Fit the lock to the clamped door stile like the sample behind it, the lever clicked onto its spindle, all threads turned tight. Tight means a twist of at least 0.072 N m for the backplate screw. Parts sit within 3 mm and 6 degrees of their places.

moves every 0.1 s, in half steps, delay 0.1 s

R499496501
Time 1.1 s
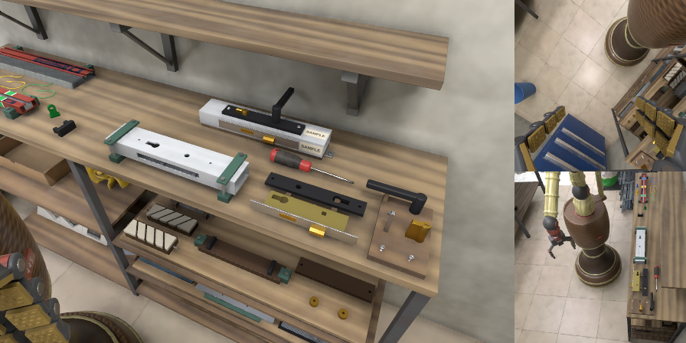C543 R466561256500600499474501597132e393429298

B500498503
B501494510
B502488521
B504482533
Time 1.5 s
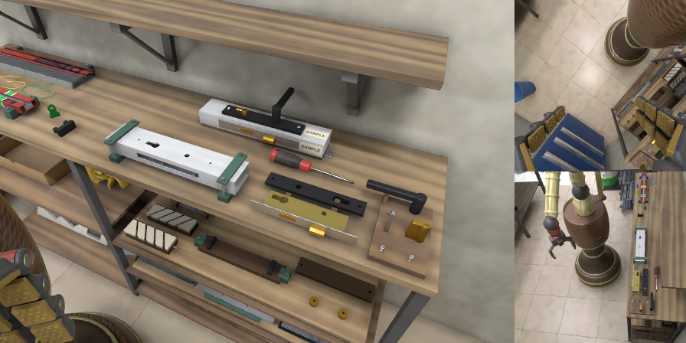C543 R468561257500600499473501596132e394429298

R499498499 B505477544
B507471553
R497498500 B508466561
B509462569
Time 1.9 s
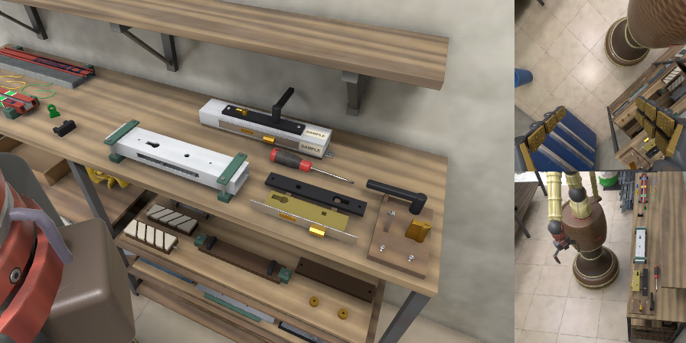C543 R479561263500600499461501592132e400429294

B510460576
B511457580
B511455583
B511453585
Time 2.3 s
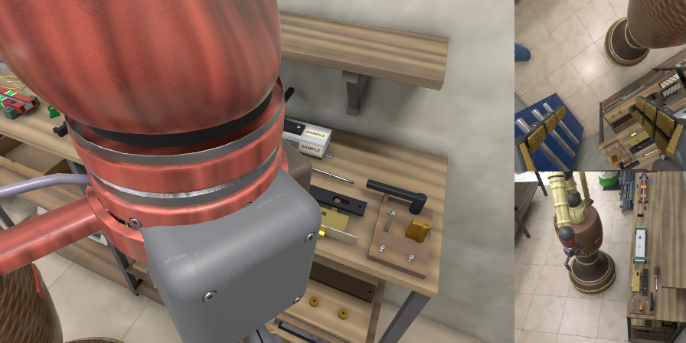C543 R496561276500600499442501581132e412430290

B512453586
B512454585
B511456582
B510458578
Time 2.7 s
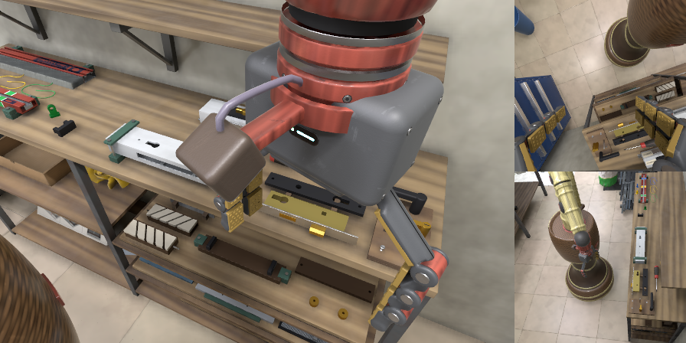C543 R512561294500600500424500565132e426429287

B510461572
B509465565
B507469556
B505474547
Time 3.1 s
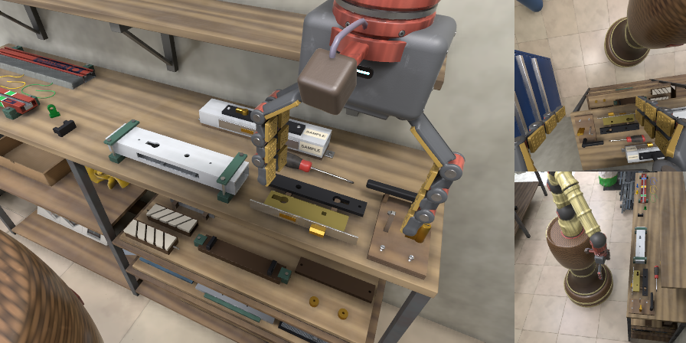C543 R521561311500600500413501549132e438429288

B504480537
B503486526
B502492515
hold
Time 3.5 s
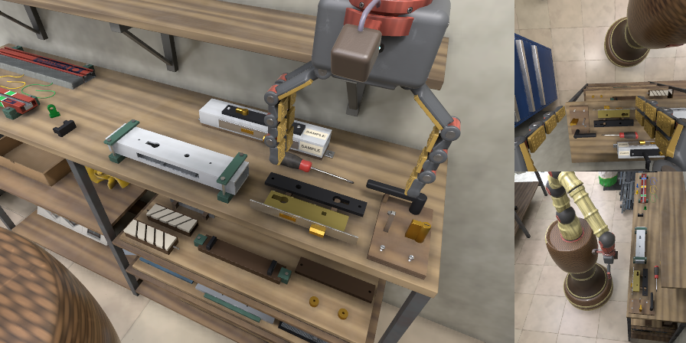C543 R524561320500600500408501540132e444429290

hold
hold
hold
hold
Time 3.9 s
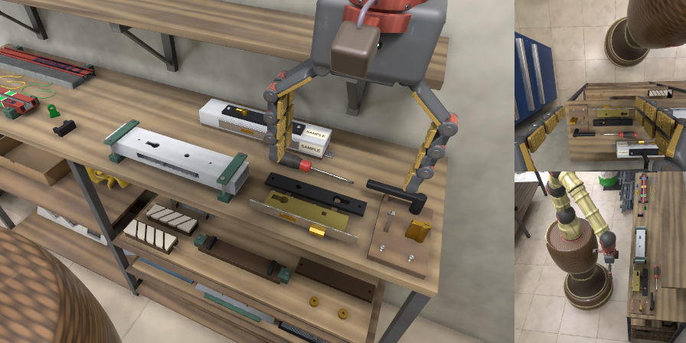C543 R524561321500600500408501540132e445429290

hold
hold
hold
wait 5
R497500503500496500460
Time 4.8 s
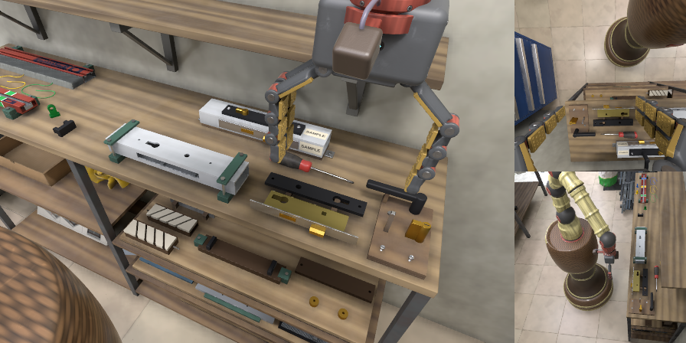C543 R524561321500600500408500540132e445429290

R497506506500490500460
R496514513500482500460
R497520520500474500500
R497528528500464500500
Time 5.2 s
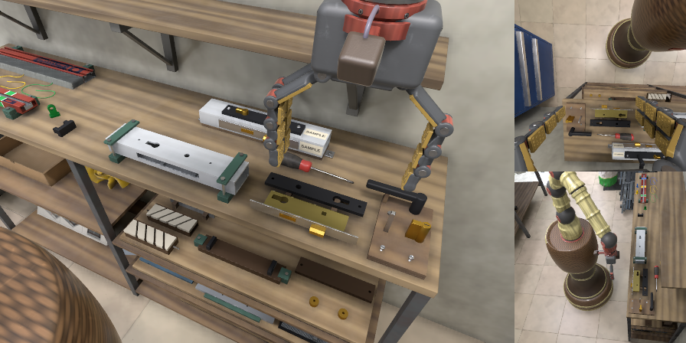C543 R524563323500600500405500532132e447430291

R497538534501454499500
R495544541501446499460
R494548542500442500460
R495548544500440500460
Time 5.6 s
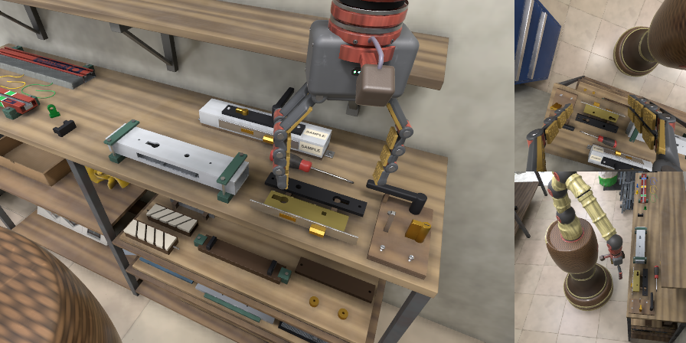C543 R524572330500600499400500498105e452433295

R495550544501440499460
R495550547503440500460
R494550545503440500460
R497550545501440499460
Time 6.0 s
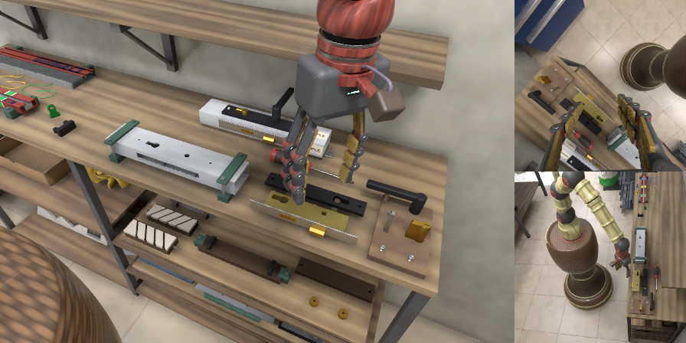C543 R523583340500600499410500457068e458438302

R497552545501440499460
R494560545500440500460
R495568544501444499464
R495574535501450499500
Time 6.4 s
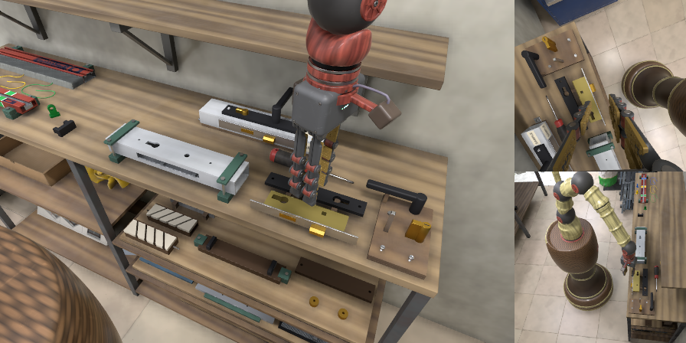C543 R523595350500600499436499423032e465445311

R497574528503460500500
R496568518503472500500
R497558511501484499500
R497540503
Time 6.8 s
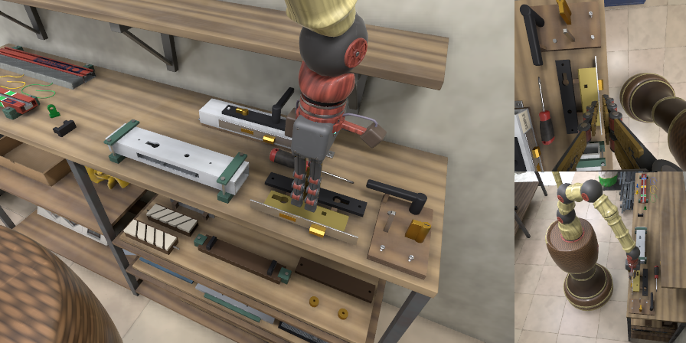C543 R522612355500600499458500409009e473457320

R497526500
R499510499501500499500
hold
hold
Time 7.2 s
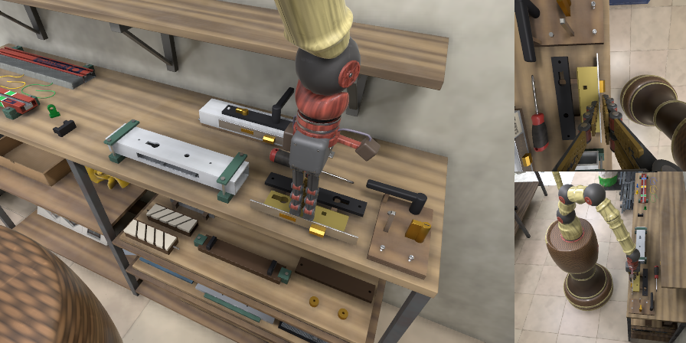C543 R522616355500600500459500409009e474459321

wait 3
R497492500
R496492499
hold
hold
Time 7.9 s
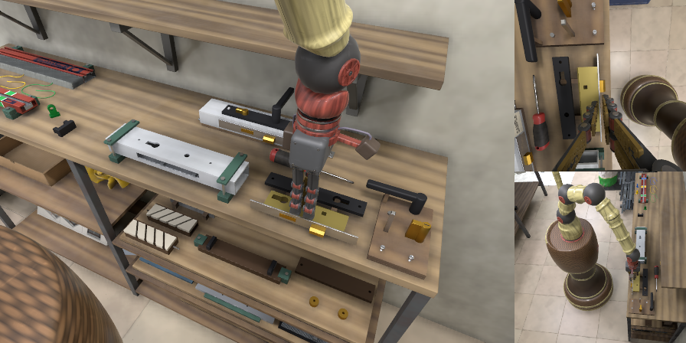C543 R522615355501600500459500409009e474459321

hold
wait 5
R497504500
R499512501
R497520503
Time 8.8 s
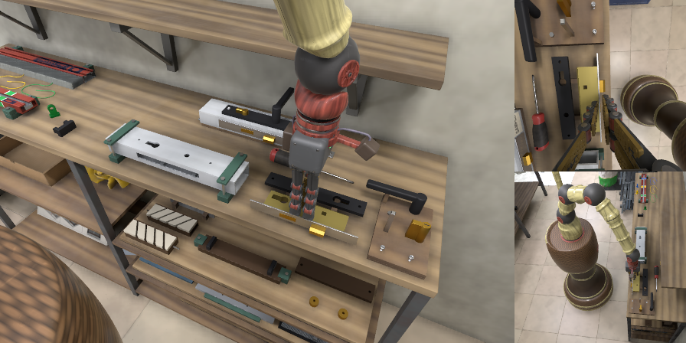C543 R522616356501600500459500409009e474459321

R497524503
R496522501
R497516500
hold
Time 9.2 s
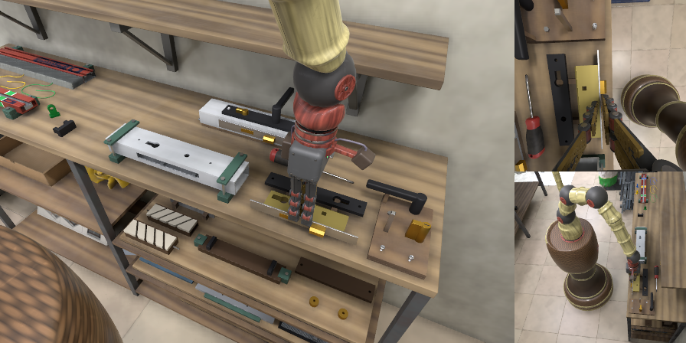C543 R522622356500600500459500409009e477463323

hold
hold
R497498497500500500491
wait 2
R497498500
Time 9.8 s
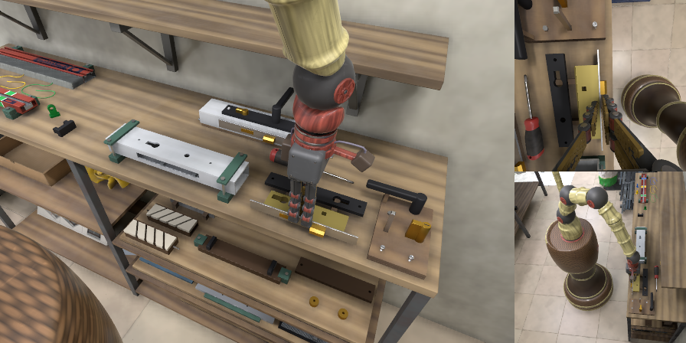C543 R522622356501600500459500409008e477463323

hold
hold
hold
hold
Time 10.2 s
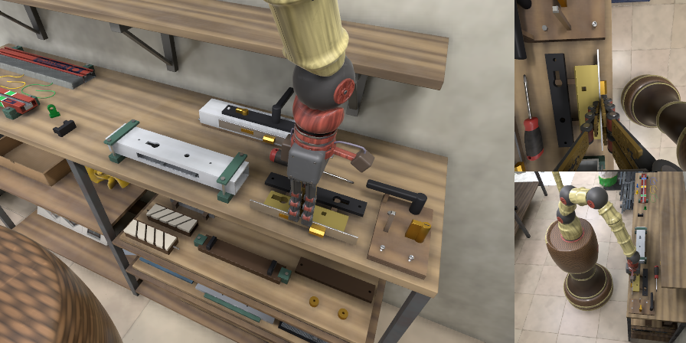C543 R522622356500600500459500409003e477463323

hold
hold
R499488499
R497478497
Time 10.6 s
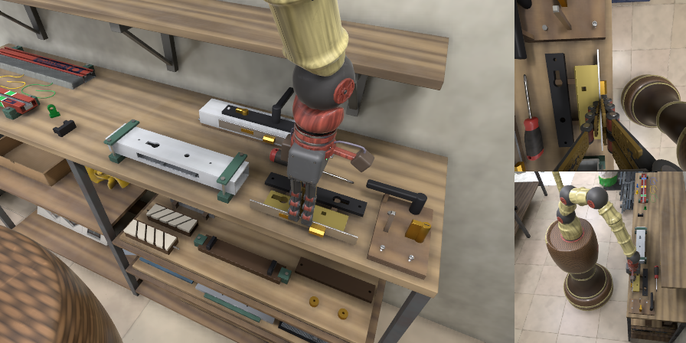C543 R522622356500600500459500409002e477463323

R493470490
R483470477
R469476457
R458486446
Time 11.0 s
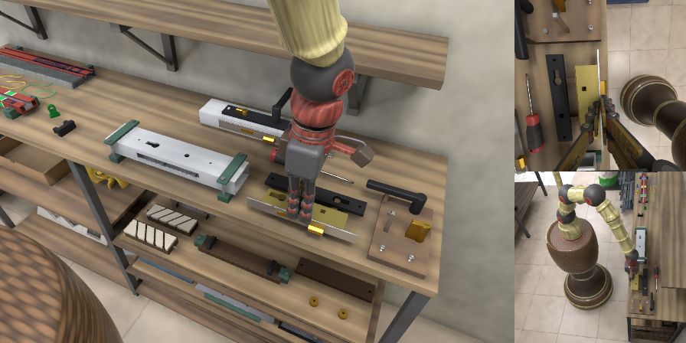C543 R520617353501600500459500409002e475460321

R444492446
R435494460
R422496490
R414498518
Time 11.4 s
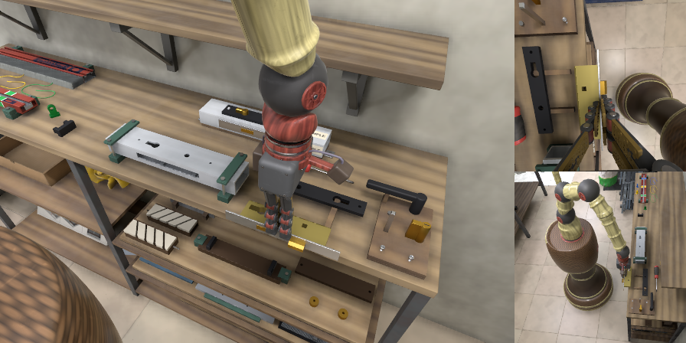C543 R509617344501600500459501409002e470455316

R405498537
R399498543
R398496544
R396496543
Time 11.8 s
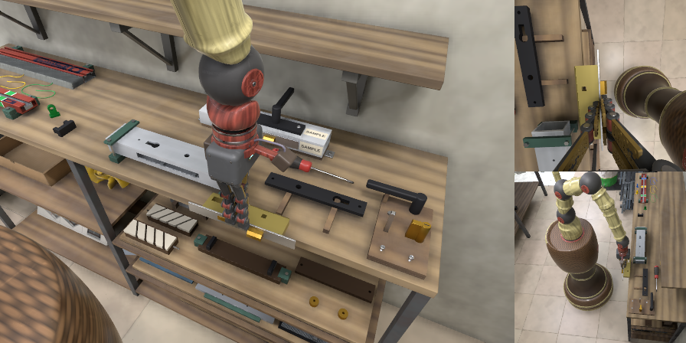C543 R490617351501600499459500409002e460452321

R398498544
R396498546
R398498547
R398498547
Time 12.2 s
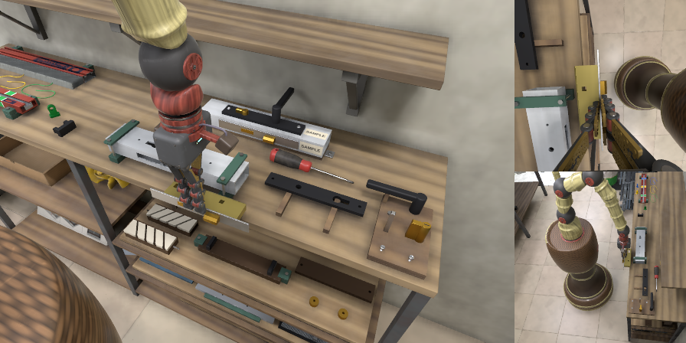C543 R466617362501600500459500409002e445451329

R402498549
R411498552
R430498552500496503500
R450498549
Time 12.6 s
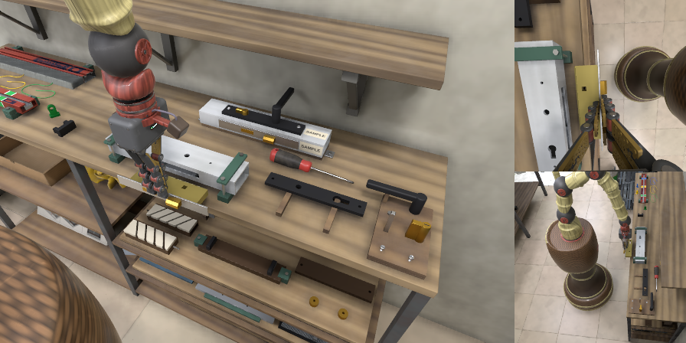C543 R448618372501600499460500408002e434451336

R473496538501496501500
R487496524
R497494511501498501500
R500496503
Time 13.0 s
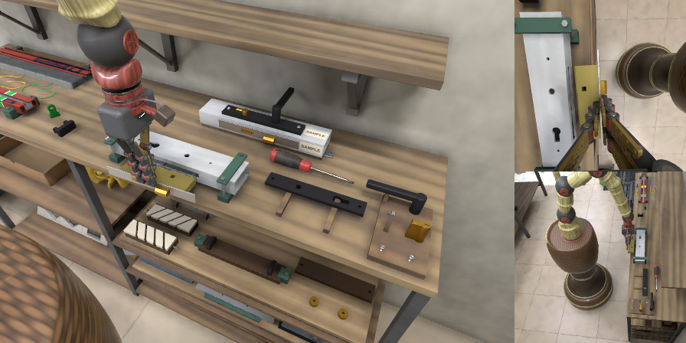C543 R444618377501600499461500408002e432452338

hold
hold
R501494499501500499500
hold
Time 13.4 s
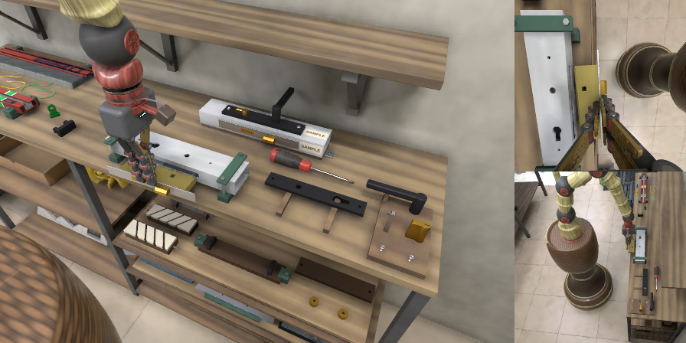C543 R444618378500600499462499408002e432452339

hold
hold
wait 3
R500498497
hold
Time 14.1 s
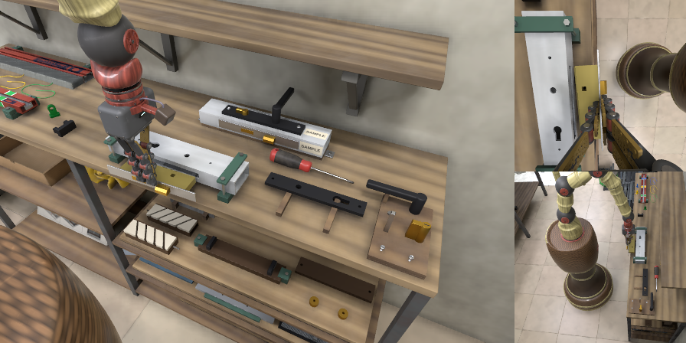C543 R444618378501600500462500408002e432452338

hold
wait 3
R503496497
hold
R503496497
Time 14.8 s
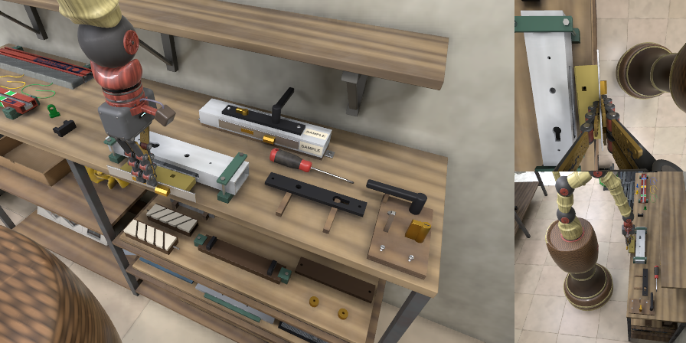C543 R444618378501600500462500408002e432452339

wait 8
R500496500
R500494503503500500500
R501494504504500499500
R503494506506500497500
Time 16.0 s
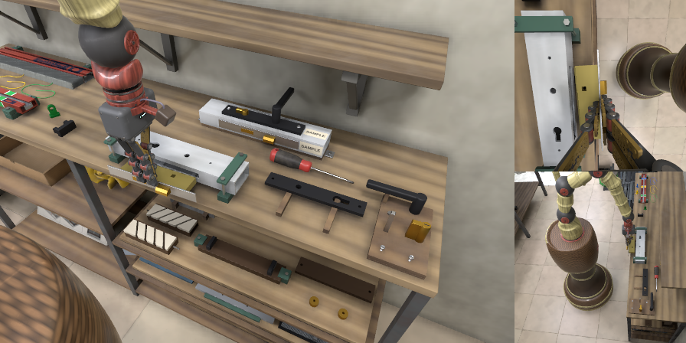C543 R444618378501600500462500408002e432452339

R503494506
R503494509
R504496507
R506496503
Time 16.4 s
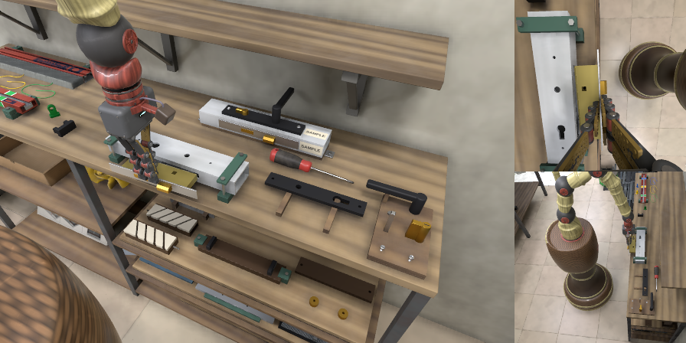C543 R444618380502600502462503408002e431452338

R506496500
R506494503503502500500
R504496507
R503496509501504499500
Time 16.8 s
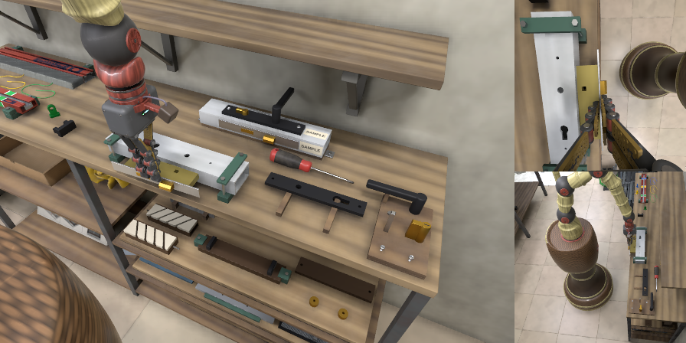C543 R445618381502600503462503408002e432453339

R503496509
R503496509500504500500
R506496509500504500500
R506496509
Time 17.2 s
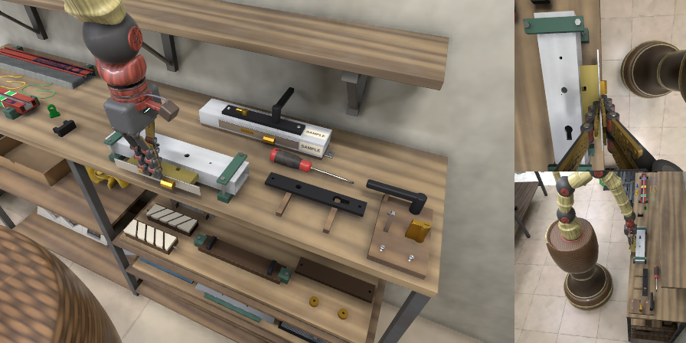C543 R446618383502600503459503409002e432453340

R506496509
R506496509
R507496510
R507496510
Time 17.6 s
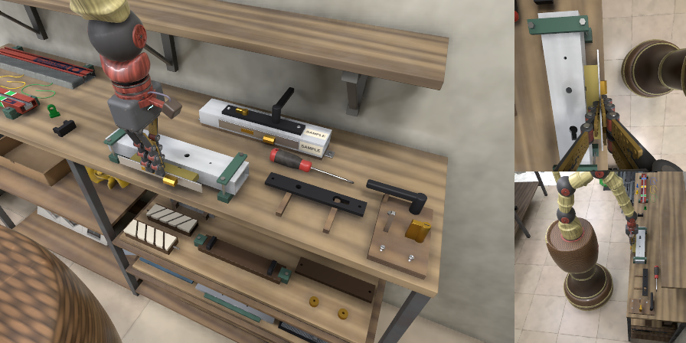C543 R447618385502600503458503409002e432454341

R504496507
hold
R501496499
hold
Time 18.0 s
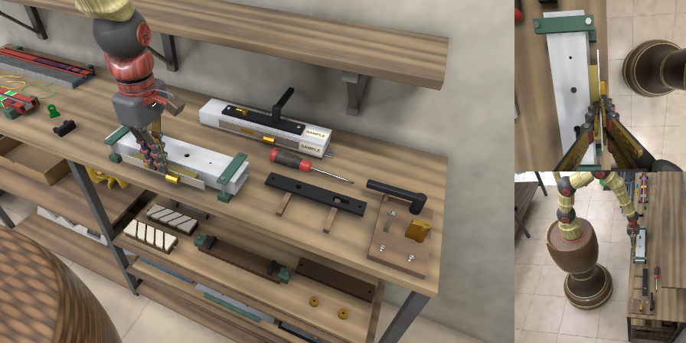C543 R447618387502600503458503409002e433454341

hold
R500496497500500500510
R500496497500500500507
hold
hold
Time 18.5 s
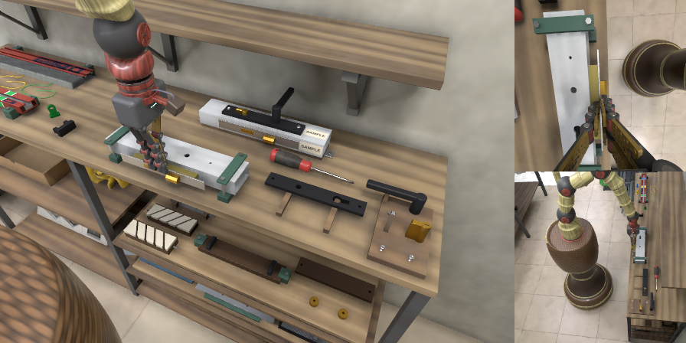C543 R447618387502600503458503409008e433454341

hold
R501498499
R501494499
R500486500499500501500
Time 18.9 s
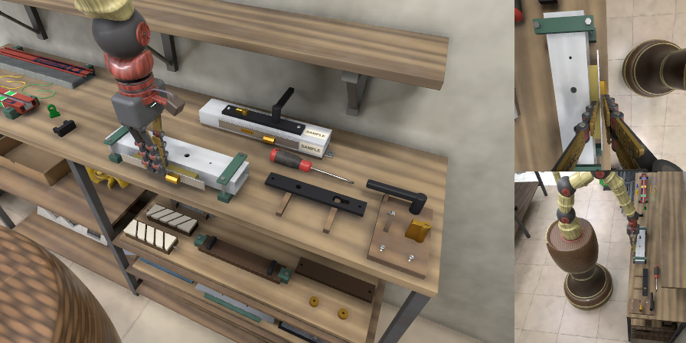C543 R447618387502600503458503409013e433454341

R500476503497500503500
R501470510497500503500
R508472520497498503540
R517484537499498501540
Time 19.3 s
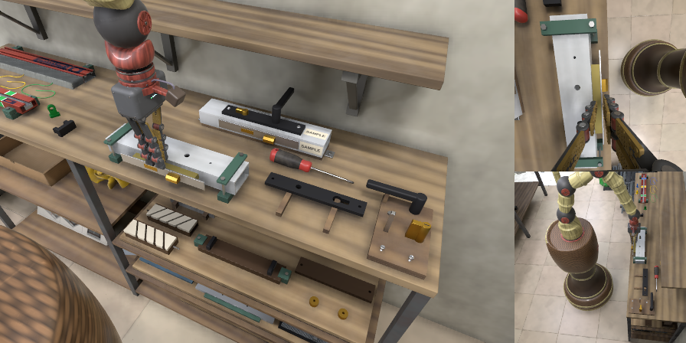C543 R448614389501600501458501409013e432452340

R522494543500500500540
R518498535500500500540
R510498518500500500540
R504496507500500500540
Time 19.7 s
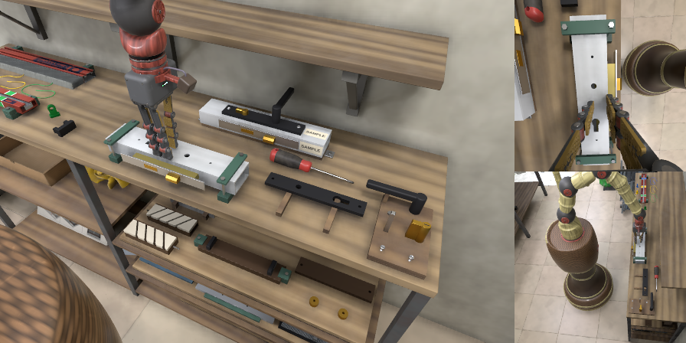C543 R451613397500600500459500409030e434454343

R501496499500500500540
R500496497500500500540
R500496497501500499540
R501496499501500499540
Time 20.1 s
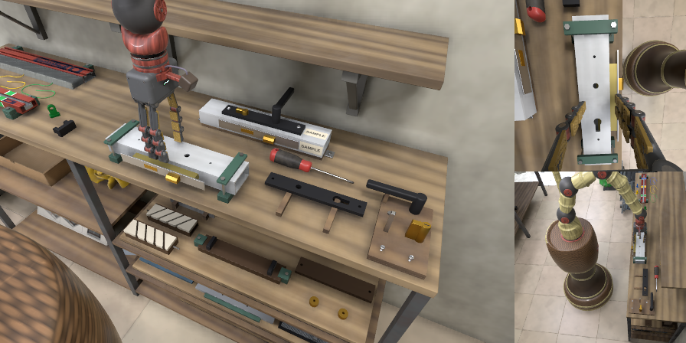C543 R451613397500600500459500409065e434455344

R501498499500500500534
hold
hold
R500496497
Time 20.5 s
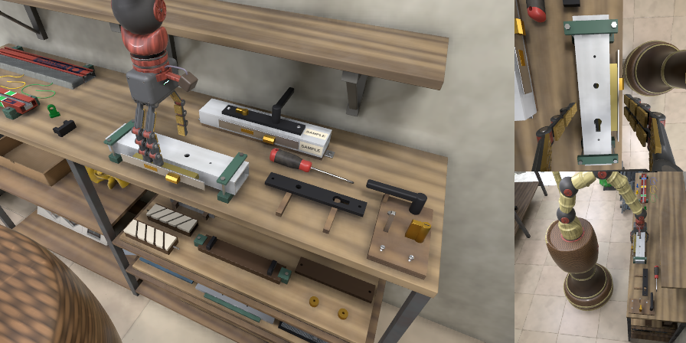C543 R451613397501600500459500409104e434455344

hold
hold
R501500499
R501510499
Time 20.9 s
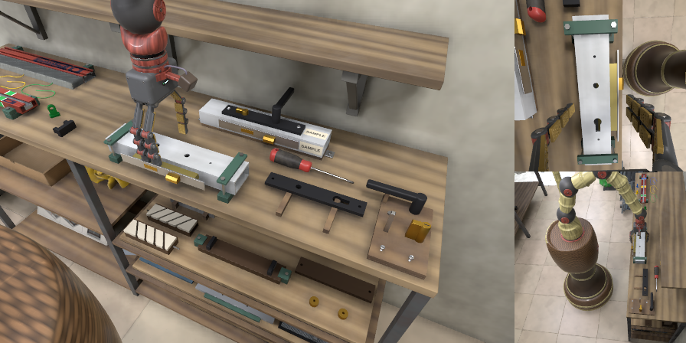C543 R451613397501600500459500409104e434454344

R501520499
R500528497
R501526499
R500520497
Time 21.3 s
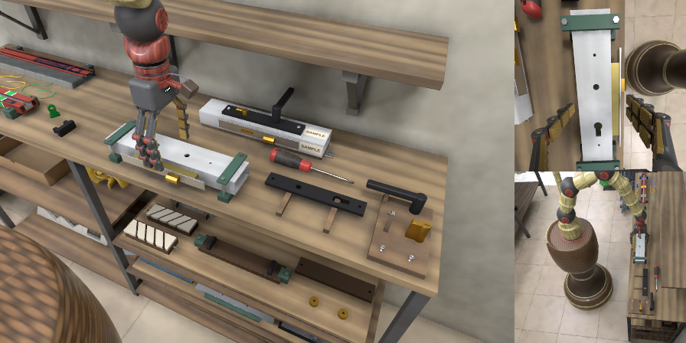C543 R451618397501600500459500409104e435457346

R504510501503500500460
R506502506503500500460
R506498509500500500460
R506498509
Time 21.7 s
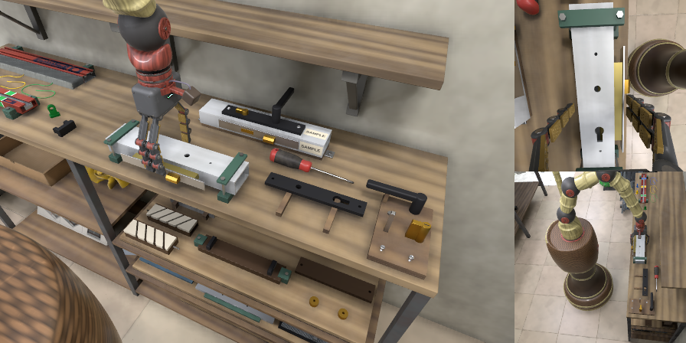C543 R452620398501600501459501409104e436460348

R503498506
hold
hold
hold
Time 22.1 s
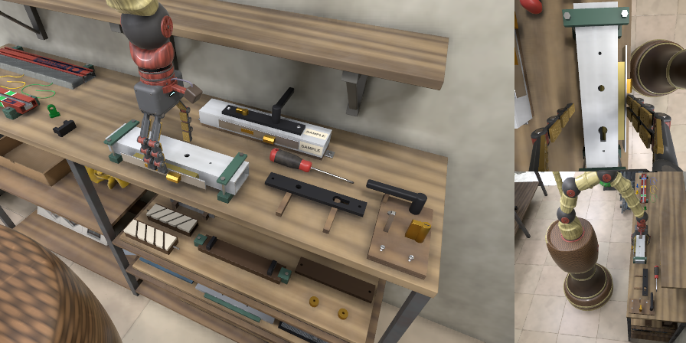C543 R452620400501600500459500409104e436460349

hold
R501498499501500501462
R503498500
hold
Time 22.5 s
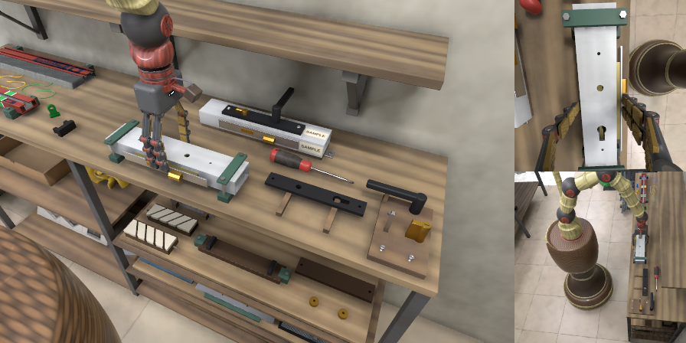C543 R452619399500600499459499409080e436460348

hold
hold
hold
R501498499500500500500
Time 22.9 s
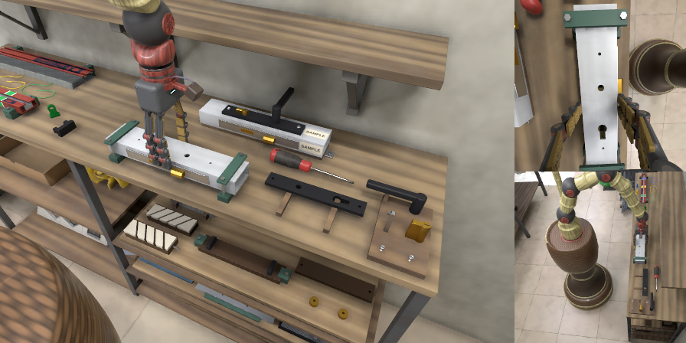C543 R452619399499600499459499409071e436460348

hold
hold
hold
R500496497
hold
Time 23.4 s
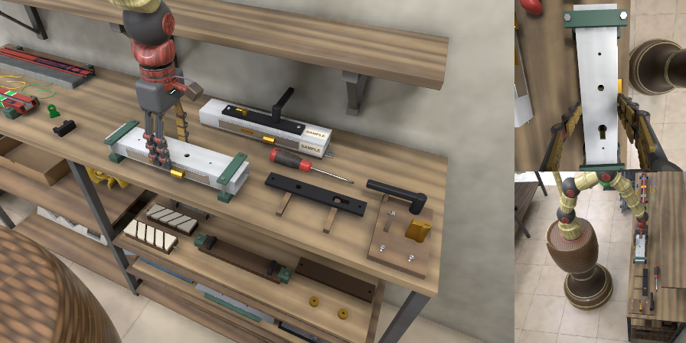C543 R452619399499600499459499409070e436460348

hold
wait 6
R500496497500500500510
hold
hold
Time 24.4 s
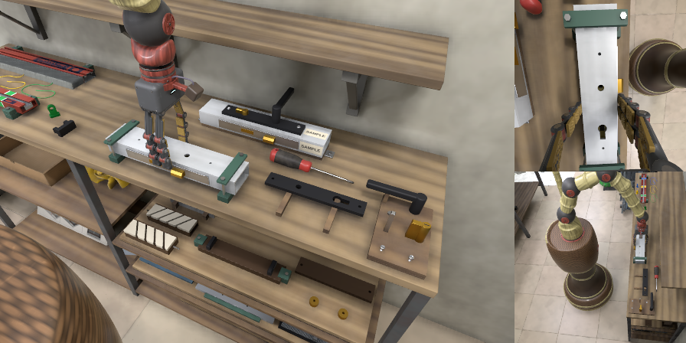C543 R452619399499600499459499409070e436460348

hold
hold
hold
hold
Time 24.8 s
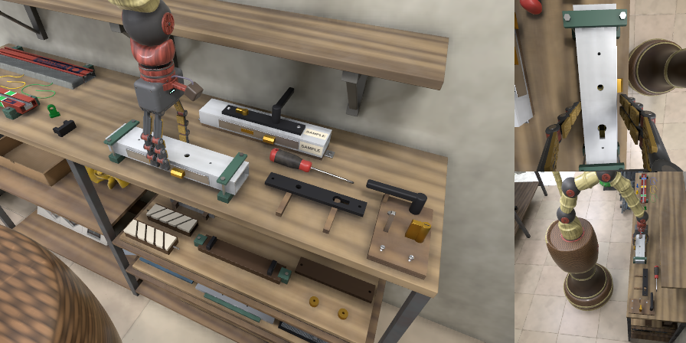C543 R452619399499600499459499409080e436459348

hold
R501494499501500499500
R501486499503500497500
R501462499
R501440499
R506430497
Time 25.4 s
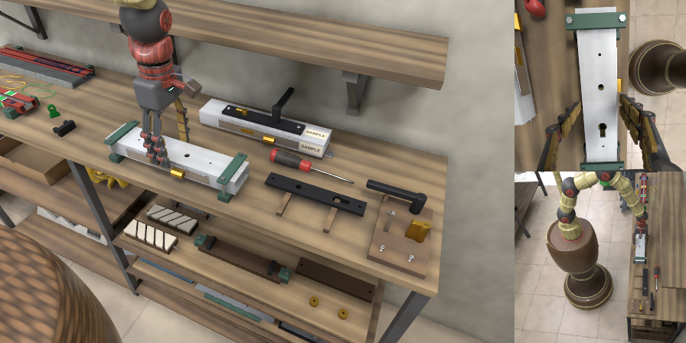C543 R452616399500600500459500409080e435457346

R511436492500500500460
R533456485500500500460
R554474475499500501460
R577490464
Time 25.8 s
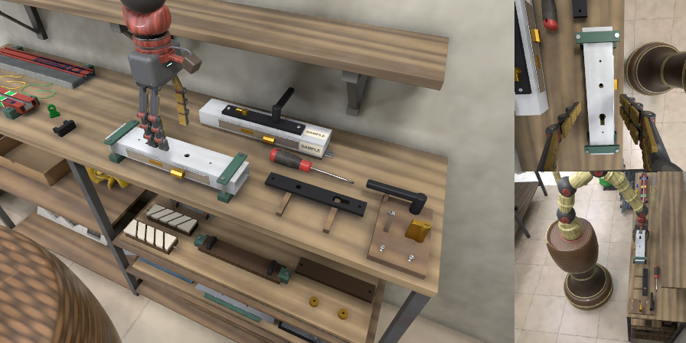C543 R455604398501600501459501409080e434450339

R592492460500500500460
R601494454500500497460
R605494453500500497460
R606494451499500499466
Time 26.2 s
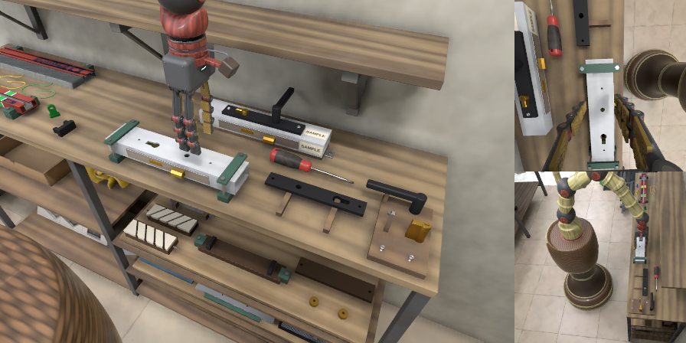C543 R472603391500600500459500409054e443449334

R606494451
R605494453
R605496453
R605494453
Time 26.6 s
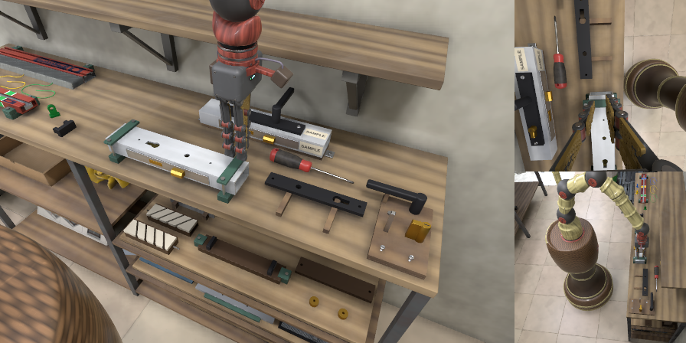C543 R494602382500600500459500409020e454451330

R605494453
R605494453
R605494453
R604494454
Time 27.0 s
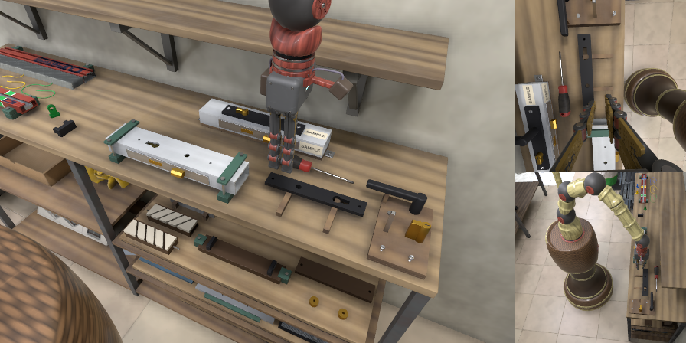C543 R516601372500600500459500409020e465453325

R604494454
R604494454
R604496454
R601498454
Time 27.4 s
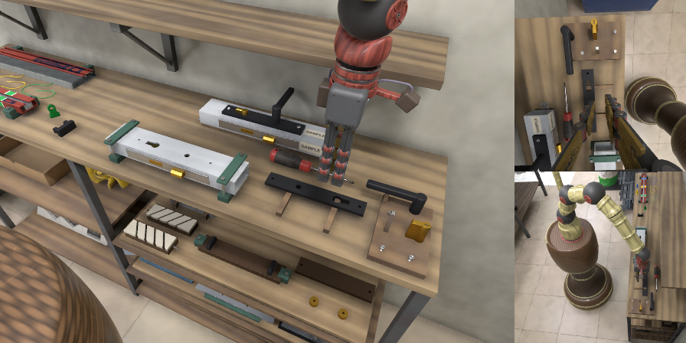C543 R540601362500600500459500409020e479459319

R598502457
R579514464
R558524474
R531526486
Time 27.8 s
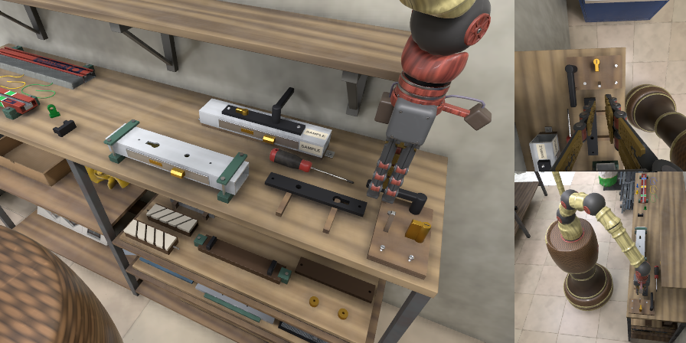C543 R559603354500600500459500409020e489467316

R513520493
R501510499
hold
hold
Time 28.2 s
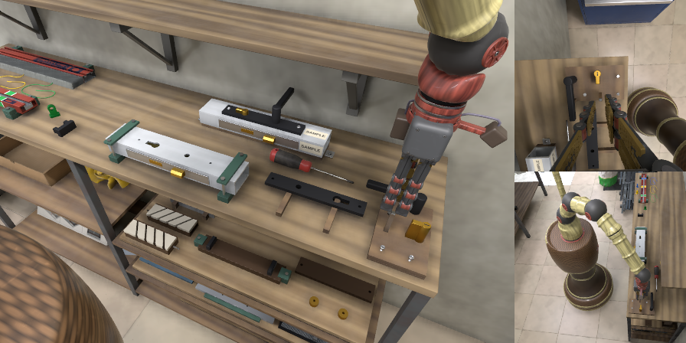C543 R562607353500600499459500409020e491469316

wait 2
R496496499
R494496500
R493496501
hold
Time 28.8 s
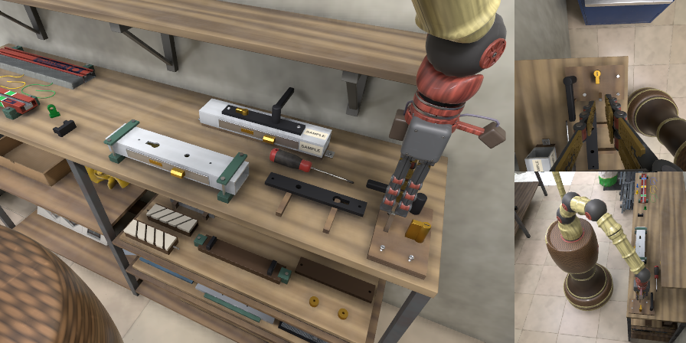C543 R562607353501600499459500409020e490469316

hold
hold
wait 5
R499504499
R499514496
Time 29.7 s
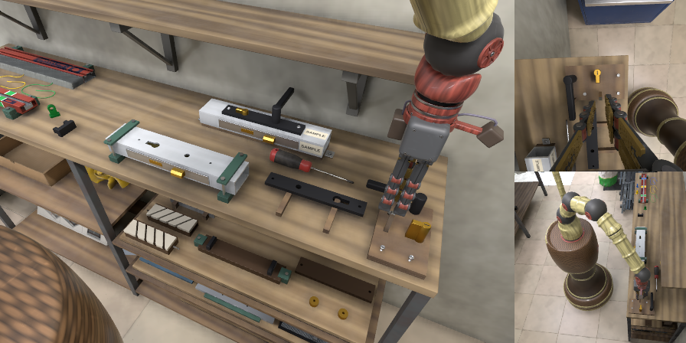C543 R561607353501600499459500409020e490469316

R499524496
R497526497
R499522499
R497516500
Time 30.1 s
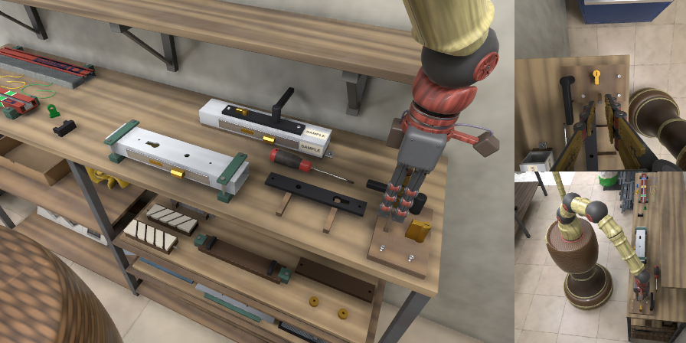C543 R562613353500600499459500409020e492473317

hold
R496500499
R499496499
R499496499500500500480
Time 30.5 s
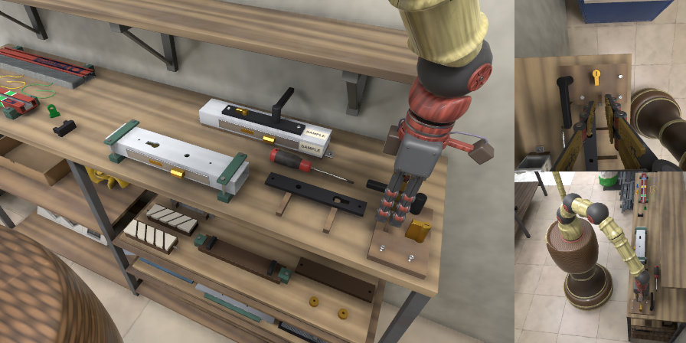C543 R562615353501600499459500409020e493473317

hold
hold
hold
hold
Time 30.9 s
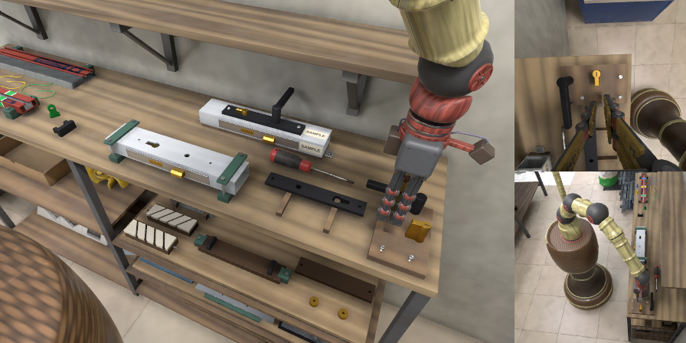C543 R562615353500600499459500409012e493473317

hold
hold
hold
hold
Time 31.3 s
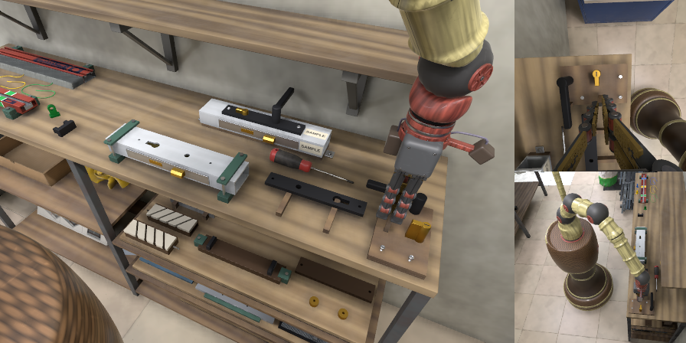C543 R562615353500600499459500409007e493473317

hold
R497488500
R497474500
R494452500
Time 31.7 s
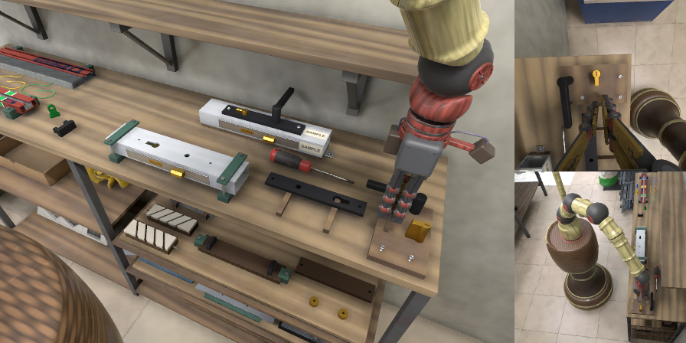C543 R562614353501600499459500409007e493473317

R490434501
R473430510
R453438518
R423460528
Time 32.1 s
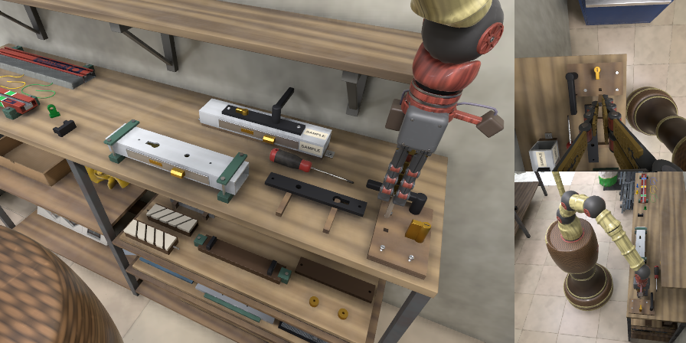C543 R558602354501600500459500409007e488466316

R406478536
R394490540
R391492543
R391492543
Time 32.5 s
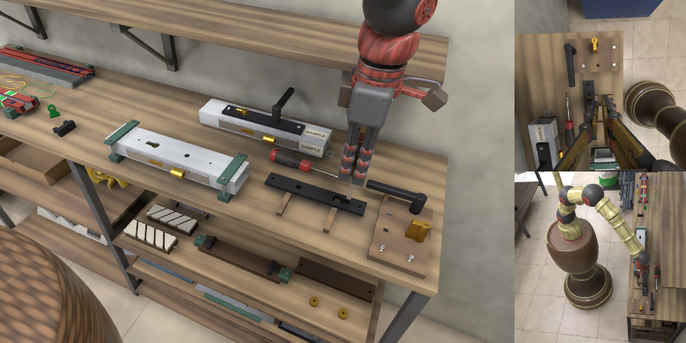C543 R540598362501600499459500409007e477457318

R391492543
R389492542
R391492543
R389492542
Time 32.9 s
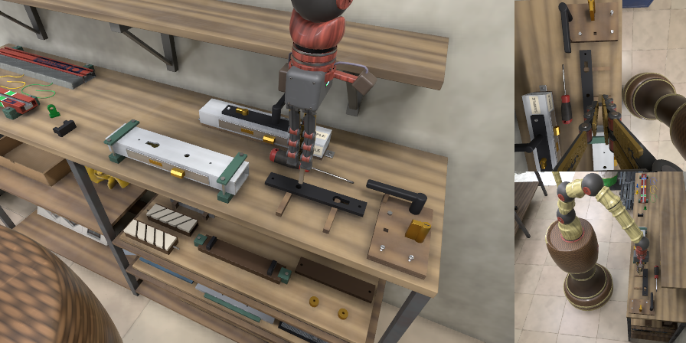C543 R518597370501600499459500409007e465452322

R389492544
R389494544
R391498546
R394502546
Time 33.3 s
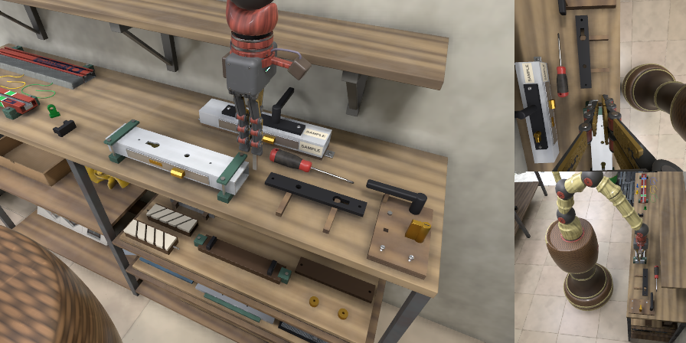C543 R495597380501600499459500409007e453448326

R394506546
R395508547
R399510546
R412508539
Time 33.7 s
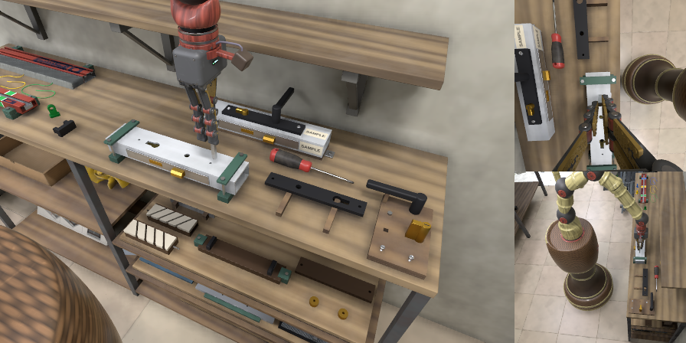C543 R474598389501600499459500409007e443447331

R429506531
R452504519
R470502513500500503500
R487500504
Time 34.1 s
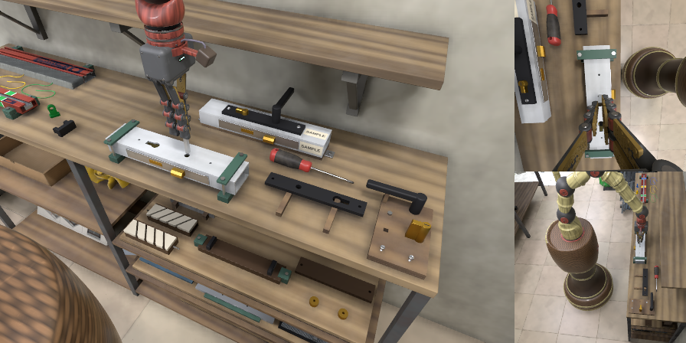C543 R460600395501600499459500409007e436448335

hold
hold
hold
hold
R501496499
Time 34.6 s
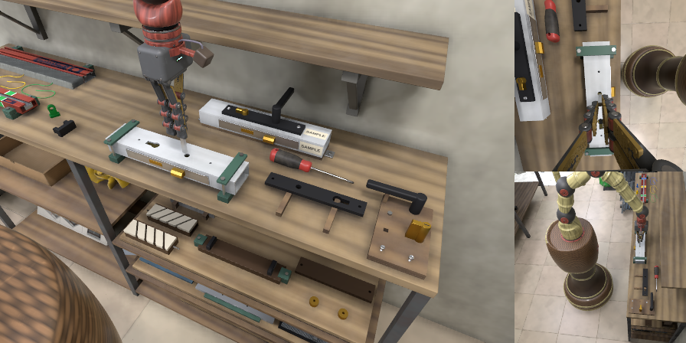C543 R459600395500600499459499409007e436448336

R503496497
R506496497
hold
hold
hold
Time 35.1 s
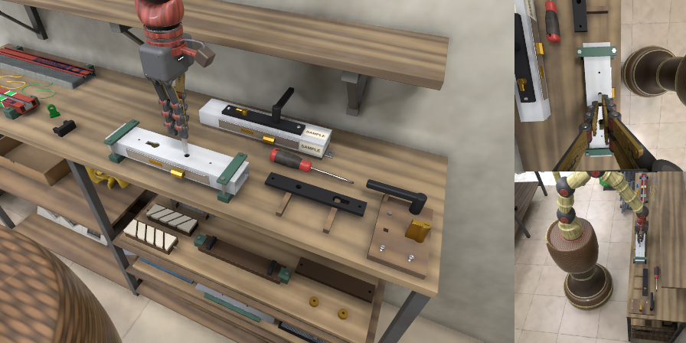C543 R460600396500600499459499409007e436448336

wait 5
R500498497
R501502496
R501508496
R503510497
R501510499
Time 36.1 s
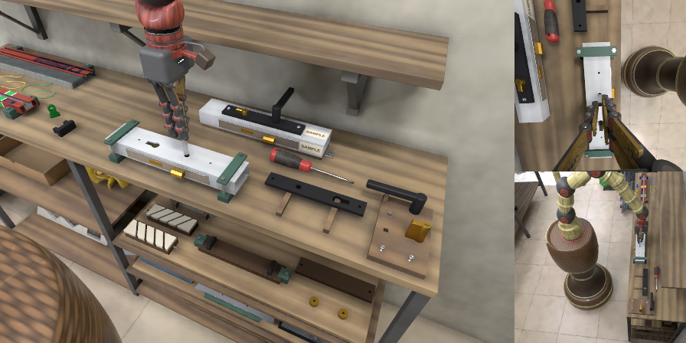C543 R460602395500600499459499409007e436449336

R501508499
R500508497
R500508497
R501508499
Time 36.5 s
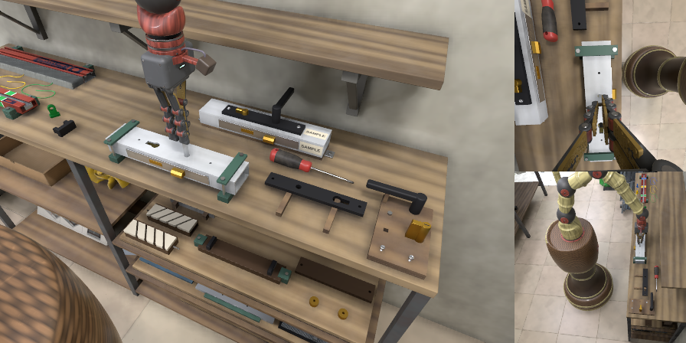C543 R460605395500600499459499409007e437451338

R501508499
R501508499
R500510497
R500508497
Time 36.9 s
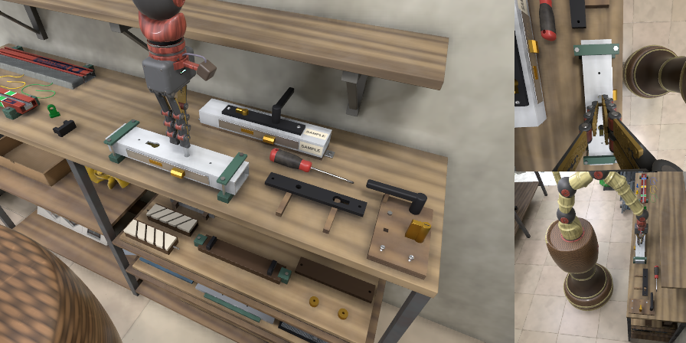C543 R460607395500600499459499409007e438452339

R501510496
R501508496
R501510496
R501508499
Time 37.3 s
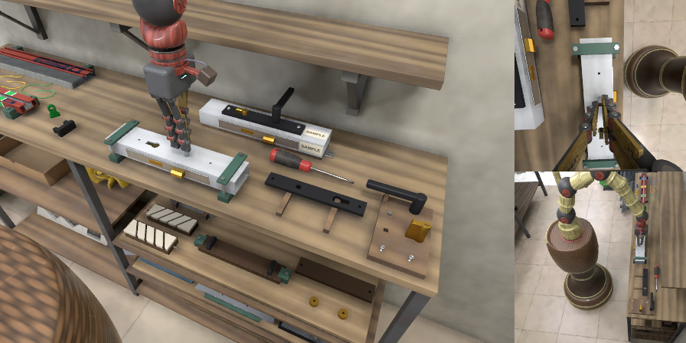C543 R460609395500600499459499409007e438453340

R500510497
R500508497
hold
R500500497501500499500
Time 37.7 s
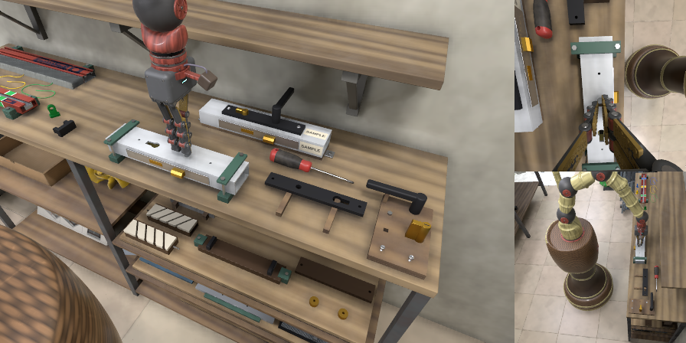C543 R460611395500600499459499409007e439454341

R501496499500500500500
hold
hold
hold
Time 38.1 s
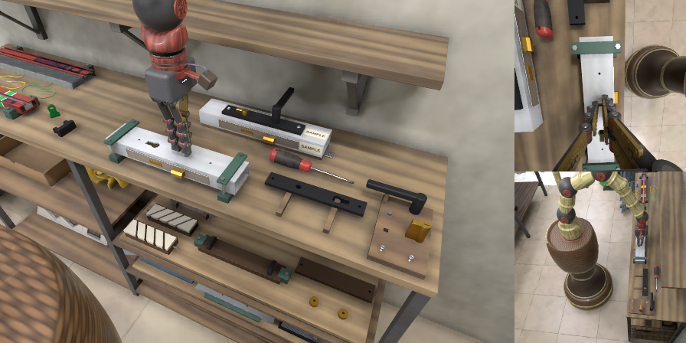C543 R460611395500600499459499409007e439454341

hold
hold
R500498497500500500513
hold
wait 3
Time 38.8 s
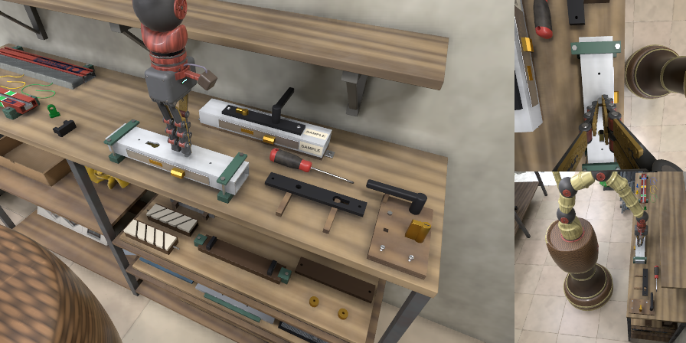C543 R460611395500600499459499409007e439454341

hold
hold
hold
hold
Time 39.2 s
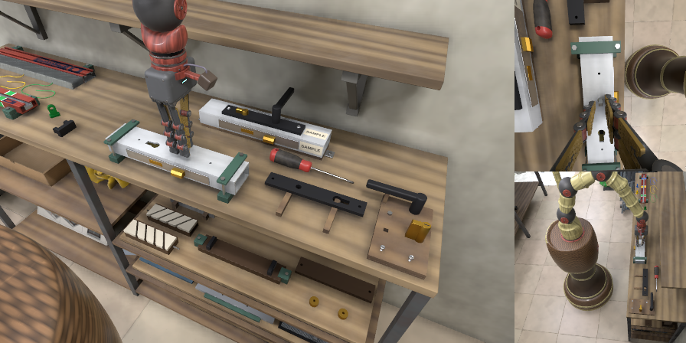C543 R460611395500600499459499409020e439455341

hold
hold
hold
hold
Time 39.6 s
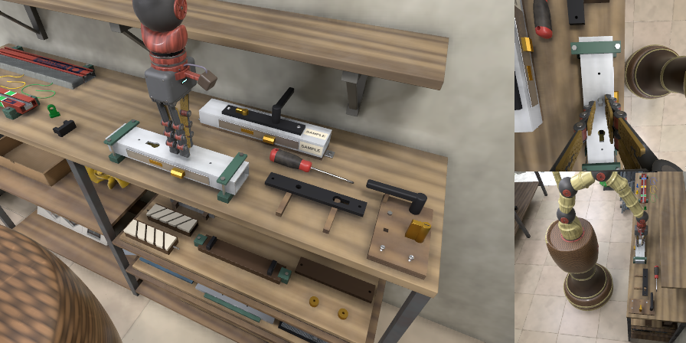C543 R460611395500600499459499409020e439455341

hold
hold
hold
hold
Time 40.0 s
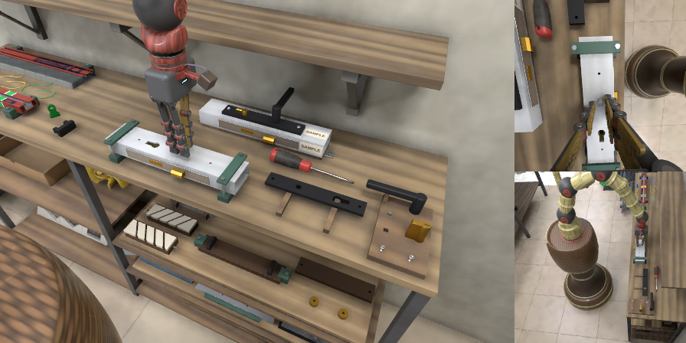C543 R460611395500600499459499409020e439455341

R500488497
R501480496
R506466494
R514460492500500500528
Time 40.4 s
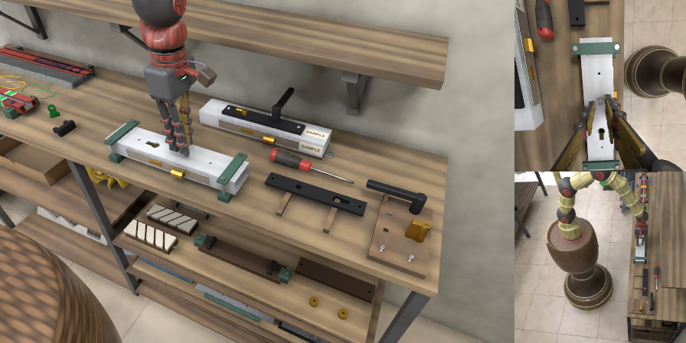C543 R460608395500600499459499409020e438452339

R533466490
R552480485
R577492478
R592496474
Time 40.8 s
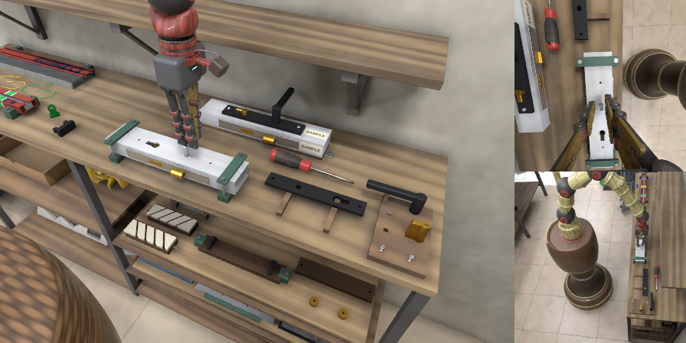C543 R468604393500600499459499409021e440450336

R601498468
R602498467501500499500
R603498468
R603498468
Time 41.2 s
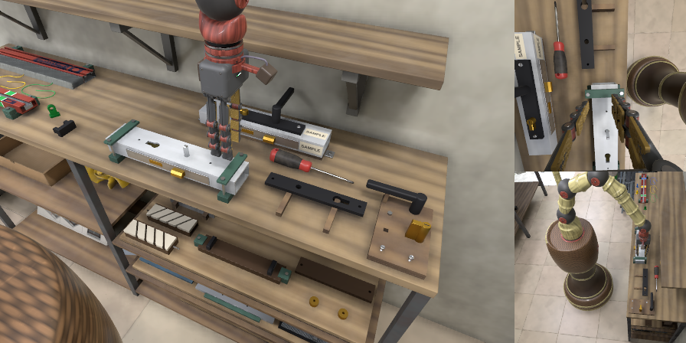C543 R488604387500600500459500409048e450452334

R605498470
R605498470
R603500471
R601504471
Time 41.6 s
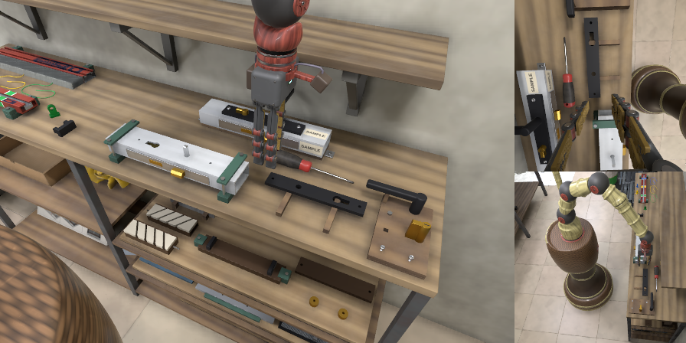C543 R512604381500600500459500409048e464456330

R592516471
R582530475
R555544482
R533548490
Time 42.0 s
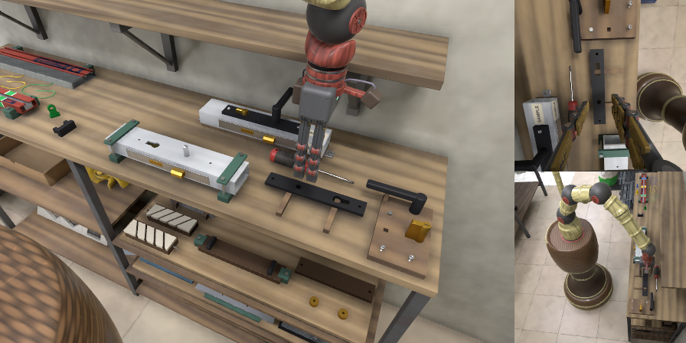C543 R528609376500600500459499409048e473462329

R511540494
R501526499
hold
R497500500
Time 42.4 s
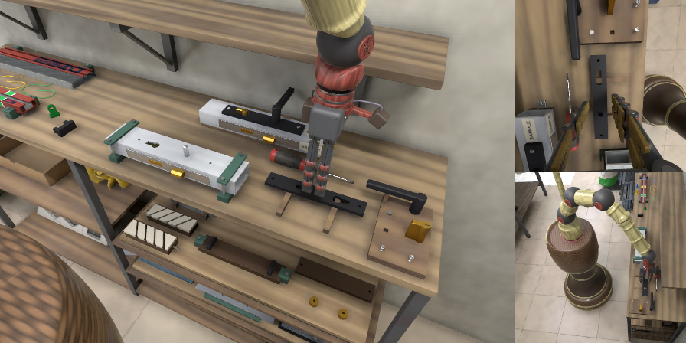C543 R531617376500600499459499409048e478468331

hold
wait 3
R494496500
hold
hold
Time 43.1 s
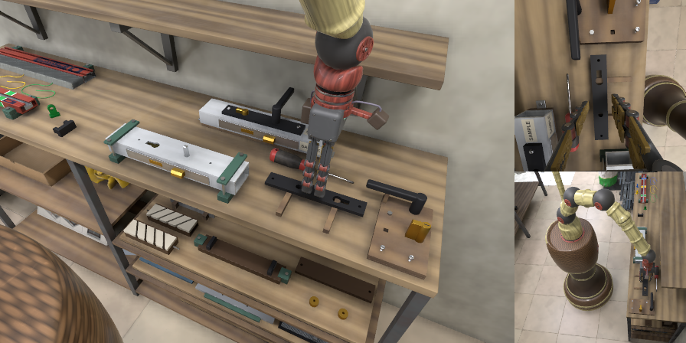C543 R531617376501600499459500409048e478468331

hold
hold
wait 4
R497504500
R497514500
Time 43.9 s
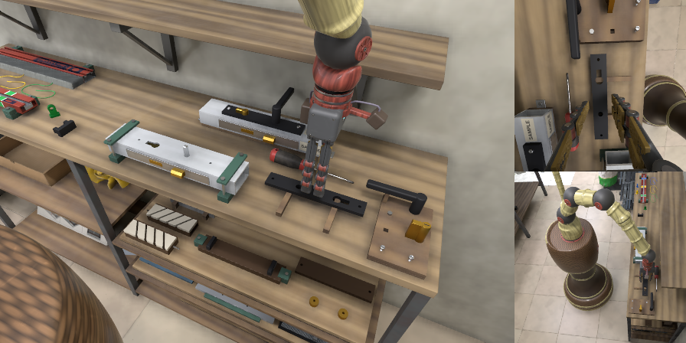C543 R531617376501600499459500409048e477468331

R497526500
R497528500
R497526500
R499518499
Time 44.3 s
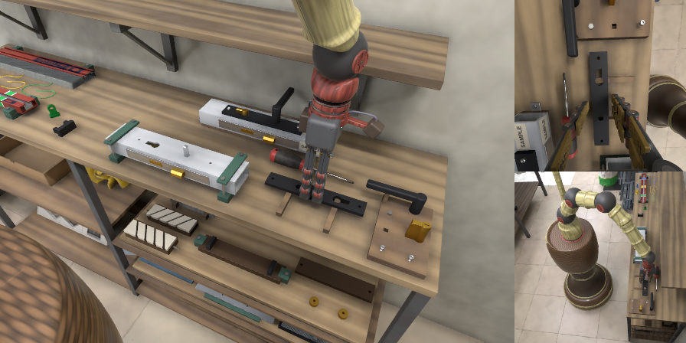C543 R531622376500600499459499409048e479472332

R499508499
hold
hold
R496496499501500499460
R497496500501500499460
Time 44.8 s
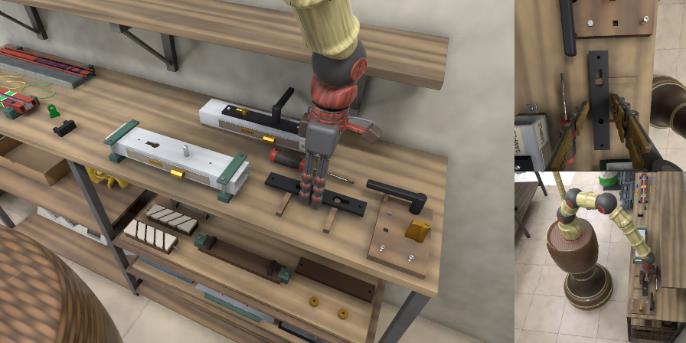C543 R531624376501600499459500409048e480473333

R499496499500500500460
R499496499
R497496497500500500460
R497496500500500500460
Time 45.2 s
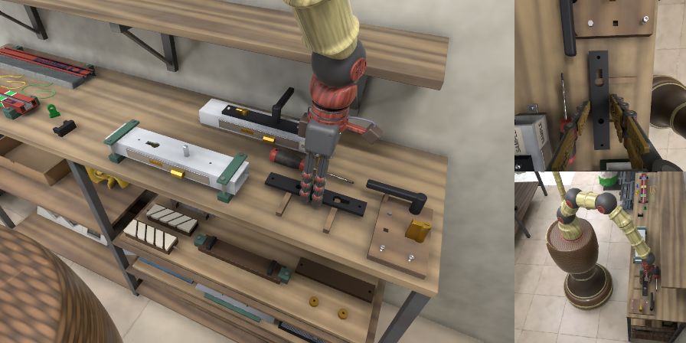C543 R531624376501600500459500409040e480473333

hold
hold
hold
hold
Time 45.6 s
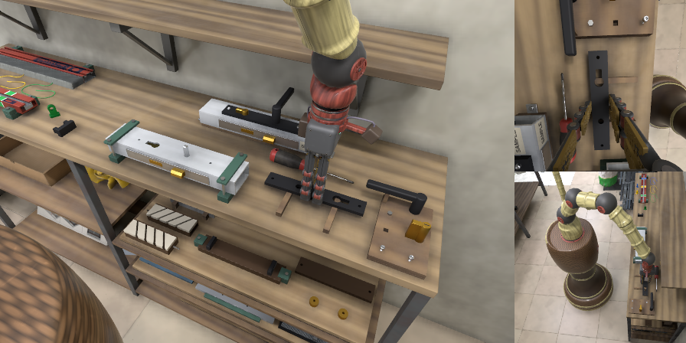C543 R531624376501600500459500409035e480473333

hold
hold
R497486497
R496474496
R496454496
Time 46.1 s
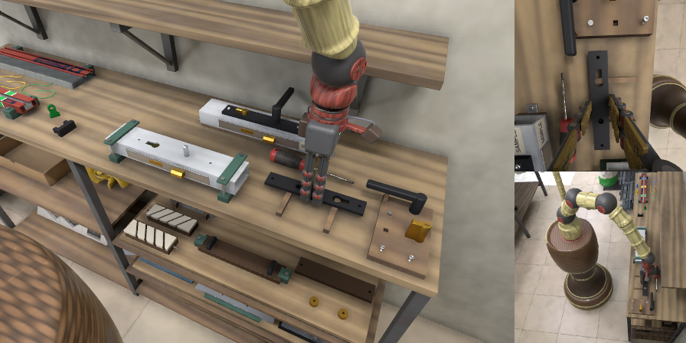C543 R531624376501600500459500409035e480473333

R494440494500504500500
R486432494500514500500
R476436493500526500500
R465444495500540500500
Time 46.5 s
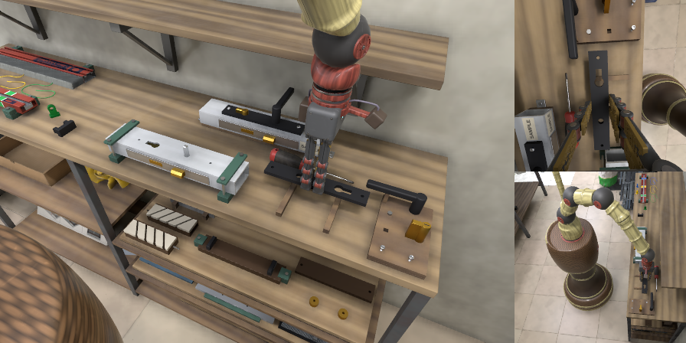C543 R530614375501600500456500410035e476466330

R458454497500552500500
R453464498500558500500
R453470501501558501500
R450474504500558503500
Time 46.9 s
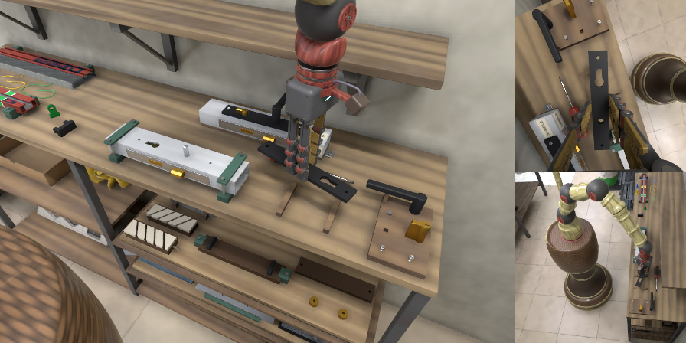C543 R522605374502600500428501430035e469457327

R450478507500558503500
R449484511500558500500
R448488512500560500500
R448492515500560500500
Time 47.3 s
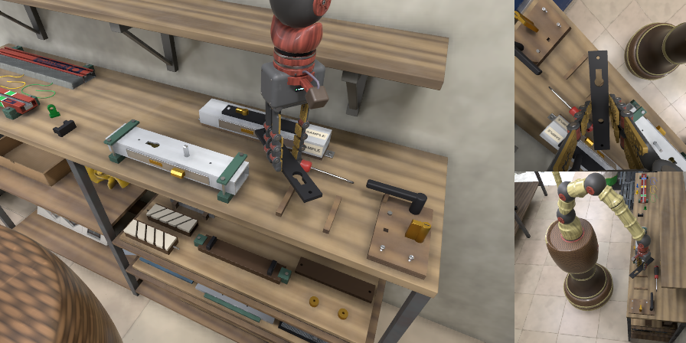C543 R512601376501600500407501464035e462453326

R449492517500558500500
R448496518501558501500
R448496518501558501500
R446498519501560501500
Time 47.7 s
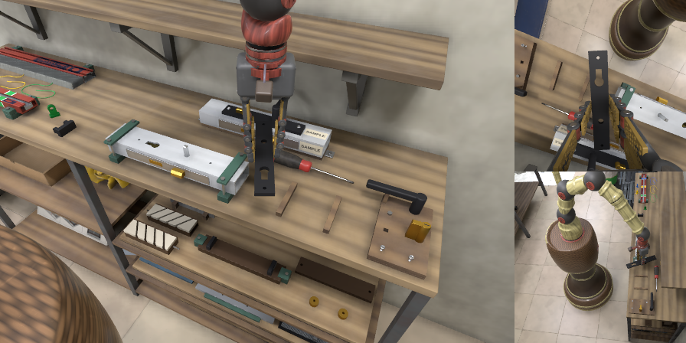C543 R501600380501600500401501511035e455451328

R448496521500560500500
R446498519500558500500
R448498518501558501500
R448498518501558501500
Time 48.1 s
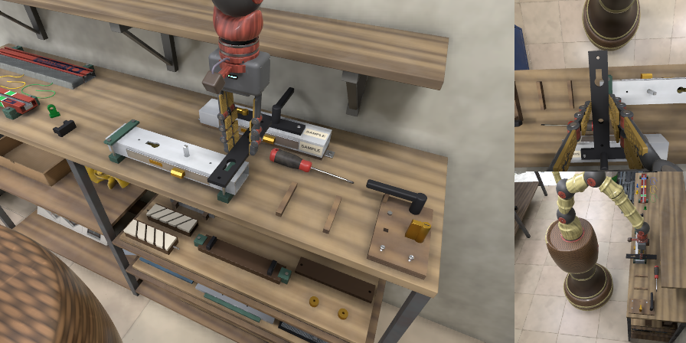C543 R490601384501600500413501550035e450450330

R449496519501560501500
R448496518501560501500
R448498518501558501500
R448498518501558501500
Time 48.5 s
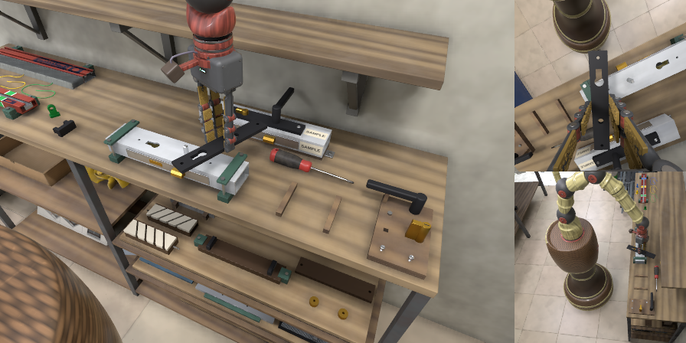C543 R481601388501600501437500578035e446449331

R449496519500558500500
R449496519500560500500
R449496519501560501500
R449498519501558501500
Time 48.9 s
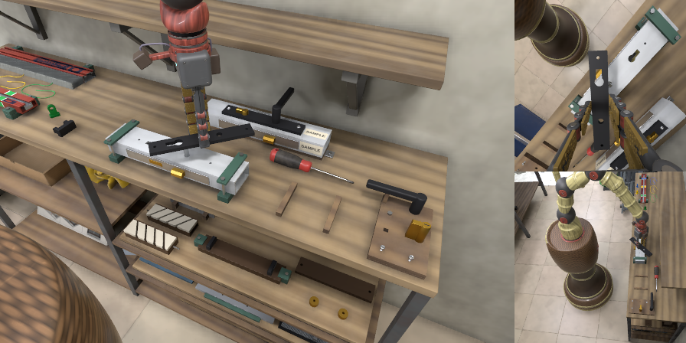C543 R470601392501600500473500596035e441449333

R450498518501558501500
R452500517501556501500
R453500515501554501500
R460504514501546501500
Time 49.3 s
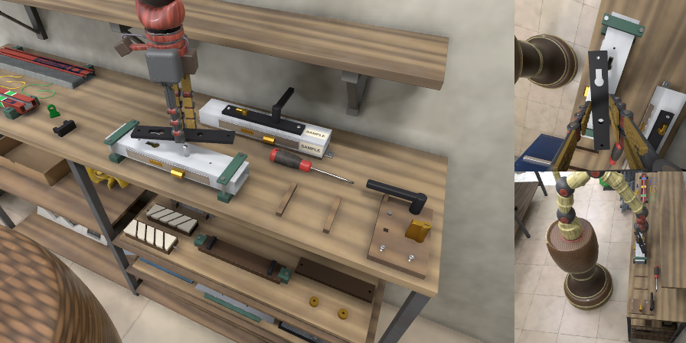C543 R460601396501600501514499599035e436449335

R470510510501536501500
R483516506500522503500
R493514501499512501500
R499508499500504500500
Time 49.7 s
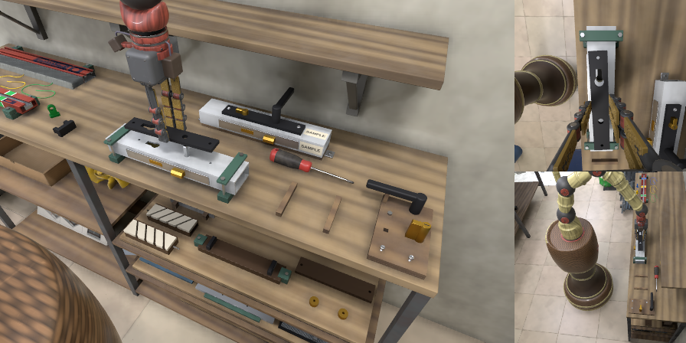C543 R453604399501600501539499592035e433450338

hold
R499496496
hold
hold
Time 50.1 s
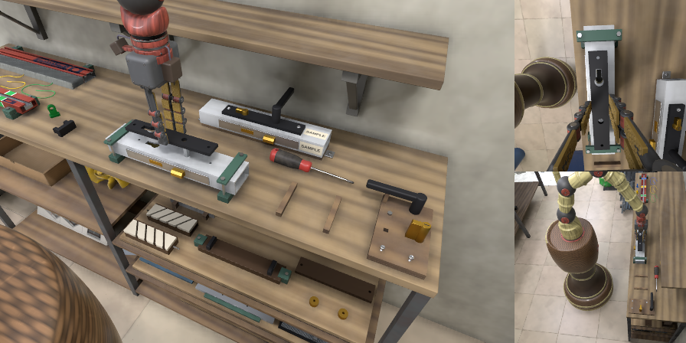C543 R452605399501600501541499591035e433451339

hold
hold
R504498496
hold
hold
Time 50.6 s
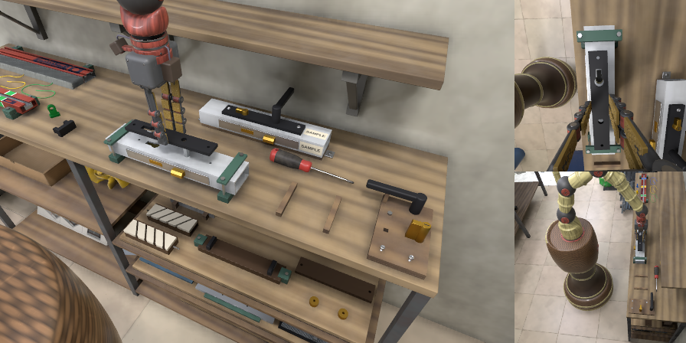C543 R453605399501600501541499591035e433451339

hold
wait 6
R500498497
R500502497501502501500
R500506497
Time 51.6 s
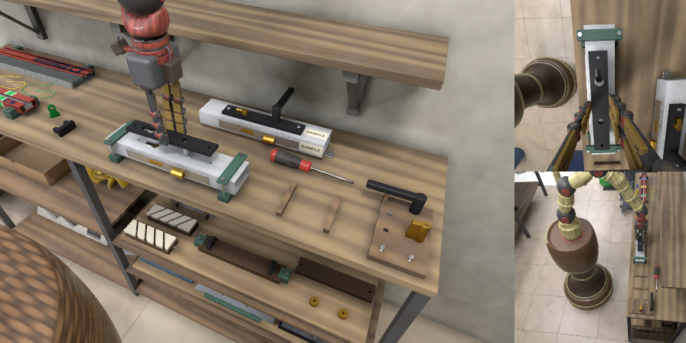C543 R453605399501600501541499591035e433451339

R501508499
R501508499
R500508497
R500508497
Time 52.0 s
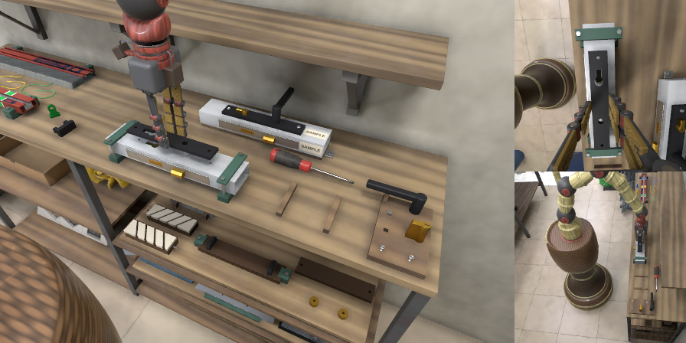C543 R453608399500600501541499591035e434452340

R500508497
R501508499
R501510499
R501510499
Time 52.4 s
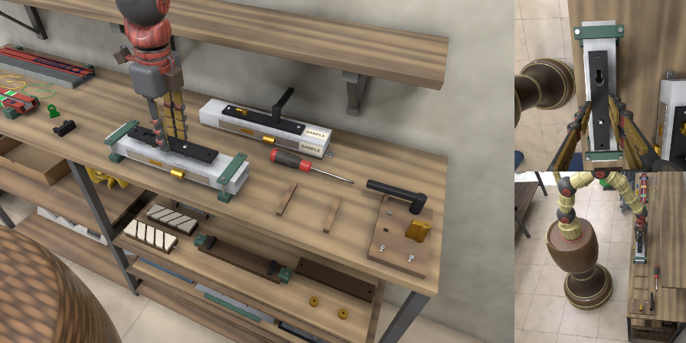C543 R453610399500600501541499591035e434454342

R500508497
R500506497
R500508497
R501510499
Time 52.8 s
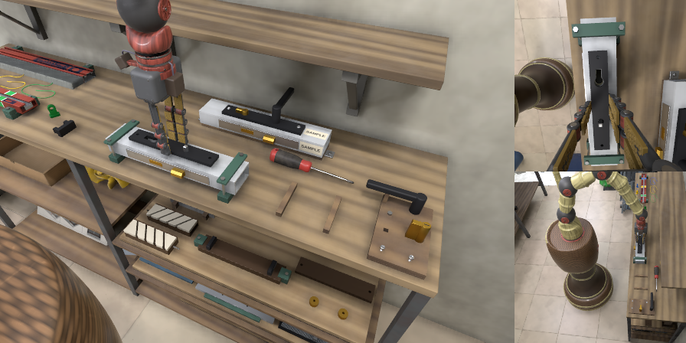C543 R453613399500600501541499591035e435455343

R501508499
R501504499
R500496497
hold
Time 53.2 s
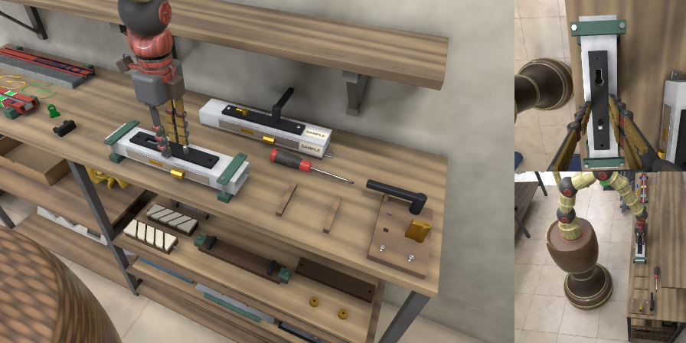C543 R453614399500600501541499591035e435456344

hold
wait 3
R501496496500500500515
hold
hold
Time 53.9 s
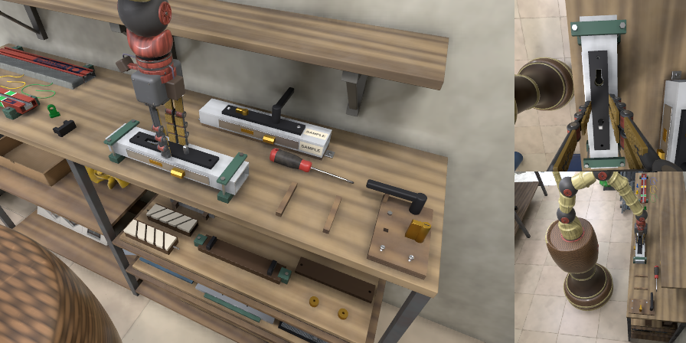C543 R453614399500600501541499591035e435456344

hold
hold
R501498499
hold
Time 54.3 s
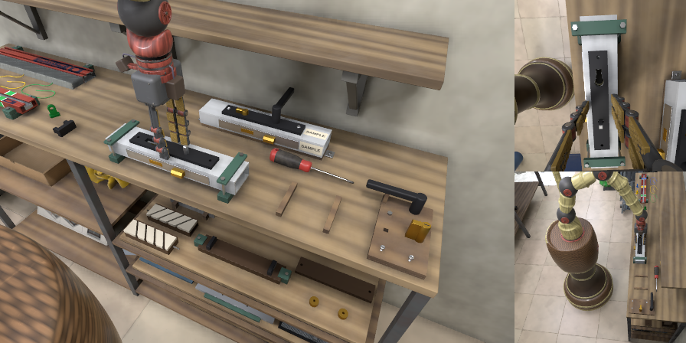C543 R453614399500600501541499591050e435456344

hold
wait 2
R500488497
R500476497
R501460499
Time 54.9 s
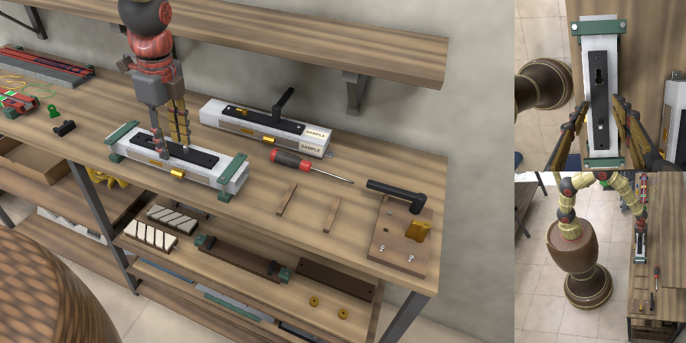C543 R453613399500600501541499591050e435455343

R504450496500498500500
R513454490500488500500
R526468483500478500467
R541486476500468500500
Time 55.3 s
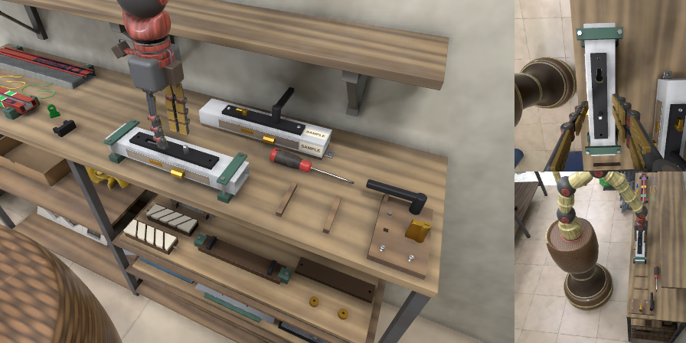C543 R454605398500600501539499592050e434451339

R553496471500458500500
R561500465500448500500
R567502459499442499500
R571502458500440497500
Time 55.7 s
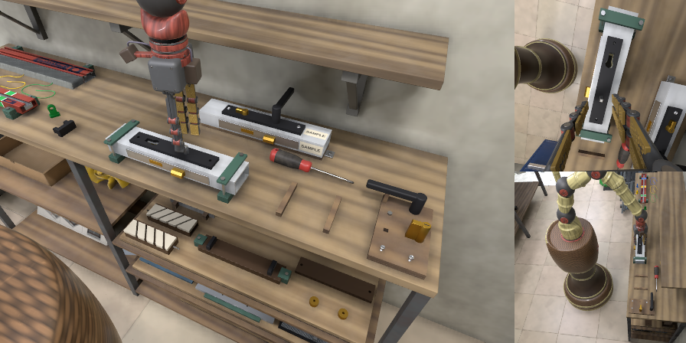C543 R465604392500600501506499600044e441450334

R572502457500438497500
R572502457500438500500
R571502458499438499500
R572502460499438499500
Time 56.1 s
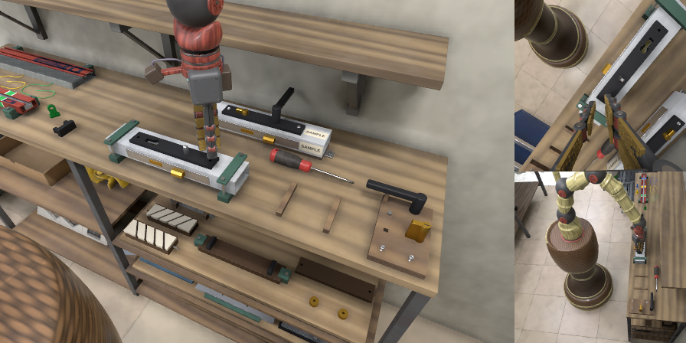C543 R478605385500600501469499595017e447450332

R572502460500438497500
R571502458500438497500
R570502457500438497500
R571502458499438499500
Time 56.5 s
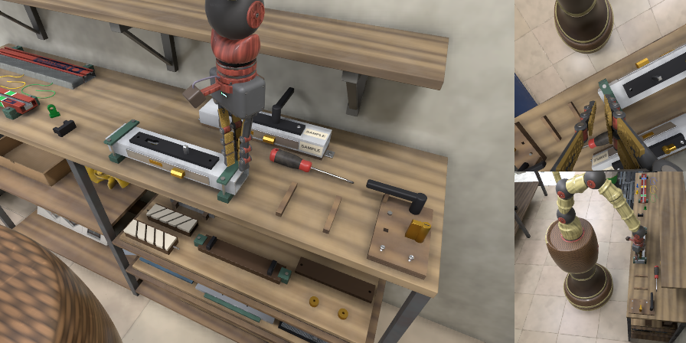C543 R495607376500600501428499569017e456452327

R571502458499438499500
R572502460499438499500
R568502458499438499500
R570502460500438497500
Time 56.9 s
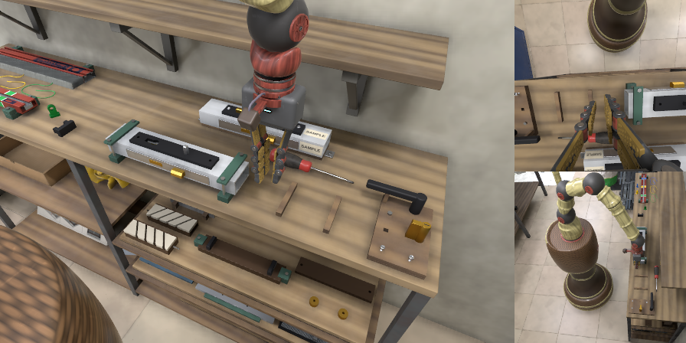C543 R508607368500600501407500538017e463454324

R570502460500438497500
R570502460499438499500
R570500460499438499500
R568502458499438499500
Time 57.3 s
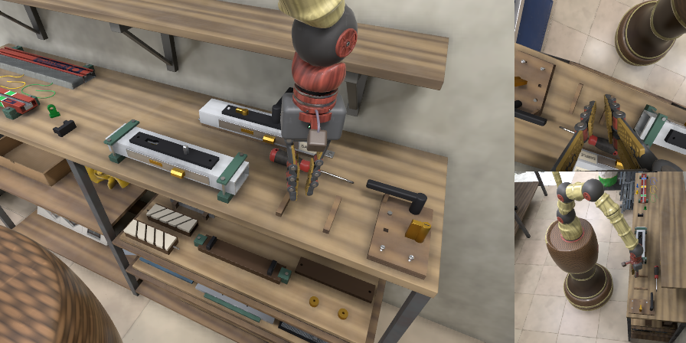C543 R523608360500600500400500495017e471457320

R570502460500438497500
R570502460500438497500
R570502460500438500500
R570502460500438500500
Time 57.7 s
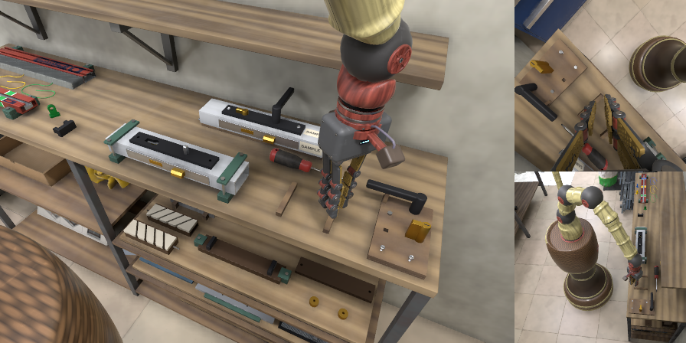C543 R537610352501600500412501453017e479460316

R568504461499440499500
R561510462500444497500
R557514466500450497500
R545520472500460497500
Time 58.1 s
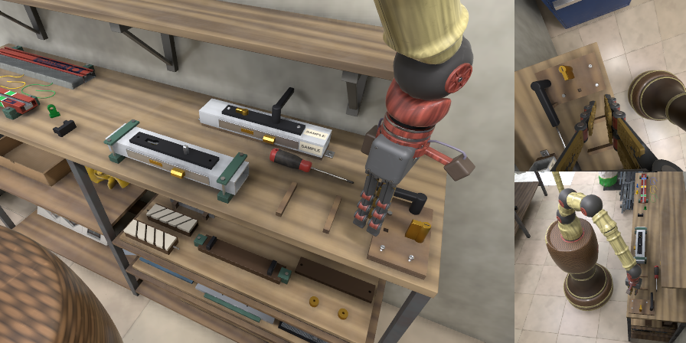C543 R552611345500600500438500421017e487465312

R533524479499470499500
R516524487499482499500
R506518494
R500508500501498499500
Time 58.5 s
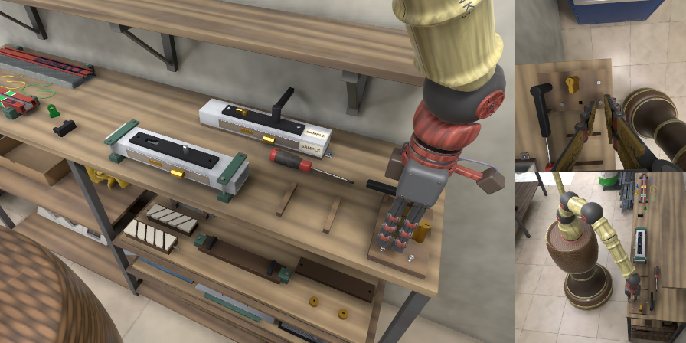C543 R560617340500600499458500409017e493472311

hold
hold
hold
hold
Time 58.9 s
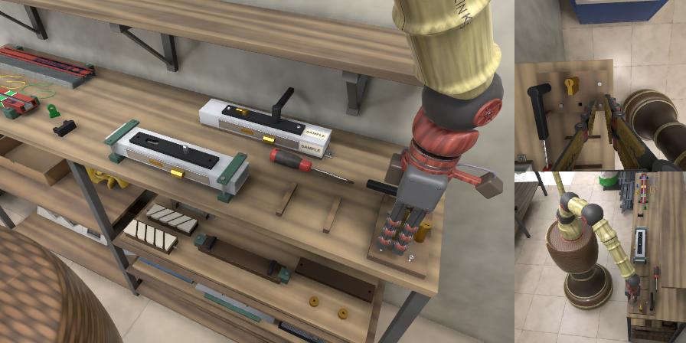C543 R560618340500600500458500409017e493472311

hold
R494496500
hold
hold
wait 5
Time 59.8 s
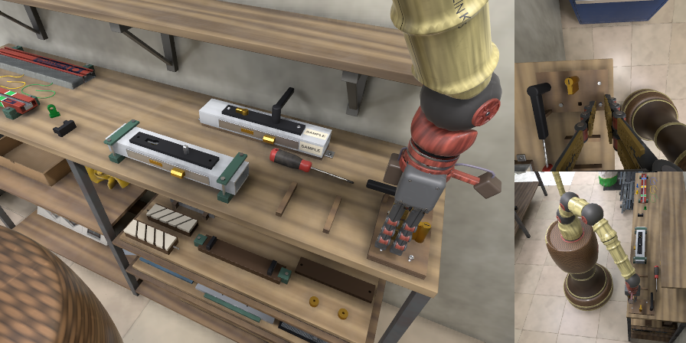C543 R559618340501600500458500409017e493472311

hold
R497500500
R497506500
R496514499
R496518499499498499500
R499516499
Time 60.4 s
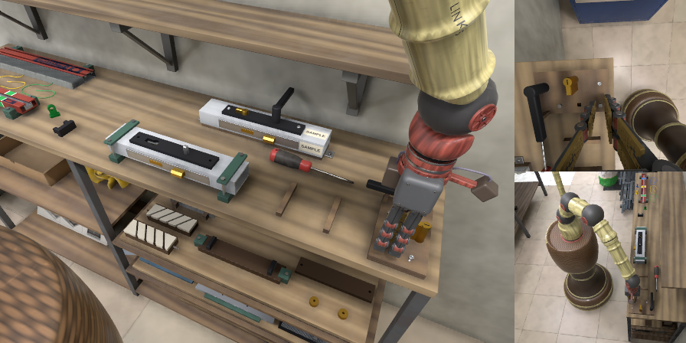C543 R559621340500600500458500409017e493473311

R499510499
R499504499
hold
hold
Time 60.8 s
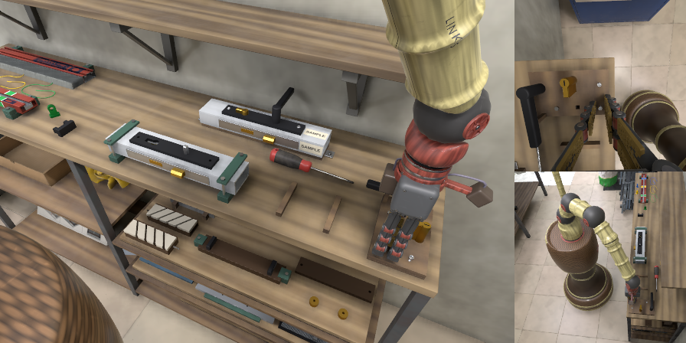C543 R559623340501600499459500409017e494475312

R497496500500500500483
hold
hold
hold
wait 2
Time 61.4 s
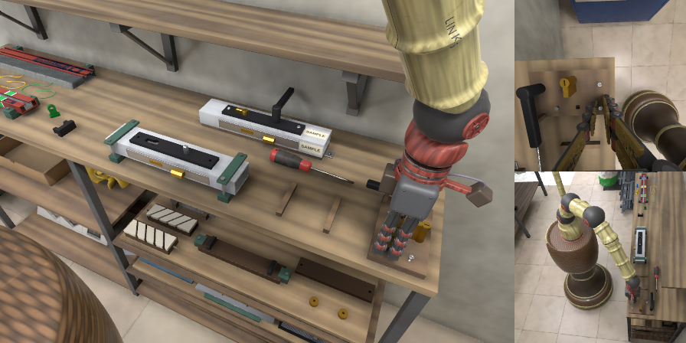C543 R559623340501600499459500409009e494475312

hold
hold
hold
hold
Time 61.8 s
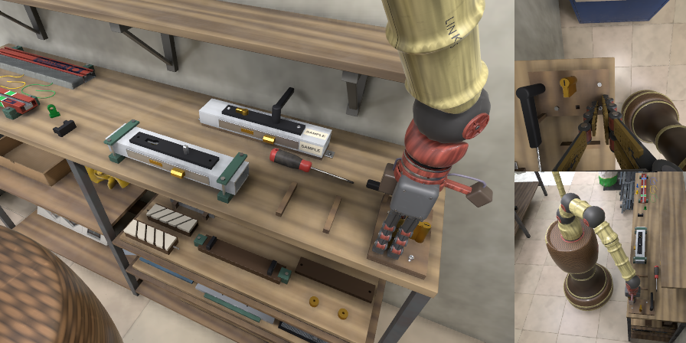C543 R559623340501600499459500409008e494475312

R499486499
R499474499
R497452500
R491438503500498500500
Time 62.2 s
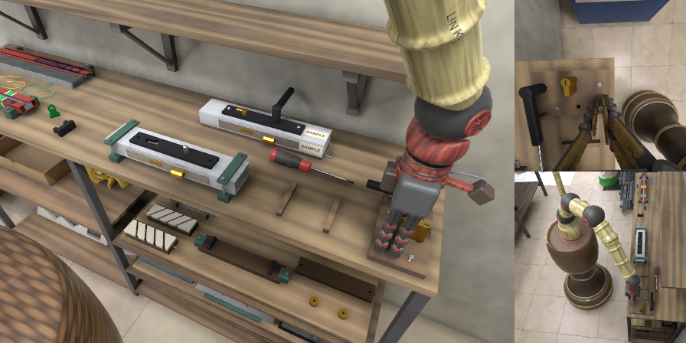C543 R559622340501600499459500409008e494474312

R479432513500494500500
R460440522500486500500
R438456536500478500500
R420472547501472501500
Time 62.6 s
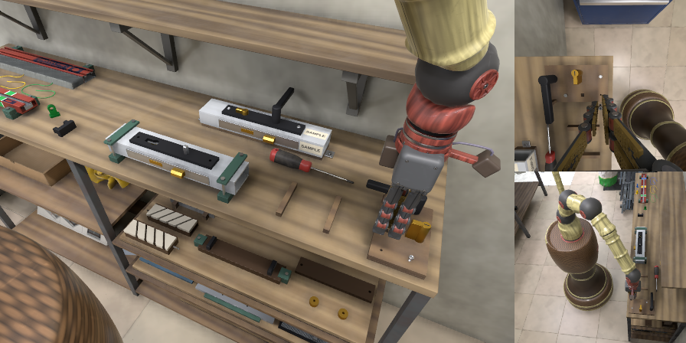C543 R555610343501600500463500407008e487465311

R408482554500468503500
R405484557500466503500
R402484557500464500500
R401486559501464501500
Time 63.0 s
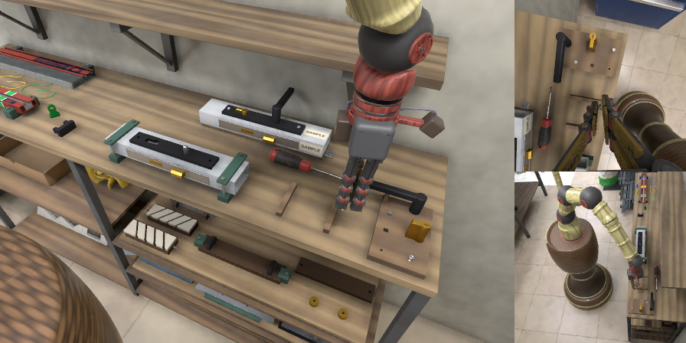C543 R538606353501600499484500401008e477459316

R401484559501464501500
R403486559501466501500
R402486557501466501500
R401486559500466503500
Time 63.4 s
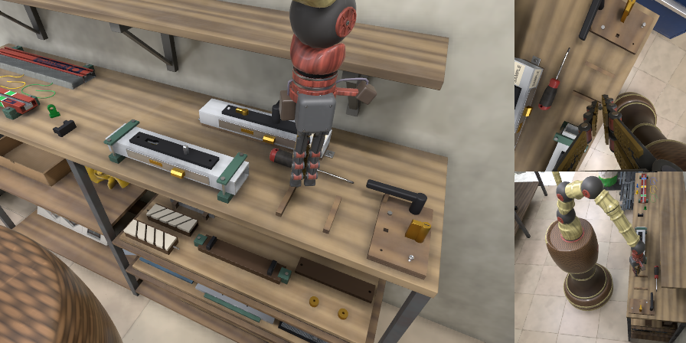C543 R518603365502600500509500400008e466453321

R401488559500464503500
R399490557501464501500
R399490554501464501500
R398490553501464501500
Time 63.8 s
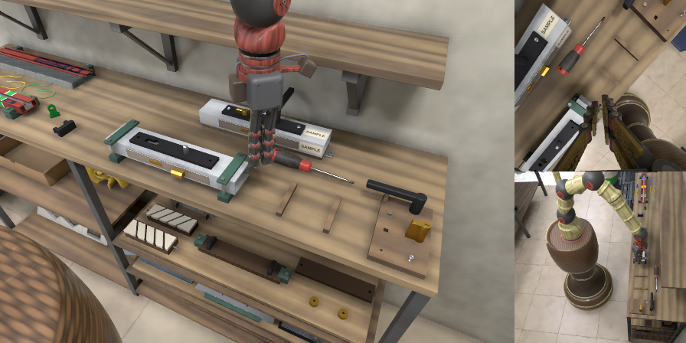C543 R498602377501600500533499406008e455450326

R398494550501464501500
R398496550501466501500
R398498550500466503500
R398498550500464503500
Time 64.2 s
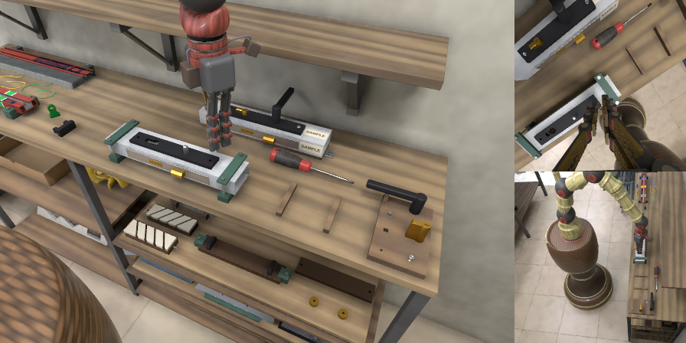C543 R477601388502600500556499417008e444449331

R398498550501464501500
R396498549501464501500
R396498549500466503500
R401498547501466504500
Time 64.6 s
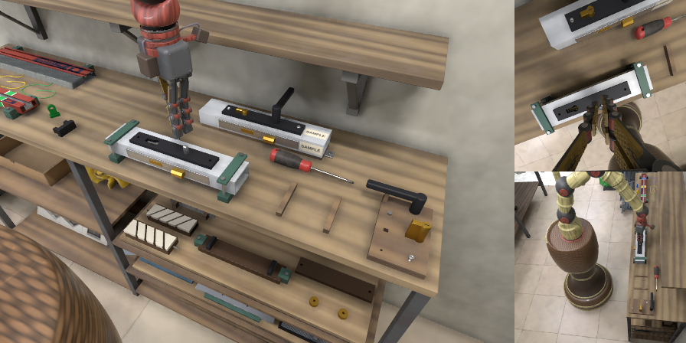C543 R456601398502600500575498433008e434449336

R409500545501468504500
R421502539501472501500
R439516529501480501500
R457530519501486501500
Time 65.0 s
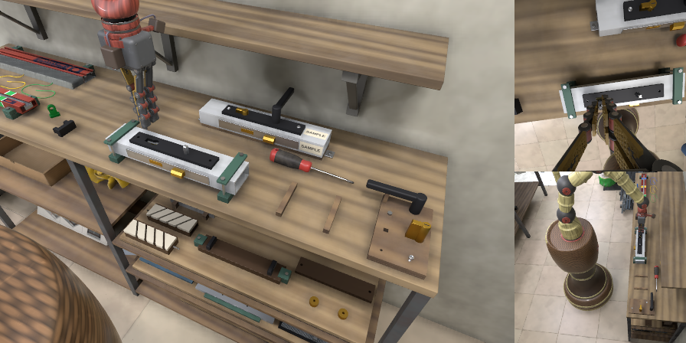C543 R437601407501600500588499452008e425450341

R480530511
R494522503501496501500
R501510499
hold
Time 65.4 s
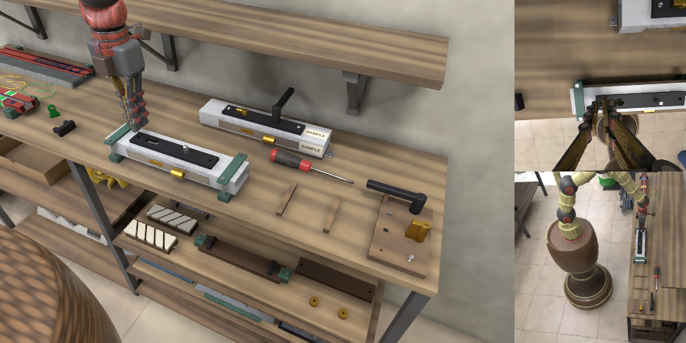C543 R431607410501600500591499458008e422454346

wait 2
R500498497
hold
R503498494
hold
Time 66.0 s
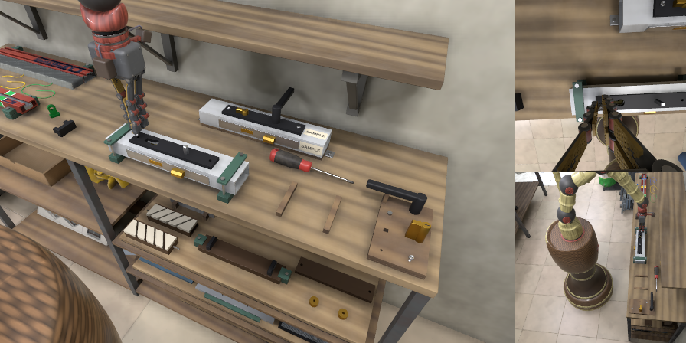C543 R431608410501600500591500458008e422455346

hold
hold
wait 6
R501500499
R501502499
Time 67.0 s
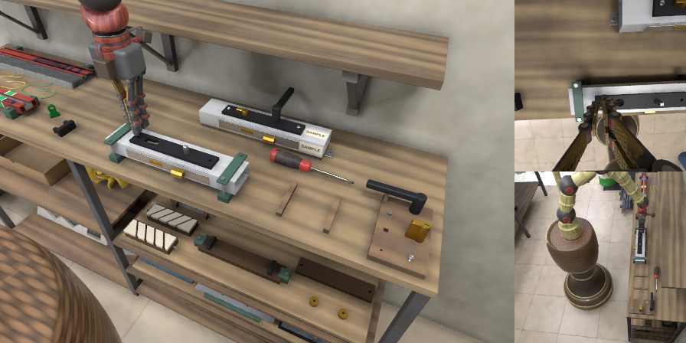C543 R431608410501600500591500458008e423455346

R501504499
R501506499
R501508499
R501508499
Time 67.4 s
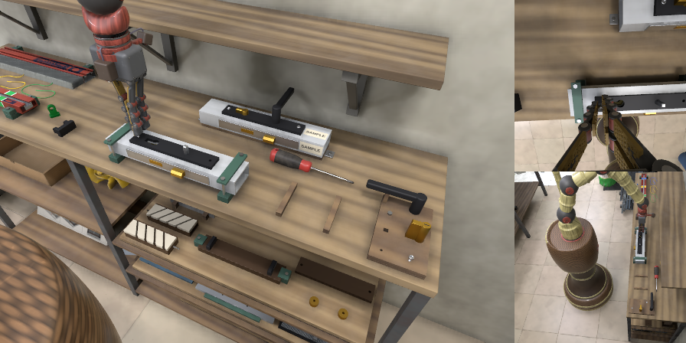C543 R432610410501600500591500458008e423456347

R501506499
R500506497
R500506497
R501506499
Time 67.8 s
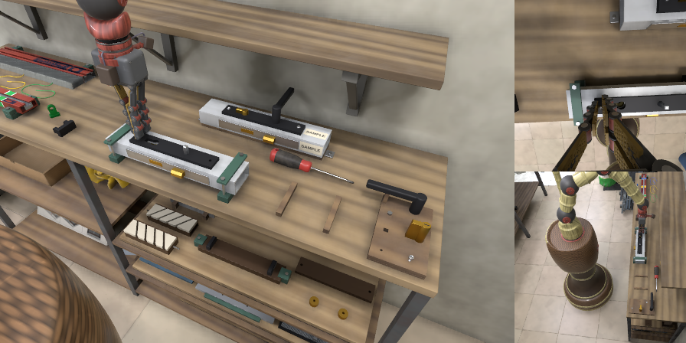C543 R432612410500600500591500458008e423457348

R501504499
R501496499
hold
hold
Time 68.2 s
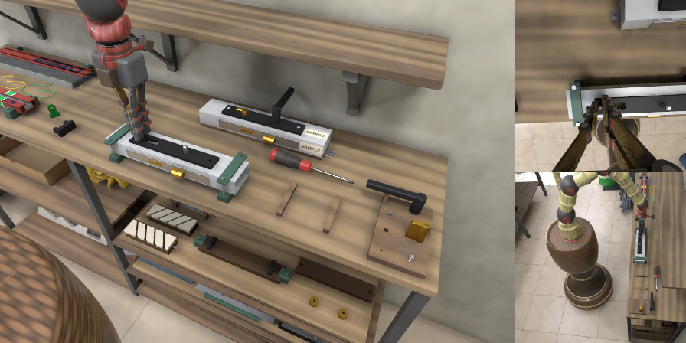C543 R431612410500600500591500458008e423458349

hold
hold
hold
R503498497500524500500
R504498496500554500500
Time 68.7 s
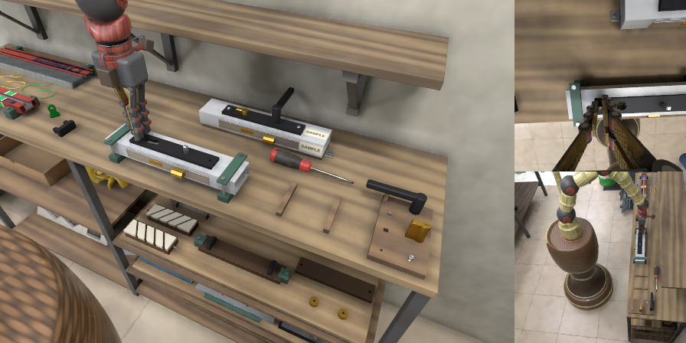C543 R431612410500600500590500457008e423458349

R506498494500588500500
R504498493501610499500
R504498493500622500500
R503498492500626500500
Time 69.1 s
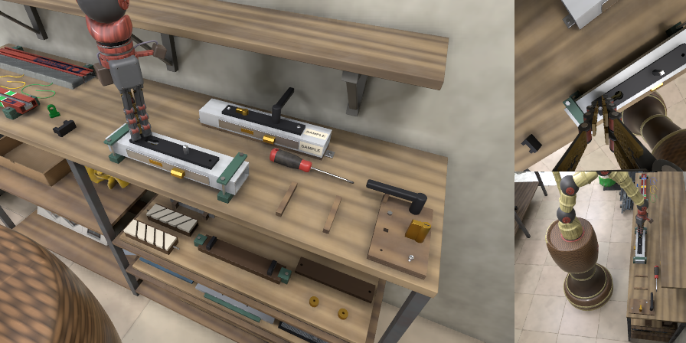C543 R432612409500600501547500412008e423457348

R501498490500626500500
R500498492499626499500
R497498491499626499500
R497498491500626500500
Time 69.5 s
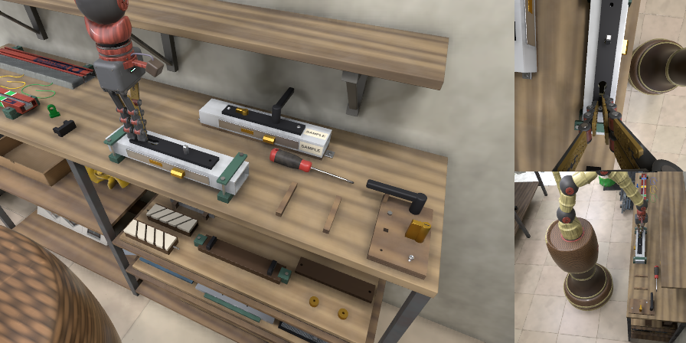C543 R432613408501600500452501412008e423457348

R496498493500626500500
R494498494500626500500
R493498496500626500500
R494498497501626501500
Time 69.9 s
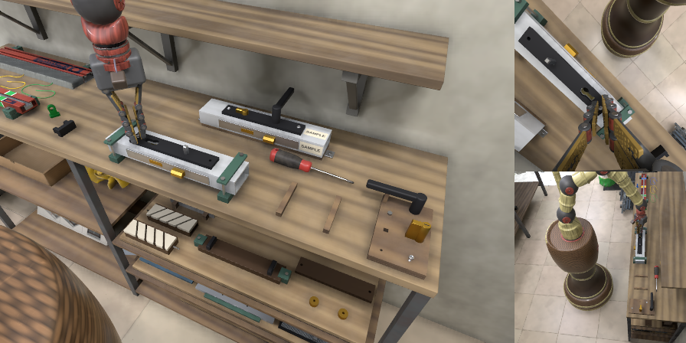C543 R431613407501600500402501481008e423457347

R493498499501626501500
R494498500501626501500
R494498503500626500500
R496498504500626500500
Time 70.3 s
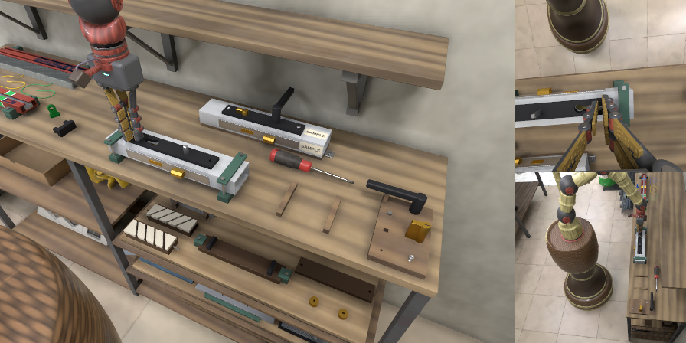C543 R430613407500600500417500555008e422457347

R497498506501626499500
R499498504503626500500
R500498506503626500500
R503498506503626500500
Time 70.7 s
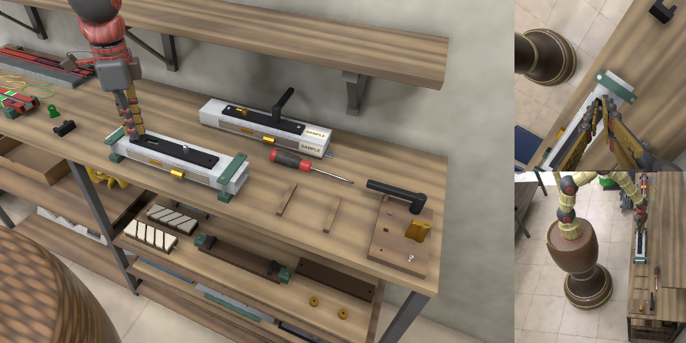C543 R429613408500600500490500599008e422457348

R503498506501626499500
R504498504501626499500
R506498503501626499500
R507498501501622499500
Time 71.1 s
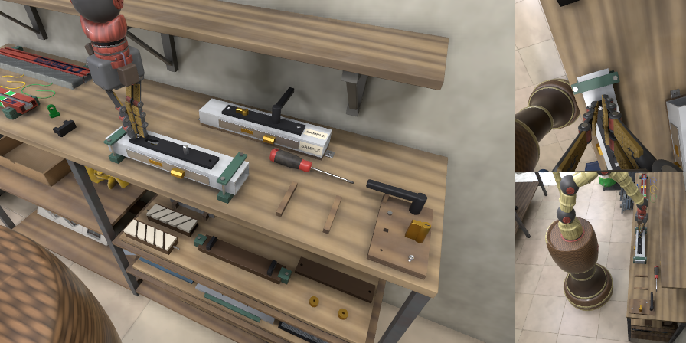C543 R430613409500600500570500571008e422458349

R507498501501602499500
R506498500501572499510
R503496500501518499507
R499496499501464499500
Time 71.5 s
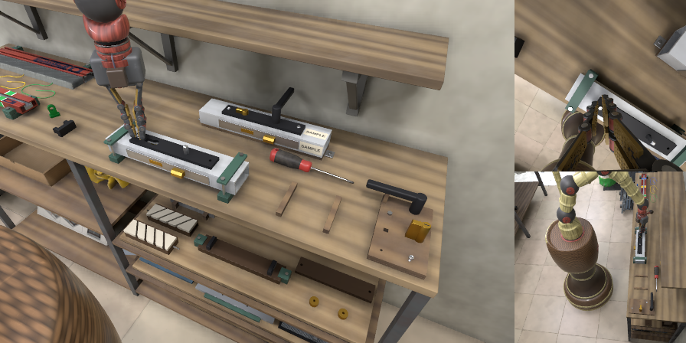C543 R430613410500600500599500516008e423458349

R497494497500416500500
R496494493500388500500
R496494493500376500500
R496496490500372500500
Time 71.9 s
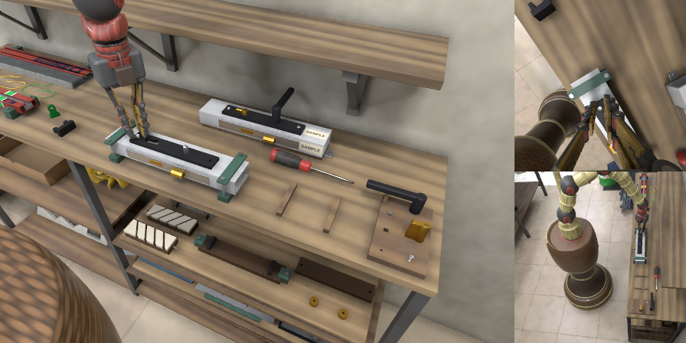C543 R430612410501600500572499569015e422458348

R497496491500372500500
R500498492501374501500
R501496493499374501500
R501498490499374501500
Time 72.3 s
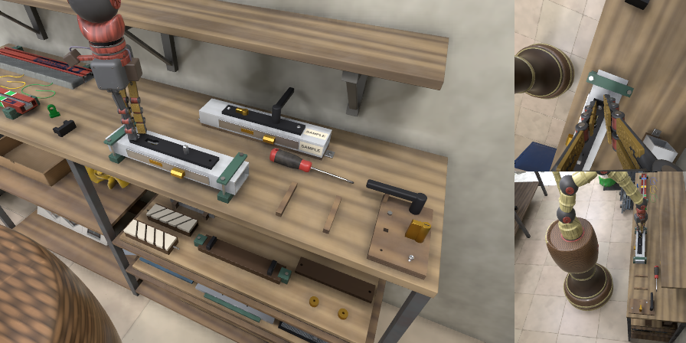C543 R429612408501600501492499600015e422457348

R503496492500372500500
R504498490500374500500
R507496493500374500500
R507498493500374500500
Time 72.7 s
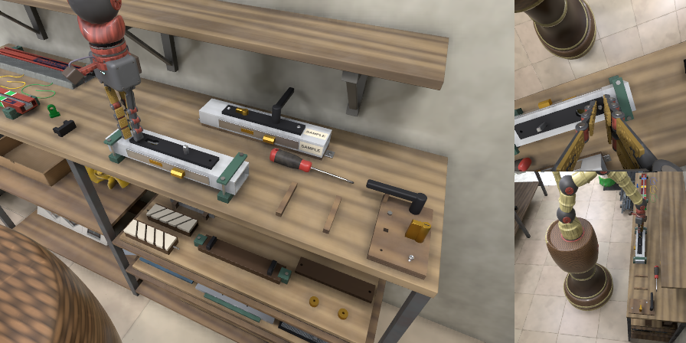C543 R430612407501600500412500547015e422457347

R507496496500372500500
R509496497500372500500
R508496500500374500500
R507498501500374500500
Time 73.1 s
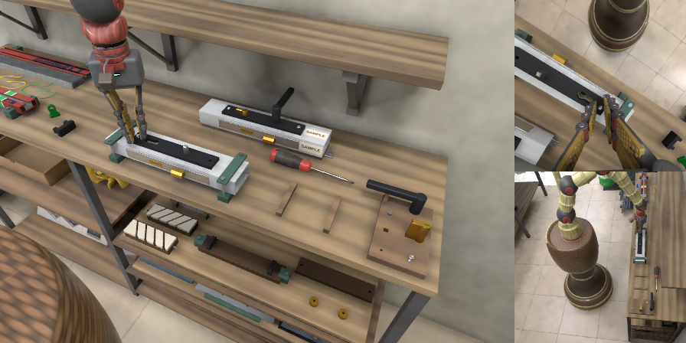C543 R431612407500600501404501472015e423456347

R506496503500374500500
R506496503500372500500
R504496501500372500500
R503498503500374500500
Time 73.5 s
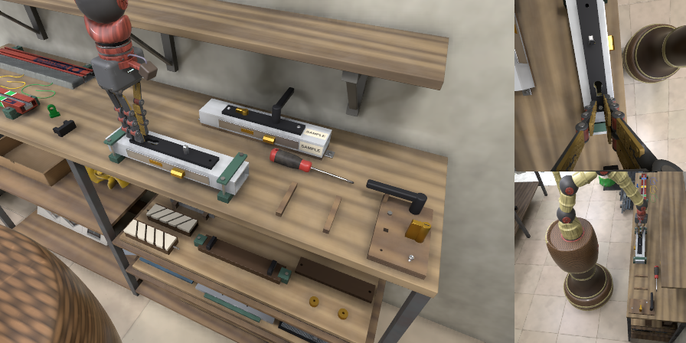C543 R432612408500600500461500408015e423457347

R500496506500374500500
R500496506500374500500
R499498504500374500500
R497500503500378500485
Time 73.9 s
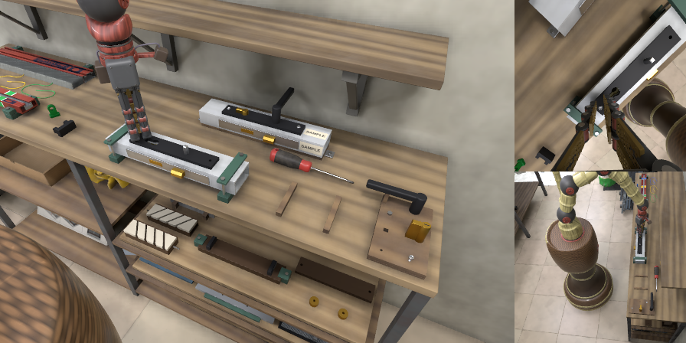C543 R432612409501600500556500417015e423458348

R496500501501398501500
R497498500501424501500
R500498497500458500500
R501496499500484500500
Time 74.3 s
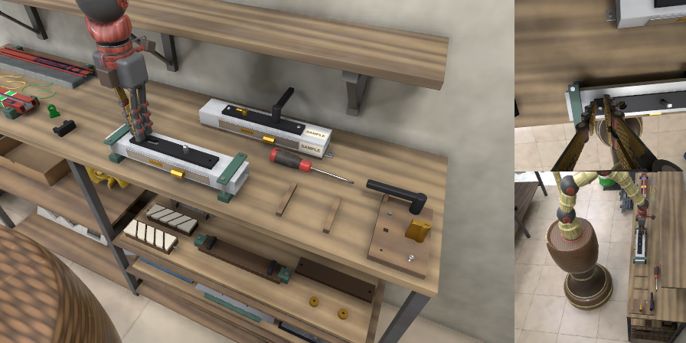C543 R431613410500600500591500458015e423458349

hold
hold
hold
hold
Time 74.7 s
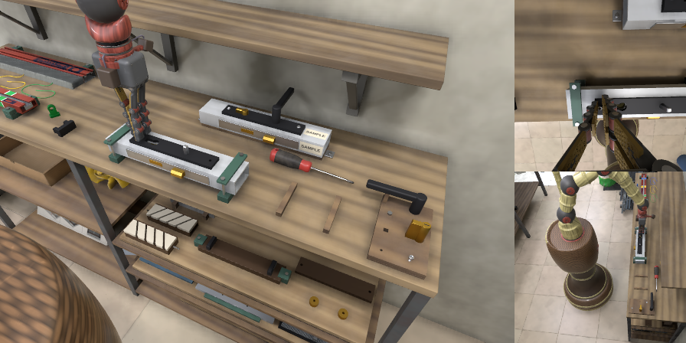C543 R431613410500600500592500460008e423458349

R503496497500524500500
R504496496501552499500
R506496494501588499500
R504496493500610500500
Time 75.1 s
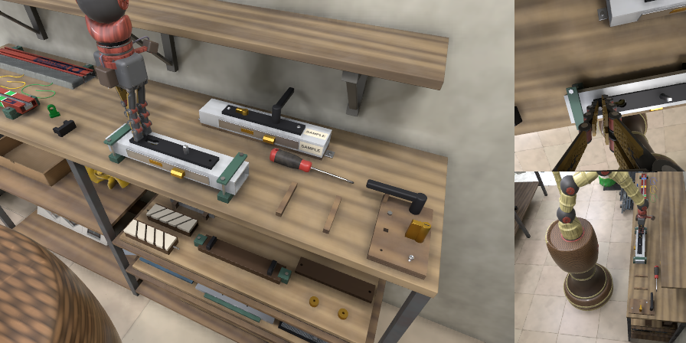C543 R432613410500600500580500440007e423458349

R506496492500624500500
R503496492500626500500
R501496490500626500500
R500496492500626500500
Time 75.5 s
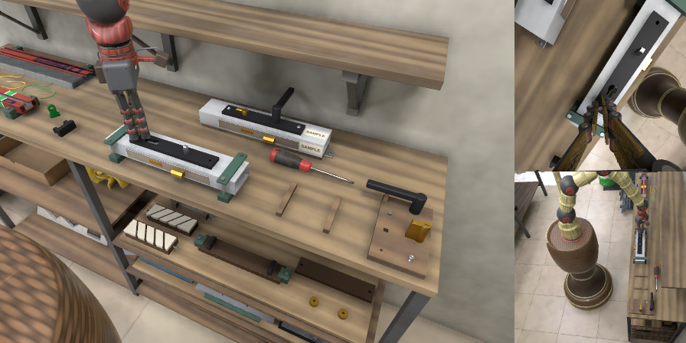C543 R432613408500600500507500400007e424458348

R499496490500628500500
R497496491500628500500
R496496493500626500500
R494496494500626500500
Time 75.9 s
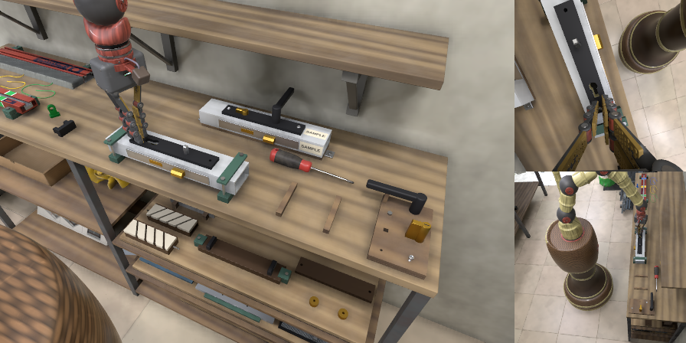C543 R432613407500600501427501432007e423457347

R493496496500626500500
R494496497500628500500
R493496499501628501500
R494496500501626501500
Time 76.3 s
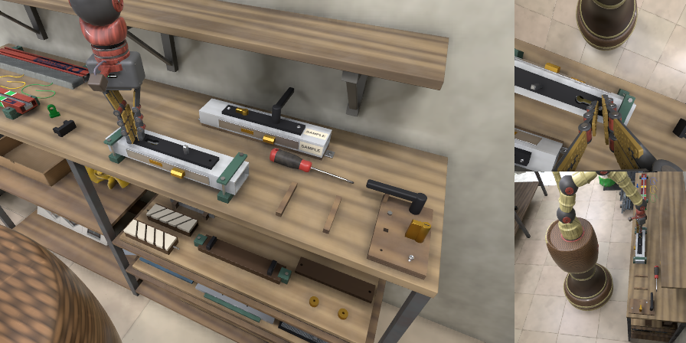C543 R430613407501600500401501513007e422457347

R494496503501626501500
R496496504500626500500
R497496506500628500500
R499496504503626500500
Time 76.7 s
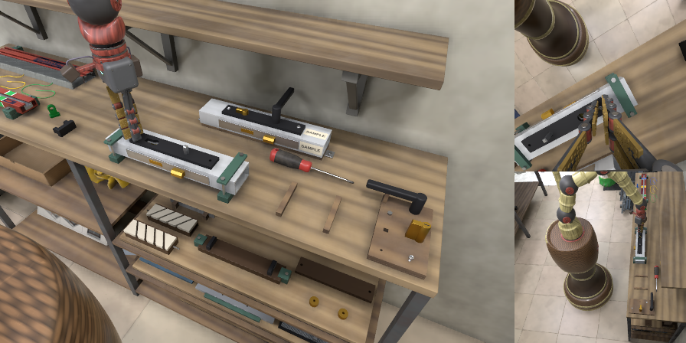C543 R429613408501600500447501585007e422457348

R500496506503626500500
R503496506503626500500
R503496506500628500500
R504496504501628499500
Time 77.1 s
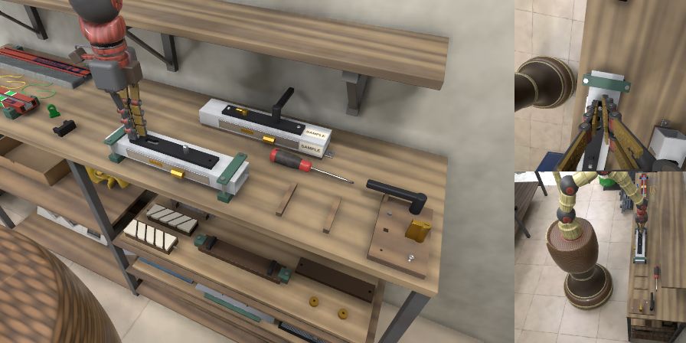C543 R429613409500600500543500590007e422458348

R506496503501626499500
R507496501501622499500
R507496501500602500500
R506494500501572499510
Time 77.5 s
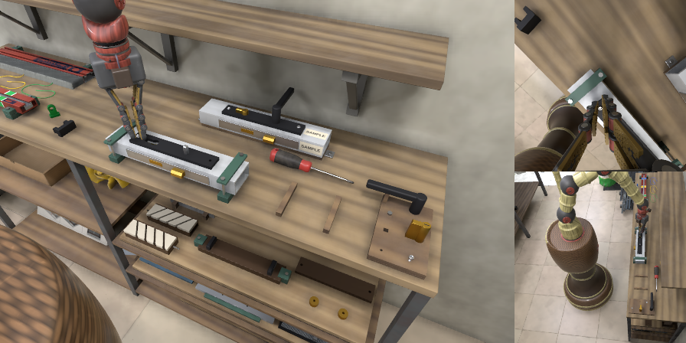C543 R430613410500600500593500537007e422458349

R501494499501516499507
R500492497501464499500
R497492497500418500500
R496494493500390500500
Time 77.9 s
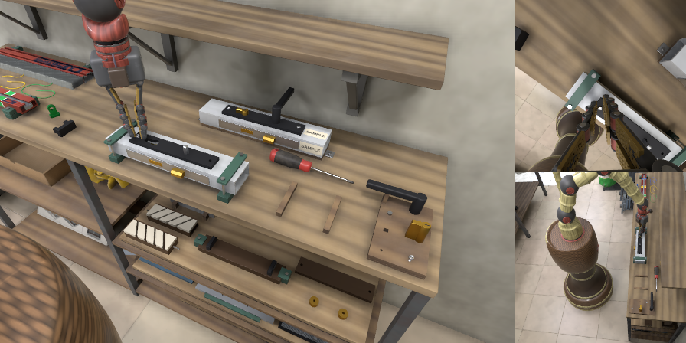C543 R430612410501600501594499534015e422458348

R494496491500376500500
R496496490500372500500
R497498491499372501500
R500498492499374501500
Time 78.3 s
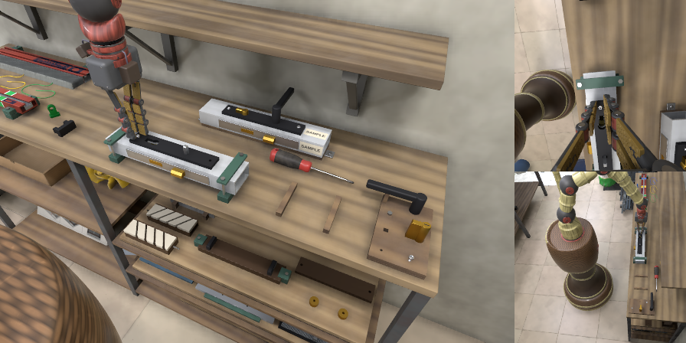C543 R429612409501600500524499597014e422457348

R501496493500374500500
R503496492500374500500
R503496492500372500500
R504498490500374500500
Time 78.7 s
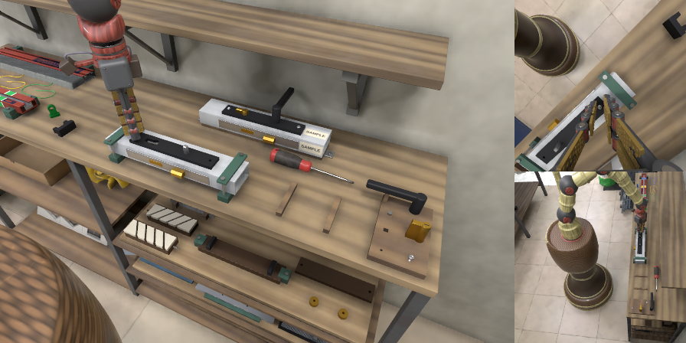C543 R429612408501600500450500587014e422457347

R506496492500374500500
R507496493500374500500
R509496497500372500500
R507496499500372500500
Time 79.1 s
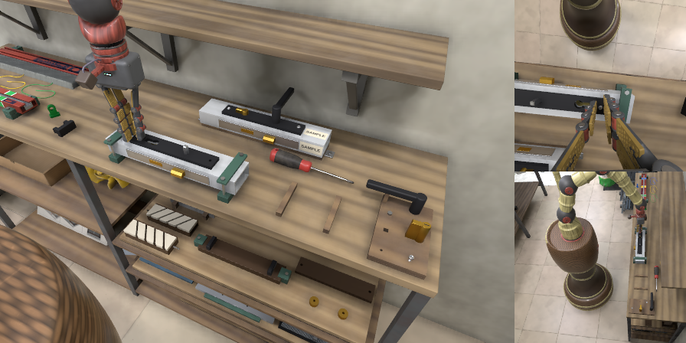C543 R431612407501600501400500505014e422456347

R507496499500374500500
R507496499500374500500
R507498501500374500500
R506498503500372500500
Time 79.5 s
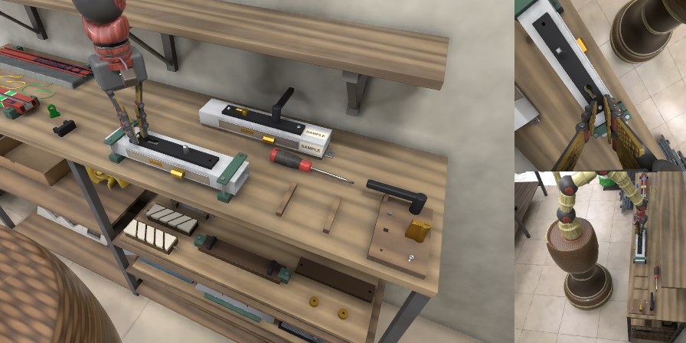C543 R432612407500600501425501434014e423457347

R504498504500372500500
R503496506500374500500
R500496506500374500500
R499496504500374500500
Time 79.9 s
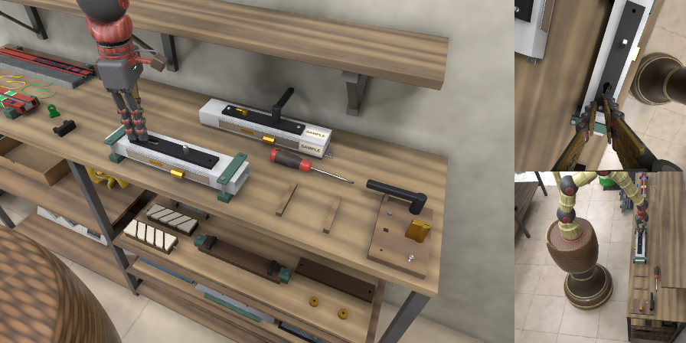C543 R432612409500600500504500400014e424457347

R497498503500374500500
R497500503500378500486
R499502501500398500500
R500500500501424501500
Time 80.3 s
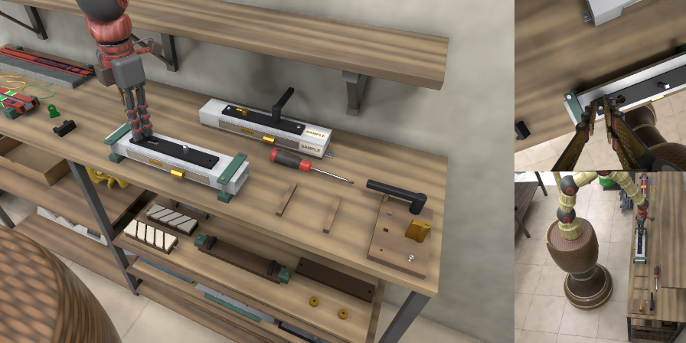C543 R432613410501600500583499444014e423458349

R499498499501458501500
hold
R500496497500498500500
hold
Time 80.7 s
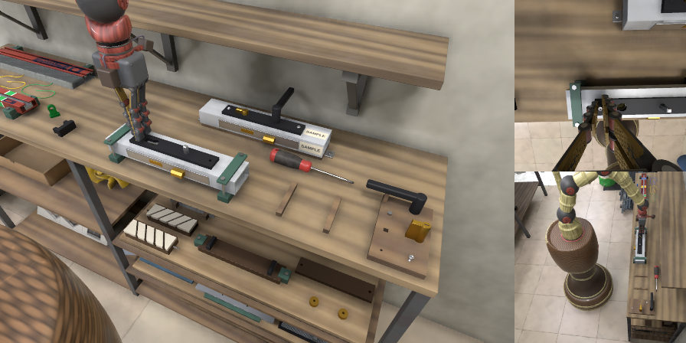C543 R431613410500600500592500460008e423458349

hold
hold
hold
R501496496500524500500
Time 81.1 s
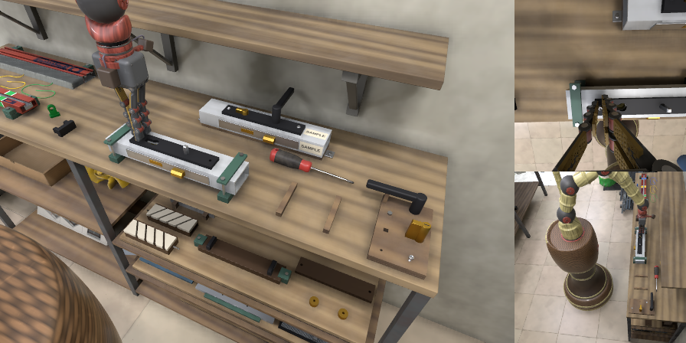C543 R431613410500600500592500460007e423458349

R503496494500554500500
R504496493500588500500
R506496492500610500500
R504496490500622500500
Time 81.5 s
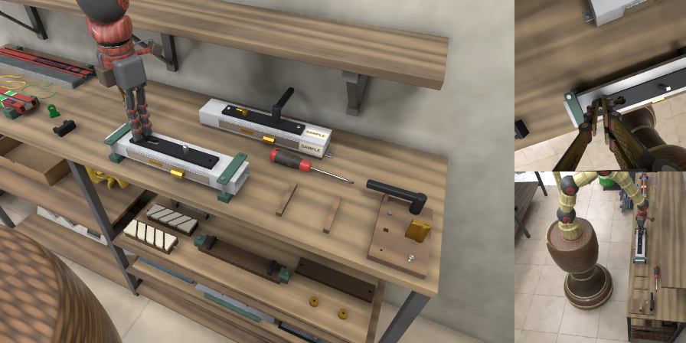C543 R432613409500600500558500419007e423458348

R501496490500626500500
R500496489500628500500
R499496490500628500500
R497496491500626500500
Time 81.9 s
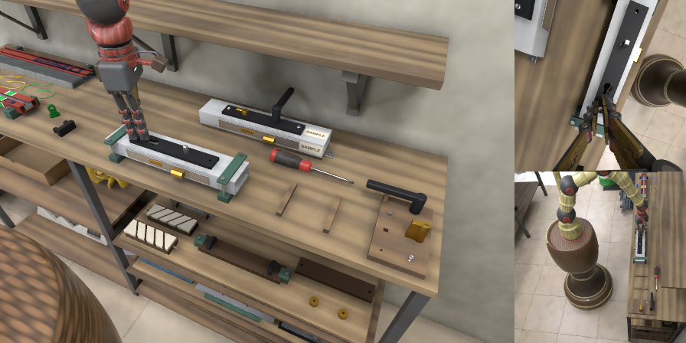C543 R432613408500600501484501401007e423458348

R496496493500626500500
R494496494500626500500
R493496496499626501500
R493496496501626501500
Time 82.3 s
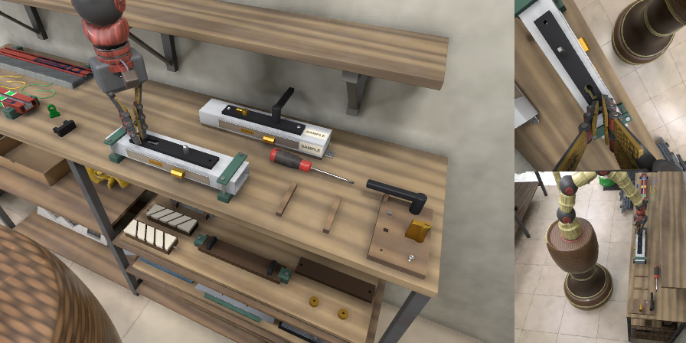C543 R432613407501600500414501449007e423457347

R493496499501626501500
R493496501501626501500
R493496501501626501500
R494496503501626501500
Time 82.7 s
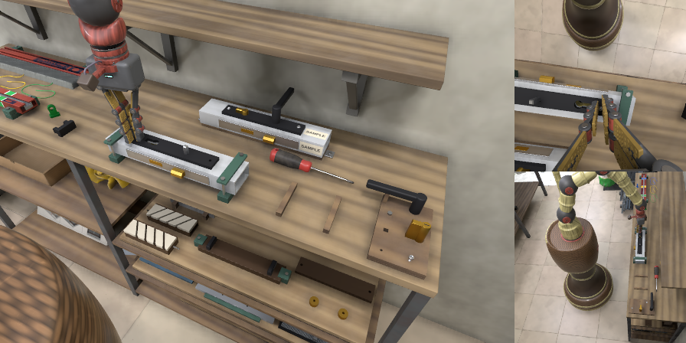C543 R430613407501600500406501534007e422457347

R496496504501628501500
R497496506501628501500
R500496506500626500500
R501496507501626499500
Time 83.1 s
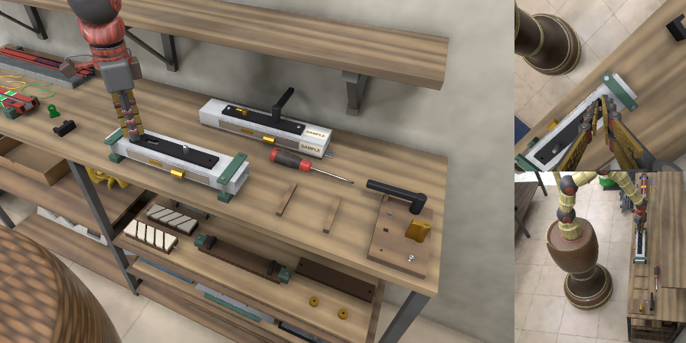C543 R429613408500600500478500598007e422458348

R503496506501626499500
R504496504503626500500
R507496504503626500500
R508496503501628499500
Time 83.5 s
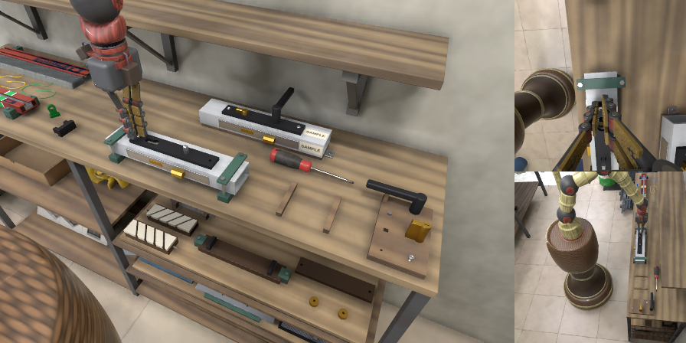C543 R429613409500600500561500579007e422458348

R507496501500624500500
R508496500500602500500
R506494497500570500510
R503494497500518500507
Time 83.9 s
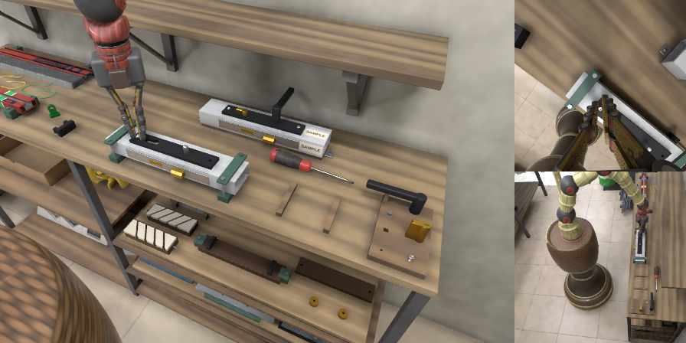C543 R430613410500600500597500524007e423458349

R500492497501466499500
R497490494501418499500
R497490494500388500500
R496492493499374499500
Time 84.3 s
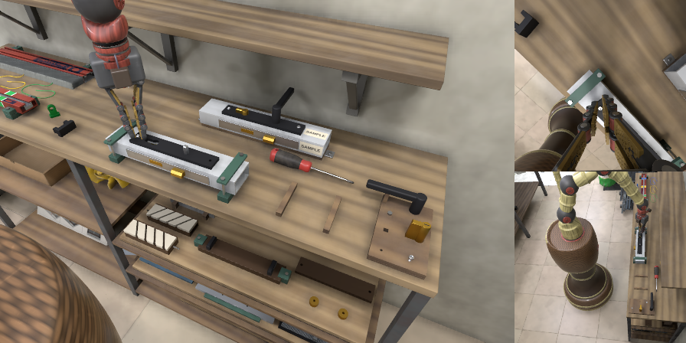C543 R430612410500600501586499552012e422458348

R496498493499372499500
R496498493500372500500
R499496490499374501500
R501496490499374501500
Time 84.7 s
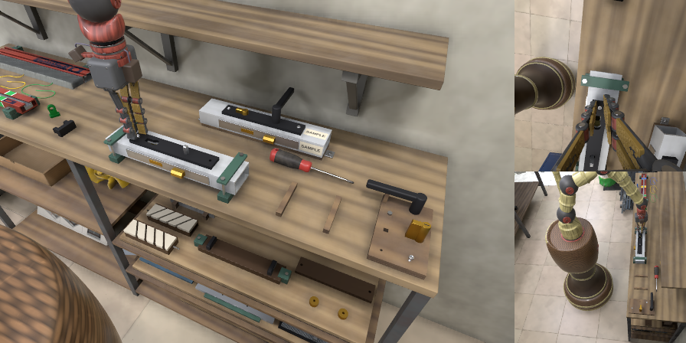C543 R429612409501600501514499599014e422457348

R503496492500374500500
R503496492500372500500
R504496490500372500500
R507496493499374501500
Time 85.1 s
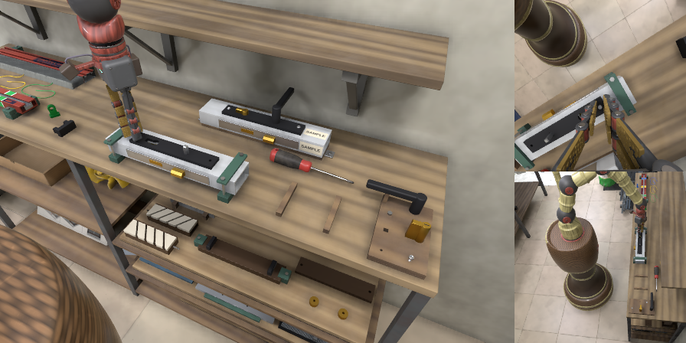C543 R429612407501600500432500573014e422457347

R507498496500374500500
R509498497500374500500
R507498496500374500500
R507496499500374500500
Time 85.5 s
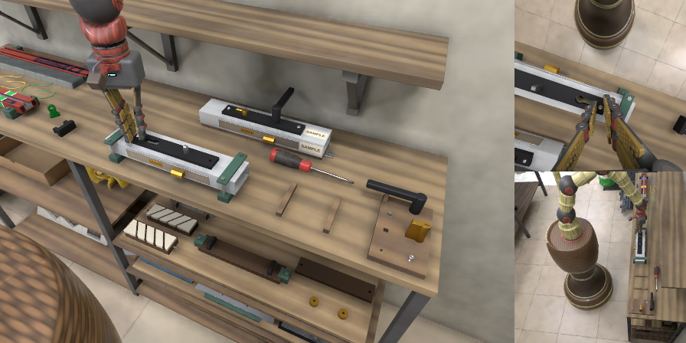C543 R431612407501600500400501494014e422457347

R506496500500372500500
R507496501500372500500
R506496503500374500500
R504496504500374500500
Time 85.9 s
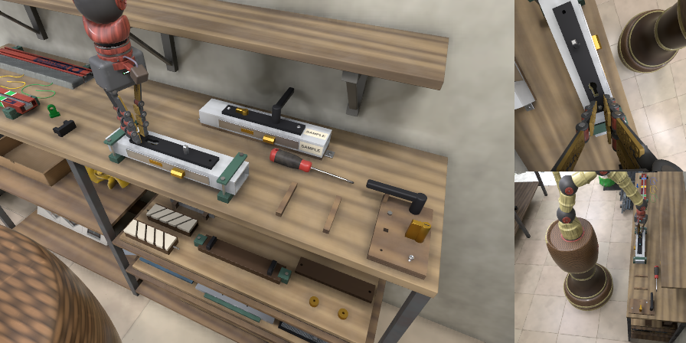C543 R432612407500600500442501419014e423457347

R503496506500374500500
R501498504500372500500
R499498504500372500500
R497500503500374500500
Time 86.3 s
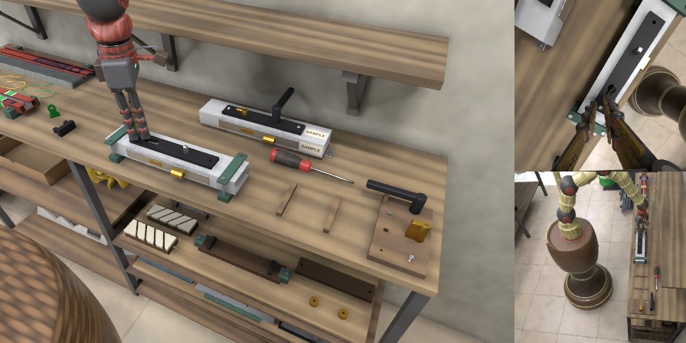C543 R432612409501600500526500404014e423457348

R497502503500378500486
R499502501500398500500
R499500501501424501500
R499498499501458501500
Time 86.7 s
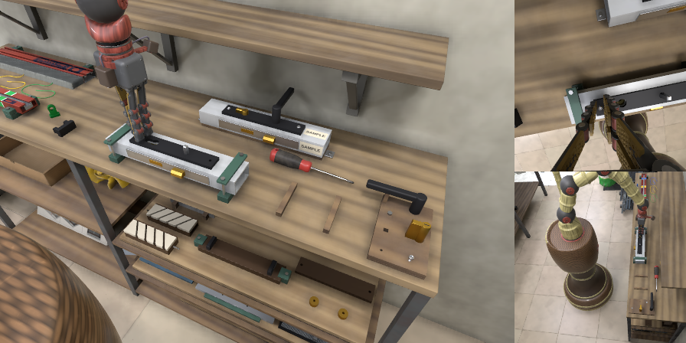C543 R432613410501600500589500454013e423458349

hold
hold
hold
hold
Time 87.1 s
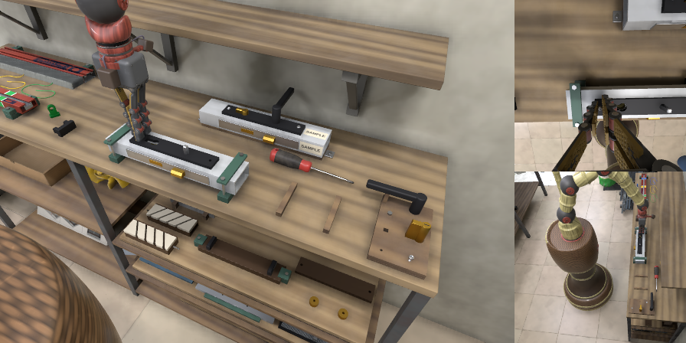C543 R431613410500600501592500460007e423458349

hold
hold
R501496496500524500500
R503496494500554500500
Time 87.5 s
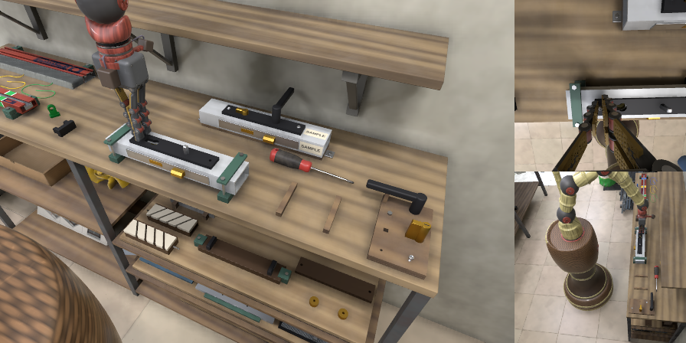C543 R431613410500600501591500460007e423458348

R504496493500588500500
R504496493500610500500
R503496492500622500500
R501496490499626501500
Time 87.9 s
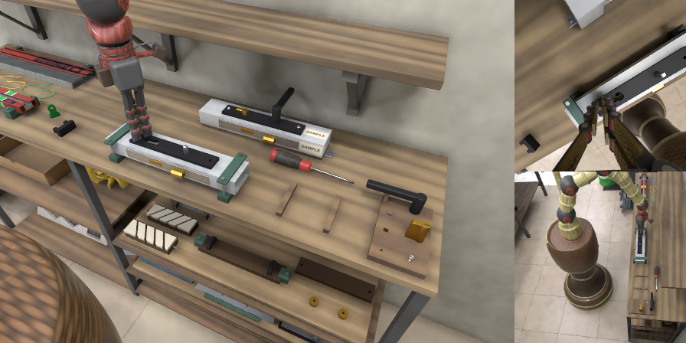C543 R432613409501600501549500413007e423458348

R500496489500626500500
R499496490500626500500
R497496491500626500500
R494496491500628500500
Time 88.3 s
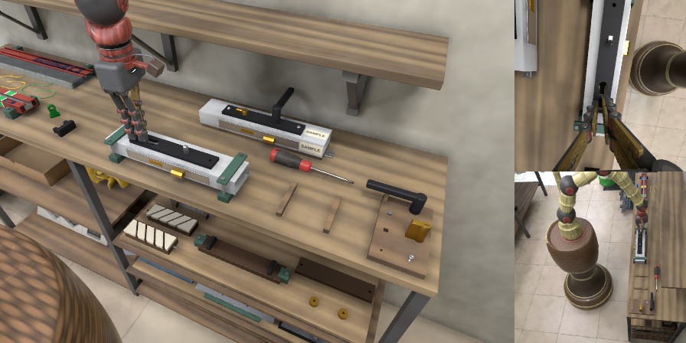C543 R432613408501600501454501411007e423457347

R493496493500628500500
R493496496500626500500
R492496497501626501500
R493498499501626501500
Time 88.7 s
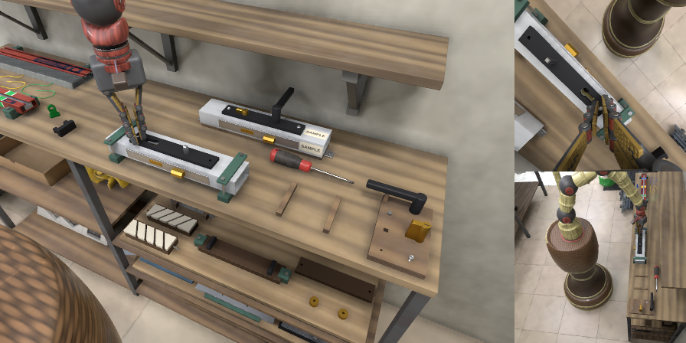C543 R431613407501600500405501469007e423457347

R493496501501626501500
R493496501501626501500
R494496503500628500500
R496496504500628500500
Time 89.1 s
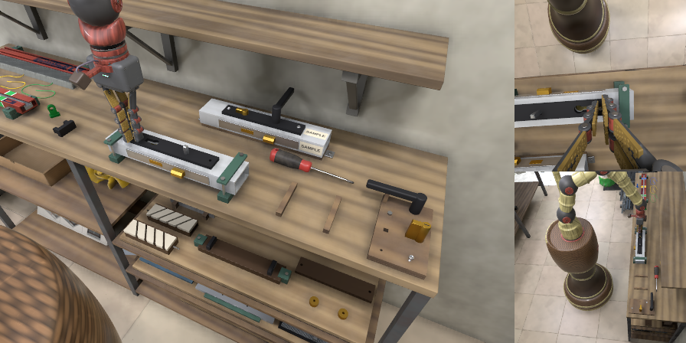C543 R430613407501600500416500554007e422457347

R497496506501626501500
R499496507501626501500
R501496507501626499500
R503496506501628499500
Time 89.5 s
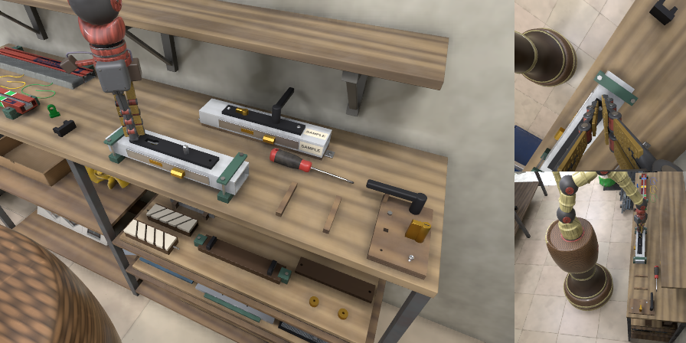C543 R429613408500600500500500600007e422458348

R504496504501628499500
R507496504501626499500
R508496503501626499500
R507496501500622500500
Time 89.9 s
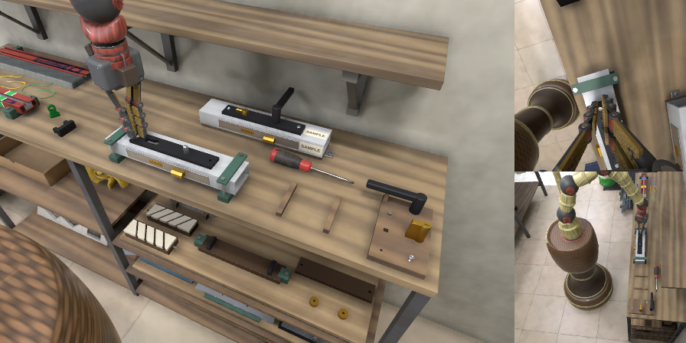C543 R429613410500600500570500572007e422458348

R507496499500602500500
R506496497500576500510
R503496497500542500509
R503494497
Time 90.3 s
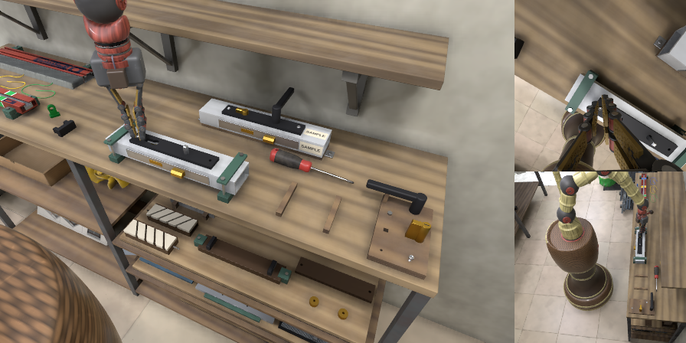C543 R430613410500600500599500514007e423458348

R501490496500502500500
R501484496
R501484499
R501492499
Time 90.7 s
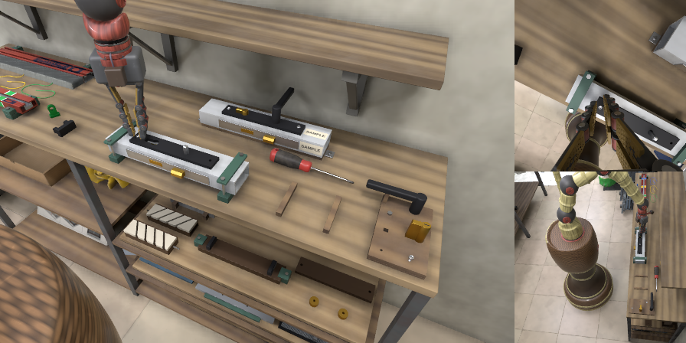C543 R431611410500600501599500512016e423457347

hold
hold
hold
hold
hold
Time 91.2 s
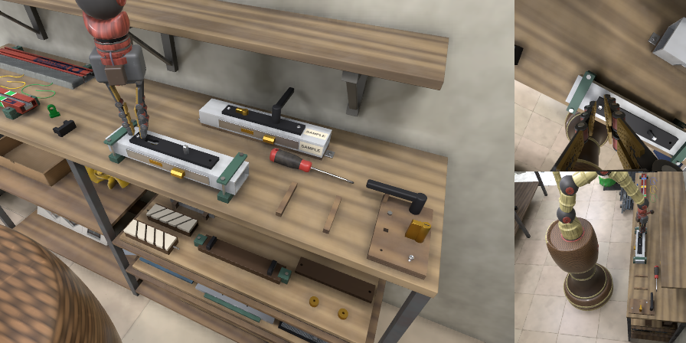C543 R431611410500600500599500512016e423457348

hold
R500490497500496500500
R500482497500490500500
R503468497500478500500
R509460492500466500500
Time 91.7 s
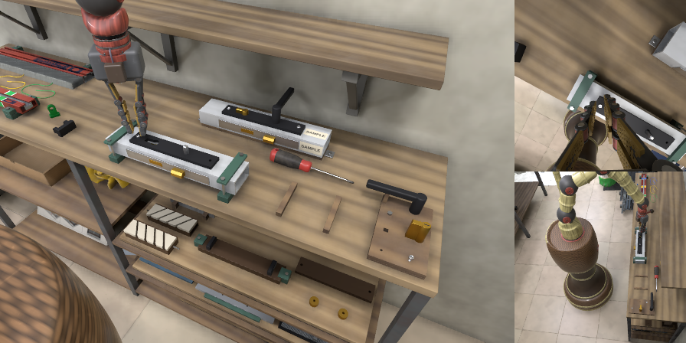C543 R431609410500600500599500516016e422456347

R524464485500456500500
R543476475500450500500
R564490465500442500500
R578498457500434500500
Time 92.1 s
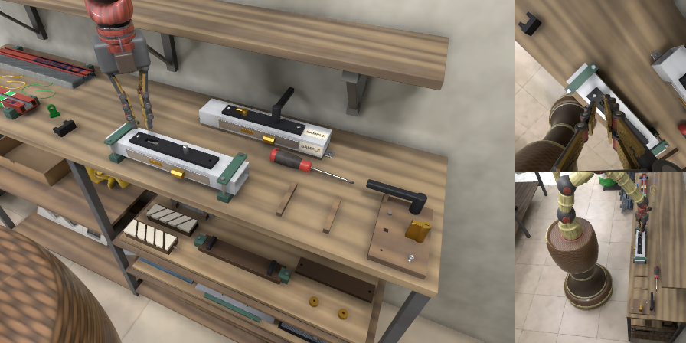C543 R436604407500600500589500547016e424452342

R591502447500426500500
R597502444500420500500
R601502443500418500500
R601502443499416499500
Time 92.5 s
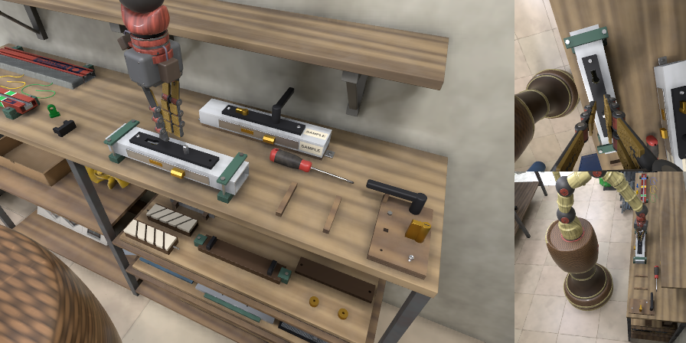C543 R458605396499600501547500588016e436451336

R601502443500416497500
R601502443500414497500
R601502443500416497500
R602502444499416499500
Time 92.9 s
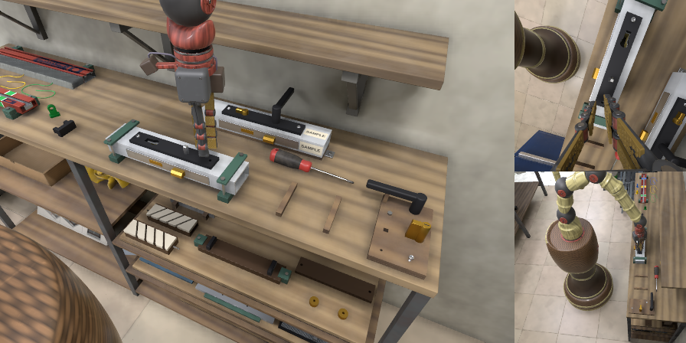C543 R476606386500600501497499600016e444451332

R601504443499416499500
R602504444499414499500
R602502444500416497500
R602502444500416497500
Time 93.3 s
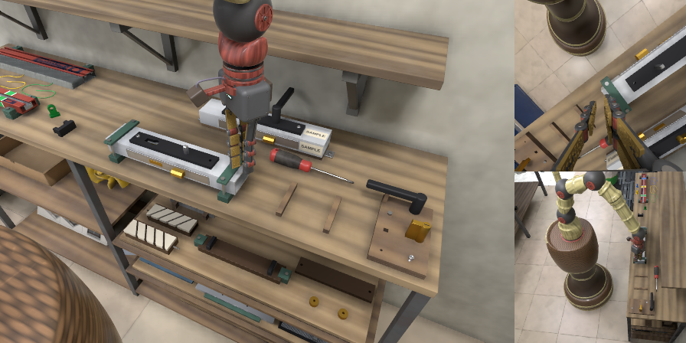C543 R497607375500600500442500582016e455453327

R601502443499416499500
R602502444499414499500
R601502446500416497500
R599502444500416497500
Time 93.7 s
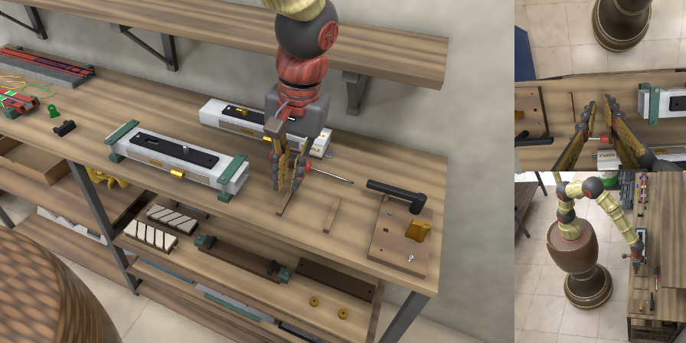C543 R517608363499600500407499536016e466456322

R599502444500416497500
R601502446500416497500
R601502446499416499500
R601502446497416497500
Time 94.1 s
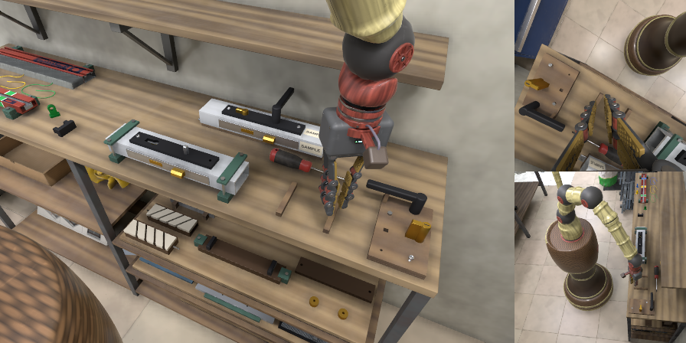C543 R538609352500600501402500479016e477460316

R598502446500416497500
R594504447500418497500
R588506453500426497500
R575514457499434499500
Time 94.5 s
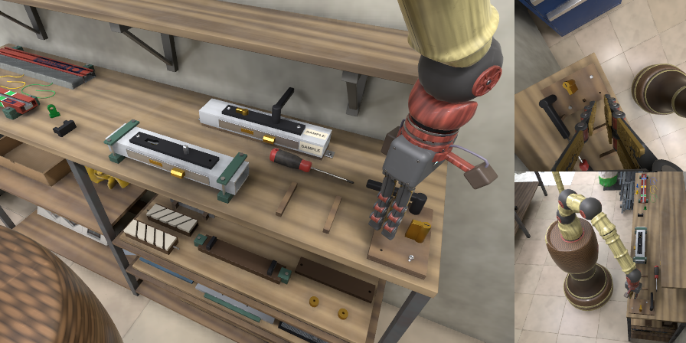C543 R558610341500600500430500429016e488467311

R558520468500448497500
R541526476500462497500
R523524486500478497500
R510520493
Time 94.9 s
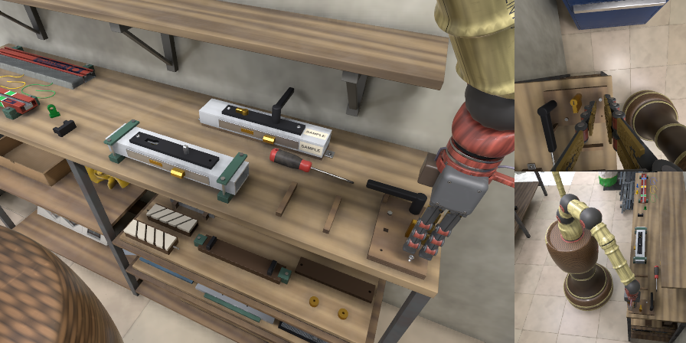C543 R570615335500600500457500410016e496474308

hold
hold
R497496500
hold
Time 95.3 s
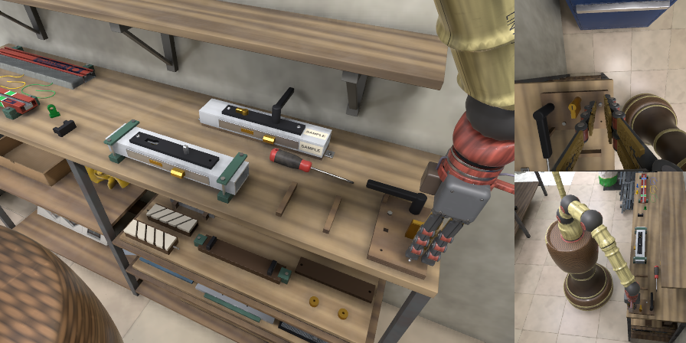C543 R571618335501600500458500409016e498477308

hold
hold
R497496500500498500500
R496494501
hold
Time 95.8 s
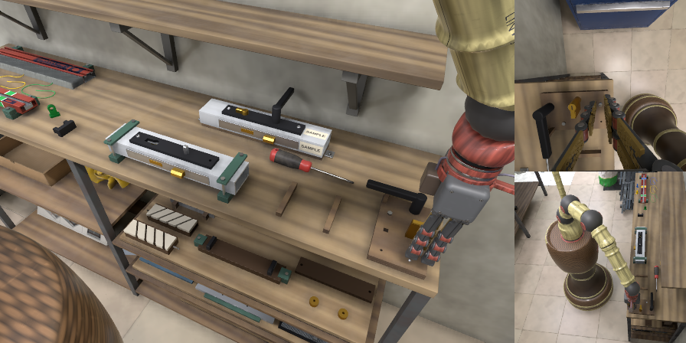C543 R571618335501600500459500409016e498477308

hold
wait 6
R497500500
R497508500
R499516499
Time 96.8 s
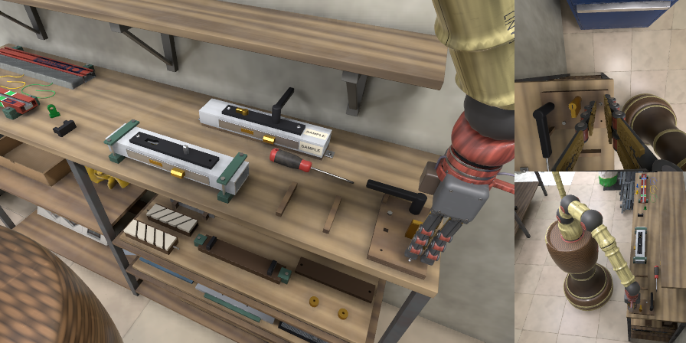C543 R571618335501600500459500409016e498477308

R499520499
R499518499
R497512497
R496504499
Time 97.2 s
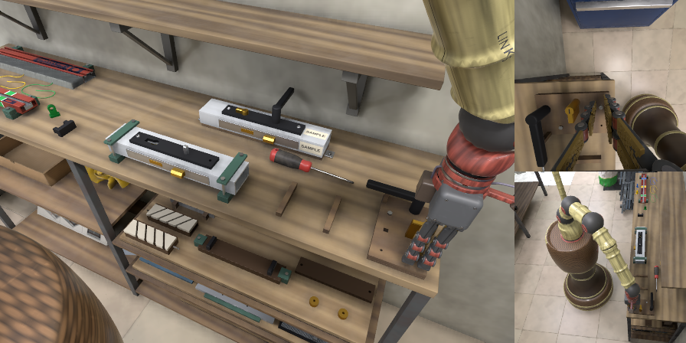C543 R571623335500600500459500409016e499480308

hold
R497496500
R499496499500500500484
hold
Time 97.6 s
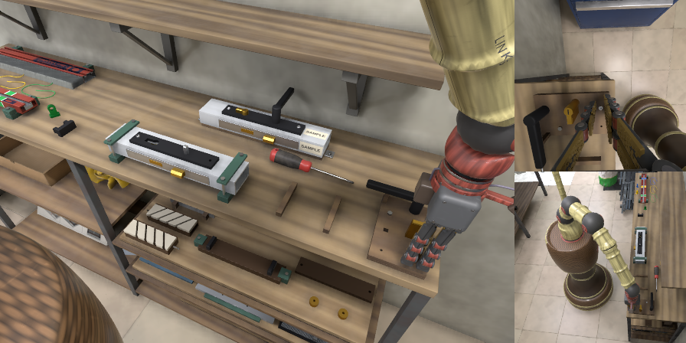C543 R571623335501600500459500409016e499480308

hold
hold
hold
hold
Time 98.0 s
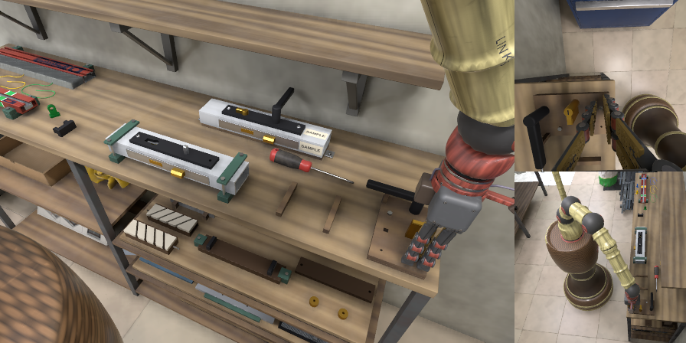C543 R571623335500600500459500409010e499480308

hold
hold
hold
hold
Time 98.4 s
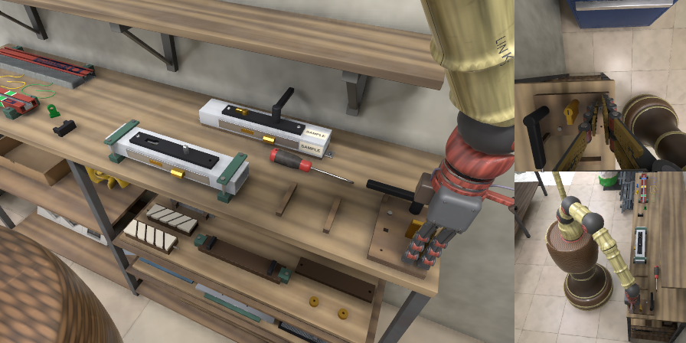C543 R571623335500600500459500409008e499480308

hold
hold
R497488500
R497476500
R497456500
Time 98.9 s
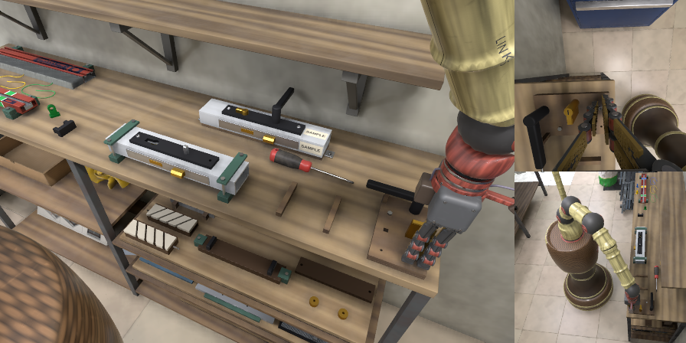C543 R571622335500600500459500409008e499479308

R493440501
R482432510500494500500
R465440518500488500500
R446458531500480500500
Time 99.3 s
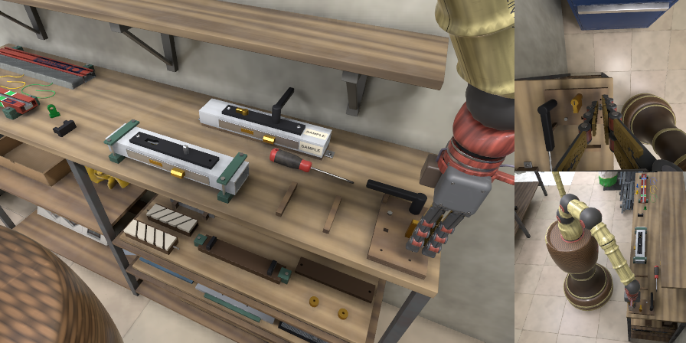C543 R569613336501600500460500408008e495473308

R428474540500474500500
R412486550499470501500
R405490554499468501500
R403492556500466503500
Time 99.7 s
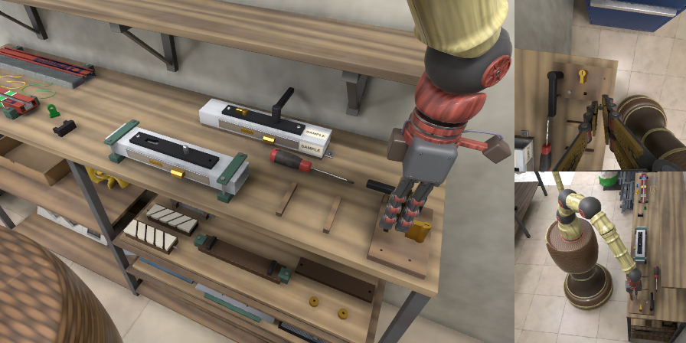C543 R556607344501600500476500403008e486465311

R402494554501464501500
R403492553501464501500
R402492554501466501500
R402492554501466501500
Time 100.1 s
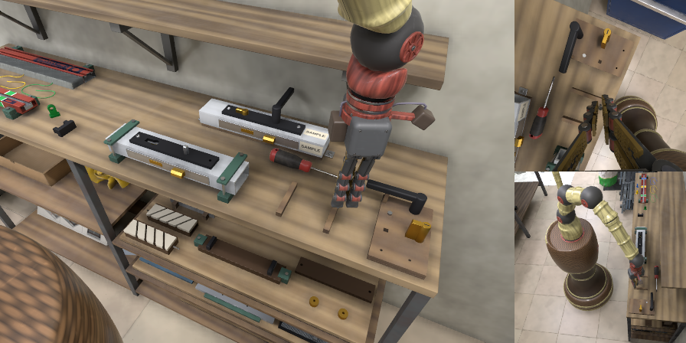C543 R537606355501600500501499400008e476459317

R403494556501466501500
R403494556501466501500
R403494556501466501500
R403492556501464501500
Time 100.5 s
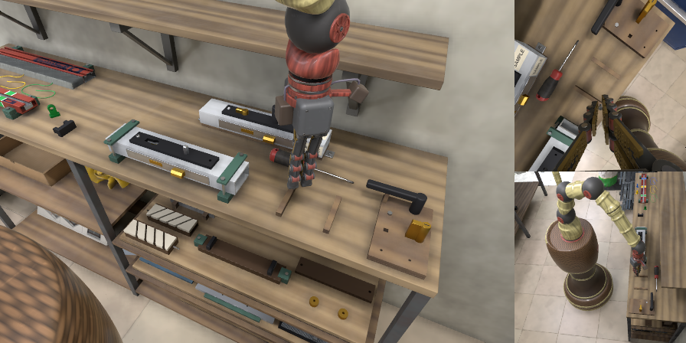C543 R514606368501600500527500404008e463455324

R405492554501464501500
R403496553500466503500
R403500553500466503500
R409504550501468501500
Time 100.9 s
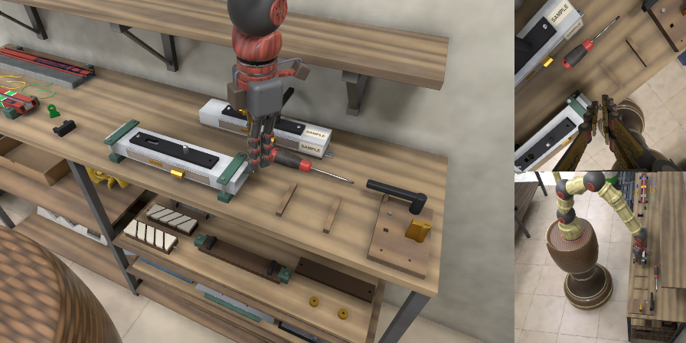C543 R497605378501600500548499412008e455453328

R418504545501472501500
R435504536501476501500
R449504528501482501500
R466504517501488501500
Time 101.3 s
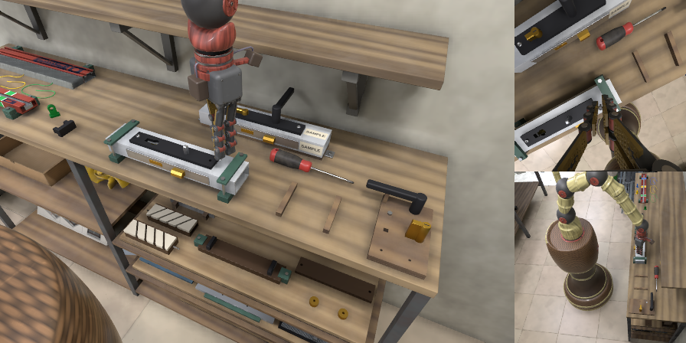C543 R481606387501600500565499424008e447453333

R479500510501492501500
hold
hold
hold
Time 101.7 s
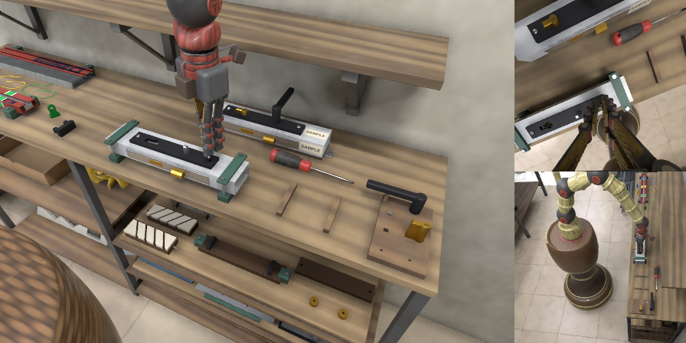C543 R475607390501600500570500428008e445453335

R500498500
hold
hold
R500496497
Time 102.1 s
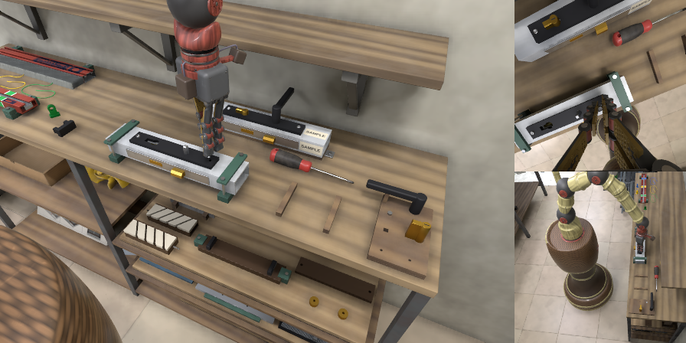C543 R475607390500600500569500428008e445453335

hold
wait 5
R500498497
R503498497
hold
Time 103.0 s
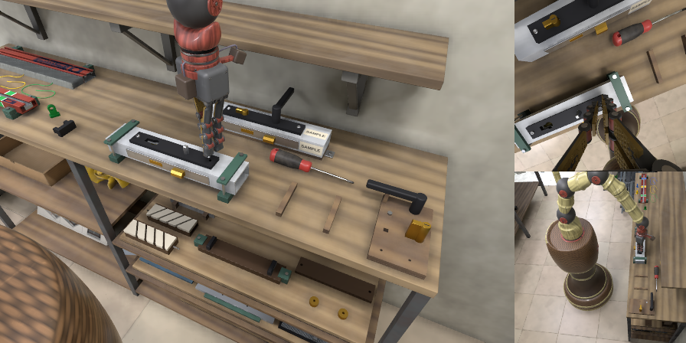C543 R475607390500600500569500428008e445453335

hold
R500498497
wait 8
R501502499
R503506497
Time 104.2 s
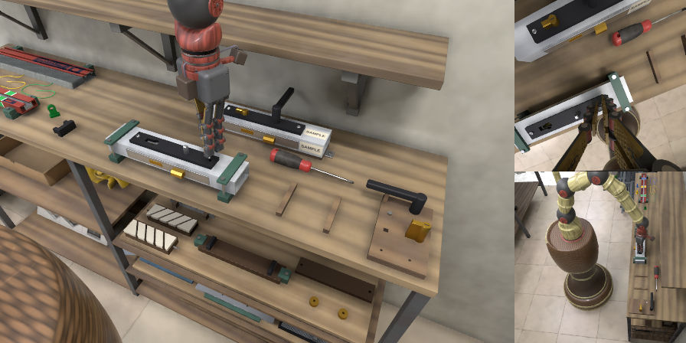C543 R476608390500600501569500428008e445453335

R503508497
R501506499
R499508499
R499508499499500499500
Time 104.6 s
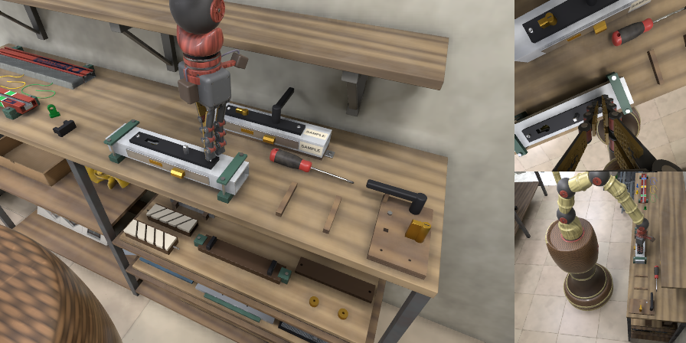C543 R476610390500600500569500428008e446455336

R500508497
R500508497
R499508496
R500508497
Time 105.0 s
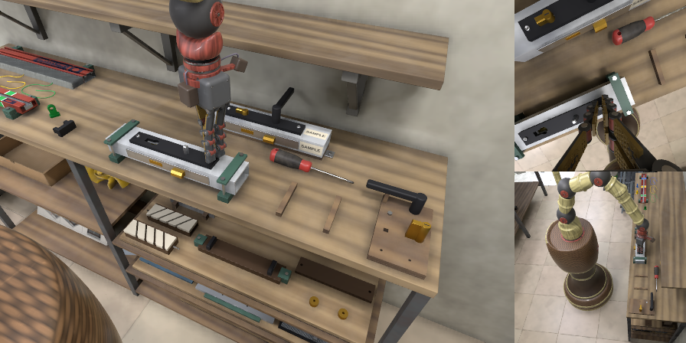C543 R476612390501600500569499428008e447456337

hold
R499496499
hold
hold
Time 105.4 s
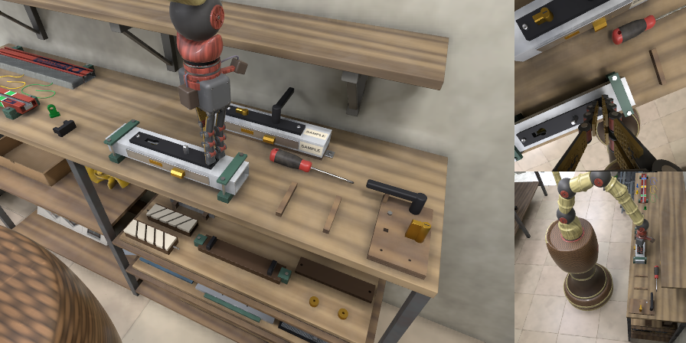C543 R476612390501600500569499428008e447457338

hold
hold
hold
R500500497501524501500
R501500496501552501500
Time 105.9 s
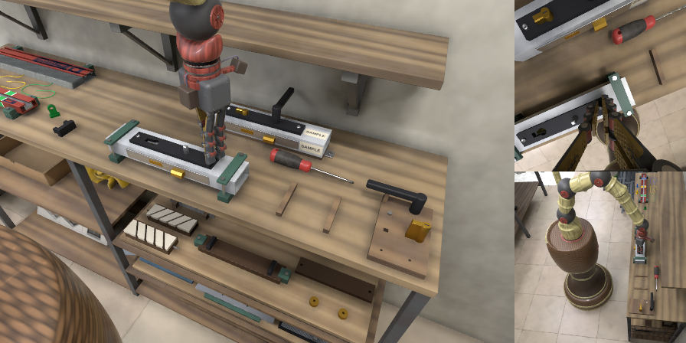C543 R476612390501600500569499427008e447456337

R500502494501586499500
R500502492501610499500
R497502491500624500500
R497502491501628501500
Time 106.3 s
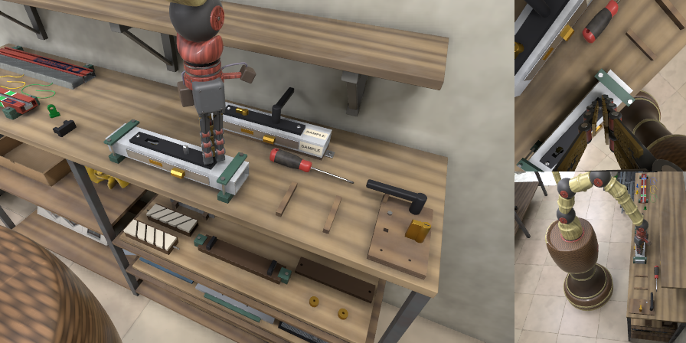C543 R476612389501600500524500403008e447456337

R496502493500628500500
R493502493500628500500
R493502496500628500500
R492502497501628501500
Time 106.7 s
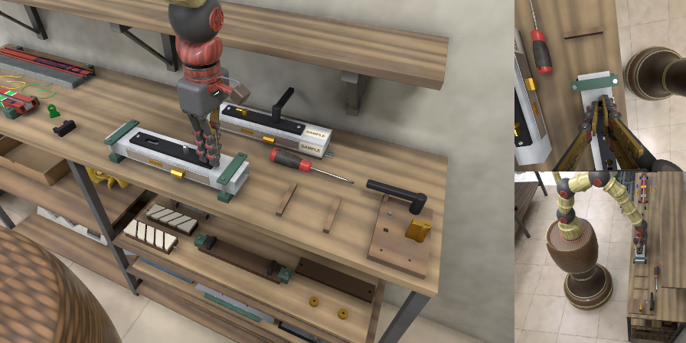C543 R476612387501600500440501420008e447456336

R492502497501628501500
R492502500501628501500
R490500501501628501500
R491500503501626499500
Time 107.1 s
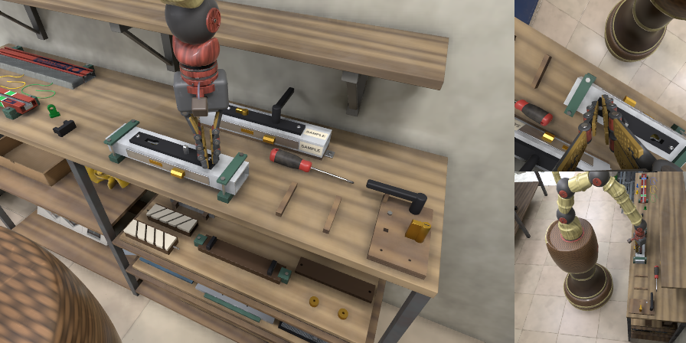C543 R475612387501600500400501496008e446456336

R493500504501626499500
R494500506503628500500
R496500507503628500500
R497500508503628500500
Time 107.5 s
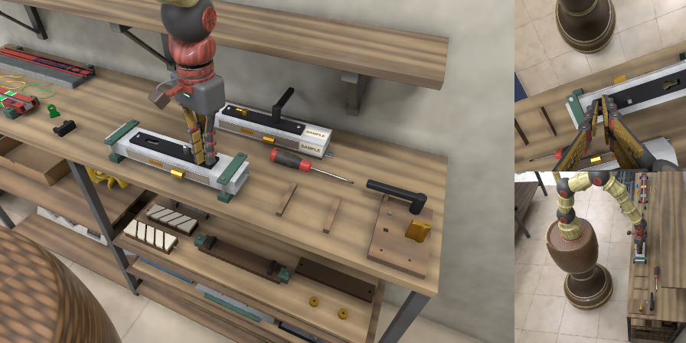C543 R473612387501600499433501574008e445456337

R500500508503626500500
R501500507503628500500
R503500506503628500500
R504500507501628499500
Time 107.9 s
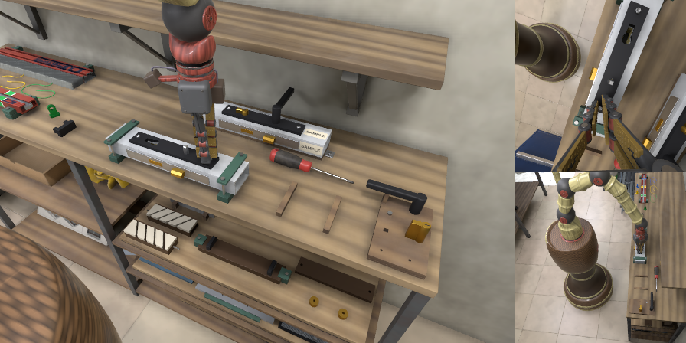C543 R473612389501600499515501599008e445456337

R506500506501626499500
R506500503501626499500
R507500501503628497500
R508500500501624499500
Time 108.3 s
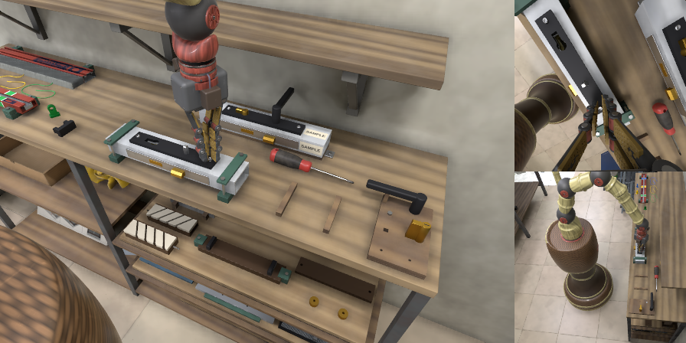C543 R474612390500600499586500552008e446457338

R507500499501604499500
R504500499501572499510
R501498499501518499507
R499498499500466500500
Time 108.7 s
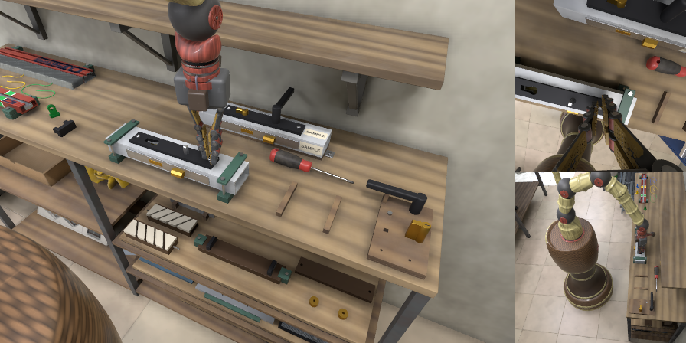C543 R475612390500600500599500483008e446457338

R496496499500418500500
R494496497500390500500
R493494496500376500500
R493496493500374500500
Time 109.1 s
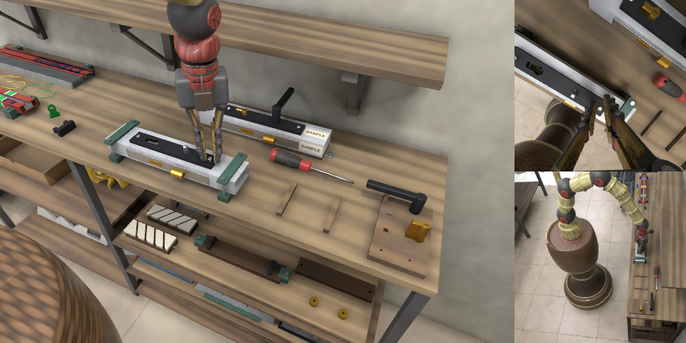C543 R474612390501600500596499529015e446457338

R494498491500374500500
R496498493500374500500
R499496493501374501500
R500496492499372501500
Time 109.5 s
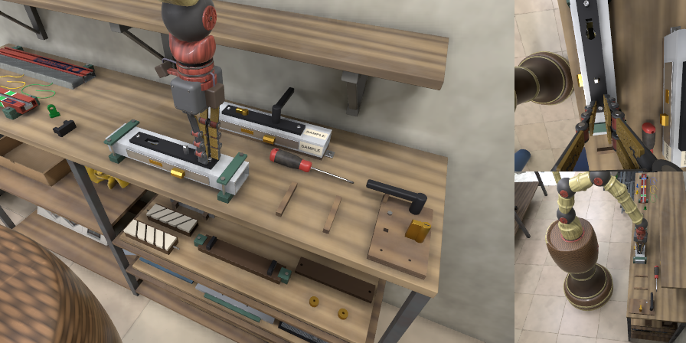C543 R473612389501600500528500596015e445456337

R501496490499372501500
R501498493500374500500
R504496493500374500500
R504496493500374500500
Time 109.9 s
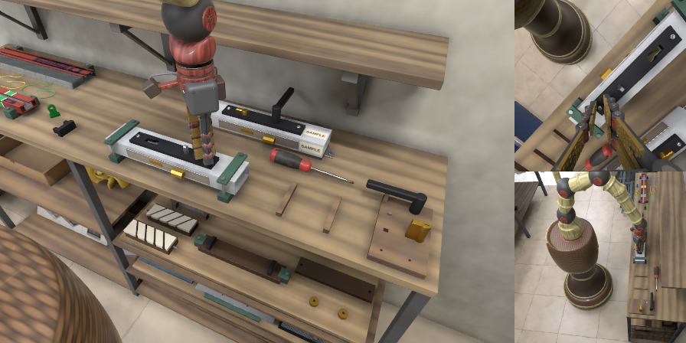C543 R473612388501600500453500588015e445456336

R506496494499372501500
R506498494499374501500
R507498496500374500500
R507498499500374500500
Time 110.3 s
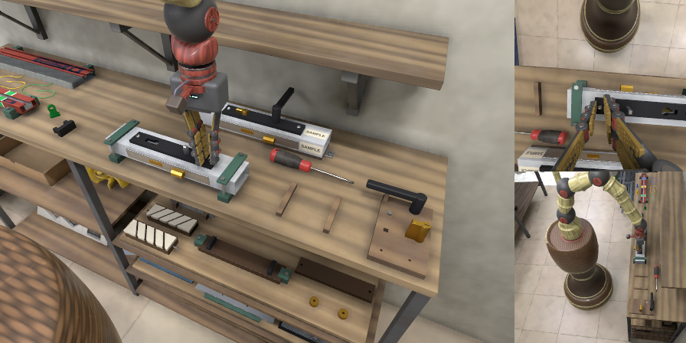C543 R474612387501600500402501519015e446455336

R506496500500372500500
R507496501500372500500
R506496503500374500500
R506498503500374500500
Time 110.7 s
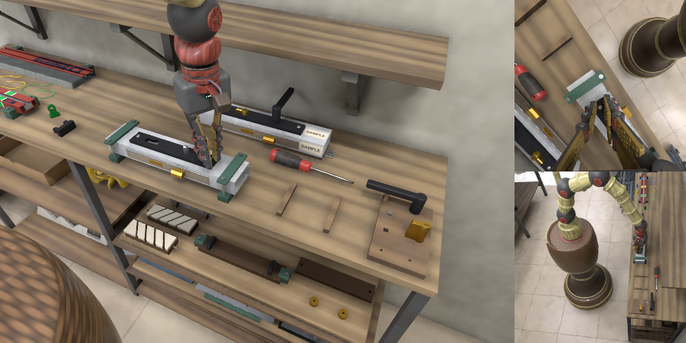C543 R476612388501600500423501436015e447456336

R501498504500374500500
R501498504500372500500
R500498506500372500500
R499500504500378500485
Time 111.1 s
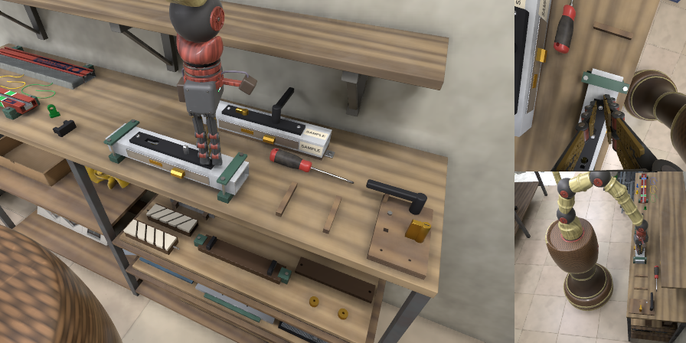C543 R476612389501600500501500400015e447456337

R497500503500398500500
R497500500500424500500
R499498499500458500500
hold
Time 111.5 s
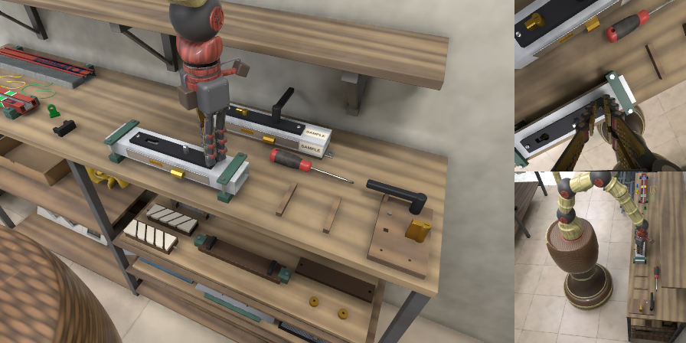C543 R476613390501600500570499428013e447457338

hold
hold
hold
hold
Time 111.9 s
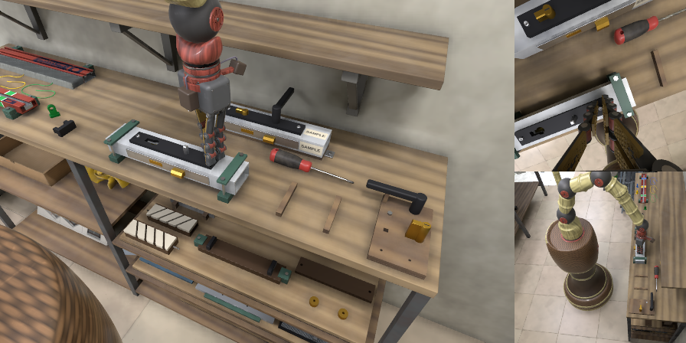C543 R476613390501600500571499430008e447457338

R501496499500524500500
R501496496500554500500
R503496494501588501500
R501496493500610500500
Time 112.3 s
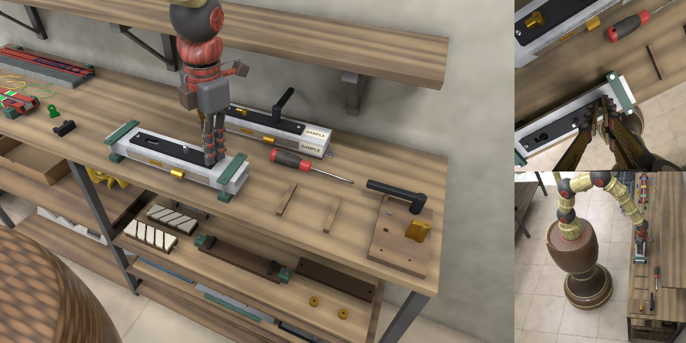C543 R476613389501600500558499419007e447457338

R500496492500622500500
R499496493500626500500
R497496491500628500500
R496496493500626500500
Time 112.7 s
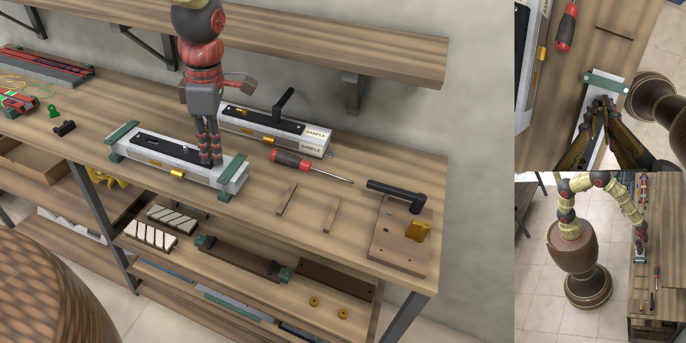C543 R476613388501600500481500402007e447456337

R494496494500626500500
R493496496500626500500
R492496497500628500500
R492496497500628500500
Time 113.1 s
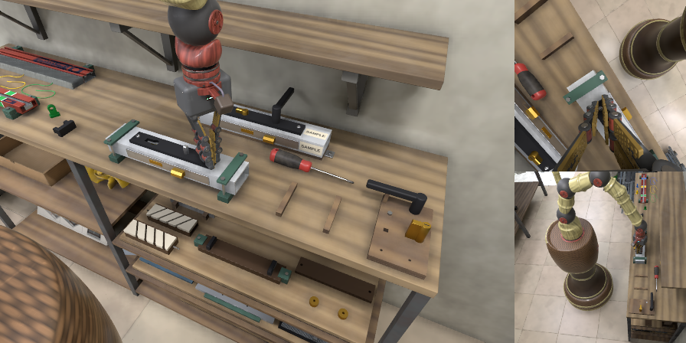C543 R476613387501600500412501452007e447456337

R492496500500626500500
R493496501500626500500
R493496504500626500500
R493496504500628500500
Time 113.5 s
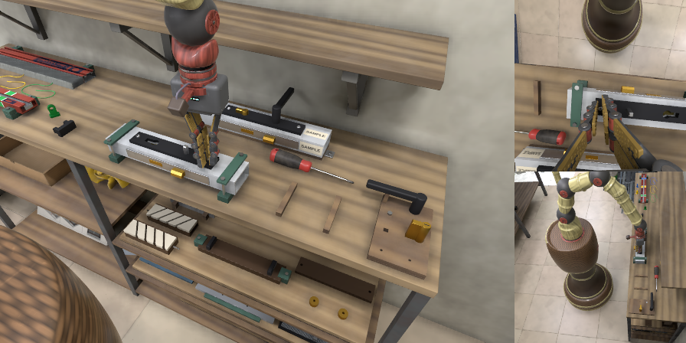C543 R474613387501600500407501538007e446456337

R494496506501628499500
R496496507501626499500
R499496507500626500500
R500496508500626500500
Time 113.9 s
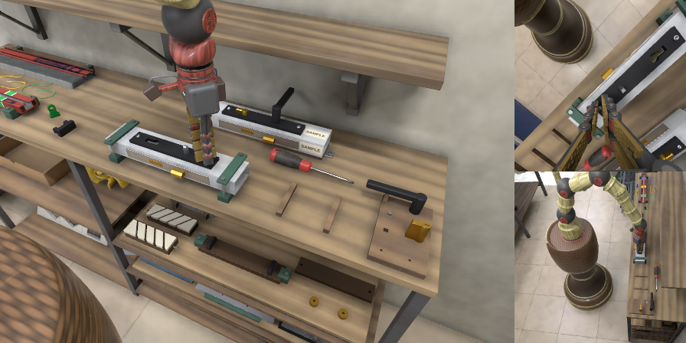C543 R473613388501600500471500596007e445456337

R501496507501628499500
R503496506501628499500
R506496506501626499500
R504496504501626499500
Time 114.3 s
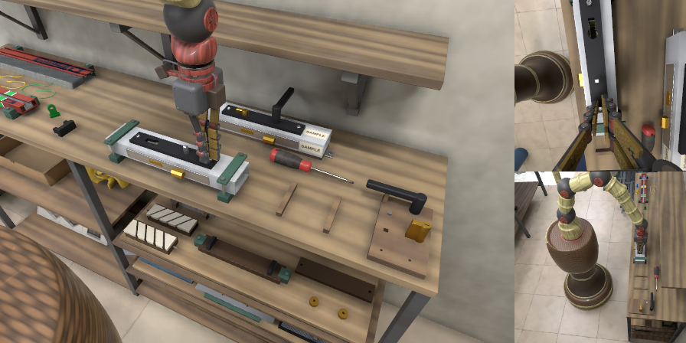C543 R473613389500600500556500583007e446456338

R506496503501626499500
R507496501501624499500
R506496500501602499500
R504494499501572499510
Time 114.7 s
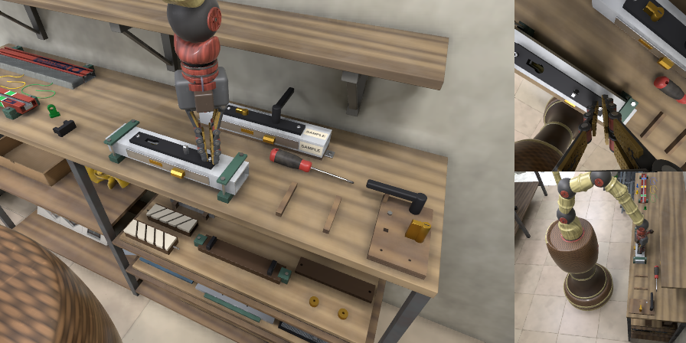C543 R475613390500600500599500510007e446457338

R500494500500518500507
R497492500500464500500
R494492500500416500500
R493490499501388499500
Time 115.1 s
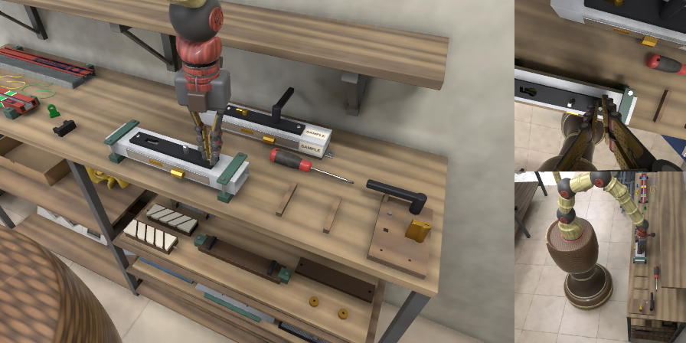C543 R475613390500600500600500491008e446457338

R493492496500376500500
R493498493500374500500
R496498493500374500500
R497498491500372500500
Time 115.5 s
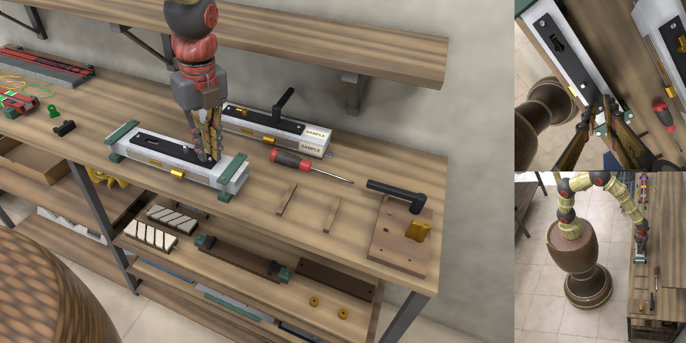C543 R474612390501600500575499567014e445456337

R497496491499372501500
R500496492499374501500
R501496493500374500500
R503498492500374500500
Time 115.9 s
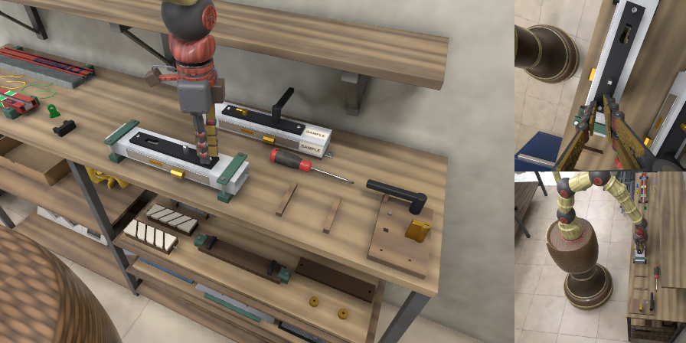C543 R473612389501600500495500600014e445456337

R503498492500372500500
R504498490499372501500
R504496493499374501500
R507496496500374500500
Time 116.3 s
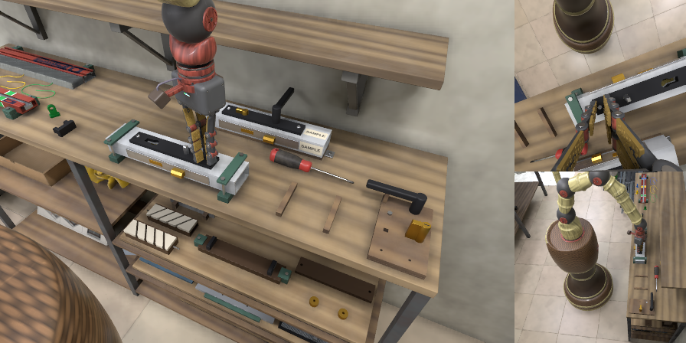C543 R474612387501600500413501550014e446455336

R507496499500374500500
R507498499500372500500
R506498500500372500500
R506498500500374500500
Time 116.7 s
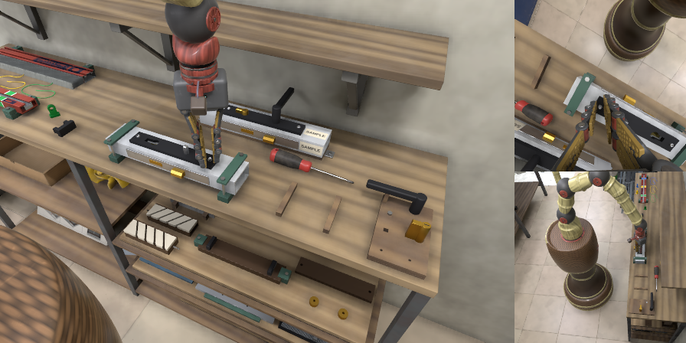C543 R475612387501600500403501475014e446455336

R506496503500374500500
R506496503500374500500
R504496504500374500500
R501498504500374500500
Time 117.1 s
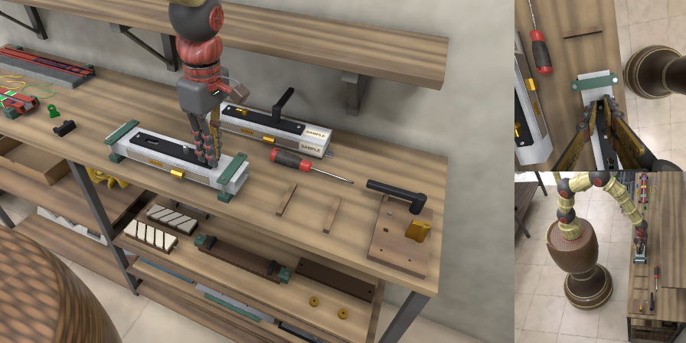C543 R476612388501600500458500409014e447456336

R499500504500372500500
R499502504500376500485
R497500503500398500500
R497498503500426500500
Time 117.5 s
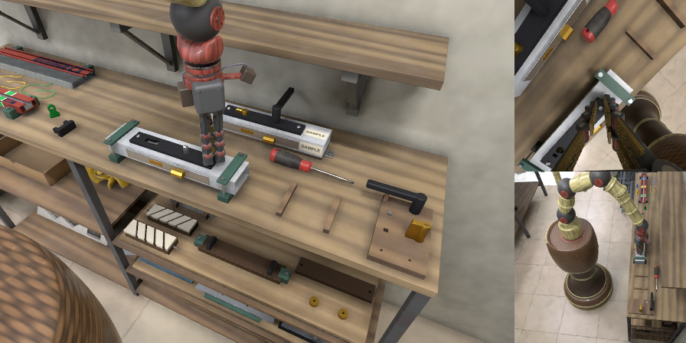C543 R476613390501600500551500414014e447457338

R497498500500458500500
hold
hold
hold
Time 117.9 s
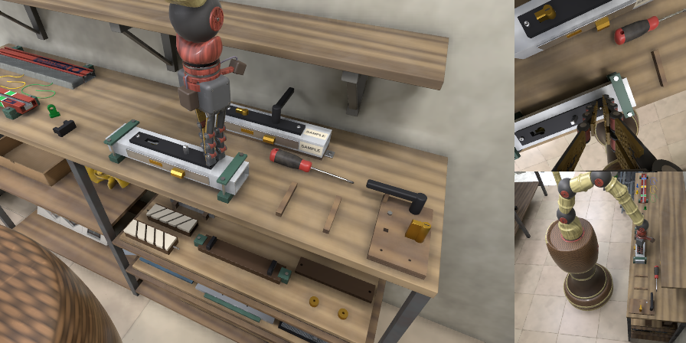C543 R476613390501600500572499430009e447457338

hold
hold
R500496497500526500500
R501496496500554500500
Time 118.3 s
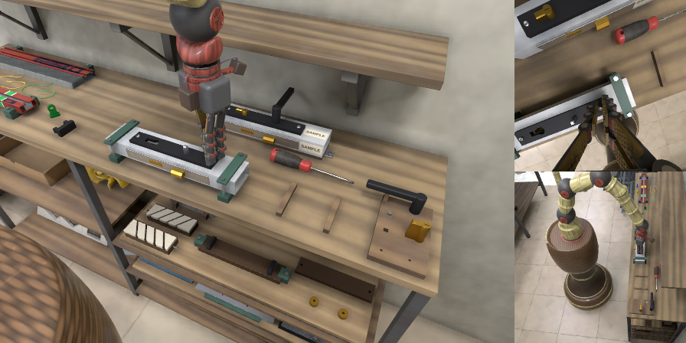C543 R476613390501600500571499429007e447457338

R503496494500588500500
R501496493500610500500
R500496492500624500500
R497496491501626499500
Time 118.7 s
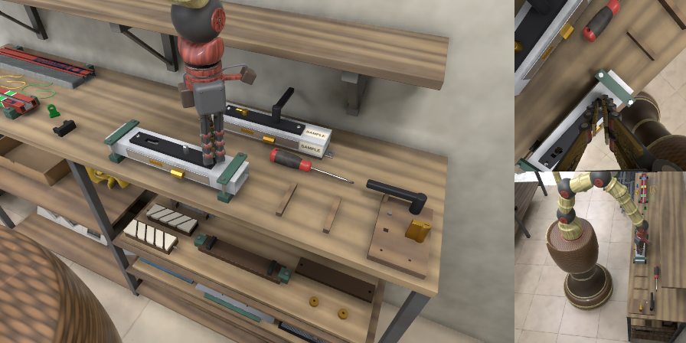C543 R476613389501600500525500403007e447457337

R496496493500626500500
R494496494500626500500
R494496494500626500500
R493496496500626500500
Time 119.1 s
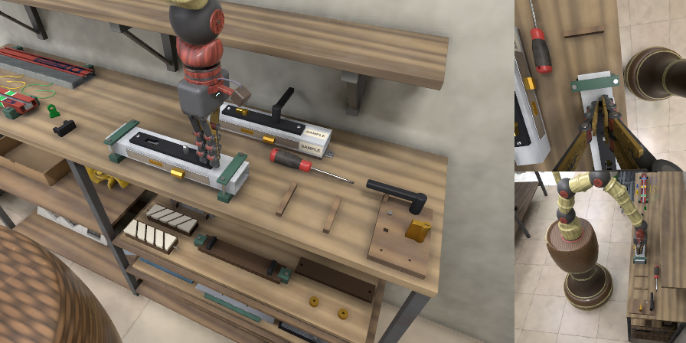C543 R476613388501600500441501419007e447456337

R492496497501628501500
R492496500501628501500
R492496500501626501500
R491496503500626500500
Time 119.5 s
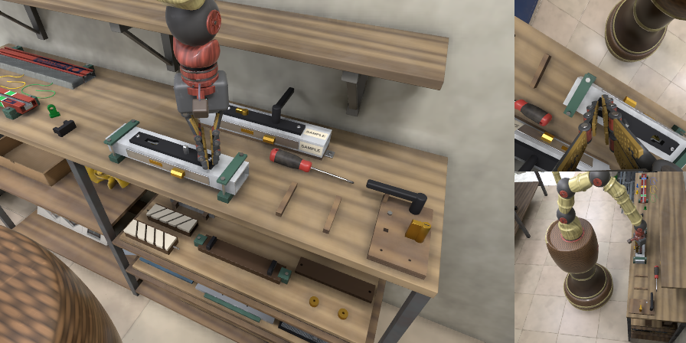C543 R475613387501600500400501495007e446456336

R493496504500626500500
R494496506501626499500
R496496507501628499500
R496496507501628499500
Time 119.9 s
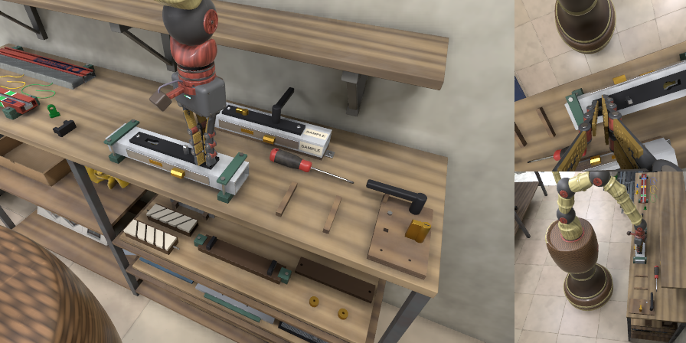C543 R473613388501600500441501581007e445456337

R499496507503626500500
R500496508503626500500
R501496507501626499500
R504496507501626499500
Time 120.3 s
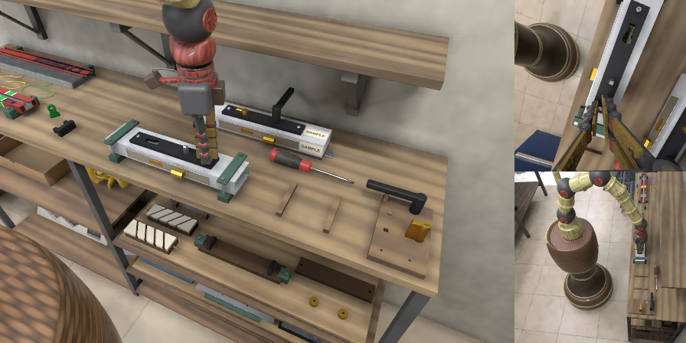C543 R473613389501600500515500599007e445456337

R506496506501626499500
R507496504501628499500
R506496503501628499500
R507496501500622500500
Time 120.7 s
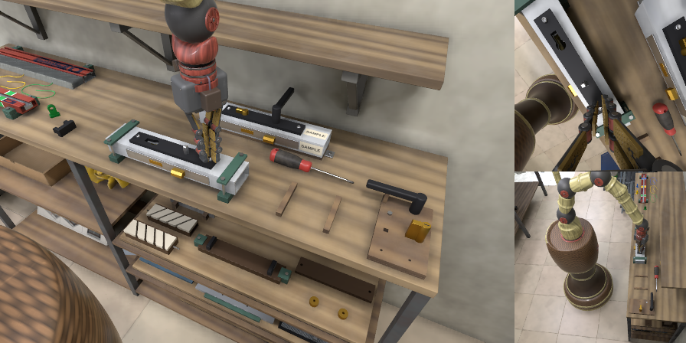C543 R474613390500600500586500551007e446457338

R506496500500602500500
R504496499500572500510
R501494499500518500507
R497492500500464500500
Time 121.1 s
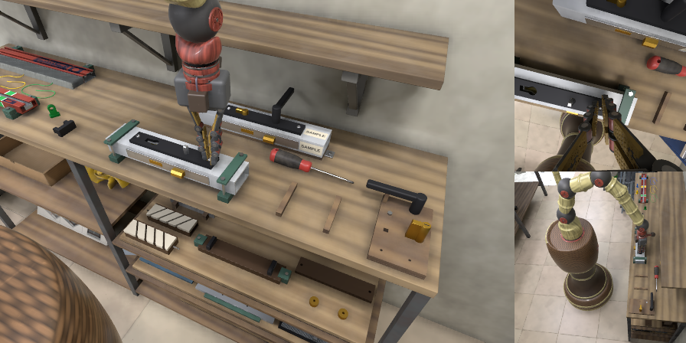C543 R475613390500600500598500480007e447457338

R494490500500416500500
R494490497500390500500
R493496493500376500500
R493498493500374500500
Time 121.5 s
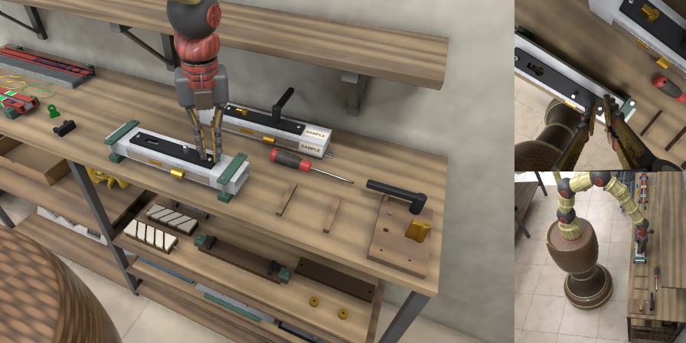C543 R474612390501600500592499539014e446456337

R493498493500374500500
R496496493500374500500
R499496493500372500500
R500496492500372500500
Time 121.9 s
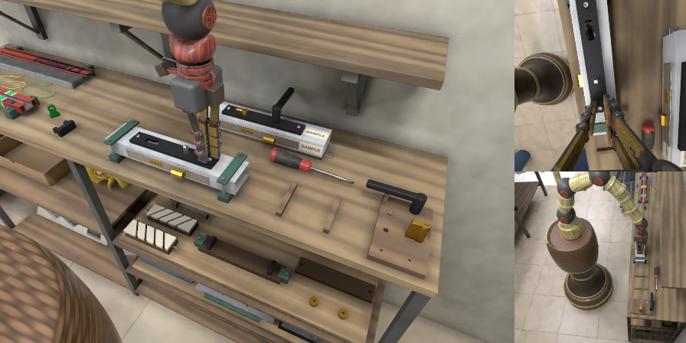C543 R473612389501600500539500592014e445456337

R501498490499374501500
R501498490499374501500
R504498493500374500500
R504496493500374500500
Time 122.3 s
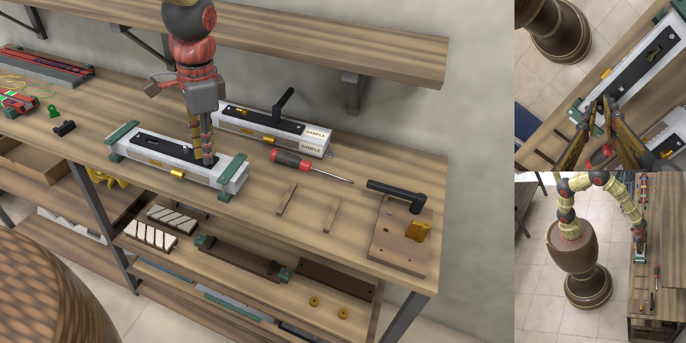C543 R473612388501600500453500588014e445455337

R506496494500372500500
R506496494500372500500
R507498496500374500500
R507498499500374500500
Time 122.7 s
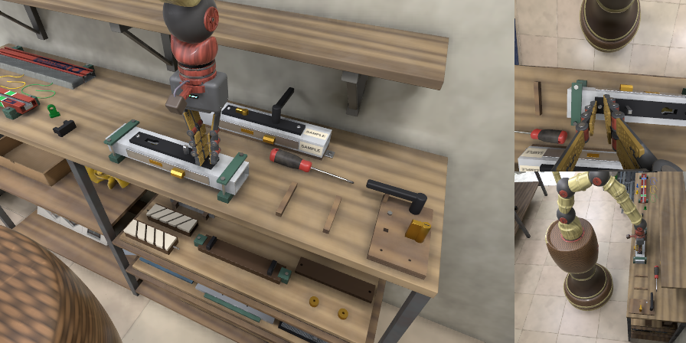C543 R474612387501600500402501519014e446455336

R507498501500374500500
R507496501500372500500
R504496501500372500500
R504496501500374500500
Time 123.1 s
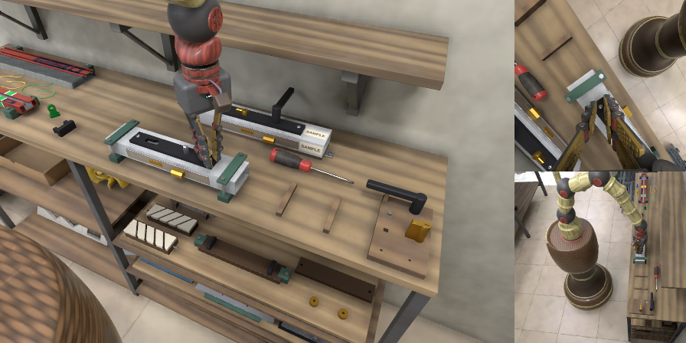C543 R476612388500600500423501436014e447456336

R503498503500374500500
R503498506500374500500
R500500506500374500500
R497502506500378500486
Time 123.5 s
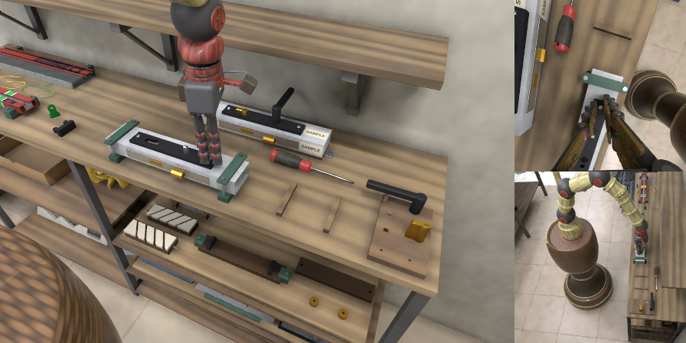C543 R476612389500600500500500400014e447456337

R497502503500398500500
R497500500500424500500
R499498499500458500500
hold
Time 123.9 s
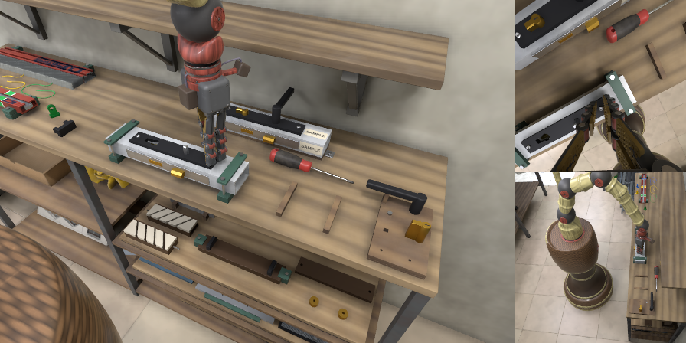C543 R476613390501600500566499425013e447457338

hold
hold
hold
hold
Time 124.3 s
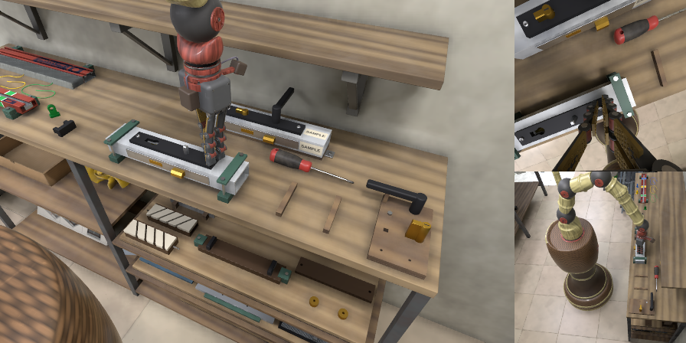C543 R476613390501600500571499430008e447457338

R500498497500524500500
R501498496501552499500
R500498494501586499500
R501498493501610499500
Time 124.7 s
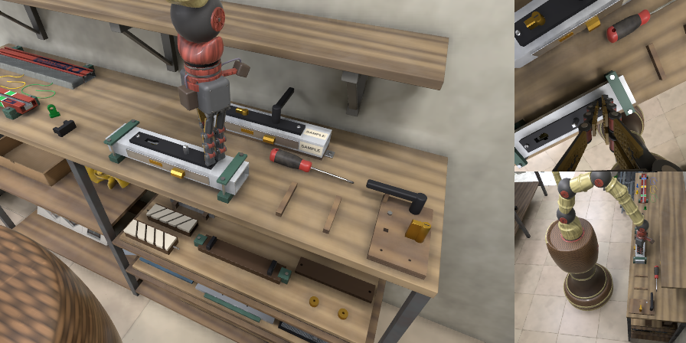C543 R476613390501600500559499419007e447457338

R500498492501624501500
R497498491501628501500
R496498493500628500500
R494498494500626500500
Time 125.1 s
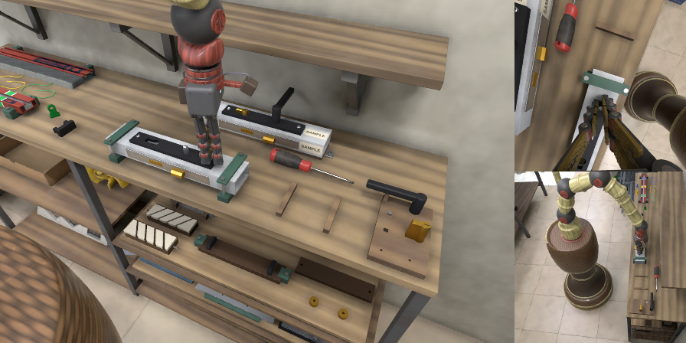C543 R476613388501600501481501402007e447456337

R493498496500626500500
R493498496500626500500
R492498497501626501500
R492498500501628501500
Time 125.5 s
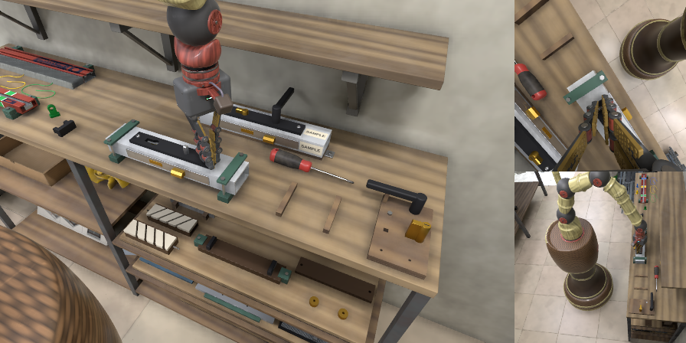C543 R476613387501600500412501452007e447456336

R490498501501628501500
R491498503500626500500
R493498504500626500500
R494498506501626501500
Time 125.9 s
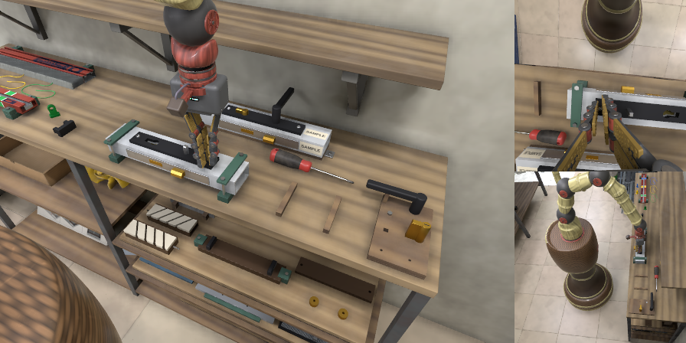C543 R474613387501600500408501538007e446456337

R496498507503626500500
R496498507501626499500
R499498507501626499500
R500498508503626500500
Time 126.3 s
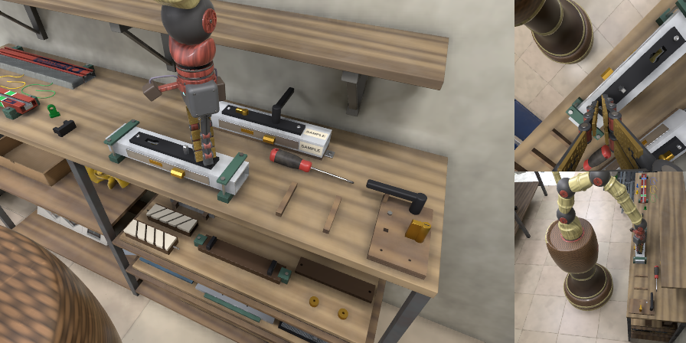C543 R473613388501600500471501596007e445456337

R501498507503628500500
R504498507501628499500
R506498506501626499500
R507498504501626499500
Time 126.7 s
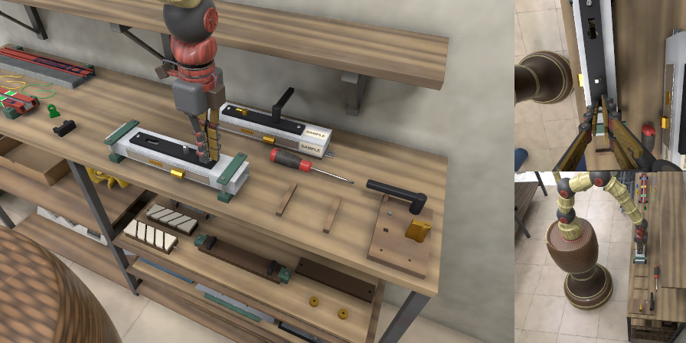C543 R473613390500600500556500583007e446457338

R506496503501626499500
R507496501501624499500
R506496500500602500500
R504496499500572500510
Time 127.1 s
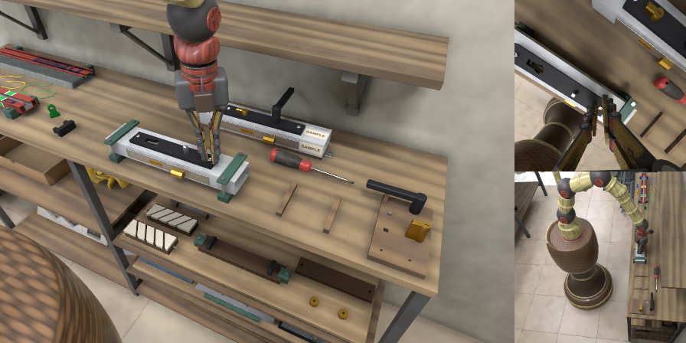C543 R475613390500600500599500510007e446457338

R501494499500516500507
R497492500500464500500
R494490500500418500500
R493490499500390500500
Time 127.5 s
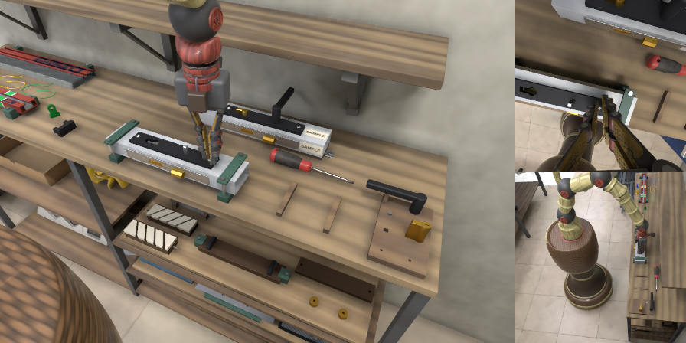C543 R475613390500600500600500492008e446457338

R493496493500376500500
R493498493500374500500
R496498493500374500500
R497496494500374500500
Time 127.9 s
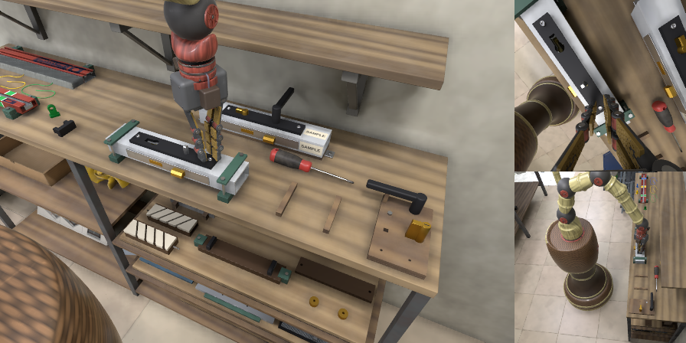C543 R473612390501600500575499567014e445456337

R500496492500372500500
R499496490500372500500
R501496490499374501500
R501498490499374501500
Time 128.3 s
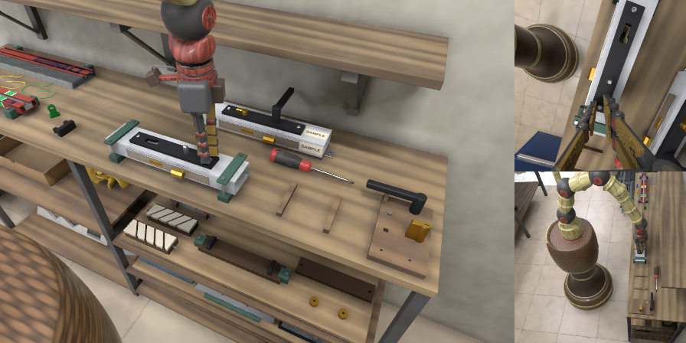C543 R473612389501600500495500600014e445455337

R504498493500374500500
R504498493500372500500
R506496494500372500500
R506498494499374501500
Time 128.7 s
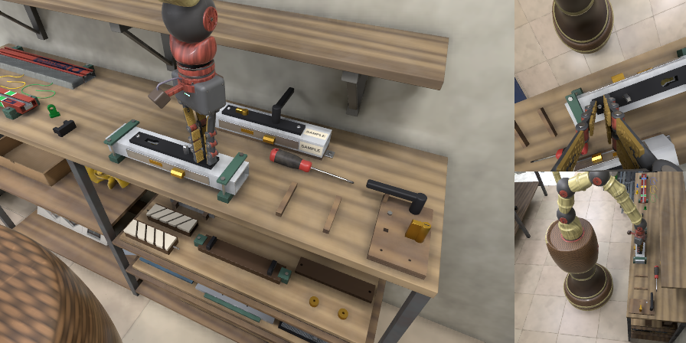C543 R474612388501600500420501560014e445455336

R506496497500374500500
R507496499500374500500
R507496499500372500500
R506498500500374500500
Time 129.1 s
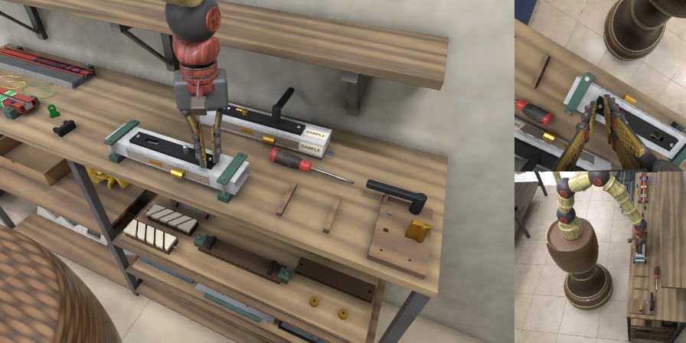C543 R475612387501600500403501476014e446455336

R506498503500374500500
R504496504500374500500
R503496506500372500500
R501498504500372500500
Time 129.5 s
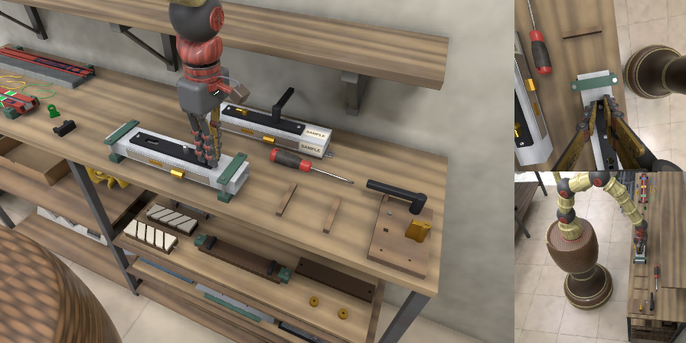C543 R476612388501600500457500410014e447456336

R500502506500374500500
R499506504500378500486
R497506503500398500500
R497502500500424500500
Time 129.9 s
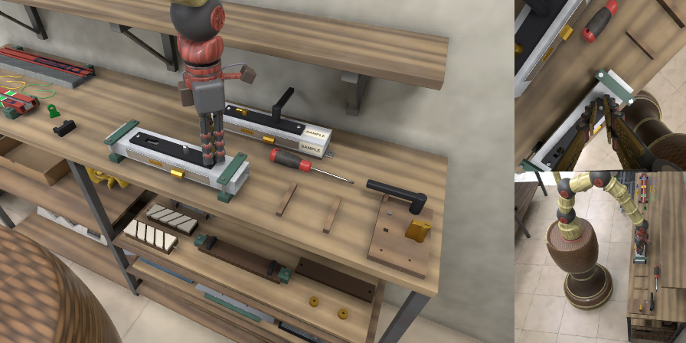C543 R476613390501600500542500409014e447457338

R497502497500458500500
hold
hold
hold
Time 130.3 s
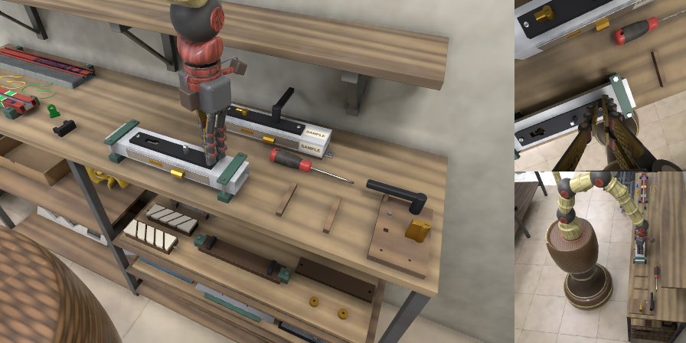C543 R476613390501600500572499430008e447457338

hold
hold
R499502496500526500500
R500502494500554500500
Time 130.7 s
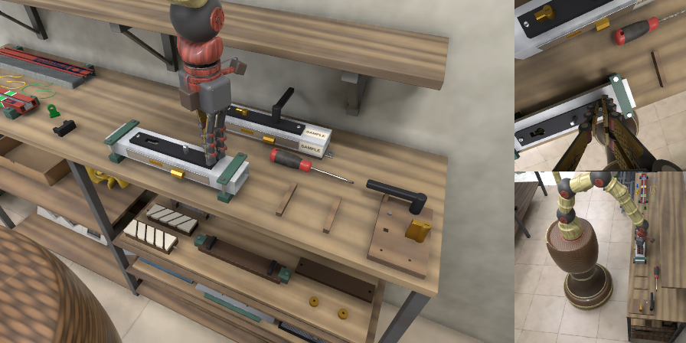C543 R476613390501600500572499430007e447457338

R499502493501588501500
R500502492500612500500
R497502491500626500500
R497502491500630500500
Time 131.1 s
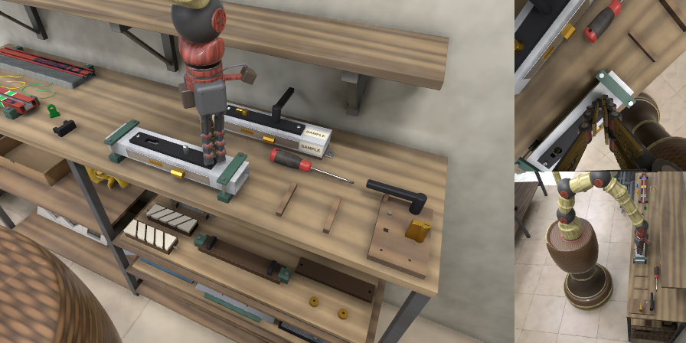C543 R477613389501600500516500401007e447457337

R493502493500630500500
R492502494500630500500
R490502496500630500500
R492502497500630500500
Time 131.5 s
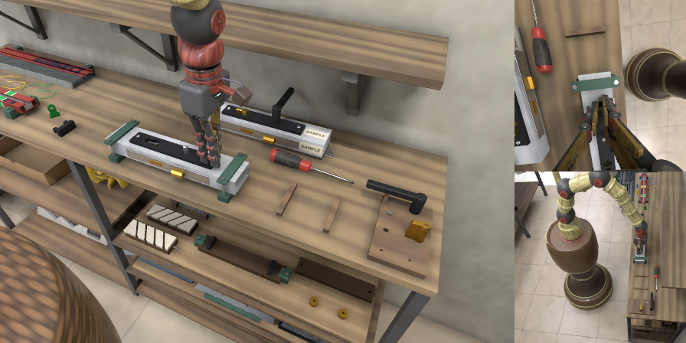C543 R476613387501600500442500418007e447456337

R490502499500630500500
R490502501501630499500
R490502504501630499500
R491502506500630500500
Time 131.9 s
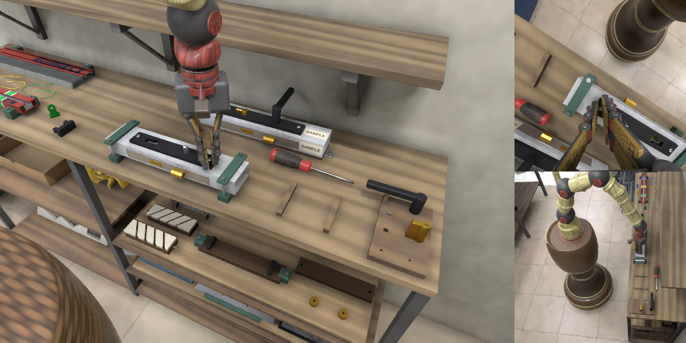C543 R475613387501600500400501493007e447456336

R493502507500630500500
R494502508500630500500
R494502508501630499500
R497502508503630500500
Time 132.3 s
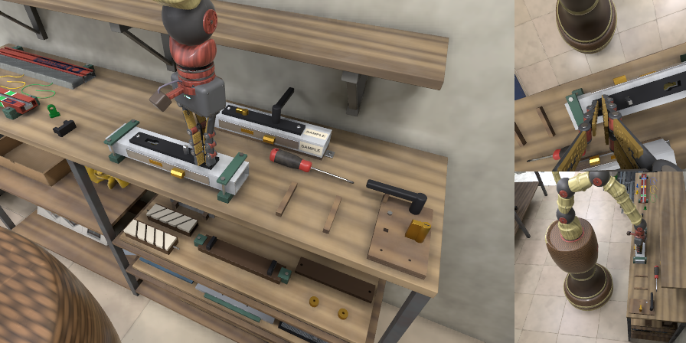C543 R473613387501600499432501573007e446456337

R497502508503630500500
R500502508503630500500
R501502507501630499500
R504502507501630499500
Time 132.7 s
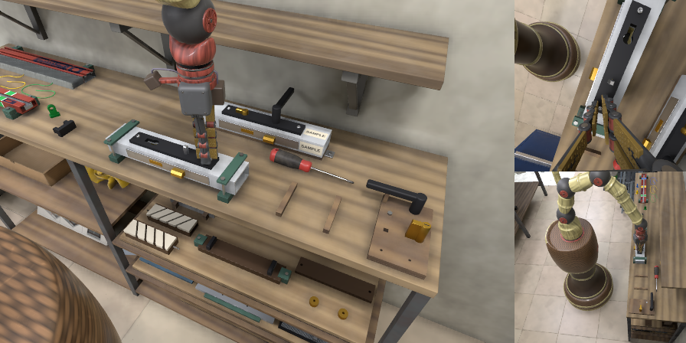C543 R473613389500600500513500599007e446457338

R506502506501630499500
R507502504501630499500
R506502503501630499500
R507502501501626499510
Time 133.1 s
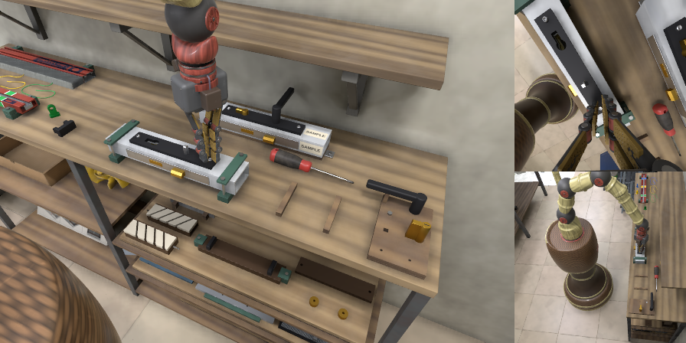C543 R474613390500600500585500552007e446457338

R507500499500606500508
R504498496501578499500
R501494496501544499500
R499490496
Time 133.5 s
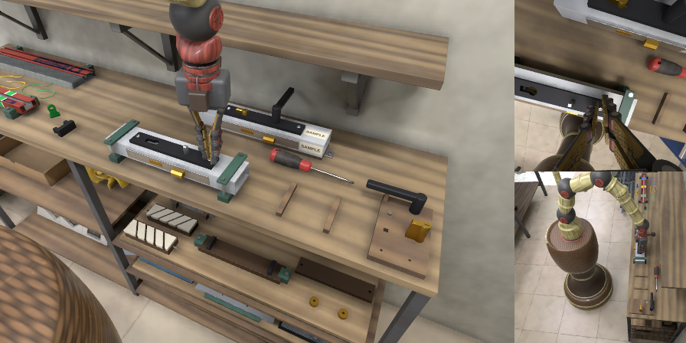C543 R475613391500600500599500483007e447457338

R500490497500506500500
hold
hold
hold
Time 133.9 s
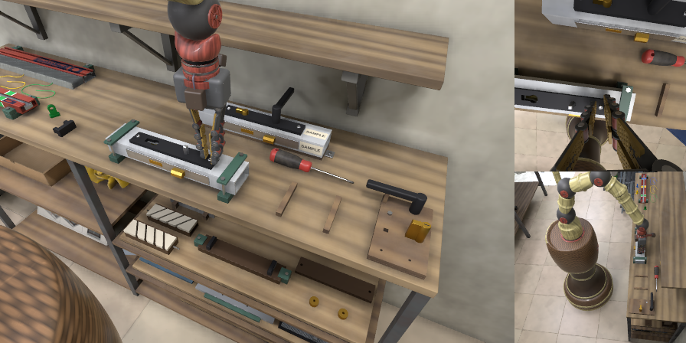C543 R475612390501600500597499475016e446456337

hold
hold
R500492497500490500500
R500488497500478500500
R500482500500458500500
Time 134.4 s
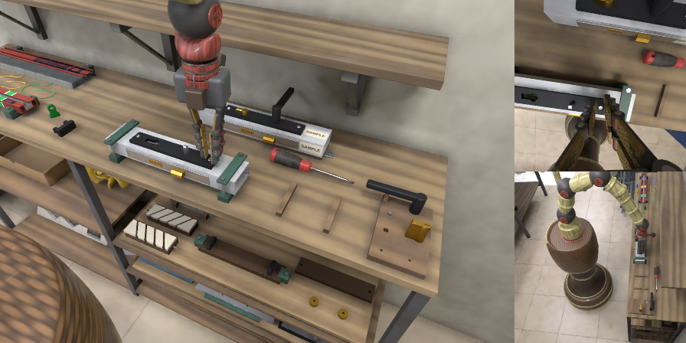C543 R475612390501600500598499479016e446456337

R499476499500438500500
R497468500500412500500
R494466500500394500500
R487470504500382500500
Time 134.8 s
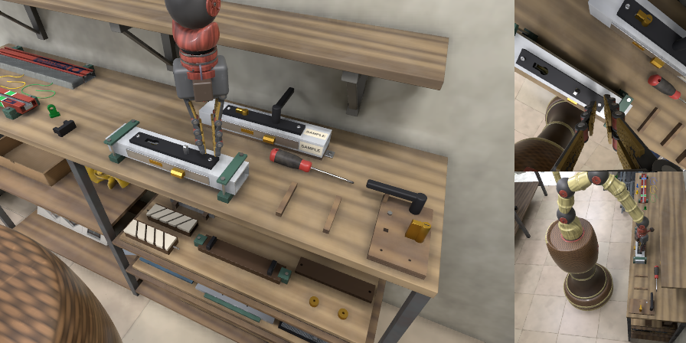C543 R475607391501600500596499528016e445454335

R482478507499378501500
R473486513499376501500
R466494514499376501500
R462498515501376501500
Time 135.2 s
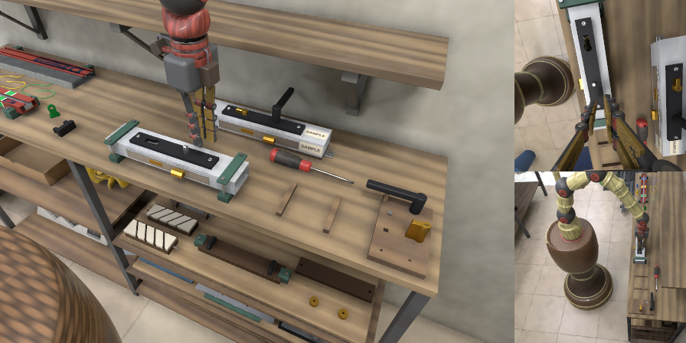C543 R470603393501600500542500591016e442451334

R462498515501378501500
R462496515500378500500
R462498515499376501500
R460498517499376501500
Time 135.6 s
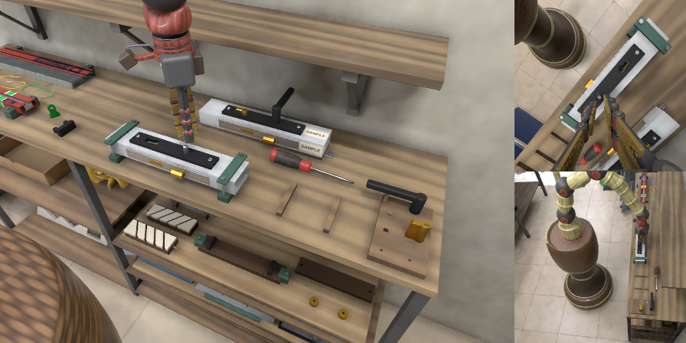C543 R462603396501600500459500591016e438451336

R462498515500376503500
R462496515501376501500
R463498514501376501500
R462498515500376500500
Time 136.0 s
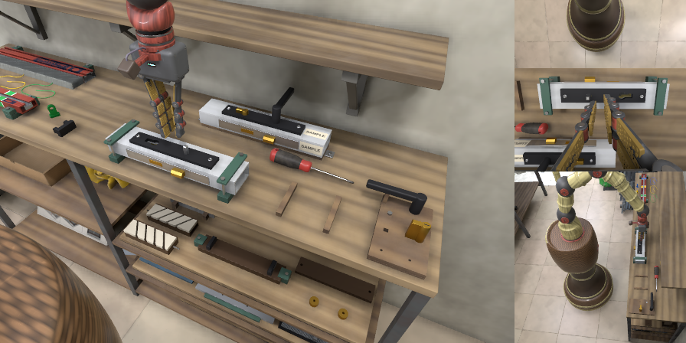C543 R454604400501600500404501527016e434451338

R463498517500376500500
R463498517500376500500
R462498515499376501500
R462498515499378501500
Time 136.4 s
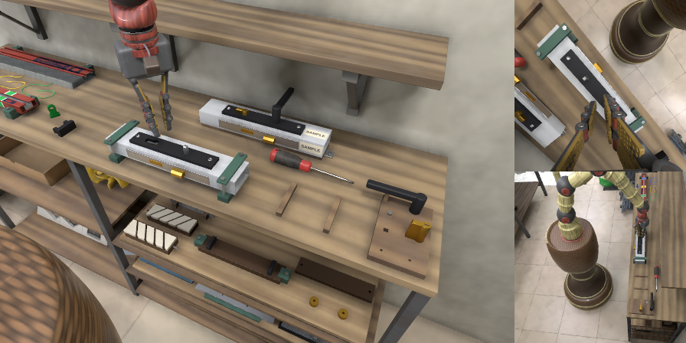C543 R446604403501600500417501444016e430452340

R462496515500378503500
R463498514500376503500
R462498515501376501500
R465502515501376501500
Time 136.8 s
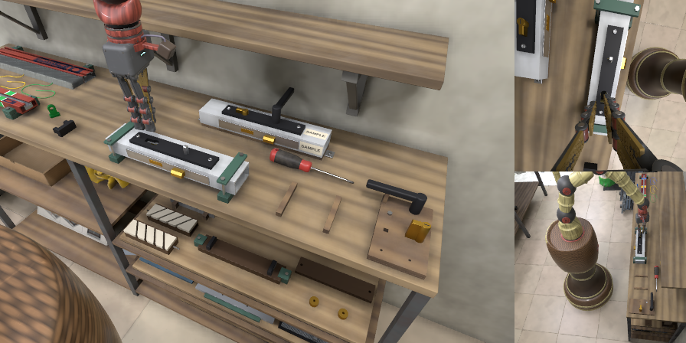C543 R438604407501600500489500401016e426452342

R467504512500378500500
R477510508500382500500
R486516506501390501500
R494520500500410503500
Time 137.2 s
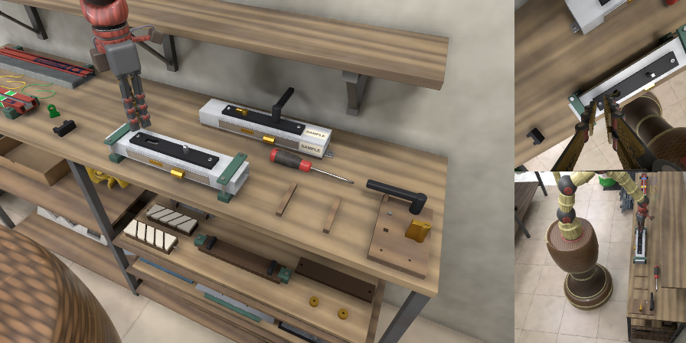C543 R432606410501600500566499425016e423454344

R499518499499432501500
R500514497500458500500
R500510497500480500500
R500506497501494501500
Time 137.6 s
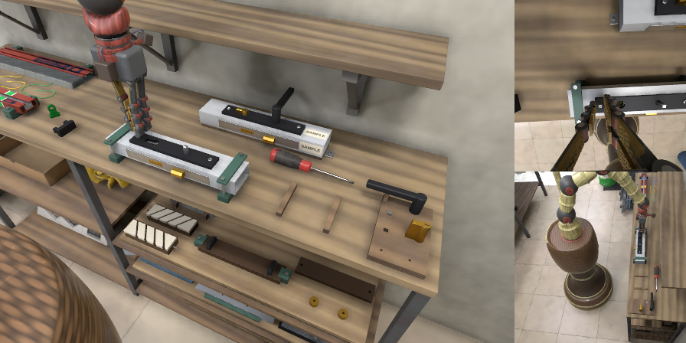C543 R431610410501600500591499459016e423457347

R501500499
hold
hold
hold
hold
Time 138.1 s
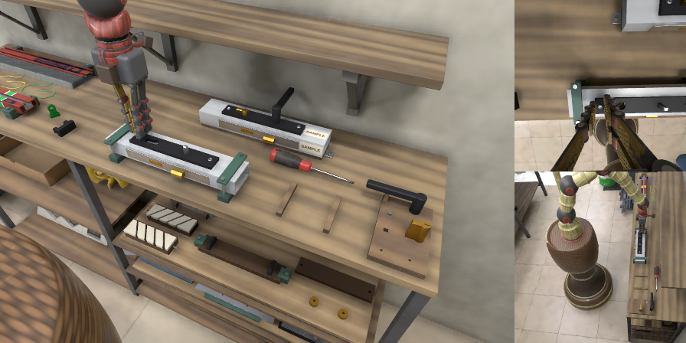C543 R431611410500600500592500460016e423457347

hold
hold
hold
hold
hold
R500498497
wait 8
R501502499
R500508497
R500512497
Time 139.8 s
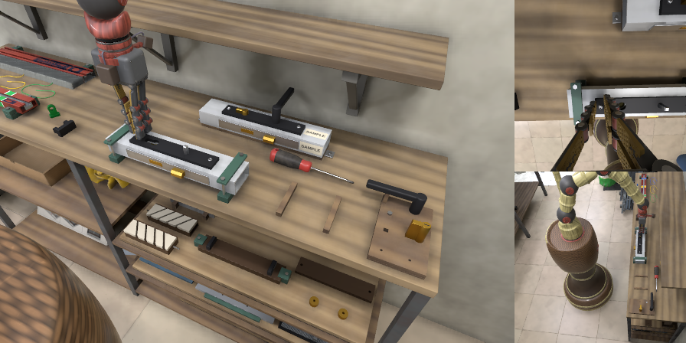C543 R431612410500600500592500460016e423457348

R499508499501500499500
R500504500
R501504499500500500492
R501504499500500500492
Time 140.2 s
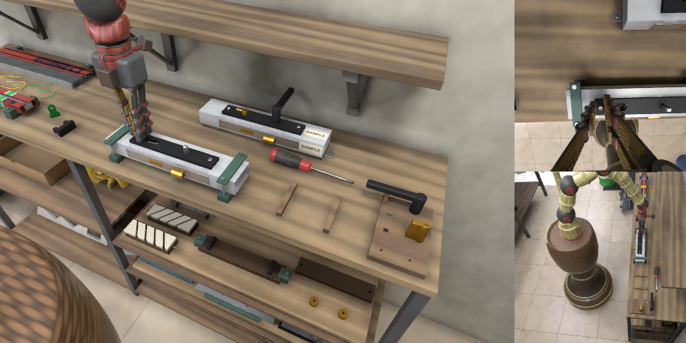C543 R431613410501600500592499460016e423458349

R501504499500500500492
hold
hold
R500504497500500500489
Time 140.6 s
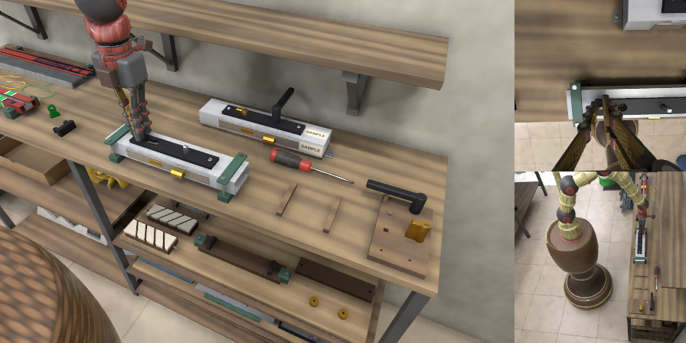C543 R431613410501600500592499460009e423459349

hold
hold
hold
hold
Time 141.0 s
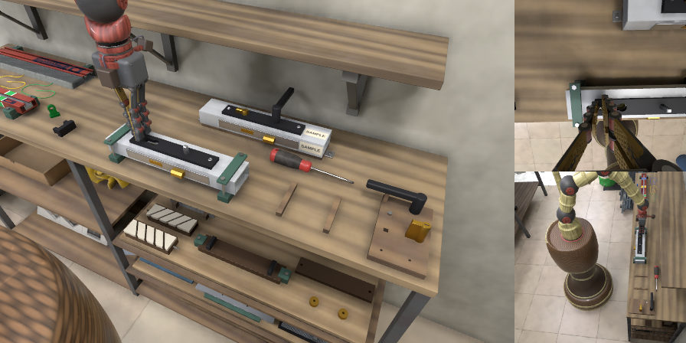C543 R431613410501600500592499461008e423459349

hold
hold
R500502497501524501500
R501502496501552501500
R503502494500588500500
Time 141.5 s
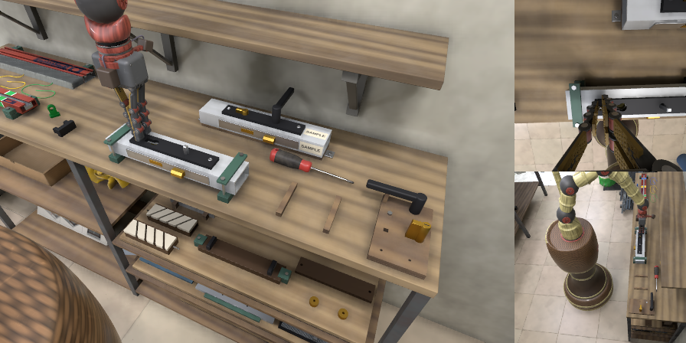C543 R431613410501600500590499456007e423459349

R503502492501612499500
R501502490501626499500
R500502492500628500500
R499502490500628500500
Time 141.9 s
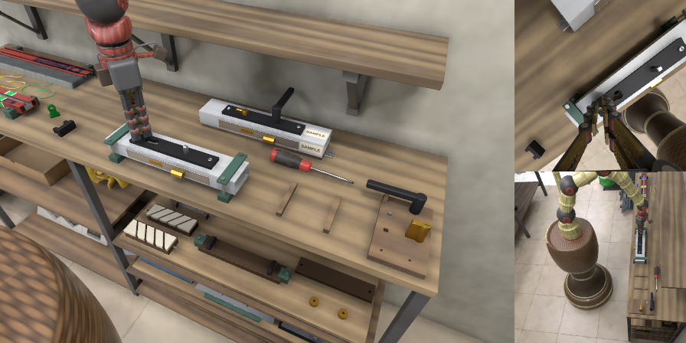C543 R432613409501600500540500408007e423458348

R497502491501628501500
R494502491501628501500
R493502493501628499500
R492502494500628500500
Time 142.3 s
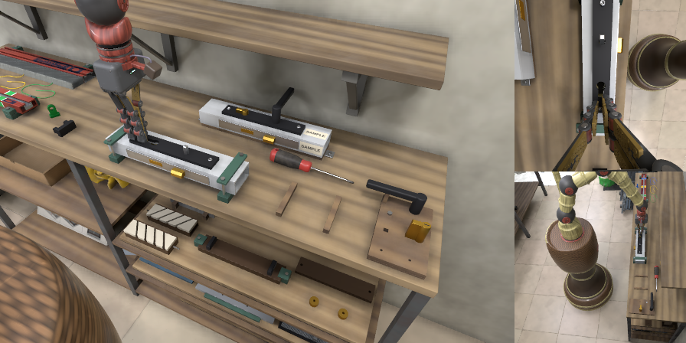C543 R432613408501600500454501411007e423458347

R490502496501628501500
R492502497503628500500
R490502499503628500500
R490502501501628501500
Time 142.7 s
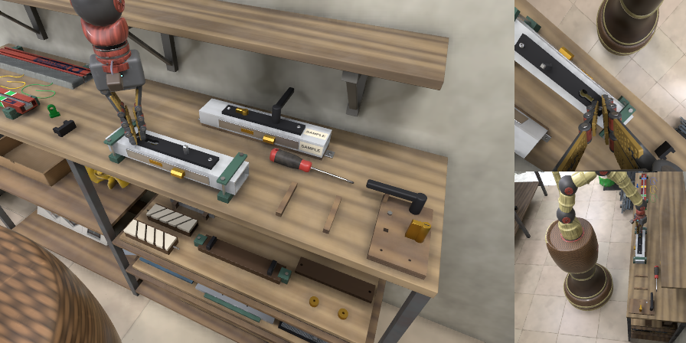C543 R431613407501600500401501490007e422458347

R491502503501628501500
R493502504501628501500
R493502504501628501500
R493502504501628501500
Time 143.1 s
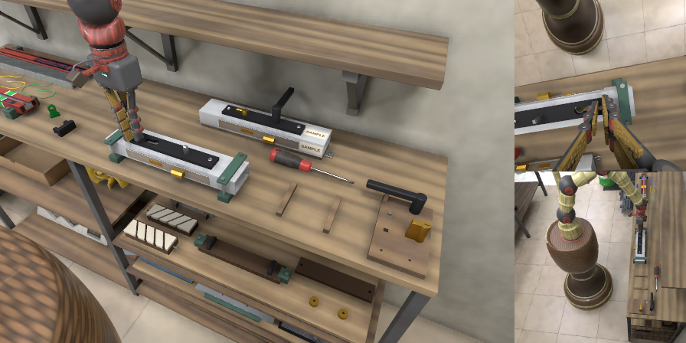C543 R430613407501600500422501562008e422458347

R494502506503628500500
R497502506501628499500
R500502506503628500500
R503502506503630500500
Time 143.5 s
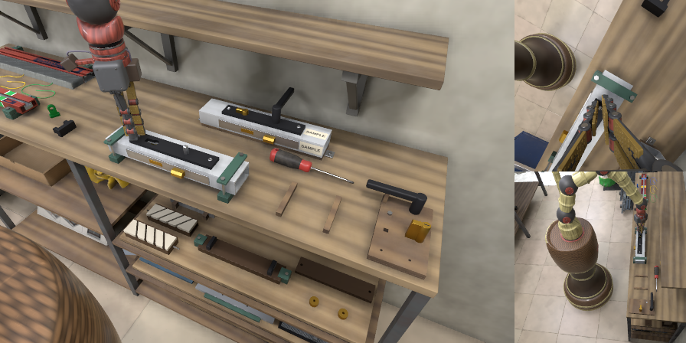C543 R429613408502600500499500600007e421458348

R506502506503630500500
R507502504503628500500
R507502501503624500510
R506500500501604499508
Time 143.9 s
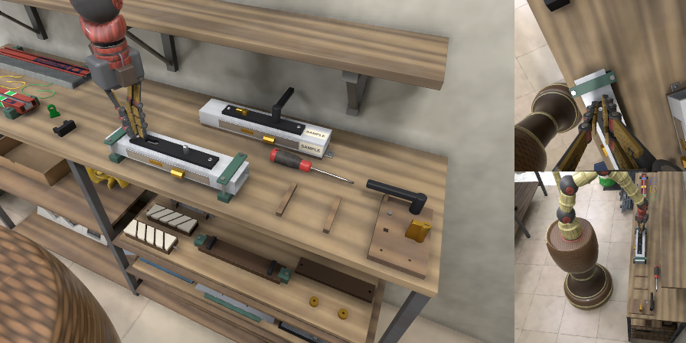C543 R429613410501600500577500564008e422459349

R504498499500578500500
R503494497500544500500
R501490496
hold
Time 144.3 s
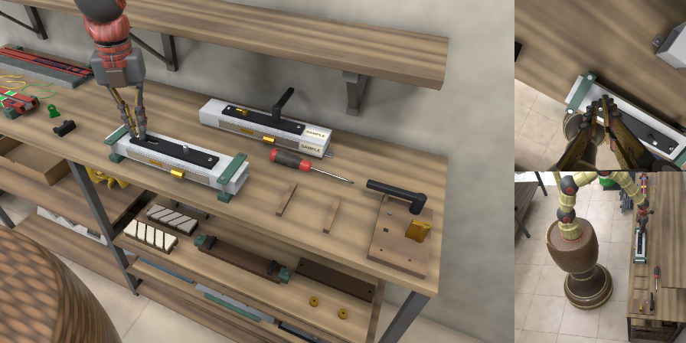C543 R430613410500600500599500513012e422459349

R500492497
hold
hold
hold
hold
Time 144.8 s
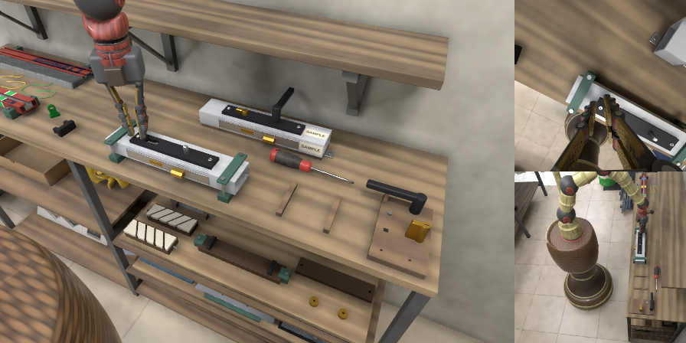C543 R430612410501600500599499512016e422458348

hold
R500490497501496499500
R501482496500490500500
R503466497500478500500
R509458494500466500500
R524460490501456501500
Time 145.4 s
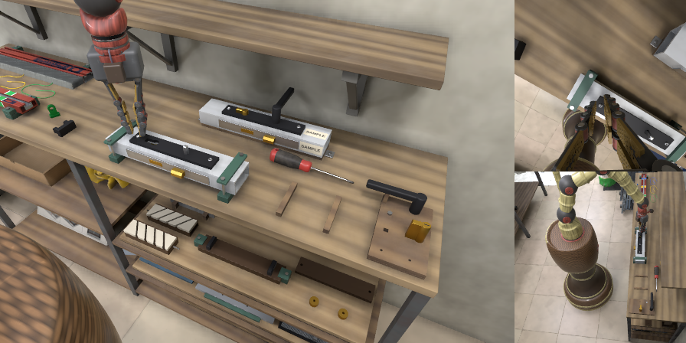C543 R431608410501600500597499523016e422455345

R543472478500450500511
R565486469500442500500
R582492464500434500500
R595498457499426501500
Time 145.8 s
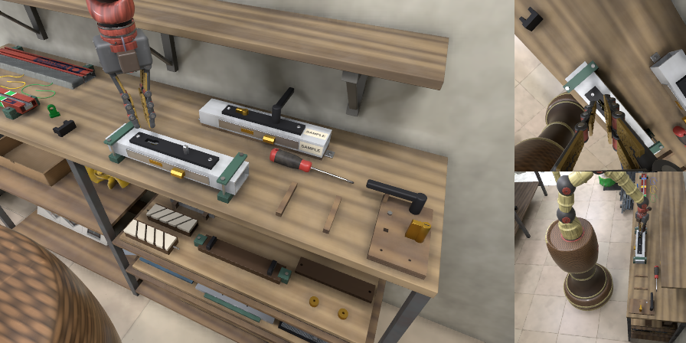C543 R438603407501600501586499552016e425452341

R602496453500420500500
R605496450499418499500
R606494451499416499500
R605496453499416499500
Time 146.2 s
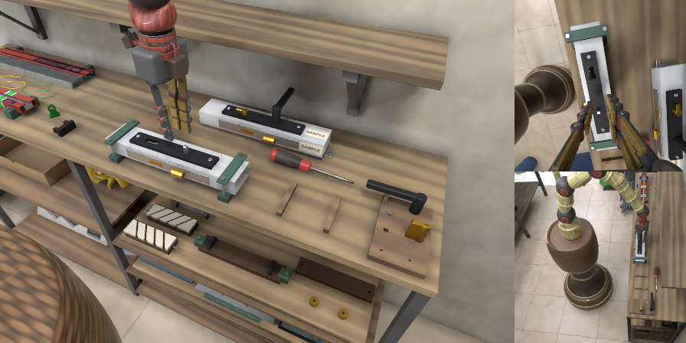C543 R458603398500600501547499588027e436451337

R606498454499416499500
R606498451499416499500
R608496453500416497500
R606496451501416499500
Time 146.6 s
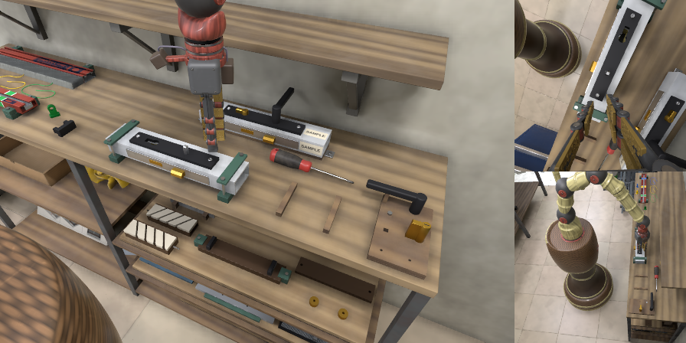C543 R480603389500600500490500600027e446452333

R606496451499416499500
R606498451499416499500
R606496454499416499500
R605496453499416499500
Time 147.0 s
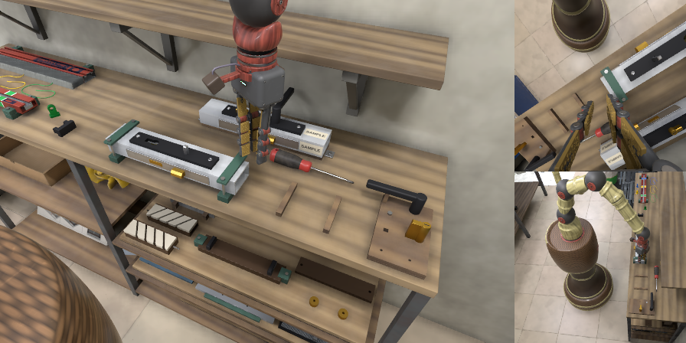C543 R502603380500600500437500578027e458454328

R606496454500414497500
R605498453500416497500
R604496454500416497500
R604494454499416499500
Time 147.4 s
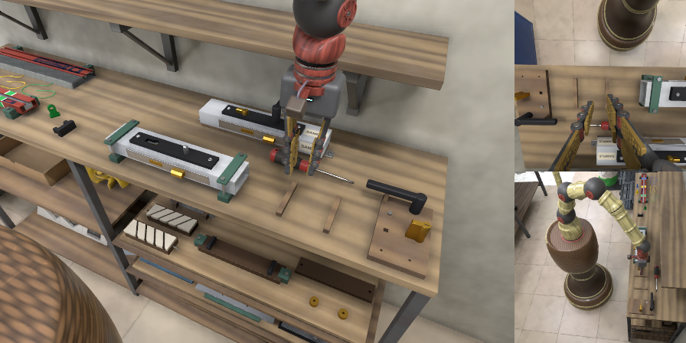C543 R524603370500600500404500529027e469457323

R604496454499416499500
R605496456500416497500
R604496454500416497500
R604496454500416497500
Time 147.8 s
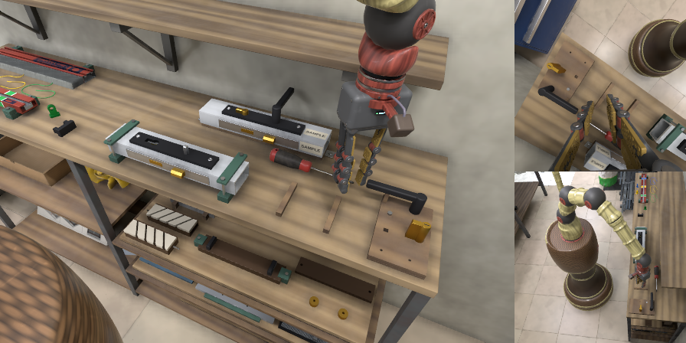C543 R546603361500600500404500472027e480463319

R601498454499418499500
R592502460499426499500
R578508465500436497500
R561516474501450499500
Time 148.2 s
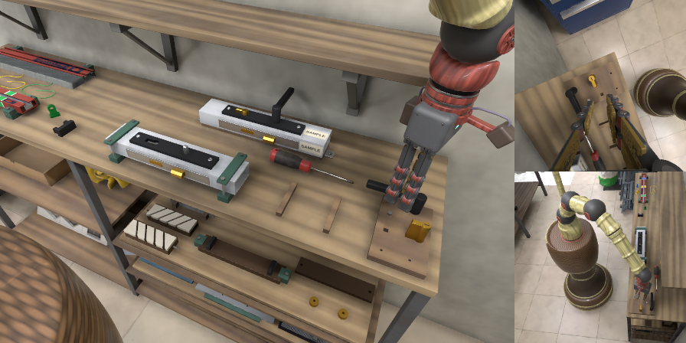C543 R567603352500600499434499425027e491470315

R544522479501462499500
R524524487500478497500
R509520494500488497500
R499510499
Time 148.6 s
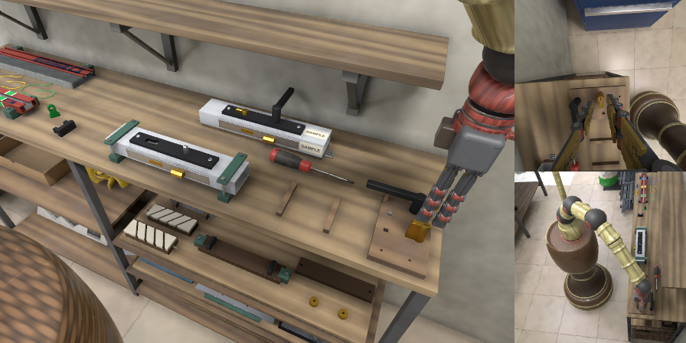C543 R577608348500600500458500409027e498478313

hold
hold
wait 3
R497496500
R496494501
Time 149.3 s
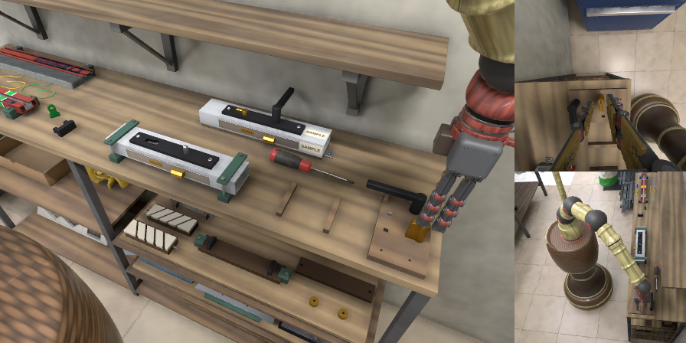C543 R577610347501600500459500409027e498479313

hold
hold
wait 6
R497504497
R497512497
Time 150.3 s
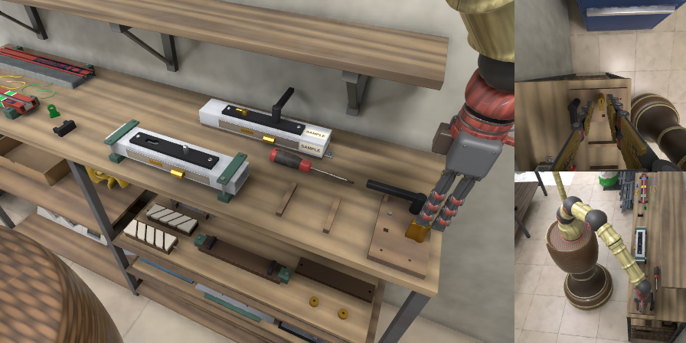C543 R577610348501600500459500409027e498478313

R496520496
R497520497
R497518497
R499512499
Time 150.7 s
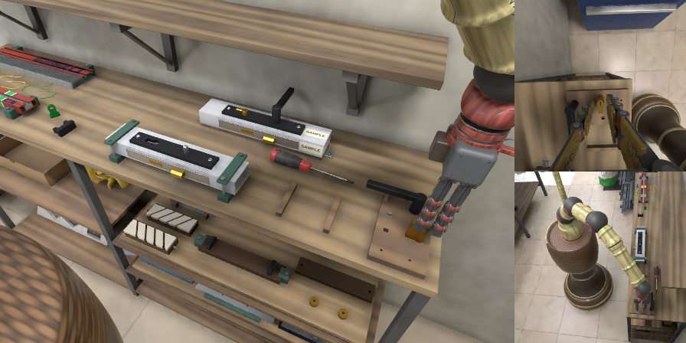C543 R577614347501600500459500409027e499481314

R497506500
hold
R496496499
R497496497500500500473
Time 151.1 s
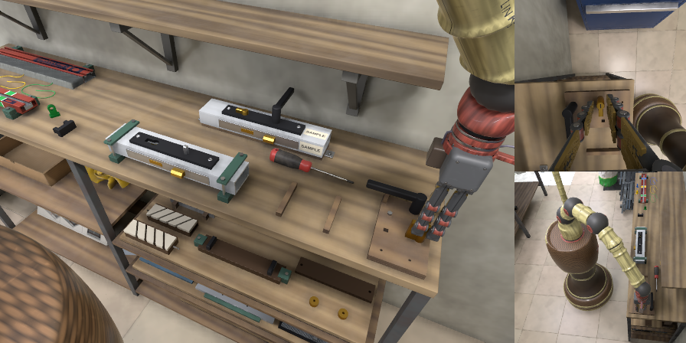C543 R577616347501600500459500409027e500482314

hold
R499496499
hold
hold
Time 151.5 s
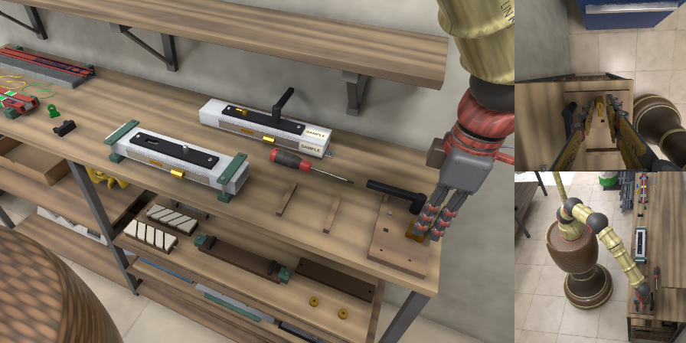C543 R577616347501600500459500409022e500482314

hold
hold
hold
hold
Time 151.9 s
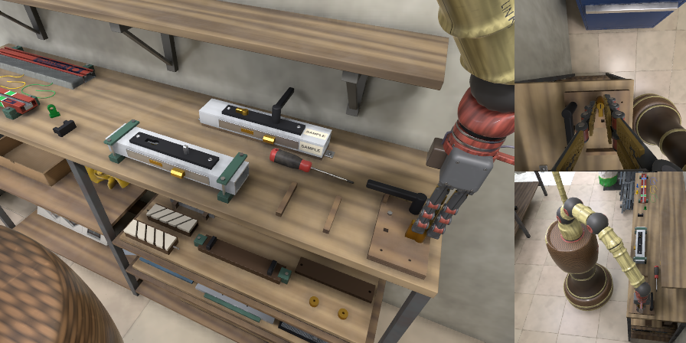C543 R577616347501600500459500409015e500482314

hold
R497486500
R497474500
R496452501
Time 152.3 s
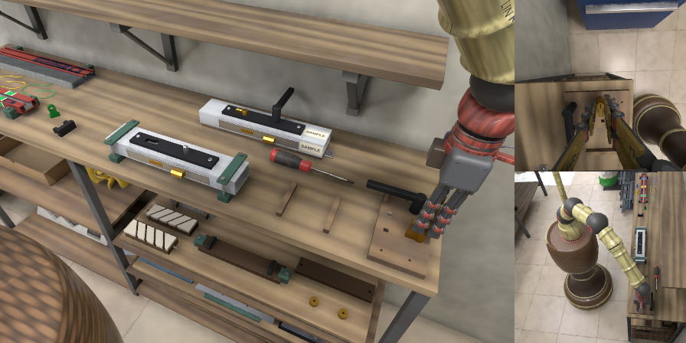C543 R577616347500600500459500409015e500482314

R490436501
R476428507
R456434515
R429452528
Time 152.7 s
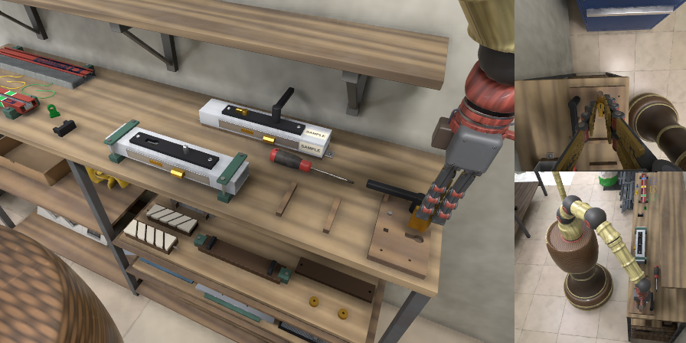C543 R575605348501600500459500409015e496474313

R409468536
R396482540
R394486540
R392486539
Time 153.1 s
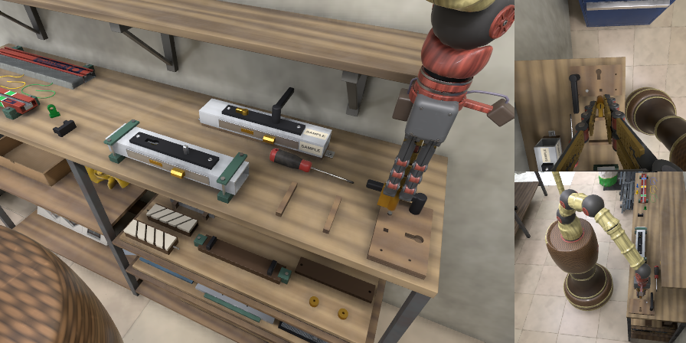C543 R559598355501600500459500409015e485464315

R392486539
R394486540
R392486542
R392486542
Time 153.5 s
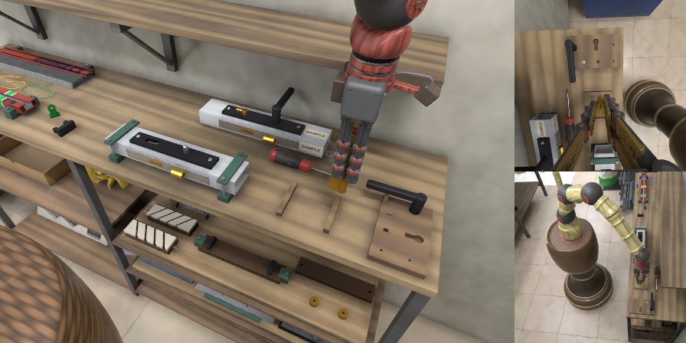C543 R537597363501600500459500409015e473456318

R392486542
R392486542
R392486542
R394488543
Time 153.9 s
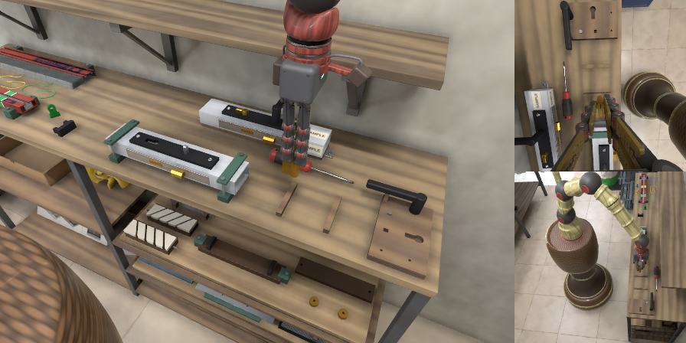C543 R515595371501600500459500409015e461450321

R394490543
R395492544
R395492544
R395494544
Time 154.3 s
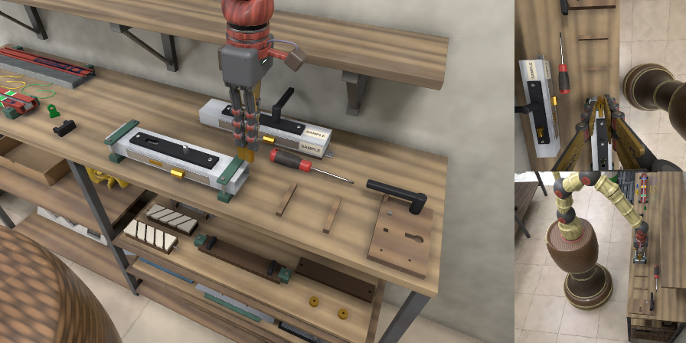C543 R494593380501600500459500409015e449447324

R395494544
R396496546
R395496547
R395498547
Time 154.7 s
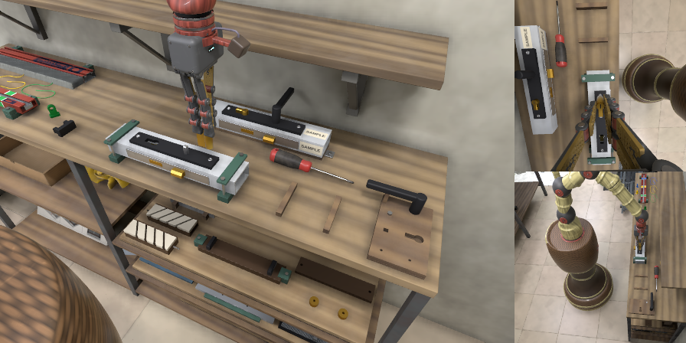C543 R473593389501600500459500409015e439445327

R398496547
R404498545
R413502540
R435516531
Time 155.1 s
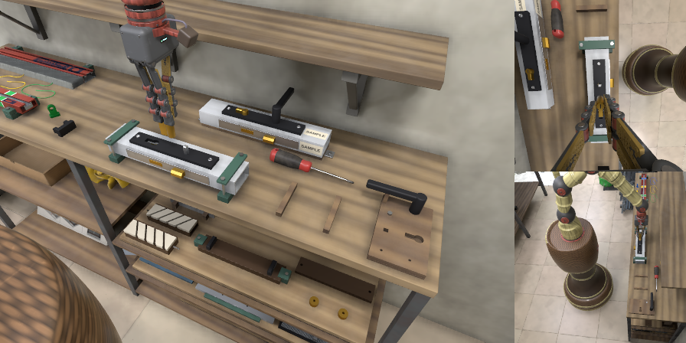C543 R451593399501600500459500409015e430445332

R457528519
R479530510
R494524503
R499510499
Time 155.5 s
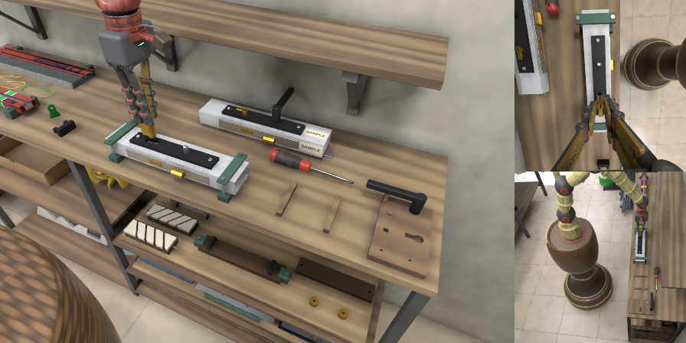C543 R441598404501600500459500409015e426449337

R500500497
hold
hold
hold
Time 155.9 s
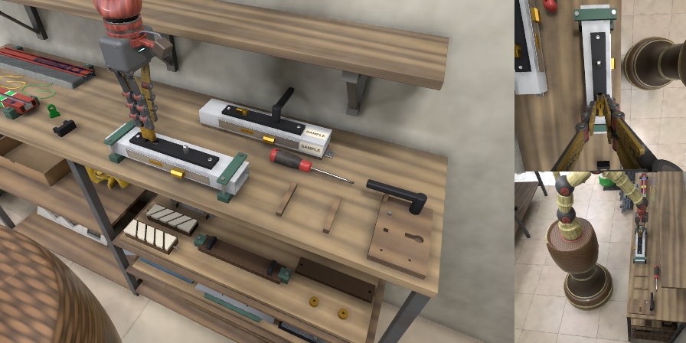C543 R441600404500600500459500409015e426450338

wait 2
R504498496
hold
R504496496
hold
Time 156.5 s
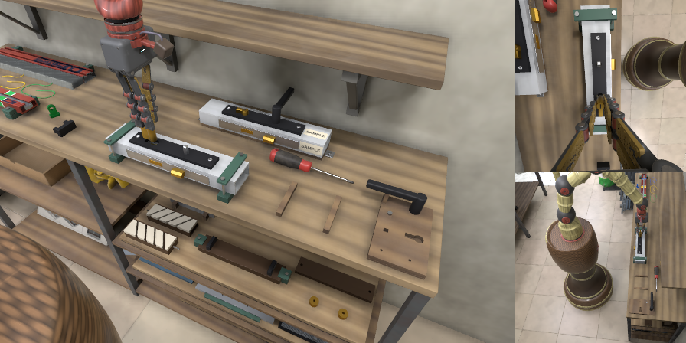C543 R441601404500600500459500409015e427450338

hold
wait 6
R501498499500502500500
R501502499
R503504497497502500500
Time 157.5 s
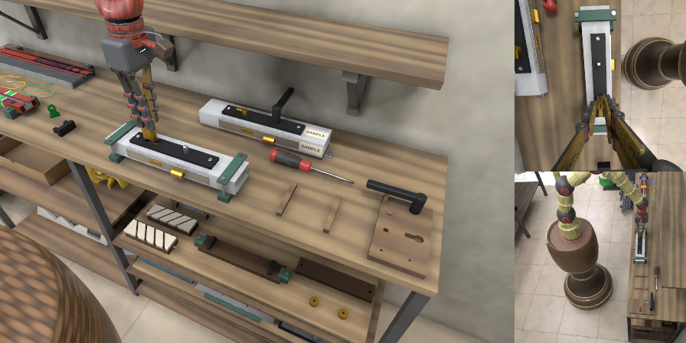C543 R441601404501600500459500409015e427450338

R503504497
R501504499500502500500
R500504497
R500504497
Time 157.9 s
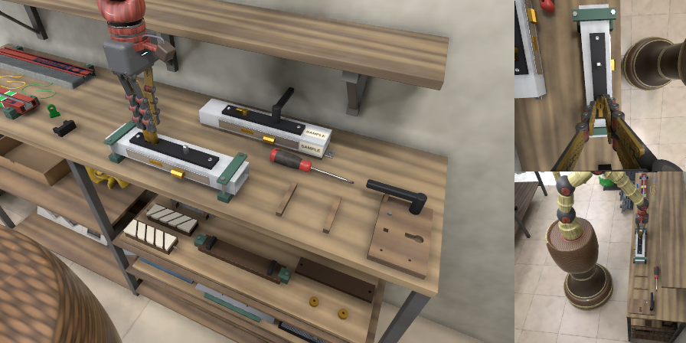C543 R442602404501600499458499409015e427451340

R500504497
R501504499
R501502499
R501502499
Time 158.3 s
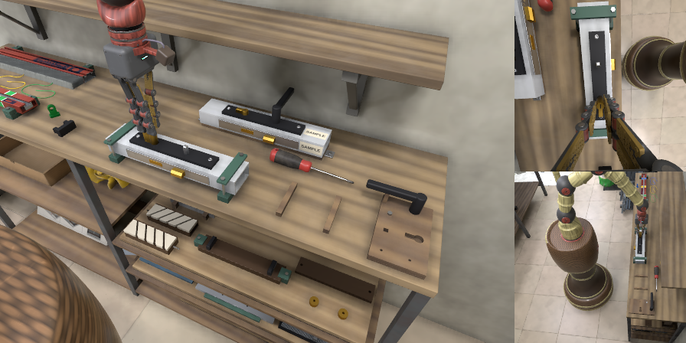C543 R442604404501600499458499409015e427452341

R500506497
R500508497
R501508499
R501508499
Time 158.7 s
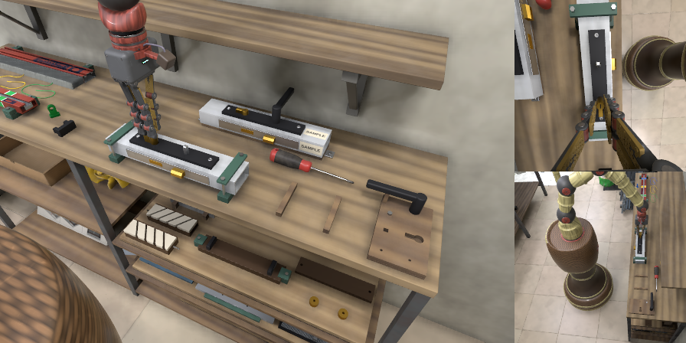C543 R441606404501600499458499409015e427453342

R503508497
R501508499
R501506499
R500508497
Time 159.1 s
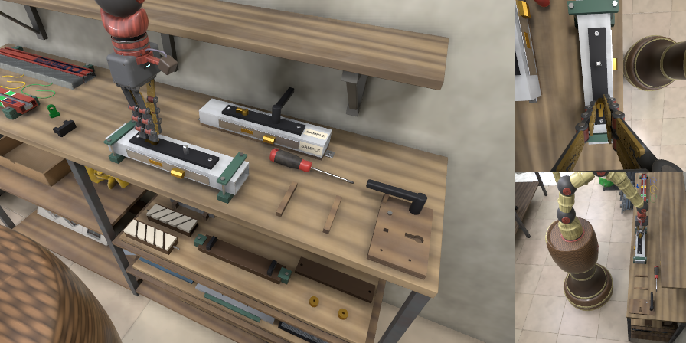C543 R442609404500600499458499409015e428454343

R500508497
R501508499
R501508499
R501508499
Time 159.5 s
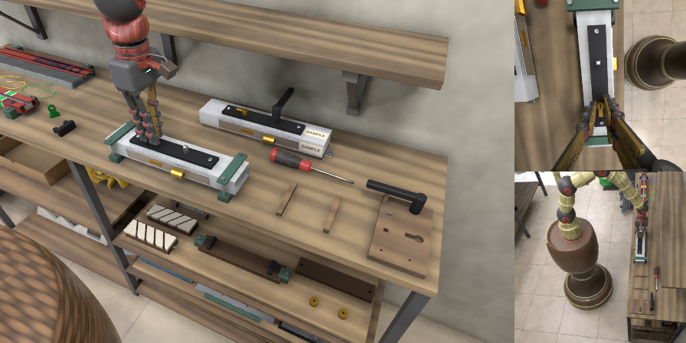C543 R442611404501600499458499409015e428456344

R501508499
R501506499
hold
R500496497
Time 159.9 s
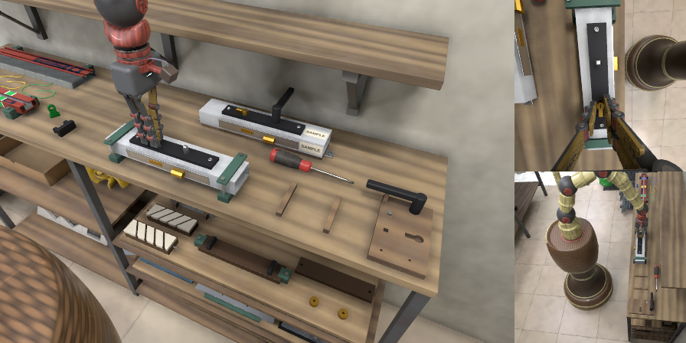C543 R442613404501600499458499409015e428457345

hold
hold
hold
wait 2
R501496499500500500512
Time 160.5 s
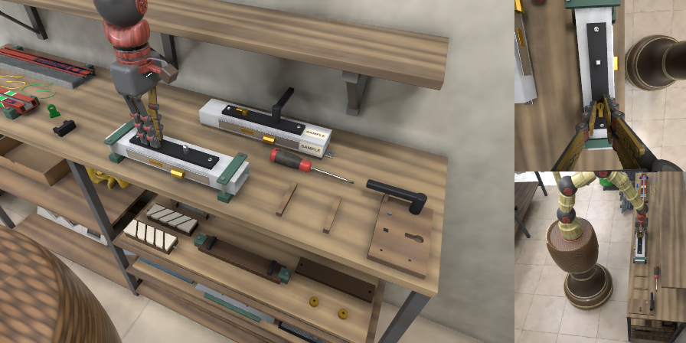C543 R442613404501600499458499409015e428457345

hold
hold
hold
hold
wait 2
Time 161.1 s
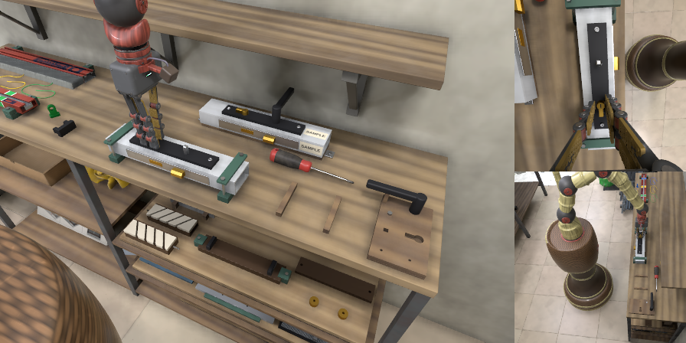C543 R442612404501600499458499409025e428457345

hold
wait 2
R501488496
R501476496
R504460496
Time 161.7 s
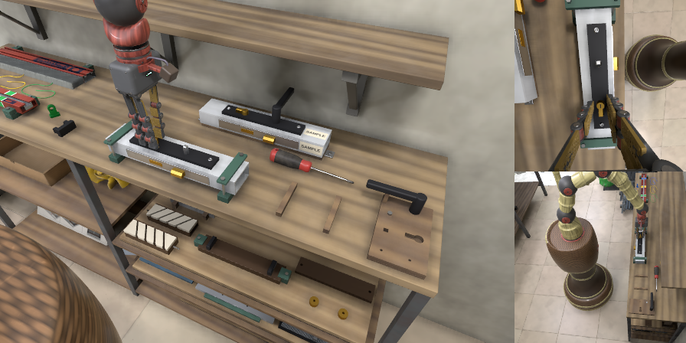C543 R442611404501600499458499409027e428457345

R513452493500500500507
R533460488
R555476482
R579490472
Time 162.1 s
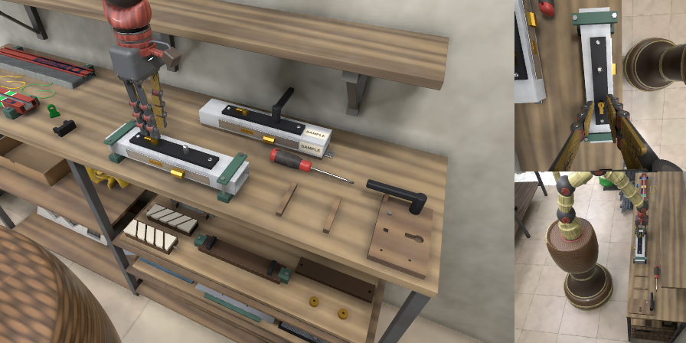C543 R446604402501600499458500409029e429452340

R596494470501500501500
R606496465
R611496464503500500500
R611496461
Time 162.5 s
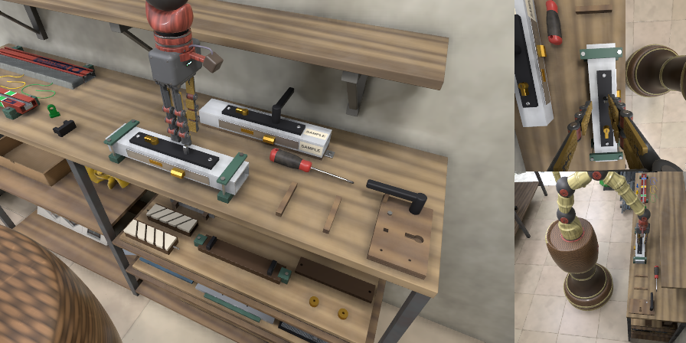C543 R466603397499600500458500409034e438452337

R611496461
R611496461
R612496463501500499500
R613496464503500497500
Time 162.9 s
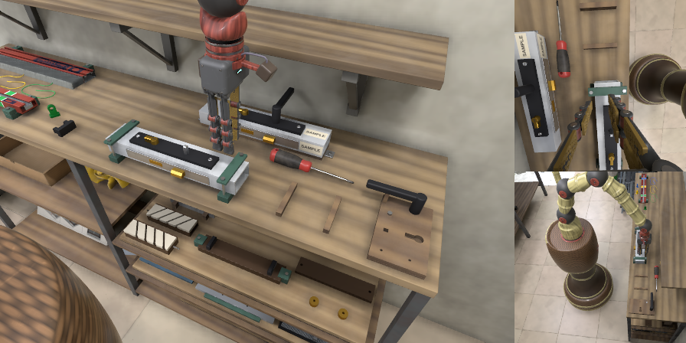C543 R491603389499600501458501409034e452453332

R612496463
R611496464
R611496464500498497500
R611498464
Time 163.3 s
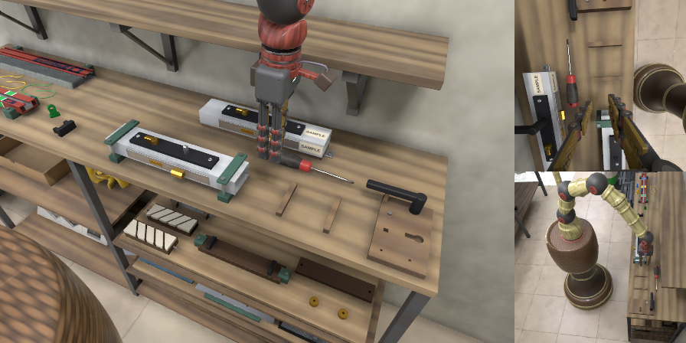C543 R511603382500600502458502409034e461456329

R611498464501500496500
R609496465
R608496464
R609494465
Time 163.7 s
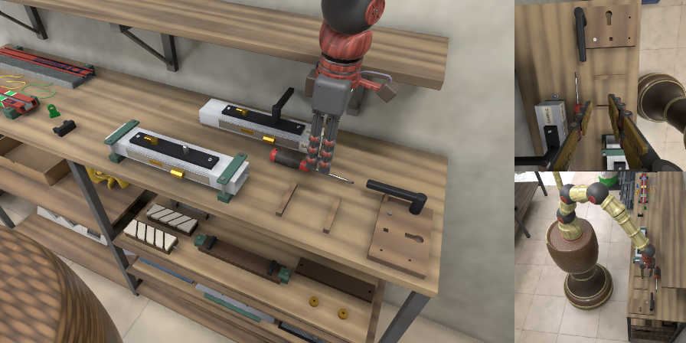C543 R534603375500600503458503409034e472461325

R608496464501500496500
R609496465
R608496464
R608500467
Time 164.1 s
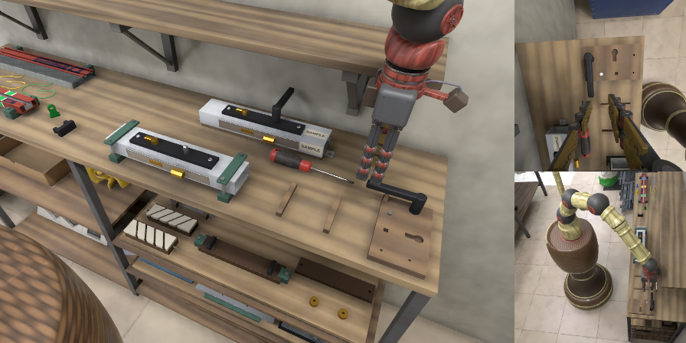C543 R557602368501600504458504409034e484467322

R602506470501500496500
R586518479
R567524491
R537526500
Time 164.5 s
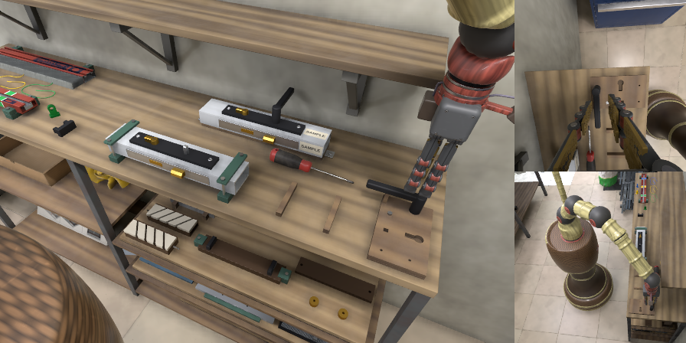C543 R577605363502600504459505409034e495477319

R517518506
R501508504
hold
hold
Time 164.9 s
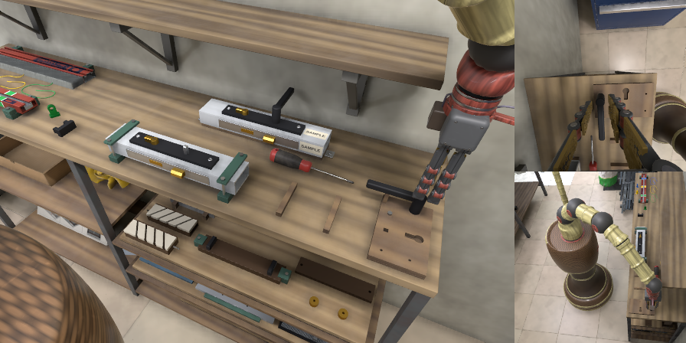C543 R581609364503600504459505409034e499484320

hold
hold
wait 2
R494496500
R493496501
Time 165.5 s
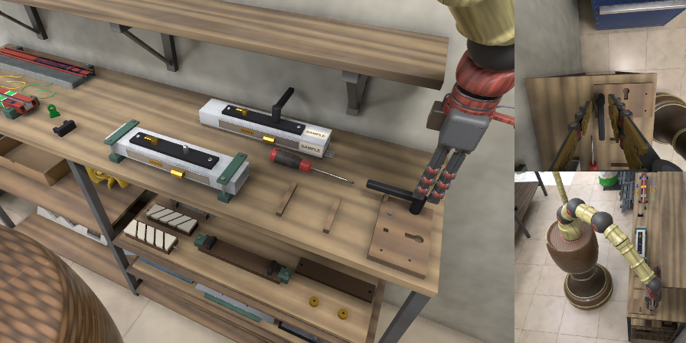C543 R581609364503600504459505409034e499484320

hold
hold
hold
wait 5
R497502497500498500500
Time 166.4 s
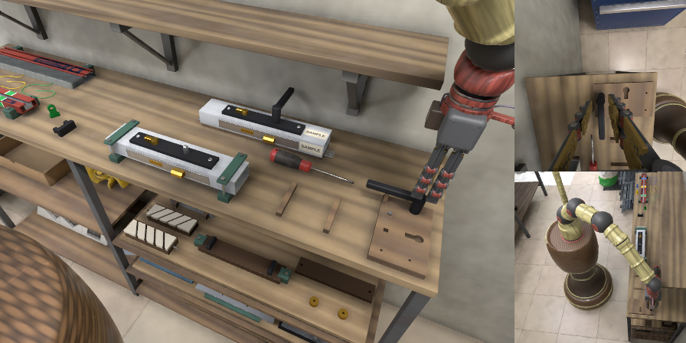C543 R580609364503600504459505409034e499484320

R499510499499498501500
R497518500
R499522501499500501500
R497524500
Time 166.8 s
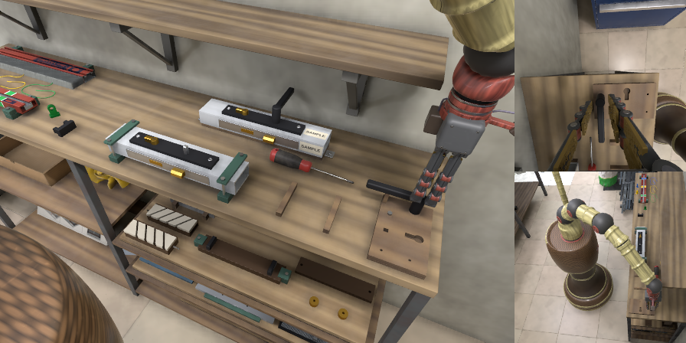C543 R581612364502600503459504409034e500486321

R497522500
R497518500
R497514500
R499506499
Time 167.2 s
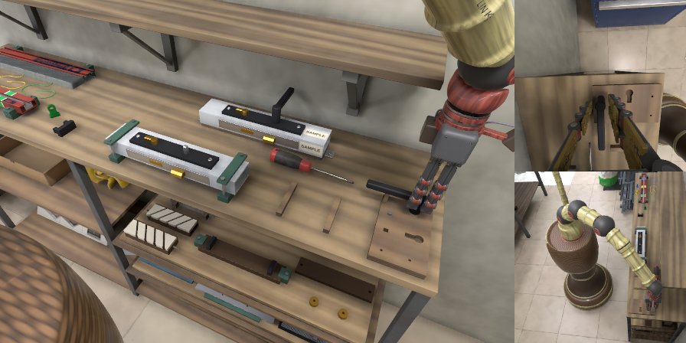C543 R581617365502600503459504409034e501489322

hold
hold
R496496499500500500466
R496496499
hold
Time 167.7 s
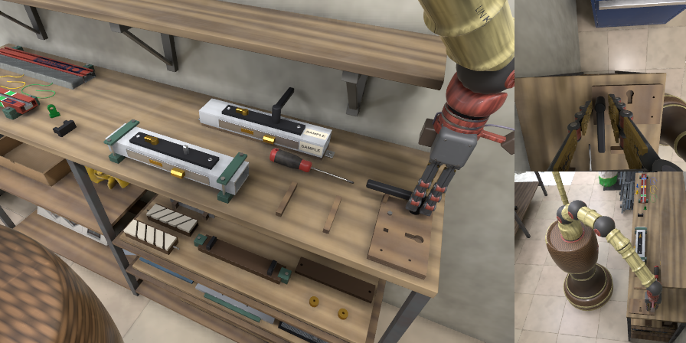C543 R581618364502600503459504409034e501490322

hold
hold
hold
hold
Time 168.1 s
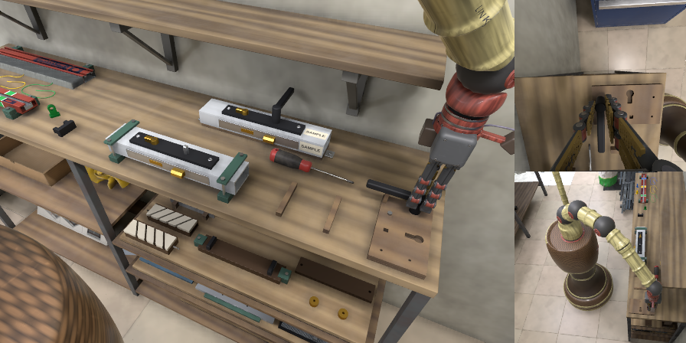C543 R581618364502600503459503409020e501490322

hold
hold
hold
hold
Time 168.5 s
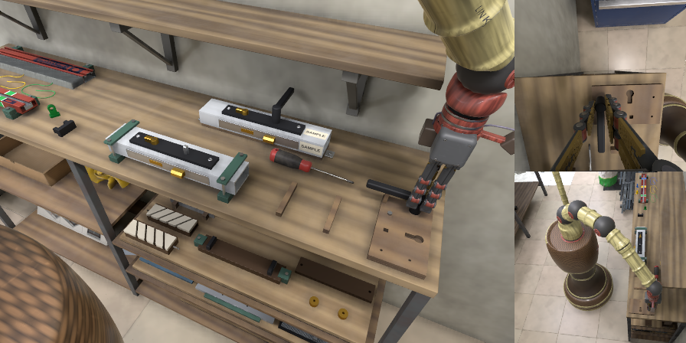C543 R581618364502600503459503409020e501490322

hold
R499486499
R499476499
R496456499
R492444497500502500500
R476442496500504500500
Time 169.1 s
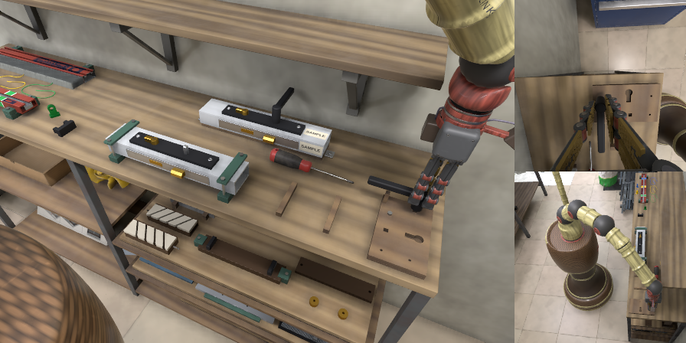C543 R581615364502600503459504409020e500488321

R458450494500508500500
R434458490499514501500
R417460489499518501500
R402464492499524501500
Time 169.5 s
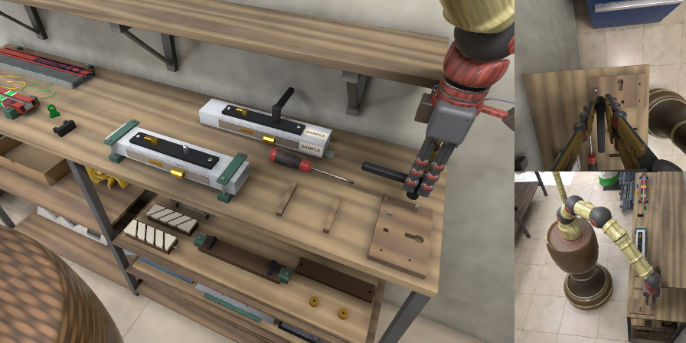C543 R573605363503600503454504411020e494476320

R395468499499528501500
R392472508499534504500
R395478513499536504500
R399486520500538503500
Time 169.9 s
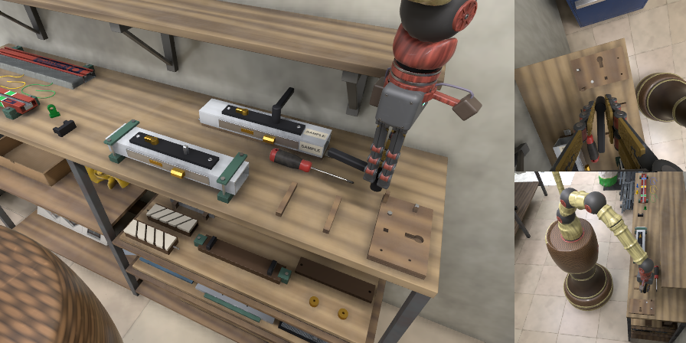C543 R550599363503600502435503424020e479461319

R405492526500538503500
R409494528500540503500
R414494529500540503500
R414494529500538503500
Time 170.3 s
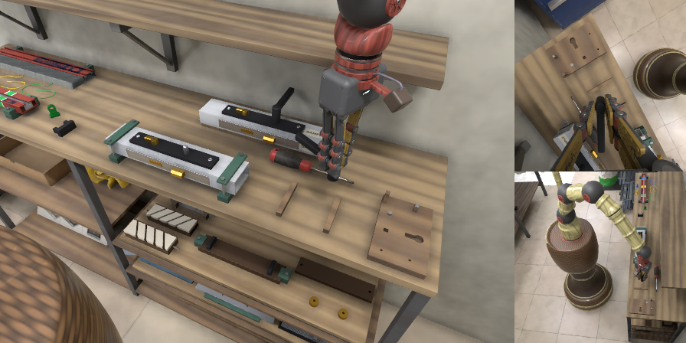C543 R532598369502600501417503444020e469455321

R415494530500538503500
R414496529500538500500
R414496529500538500500
R414494529500538500500
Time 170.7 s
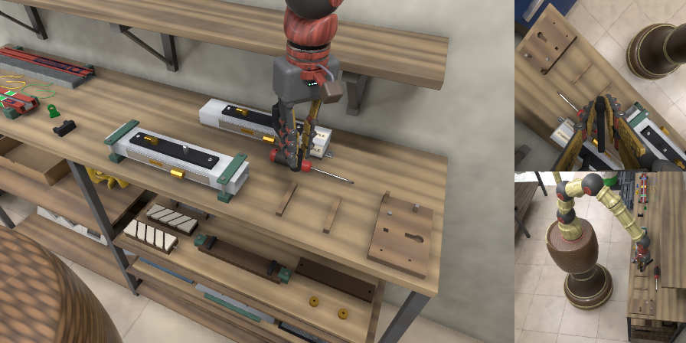C543 R517598374502600500406502465020e462453323

R415496530500538503500
R415496530501540501500
R415496530501540501500
R415494530501538501500
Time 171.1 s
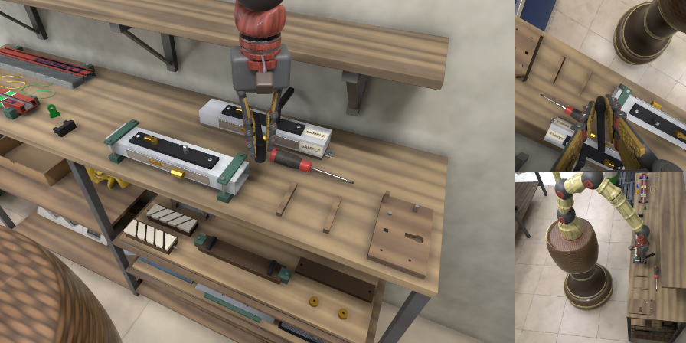C543 R499598380502600500400502492020e453450326

R414496529501538501500
R416496529500538500500
R416496529500538500500
R421498528501534501500
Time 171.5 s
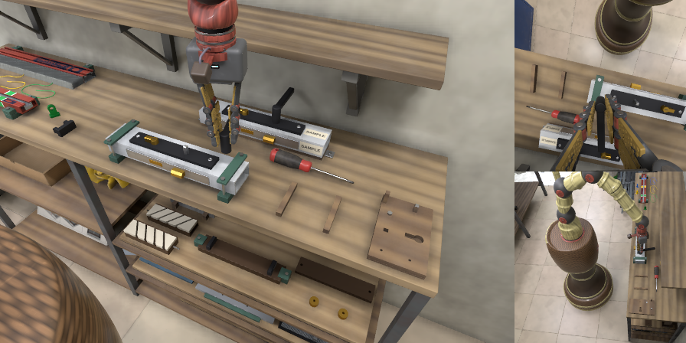C543 R482597387503600500402503519020e444448328

R425502526501528501500
R436504524501520501500
R446506522501512501500
R462504515501506501500
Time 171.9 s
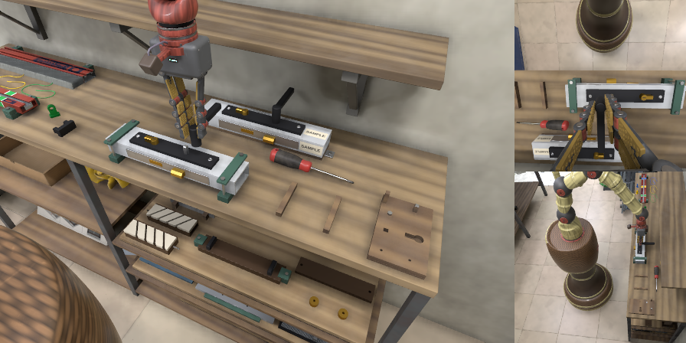C543 R466598392503600499408503539020e437448332

R476502510
hold
R497498500
hold
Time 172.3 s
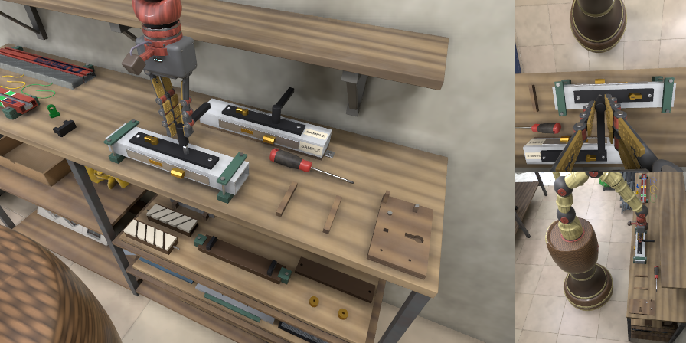C543 R460599395503600499409503541020e435449333

hold
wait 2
R503496497
R504496496
R504496496
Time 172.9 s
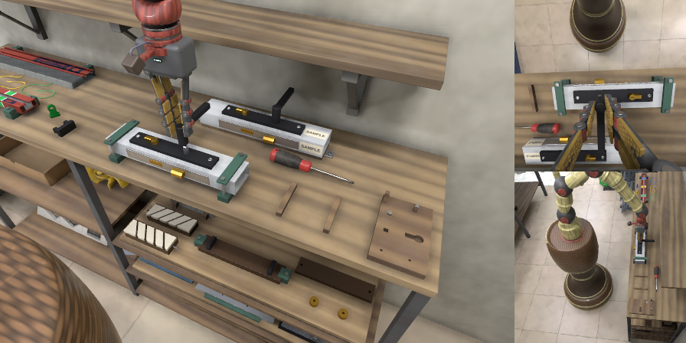C543 R460600395502600499409502541020e435449333

hold
hold
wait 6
R503500497
R503502497
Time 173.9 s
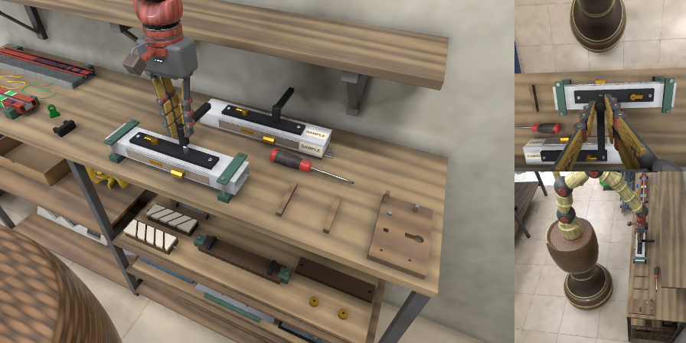C543 R461600395502600499409502541020e435449333

R501506496
R500508497
R500508497
R500508497
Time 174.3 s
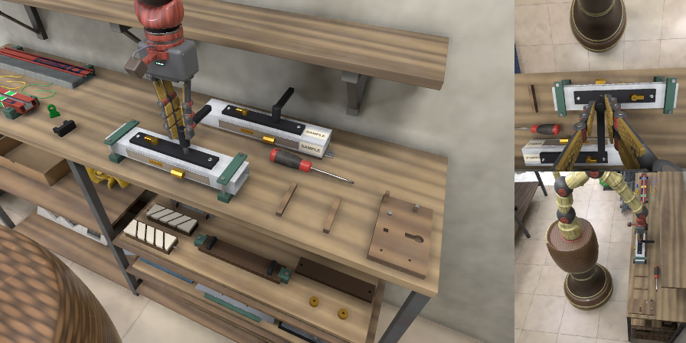C543 R461601395502600499409502541020e436450334

R500506497
R500506497
R501506499
R501508499
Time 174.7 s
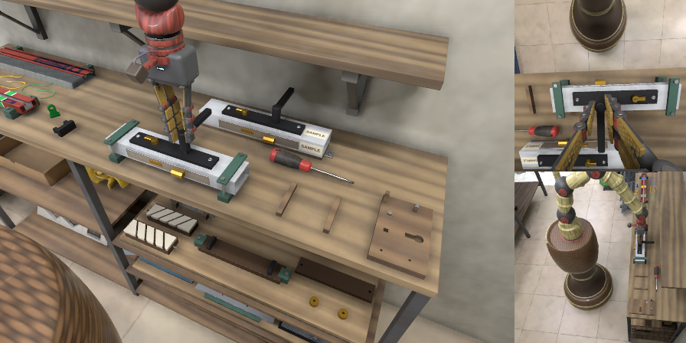C543 R461603395502600499409502541020e436451335

R500506497
R500506497
R500506497
R500506497
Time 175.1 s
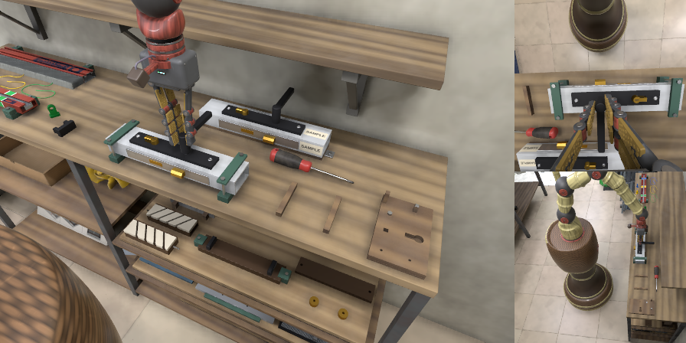C543 R461605395502600499409502541020e436452336

hold
R500496497
hold
hold
hold
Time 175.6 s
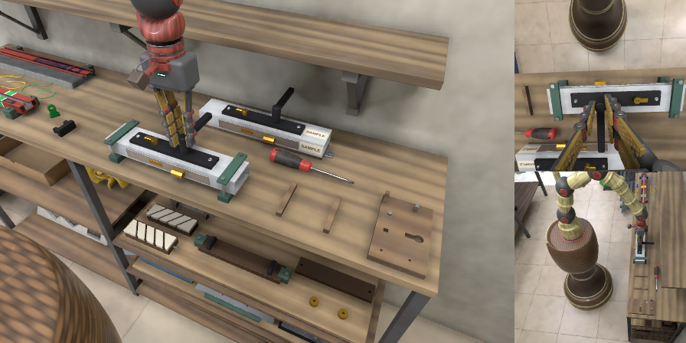C543 R461606395502600499409502541020e437452337

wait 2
R500502497
R500508497
R500512497
R501516496
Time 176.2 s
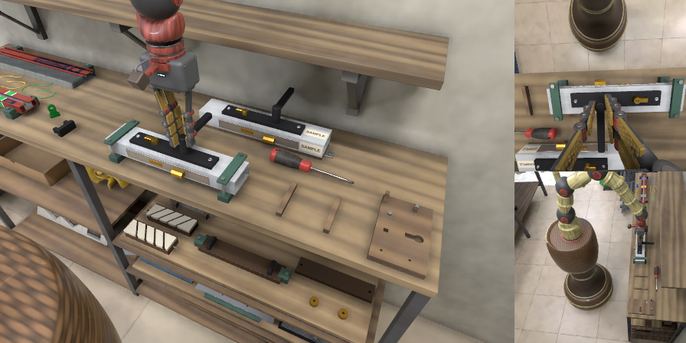C543 R461606395502600499409502541020e437452337

R500520494
R499522496499500499500
R499522496
R499520496
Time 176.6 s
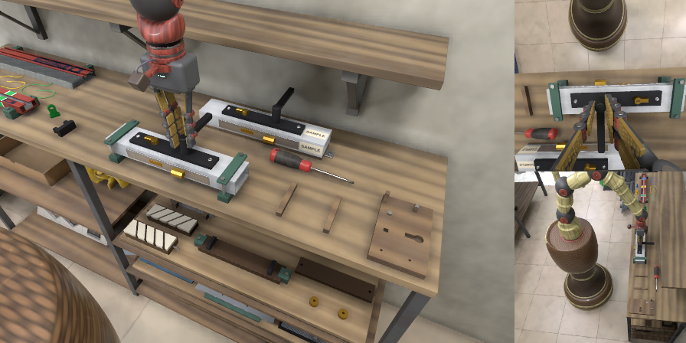C543 R461607395503600500409503541020e437453338

R499510496
R499502496
R500494497
R500488497
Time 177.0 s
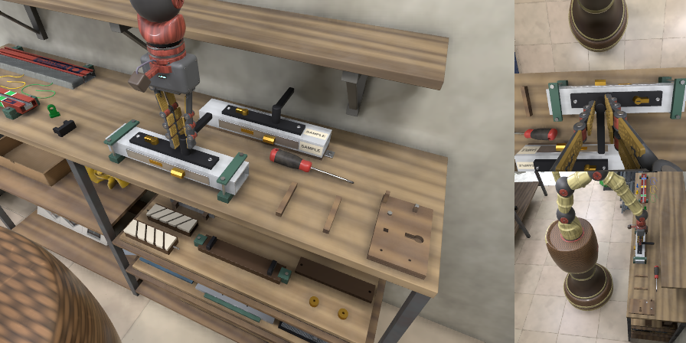C543 R461607395503600499409503541020e437453338

hold
hold
hold
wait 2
R500496497500500500500
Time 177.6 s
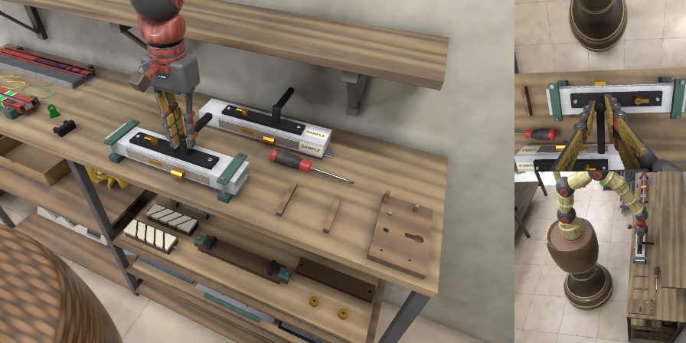C543 R461607395502600499409503541020e437453337

hold
hold
hold
R501496499
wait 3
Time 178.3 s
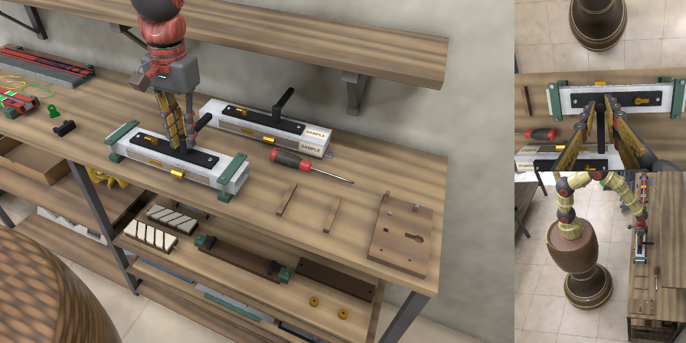C543 R461607395502600499409502541020e437453337

R501498499500500500516
hold
hold
hold
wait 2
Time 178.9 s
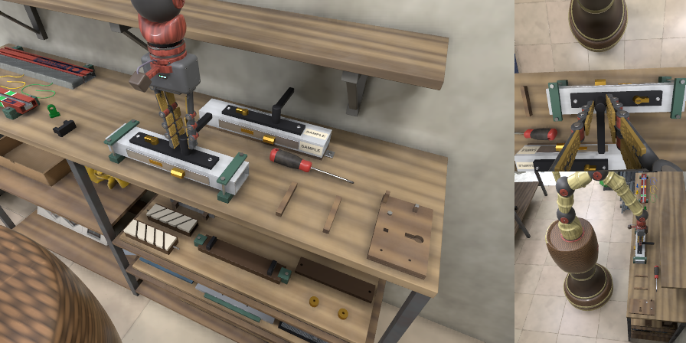C543 R461607395502600499409502541029e437453338

R499494496
R499484496
R500470497
R500456497
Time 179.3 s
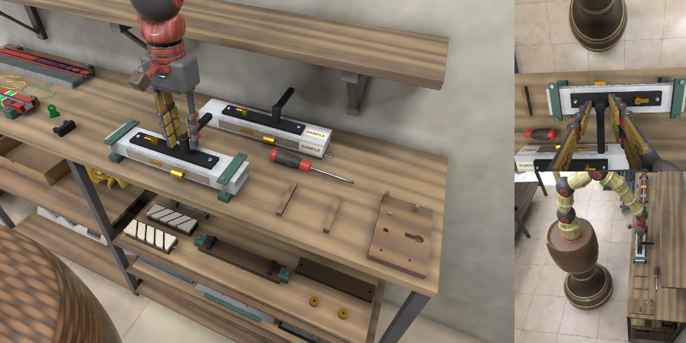C543 R461606395502600499409502541036e437452337

R499448493
R494442486
R489442472500500500540
R479448450500500500540
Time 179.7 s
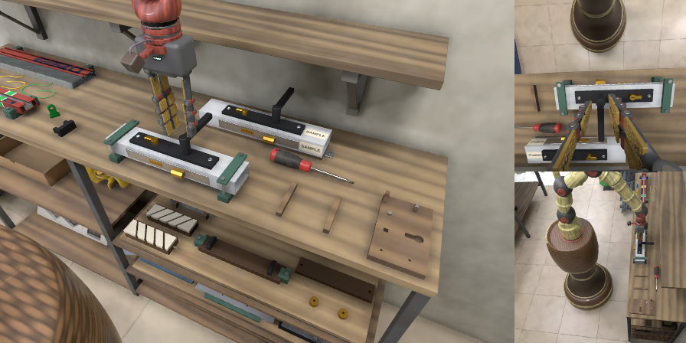C543 R460597394502600499409503541036e434447331

R471456433501500501540
R467462423500500503540
R468464425500500503540
R471468436500500503540
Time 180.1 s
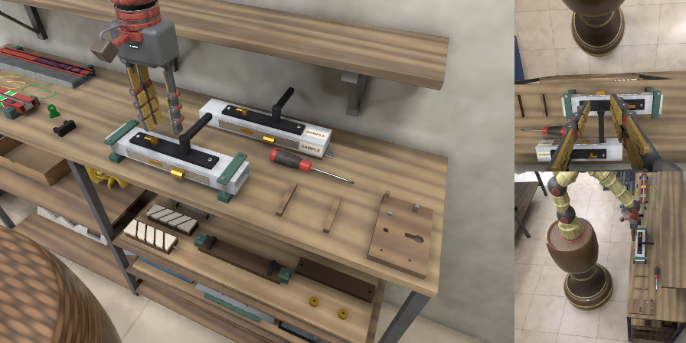C543 R455588382502600500409502541046e429439318

R478474449499500501540
R486482466499500501537
R493490479
hold
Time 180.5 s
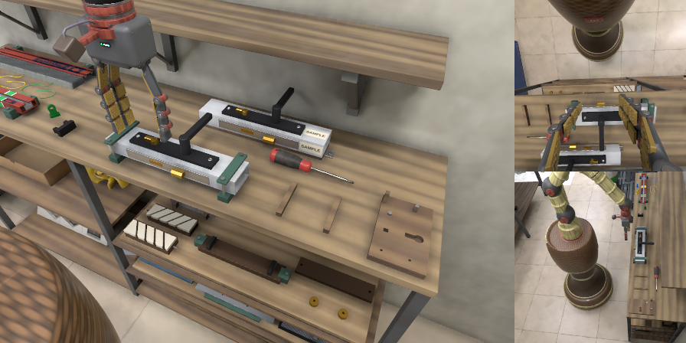C543 R450583371501600501409501541081e425434308

R500496494
R500496497
hold
hold
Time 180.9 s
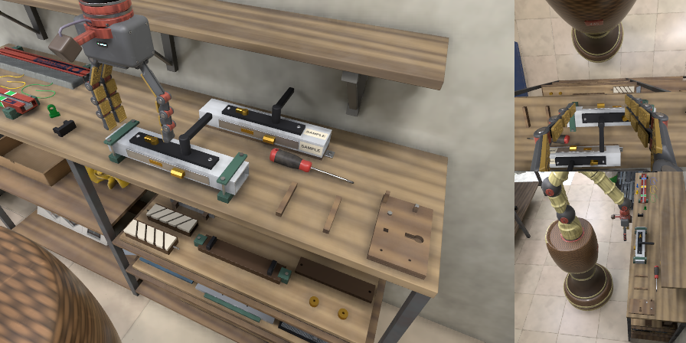C543 R450582371501600500409501541100e424434307

hold
hold
hold
hold
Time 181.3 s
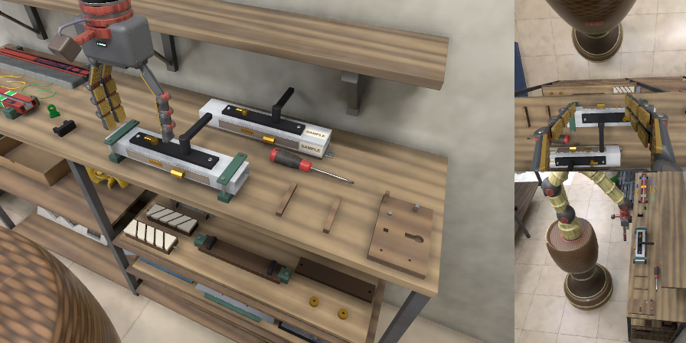C543 R450582370501600500409501541100e424434307

hold
hold
hold
hold
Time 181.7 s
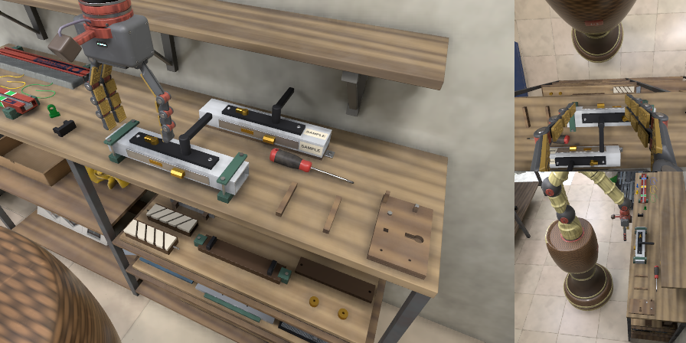C543 R450582370501600500409501541100e424434307

done
